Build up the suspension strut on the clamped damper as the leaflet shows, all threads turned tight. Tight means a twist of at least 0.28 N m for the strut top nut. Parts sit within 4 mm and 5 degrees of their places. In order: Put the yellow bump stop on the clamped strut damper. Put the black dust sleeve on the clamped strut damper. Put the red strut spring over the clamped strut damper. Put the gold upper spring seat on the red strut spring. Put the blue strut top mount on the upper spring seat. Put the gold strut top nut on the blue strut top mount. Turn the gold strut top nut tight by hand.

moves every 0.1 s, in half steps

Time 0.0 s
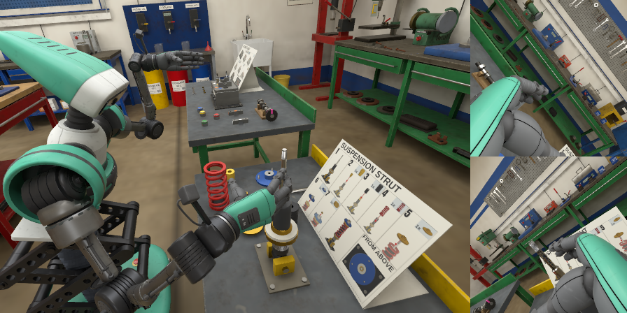C530 R509580363511511599598482491096t515488623i521606624m504606625r487607622l472604602e425643338 L456537505583503444444497417096t515512623i521394624m504394625r487393622l472396602e390617532

hold
R497492500 L497492500
R497478500e491478489 L494480500e496482495
R496462498500500497500e483456483 L493464498500500497500e489470488
R493450498e480444486 L492450497e487458485
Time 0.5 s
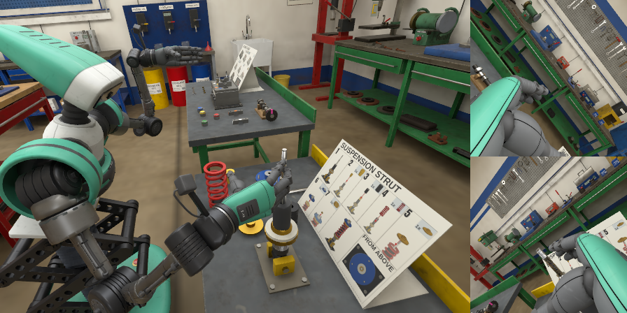C530 R509575363511510599598481491096t515488623i521606624m504606625r487607622l472604602e424638336 L456532505583503444444498417096t515512623i521394624m504394625r487393622l472396602e390613531

R496448498e484442485 L495446497e491450489
R500450500e487442488 L500450500e491450489
R500456500e488444492 L501456502e491456487
R500460500e486448496 L500460500e490462485
R500460500e486448496 L500462500e488462484
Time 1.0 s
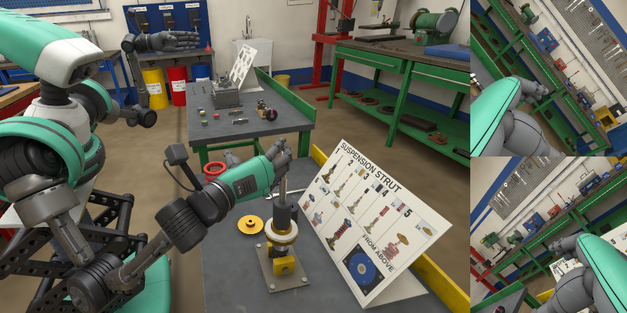C530 R508561363511510599598481491096t515488623i521606624m504606625r487607622l472604602e420622333 L455518505583502444444498417096t515512623i521394624m504394625r487393622l472396602e387600528

R500460500e488448495 L501460502e490462485
R501462502e489450496 L501462502e490462485
R501466502e489452496 L503466500e490464485
R503466500e489452496 L503466500e492464485
R503466500e489452494 L503466500e494464484
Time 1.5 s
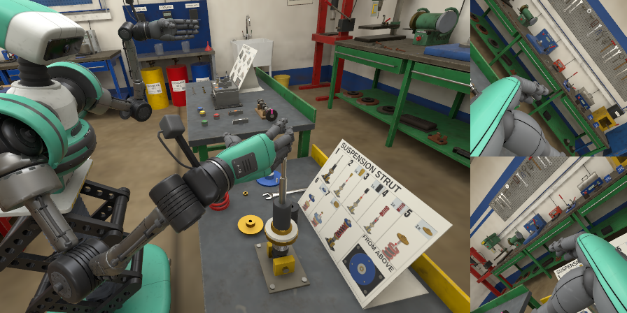C530 R508550363511510599598481491096t515488623i521606624m504606625r487607622l472604602e417608332 L455507505583502444444498417096t515512623i521394624m504394625r487393622l472396602e384590524

R501472502e486454496 L504470502500500503500e493468482
R501484502500500503500e485462498 L504484502e492480478
R503498500e490482498 L503496500e497496484
L503502500
hold
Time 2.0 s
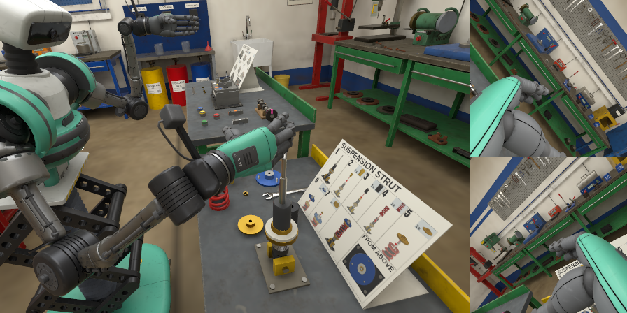C530 R509549363510510599598482491096t515488623i521606624m504606625r487607622l472604602e414601331 L456505505583503444444497417096t515512623i521394624m504394625r487393622l472396602e383586520

hold
hold
R489504499493498501500 L498506507500498503500
R482514500487498503500 L499516517502498509500
R473528502478496506500 L502534533503496516500
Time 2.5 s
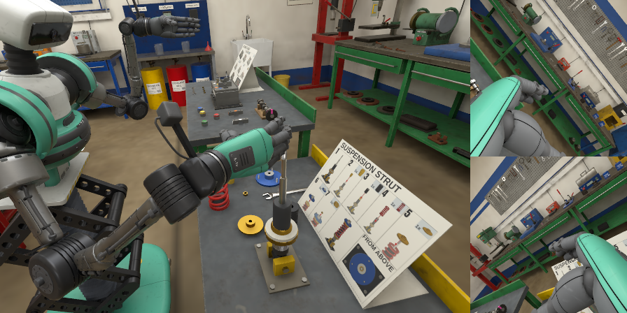C530 R506551363509517598598484494096t515488623i521606624m504606625r487607622l472604602e413601329 L457508508583508445445496416096t515512623i521394624m504394625r487393622l472396602e382586520

R464536505471492507500 L505550546506492522500
R459540504468492506500 L506560556504490526500
R459542504467492508500 L506566561504488529500
R459544504467492508500 L504572565505486530500
R459542504466490506500 L503572564505484530500
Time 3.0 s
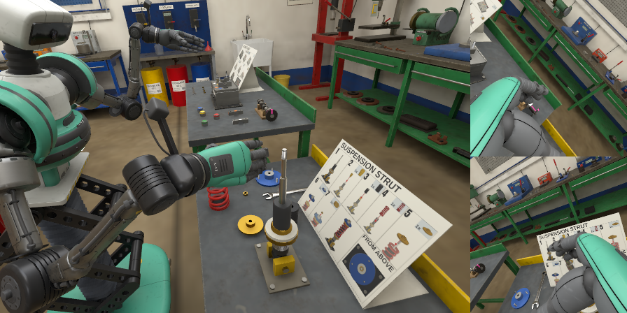C530 R495564365500546589599491505096t515488623i521606624m504606625r487607622l472604602e406599321 L459527524584531455457487411096t515512623i521394624m504394625r487393622l472396602e374587523

R457542506466490506500 L500572561505482527500
R458544507467492505500 L499574559505480527500
R460544506466492503500 L496578556507478526500
R461540504467492502500 L494580551508476525500
R470530505476492503500 L491582548510476523500
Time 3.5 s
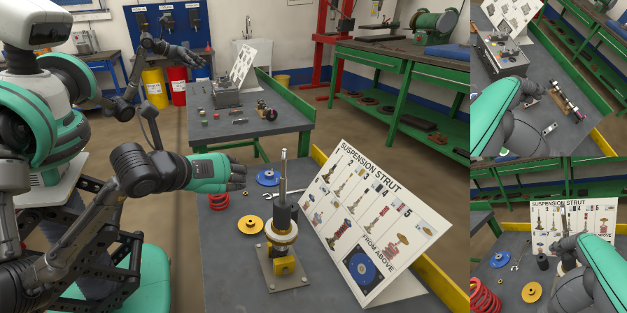C530 R484577366491571570599498514096t515488623i521606624m504606625r487607622l472604602e400597314 L458549541580554474479485403096t515512623i521394624m504394625r487393622l472396602e365589524

R480520504483494502500 L488584545513476524500
R489510502 L487584543513476524500e459506499
L487584540514476522500e462504499
L489578536514478519500
L492570531513482518500
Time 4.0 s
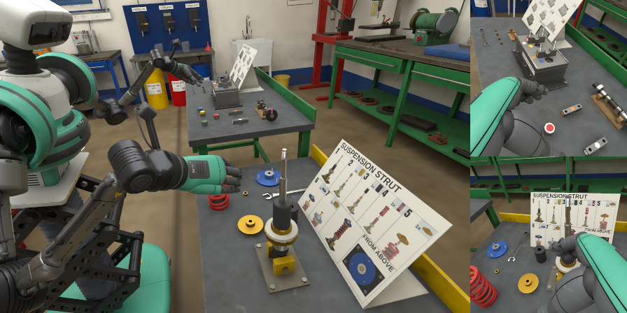C530 R482579366490574566599499516096t515488623i521606624m504606625r487607622l472604602e398596313 L455573553571570499502496400096t515512623i521394624m504394625r487393622l472396602e355592524

L496550522509488513500
L496530514505492509500
L497512505
hold
hold
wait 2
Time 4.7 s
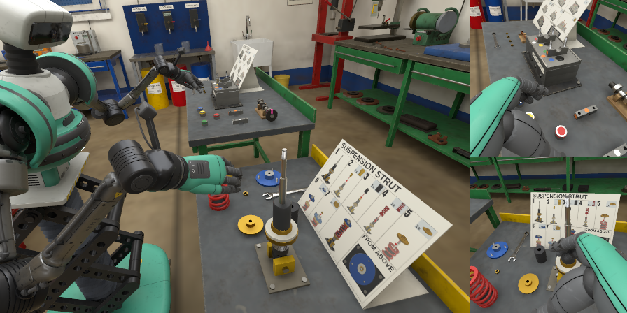C530 R482579366490574566599499516096t515488623i521606624m504606625r487607622l472604602e398596313 L454579556567574505507500400096t515512623i521394624m504394625r487393622l472396602e353592523

hold
B504494499
B511483496
B519472493
B525462491
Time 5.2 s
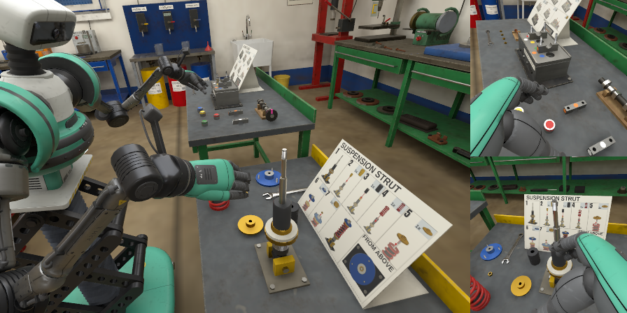C530 R488578358491575566599499514096t515488623i521606624m504606625r487607622l472604602e403596307 L463579548567574503505500400096t515512623i521394624m504394625r487393622l472396602e360592518

B530454489
B532450488
B533450488
B531452488
B528456489
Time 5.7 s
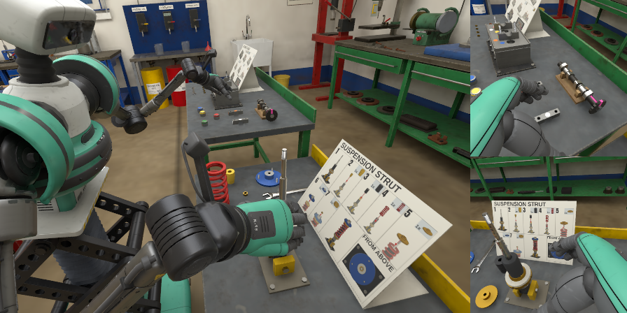C530 R510579329494574567599500510096t515488623i521606624m504606625r487607622l472604602e421596284 L494579520567574501501500400096t515512623i521394624m504394625r487393622l472396602e388592496

B524464491
B518473494
B510484496
hold
hold
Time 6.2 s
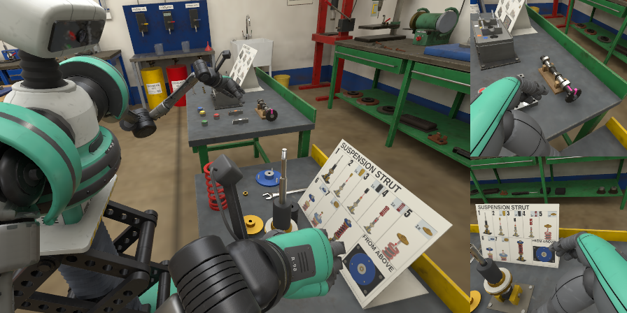C530 R517579318495574567600500508096t515488623i521606624m504606625r487607622l472604602e429596272 L504579509567574500499500400096t515512623i521394624m504394625r487393622l472396602e401592485

hold
hold
hold
hold
hold
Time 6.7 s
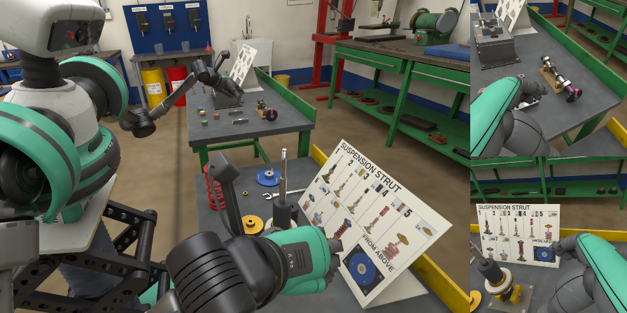C530 R517579318495574567600500508096t515488623i521606624m504606625r487607622l472604602e429596272 L504579509567574500499500400096t515512623i521394624m504394625r487393622l472396602e400592485

R498498501
hold
hold
hold
Li501500500r500505501
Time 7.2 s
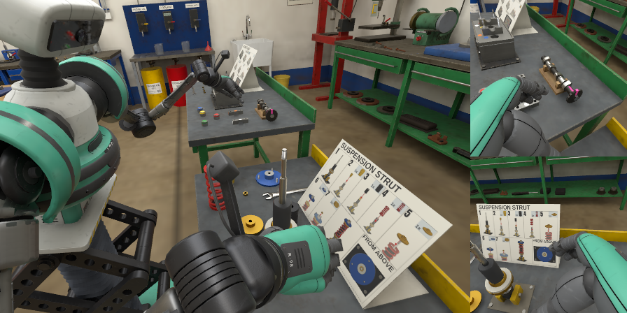C530 R517579319495574567600499508096t515488623i521606624m504606625r487607622l472604602e429596272 L504579509567574499499500400096t515512623i521394624m504394625r487393622l472396602e400592485

Lm501500500r500528499l501515506
Li502500500m502500500r501560478l505546502
Lr502558452l507563477
Lr504534448l506547454
Lr502508467l504518458
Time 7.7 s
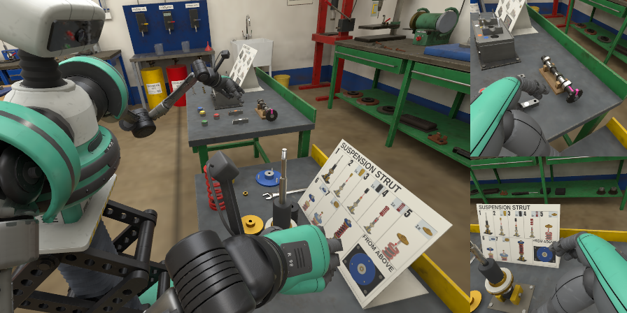C530 R517579319495574567600499508096t515488623i521606624m504606625r487607622l472604602e429596272 L504579510567574499499500400096t515512623i523394624m506394625r490460573l479463573e400592485

Ll500500480
Lr500499497l501500496
L499504498t500496501i501507501m500504500l500500497
L498514494499502496500t500490501i500513501m500510500r500500499
L497532487498506489500t500489501i500514501m500512500
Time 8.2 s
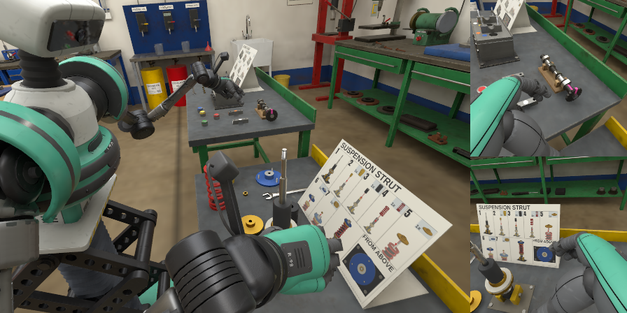C530 R517579319495574567600499508096t515488623i521606624m504606625r487607622l472604602e429596272 L504581509569573498498499400087t515505624i523405626m506401625r490460566l478461560e399593484

L495556476494508481500t500487500i500512500m500512500
L494574466493510477500t500488500i500504500m500512500
L494586457493512477500t500494500i500504500m500505500e429542434
L493592453493514477500t500495500i500503500m500505500e427534434
L485592452493512480500t500493500e429526434
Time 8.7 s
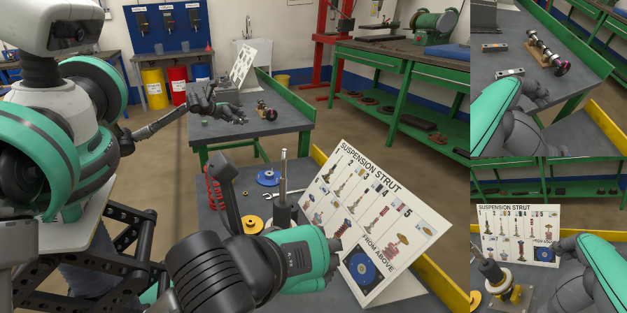C530 R517579319495574567600500508096t515488623i521606624m504606625r487607622l472604602e429596272 L502602497581557485486494401063t515492624i523414626m506413625r490460566l478461560e382604469

L475590453495510486500t500499500i501500500m500501500e432516437
L465586459499510493500t500494500i500503500m500503500
L456588464500510500500t500502500i500501500m500501500
L451586471501508504500
L446584478505506509500
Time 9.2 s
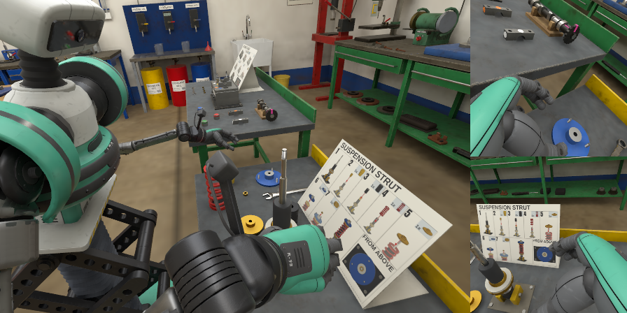C530 R517579319495574567600499508096t515488623i521606624m504606625r487607622l472604602e429596272 L491626487581554478478494403059t515490624i524416626m506416625r490460566l478461560e365605455

L445582482508506515500e455482476
L446580486510506521500e463484482
L450574491510504521500e473488481
L459564493510502518500e483494483
L476544494509500513500e492498488
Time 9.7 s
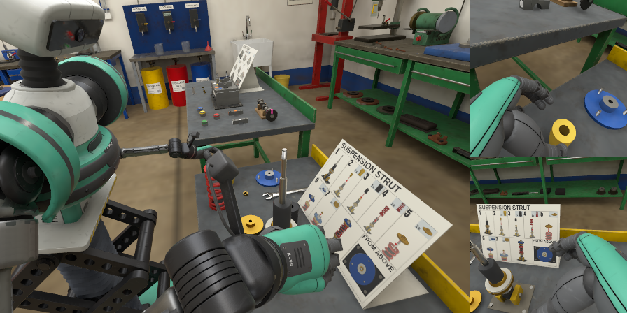C530 R517579319495574567600499508096t515488623i521606624m504606625r487607622l472604602e429596272 L477646484570569481475499403060t515491624i524416626m506416625r490460566l478461560e355602449

L489526496505500509500e499502493
L496510498
hold
hold
L507504499
L517512498
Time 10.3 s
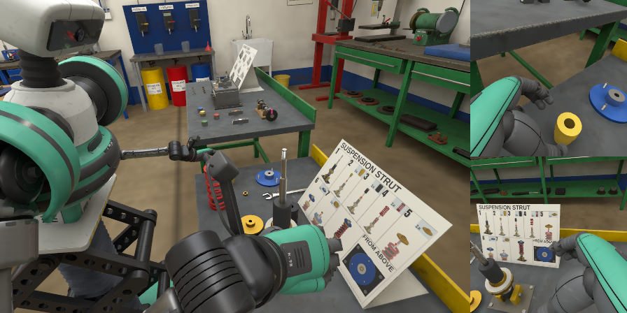C530 R517579319495574567600499508096t515488623i521606624m504606625r487607622l472604602e429596272 L476649484568571482475500403060t515491624i524416626m506416625r490460566l478461560e356603448

L526522496
L533528495
L530528495
L522522494
L514514495
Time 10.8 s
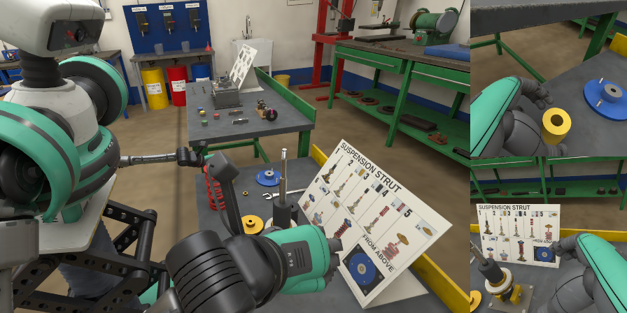C530 R517579319495574567600499508096t515488623i521606624m504606625r487607622l472604602e429596272 L484655483568571482475500403060t515491624i524416626m506416625r490460566l478461560e364608446

L509510498t500497500i500502500m500503500
L504506499t500491500i500508500m500508500
L503502500t500488500i500512500m500512500
Lt500489500i500512500m501512500
Lt500490500i500506500m501510500
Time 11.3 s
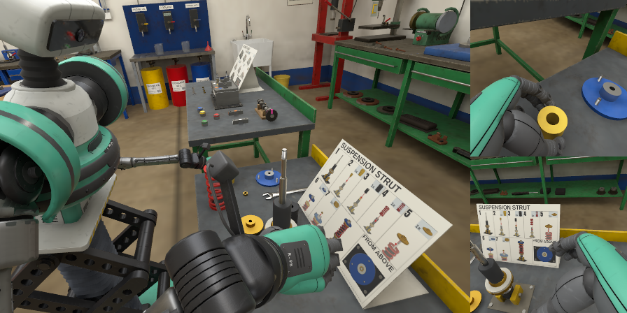C530 R517579319495574567600499508096t515488623i521606624m504606625r487607622l472604602e429596272 L486657482568571482475500403039t515481624i524427626m506426626r490460566l478461560e365609445

Lt500503500i500506500m500500499
Lt500496499i500503499m500503499
L500498500t501488497i499505498m499505497r500500497l501499498
L500488500t501483496i499505498m500507498
L502476499t501488498i499504499m500505499r500500497l501499497
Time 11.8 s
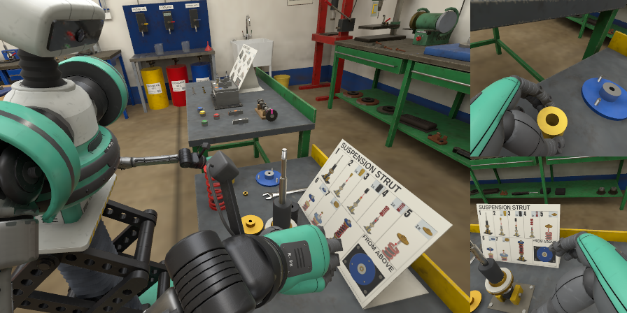C530 R517579319495574567600499508096t515488623i521606624m504606625r487607622l472604602e429596272 L486656482568571482475500403036t515480624i524429625m506428625r490460564l479461558e365609445

L510466494500504500500t500488498i499506499m500507498r500500497
L522458486500508500500t500489498m500507498r500500497l500500498
L540442479500512500500r500500497l500500498e516496542
L552428471499514498500e526496551
L561420463499516498500t501488498r500499497l500499498
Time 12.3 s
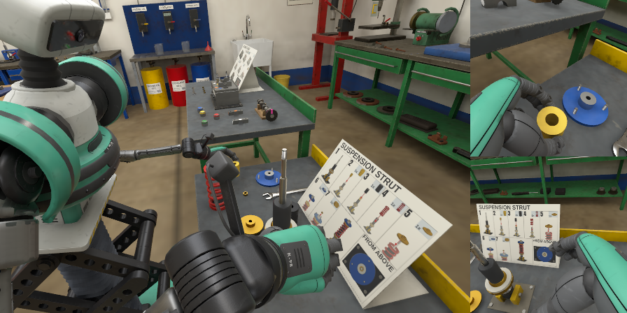C530 R517579319495574567600499508096t515488623i521606624m504606625r487607622l472604602e429596272 L493643477567571477467500406036t515480624i523429625m507428625r490460560l479460555e368608453

L562418459500518500500t501486498i500507499m499508498l500499498
L560418456500520500500t501484497i499508499m499509498l500499498
L558418454500518500500t502483497r499499498l500499498
L556418451500518500500e567498537
L555418447500518500500m500509497r500499499e570494535
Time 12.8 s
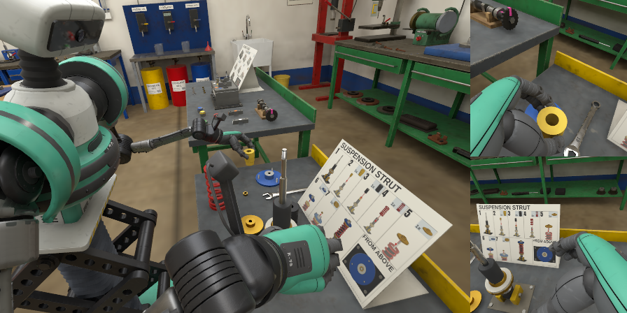C530 R517579319495574567600499508096t515488623i521606624m504606625r487607622l472604602e429596272 L508623466563571467453500412035t515480624i523430626m506428625r490459557l478459552e384608463

L551420443498518501500
L548420439497518500500t501483496r500498499l500500499
L543422436499518498500
L537422433500518500500
L532422427500518500500
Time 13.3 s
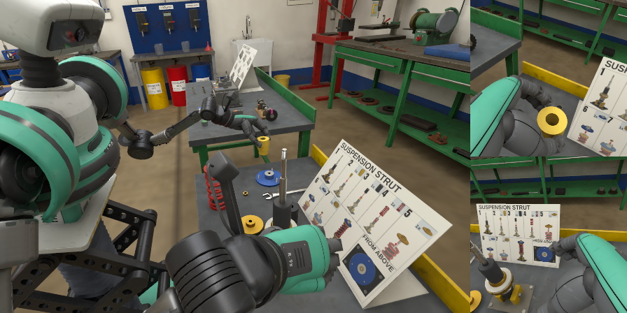C530 R517579319495574567600499508096t515488623i521606624m504606625r487607622l472604602e429596272 L521599447555571456438500421035t516479624i523430626m506428625r490457555l478458551e405607466

L526424424499520498500
L520426422499520498500
L514428419500518500500e573482489
L507430414500518500500
L502432414500518500500
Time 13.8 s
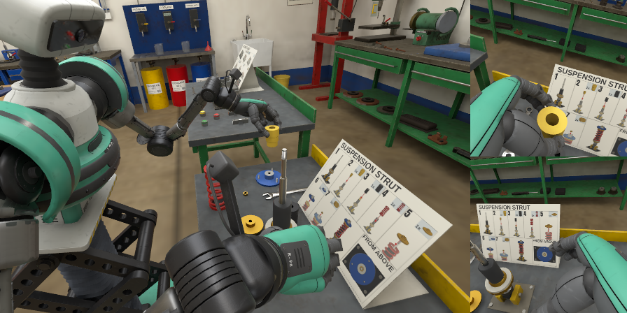C530 R517579319495574567600500508096t515488623i521606624m504606625r487607622l472604602e429596272 L525579424547571448425500433035t516479624i523430626m506428625r490457555l478458551e426602462

L499432413499518498500
L496434413497518500500t500483496
L493434413498518501500
L492434414500518500500e565462468
L493438419500512500500e559450486
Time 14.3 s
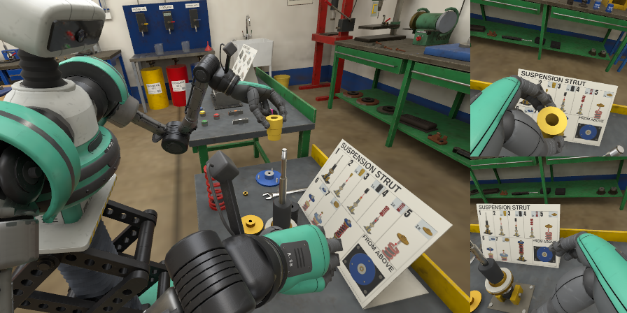C530 R517579319495574567600499508096t515488623i521606624m504606625r487607622l472604602e429596272 L523561400538571440415500447035t515479624i523430626m506428625r490457555l478458551e444594453

L492444427500508500500e554442498
L495458449e540450503
L496474469e523470499
L498486486e510488496
hold
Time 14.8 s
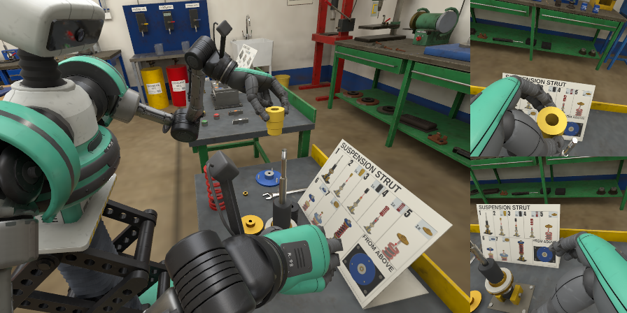C530 R517579319495574567600499508096t515488623i521606624m504606625r487607622l472604602e429596272 L521552388535571439414500450035t515479624i523430626m506428625r490457555l478458551e453583452

hold
hold
L504498489e506492500
L507496475503500500500e516478500
L513496457506500500500e526460499
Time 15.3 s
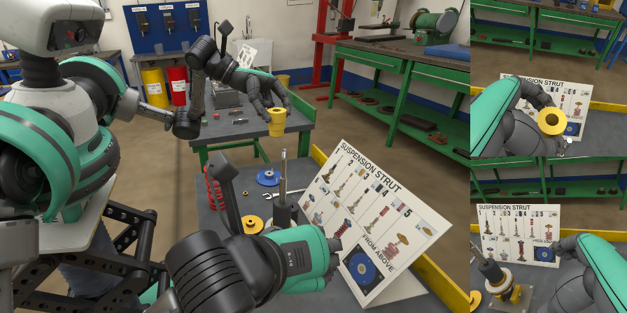C530 R517579319495574567600499508096t515488623i521606624m504606625r487607622l472604602e429596272 L522552384535572440414500450035t515479624i523430626m506428625r490457555l478458551e455581452

L516496446507500502500e531448496
L513498451506500500500e526452499
L509506465e515468502
L505522482e500494506
L502538493e490514506
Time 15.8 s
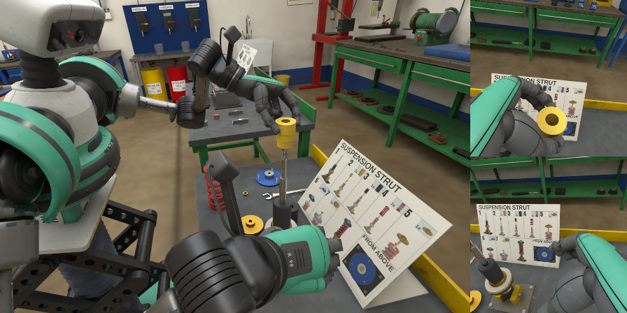C530 R517579319495574567600499508096t515488623i521606624m504606625r487607622l472604602e429596272 L525555374535574443414502450035t515479624i523430626m506428625r490457555l478458551e460572451

L500550500e482526510
L500558500e479532513
L500562500e477540507
L500564500e473544502
L498564501e473538505
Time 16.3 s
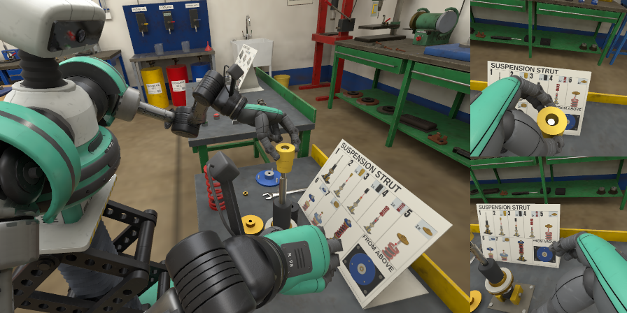C530 R517579319495574567600500508096t515488623i521606624m504606625r487607622l472604602e429596272 L525570374535574442414502450035t515479624i523430626m506428625r490457555l478458551e454582454

L498562501e474528510
L500564500e475526511
L500562500
L500562500
L500554500
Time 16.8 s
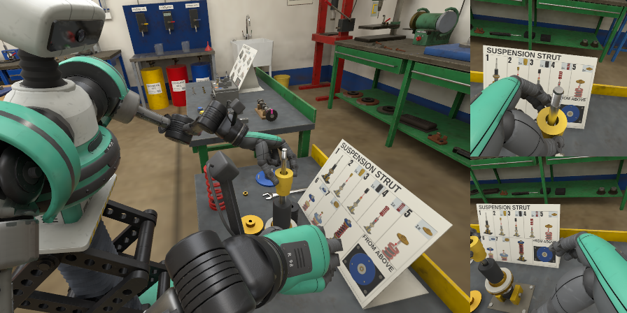C530 R517579319495574567600499508096t515488623i521606624m504606625r487607622l472604602e429596272 L525587374535574442413502450035t515480624i523430626m506428625r490457555l478458551e447589456

L500540500
L500526500
L500518500
L500514500
hold
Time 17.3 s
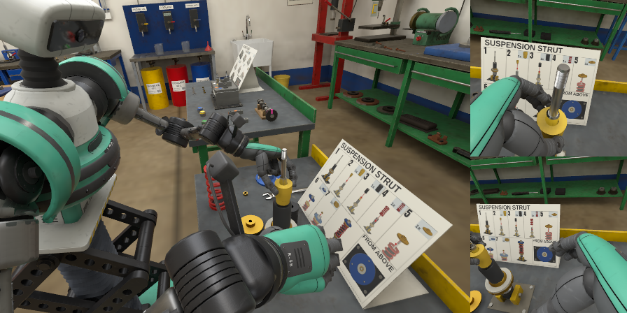C530 R517579319495574567600499508096t515488623i521606624m504606625r487607622l472604602e429596272 L525595374535574442413502450035t515480624i523430626m506428625r490457555l478458551e444592457

hold
hold
L498498501t500492499i500504499m500505499
Lt501500500i500501500m500501500
L500496503t500501500i500499500m500499500
L498494504t500501500i500498500m500498500
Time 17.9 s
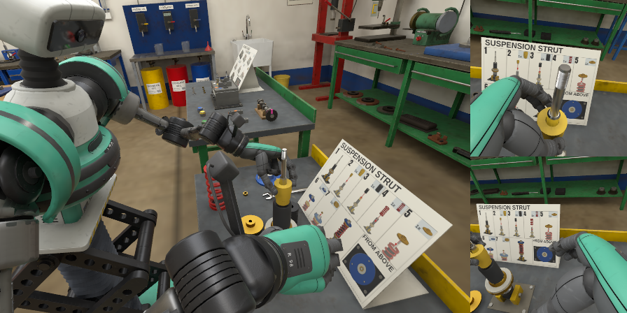C530 R517579319495574567600499508096t515488623i521606624m504606625r487607622l472604602e429596272 L525594374535574442413502450039t515482624i523429626m506427626r490457555l478458551e444592457

L494488508t500501500i500497500m500497500
L489480515t500502500i500497500m500497500e500490516
L487472522t500508500i500489500m500492500r500502504l501501503
L485472526t500503500i500495500m500498500r500501504l500501503
L491488532501506502500t500506500i500493500m500494500r500502507l501502506
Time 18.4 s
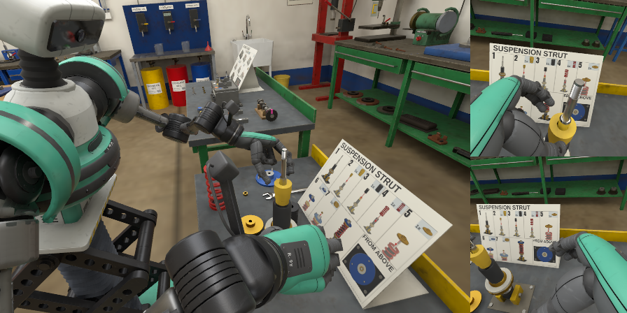C530 R517579319495574567600499508096t515488623i521606624m504606625r487607622l472604602e429596272 L522589380535574442413502450051t515487624i524420626m506421626r490458559l478459553e443590461

L497510542501514504500t500508500i500492500m500491500r500500504l500501504
L506530561501522507500t500509500i500491500m500489500r500500503l500500503
L512546577502530509500r500500502l500500502e455478571
L518558582502534509500r500500502
L524562580501536507500
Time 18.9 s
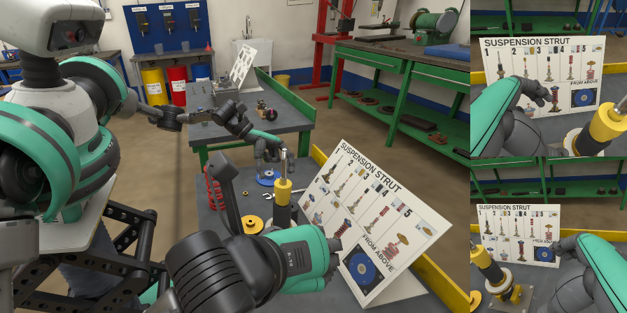C530 R517579319495574567600499508096t515488623i521606624m504606625r487607622l472604602e429596272 L525601398514577438404496474070t515496624i524411626m506410626r490459564l478460558e434586476

L532572570502534506500r500501501l501500501
L540578564501534502500r500501501
L540584555500534500500r500501501l501500501
L542586551499532498500r500501501
L541588547499532496500
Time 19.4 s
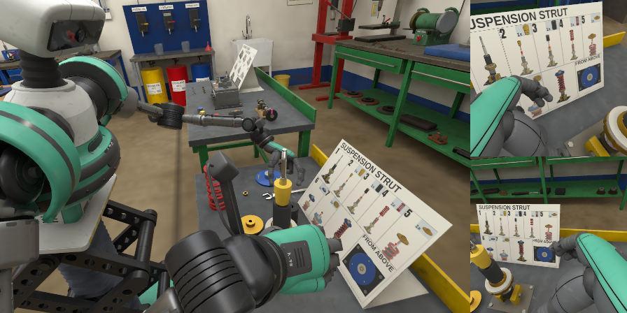C530 R517579319495574567600499508096t515488623i521606624m504606625r487607622l472604602e429596272 L535623414493577437400495504071t515497624i524411626m506410626r490460566l479461559e434584478

L538588547499532493500
L532584543498528494500
L527576537498524494500
L518556524498516494500
L508536512
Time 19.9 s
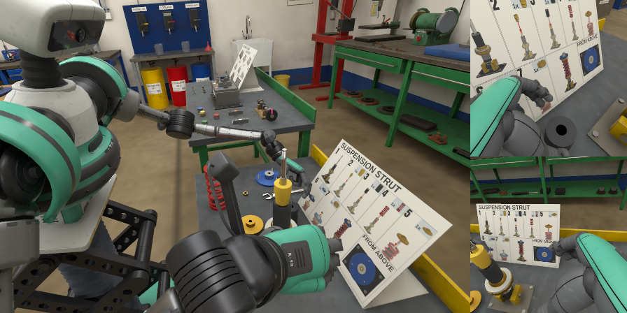C530 R517579319495574567600500508096t515488623i521606624m504606625r487607622l472604602e429596272 L543642423483576437403500526071t515497624i524411626m506410626r490460566l479461559e446587462

L501518507
L500506503
hold
hold
L499508498502496499500
L495516497500492500500
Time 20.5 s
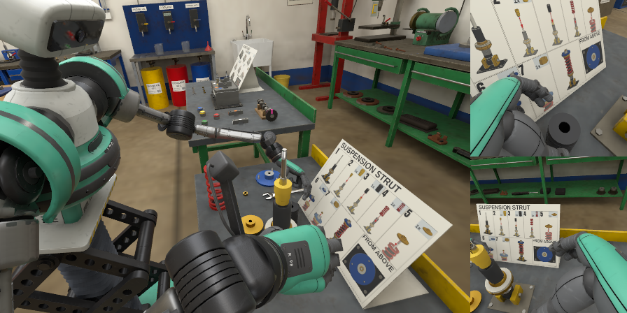C530 R517579319495574567600499508096t515488623i521606624m504606625r487607622l472604602e429596272 L543644423485577438403500524071t515497624i524411626m506410626r490460566l479461559e446587461

L492526491500488500500
L493534482500488500500
L494532478
L496524480500498500500
L498516486
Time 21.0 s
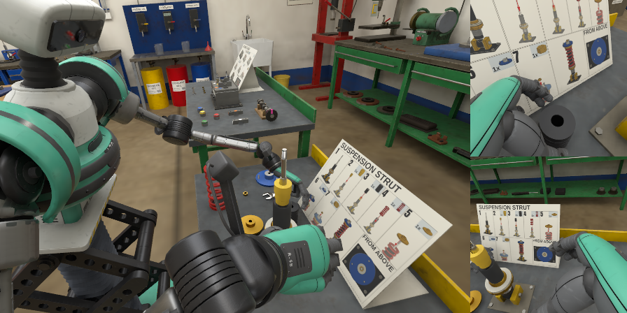C530 R517579319495574567600499508096t515488623i521606624m504606625r487607622l472604602e429596272 L541652419489576436401500517071t515497624i524411626m506410626r490460566l479461559e443591460

L498510491t500498500i500501500m500503500
L499504496t500492500i500506500m500508500
L499502498t500488500i500510500m500512500
Lt500489500i500510500m500512500
L500500500t500490500i500511500
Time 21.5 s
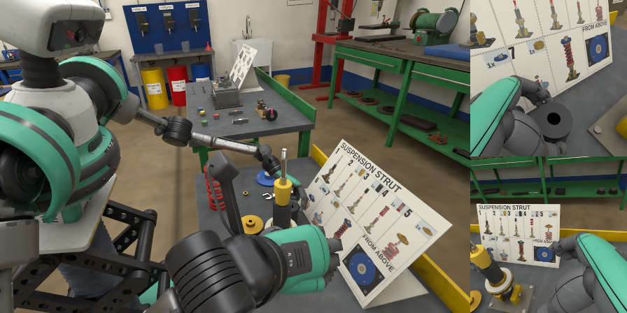C530 R517579319495574567600499508096t515488623i521606624m504606625r487607622l472604602e429596272 L541653418489576436401500517051t515487625i524420626m506421626r490460566l479461559e443592459

Lt500502500i500505500m500500499
Lt500499500i500501500m500502499
L500498500t501491499i499503499m500505499r500499498l500500499
L500488500t501482497i499506498m500509498r500500497l500500497
L499474498t501482497i499508498r500500497
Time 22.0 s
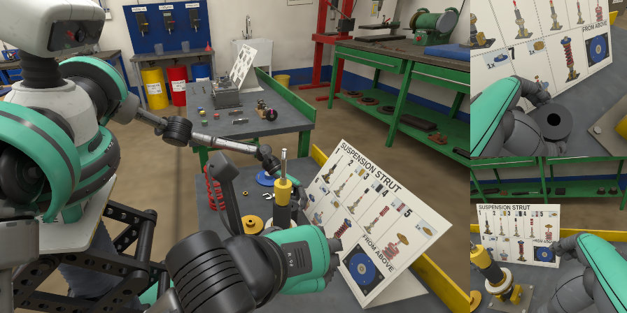C530 R517579319495574567600500508096t515488623i521606624m504606625r487607622l472604602e429596272 L541652418489576436401500517048t515486624i523423625m506423625r490460564l479460558e443592459

L498458494t501481497i500509499m500510498r500500497l501500497
L496442490500498500500m500511498r500500497e488486537
L494422481r500500497l501499498
L493406477500498500500i499509499r500500497l500500498
L492400475501496502500
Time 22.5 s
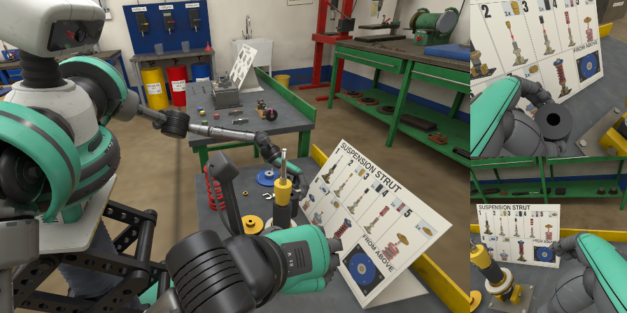C530 R517579319495574567600499508096t515488623i521606624m504606625r487607622l472604602e429596272 L540637414490577436401500516047t515486624i524423625m506423626r490460560l479460555e439588469

L492398475t500482497r500499497l500500498
L490398477500498500500
L492398478
L492400478498498501500r499499499l500499499e509466519
L493398477498496501500
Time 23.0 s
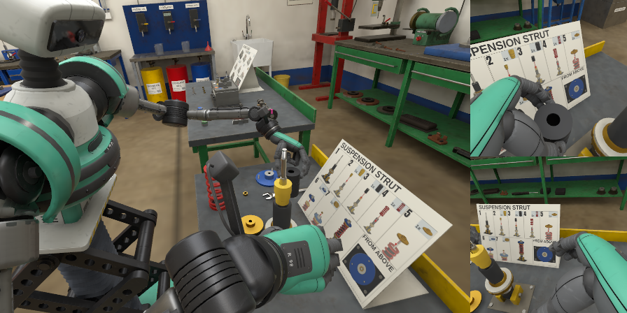C530 R517579319495574567600499508096t515488623i521606624m504606625r487607622l472604602e429596272 L537607407492577437401500513048t515486624i524424626m506423626r490459557l479460552e440580476

L490398477
L489400475500498500500m500510497r500498499l500499499
L488398474
L489398472500498500500
L488400471
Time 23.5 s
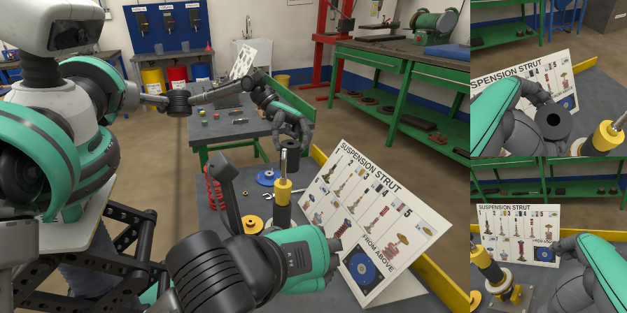C530 R517579319495574567600500508096t515488623i521606624m504606625r487607622l472604602e429596272 L534580401493577436401500510047t515486624i524424626m506424625r490457556l478458551e445571477

L487402466500498500500e527458495
L486404462e529456491
L484406461500498500500e529458485
L484416461
L486428459
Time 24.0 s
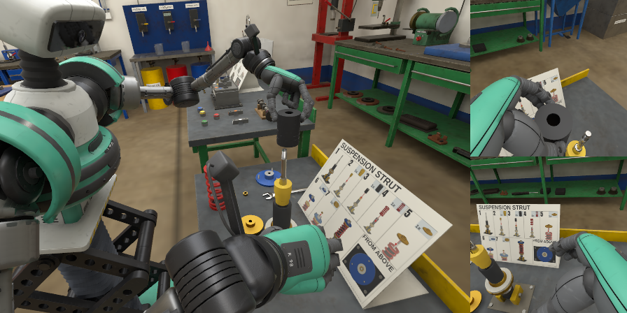C530 R517579319495574567600499508096t515488623i521606624m504606625r487607622l472604602e429596272 L530554391495577436400500508047t515486624i524424626m506424625r490457556l478458551e453560474

L488450468
L493470480
L498486491t502482498
L499494498
hold
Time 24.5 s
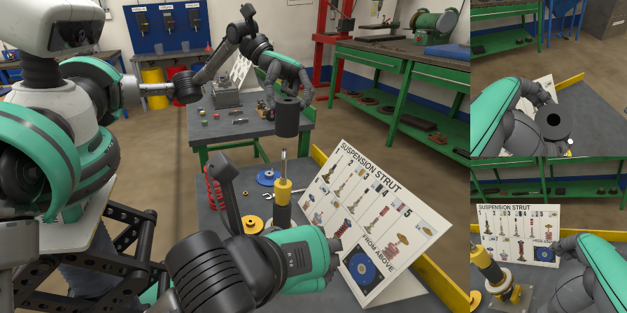C530 R517579319495574567600499508096t515488623i521606624m504606625r487607622l472604602e429596272 L529547386495577436400500508048t515487624i524424626m506424625r490457556l478458551e456556470

hold
L498500489
L495500476502500499500
L490500461504500499500
L488504452506500498500
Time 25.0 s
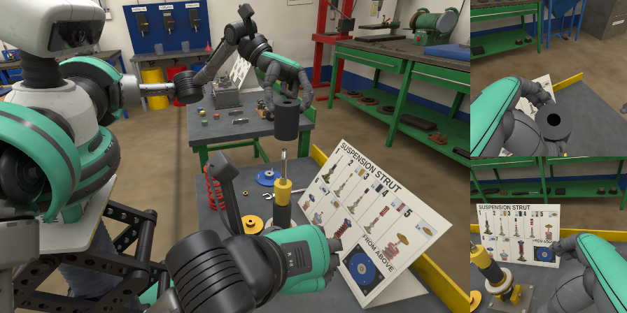C530 R517579319495574567600499508096t515488623i521606624m504606625r487607622l472604602e429596272 L527547381495578437400500508048t515487624i524424626m506424625r490457556l478458551e457555468

L490512461
L493522477
L498538491
L500552500
L500560503
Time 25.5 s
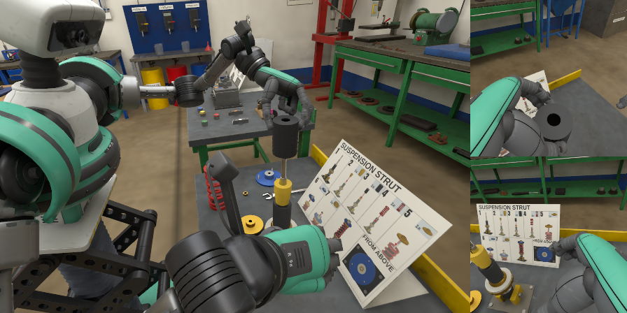C530 R517579319495574567600499508096t515488623i521606624m504606625r487607622l472604602e429596272 L526555375496579438400501508048t515487624i524424626m506424625r490457556l478458551e457559467

L500562500t500481497i499508499e485526510
L499564498e485524510
L500562500
L500564500
L500564500
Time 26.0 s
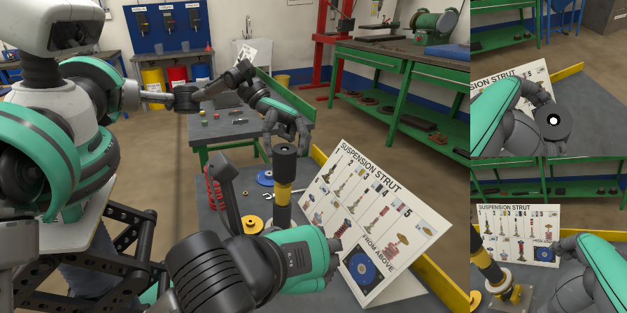C530 R517579319495574567600500508096t515488623i521606624m504606625r487607622l472604602e429596272 L526573375495579438400501509048t515487624i524424626m506424625r490457556l478458551e453567469

L498564501
L498562501
L500560500
L500556500
L500542500
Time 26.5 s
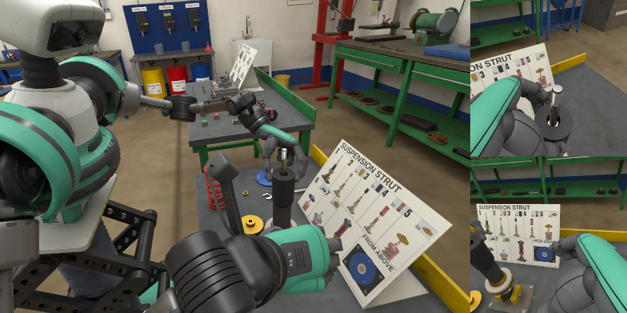C530 R517579319495574567600499508096t515488623i521606624m504606625r487607622l472604602e429596272 L526590375495579438400501509048t515487624i524424626m506424625r490457556l478458551e449575470

L500528500
L500516500
L500512500
hold
hold
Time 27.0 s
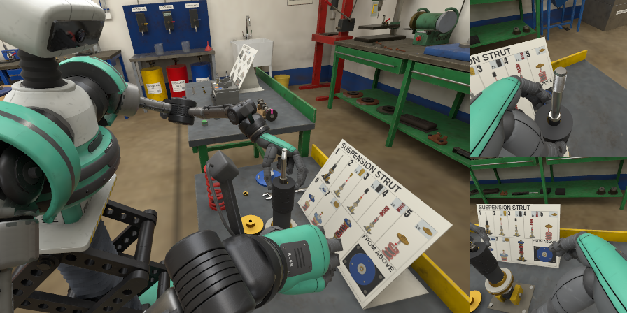C530 R517579319495574567600499508096t515488623i521606624m504606625r487607622l472604602e429596272 L526594375495579438400501509047t515487624i524424626m506424625r490457556l478458551e448577469

L498500501t501486498i499506499m500507498
L498498501t500495500i500502500m500503500
Lt500501500i500499500m500499500
L500496503t500501500i500499500m500499500
L501494504t500501500i500498500m500498500
L501490507t500502500i500498500m500498500e501488507
L500480516t500505500i500493500m500494500r500501501l500501501
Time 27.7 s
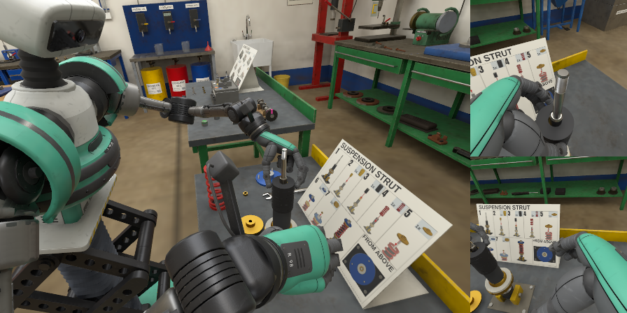C530 R517579319495574567600499508096t515488623i521606624m504606625r487607622l472604602e429596272 L526593376495579438400501509053t515489624i524421626m506421626r490457556l478458551e448576470

L500472521t500509500i500489500m500489500r500501502
L500472521t500506500r500502506l501502505
L500480516r500501504l501501503
L501488507l501501506
Lr500502503
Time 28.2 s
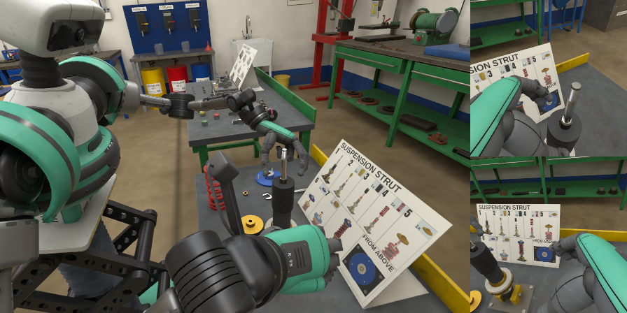C530 R517579319495574567600499508096t515488623i521606624m504606625r487607622l472604602e429596272 L526588380496579438400501508071t515497625i524411626m506411626r490459561l479460556e447573473

Lr500502503l500501504
Lt500499500r500501503l500500502
Lr500499502
Lt500501500i499497500m500499500r500499502
Lt500506500i499492500m499495500r500503512l501502505
Lt500512499i498490500m499489500r498489541l501500525
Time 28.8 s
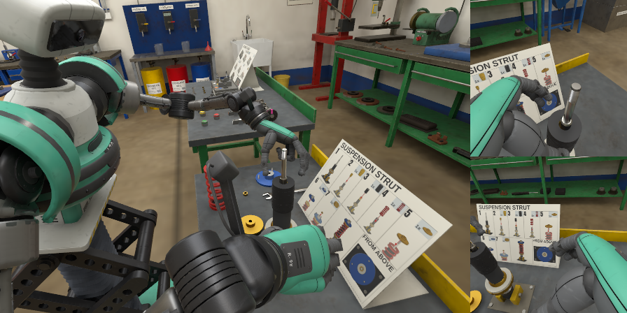C530 R517579319495574567600499508096t515488623i521606624m504606625r487607622l472604602e429596272 L526588380496579438400501509075t515498625i523407626m506409626r490461568l479461561e447573473

Lt500514499i498487499m498486500r496455554l497477546
Lm498488500r497438542l492442539
Lr499450516l492438516
Lr501474501l497462498
Lr501487498l500484494
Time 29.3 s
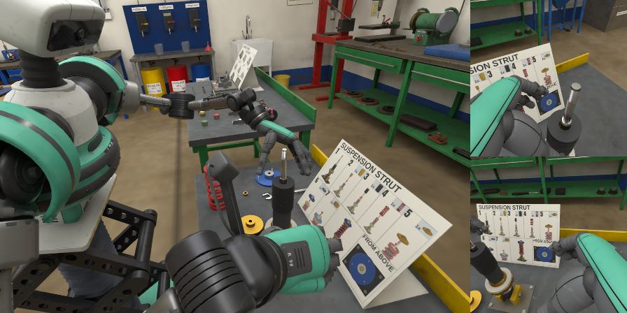C530 R517579319495574567600499508096t515488623i521606624m504606625r487607622l472604602e429596272 L526588380496579438400501509096t515512623i521395625m504394626r487401623l472402605e448573473

Ll500494497
Lr500496499l500496498
Le497526484
Le492552467
Le490562458
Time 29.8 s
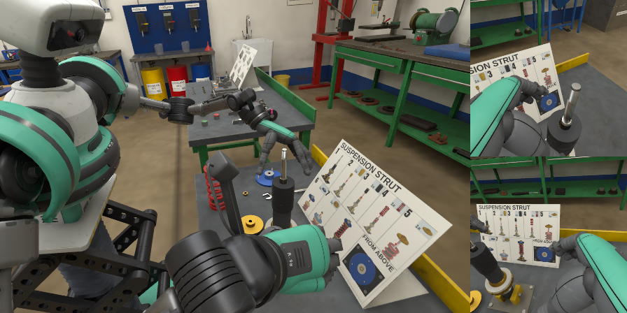C530 R517579319495574567600499508096t515488623i521606624m504606625r487607622l472604602e429596272 L526588380495579438400501509096t515512623i521395625m504393626r488393622l472396602e447579470

L498502501e490560453
Le490558445
Le489554438
L499500498501500502500e490544440
Le494524463
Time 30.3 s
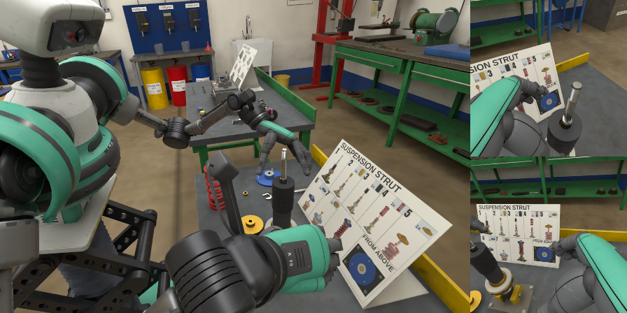C530 R517579319495574567600499508096t515488623i521606624m504606625r487607622l472604602e429596272 L526588380495579438400501509096t515512623i521395625m504393626r488393622l472396602e443593455

L500500500
hold
hold
hold
L494502511497498500500
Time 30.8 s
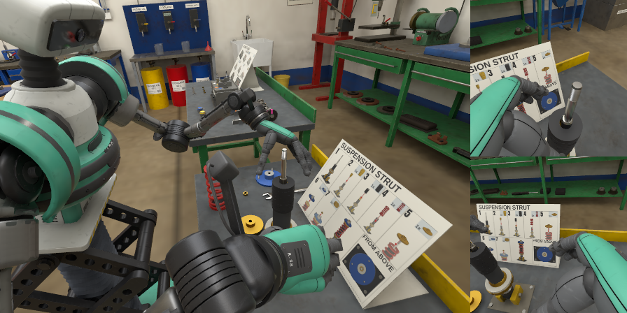C530 R517579319495574567600499508096t515488623i521606624m504606625r487607622l472604602e429596272 L526588380495579439400500508096t515512623i521395625m504393626r488393622l472396602e443594453

L485504529496496501500
L474506555490494504500
L464508577486490505500
L455512592484488506500
L449514597483488504500
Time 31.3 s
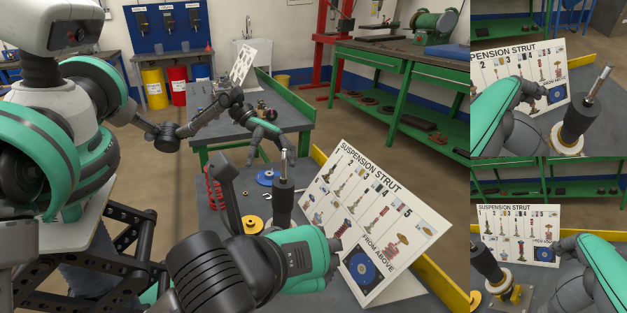C530 R517579319495574567600499508096t515488623i521606624m504606625r487607622l472604602e429596272 L519590396498572431400498501096t515512623i521395625m504393626r488393622l472396602e430599463

L448518599484488506500
L447522597486490505500
L444526594490492504500
L440530589493494501500
L435536583497496500500
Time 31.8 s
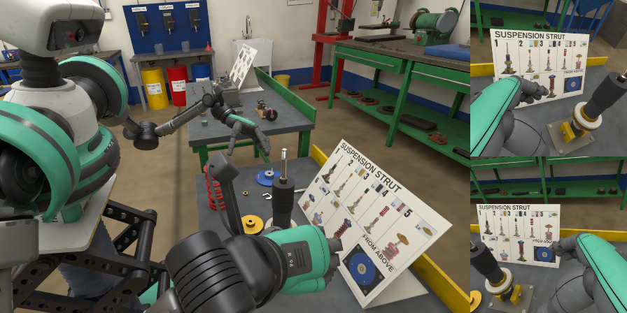C530 R517579319495574567600499508096t515488623i521606624m504606625r487607622l472604602e429596272 L505596422503564423400494492096t515512623i521395625m504393626r488393622l472396602e404601475

L434540579500498500500
L434544576504498499500e406494499
L431546573506500498500e410496488
L428546573507502496500
L429546570510502496500
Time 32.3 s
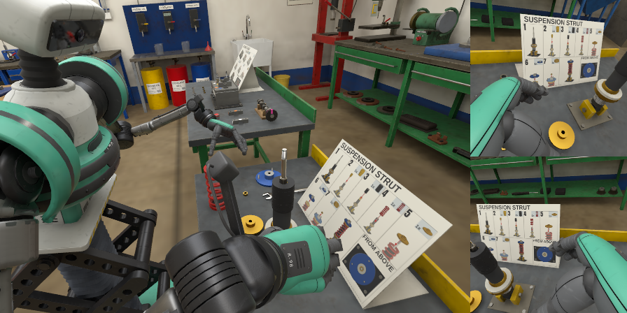C530 R517579319495574567600500508096t515488623i521606624m504606625r487607622l472604602e429596272 L487608444506566425401497490096t515512623i521396625m504393626r488393622l472396602e378599475

L433546563510502496500
L442542556509502498500
L459532538
L476522518
L490512506
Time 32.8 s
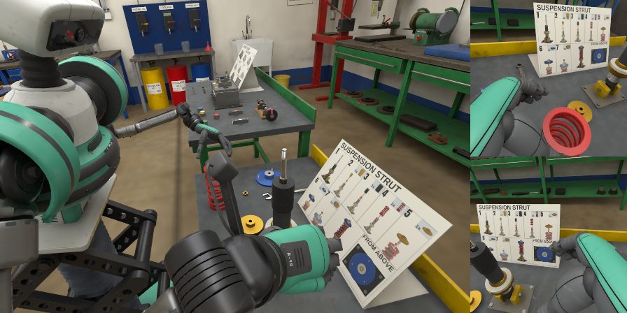C530 R517579319495574567600499508096t515488623i521606624m504606625r487607622l472604602e429596272 L474617456507570429400500491096t515512623i521395625m504393626r488393622l472396602e366598470

L497504503
hold
hold
L503506495
L504516486
L504526478
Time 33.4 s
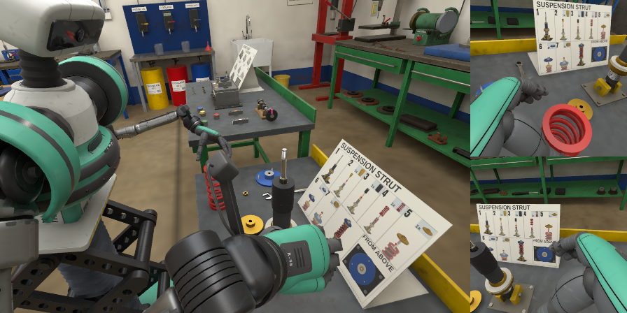C530 R517579319495574567600499508096t515488623i521606624m504606625r487607622l472604602e429596272 L474620455506571429400500491096t515512623i521395625m504393626r488393622l472396602e365598469

L505534469
L505530472
L503524476
L501516483
L499510490t500493502i500503501m500503500r500503500l500502501
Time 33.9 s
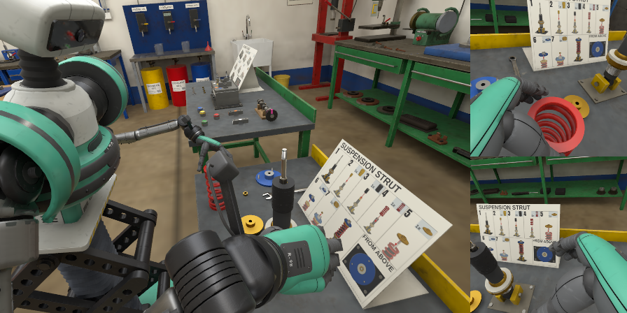C530 R517579319495574567600499508096t515488623i521606624m504606625r487607622l472604602e429596272 L475627448506571429400500491096t515512623i521395625m504393626r488393622l472396602e365600466

L500504494t500487502i500509501m500509500r500508500l500506503
L500502497t500485501i500512501m500512500r500512500l500508504
Lt500489500i500510500m500511500r500511500
L502500499t500504500i500499500m500511500r500512500l500505502
L502500499t500500501i500499500m500500499r500505500l500505502
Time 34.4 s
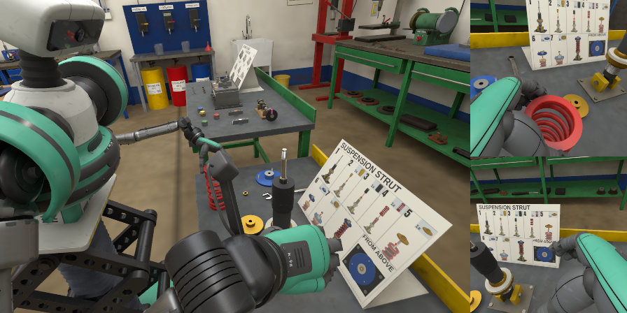C530 R517579319495574567600499508096t515488623i521606624m504606625r487607622l472604602e429596272 L475628447506571429400500491081t515502624i521406626m504406626r488408622l472404607e365600465

Lt501482501i500507501m501501500
Lt502464498i499516501m501504500
Lt502456494i499521500m500510500
L501498502i499522500m500512499
L501488502t503461495
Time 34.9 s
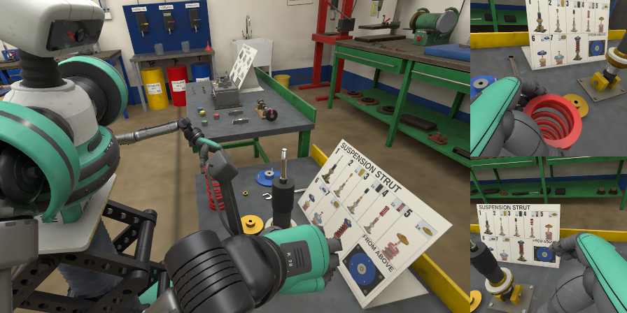C530 R517579319495574567600499508096t515488623i521606624m504606625r487607622l472604602e429596272 L475628447506571429400500491076t514497625i521406626m503405625r488410622l472408608e365600465

L503478500t503462495
L511466498
L521454497
L534432494t508462495
L547420490
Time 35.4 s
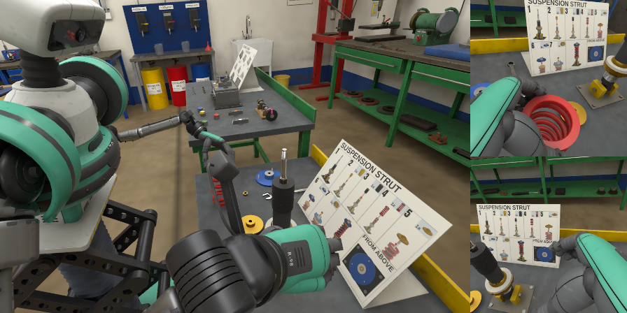C530 R517579319495574567600499508096t515488623i521606624m504606625r487607622l472604602e429596272 L479619446506571429400499491076t511497625i521406626m502404625r488410622l472408608e369600469

L555412487
L555410481t508462495
L554406480
L551406477e579490532
L549404474
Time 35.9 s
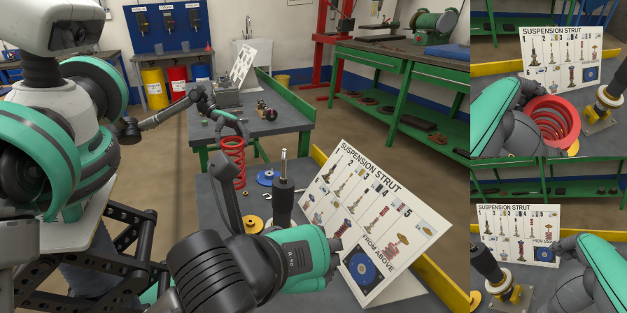C530 R517579319495574567600500508096t515488623i521606624m504606625r487607622l472604602e429596272 L494596441506571429400499491076t513497625i521406625m502404625r488410622l472408608e390597480

L547402472
L544402472
L542402469
L539402466500498497500
L537402463t508462495i499523500
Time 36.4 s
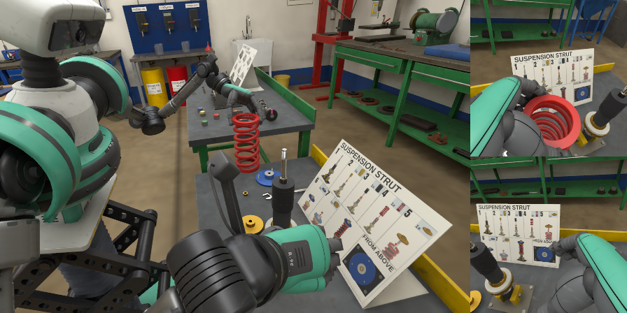C530 R517579319495574567600500508096t515488623i521606624m504606625r487607622l472604602e429596272 L506572432506571430400499491076t513497625i521406625m502404625r488410622l472408608e414589485

L535402458e593466488
L533402455
L530402452
L529406448
L528408444
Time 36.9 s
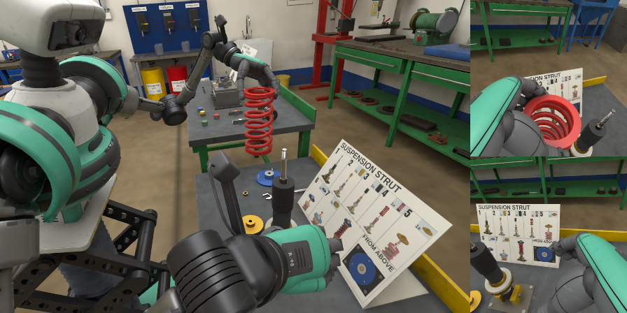C530 R517579319495574567600500508096t515488623i521606624m504606625r487607622l472604602e429596272 L515548419506571430400499491076t515497625i520406625m502405625r488410622l472408608e438577480

L525410441
L523414435
L520418429
L519424425
L520430419
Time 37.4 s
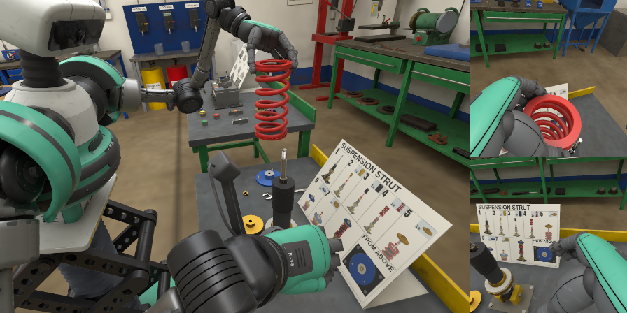C530 R517579319495574567600500508096t515488623i521606624m504606625r487607622l472604602e429596272 L522527400506571430400499491076t515497625i520406625m502405625r488410622l472408608e456561468

L517442413499500498500
L518454408
L517468403t505462495m502513500e529458448
L515482402e518450466
L513496409e510450481
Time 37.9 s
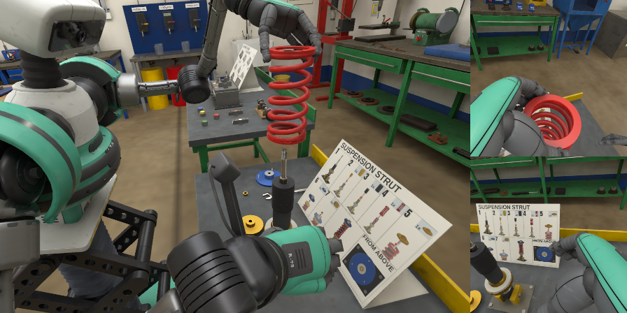C530 R517579319495574567600500508096t515488623i521606624m504606625r487607622l472604602e429596272 L527519377506571430400499491076t515497625i520406625m502405625r488410622l472408608e465548453

L511504421e505458485
L506508447e504478486
L503504470e502496487
L501500492e500500497
hold
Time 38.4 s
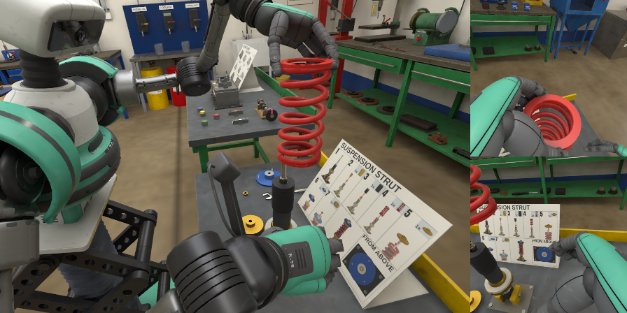C530 R517579318495574567600500508096t515488623i521606624m504606625r487607622l472604602e429596272 L529522360506571430400500491076t514497625i520406625m503405626r488410622l472408608e467542449

hold
L496490501
L494492502
L493492514
L488492529499500498500
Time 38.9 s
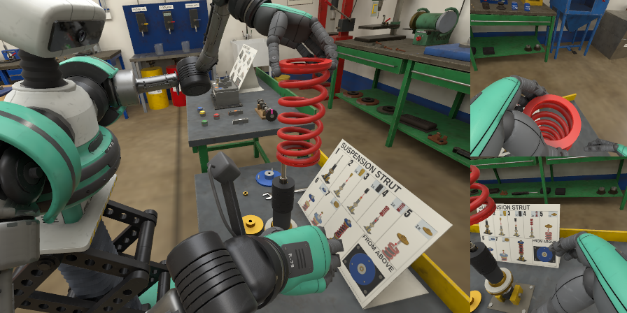C530 R517579318495574567600500508096t515488623i521606624m504606625r487607622l472604602e429596272 L529522361506571430400500491076t514497625i520406625m503405626r488410622l472408608e466543450

L481490548500500497500
L478492559500500497500
L481500554500500497500
L486514539
L492532521
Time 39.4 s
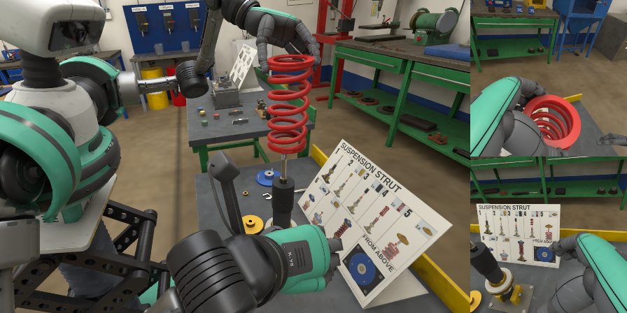C530 R517579319495574567600500508096t515488623i521606624m504606625r487607622l472604602e429596272 L525524374508571430400502491076t514497625i520406625m502405626r488410622l472408608e463548460

L494548508
L496560501
L497560503e485536519
L497546503e486526515
L497528503e491518508
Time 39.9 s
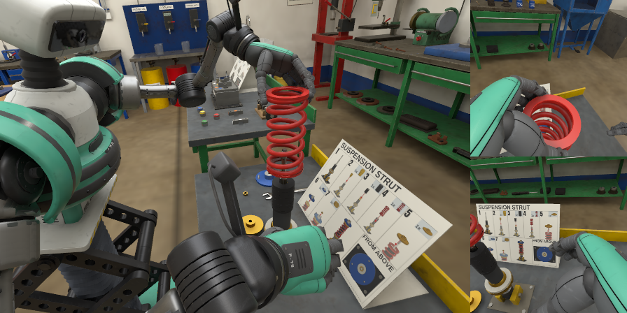C530 R517579319495574567600500508096t515488623i521606624m504606625r487607622l472604602e429596272 L525538374508571430400502491076t514497625i520406625m502405626r488410622l472408608e459558465

L496510501e495508504
Le498500501
hold
hold
hold
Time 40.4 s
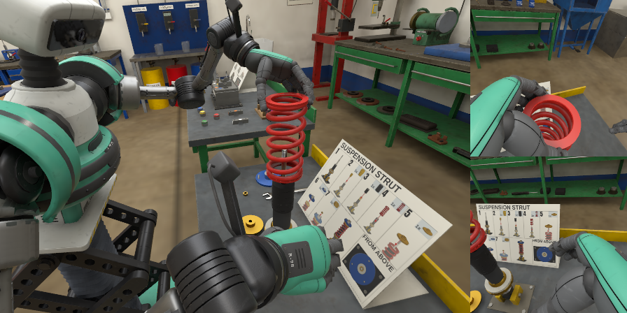C530 R517579319495574567600500508096t515488623i521606624m504606625r487607622l472604602e429596272 L525542374508571430400502491076t514497625i520406625m502405626r488410622l472408608e458559465

hold
L496490501
L496488501
hold
hold
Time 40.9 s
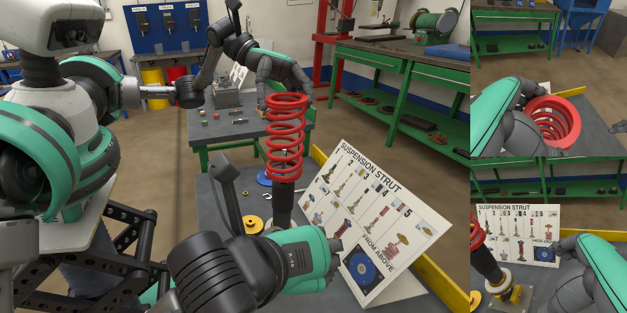C530 R517579319495574567600500508096t515488623i521606624m504606625r487607622l472604602e429596272 L524541374507571430400502491076t514497625i520406625m502405626r488410622l472408608e458559465

hold
L497500503
L497506503
L497508503
L498506504
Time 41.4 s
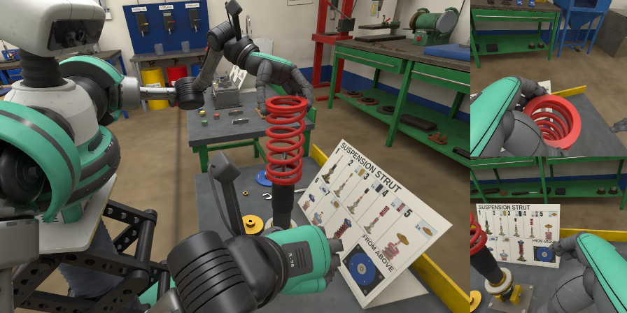C530 R517579319495574567600500508096t515488623i521606624m504606625r487607622l472604602e429596272 L524544375507571430400502491076t514497625i520406625m502405626r488410622l472408608e458560465

L498508504
L497508503
L497508503
L497506503
L497506503
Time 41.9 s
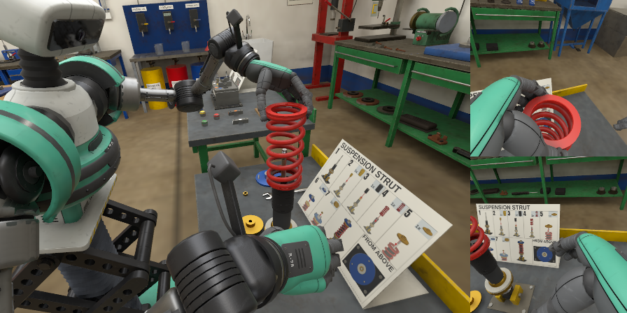C530 R517579319495574567600500508096t515488623i521606624m504606625r487607622l472604602e429596272 L525548375507571430400502491076t514497625i520406625m502405626r488410622l472408608e457562466

L497506503
L496506501
L497504500
L498500501
hold
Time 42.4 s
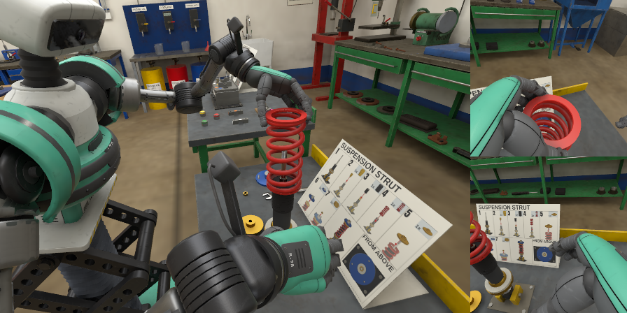C530 R517579319495574567600500508096t515488623i521606624m504606625r487607622l472604602e429596272 L525551375507571430400502491076t514497625i520406625m502405626r488410622l472408608e456564467

L497492503
hold
L496494501
L496502501
L498516501
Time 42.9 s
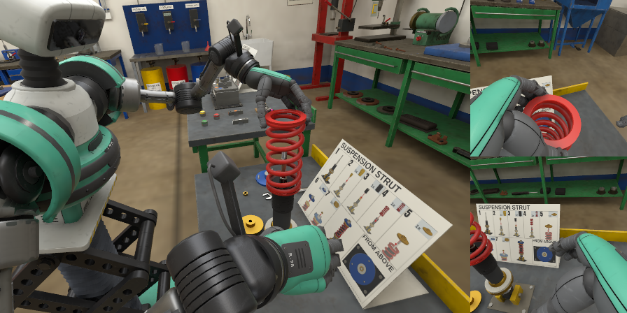C530 R517579319495574567600500508096t515488623i521606624m504606625r487607622l472604602e429596272 L524552375507571430400502491076t514497625i520406625m502405626r488410622l472408608e455565467

L498532501
L497546500
L497552500e484526512
L496552501e482524510
L496552501e482526507
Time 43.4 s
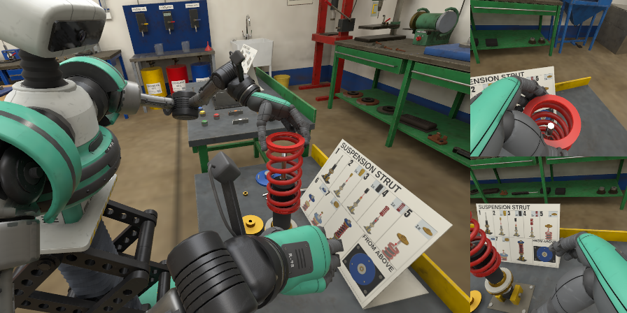C530 R517579319495574567600500508096t515488623i521606624m504606625r487607622l472604602e429596272 L525567375507571430400502491076t514497625i520406625m502405626r488410622l472408608e452571469

L497552500t505463495i499524500e481524506
L497554500e483524504
L497552500e483522504
L497550500e484522503
L498542501e486518502
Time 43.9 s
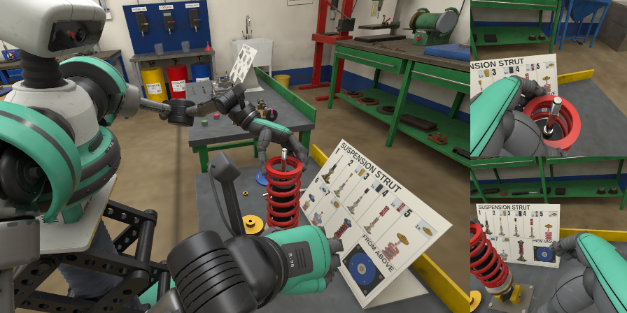C530 R517579319495574567600500508096t515488623i521606624m504606625r487607622l472604602e429596272 L525583374507571429400502491076t513497625i520406625m502405626r488410622l472408608e447578470

L496530501e490512501
L496516501e493508501
L498506501e497504500
L498502501e497502500
L497500503t507463495e498500501
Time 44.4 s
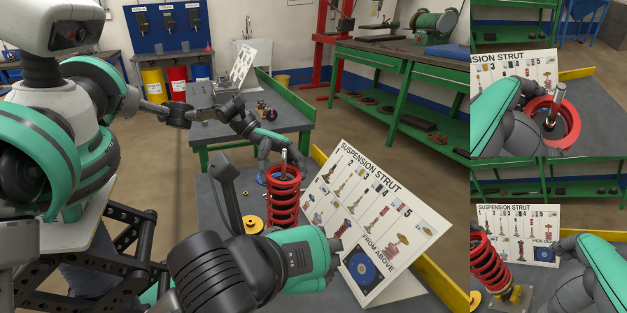C530 R517579319495574567600500508096t515488623i521606624m504606625r487607622l472604602e429596272 L524588374507570429400502491076t513497625i520406625m502405626r488410622l472408608e445581470

L497498503e498500501
Le501500502
hold
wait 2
Rr500499500
Ri501500500m501500500r500480501l501492504
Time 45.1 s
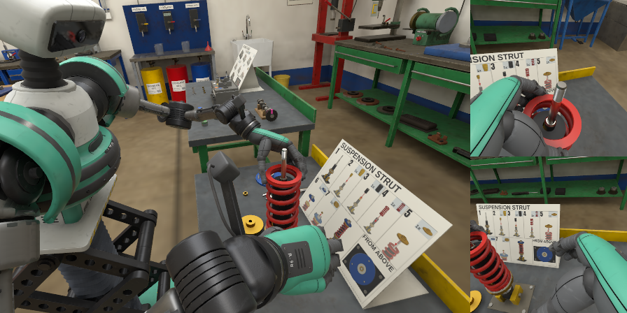C530 R517579319495574567600500508096t515488623i521606624m504606625r487606622l472604602e429596272 L524588374508571430400502491076t515497625i520406625m503405626r488410622l472408608e445581470

Ri502500500m502500500r501448487l503463506
Ri502500500r502437457l507439486
Rr502458447l506447460
Rr502486461l505473456
Rr501499487l501496474
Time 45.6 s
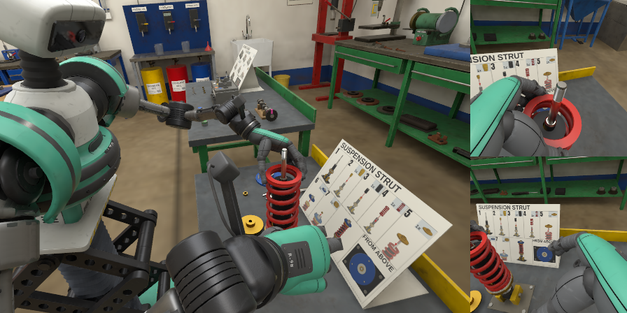C530 R517579319495574567600500508096t515488623i523606624m506606625r490540571l479538572e429596272 L524588374508571430400502491076t515497625i520406625m503405626r488410622l472408608e445581470

Rr500500498l500500491
R497500503t500502501i501494501m500497500r500500497l500501495 L497500500t503472498i499518501m502509500
R492506509500498500500t500508501i500489501m500492500 L498500501t501490500i500506501m501503500
R486516520500494500500t500511501i500486501m500488500 L497498503t500501500i500499500m500499500
R478530535500484503500t500512501i500488500m500488500l500500499 L498496504r500498500l500498500
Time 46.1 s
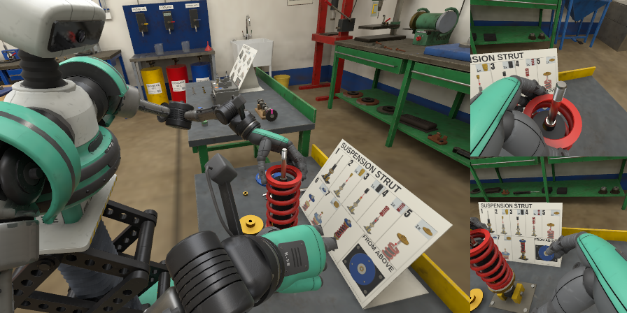C530 R516581321493574567599500510086t515495624i523594626m506599625r490540566l479539560e428597273 L524588374508571430400502491079t515498625i521404625m503404626r488410622l472408608e445581470

R470542550500472506500t500512500i500489500m500488500 L498496504t500501500i499499500m500498500r500497500l500497499
R466548559500466506500t500512500i500489500m500488500 L498496504t500502500i499499500m500498500r500496500l500497499
R463550561500464506500t500512500i500496500m501488500 L498496504t500507500i500496500m500494500r500493500l500495498
R459554565497464505500t500505500i500495500m501495500 L497490508t500512499i500492499m500492500r500488500l500490495
R457556569497464505500t500504500m500496500 L496484514i501493499m501493500
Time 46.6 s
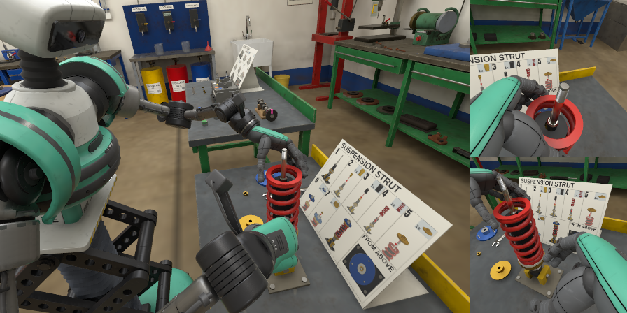C530 R506594336470574560592505540054t515512625i523582626m507581625r490540566l479539560e428599275 L524587376508570429400502491094t515507624i520397625m503397626r488401622l472402606e444581471

R455556573495466507500t500499500i500499500m500499500 L497476524r500493500l500493496
R452558576494468505500t500508499i500496499m500494499r500501499l500500499 L495472531500498500500t500502499r500496500
R454558578491472502500t500501500i500499500m500499500r500501500 L495482536501494502500
R453558580489478499500t500506500i500496500m500497500 L493498543504490502500t500501500l500498499
R456556581489484496500t500499500i500501500m500502500l501500500 L490514562504484502500i500501500e465492536
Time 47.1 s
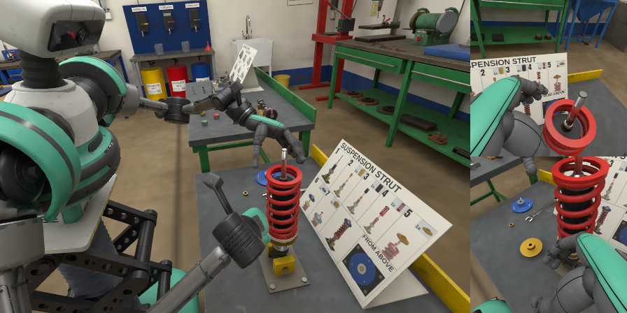C530 R493611357452576543577513563047t515516624i523577625m506578625r490540566l478539559e431602280 L523583385510572431401501487096t515512623i521393624m504394626r488393622l472396603e441578476

R460556582486488493500t500499500m500501500 L486524578504480502500
R467556587485492489500e507524542 L484534588504476505500
R474558589485496486500e505528549 L484542591504474505500
R485558590487500482500e506526553 L485548590505474503500
R498558589486504478500 L486550587504476502500
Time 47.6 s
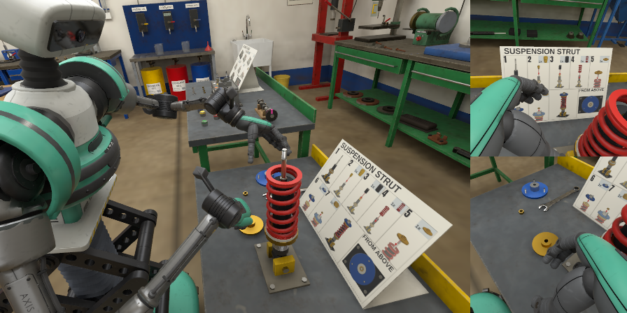C530 R486626378455584530573515567048t515515624i523578625m506579625r490541566l479539559e433608292 L520591406522574436406500467096t515512623i521395624m504394626r488393622l472395602e426577488

R515558588486508475500 L484556585503478503500
R531556584488510471500 L483558584501478502500
R544554578488512468500 L483560581500478500500
R555552572488512468500 L483562581500478500500
R561548561494508478500 L484562583502480499500e449480518
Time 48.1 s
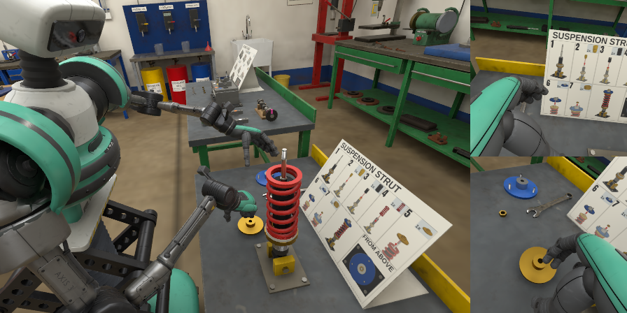C530 R496644402482597519581503559048t515515624i523578625m506579625r490541566l479539559e438612310 L517609432535575444416499446096t515512623i521394624m504394626r488393622l472395602e409575495

R561544548499504490500e536492548 L485560580500482497500e455478515
R546534531e541486525 L485556574499484498500
R530524516e529490512 L486550566499488498500
R515510505 L491532548502492499500
L494518529
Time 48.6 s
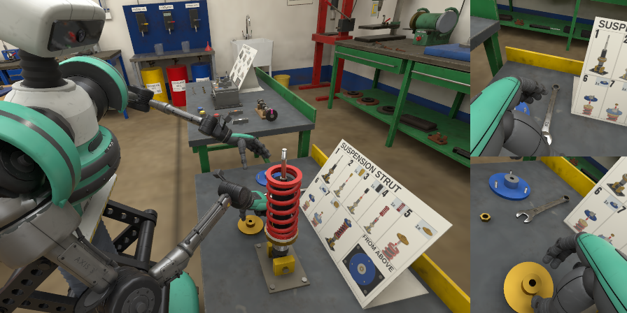C530 R506652410487597519581500558048t515515624i523578625m506579625r490541566l479539559e445610317 L514623450543574449423500436096t515512623i521394624m504394626r488393622l472395602e400571498

L496508514
hold
R502500499
hold
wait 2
L502500499
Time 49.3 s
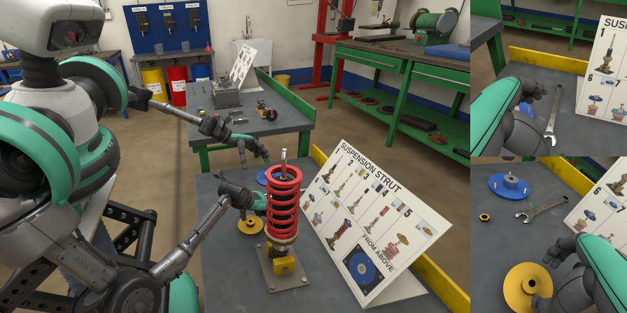C530 R507652410487597519582500558048t515515624i523578625m506579625r490541566l479539559e445610317 L513624452543575449423500436096t515512623i521394624m504394626r488393622l472395602e399570499

L504500499
hold
L500500500
hold
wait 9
R500508503
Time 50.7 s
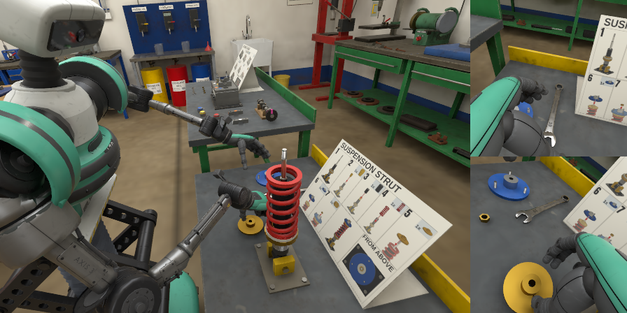C530 R507652410487597519582500558048t515515624i523578625m506579625r490541566l479539559e445610317 L514624452543575449423500436096t515512623i521394624m504394626r488393622l472395602e400571498

R500518503e510496496
R497530505e516492494
R498536507499500498500e508496501
R497536508
R495528507
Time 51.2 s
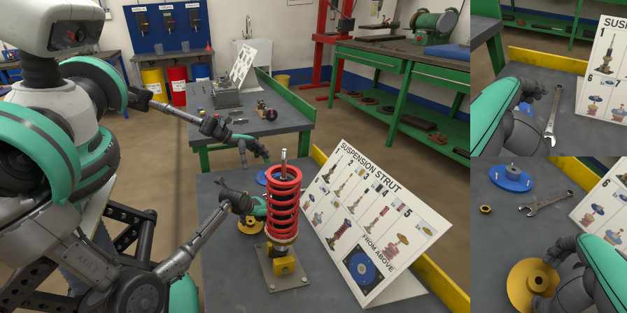C530 R506660411487598518582500558048t515515624i523578625m506579625r490541566l479539559e447609317 L514624452543575449423500436096t515512623i521394624m504394626r488393622l472395602e400571498

R495518504
R498512501t500503500i500498500m500497500
R500508500t500509500i500492500m500492500
Rt500512500i500488500m500488500
R499502498t500511500i500489500m500488500
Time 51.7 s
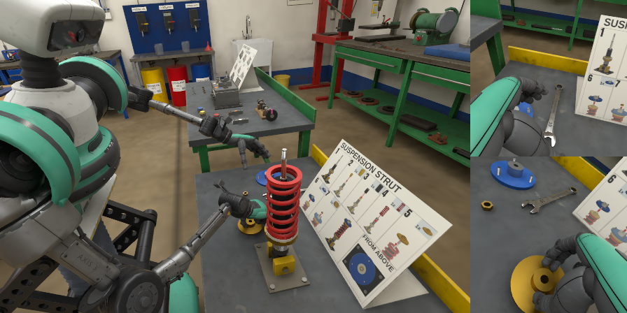C530 R506663412487598518582500558034t515522624i523571625m507572625r490541566l479539559e446610318 L514624452543575449423500436096t515512623i521394624m504394626r488393622l472395602e400571498

Rt500502500i500501500m499500500
Rt501508498i500500499m500500499r500500498l500500498
R500502500t501516495i499496498m500497498r500500497
Rt501516495i499493498m500494498l500500497
Rt500512497i499494499r500500497
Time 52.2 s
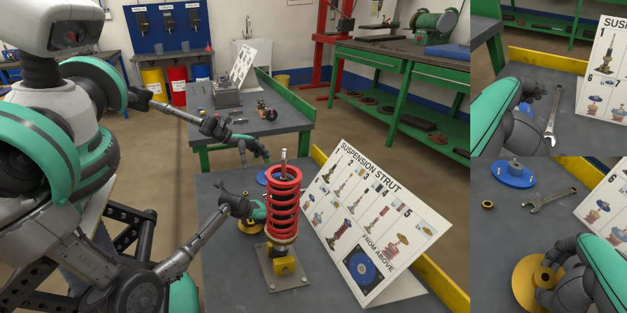C530 R506663412487598518582500558027t516527624i523570625m506568624r490540563l479539557e446610318 L514624452543575449423500436096t515512623i521394624m504394626r488393622l472395602e400571498

Rt500507498i500496499m500497499r500500497l501501498
Rr500500497l501501498
Rt500511498i500493499m500494499r500500497l501501498
Ri499493499l500500498
Rr500501497l500500498
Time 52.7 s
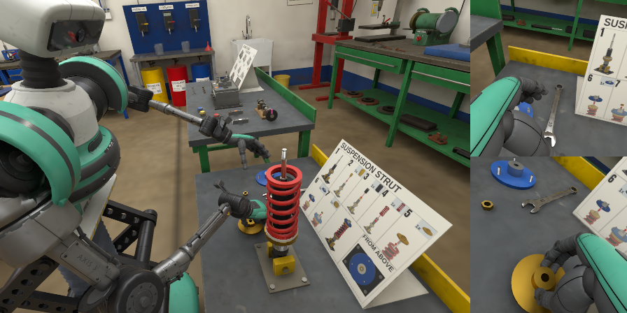C530 R506663412487598518582500558027t515526624i524568625m507568624r491540559l479540553e446610318 L514624452543575449423500436096t515512623i521394624m504394626r488393622l472395602e400571498

hold
Rt501512497l500501498
Rr499501498
hold
Li501500500r500505501l500501500
Lm501500499r500527498l501515506
Li502500500m502500499r501559479l504546502
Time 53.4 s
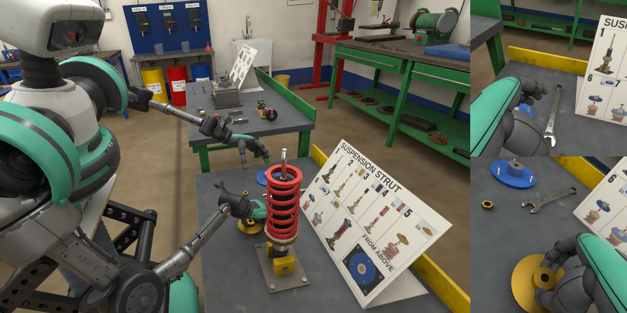C530 R506663412487598518582500558027t515526624i523568625m507568624r490542556l479541551e446610318 L514624452543575449423500436096t515512623i522395624m504394625r488402623l473400604e400571498

Lm502500500r502558453l507562478
Lr502535449l505547454
Lr501509466l502518460
Ll500501478
Lr500499497l501500496
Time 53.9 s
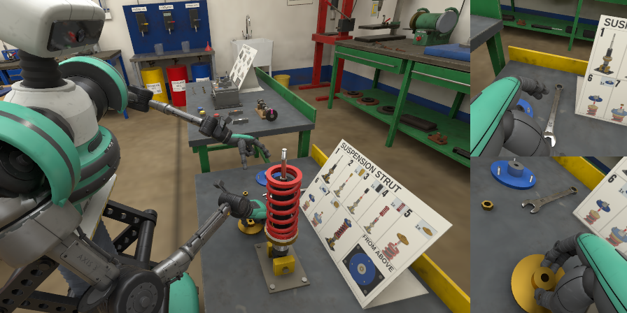C530 R506663412487598518582500558027t515526624i523568625m507568624r490542556l479541551e446610318 L514624452543575449423500436096t515512623i523395624m506394625r490460567l478461563e400571498

R500496500 L501502504t500496501i501509501m500504500r501500499l501500496
R500484500 L503508513t500490502i501515502m500510500
R501464502 L508518527501500504500t500489501i500515501m500512500r500500499
R502438506t501514496i499493498m499494498r500501499l500501500 L514530549502500506500t500487500i500513500m500512500
R504416510t501516495i499492498m499493497 L518542569505498506500t500490500i500509500m500512500
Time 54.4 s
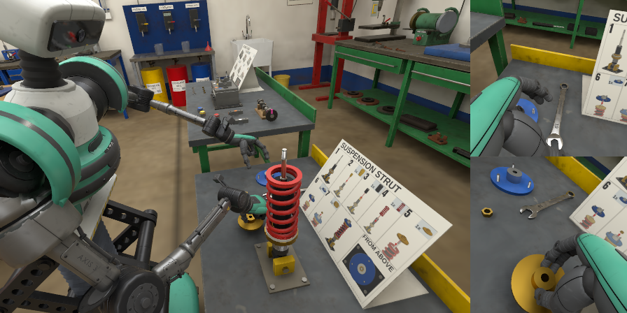C530 R506656412487598518582500558027t515526624i523569625m506568625r490542556l478541551e447609318 L516628458541576450423499436076t515500625i524412626m506406625r490460566l479461559e401571498

R511402512t501518495i499491498m499492497e535480504 L519552579508498509500t500489500i500504500m500511500
R519396513e557466501 L520556584508500509500t500493500i500504500m500503500
R525396510e556464507 L521560582511500509500t499500500i500501500m500501500
R528398508e547468515 L522562577512500508500t500498500m500502500
R531398505e556456509 L522558568512500508500t501488499i499506500m500508499r500500499l500500499
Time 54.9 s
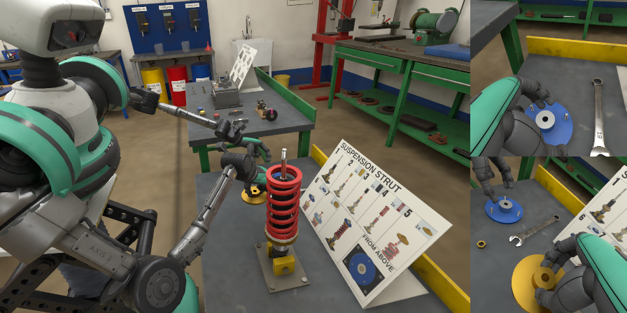C530 R512629415487598518582500558026t515527624i523569625m506567624r490543556l478542551e459602319 L522644480535583457424499436060t515491625i524418626m506415625r490460566l479461559e407574496

R533400501e558450505 L519550555511500506500t500500499i500499500m500501500r501500500l500500501
R537400494e549452510 L516536534t500501500i500499500m501500500r500500501
R539402490 L509522516504500502500r500500501l500500501
R541402486 L502510506
R541404480
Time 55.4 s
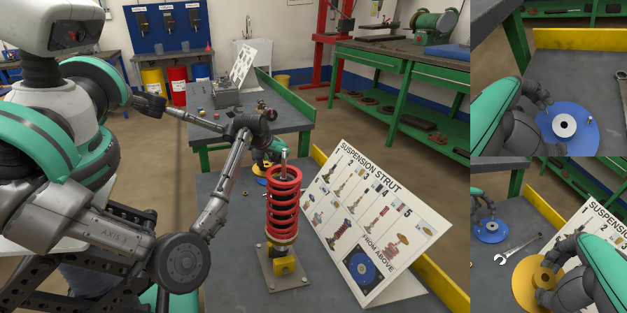C530 R522602414487597519582500558026t515527624i523569625m506567624r490543556l478542551e472589322 L526653489532587461423500436056t515489624i524418626m507418625r490460566l478461560e414577493

R543406473
R543408468
R542412460
R539414453
R536418444
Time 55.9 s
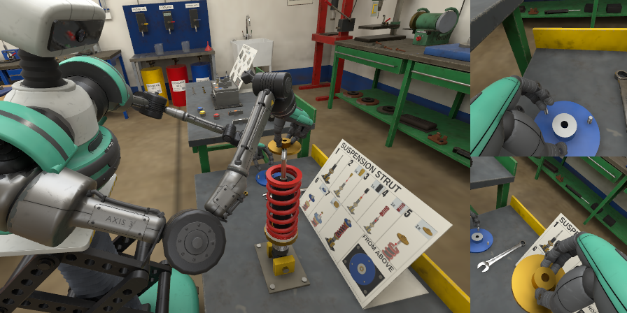C530 R533578404487597519582500558026t515527624i523569625m506567624r490543556l478542551e480577322 L526654489532587462423500436056t515489624i524418626m507418625r490460566l478461560e414577493

R533422437498500501500
R528428428
R524436424
R515446423
R509458431
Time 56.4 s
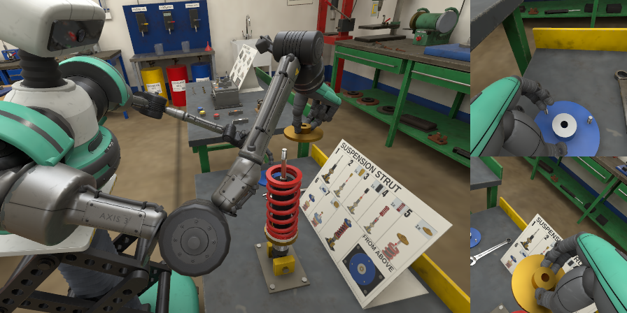C530 R540560384487597518582500558026t515527624i523569625m506567624r490543556l478542551e483568314 L525653489532587462423500436056t515489624i524418626m507418625r490460566l478461560e414577493

R505474451
R502488472
R499494490
hold
hold
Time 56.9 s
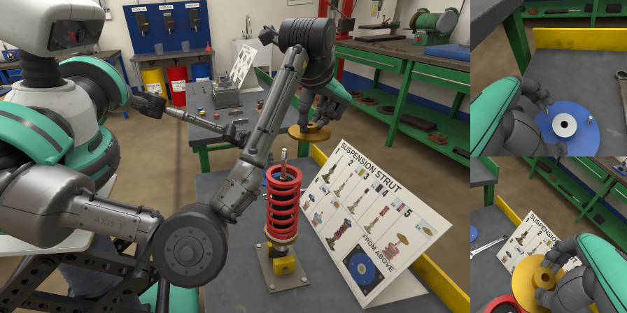C530 R540556377487597518582500558026t515527624i523569625m506567624r490543556l478542551e483567311 L525653489532587462423500436056t515489624i524418626m507418625r490460566l478461560e414577493

hold
R488498495t501517495i499490497
R474498491503500500500
R456498486504500499500
R443500481504500499500e484524466
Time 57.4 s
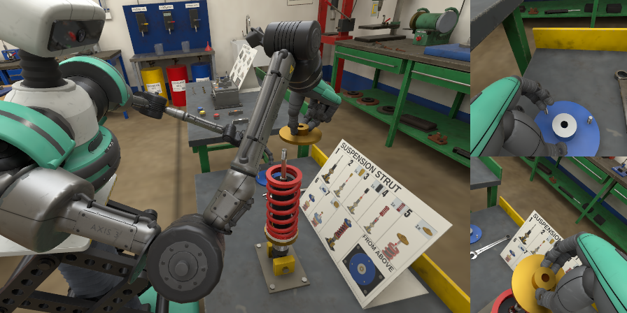C530 R533556375487597520582499558026t514527624i523568625m506567624r490543556l478542551e482570308 L526653489532587462423500436056t515489624i524418626m507418625r490460566l478461560e414577493

R449504481
R463508488
R479514494
R490520498
R497522500
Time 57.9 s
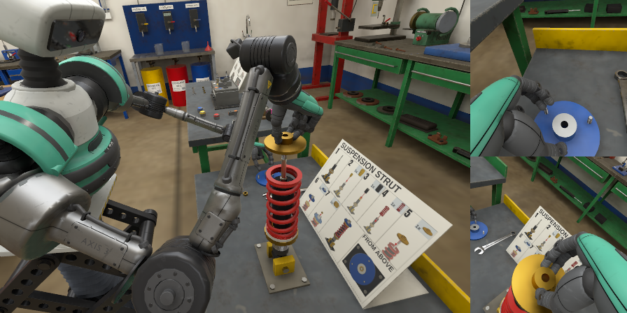C530 R526561373487597521582498558026t514527624i523568625m506567624r490543556l478542551e478575302 L525653489532587462423500436056t515489624i524418626m507418625r490460566l478461560e414577493

R499520498
R499526498
R500532500
R500538500
R500540500
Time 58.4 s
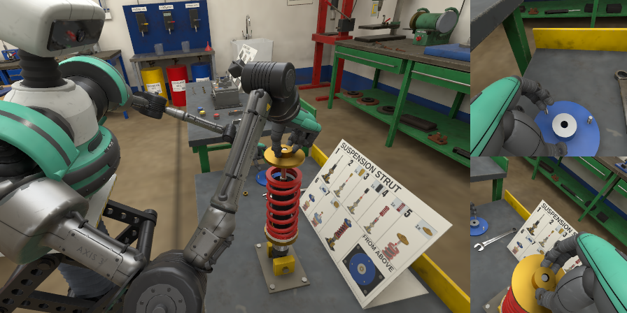C530 R526569373487597521582499558026t514527624i524568625m506567624r490543556l478542551e475580300 L525653489532587462423500436056t515489624i524418626m507418625r490460566l478461560e414577493

R500542500
R499540498 L500498500
R499532498
R500524500
R500518500
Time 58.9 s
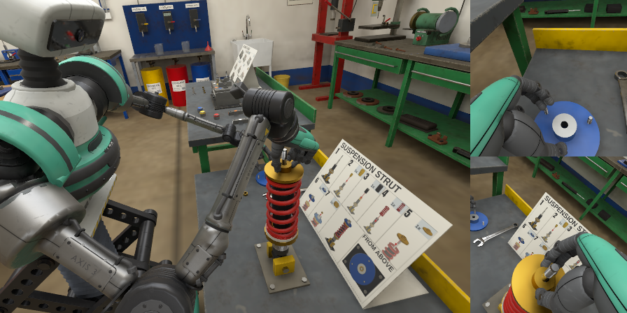C530 R526579373487597521582499558026t514527624i524568625m506567624r490543556l478542551e471585298 L526653489532587462423500436056t515489624i524418626m507418625r490460566l478461560e414577493

R500510500
R499504498
hold
hold
Rt502513497i499492498m501494498 L503512497500492500500
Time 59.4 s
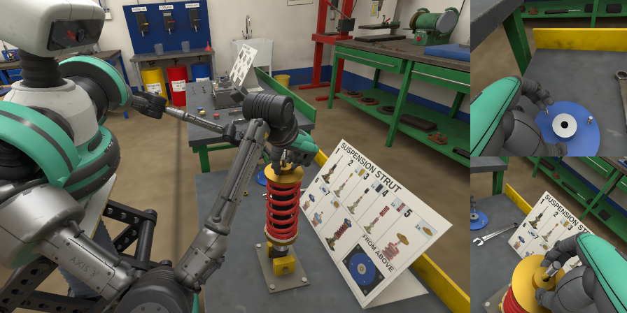C530 R526580373487597521582499558026t514527624i524568625m506567624r490543556l478542551e470585298 L526653489533587462424500435056t515489624i524418626m507418625r490460566l478461560e414577493

R500498500t501504499i500497499m500498499 L506526495500484500500
R500496500t500499500i500501500m500501500 L511536488500486500500
R500494500t500499500i500501500m499501500 L514538485500492500500
R500490497t500499500i500502500m500502500 L511532488
R502482496t500498500i500502500m500502500 L508518493t500496500i500503500m500503500
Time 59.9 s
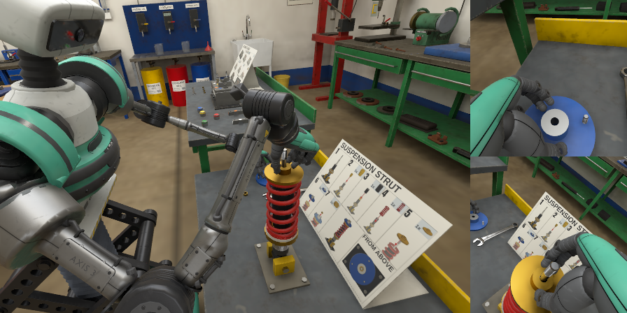C530 R526578372487597521582498558031t514524624i524571625m506570625r490543556l478542551e470585298 L529661486536586465429500429054t515489624i524418626m508420625r490460566l478461560e417585487

R505468493t500494500i500506500m500506500r500499501l500499501 L502514499t500491500i500508500m499506501
R506456492t500491500i500508500m500508500r500499502l500500503 L501512502t500488500i500512500m499511501
R506460492i500506500r500500505l500499504 Lt500489500i500512500m499512500
R506472495r500499504l501498506 Lt500498500i500502500m499501500
R502484499r500499507 Lt501490498i499503499m498503498r500500498l501500498
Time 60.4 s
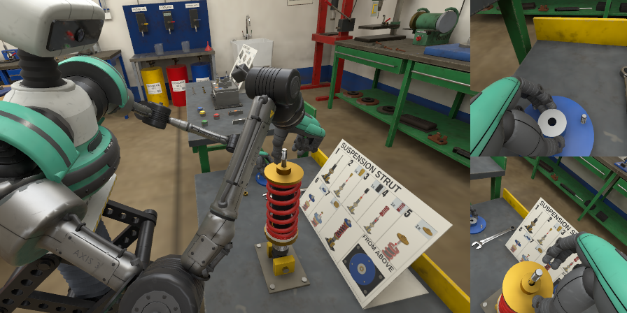C530 R527569370487597521582498558047t514516624i524578625m506578625r490541561l478540556e474580299 L530663486536586465429501429037t515480625i524428626m508428626r490460566l478461560e418586486

R500494500t501499500l500499502 Lt501480495i499508498m498507497r500500497l501500497
Rm501501500r500499504l500500502 Lt502476493i499512497m498510496r500500497
Lm499511496r500500497l501500497
Lt502475493i499514497m499514496r500500497
Lr500500497l501499497
R502502496503502500500l501499501 L496498501r500500497
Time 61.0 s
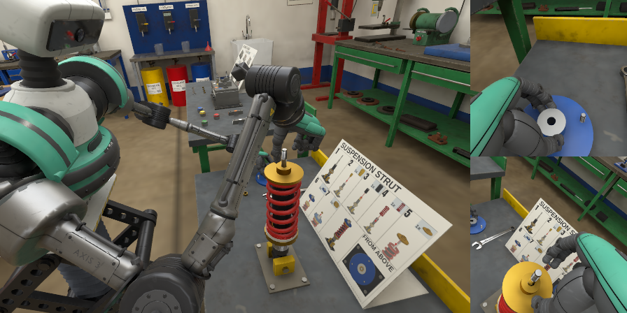C530 R527569370487597521582498558048t515515624i524578625m507579625r490540566l478540559e474580299 L529663486536586465429501429034t515478624i524429625m507428625r490460561l479461555e418586486

R507508483506504500500 L496488501r500500497l500500498
R512516465511510501500 L499476496498502501500l500500498
R518526442517518501500 L504462486500504500500r500499498
R521536423523524502500 L505448469502510499500
R521546415524526503500 L503434452500516500500r499499498l500499499e496468522
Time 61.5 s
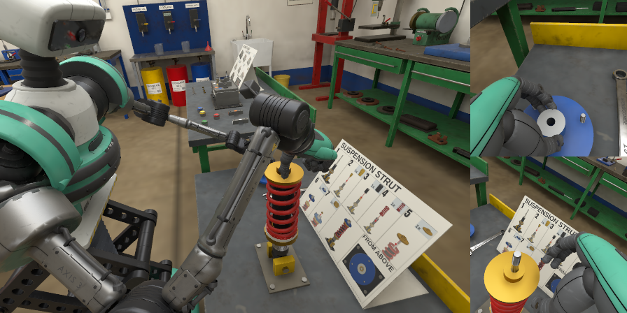C530 R531575359490593534588492546049t515515624i524578625m507579625r490540566l479539560e465587290 L529656483534587464427500432033t515478624i524430626m506428625r491459558l479460552e416583489

R520552413524526506500 L506424439499518498500e497464524
R517558413524528509500 L506420434499520498500
R516562415523528512500 L505420429498522501500r500498499l500499499
R513566414522526513500 L506418428498522501500
R510568420522522516500 L508420430500522500500
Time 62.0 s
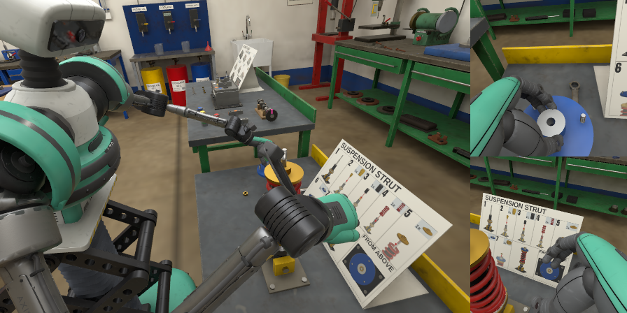C530 R536591336495582556598492521049t515515624i524578625m507579625r490540566l479539560e446596281 L530636465527587458416500446033t514478624i524430626m506428625r490458556l478459551e416575494

R506566428519518515500e454526503 L508420430500522500500
R505554445515514514500 L508420430500522500500
R504536465509508508500 L508418430500522500500
R501518480503504503500 L508418430499522498500
L508420430497522500500e530482495
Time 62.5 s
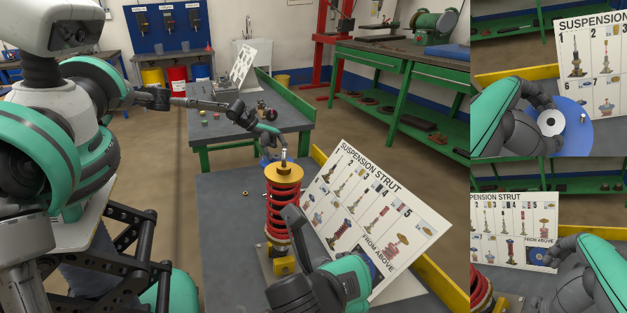C530 R537603324494574567600500509049t515515624i524578625m507579625r490540566l479539560e438601282 L532615445518587454407500464033t514478624i524430626m506428625r490457556l478459551e421571493

L506420431498522501500e536482493
R498500501500500500500 L505418429500522500500e538484488
L505420429500522500500e541486486
L506418431500522500500e545484482
L506422431500522500500e547484478
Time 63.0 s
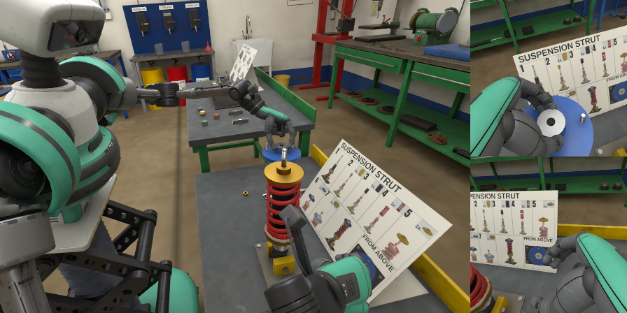C530 R537603324494574567600500509049t515515624i524578625m507579625r490540566l479539560e438601282 L533596428509587451402500482033t514478624i524430626m506428625r490457556l478459551e432566490

L508418430499520498500e549480474
L505420429499520498500e552478471
L505420429500522500500e553476467
L505422429498522501500i497513496m500513496e554474461
L506418428497520500500e553470457
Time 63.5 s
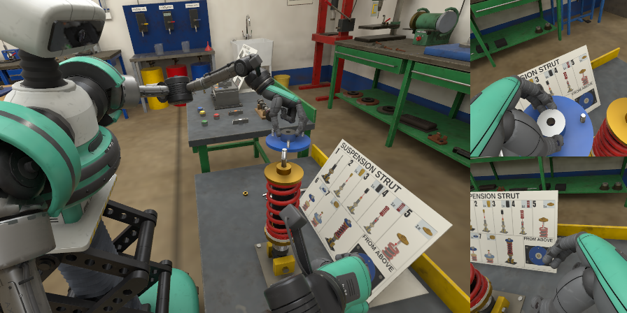C530 R537603324494574567600500509049t515515624i524578625m507579625r490540566l479539560e438601282 L534573406497587450400500504033t514478624i524430625m506428625r490457556l478459551e446560481

L505424432499516498500e548468458
L503430436500510500500e542466460
L501444449500506500500
L501460467
L500478484
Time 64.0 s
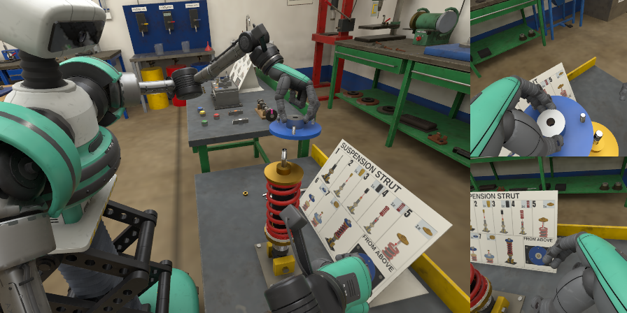C530 R537603323494574567600500509049t515515624i524578625m507579625r490540566l479539560e438601282 L534557391493587451401500514033t514478624i523430625m507428625r490457556l478459551e456553471

hold
hold
hold
L500496500
L496496495
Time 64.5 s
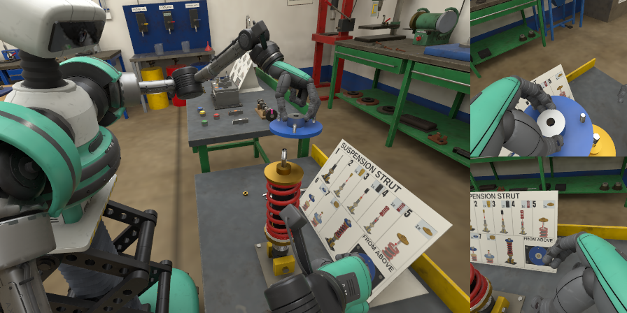C530 R537603324494574567600500509049t515515624i524578625m507579625r490540566l479539560e438601282 L535556390493586450401500513033t514478624i523430625m507428625r490457556l478459551e457552470

L490496485502500499500
L481498469503500497500
L472498450506500498500
R499498498 L468498443506500498500
L471498446506500498500
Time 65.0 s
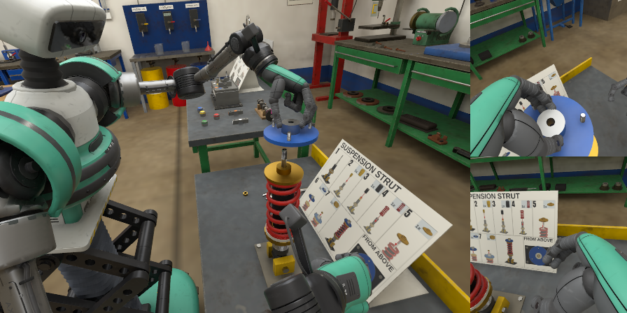C530 R537603324494574567600500509049t515515624i524578625m507579625r490540566l479539560e438601282 L530556382494588453401501513033t514478624i523430625m507428625r490457556l478459551e459552467

L477504459
L483512475
L489518488
L496518495
L500518500
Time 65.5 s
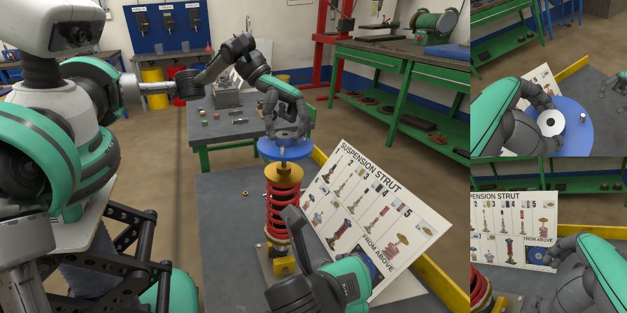C530 R537603323494574567600500509049t515515624i524578625m507579625r490540566l479539560e438601282 L525560374495589455401502514033t514478624i523430625m507428625r490457556l478459551e460553465

L500522500
L498528501
L498534501
L498534501e492512507
L498526501e494508505
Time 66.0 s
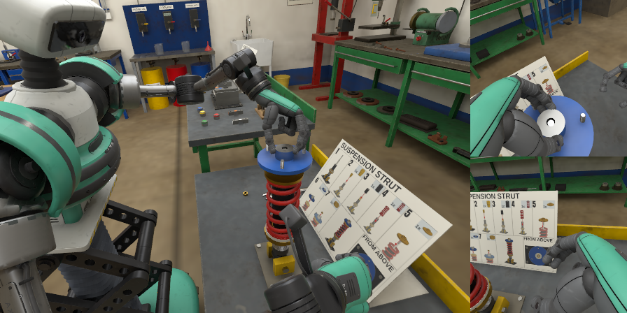C530 R537603323494574567600500509049t515515624i524578625m507579625r490540566l479539560e438601282 L525569374495589454401501514033t514478624i523430625m507428625r490457556l478459551e458557466

L500516500e495506504
L500514500
L500506500
L498500501
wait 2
L500502500t502480495i499510498m500509497
Lt501493499i500503499m500503499
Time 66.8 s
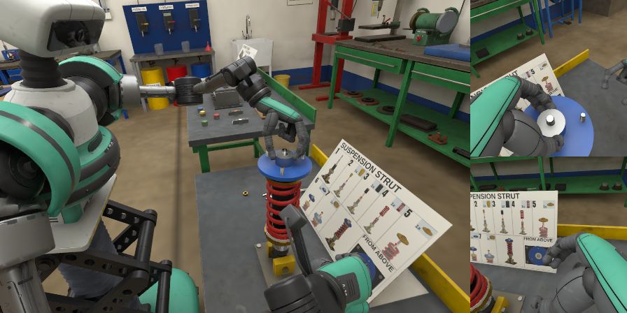C530 R537603323494574567600500509049t515515624i524578625m507579625r490540566l479539560e438601282 L525573374495589454401501514034t515478624i523430625m507428625r490457556l478459551e457559467

Lt500501500i500499500m500499500
Lt500501500i500499500m500499500
Lt500502500i499498500m500498500
Lt500502500i499498500m500498500
Lt500505500i500495500m500494500r500501501l500501501
Lt500509500i501491500m500489500r500503503l501503503
Lt500507500m499488500r500502506l500502505
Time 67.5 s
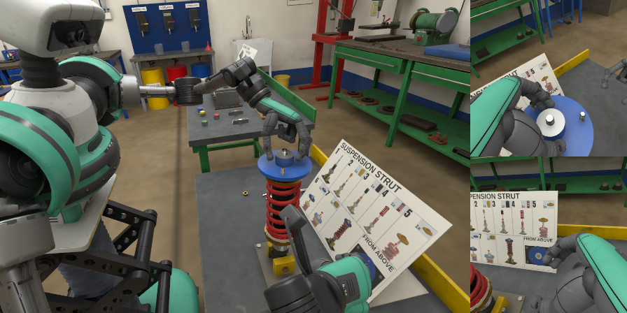C530 R537603323494574567600500509049t515515624i524578625m507579625r490540566l479539560e438601282 L525573374495589454401501514052t515487625i523421625m507418625r490460558l479461553e457559467

Lm499491499r500501504
Lm500499500r500500503l500500502
Lm500504500r500500502l501500502
Lr500500502
Lr500500502
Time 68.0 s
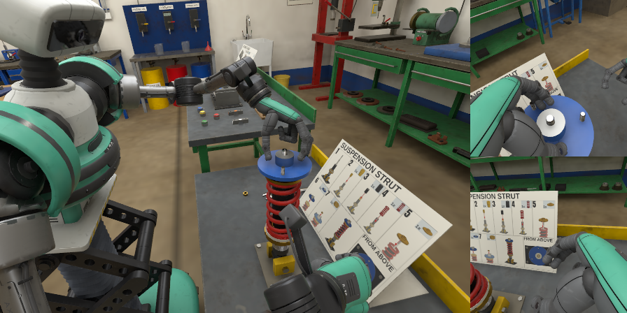C530 R537603323494574567600500509049t515515624i524578625m507579625r490540566l479539560e438601282 L525573374495589454401501514056t515489625i524418625m506417625r490460563l479461557e457559467

Lr500500502l500500502
L498494501r500500502
L498488504r500500502l500500502
L499476511
L500466518
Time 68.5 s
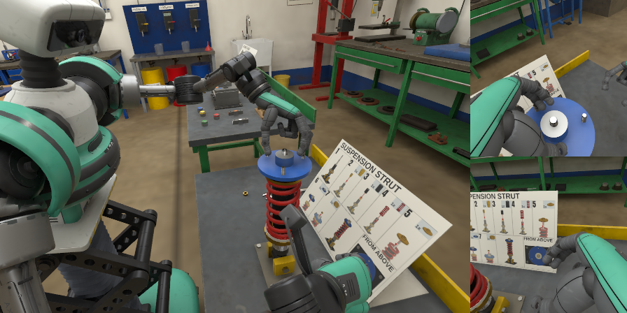C530 R537603323494574567600500509049t515515624i524578625m507579625r490540566l479539560e438601282 L525569376495589454401502514056t515489625i524418625m506417625r490460566l478461559e457558467

L502468517
L501476513
L501486507
hold
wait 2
Li500498500m500501500
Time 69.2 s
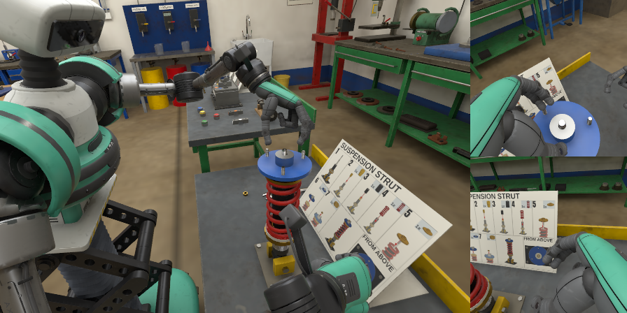C530 R537603323494574567600500509049t515515624i524578625m507579625r490540566l479539560e438601282 L526565378495589454401501514056t515489625i524418625m506417625r490460566l478461560e457556468

Lt500505500i498493501m499510497
Lt500514501i495484501m499530480
Lt500520499i494481499m500535461
Lt500517498i493485497m501526459
Li496493498m501510474
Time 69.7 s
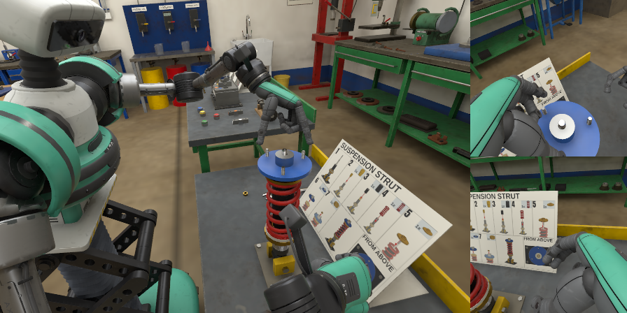C530 R537603323494574567600500509049t515515624i524578625m507579625r490540566l479539560e438601282 L526565378495589454401501514069t515510624i516396624m506456584r490460566l478461560e457556468

Li498497499
Lm500501494
Lm500500495
L498498507t500496501i500505501
L496498520t500490501i500510501
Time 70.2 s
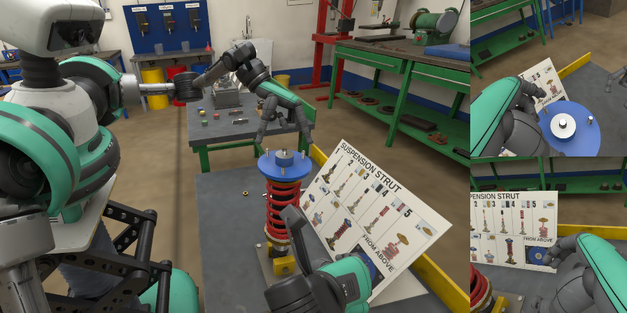C530 R537603323494574567600500509049t515515624i524578625m507579625r490540566l479539560e438601282 L526565379495589455401501514066t515509624i515399625m506457574r490460566l478461560e457556469

L491502542t500488501i500512501
L485510568497500500500t500488500i500509500
L480520587496500501500t500489500i500510500e443514563
L475532596494500502500t500488500i500511500e432516568
L475542596493500501500t500487500i500510500e422524563
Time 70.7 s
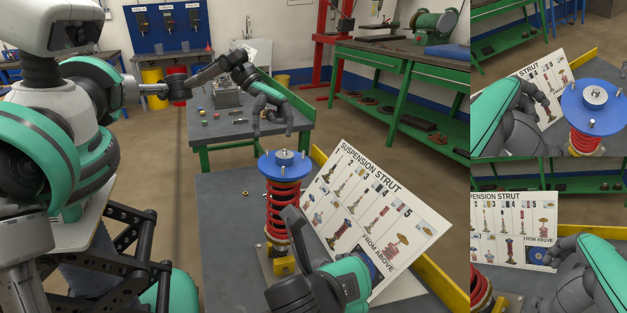C530 R537603323494574567600500509049t515515624i524578625m507579625r490540566l479539560e438601282 L522569398495588452401501513041t515492625i515415626m506457574r490460566l479461560e445559482

L477554592493500501500t500489500i500510500e418522555
L476560588496500501500t500490500i500512500
L475570580496498501500t500492500i500505500
L475574575496498501500t500498500i500505500
L477578574497498503500t500497500
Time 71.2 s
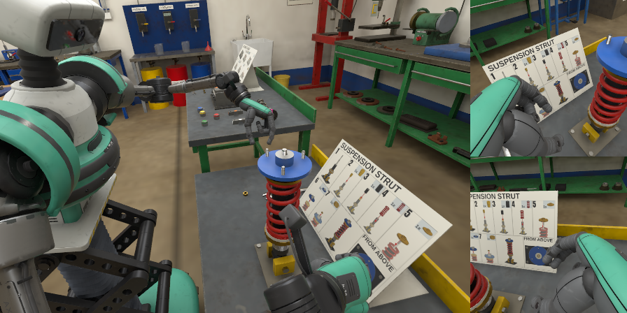C530 R537603323494574567600500509049t515515624i524578625m507579625r490540566l479539560e438600282 L515589423495585447401501512021t515478625i515428626m506457574r490460566l479461560e424563495

L477582568498496501500t500496499i500508499
L479584564500494500500t500499500i499502500
L478586559503494500500t500499500
L478590557504494502500t500501500i500498500
L478592554506492500500
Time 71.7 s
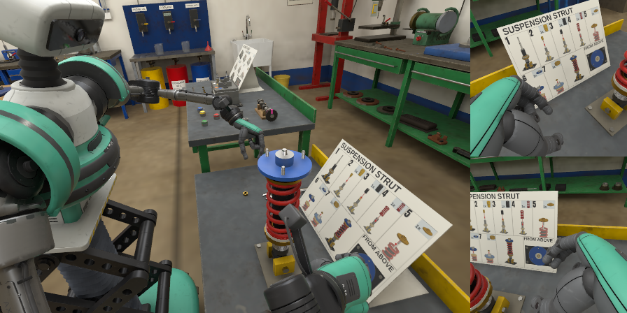C530 R537603323494574567600500509049t515515624i524578625m507579625r490540566l479539560e438600282 L509613440497585448400501506017t515476624i515431626m506457574r490460566l478461560e409564499

L479592552506492500500
L480594550507490502500e481502503
L481594548508490501500
L481594546510490499500
L481594546511488501500
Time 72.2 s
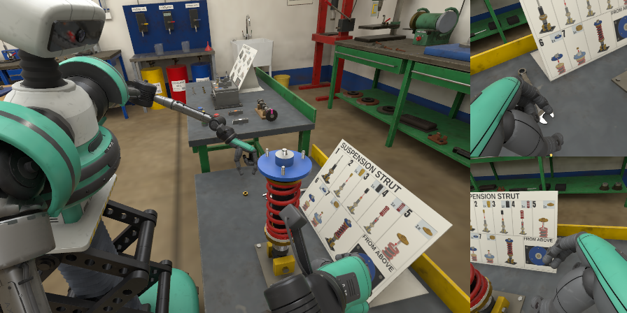C530 R537603323494574567600500509049t515515624i524578625m507579625r490540566l479539560e438601282 L504639454502589454400500497018t515477624i515430625m506457574r490460566l479461560e404566500

L481592543510488502500
L485586537508490501500
L488572529507494499500
L492550518
L497526508
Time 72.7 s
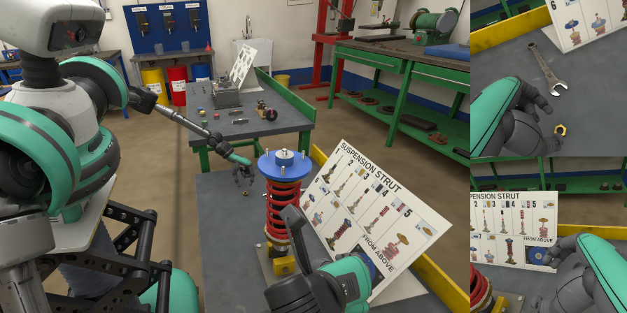C530 R537603323494574567600500509049t515515624i524578625m507579625r490540566l479539560e438601282 L501658462504591459400500491018t515477624i515430625m506457574r490460566l478461560e404572498

hold
hold
hold
L498510504
L498522504
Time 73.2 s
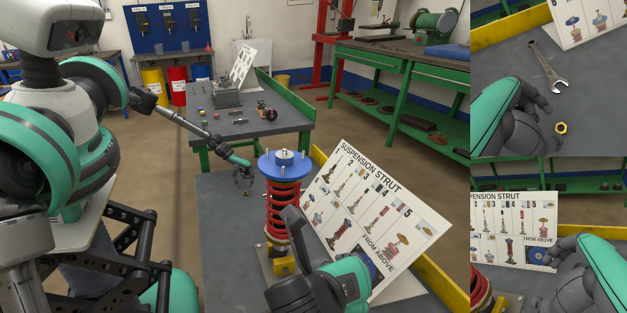C530 R537603323494574567600500509049t515515624i524578625m507579625r490540566l479539560e438601282 L501660462504591460400500491018t515477624i515430625m506457574r490460566l478461560e404573497

L499532498
L500536494
L501530492
L499518493t500498500i499503500
L499510496t500492500i500508500
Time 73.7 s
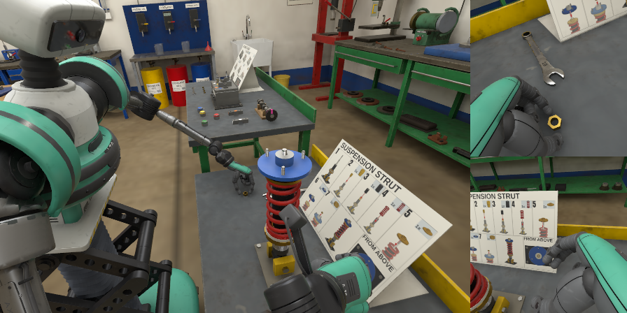C530 R537603323494574567600500509049t515515624i524578625m507579625r490540566l479539560e438601282 L501667461504591460400500491017t515476624i515431625m506457574r490460566l478461560e406578495

Lt500489500i501512500
Lt500489500i501509500
Lt499496500i500506500
Lt499498499i500504499
L500506500t499494498i501508497m500500498r500500498l500500498
L500504500t500489496i502512495m500500497r500500497l501500497
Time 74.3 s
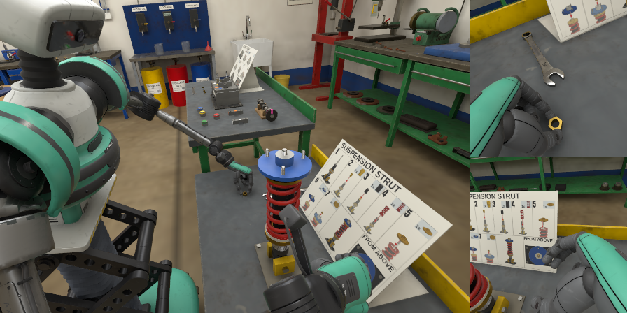C530 R537603323494574567600500509049t515515624i524578625m507579625r490540566l479539560e438601282 L501667461504591460400501491007t516471625i516440626m506457574r490460565l478461559e406578494

L499494498i502510496m500500497
L500480497t500487497i502511497m500500497r500500497l501499497
L505464493t500488497i501509497m500500497r500500497
L510452484t501493498i501506498m500500497l500500498
L515436468t501494499i501506499m500500497r500499497l500500498
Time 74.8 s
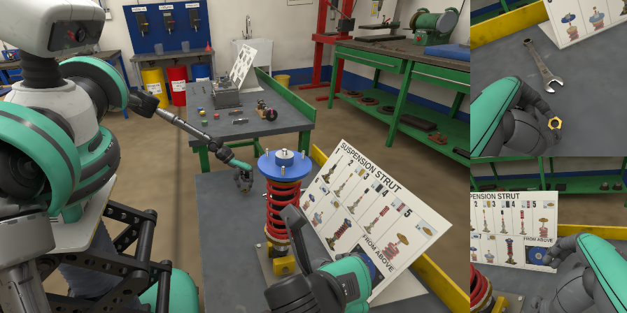C530 R537603324494574567600500509049t515515624i524578625m507579625r490540566l479539560e438601282 L502662459504591460400500491006t515470624i516440626m506456569r490460561l479460555e405575496

L521420460m500500497l500499498
L524410455i501507498m500499498l500499499e508478509
L525406452t501492498i501508497r499499499
L522406452t501491497i501509497m500499499l500499499
L523408451t501489497i501509497m500500498r500499499
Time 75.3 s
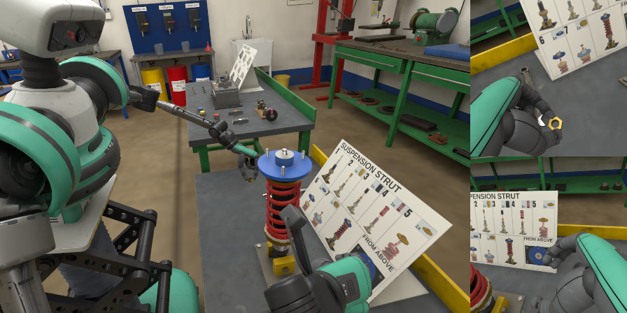C530 R537603323494574567600500509049t515515624i524578625m507579625r490540566l479539560e438601282 L508636446504591460400501491007t516470625i516441626m506455566r490459558l478459553e407571498

L522408449t501488497i501510497r500499498l500499498
L522406449t501487496i501512496m500500498
L522408449i502512496r500499498
L521408448
L521408448500500500500t501488497m500500499
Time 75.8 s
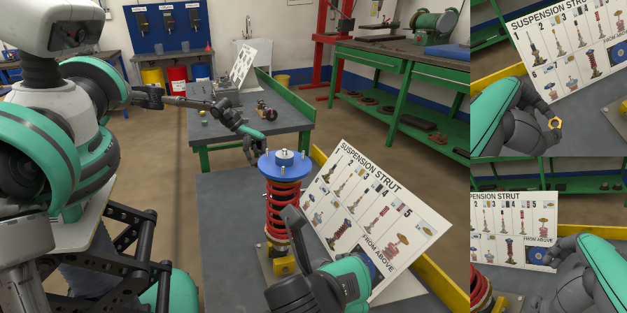C530 R537603323494574567600500509049t515515624i524578625m507579625r490540566l479539560e438601282 L514611432504591460400500491006t516469624i516440626m506455564r490457556l478458551e415570496

L519410446t501490497i502511496e553492485
L518410445t501488497i502512496
L518412442t501489497i501511497
L517416437t501488496i501511496
L517416435t501491498i501508498
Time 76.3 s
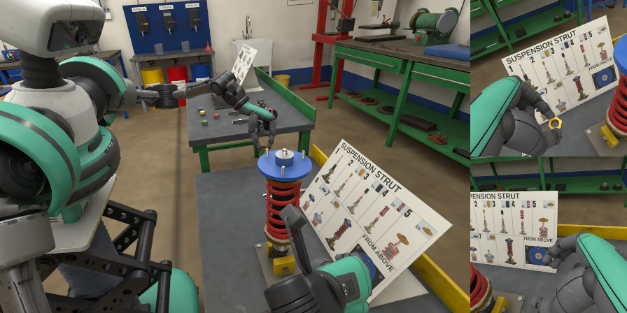C530 R537603323494574567600500509049t515515624i524578625m507579625r490540566l479539560e438601282 L519587417504591460400500491006t516469624i516440626m506455563r490457556l478458551e432568489

L516420430t501494499i501506498m500500501r500500501l500500501
L515424426m500500502r500501502l501501502
L515430420m500501503
L514438416r500501502e566466442
L513450417
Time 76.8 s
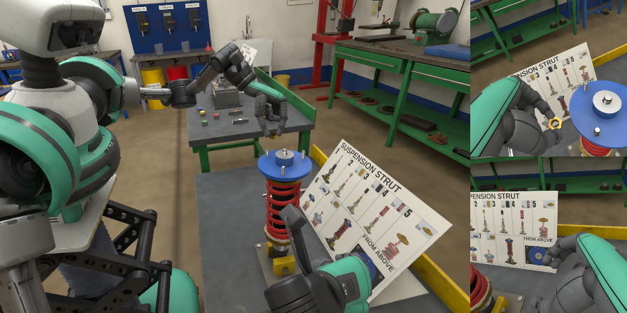C530 R537603323494574567600500509049t515515624i524578625m507579625r490540566l479539560e438601282 L523567396504592460400500491007t516470625i516440626m507456565r490458558l479459553e451562475

L511460424
L505476442
L504486465
L502494485
hold
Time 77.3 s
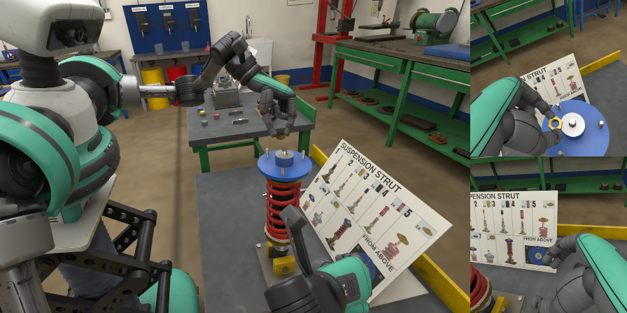C530 R537603323494574567600500509049t515515624i524578625m507579625r490540566l479539560e438600282 L524561382504592460400500491007t516470625i516440626m507456566r490459559l479459553e459558465

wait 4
L498500501
hold
hold
hold
L504498486500500506500
L506498473499500511500
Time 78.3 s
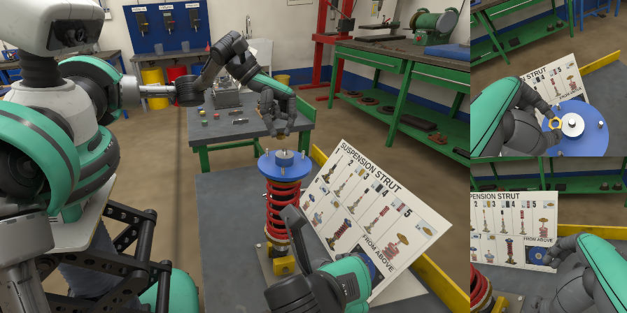C530 R537603324494574567600500509049t515515624i524578625m507579625r490540566l479539560e438600282 L524561381503591460400499491007t516470625i516440626m507456566r490459559l479459553e459557464

L508504469
L508512472500498503500
L504516483
L500520494
L499520498
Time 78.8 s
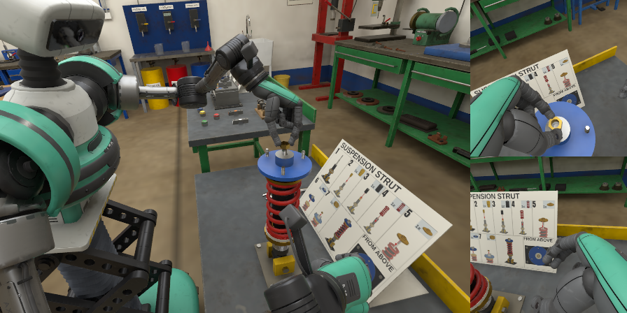C530 R537603323494574567600500509049t515515624i524578625m507579625r490540566l479539560e438600282 L526565376499592460401495490007t516470625i516440626m507456566r490459559l479459553e462558459

L500516500
L500508500
hold
Lt501492498l500500501
Lt501491497i501507498l500500501
Lt501490497i501508498m500499499r499499499l500500499
Lt500496499i500500501m500499500l500500499
Lt500511503i499483503m500500502r500500501
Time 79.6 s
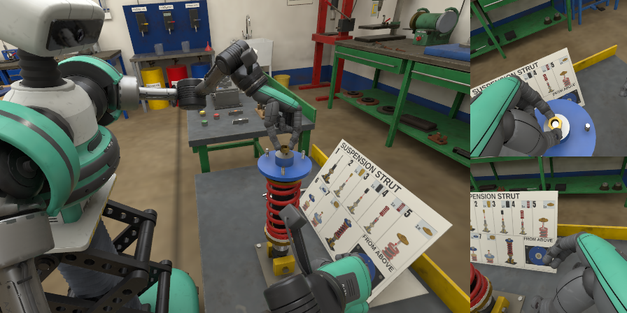C530 R537603323494574567600500509049t515515624i524578625m507579625r490540566l479539560e438600282 L526567376500591460401495490007t516470624i516440626m507456565r490458558l478459553e461559459

Lt499528502i498467501m500501505l500500502
Lt499535500i499467499m500500505r501503504
Lt500532496i501472495m500499504r500501506l501502505
Li501484496m500500505
Ll500501504
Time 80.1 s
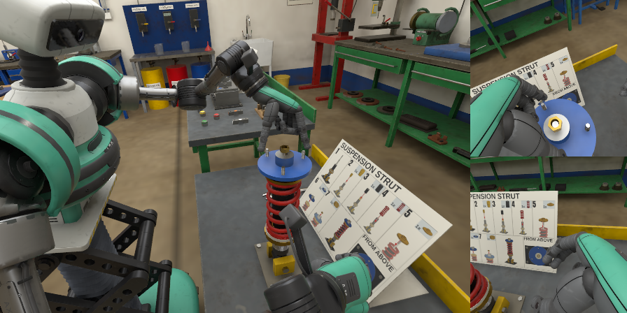C530 R537603323494574567600500509049t515515624i524578625m507579625r490540566l479539560e438600282 L526567376499591460401495490066t515510624i515400625m507456572r490460564l479461557e461559459

Lt500503499r500500502l500500502
hold
Lt499493501i500503501
L495496497510502499500t499490502i500509502
L489494494521502500500t500491501i500511501
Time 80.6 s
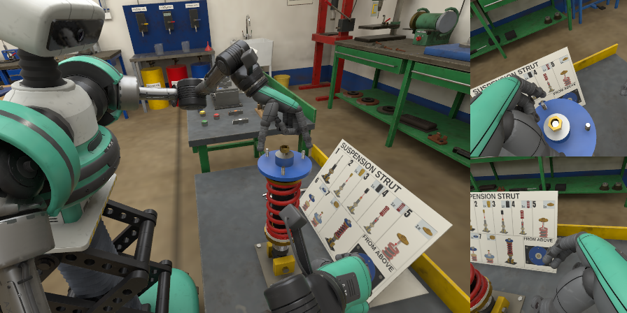C530 R537603323494574567600500509049t515515624i524578625m507579625r490540566l479539560e438600282 L526567376499592460401495490067t515508624i515396624m507456574r490460566l479461559e462558459

L484494490527500500500t500494500i500506500
L484498490530500501500t501500500i500499500
L484500490533502501500t500494501i500505501m500500499r500500499e516460473
L484504490530502501500t500499500i500502500m499500500r499500500e514452477
L485506492527500500500r499500500e510454481
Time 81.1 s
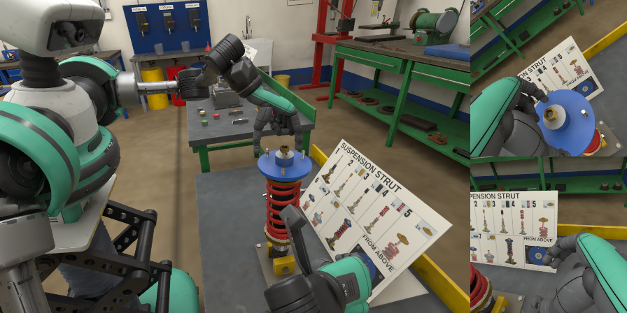C530 R537603323494574567600500509049t515515624i524578625m507579625r490540566l479539560e438601282 L521567374500599489400498491051t515499625i515408626m506456574r490460566l479461559e466548452

L486506493523500502500r500500501e507466481
L492504497513500499500
Lm501500500
hold
hold
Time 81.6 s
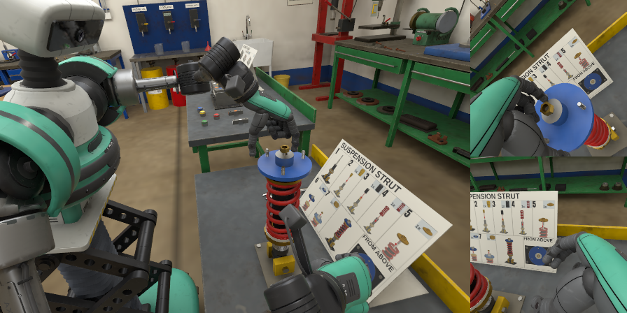C530 R537603323494574567600500509049t515515624i524578625m507579625r490540566l479539560e438601282 L519568374500600500400500490054t515500624i515406625m506456574r490460567l479461559e466544449

L487498498e498486504
L476498497e496476511
L478498490e500482500
L487500485e504494489
L488500484i501506501
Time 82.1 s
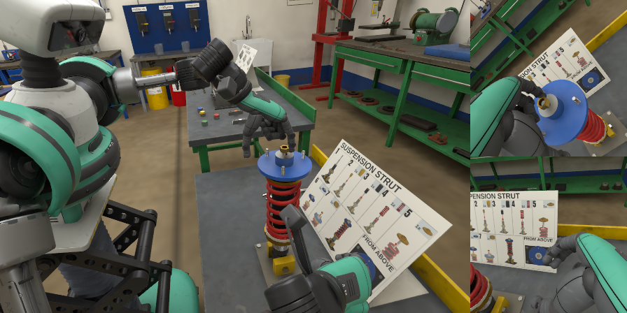C530 R537603324494574567600500509049t515515624i524578625m507579625r490540566l479539560e438601282 L516568373500600499400500490057t515500624i514401624m507456574r490460567l479461559e466541450

L484498485i501508502
L481498490i501509502e500492497
L480498499i500511502e497486508
L484498509i499510501e495484512
L488500516i498507501e495486515
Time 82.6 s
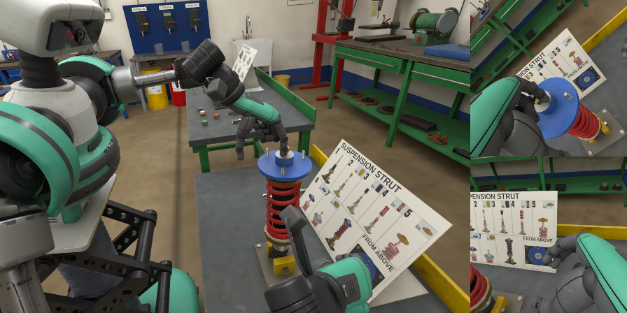C530 R537603323494574567600500509049t515515624i524578625m507579625r490540566l479539560e438600282 L512568370500600499400500491053t515500624i517407626m507456574r490460567l479461559e466538450

L493500519
L498500523i497500500
L503500521501500502500i497497499
L507500518i498495499
L512500511i499493499
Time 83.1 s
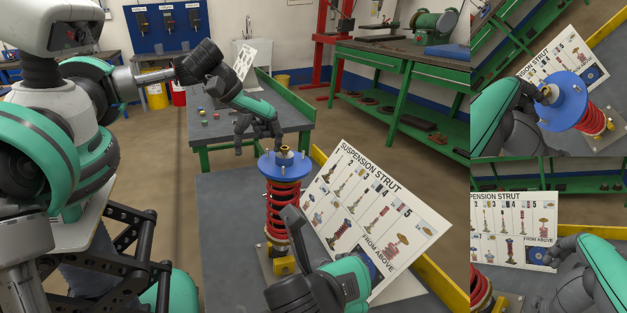C530 R537603324494574567600500509049t515515624i524578625m507579625r490540566l479539560e438601282 L512568375500600500400500491051t515500624i514413626m507456574r490460567l479461559e465538454

L515500505i500493499
L516500500i501491499
L515500492i501490498
L514500485i502491499
L510498478
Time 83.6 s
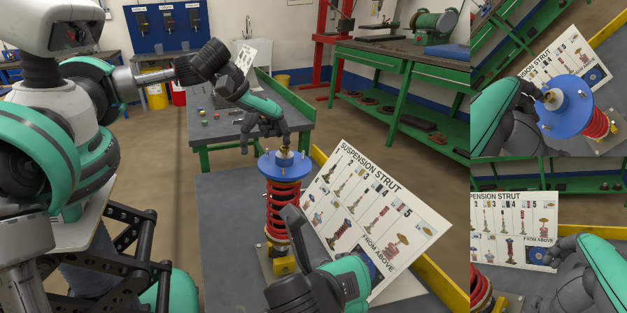C530 R537603324494574567600500509049t515515624i524578625m507579625r490540566l479539560e438601282 L515568376499600500400499490055t515500624i512404624m507456574r490460567l479461559e465538453

L503498476i503498500
L496498477i504502500
L490500482i503504501
L487500488i502506502
L485498492i501508502
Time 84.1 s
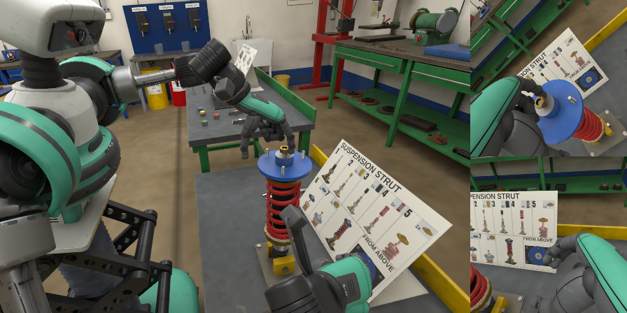C530 R537603323494574567600500509049t515515624i524578625m507579625r490540566l479539560e438601282 L515568371499600500400499491058t515500624i516398624m507456574r490460567l479461559e466538450

L483498496i500510502
L483500504i499511502
L485500513i499510501
L490500519
L497500524i498503500
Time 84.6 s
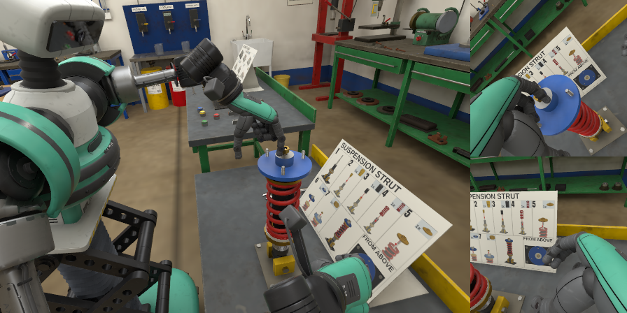C530 R537603323494574567600500509049t515515624i524578625m507579625r490540566l479539560e438601282 L511568372500600500400500492051t515500624i519412626m507456574r490460567l479461559e466538452

L503500524i498499500
L506498519i497496500
L512500514i497493499
L517500507i497492499
L517500501i498490499e500492497
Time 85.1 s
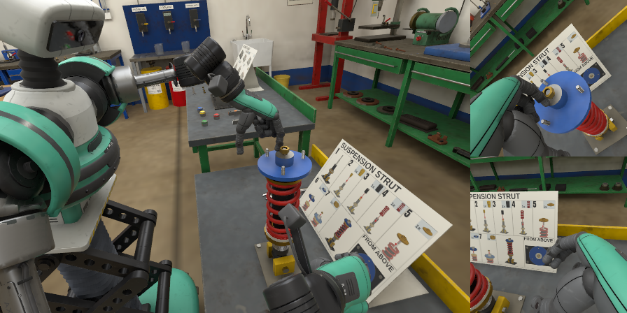C530 R536602324494574567600500509049t515515624i524578625m507579625r490540566l479539560e438601282 L513568376499600500400499491050t515500624i514415626m507456574r490460567l479461559e465539455

L515500492i499488499
L512500484i500489498
L510500478i501492498
L503500476
L497498479i503501501
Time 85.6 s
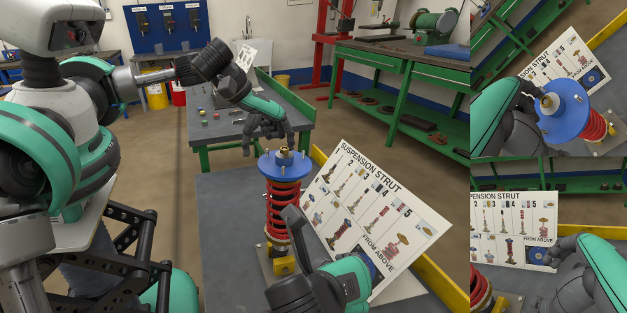C530 R537603324494574567600500509049t515515624i524578625m507579625r490540566l479539560e438601282 L516568373499600500400499490058t515500624i511399623m507456574r490460567l479461559e466537451

L490498482i504504502
L487498488i504507502
L486500493i502508502
L483500499i501510502
L484500506i499510502
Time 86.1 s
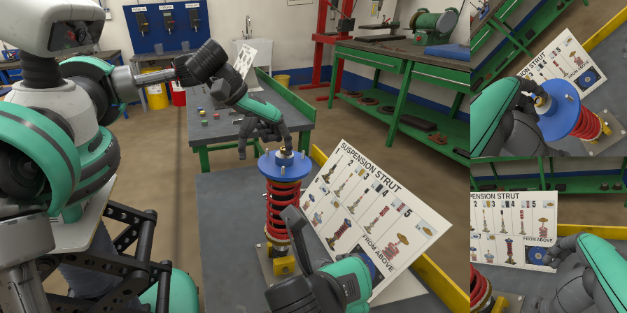C530 R537603323494574567600500509049t515515624i524578625m507579625r490540566l479539560e438601282 L514568370500600500400500491057t515500624i517400624m507456574r490460567l479461559e466537450

L485500513i499510502
L490500519i498507501
L497500524i498504500
L504500523i498500499
L509498519i497497499
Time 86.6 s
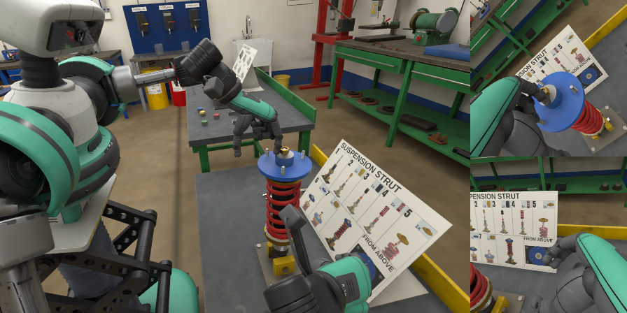C530 R537603323494574567600500509049t515515624i524578625m507579625r490540566l479539560e438601282 L511568374499600500400499491050t515500624i517415626m507456574r490460567l479461559e465538454

L512498514i497493499
L514500507i497492499
L514500498i499491499
L515500492i500490499
L514500485i501491499
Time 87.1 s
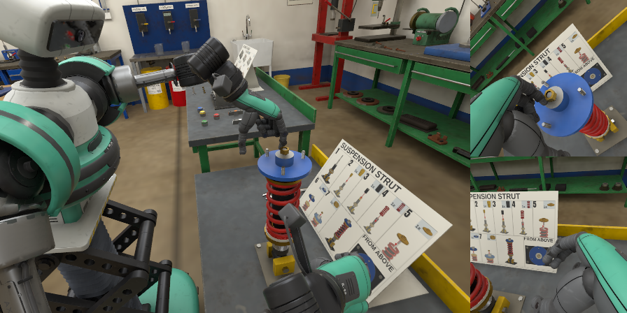C530 R537603324494574567600500509049t515515624i524578625m507579625r490540566l479539560e438601282 L514568376499600500400499490052t515500624i512410625m507456574r490460567l479461559e465538454

L510500481i501492499
L504498483i502496499
L499498490i503500500
Li504503501
Li504505502
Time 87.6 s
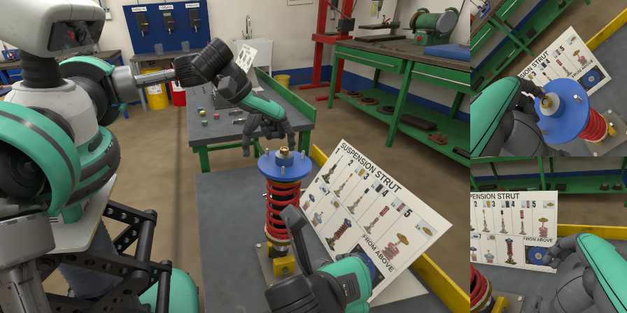C530 R537603323494574567600500509049t515515624i524578625m507579625r490540566l479539560e438601282 L516568374499600500400499490058t515500624i513399623m507456574r490460567l479461559e466538451

Li503507502
L495500488i502509502
L491500481i501510502
L488498484i500511502
L487498488i500512502
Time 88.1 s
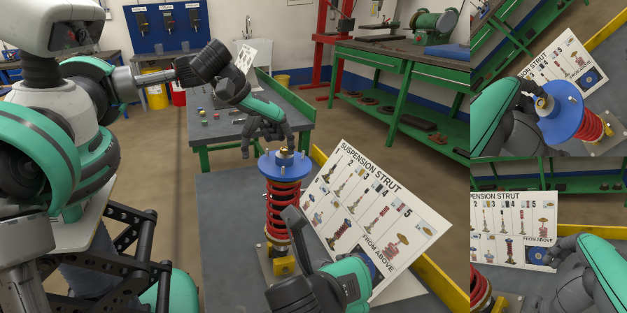C530 R537603323494574567600500509049t515515624i524578625m507579625r490540566l479539560e438601282 L515568371499600500400499491056t515500624i517401625m507456574r490460567l479461559e466538450

L483498493i499511502
L482500500i499509501
L484500509i498506500e496494511
L488498513i498501499
L493498517i499495499
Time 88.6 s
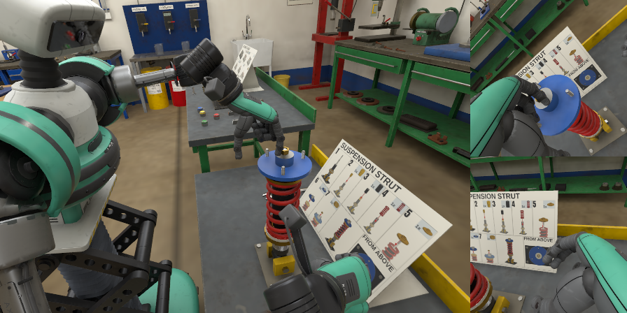C530 R537603324494574567600500509049t515515624i524578625m507579625r490540566l479539560e438601282 L511568372500600500400500491050t515500624i516414626m507456574r490460567l479461559e466537451

L497500518i499493499
L502500517
L508500515i500493499
L512500511i500492499
L517500507i500491499
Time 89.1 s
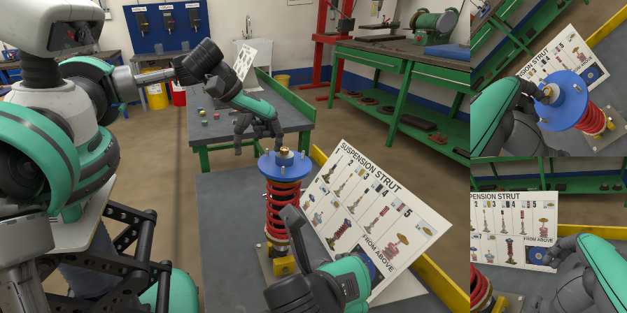C530 R537602324494574567600500509049t515515624i524578625m507579625r490540566l479539560e438601282 L511568376499600500400499491051t515500624i515412626m507456574r490460567l479461559e465538455

L518500500i500489499
L518500493i501488499
L515500484
L510500478i503493499
L502500475
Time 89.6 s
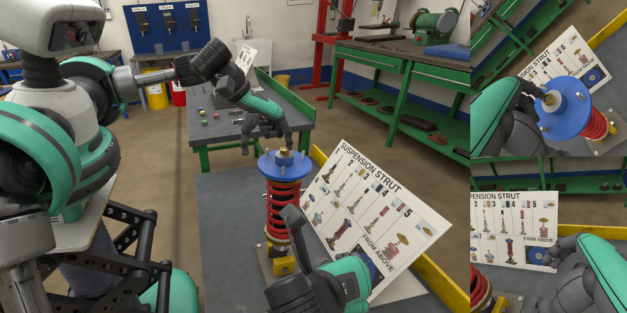C530 R537603324494574567600500509049t515515624i524578625m507579625r490540566l479539560e438601282 L515568374499600500400499490058t515500624i513398624m507456574r490460567l479461559e466538452

L496498477i503503501
L491498481i502506502
L489500488i501507502
L486500493i500508501
L484500500i499509501
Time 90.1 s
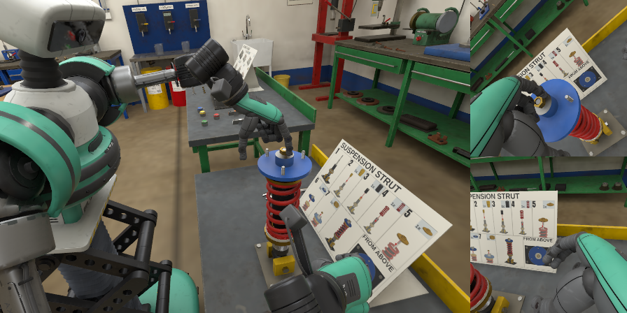C530 R537603323494574567600500509049t515515624i524578625m507579625r490540566l479539560e438601282 L513568370499600500400499491057t515500624i518401625m507456574r490460567l479461559e466538449

L485498508i499509501
L488498513i498505500
L492500518i498503500
L498500523
L503500521i497498500
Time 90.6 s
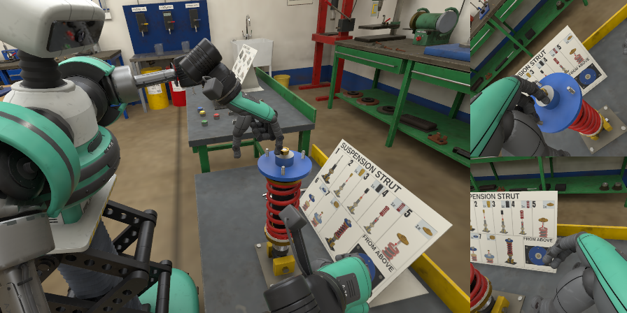C530 R537603323494574567600500509049t515515624i524578625m507579625r490540566l479539560e438601282 L511568372500600500400500491051t515500624i517412626m507456574r490460567l479461559e465538453

L507500518i497495500
L512500514i498494499
L514498507i499493499
L516498500i500492499
L515498492i500491499
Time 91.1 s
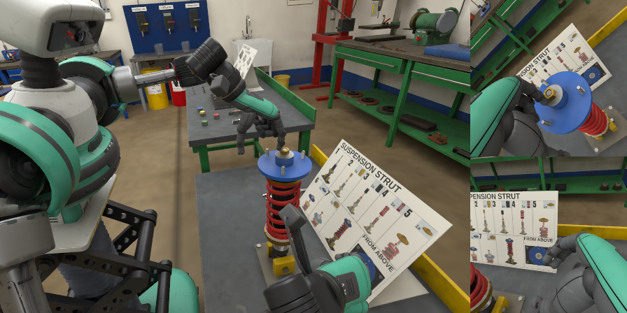C530 R537603324494574567600500509049t515515624i524578625m507579625r490540566l479539560e438601282 L513568376499600500400499490052t515500624i513411626m507456574r490460567l479461559e465539454

L512500484i501491499e504492486
L511500480i502492499
L505498482
hold
Li504503501
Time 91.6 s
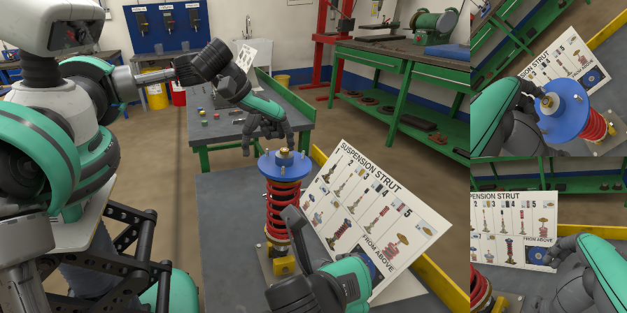C530 R537603323494574567600500509049t515515624i524578625m507579625r490540566l479539560e438600282 L516568374499600500400499490058t515500624i513399624m507456574r490460567l479461559e466537452

Li504505501
L496500495i504507501
L494500487i502508501
L492500478i502509502
L487498479i501511502
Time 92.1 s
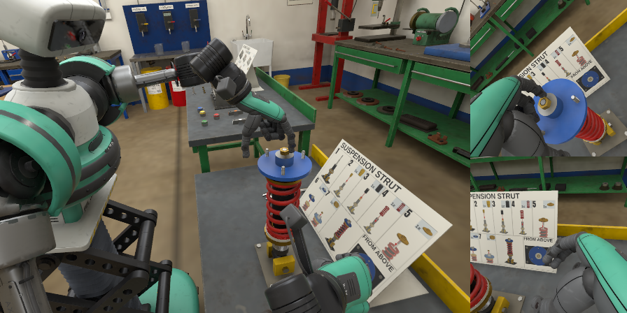C530 R537603324494574567600500509049t515515624i524578625m507579625r490540566l479539560e438600282 L515568372499600500400499490057t515500624i516399624m507456574r490460567l479461559e466537450

L485498486i500512502
L483498493i499512502
L483500502
L485500508
L488500511i499497500
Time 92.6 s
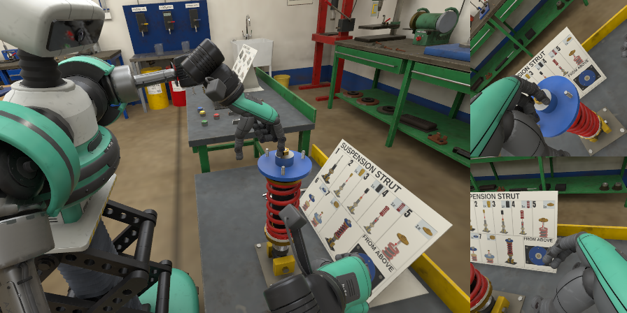C530 R537603323494574567600500509049t515515624i524578625m507579625r490540566l479539560e438600282 L512568371500600500400500491051t515500624i517413626m507456574r490460567l479461559e466538450

L492500515i499494499
L497498518i499494499
L502498517i499494499
L509500516
L513500512i499493499
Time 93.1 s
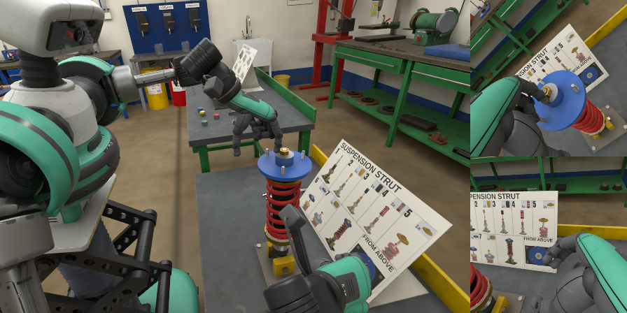C530 R537603323494574567600500509049t515515624i524578625m507579625r490540566l479539560e438600282 L511568375499600500400499491052t515500624i516411626m507456574r490460567l479461559e465538454

L517500507i499492499
L518498500i499489498
L518498493i500488498
L512500484i501489498
L510500478i502491498
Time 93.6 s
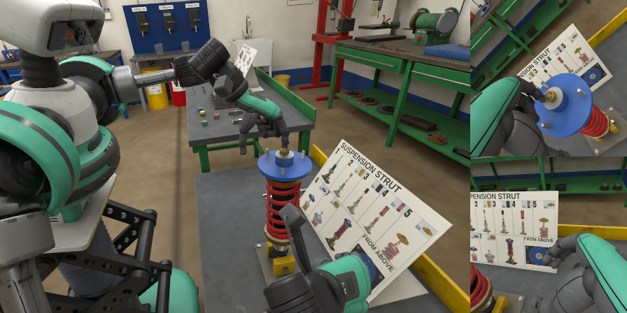C530 R537603324494574567600500509049t515515624i524578625m507579625r490540566l479539560e438600282 L514568376499600500401499490056t515500624i512402624m507456574r490460567l479461559e465538453

Li503497500
Li504502501
Li504505502
Li503508502
Li502509502
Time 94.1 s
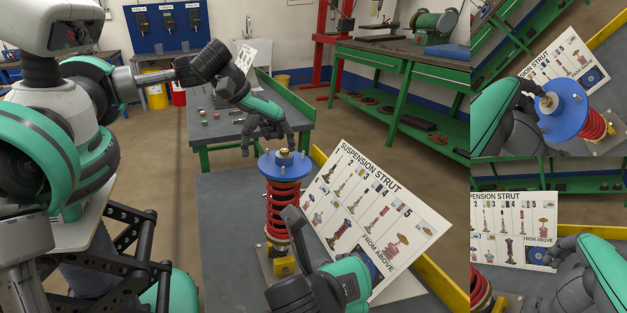C530 R537603324494574567600500509049t515515624i524578625m507579625r490540566l479539560e438600282 L515568374499600500400499490058t515500624i515397623m507456574r490460567l479461559e466538451

Li502511503
Li501512503
Li501513503
Li501514502
Li500516502
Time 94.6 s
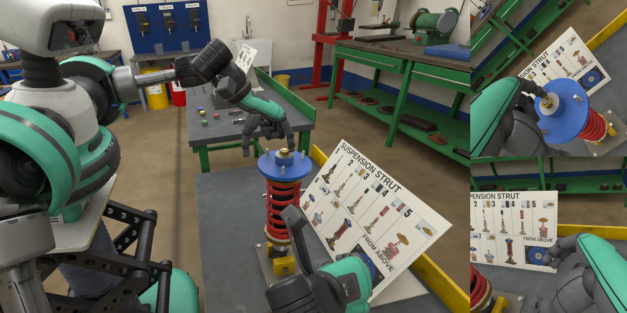C530 R537603323494574567600500509049t515515624i524578625m507579625r490540566l479539560e438600282 L516568374500600500400500490057t515500624i516399624m507456574r490460567l479461559e466538451

L493500492i500517502
L492498488i500517502
L490498485i501518502
L487498485i501519502
L485498489i500519502
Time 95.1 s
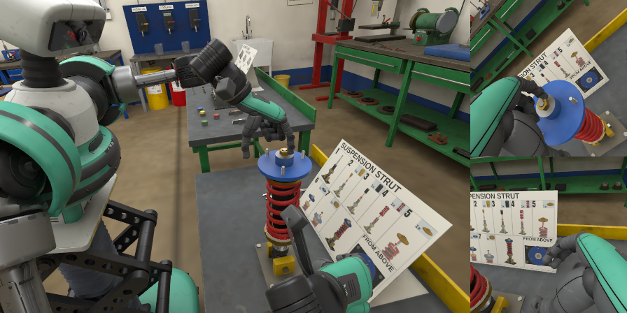C530 R537603323494574567600500509049t515515624i524578625m507579625r490540566l479539560e438600282 L515568371500600500400500491055t515500624i517404625m507456574r490460567l479461559e466538450

L485498492i499517501
L489498496i498507500
L490500498i499493500e498492504
L490500501i499487499e498492504
L491500505i500488499
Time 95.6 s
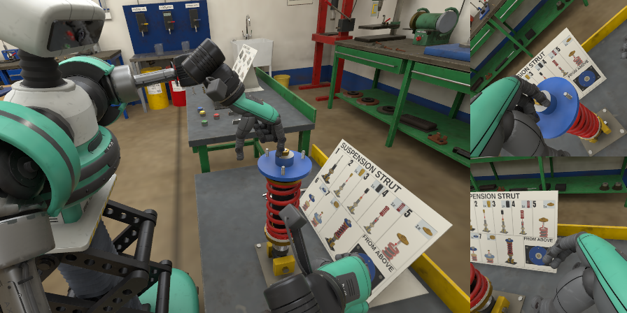C530 R537603324494574567600500509049t515515624i524578625m507579625r490540566l479539560e438601282 L512568370500600500400500491050t515500624i515413626m507456574r490460567l479461559e466537450

L491500508i500493499
L492500509
L496500511i499496499
L498500513
L498500513
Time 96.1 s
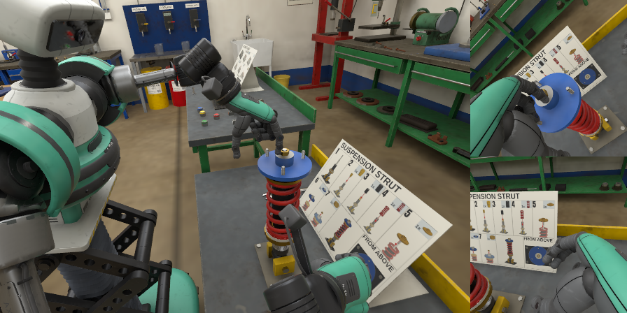C530 R537603323494574567600500509049t515515624i524578625m507579625r490540566l479539560e438601282 L510568372500600500400500491053t515500624i516409626m507456574r490460567l479461559e465537452

L502500514i498495499
L506500513
L508500512i498494499
L509500511
L512500508i499492499
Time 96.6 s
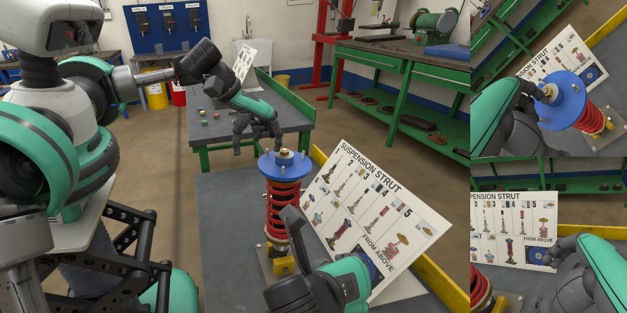C530 R536603323494574567600500509049t515515624i524578625m507579625r490540566l479539560e438601282 L511568375499600500400499491052t515500624i515410626m507456574r490460567l479461559e465538454

L515502505i499491499
L516502500i501491499
L513500494i502492499
L511498488
L508498485i503496499
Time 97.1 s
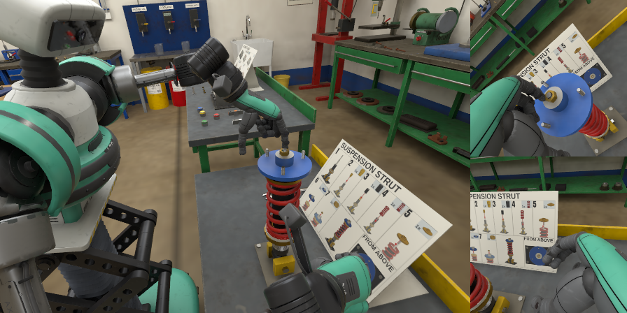C530 R537603324494574567600500509049t515515624i524578625m507579625r490540566l479539560e438601282 L514568376499600500401499490057t515500624i512401624m507456574r490460567l479461559e465538453

L504500483i504500500
L501500483i504503501
L500498484i504506502
L497500484i503509502
L494500484i502510502
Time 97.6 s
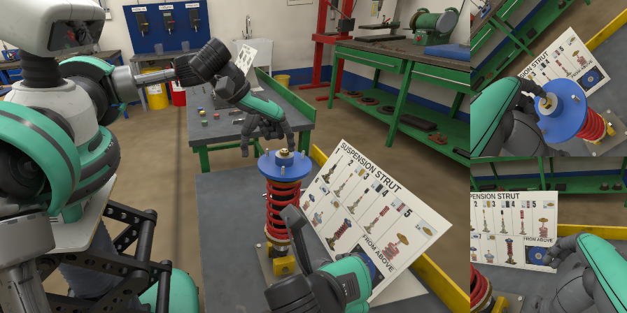C530 R537603323494574567600500509049t515515624i524578625m507579625r490540566l479539560e438601282 L515568372500600500400500490058t515500624i516397624m507456574r490460567l479461559e466538450

L491502487i501512502
L491502489i500511502
L489502494i499510502
L487500498i499510502
L487498501i498503500
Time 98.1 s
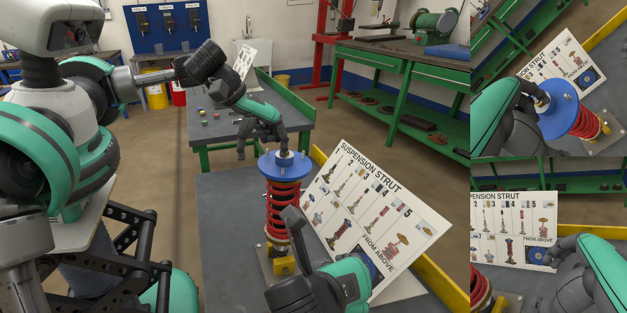C530 R537603323494574567600500509049t515515624i524578625m507579625r490540566l479539560e438601282 L513568370500600500400500491051t515500624i517411626m507456574r490460567l479461559e466538449

L490498504i498497499
L492500507i499494499
L492500507
L495500507i500495500
Li499496499
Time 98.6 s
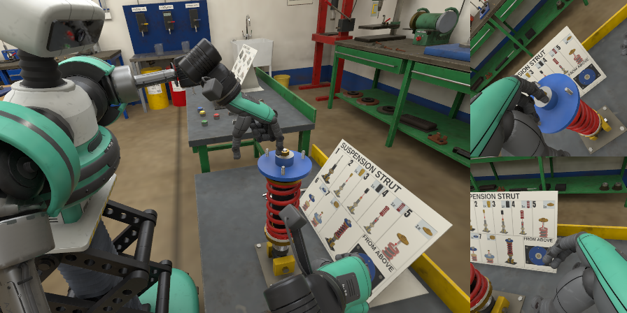C530 R537603323494574567600500509049t515515624i524578625m507579625r490540566l479539560e438601282 L510568371499600500400499491053t515500624i516408626m507456574r490460567l479461559e466538451

hold
hold
L497492500
L495484497t500497500i500501499
L496478498t500494498i500509491e499476496
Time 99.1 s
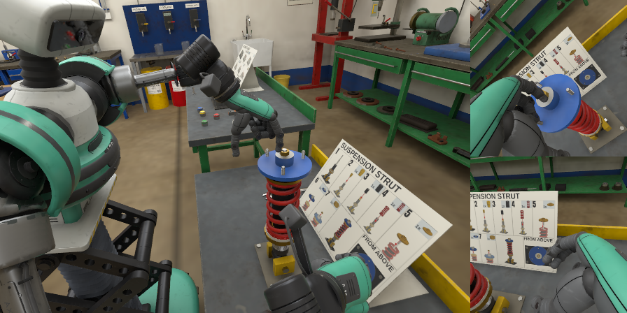C530 R537603324494574567600500509049t515515624i524578625m507579625r490540566l479539560e438601282 L510566371499600500400499491052t515499624i515408625m507456574r490460567l479461559e466537451

L500478500500498500500t500490492i500514485e497470497
L513484502500494500500t501487483i501512484e497474497
L522492504500490500500i502510491e499480493
L528498508500486500500t501491490i502510497e501488492
L529502506500486500500t501490496i501506499
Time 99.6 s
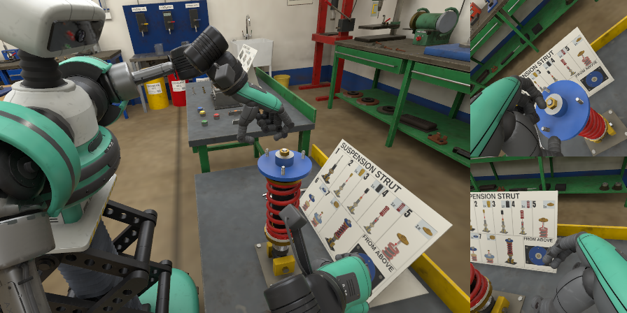C530 R537603323494574567600500509049t515515624i524578625m507579625r490540566l479539560e438601282 L515563372499600500402499482025t517482607i517428608m507456574r490460567l479461559e465531449

L529508506500486500500t500492499
L528514508500486500500t499499499i500503499m500500499r500500499
L528520508500486500500t499503500i500502500m499500500
L528522508500488500500t501500500
L524520506500490500500t501497500
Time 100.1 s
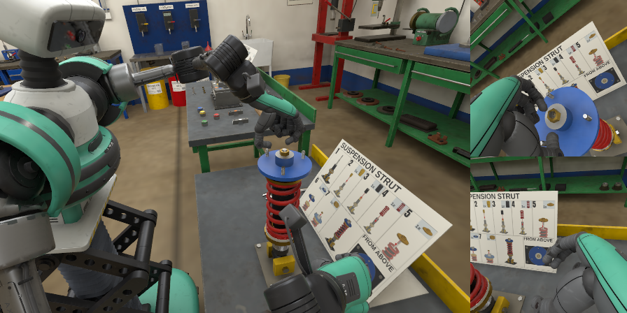C530 R537603323494574567600500509049t515515624i524578625m507579625r490540566l479539560e438601282 L523568374499600500404499471019t517478607i517431607m506456574r490460566l479461559e467533446

L517518504502490499500t500499500i500501500
L510510502t500497499i501504499m501500498r500500498l500500499
Lt500499500i500501500m501500500r500500501l501500500
Lt500497499i500502499m500500499r500500499l500500499
Lt500499501i499498501m500500501r500500501l500500501
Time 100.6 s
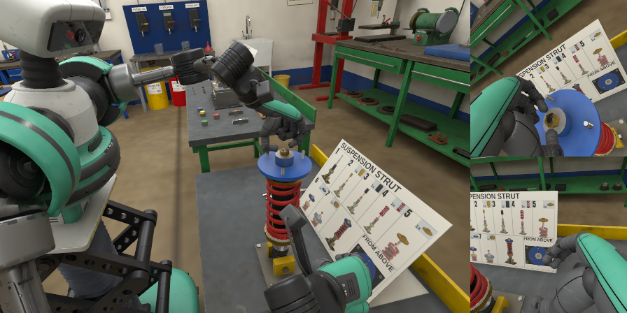C530 R537603323494574567600500509049t515515624i524578625m507579625r490540566l479539560e438601282 L525570374499600500406500467014t517474606i517434607m506456573r490460565l479461559e467534444

L500500500499502498500
L501500502499510498500
L503502503500520500500t500501500i500499500
L503504503500522500500
L500506503498516501500
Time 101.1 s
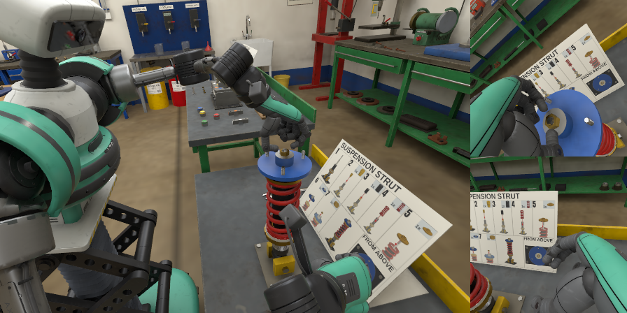C530 R537603323494574567600500509049t515515624i524578625m507579625r490540566l479539560e438601282 L525571375500600500402500480016t517475607i517431608m506456574r490460566l478461560e466535447

L498508501498508501500
L500510500t500497500i500503500
L500508500t501495500i501505500
L500504500
Li500505500
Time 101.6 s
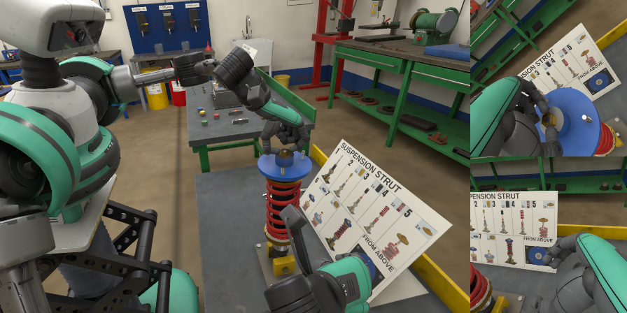C530 R537603323494574567600500509049t515515624i524578625m507579625r490540566l479539560e438601282 L525573375499600500402499482009t518471607i518436608m506456574r490460566l478461560e466536449

Lt500498500i500505500
Li501505500
Lt500498500i500499500
L499500498500504500500t500497498i501504498
L499500498502516499500t501489494i502512493m500500497r500500497l501500498e495498515
L500498500500530500500t502483490i504519488
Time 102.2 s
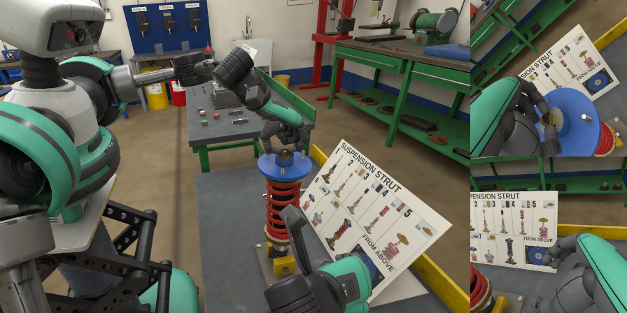C530 R537603323494574567600500509049t515515624i524578625m507579625r490540566l479539560e438601282 L525573375499600500401499485006t517468606i518438608m506456574r490460566l478461560e466536450

L500498500500536500500t502482490i504519488m500500497r500500497l501500497
L500498500499536498500t502481490i505521488m500500497r500500497l501500497
L500498500499536498500m500500497r500500497
L500498500500536500500t501481489i504521487m500500497r500500497l500500498
L500500500500536500500t501480488m500500497r500500497l500500498e492504521
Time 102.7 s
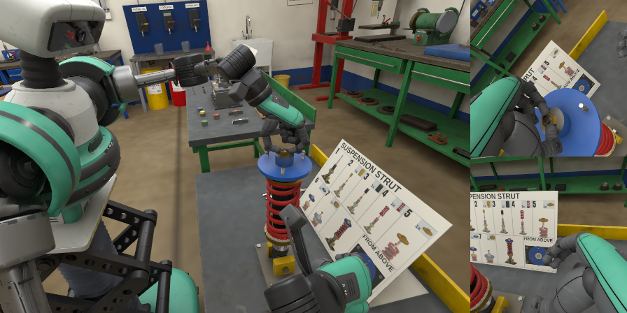C530 R537603323494574567600500509049t515515624i524578625m507579625r490540566l479539560e438601282 L526573375499600500402499521005t519468607i518439609m507456568r490460561l479461555e464539456

L500500500500538500500
L500500500500538500500i504520486m500500497r500499497l500499498
L500500500499536498500
L500500500499536498500
L500500500500536500500m500499498r499499499l500499499
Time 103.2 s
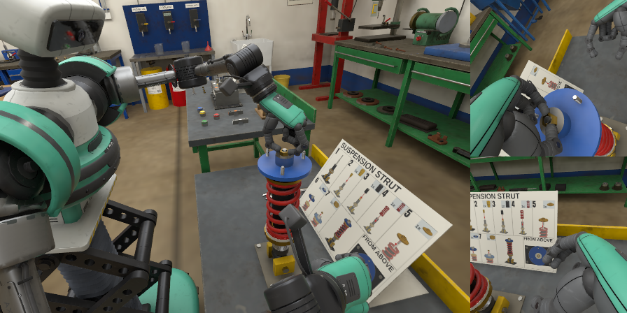C530 R537603323494574567600500509049t515515624i524578625m507579625r490540566l479539560e438601282 L526573375500600500415500553005t519468607i518439609m507456564r490459557l479460552e463541460

L500500500500536500500
L500500500498538501500
L498500501500538500500r500498499l500499499
L497500500499538498500
L497500500499538498500
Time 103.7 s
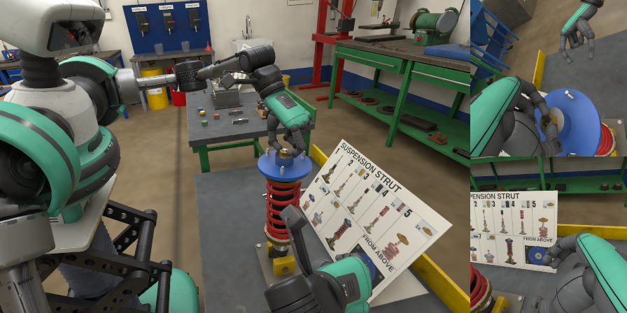C530 R537603323494574567600500509049t515515624i524578625m507579625r490540566l479539560e438601282 L526573375499600500438500579006t519468607i518439609m507455563r490457556l478458551e463545460

L497500500500536500500e503504492
L498498501500500500500
L497498500
hold
hold
hold
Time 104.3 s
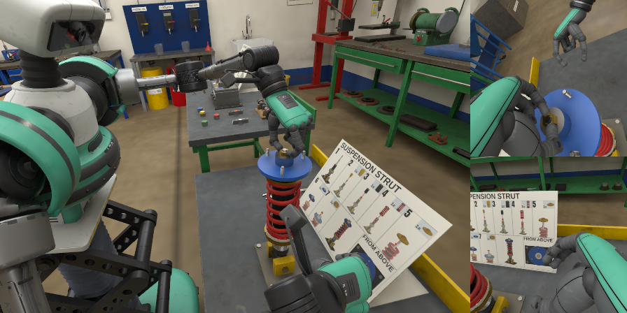C530 R537603323494574567600500509049t515515624i524578625m507579625r490540566l479539560e438601282 L526573375500600500443500582006t519468607i518439609m507455563r490457556l478458551e463545460

L498498501500502500500
L498498501500512500500
L497498500500520500500
L497498500499524498500
L497498500499526498500
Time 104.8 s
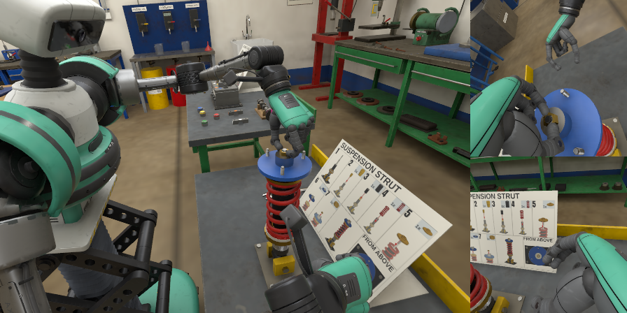C530 R537603323494574567600500509049t515515624i524578625m507579625r490540566l479539560e438601282 L526573375500600499455501589006t521468607i518439609m507455563r490457556l478458551e463546458

L496500498500526500500t497481488i505521484
L496500498500526500500
L496500498500526500500
L496500498500526500500
L494500500500528500500
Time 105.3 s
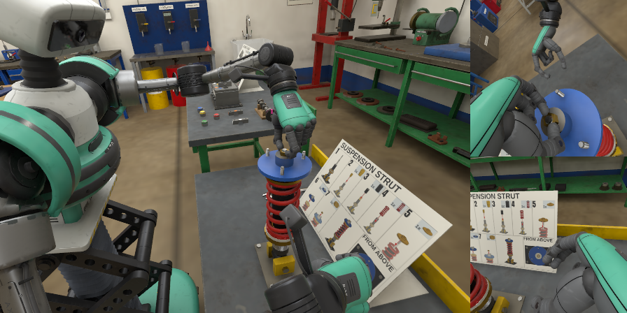C530 R537603323494574567600500509049t515515624i524578625m507579625r490540566l479539560e438601282 L526573374500600500473500596006t522469607i518439609m507455563r490457556l478458551e465547455

L494500500500528500500
L496500501500526500500
L496500501500524500500
L496500501500516500500
L498500501500508500500
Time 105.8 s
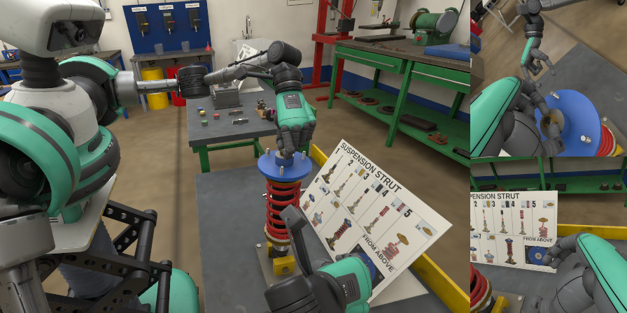C530 R537603323494574567600500509049t515515624i524578625m507579625r490540566l479539560e438601282 L526572374500600500493500600007t522469607i518438609m507455563r490457556l478458551e466547450

hold
Lt495480488i505522484
L498500501500504500500
L498500501500516500500
L498500501500530500500
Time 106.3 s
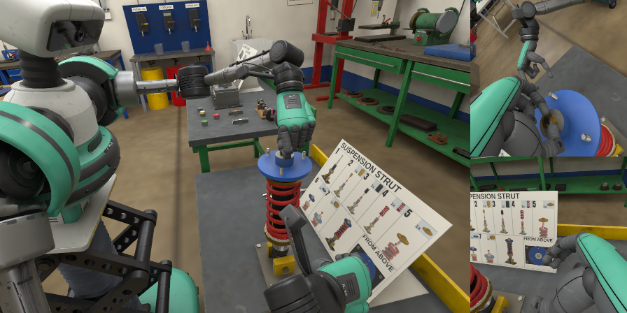C530 R537603323494574567600500509049t515515624i524578625m507579625r490540566l479539560e438601282 L526572374500600500498500600007t521469607i518439609m507455563r490457556l478458551e467547449

L498500501500536500500
L500500503498536501500
L501500502498536501500
L504500502499536498500
L506500500500536500500
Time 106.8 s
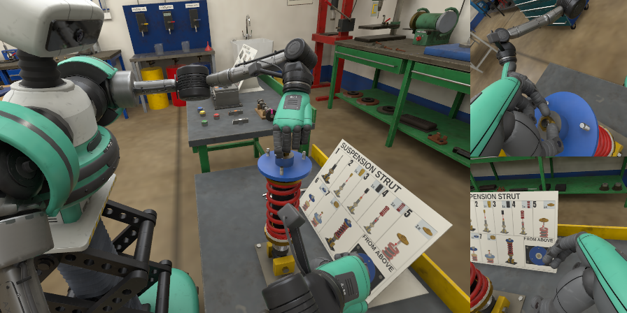C530 R536602324494574567600500509049t515515624i524578625m507579625r490540566l479539560e438601282 L525572374499600500534500594005t520468607i518440608m507455563r490457556l478458551e468545438

L507500499500536500500e504468444
L506500498500536500500
L506500498500532500500
L506500498500520500500t493482488
hold
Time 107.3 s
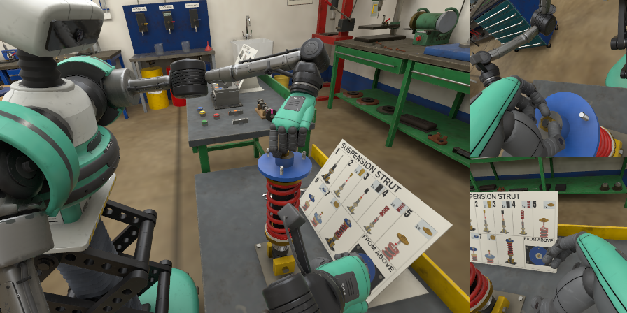C530 R536602324494574567600500509049t515515624i524578625m507579625r490540566l479539560e438600282 L525572374499600500557500582004t523467607i518441608m507455563r490457556l478458551e468539424

hold
L504498499500498500500t497487493i503516489e500490506
L506498498500496500500t497495498i501506497e498490513
L506496498500494500500t500501500i499500500e496492511
L504494499500492500500t499502500i499498500
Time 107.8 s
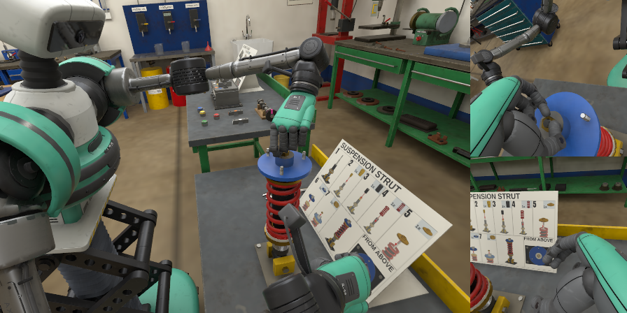C530 R537602324494574567600500509049t515515624i524578625m507579625r490540566l479539560e438601282 L525572374499600500554500584004t525467607i518440608m507455563r490457556l478458551e469537426

L504494499500492500500t499503501i499497500
L502496499500490500500t499503500i500497500
L500490500500486500500t497506500i499494500m500500502r500501501l500501501
L500488500500480500500t494508499i499493500m500501506r500501502
L500490500500472500500t495504499r500502506l501502505
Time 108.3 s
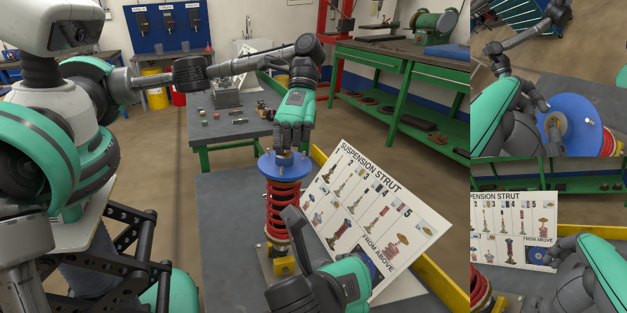C530 R537603323494574567600500509049t515515624i524578625m507579625r490540566l479539560e438601282 L526570374499600500542500591016t520475607i517433608m507456567r490458557l478459552e469537432

L498496501500466500500m500500506r500501504l501501503
L500498503500462500500t498499500m500500506l501501506
L500500503500462500500r500502503
L498500501500462500500r500502503l500501504
L500500500500462500500r500501503l500500502
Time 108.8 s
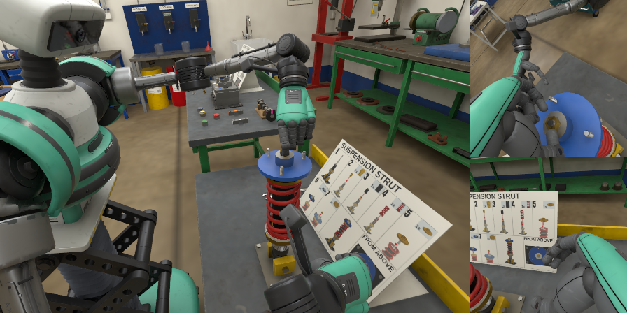C530 R537603323494574567600500509049t515515624i524578625m507579625r490540566l479539560e438601282 L525570374499600500511500599016t518475607i517431608m507456574r490461563l479461559e467540446

L500498500500462500500r500500502
L498498501500462500500
L498500501500462500500m500500501r500499501
L498500501500462500500r500499501
L500500500500462500500e488484526
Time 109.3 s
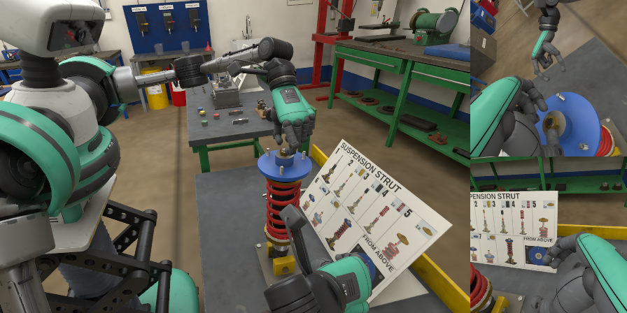C530 R537603323494574567600500509049t515515624i524578625m507579625r490540566l479539560e438601282 L525570375499600500472500596016t518475607i517431608m507456574r490460566l478461560e464540456

L500498500500460500500
L498498501500460500500
L498500501500462500500
L500500500502462499500
L500500500502462499500
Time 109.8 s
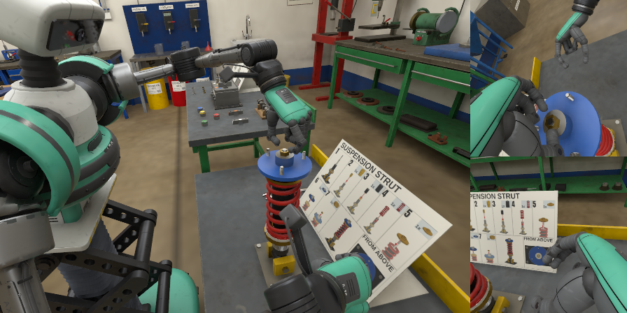C530 R537603323494574567600500509049t515515624i524578625m507579625r490540566l479539560e438600282 L525570375500600500439500579016t518475607i517431608m507456575r490460566l478461560e462535461

L498500501500462500500
L498498501500462500500e492476507
L500500500500460500500
L500498500500460500500
L500498500500462500500
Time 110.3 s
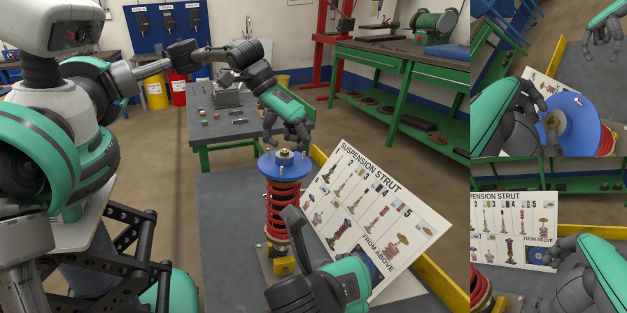C530 R537603323494574567600500509049t515515624i524578625m507579625r490540566l479539560e438601282 L525570375500600499415500552016t518475607i517431608m507456575r490460566l478461560e461529461

L498500501500462500500
L497498500500462500500
L500500500500462500500e503478482
L500500500500462500500
L497500500500462500500
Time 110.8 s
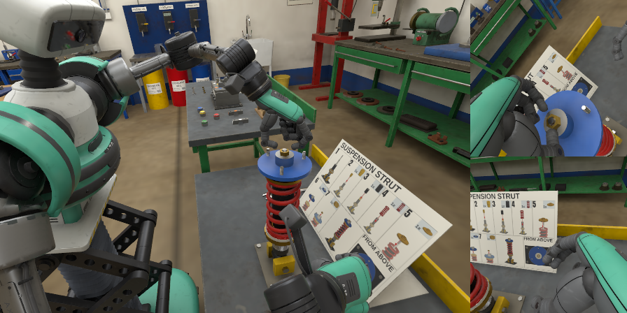C530 R537603323494574567600500509049t515515624i524578625m507579625r490540566l479539560e438601282 L525570375500600499402500519016t518475607i517431608m507456575r490460566l478461560e461525457

L497498500502462499500
L500498500502462499500
L500500500500462500500
L500500500500464500500
L500500500501478502500
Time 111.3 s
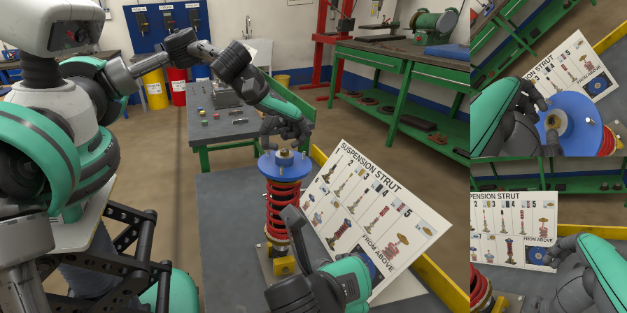C530 R537603323494574567600500509049t515515624i524578625m507579625r490540566l479539560e438601282 L525570375501600499401501487016t518475607i517431608m507456575r490460566l478461560e463522450

L497500500501492502500
hold
hold
L503500500500514500500e497496508
L503502500500526500500
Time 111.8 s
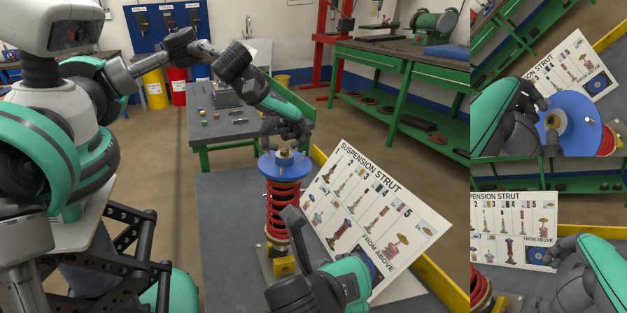C530 R537603323494574567600500509049t515515624i524578625m507579625r490540566l479539560e438601282 L525570375500600500401500490016t518475607i517431608m507456575r490460566l478461560e463521450

L501504502500524500500
L500506500500518500500
L502508499500510500500
L500510500t500497500i501504500
L500508500t500495500i501506500
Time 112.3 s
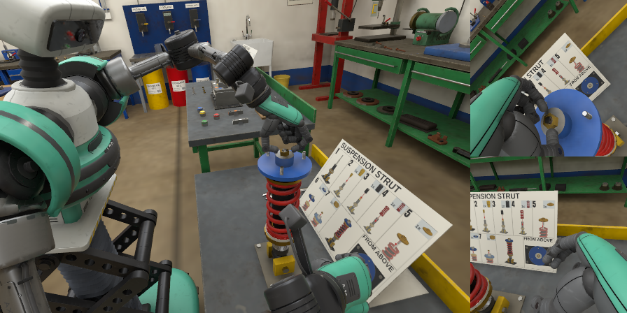C530 R537603323494574567600500509049t515515624i524578625m507579625r490540566l479539560e438600282 L526572375500600500400500501014t518473607i517433608m507456575r490460566l478461560e462523453

hold
Li500506500
Li501506500
L500500500t500498500i501506500
Lt500499499i501504498
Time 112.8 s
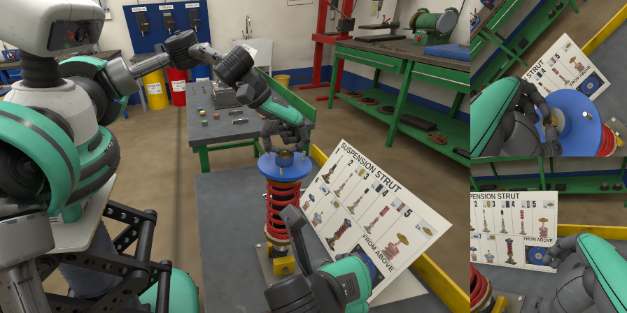C530 R537603323494574567600500509049t515515624i524578625m507579625r490540566l479539560e438600282 L526573375500600500400500501007t518470607i518440609m507456575r490460566l478461560e462523453

L497500500500504500500t501491495i502510493m500500497r500500498l501500498
L497500500500516500500t502483491i503516488r500500497
L500500500500528500500t502481490i504519487m500500497l501500497
L500500500500534500500t501480489i504521486m500500497r500500497
L500500500500534500500m500500497r500500497l501500497
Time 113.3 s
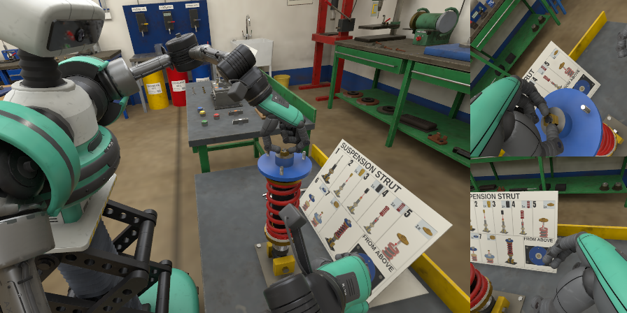C530 R537603324494574567600500509049t515515624i524578625m507579625r490540566l479539560e438600282 L526573375500600500402500521006t520469607i518439609m507456570r490460562l479461556e462525456

L500500500500526500500m500500497r500500497
L499502498499518498500m500500497r500500497l500500498e495502512
L500500500500496500500i505522485m500500497r500499497l500500498
hold
Lm500500497r500499498l500499498
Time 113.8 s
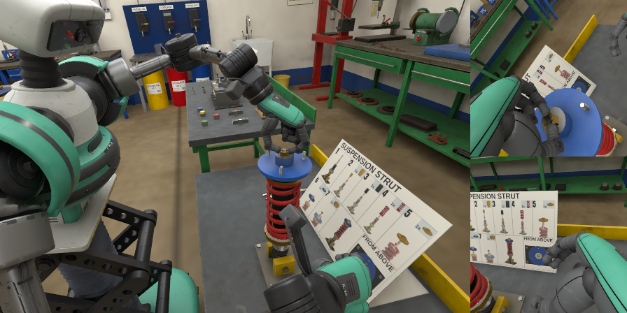C530 R537603323494574567600500509049t515515624i524578625m507579625r490540566l479539560e438601282 L526572375500600500403500526006t521469607i518439609m507456566r491459558l479460553e461526458

hold
hold
L500500500500512500500m500499498r499499499l500499499
L500500500500522500500
L500500500500528500500
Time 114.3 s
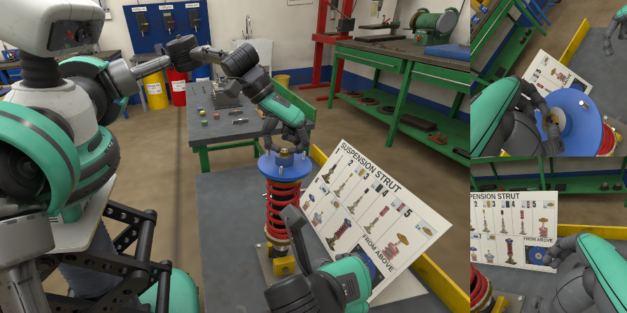C530 R537603323494574567600500509049t515515624i524578625m507579625r490540566l479539560e438601282 L526572376500600500407499536006t522469607i518439609m507455563r490458556l478459551e461527459

L500500500500528500500t497480488r500498499l500499499
L499500498499528498500
L499500498499528498500
L499500498500530500500
L499500498500530500500
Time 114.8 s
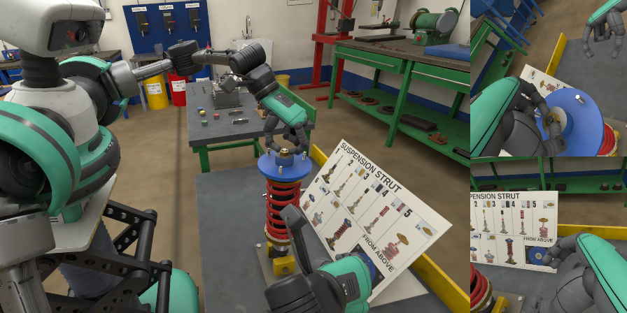C530 R537603324494574567600500509049t515515624i524578625m507579625r490540566l479539560e438601282 L526572376500600500417500556007t524469607i518439610m507455562r490457556l478458551e461530461

L497500497500530500500
L497500497500530500500t492480487i505523483
L497502497500530500500
L496502498500528500500
L496502498500530500500
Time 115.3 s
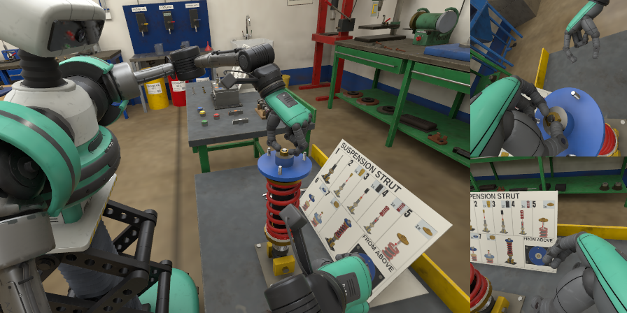C530 R537603323494574567600500509049t515515624i524578625m507579625r490540566l479539560e438601282 L527572376500600500433500574006t526469607i518439610m507455562r490457556l478458551e461534462

L495502497500530500500
L495502497500530500500
L500502503500530500500
L501502504501528502500t493480487
L505500506500528500500
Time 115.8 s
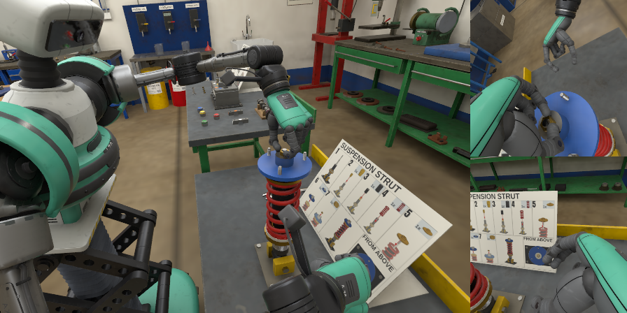C530 R536603323494574567600500509049t515515624i524578625m507579625r490540566l479539560e438601282 L525572374500600500458500591005t521468607i519441609m507455562r490457556l478458551e463538459

L508500509500526500500e507504486
L509500511500526500500e507502486
L511500509500526500500
L511500509500526500500
L511500509500526500500
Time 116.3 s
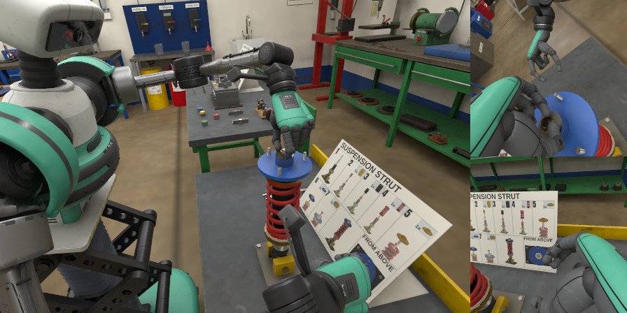C530 R536602323494574567600500509049t515515624i524578625m507579625r490540566l479539560e438601282 L525572374500600500482500598004t523467607i519441609m507455562r490457556l478458551e465540455

L511500509500524500500
L511500509500514500500t497481488i504520486
hold
hold
Lt495487491
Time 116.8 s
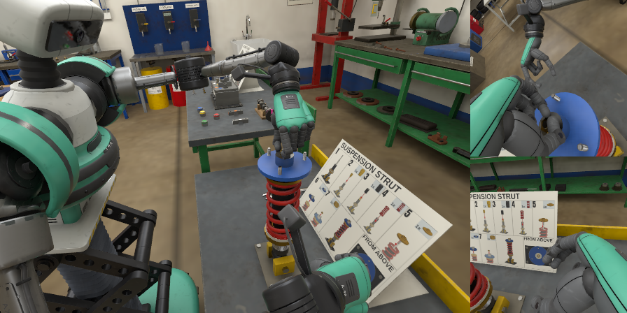C530 R536602323494574567600500509049t515515624i524578625m507579625r490540566l479539560e438601282 L525572373500600500491500600000t526461604i518442608m507455562r490457556l478458551e466541453

L511500512500502500500
L511500512500514500500
L511500509500528500500
L509500511501534502500i505521486
L506500513501534502500t497491496i505521486
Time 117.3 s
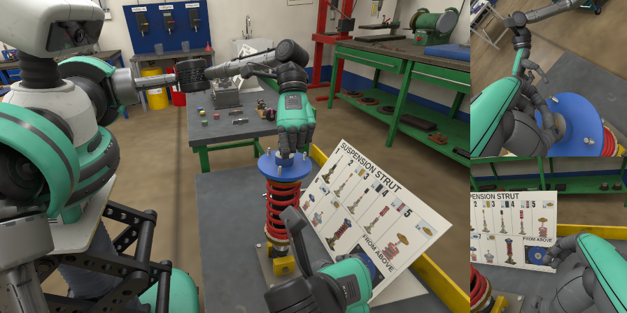C530 R537603323494574567600500509049t515515624i524578625m507579625r490540566l479539560e438601282 L526572373500600500513500599000t523454599i519444608m507455562r490457556l478458551e467542447

L505502514500534500500t497492497
L505502514500528500500t495505507i500501500m499501512r500503511l501503509
L503504513501514502500t496503506i500501499
Lt497504504i501506497r500502508
L504506510501500502500t499501501i502510495m500500501r500499500l500500501
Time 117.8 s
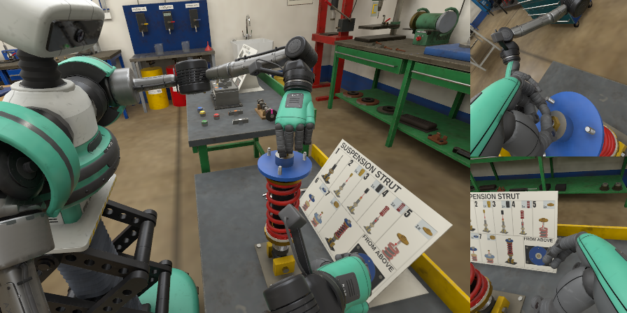C530 R537603323494574567600500509049t515515624i524578625m507579625r490540566l479539560e438601282 L526571373501600499529501596000t518454603i518441610m506457574r490460566l479461559e468541440

Lt500503501i502510495m500500497r500500497l500500498
Lt500502501i502510495r500500497
Lt500500501i502510495m500500498r500500498l500499498
L500500503500500500500i502510494m500500498r500499498l500499498
Lt500499501i502511494
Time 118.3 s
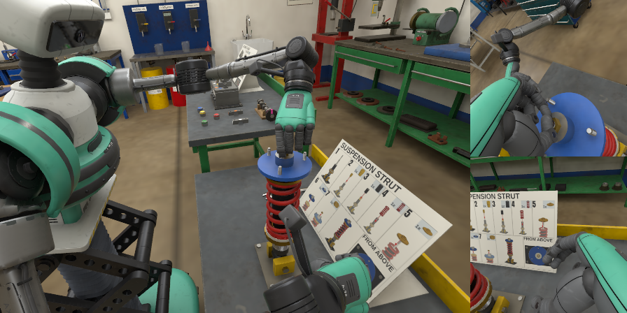C530 R537603323494574567600500509049t515515624i524578625m507579625r490540566l479539560e438601282 L526571373500600499530501595000t519455603i519444609m506457570r490459562l478460556e468541439

Lt500498500i502511494
Lt500497499i502511493m500499499r500500499l501500499
Lt500496499
Lt500495498i501512492m500500499
Lt500499500i501509494m501500500
L501500507t499508503i499499497m500501503r500500502l500500502
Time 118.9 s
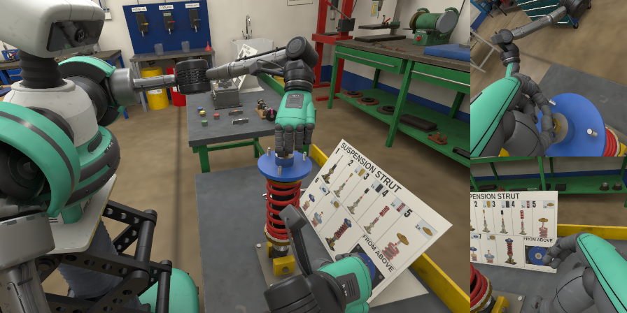C530 R537603323494574567600500509049t515515624i524578625m507579625r490540566l479539560e438601282 L526571372500600499530501595000t518455603i520445609m506456568r490459561l479460555e468541439

L502498509t499514502i499490498m500500506r500502503l500501504
L502496506t498517504i497487499r500502504l500501504
L501496504t499517504i497489501r500501503
L500494500t500512503m500500501
L500490500500498500500t500504500r500499501
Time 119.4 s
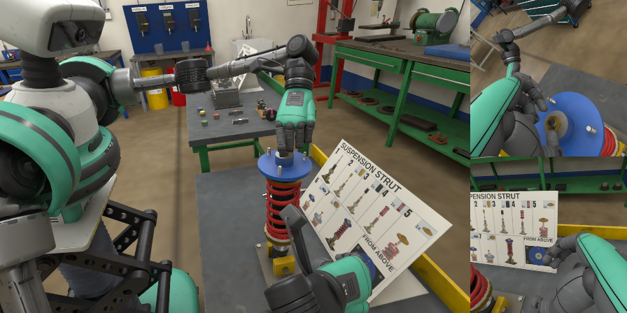C530 R537603324494574567600500509049t515515624i524578625m507579625r490540566l479539560e438601282 L526571374500600499530501595017t517476608i517432608m506456574r490461565l479461559e468540439

L500488500500496500500t500499499
L498490501500484500500
L498496501500472500500
L500500503500464500500
L500500503500462500500
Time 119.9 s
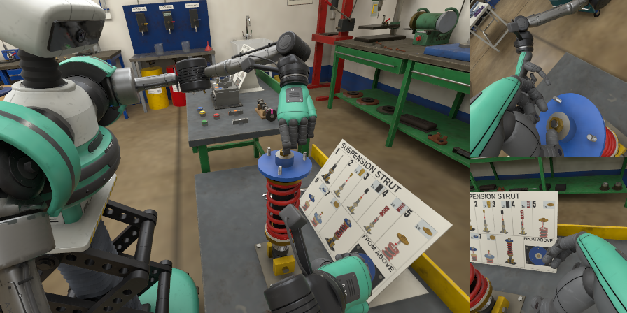C530 R537603323494574567600500509049t515515624i524578625m507579625r490540566l479539560e438601282 L526569374500600499508501600016t517475607i517432608m506456574r490460566l479461559e467541446

L498500501500462500500e487496543
L498502501500462500500
L500500503500462500500
L500500503500462500500
L500500503502462499500
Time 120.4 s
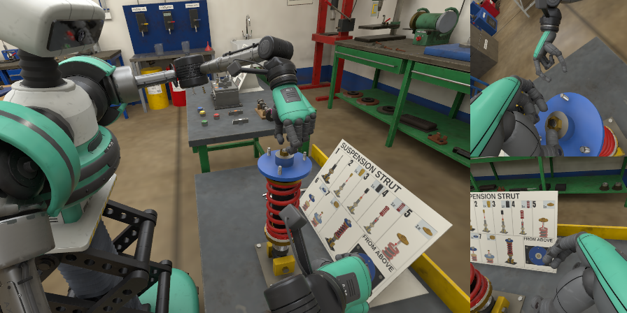C530 R537603323494574567600500509049t515515624i524578625m507579625r490540566l479539560e438600282 L526569374501600500472500596016t517475607i517432608m506456574r490460566l479461559e464540456

L500502503502462499500
L498500501500462500500
L498500501500462500500
L501500502500462500500e492474512
L501502502500460500500
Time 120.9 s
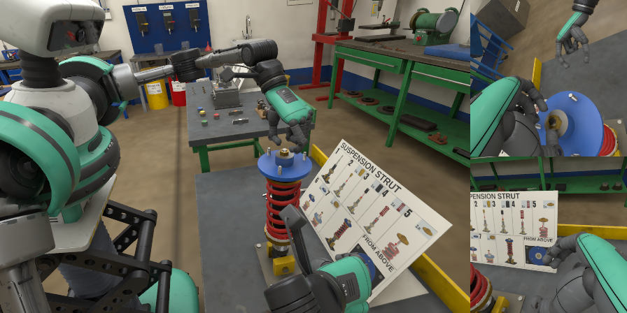C530 R537603324494574567600500509049t515515624i524578625m507579625r490540566l479539560e438601282 L526570375501600500440501580016t517475607i517432608m506456574r490460566l479461559e462536461

L498500501500460500500
L498500501500462500500
L500500503502462499500
L500500503502462499500
L498502501500462500500
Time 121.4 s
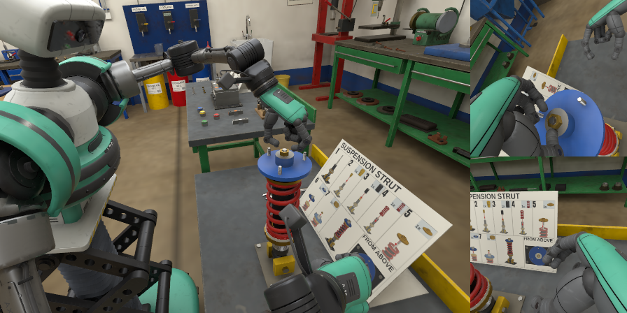C530 R537603323494574567600500509049t515515624i524578625m507579625r490540566l479539560e438601282 L526570375501600501415501553016t517475607i517432608m506456574r490460566l479461559e461530461

L500500500500462500500
L500500500500462500500
L498500501500462500500
L498500501500474500500
L500500500500488500500
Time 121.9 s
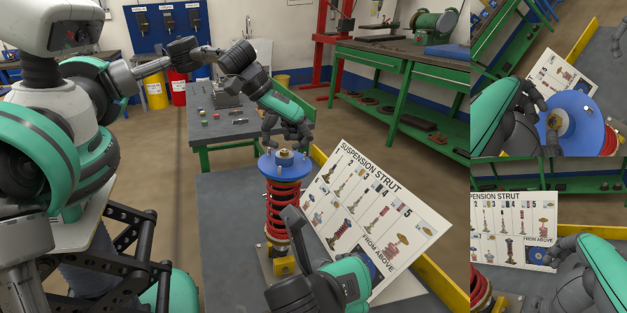C530 R537603323494574567600500509049t515515624i524578625m507579625r490540566l479539560e438601282 L526570376501600500403501526016t517475607i517432608m506456574r490460566l479461559e462527458

hold
hold
L497502500501504502500
L495506497500506503500
L497510497e500500500
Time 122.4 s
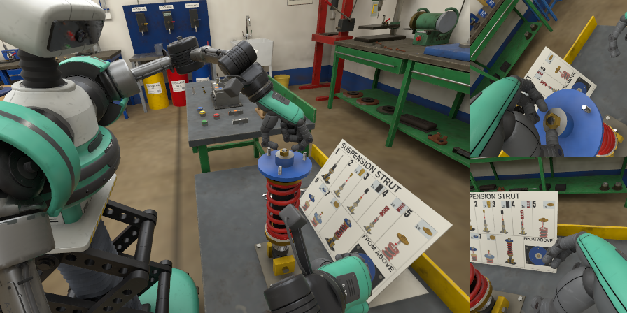C530 R537603323494574567600500509049t515515624i524578625m507579625r490540566l479539560e438601282 L525571375500600500404500528016t517475607i517432608m506456574r490460566l479461559e462528458

L499510498t500497500i500503500e500500500
L500506500t501495500i501505500
L500504500i501505500
Li500505500
Lt500498500i500505500
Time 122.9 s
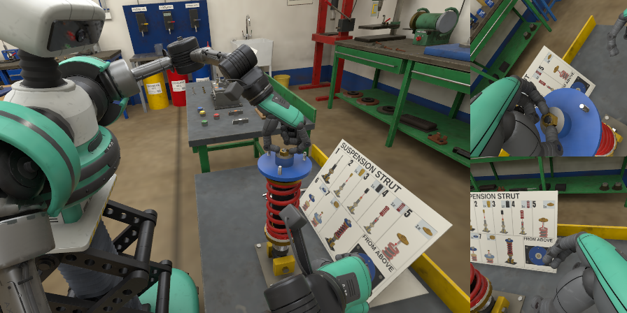C530 R537603323494574567600500509049t515515624i524578625m507579625r490540566l479539560e438601282 L526573375500600500404500528008t518470607i518438608m506456574r490460566l479461559e462528458

Li501505500
Lt500497500i500500499
L498500501500502500500t500495497i501507496m500500499r500500499l500500499
L498500501500514500500t501487493i502514492m500500497r500500497l500500498
L500500500500528500500t502482490i504520488l501500497
L500500500500536500500m500500497r500500497
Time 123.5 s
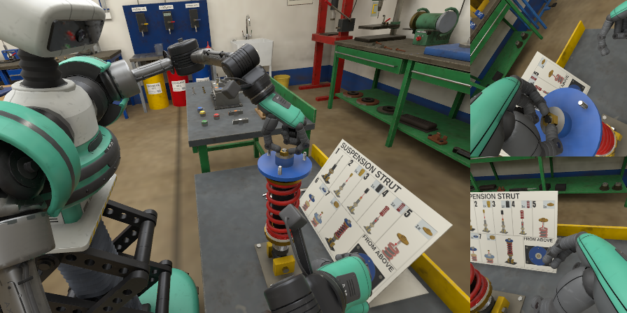C530 R537603324494574567600500509049t515515624i524578625m507579625r490540566l479539560e438601282 L526573375500600501409500541006t520469606i518439608m506456571r491460563l479461557e462529459

L499500498500536500500t501480489i505521487m500500497r500500497l501499497
L499500498500536500500m500500497e496510511
L497500497499536498500m500500497r500500497l500500498
L499498498500500500500t497480488m500500497r500500497l500500498
hold
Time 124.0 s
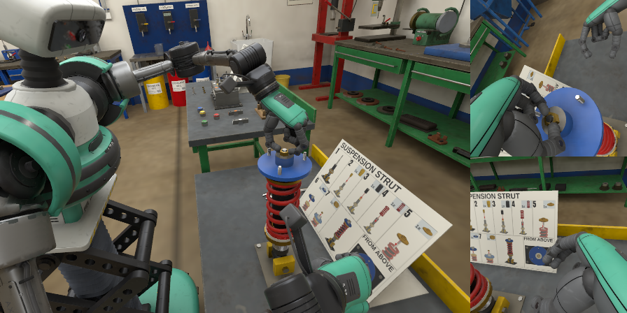C530 R537603324494574567600500509049t515515624i524578625m507579625r490540566l479539560e438601282 L526572376500600501417499555006t522469607i518439609m506456567r491460559l479460553e461531461

Lm500500497r499499498l500499498
hold
hold
L499500498500504500500i505522485m500499498r500499499l500499499
L499500498500512500500
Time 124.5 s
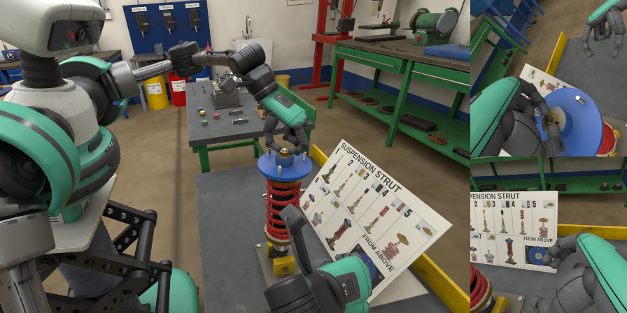C530 R537603324494574567600500509049t515515624i524578625m507579625r490540566l479539560e438601282 L526572375500600501417499556006t522469607i518439609m506456563r490459557l479459552e461531461

L499500498500522500500
L499500498500528500500t496480488r500498499
L499500498500530500500
L497500497500532500500
L497500497500532500500
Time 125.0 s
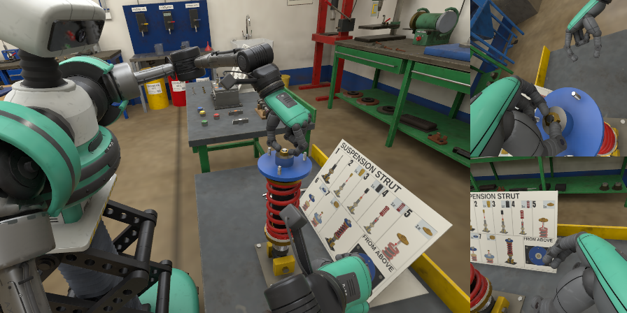C530 R537603324494574567600500509049t515515624i524578625m507579625r490540566l479539560e438601282 L527572375500600501431499573006t524469607i518439609m506455563r490457556l478458551e462535461

L497500497500530500500
L496500498500530500500t492480487i505522484
L495500497500532500500
L495500497500532500500
L495502497500532500500
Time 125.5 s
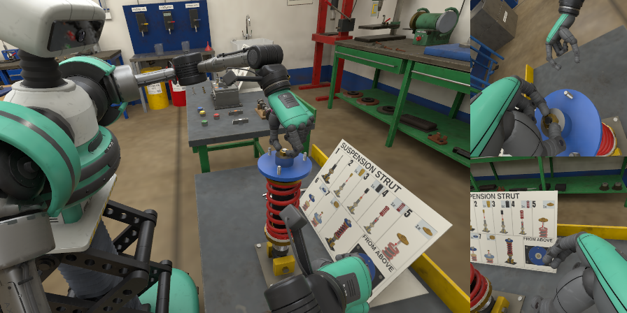C530 R537603323494574567600500509049t515515624i524578625m507579625r490540566l479539560e438601282 L526572374500600501455499589007t523469608i518438609m506455563r490457556l478458551e463538459

L501502502500530500500
L503502503500528500500e507504486
L505500506500528500500
L508500506500528500500
L508500506500524500500t494481487
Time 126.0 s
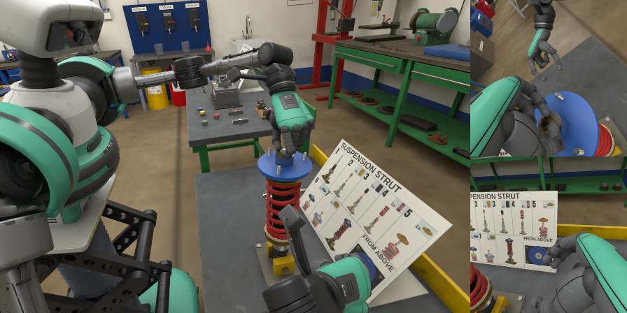C530 R536602323494574567600500509049t515515624i524578625m507579625r490540566l479539560e438601282 L525572374500600501481499598004t522468607i518441608m506455563r490457556l478458551e465541455

L509500508500514500500
hold
hold
L511500506500514500500
L511500506500528500500
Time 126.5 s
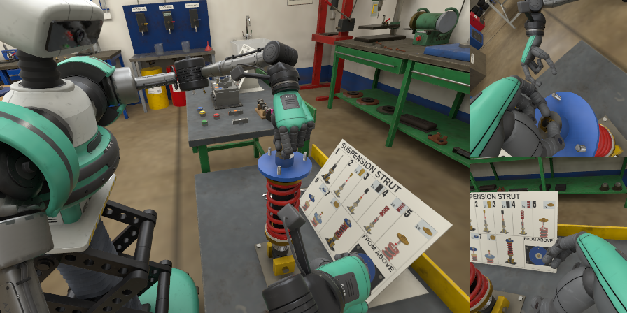C530 R536602323494574567600500509049t515515624i524578625m507579625r490540566l479539560e438601282 L525572374500600501492499600003t523467607i518441608m506455563r490457556l478458551e465541453

L511500506499532498500t498482488i504519487
L511500506500532500500
L511500506500534500500
L511500506500534500500t495487491i505520486
L508500506500532500500t494486491i505521486
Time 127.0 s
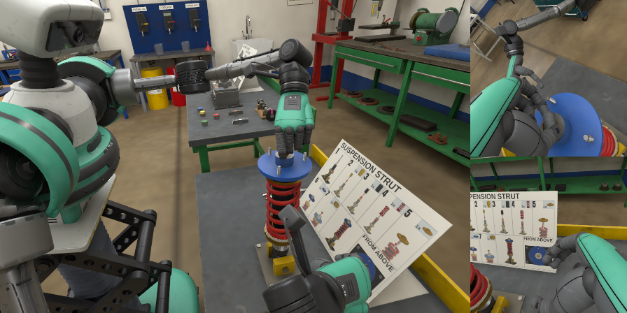C530 R536602323494574567600500509049t515515624i524578625m507579625r490540566l479539560e438601282 L525572373501600500521500598000t524454600i519444607m506455563r490457556l478458551e468542443

L506500510501532502500t496492496i504520487
L505502512501532502500
L505502512500530500500t493506506i500500501m500501512r500503510l501502508e505480454
L505504512500520500500t493506505i500502499e501480470
Lt495499501i502510494m500500507r500501506l500501505
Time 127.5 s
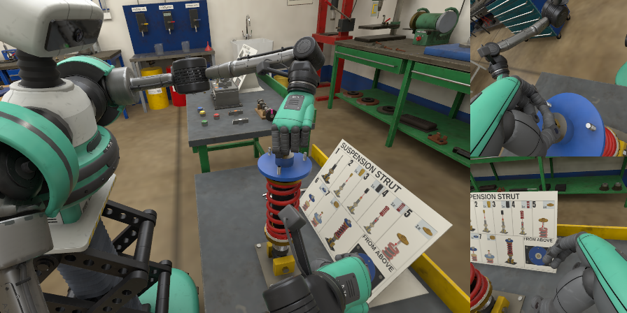C530 R536602323494574567600500509049t515515624i524578625m507579625r490540566l479539560e438600282 L525572373501600499547500588000t523454602i518442609m506457573r490460565l479461558e469538432

Lt496498500m500499499r500499499l500500499
Li503513493m500500497r500500497
L504502502500500500500t497498500m500500497r500500497l500500498
Lt496498499i503514492m500500497r500500497l500499498
Lt496496498i503514492m500500497
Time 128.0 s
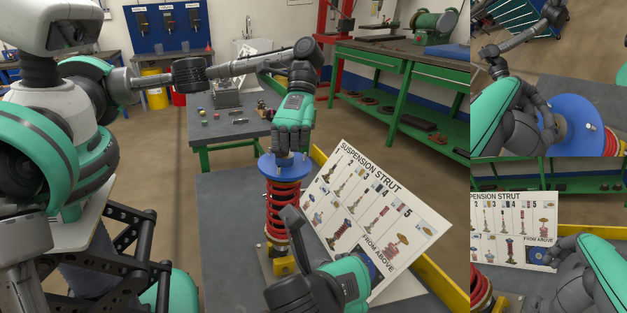C530 R536603324494574567600500509049t515515624i524578625m507579625r490540566l479539560e438600282 L525572373501600499548500588000t523454602i518444609m507456568r490459560l478460555e469538432

L504504505t497494497i503514491r500499498l500499498
Lm500500498
Lt497494497
L504502505t496502502i501506495m500500502r500500502l500501501
Lt495512503i500494498m500502504r500502503l500500503
L505500506500496500500t495519503i499487499m500502505r500503504l501501505
L505498506t494521504m500501504r500502503
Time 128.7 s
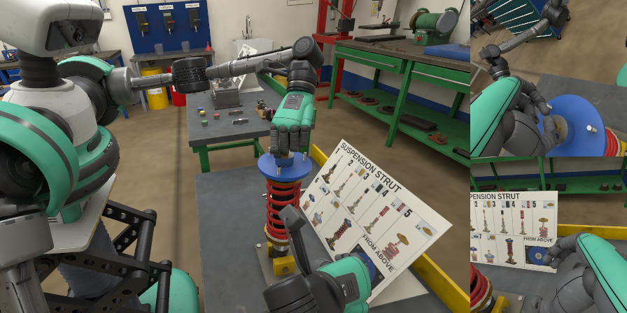C530 R536602323494574567600500509049t515515624i524578625m507579625r490540566l479539560e438600282 L525571373502600499547500588002t520464604i518436607m507458571r491461563l479460558e469538433

L507496508501496502500t494521505m500499504r500500502l501501503
L504496502501496502500t496514502
L501490502500494500500t499504500r500499501
L498486501500488500500t501497500r500499501e499490520
L498492501500476500500t502495500
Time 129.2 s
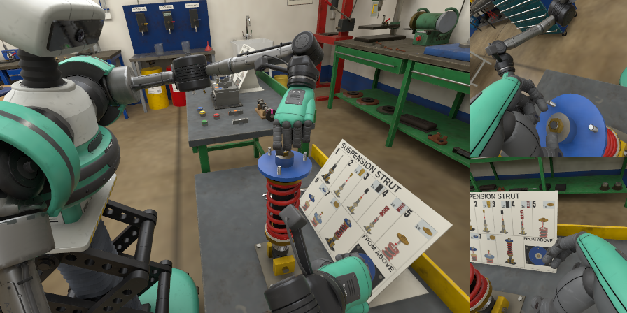C530 R537603323494574567600500509049t515515624i524578625m507579625r490540566l479539560e438600282 L526569373501600499540500592018t516477607i517431608m507457574r491460565l479461560e469537435

L500498503502466499500r499499501
L501500504500462500500
L500502503500462500500
L498502501500462500500
L498500501500462500500
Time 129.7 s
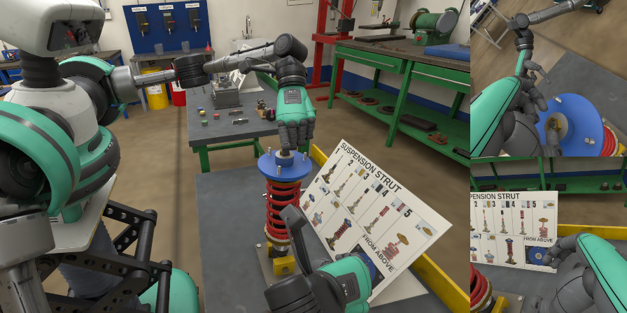C530 R537603323494574567600500509049t515515624i524578625m507579625r490540566l479539560e438601282 L526570374501600500505500600016t517475607i517431608m507457574r490460566l479461560e467538448

L500500503500462500500e488488537
L501500502500462500500
L501500502500462500500
L500500503500462500500
L500500503500462500500
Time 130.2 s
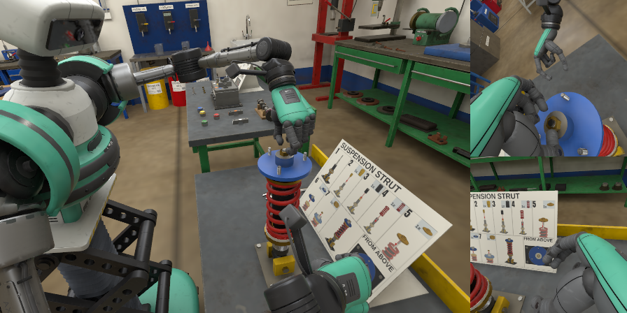C530 R537603323494574567600500509049t515515624i524578625m507579625r490540566l479539560e438600282 L526570374501600500473500596016t517475607i517431608m507457574r490460566l479461560e463535457

L500500503500462500500
L501500502502460499500
L500500500502460499500e489472512
L498500501500462500500
L500500503500462500500
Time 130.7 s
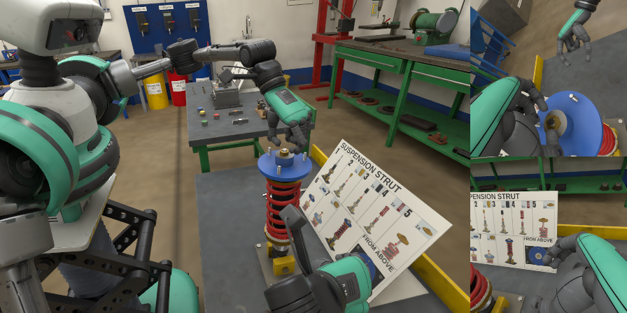C530 R537603323494574567600500509049t515515624i524578625m507579625r490540566l479539560e438600282 L526570375501600501438500578016t517475607i517431608m507457574r490460566l479461560e461529461

L501500502500462500500
L501500502500462500500
L498500501500462500500e495470494
L498500501502462499500
L498500501502462499500
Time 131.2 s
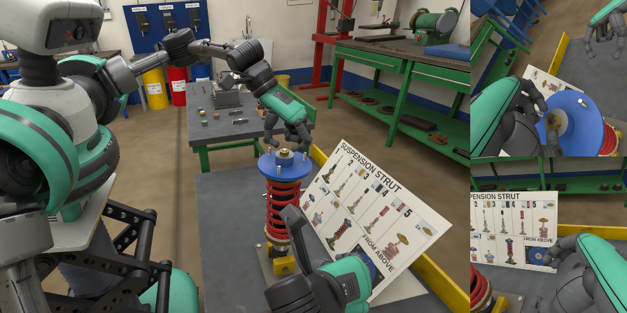C530 R537603323494574567600500509049t515515624i524578625m507579625r490540566l479539560e438600282 L526571375501600502414500551016t517475607i517431608m507457574r490460566l479461560e459522460

L500502500500462500500
L501500502500462500500
L501500502500466500500
L500498500500480500500
hold
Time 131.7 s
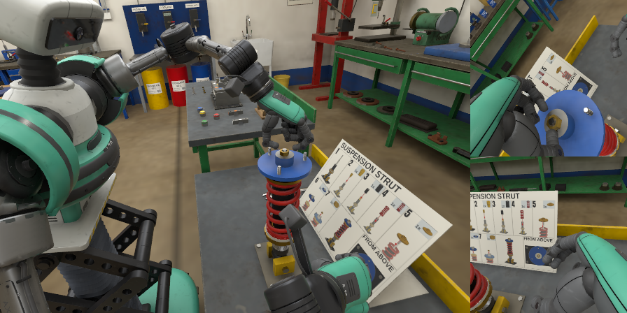C530 R537603323494574567600500509049t515515624i524578625m507579625r490540566l479539560e438600282 L526571376500600501404500526016t517475607i517431608m507457574r490460566l479461560e460519456

hold
L497500500500510500500
L496500498498518501500e496504511
L497502500497516500500
L500504500497510500500
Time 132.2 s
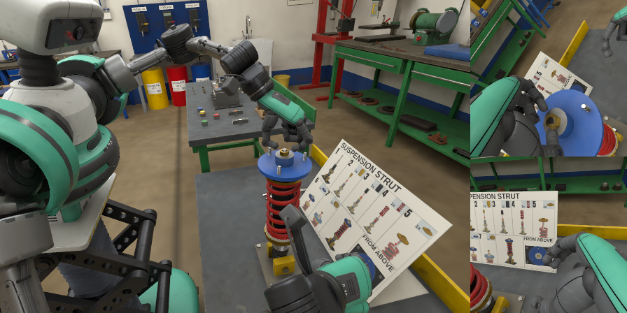C530 R537603323494574567600500509049t515515624i524578625m507579625r490540566l479539560e438600282 L526571375501600500407500536016t517475607i517431608m507457574r490460566l479461560e459520458

L499508498498506501500
L500508500t500499500i500503500
L500506500t500496500i500505500
L498504501i500505500
Lt500496500i500505500
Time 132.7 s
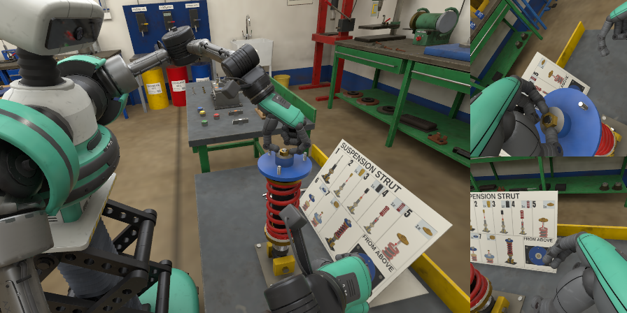C530 R537603323494574567600500509049t515515624i524578625m507579625r490540566l479539560e438600282 L526573375500600500407500537010t517472607i518436608m507457574r490460566l479461560e460521459

Li501505500
Lt500498500i500503500
Lt500497500i500499500
L499500498500502500500t500499499i500501499
L500500500500516500500t501494497i502509496m500500498r500500499l500500499
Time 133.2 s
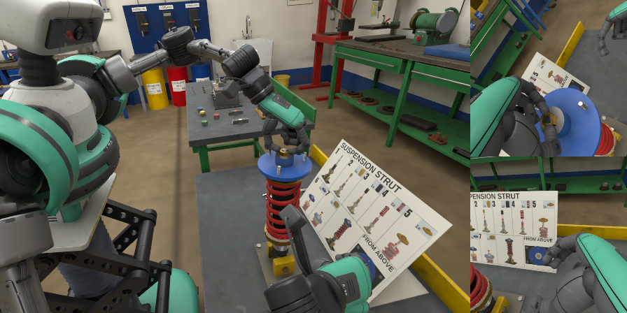C530 R537603323494574567600500509049t515515624i524578625m507579625r490540566l479539560e438600282 L526573375500600500407500538007t517469607i518437608m507457574r490460566l479461560e460521459

L500500500500530500500t502487493i503516492m500500497r500500497l500500497
L500498500500536500500t502481490i504520488m500500497
L500498500500536500500m500500497r500500497
L499500498499536498500t501480489i505521487m500500497r500500497l501499498
L499500498499536498500m500500497l501499498e501516507
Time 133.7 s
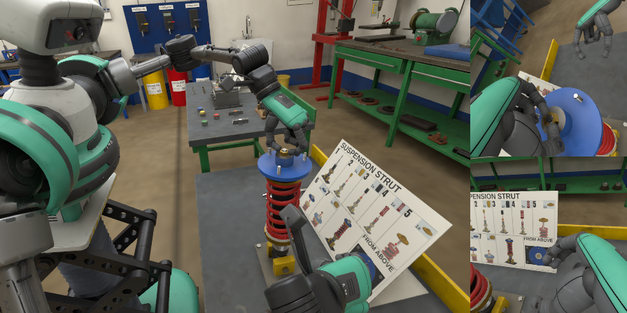C530 R537603324494574567600500509049t515515624i524578625m507579625r490540566l479539560e438600282 L526573376500600500425500566006t522469607i518438609m507457569r490460561l479460556e460527461

L497500497500528500500t498480488m500500497r500500497l501499498
L499500498500490500500i505522485m500500497l500500498
Lt496480488m500500497r500499497l500500498
hold
Lt497480488m500499498r500499498l500499498
hold
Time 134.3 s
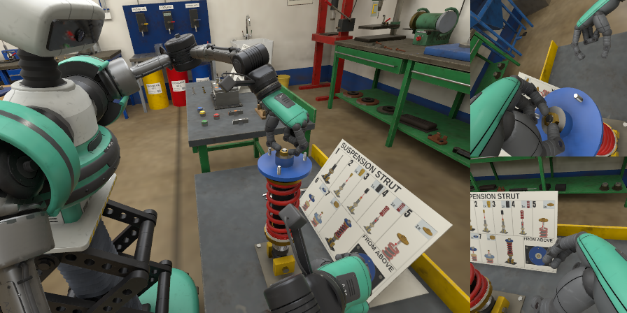C530 R537603323494574567600500509049t515515624i524578625m507579625r490540566l479539560e438600282 L526573376500600500424500565006t521469607i518439609m507456564r490459557l478459552e460526462

hold
L499500498500512500500m500499498r500499499l500499499
L499500498500524500500
L499500498500528500500
L499500498500528500500
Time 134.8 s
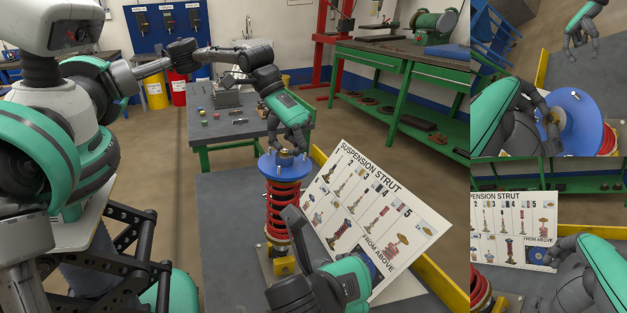C530 R537603324494574567600500509049t515515624i524578625m507579625r490540566l479539560e438600282 L527573376500600500435500576007t520469607i518438609m507455562r490458556l478458551e460529462

L497500497500528500500
L496500495500530500500
L496500495500530500500
L493500495500528500500
L492498497500528500500t502483490i505521485r499499499
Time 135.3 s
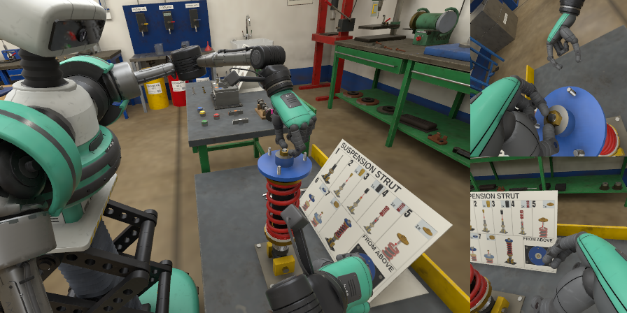C530 R537603324494574567600500509049t515515624i524578625m507579625r490540566l479539560e438600282 L528573376501600500454500589004t515466606i518440609m507455562r490458556l478458551e462534460

L490498495500528500500
L489498496500528500500
L488498495500528500500
L488498495501530502500
L486498496501528502500
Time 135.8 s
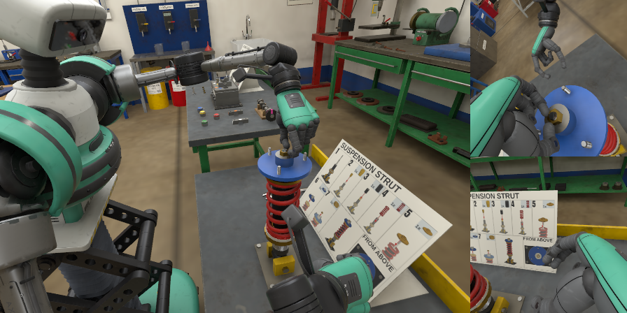C530 R537603323494574567600500509049t515515624i524578625m507579625r490540566l479539560e438600282 L528573375501600500479500598003t517466606i518440609m507455562r489457556l478458551e464537456

L485498495500518500500
hold
hold
Lt503483489i505520486
L483498496501506502500
L483498496501518502500
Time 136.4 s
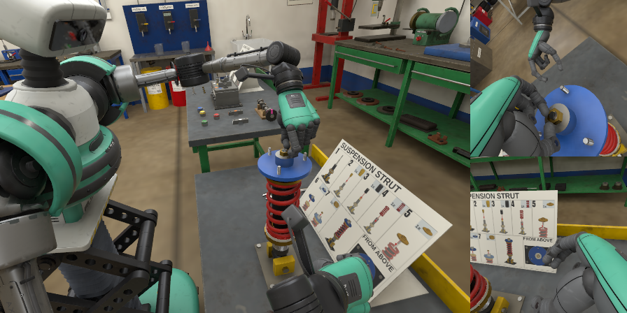C530 R537603323494574567600500509049t515515624i524578625m507579625r490540566l479539560e438600282 L529573375501600499484501599003t517465606i518440609m507455562r489457556l478458551e465538454

L482498495500530500500e507500478
L482498495500536500500e508500472
L482498495500538500500t501481488i505522485e509502468
L480498496501538502500e510504462
L479498497501538502500e508500461
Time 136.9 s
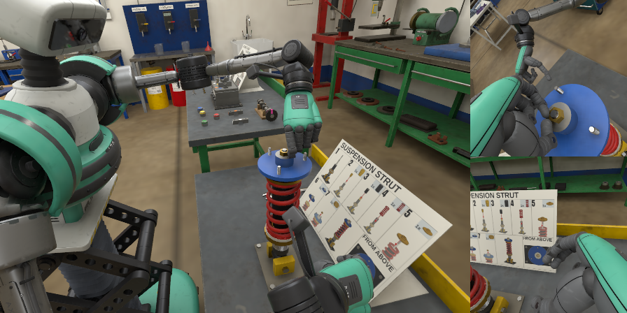C530 R538604323494574567600501509049t515515624i524578625m507579625r490540566l479539560e438600282 L530573374500600499513501599000t516459603i519444608m507455562r489457556l478458551e467539445

L476496500500538500500t504487492i504519487
L474494504502538499500t503490495
L474494504503538500500t503489495i504518488
L474496504501538502500t503488494i504519487
L476496505500538500500t504487493i505519487e497486447
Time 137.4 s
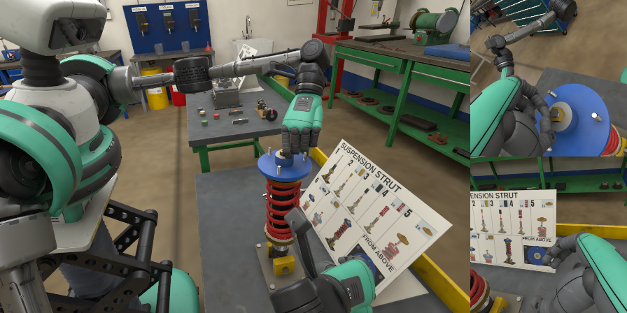C530 R538604323494574567600501509049t515515624i524578625m507579625r490540566l479539560e438600282 L530573373499600499544501590000t517457603i519447608m507455562r489457556l478458551e469537429

L475496508502534499500t504486491i505519486e495486443
L476496513502522499500t504485491
Lt504484490i505519486
Lt504483489
L485490508499500498500i504517487
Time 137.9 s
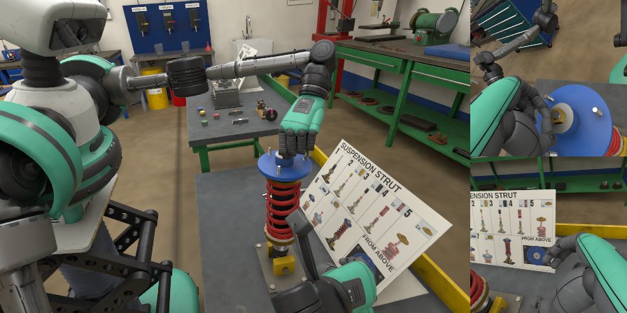C530 R538604322494574567600501509049t515515624i524578625m507579625r490540566l479539560e438600282 L529573372500600499557501582000t517458604i519450607m507455562r489457556l478458551e467534417

hold
Li504518486
Lt504482488
L485492513
Li504518485
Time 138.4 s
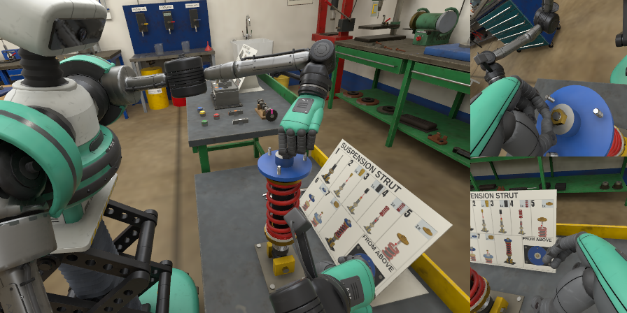C530 R538604323494574567600501509049t515515624i524578625m507579625r490540566l479539560e438600282 L529573371500600498557501582000t517458605i519450608m507455562r489457556l478458551e467534416

L488492511t504481488e497498487
Lt503486491i503513488m500500502r500500501l501501501e498498491
L488490511t502499498i501499496m500501505r500501504l501502503
L489488512500498500500t501511501i498484500m499501509r501502509l501501505e502500527
Lt501516502i498482500m500501505r500501505l501502506e505500533
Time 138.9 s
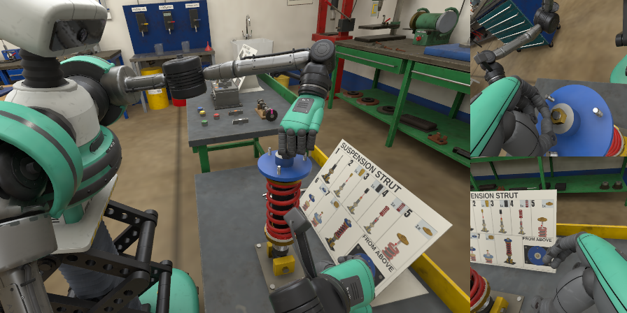C530 R538604323494574567600501509049t515515624i524578625m507579625r490540566l479539560e438600282 L529573372500600499557501582000t517458604i519448607m507456566r490458558l478459553e467534415

L485484508500498500500t500513501i497481500m500500502e502498530
L492486507500496497500t502510502i499490500m500500502r500500502l500501503e505496524
L501488502500494497500t501504500i500498500m500500505
L506492500500490500500i500502500r500500502
L504492502501482502500r500500502
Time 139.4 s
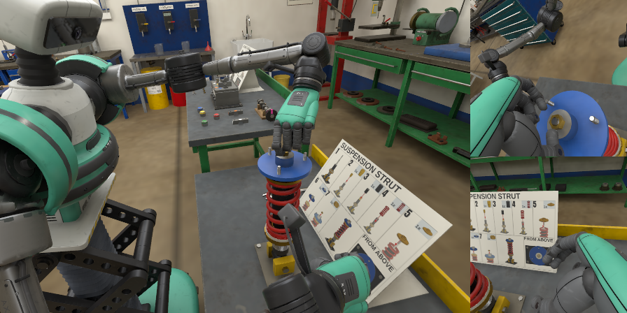C530 R537603324494574567600500509049t515515624i524578625m507579625r490540566l479539560e437600282 L527570373501600499552501585017t518475606i517430607m506456574r490459565l478461559e467534423

L500494503500472500500
L495496504500464500500t499500500r500501501
L494498505500462500500
R500498500 L495498504499462498500
L497500503499462498500
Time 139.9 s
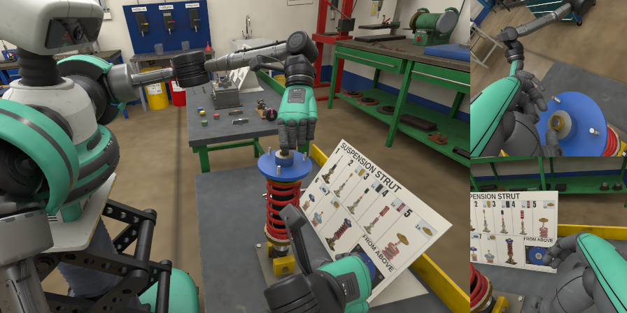C530 R537603324494574567600500509049t515515624i524578625m507579625r490540566l479539560e438600282 L527569374501600499523501597016t517475606i517431607m507456575r490460566l478461559e467535442

L498498501500462500500
L497498503500462500500
L497498503500462500500e487486540
L497498503500462500500
L497500503500464500500
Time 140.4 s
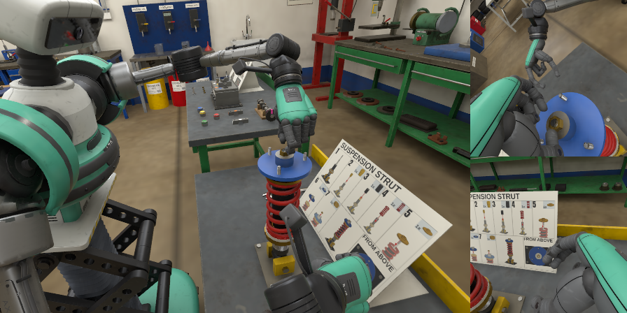C530 R537602323494574567600500509049t515515624i524578625m507579625r490540566l479539560e438600282 L526569374501600500487501599016t517475606i517431607m507456575r490460566l478461559e464533454

L497500503500464500500
L498498504500462500500
L497498503499462498500e486474523
L497498503499462498500
L497498503500462500500
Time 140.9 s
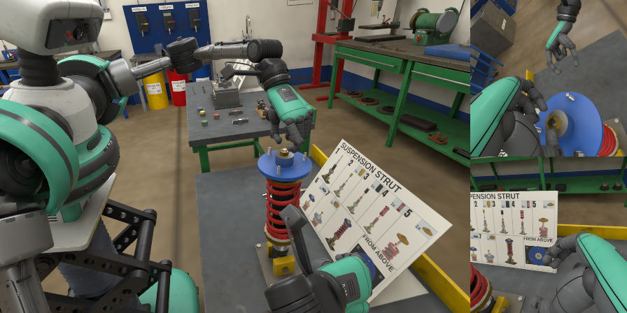C530 R537603323494574567600500509049t515515624i524578625m507579625r490540566l479539560e438600282 L526569375502600499454501589016t517475606i517431607m507456575r490460566l478461559e460528461

L497498503500462500500
L497500503500462500500
L497500503500462500500
L498498501500462500500e489464496
L498498501500462500500
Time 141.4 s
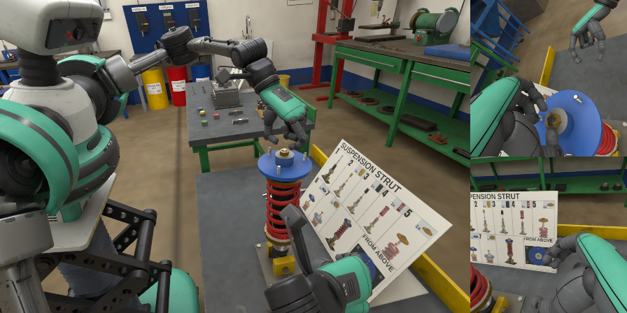C530 R537602323494574567600500509049t515515624i524578625m507579625r490540566l479539560e438600282 L525569376502600500426502567016t517475606i517431607m507456575r490460566l478461559e458520462

L496498501500462500500
L497500503500462500500
L498498504500462500500
L498498501500474500500
hold
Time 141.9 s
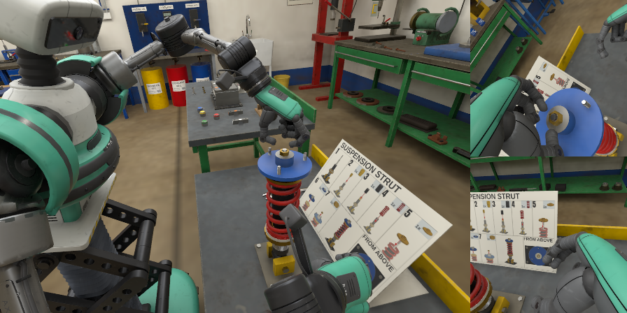C530 R537603323494574567600500509049t515515624i524578625m507579625r490540566l479539560e438600282 L525569377502600500408502540016t517475606i517431607m507456575r490460566l478461559e456514459

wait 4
L499500498
hold
hold
L505506496500500503500
L509514492
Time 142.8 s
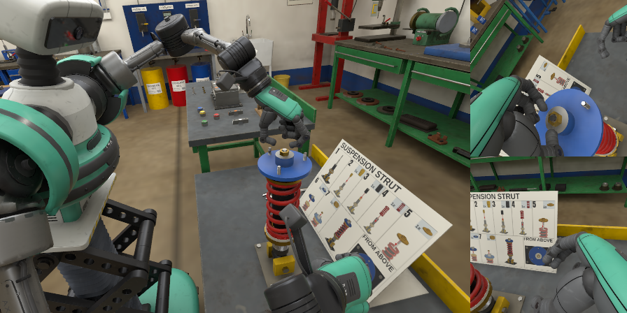C530 R537602323494574567600500509049t515515624i524578625m507579625r490540566l479539560e438600282 L525569376501600500408501539016t517475606i517431607m507456575r490460566l478461559e457514458

L506516495500498503500
L502514499t500498500i500502500e502500496
L500510500500500500500t501495500i501505500e500498497
hold
Li500505500
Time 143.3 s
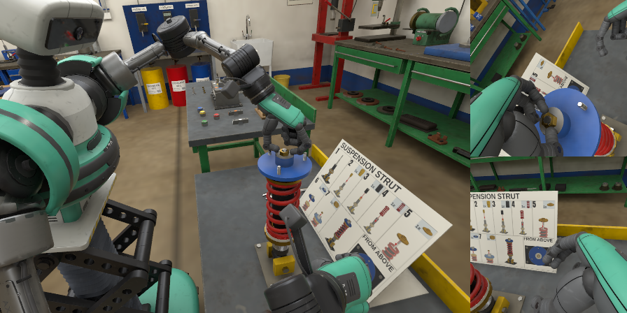C530 R537603323494574567600500509049t515515624i524578625m507579625r490540566l479539560e438600282 L526573375500600500408500539012t517472606i518434607m507456575r490460566l478461559e458515457

Li500505500
Lt500499500
Lt500498500i500499500
L498500501500502500500t500496500i500499500
L498500501500514500500t500497499i501504498m500500499
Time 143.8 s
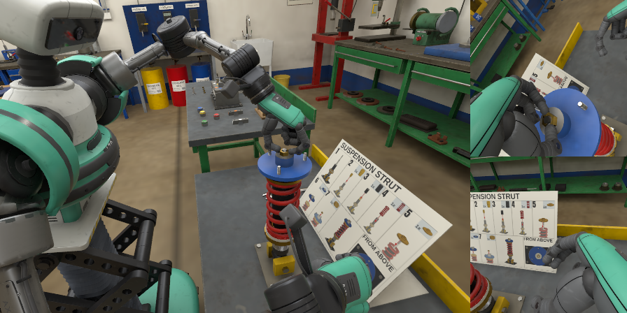C530 R537603323494574567600500509049t515515624i524578625m507579625r490540566l479539560e438600282 L526573375500600500409500541006t518468606i518437608m507456575r490460566l478461559e458515457

L500500500500528500500t501490495i502513494m500500497r500500498l501500498
L503500500500536500500t502484491i504519489r500500497
L500500500498536501500t501481489i504519488m500500497r500500497l501500497
L500502500498536501500t500480489i504520488m500500497r500500497
L499502498500534500500m500500497r500500497l501500498
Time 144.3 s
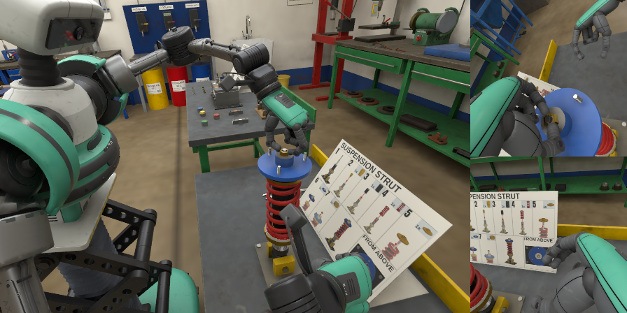C530 R537603324494574567600500509049t515515624i524578625m507579625r490540566l479539560e438600282 L526572375500600500426500567006t522468607i518438608m507456570r490460562l479461556e459521460

L499502498500526500500m500500497r500500497l500500498e501512504
L499500498500496500500t497480488i505521486m500500497r500500497l500500498e499494498
L499500498e499494498
Lm500500497r500499497l500499498
L500500500500500500500
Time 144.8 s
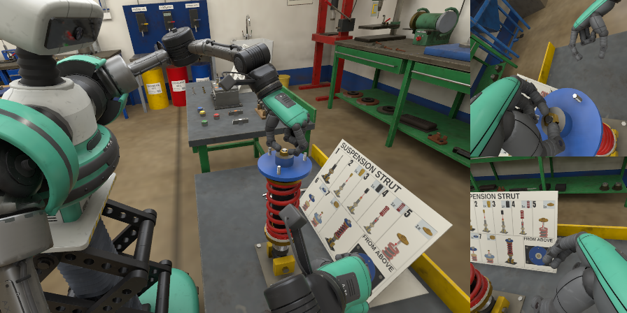C530 R537603323494574567600500509049t515515624i524578625m507579625r490540566l479539560e438600282 L526572375500600500426500567006t522468607i518438609m507456565r490460558l479460553e459522461

Lt497480488m500500497l500499498
L500500500500502500500
L500500500500512500500m500499498r499499499l500499499
L500500500500522500500
L499500498500526500500
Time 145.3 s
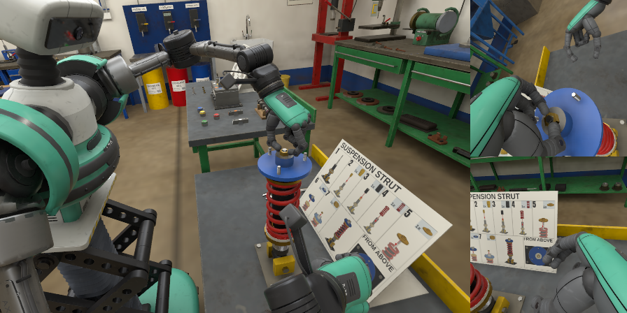C530 R537603323494574567600500509049t515515624i524578625m507579625r490540566l479539560e438600282 L526572375500600500433500574006t523468607i518438609m507455563r490459557l478459551e459524461

L499500498500528500500t495480487r500498499l500499500
L499500498500528500500
L497500497500528500500
L500500500500528500500
L501500502498528501500
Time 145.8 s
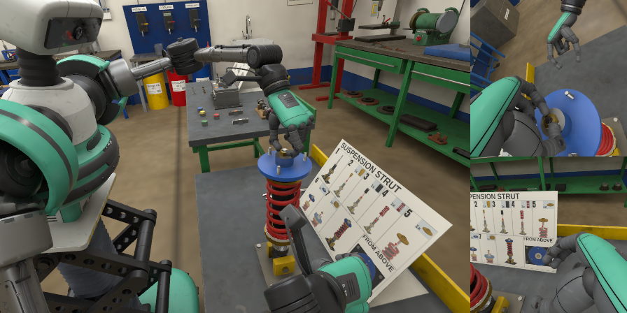C530 R537602323494574567600500509049t515515624i524578625m507579625r490540566l479539560e438600282 L526572375500600501453499588006t523468607i518438609m507455562r490457556l478458551e461529460

L501500502498526501500
L501500502499526498500t494480487i505522485
L503500503499526498500
L503500503500526500500
L507500505500524500500e508504482
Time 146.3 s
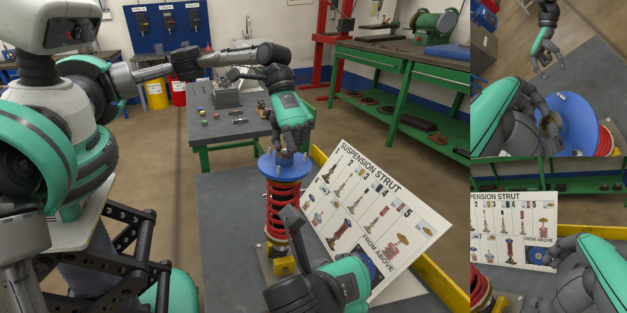C530 R536602323494574567600500509049t515515624i524578625m507579625r490540566l479539560e438600282 L525572374500600500476500597004t522467607i518440608m507455562r490457556l478458551e463534457

L508500506500522500500
L509500508500514500500
Lt494481488
hold
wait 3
L511500506500512500500
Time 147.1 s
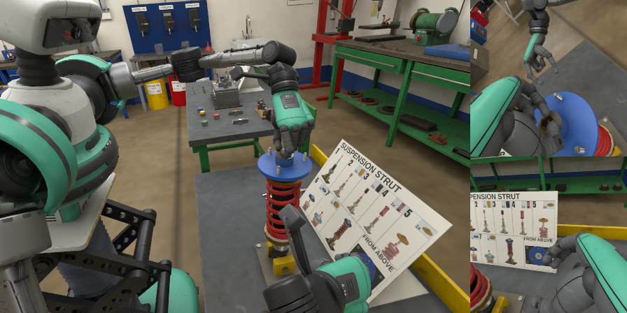C530 R536602323494574567600500509049t515515624i524578625m507579625r490540566l479539560e438600282 L525572374499600500485500599004t522467607i518440608m507455562r490457556l478458551e464534455

L511500506499526498500
L511500506499530498500t492482487
L511500506500530500500t498482488i504518487
L512500505500532500500
L512502505500532500500
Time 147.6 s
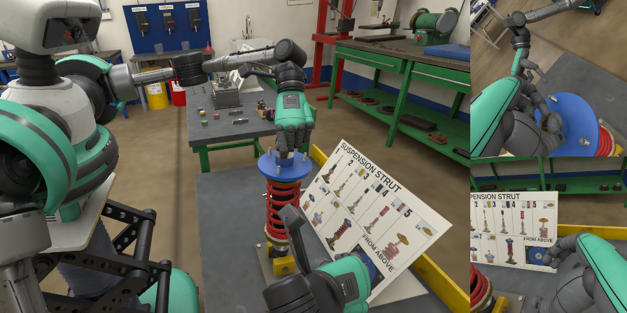C530 R536602323494574567600500509049t515515624i524578625m507579625r490540566l479539560e438600282 L525572374500600500513500599000t526461604i518441608m507455562r490457556l478458551e466537447

L511500506500530500500t495485490i505520487
L509500508500530500500
L508500506500530500500
L508500509502530499500t497492496i505520487
L506502510502530499500
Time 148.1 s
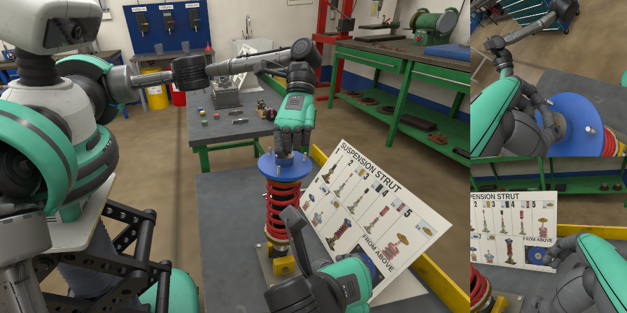C530 R537603323494574567600500509049t515515624i524578625m507579625r490540566l479539560e438600282 L525572373500600499542500591000t524453600i518443608m507455562r490457556l478458551e468537435

L506502510503524500500t494506506i500500501m500501512r500503510l501503509
L506502510501512502500t494504504i501505498l501503508
Lt495498500i502511494m500500507r500501506l501502505
Lt496497499i503513492m500500498r500499498l500499498
Lt496497499r500500497l501500497
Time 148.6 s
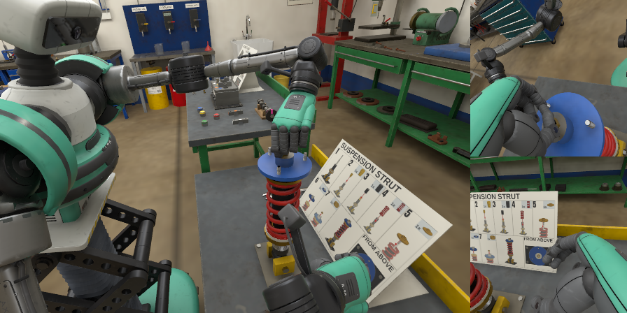C530 R536602323494574567600500509049t515515624i524578625m507579625r490540566l479539560e438600282 L525572373500600499552500585000t523452602i518442609m507456572r490459564l479461558e468536428

L501502502500500500500t496497499i503514492m500500497r500500497l500500498
L501502502t496496498i503515491m500500497r500499498l500499498
Lt497494497i503515491r500499498l500499498
Lt497493496i503515491m500499498r500499498
Li503516490m500499498
Li503515491
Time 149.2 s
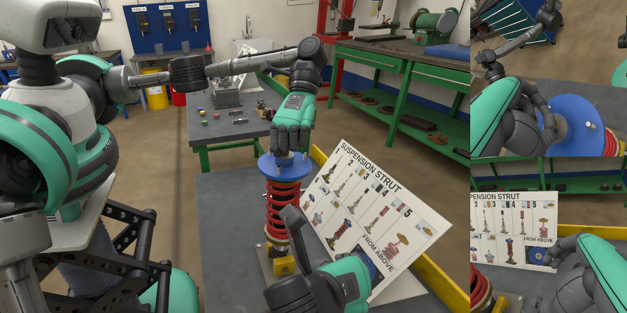C530 R537602323494574567600500509049t515515624i524578625m507579625r490540566l479539560e438600282 L525571373500600499553501585000t523454603i519444609m507456567r490459559l478460554e468536428

L507502505500496500500t496501499i501507494m500501502r500500501l500500501
L507500505500494500500t495512502i500494498m499499504r500501505l500501504
Lt495519503i499487500m499501506r500501504e500492506
L505498506501494502500t494522504m500500505r500500503l500500503
L501496502501492502500t497518503i499492501m500501504r500500502l500500502
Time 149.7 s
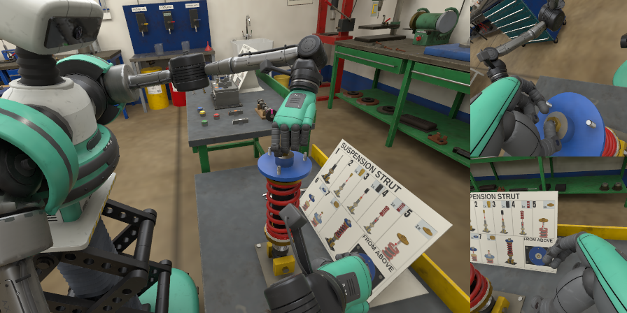C530 R537602323494574567600500509049t515515624i524578625m507579625r490540566l479539560e438600282 L526571373500600499551501586004t518465604i518436607m506456571r490459563l478461557e468535429

L500494500502490499500t498512502r500500502
L498488501502488499500t500502500
L498488501500484500500t501497500r500500501
L500492503500474500500l501500501
L501498502500464500500
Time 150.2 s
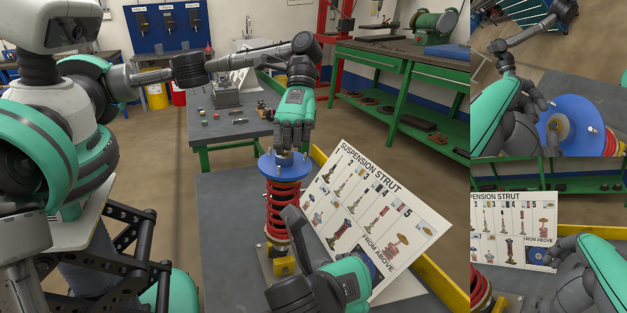C530 R537603323494574567600500509049t515515624i524578625m507579625r490540566l479539560e438600282 L526569373500600500537500593017t517476607i517431608m506457574r490459566l478461559e468535437

L500500503500462500500
L500500503500462500500t500499500
L500500503500460500500
L501500502500460500500
L501500502500462500500
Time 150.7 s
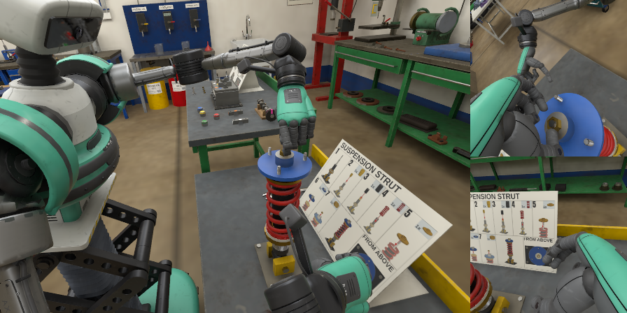C530 R537603323494574567600500509049t515515624i524578625m507579625r490540566l479539560e438600282 L526569374500600500500500600015t517475607i517431608m506457574r490459566l479461560e466535450

L500500503500462500500e486484536
L500502503500462500500
L500500503500462500500
L500500500500462500500
L500500500502462499500
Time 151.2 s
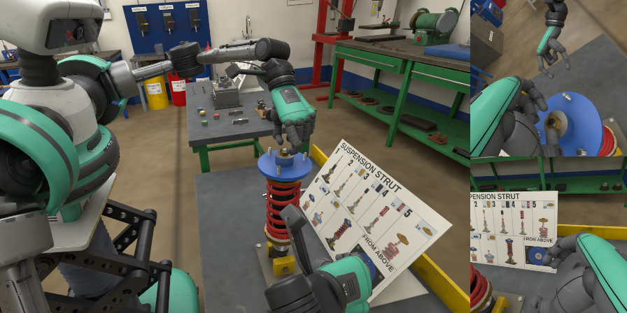C530 R537602323494574567600500509049t515515624i524578625m507579625r490540566l479539560e438600282 L526570374500600500465500594015t517475607i517431608m506457574r490459566l479461560e462531458

L500500503502462499500
L500500503500462500500e486468512
L500502503500460500500
L498500501500460500500
L498502501500462500500
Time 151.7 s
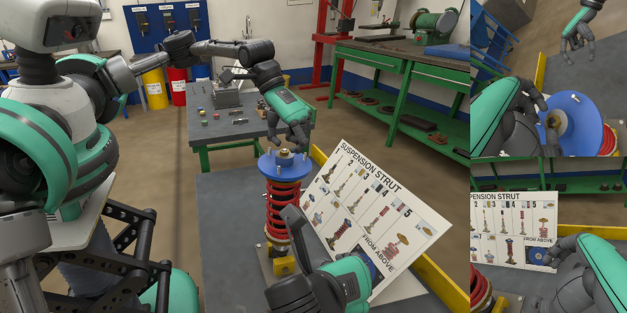C530 R537603323494574567600500509049t515515624i524578625m507579625r490540566l479539560e437599282 L526570375500600500434500575015t517475607i517431608m506457574r490459566l479461560e459523461

L501500502500462500500
L501500502500460500500
L501500502502460499500
L498500501502462499500
L500500500500466500500e497476484
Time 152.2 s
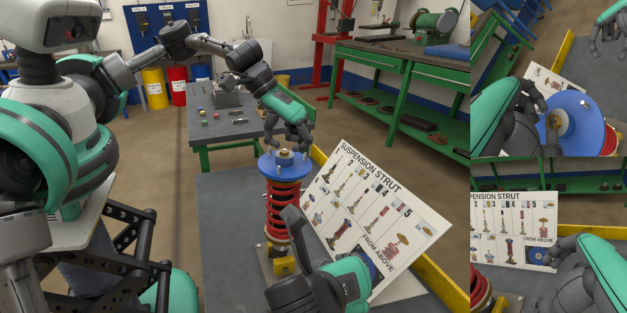C530 R537603323494574567600500509049t515515624i524578625m507579625r490540566l479539560e437599282 L526570376501600501411500546015t517475607i517431608m506457574r490459566l479461560e458517458

hold
L500500500500494500500
hold
hold
hold
hold
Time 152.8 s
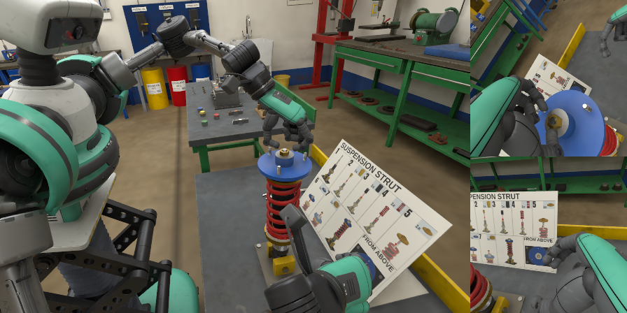C530 R537602323494574567600500509049t515515624i524578625m507579625r490540566l479539560e438600282 L526571376501600501408500538015t517475607i517431608m506457574r490459566l479461560e458515457

L500500503
hold
hold
hold
L497500497500504500500
L495502494498508501500
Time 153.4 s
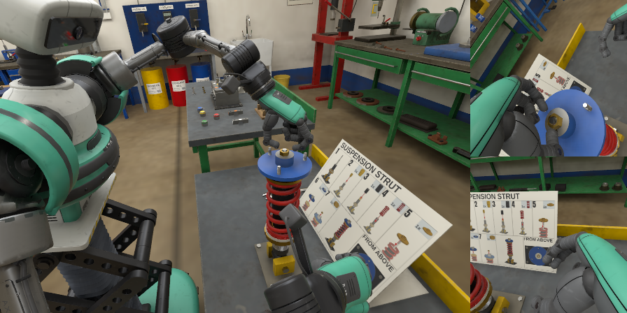C530 R537603323494574567600500509049t515515624i524578625m507579625r490540566l479539560e438600282 L526571376501600501408500540015t517475607i517431608m506457574r490459566l479461560e458515457

L496506495
L499510498t500498500i500503500
L500510500t500496500i500505500
Li500505500
Lt500497500i500505500
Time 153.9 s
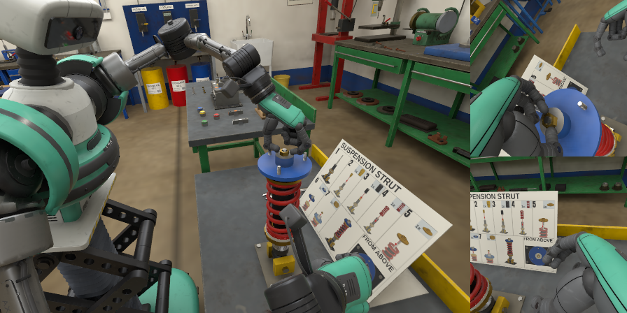C530 R537603323494574567600500509049t515515624i524578625m507579625r490540566l479539560e438600282 L526573375500600500409500542010t517471607i517435608m506457574r490459566l479461560e458516458

Li501505500
Lt501498500i501505500
Lt500497500i500501500
Lt500501499i500501499
L497500500500504500500t501493496i502509495m500500499r500500499l500500498
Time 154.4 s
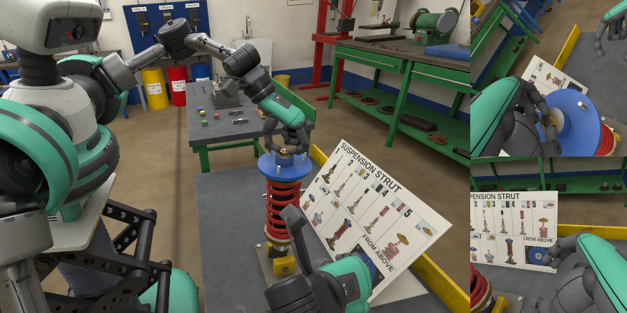C530 R537603323494574567600500509049t515515624i524578625m507579625r490540566l479539560e438600282 L526573375500600500409500542007t517470606i518438608m506457574r490459566l479461560e458516458

L498500501500516500500t501485492i503516490m500500497r500500497
L500500500500528500500t502481490i504520487l500500497
L500500500500534500500m500500497r500500497
L497500500500534500500t501480489i501521487m500500497r500500497l501499498e504520510
L500502503500526500500m500500497r500500497l501499498
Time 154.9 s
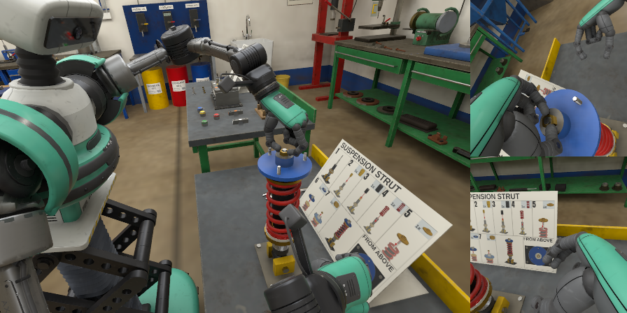C530 R537603323494574567600500509049t515515624i524578625m507579625r490540566l479539560e438600282 L526572375500600500423500564006t519469607i518438609m506457569r490459561l479460556e459520460

L500502503500518500500m500500497r500500497l501499498
L500502503500514500500
L500502503500514500500i505521486m500500497r500499497l500500498
L500502503500512500500
L498502501500512500500t499480488m500500497l500500498
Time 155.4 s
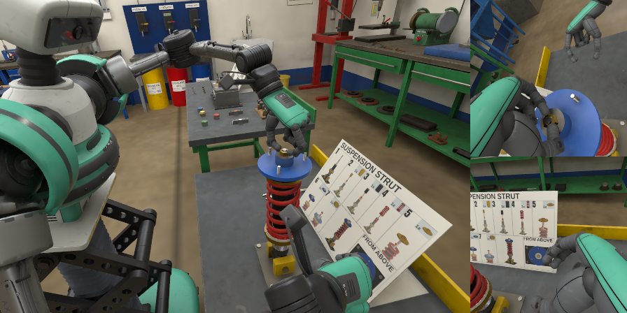C530 R537603323494574567600500509049t515515624i524578625m507579625r490540566l479539560e438600282 L526572375500600500431500573006t521469607i518438609m506457565r491459558l479459553e459523461

L498502501500512500500m500499498r499499498l500499498
L498502501500514500500
L498502501500514500500
L498502501500512500500
L498500501500496500500
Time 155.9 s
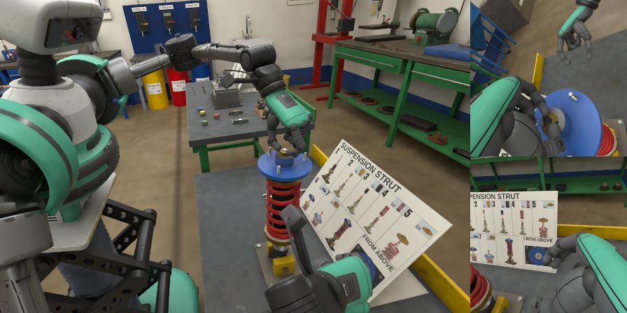C530 R537603323494574567600500509049t515515624i524578625m507579625r490540566l479539560e438600282 L526572375500600500439500579007t522469607i518438609m506456563r490458556l478458551e460526461

hold
hold
Lt496480488i505522485m500499499r500499500
hold
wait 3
L500500500500512500500
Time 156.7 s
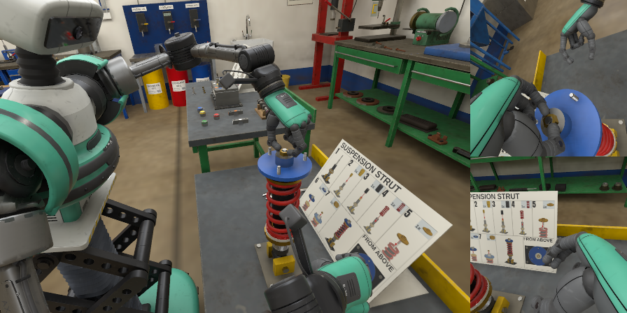C530 R537603323494574567600500509049t515515624i524578625m507579625r490540566l479539560e438600282 L526572375500600500436500577007t522469607i518438609m506455562r490457556l478458551e460525461

L500500500500522500500
L498500501499526498500
L498500501499526498500
L500500503500526500500t495480488
L501500502500526500500
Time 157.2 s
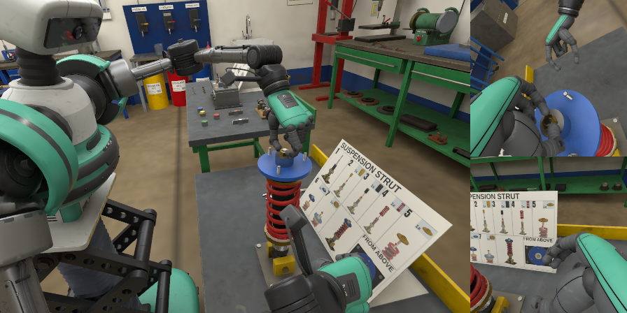C530 R537603323494574567600500509049t515515624i524578625m507579625r490540566l479539560e438600282 L526572374500600500455500589007t522469607i518438609m506455562r490457556l478458551e461530460

L501500502500526500500
L503500503500524500500
L508500506500524500500
L508500506499524498500e506508489
L508500506499524498500e507504486
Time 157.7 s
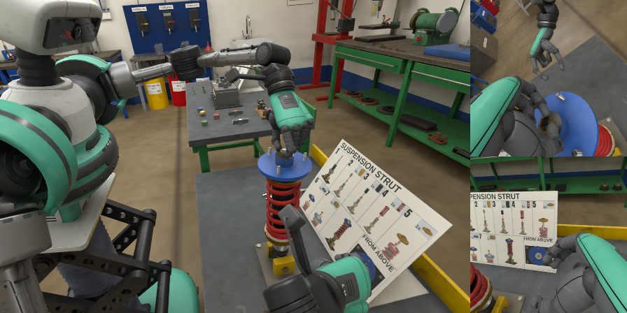C530 R536603323494574567600500509049t515515624i524578625m507579625r490540566l479539560e438600282 L525572374501600500477500597005t521468607i518441608m506455562r490457556l478458551e463533457

L508500506500522500500
L508500506500514500500t495481488
hold
hold
L511500506500512500500
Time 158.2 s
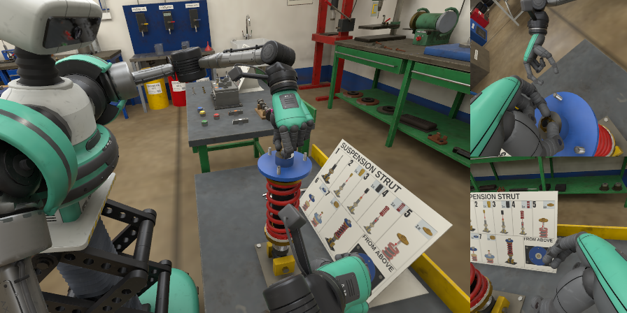C530 R536602323494574567600500509049t515515624i524578625m507579625r490540566l479539560e438600282 L525572374501600500487500599004t522467607i518441608m506455562r490457556l478458551e464534455

L510500505498526501500
L510500505497532500500
L510500505499534498500t498482488i504519487
L510500505500534500500
L510500505500534500500
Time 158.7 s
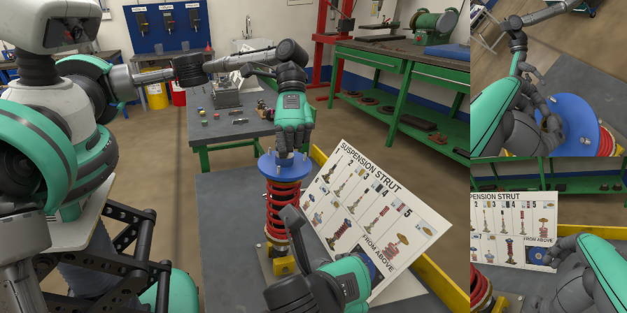C530 R536602323494574567600500509049t515515624i524578625m507579625r490540566l479539560e438600282 L525572374500600500517500599000t526460604i519442608m506455562r490457556l478458551e466537447

L508500506500532500500t495489492
L507500508500532500500
L506500510500532500500t496490495i504520486
L506500510500532500500i504520487e505484445
L506500510500532500500e501478441
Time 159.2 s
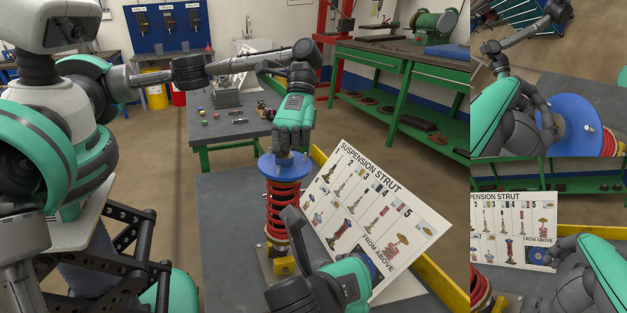C530 R537602323494574567600500509049t515515624i524578625m507579625r490540566l479539560e438600282 L525572373500600500546500589000t521454600i518443609m506455562r490457556l478458551e468536435

L506500510500520500500t496506507i500501500m500502512r500503510l500503508
Lt498506505i501504498
Lt499498501i503511493m500501507r500501506l500501505
Lt500491495i504519487m500499498r500499498l501499498
L501500502500500500500t502488493i503522484m500500497r500500497l501499497
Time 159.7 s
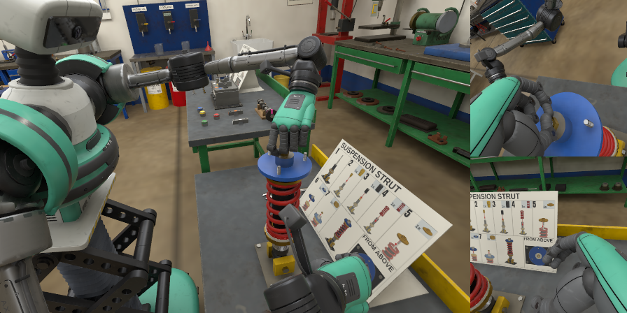C530 R537602323494574567600500509049t515515624i524578625m507579625r490540566l479539560e438600282 L525572374500600500552500585000t518454602i521443609m506456571r490459563l479460557e468534429

Lt502488493m500500497r500500497
Li503521485m500500497r500500497l501499498
Lm500500497l500499498
Lt503487492m500500497r500500497l500500498
Lm500500497l500500498
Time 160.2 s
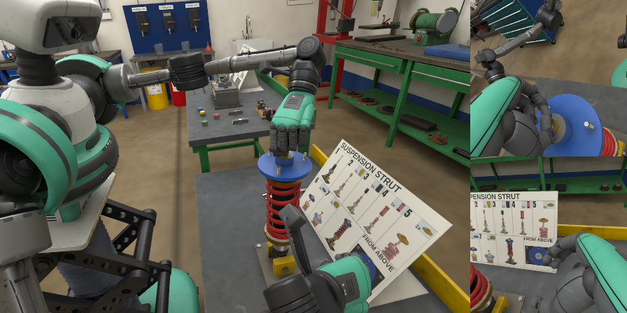C530 R537602323494574567600500509049t515515624i524578625m507579625r490540566l479539560e438600282 L525572373500600499552501585000t517454602i519444609m506456566r490460559l479460553e468534429

L507500505500496500500t502491495i503516488m500500499r500500499l500500499
L505498503500494500500t501504501i501504495m500500504r500500503l500500502
L505498503500492500500t500516504i498491498m500500506r500500504l500501506
L504496505500492500500t500519505i498487499m500500506
L503496503500490500500t500517504m500500505r500500502
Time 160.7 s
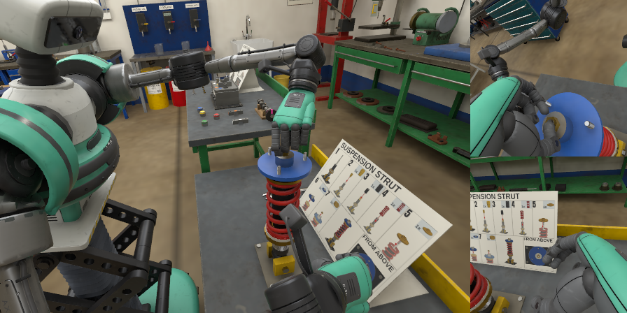C530 R537603323494574567600500509049t515515624i524578625m507579625r490540566l479539560e438600282 L525571374500600499547501588007t517468606i517435607m506457572r490460562l478461558e468534432

L500496500500490500500t500514504m500500502r500500502l500500502
L500492500500488500500t500506500m500500502r500500502
L500488500500484500500t500501499r500500502l501500501
L501490502500480500500t500498499r500500502
L501494502500474500500
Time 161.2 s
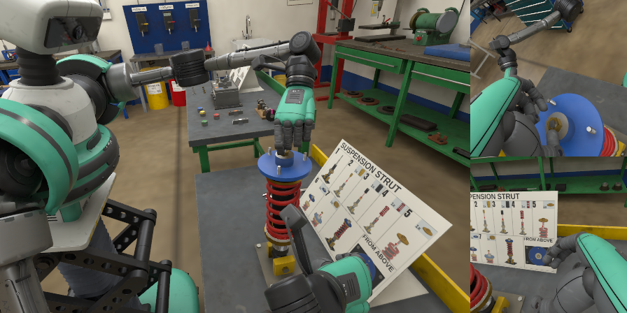C530 R537603323494574567600500509049t515515624i524578625m507579625r490540566l479539560e438600282 L526569374500600500533500594017t517476607i517431608m506457574r490460565l479461560e468534438

L503498503500470500500
L504502505500468500500
L504504505500466500500e488494545
L504502505500466500500
L504502505500466500500
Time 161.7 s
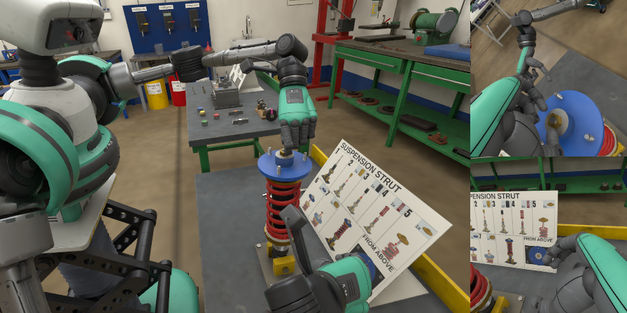C530 R537603323494574567600500509049t515515624i524578625m507579625r490540566l479539560e438600282 L527570375500600500503500600016t517475607i517431608m506457574r490460566l479461560e466533449

L503502503499468498500
L501502502499480498500
L500498500500492500500
hold
L500500500
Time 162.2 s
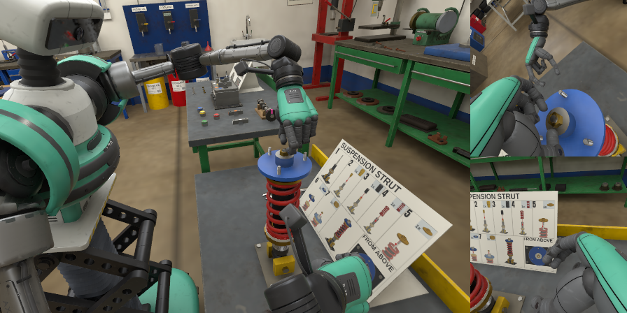C530 R537603323494574567600500509049t515515624i524578625m507579625r490540566l479539560e438600282 L527570375500600499490501599016t517475607i517431608m506457574r490460566l479461560e464532453

hold
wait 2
L501500502
hold
hold
L495502497500498500500
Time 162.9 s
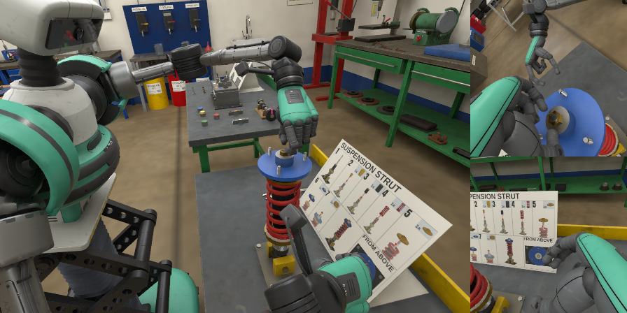C530 R537603323494574567600500509049t515515624i524578625m507579625r490540566l479539560e438600282 L527570375500600499490501599016t517475607i517431608m506457574r490460566l479461560e464532453

L489506494501496502500
L493510495
L499512498t500498500i500503500
L500510500t500496500i501505500
Li501505500
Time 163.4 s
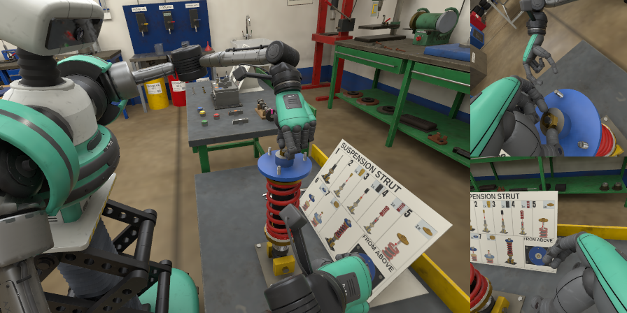C530 R537603323494574567600500509049t515515624i524578625m507579625r490540566l479539560e438600282 L526573375500600500488500599013t518474607i517434608m506457574r490460566l479461560e464533454

Lt500497500i501505500
Lt500498500i500505500
Lt500498500i500505500
Lt500497500i500500499
L498500501500498500500t500500499i500501499
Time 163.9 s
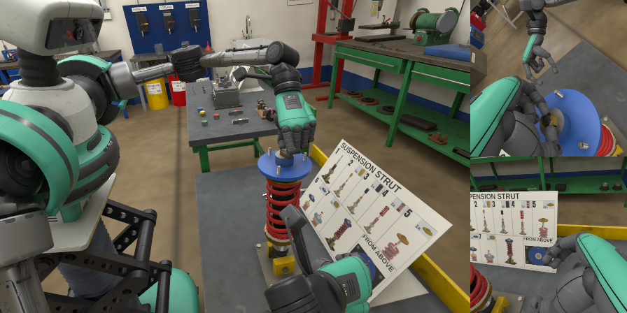C530 R537603323494574567600500509049t515515624i524578625m507579625r490540566l479539560e438600282 L526573374500600500488500599007t517470607i518439608m506457574r490460566l479461560e464533454

L498500501500488500500t501494496i502508496m500500498r500500499l500500499e494490511
L500500500502480499500t501486493i503516492m500500497r500500497l500500497
L500498500502476499500t502481490i504520488m500500497
L500500503500474500500m500500497r500500497l501500497
L500500503500472500500t504480489i504521487m500500497r500500497l501499498
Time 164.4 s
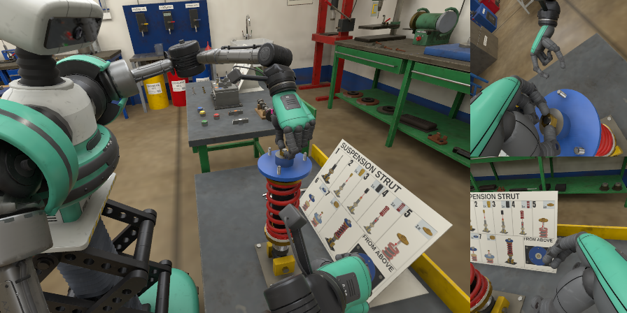C530 R537602323494574567600500509049t515515624i524578625m507579625r490540566l479539560e438600282 L526573374500600500471500596006t516469606i518439608m506457571r490460563l479461557e463530457

L501500502500472500500m500500497l501499498
L501500502500474500500m500500497r500500497l500500498e489474509
L501502502500474500500
L501502502500472500500t506480488m500500497r500499497l500500498
L503502503500474500500
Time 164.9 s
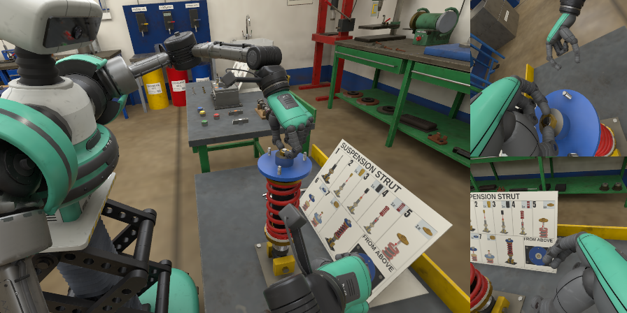C530 R537602323494574567600500509049t515515624i524578625m507579625r490540566l479539560e438600282 L526573375500600500449500586006t513469607i519439609m506457566r491460559l479460554e460524460

L503502503500484500500t508480488m500500497l500499498
Lm500499498r499499498
hold
hold
L501502502500508500500i503521485m500499499r500498499l500499499
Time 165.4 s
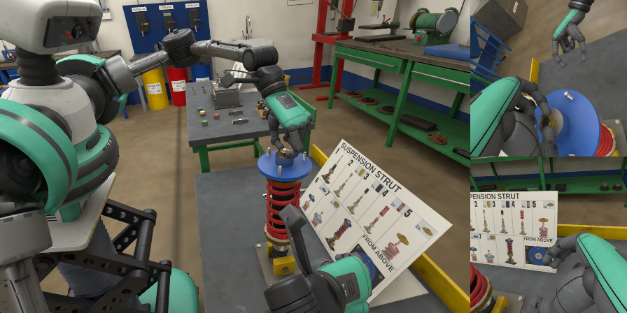C530 R537603323494574567600500509049t515515624i524578625m507579625r490540566l479539560e438600282 L526573375500600500444500583006t514469607i519439609m506456563r490458556l478459552e459523460

L501502502500520500500
L501502502500526500500
L501502502500528500500
L500502500500528500500
L500502500500528500500
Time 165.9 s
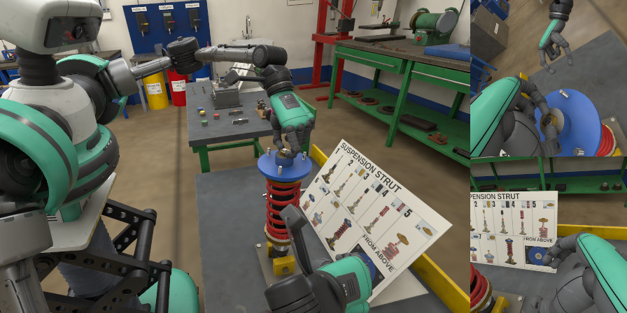C530 R537603323494574567600500509049t515515624i524578625m507579625r490540566l479539560e438600282 L526573375500600500462500593006t518468607i519439609m506455563r490457556l478458551e462529458

L500502500500528500500
L499500498500528500500
L497500500500528500500e508508482
L497500500500528500500
L497502500500528500500
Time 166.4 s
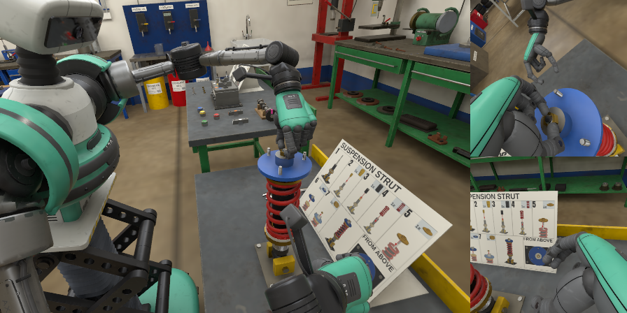C530 R537603323494574567600500509049t515515624i524578625m507579625r490540566l479539560e438599282 L527573375500600500487500599006t522468606i518439609m506455563r490457556l478458551e464532453

L496502498500528500500
L494502500500518500500
hold
hold
L494502500500510500500t497481490
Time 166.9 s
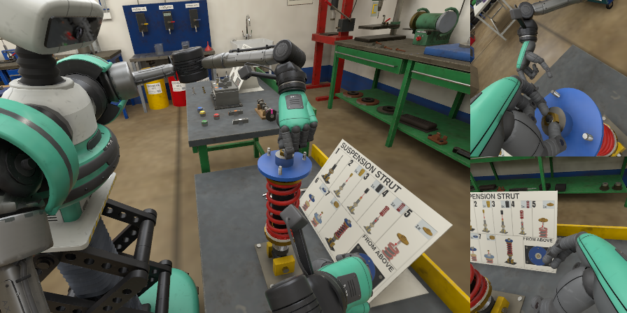C530 R537603323494574567600500509049t515515624i524578625m507579625r490540566l479539560e438600282 L527573375500600500501500600006t524468606i518439609m506455563r490457556l478458551e465533450

L494502500500518500500
L493502501498522501500
L493502501498520501500
L493502501500514500500t495481489
hold
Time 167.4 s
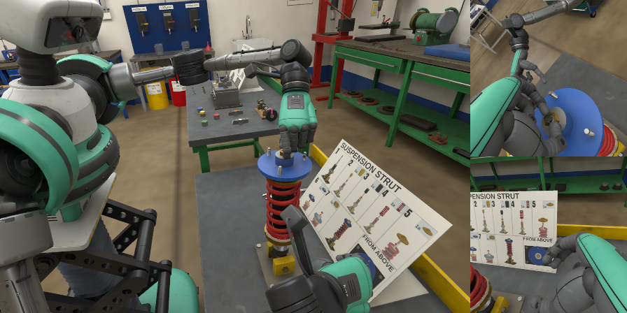C530 R537603323494574567600500509049t515515624i524578625m507579625r490540566l479539560e438600282 L527573374500600500514500599006t525468607i518439609m506455563r490457556l478458551e467535446

hold
L493500501t496485493i504517489
Lt498495498i501507497
L494498502t500501500i500499500
Lt501502500
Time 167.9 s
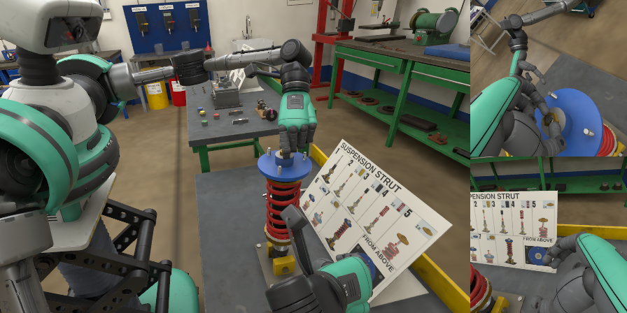C530 R537603323494574567600500509049t515515624i524578625m507579625r490540566l479539560e438600282 L527573374500600500515500599007t524468607i518438609m506455563r490457556l478458551e467535446

L496494501t501503501i500498500
L498492501t501503500i500498499
L500490500t499505500i499494499m500501502r500501501l500501501
L500484500t495509499i499489499m500501505r500501502
L500468500500496500500t494507500i499492499m500500506r500502506l501502505
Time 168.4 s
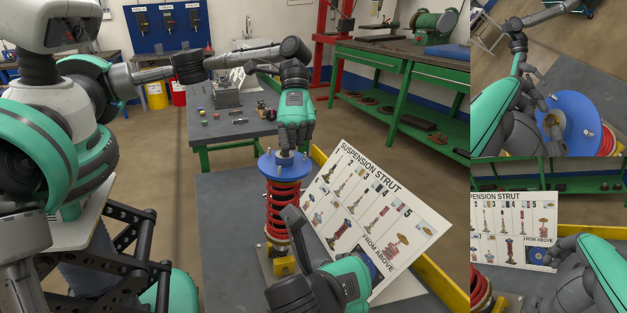C530 R537603323494574567600500509049t515515624i524578625m507579625r490540566l479539560e438600282 L526570375500600500516500599017t523475607i517430609m506456565r490458557l478459552e466534446

L503452500500490500500t495500500i500500499m500500506r500501504l501501503e496468498
L511442504498480501500t496503500i500498499m500500506r500503504l500501503
L520440504498470501500t497509502i499492502m500501505r500501505l501502503
L524444506500466500500t496514510i498486511
L525448505502468499500t498514515i499487517l501501502
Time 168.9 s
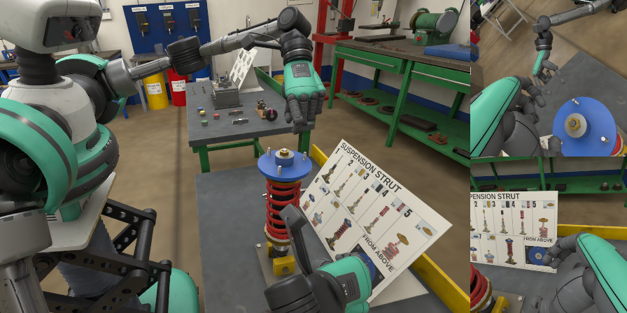C530 R537603323494574567600500509049t515515624i524578625m507579625r490540566l479539560e437599282 L530556375500600499495501600033t516486610i515419612m506456573r490460564l479462557e465526445

L521460503502476499500t502517514i500485513m500500501r500500502l500500501
L514472501502484499500t503518508i501487506r500500501
L507486502502492499500t501515502i501488501l500499501
L501496502500496500500t498508499i500490498
Lt498505499l500499501
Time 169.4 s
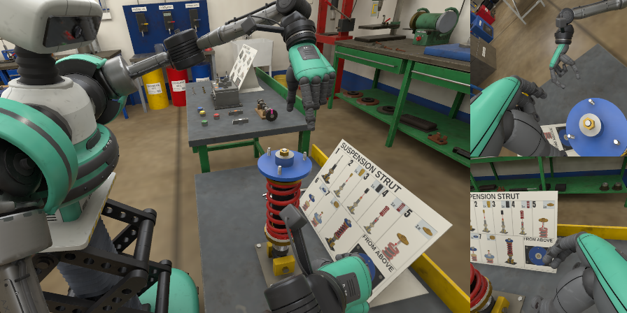C530 R537603323494574567600500509049t515515624i524578625m507579625r490540566l479539560e437599282 L534549376500600500481500598066t517509624i516398625m506456574r490460566l479462559e464522444

Lt498503499
Li500499500
hold
hold
hold
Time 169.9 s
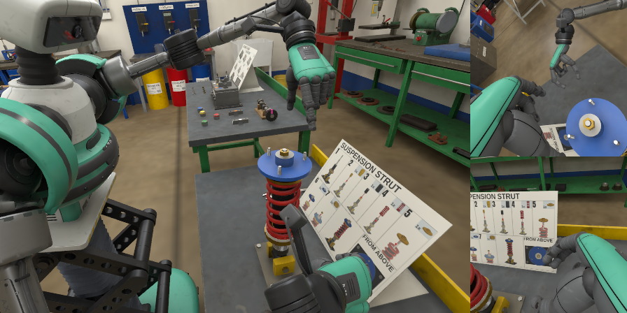C530 R537603323494574567600500509049t515515624i524578625m507579625r490540566l479539560e437599282 L534549376500600500481500598072t515513623i515394624m506456574r490460566l479461559e464522444

hold
hold
L500500500
hold
hold
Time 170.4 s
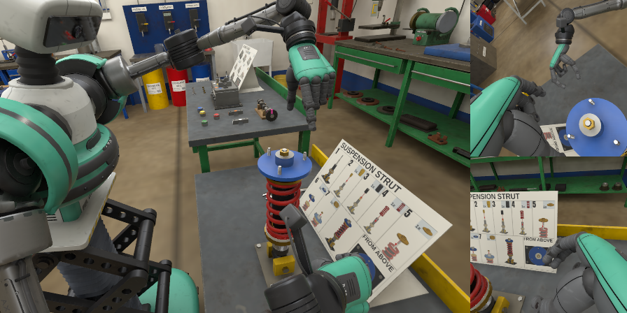C530 R537603323494574567600500509049t515515624i524578625m507579625r490540566l479539560e437599282 L534550376500600500481500598072t515513623i515395624m506456574r490460566l479461559e464522444

hold
hold
hold
hold
hold
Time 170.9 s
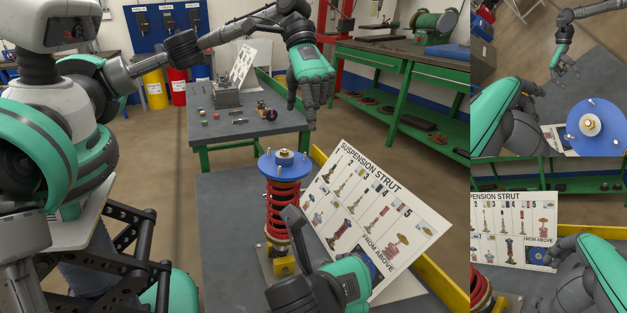C530 R537603323494574567600500509049t515515624i524578625m507579625r490540566l479539560e437599282 L534550376500600500481500598072t515513623i515395624m506456574r490460566l479461559e464522444

done
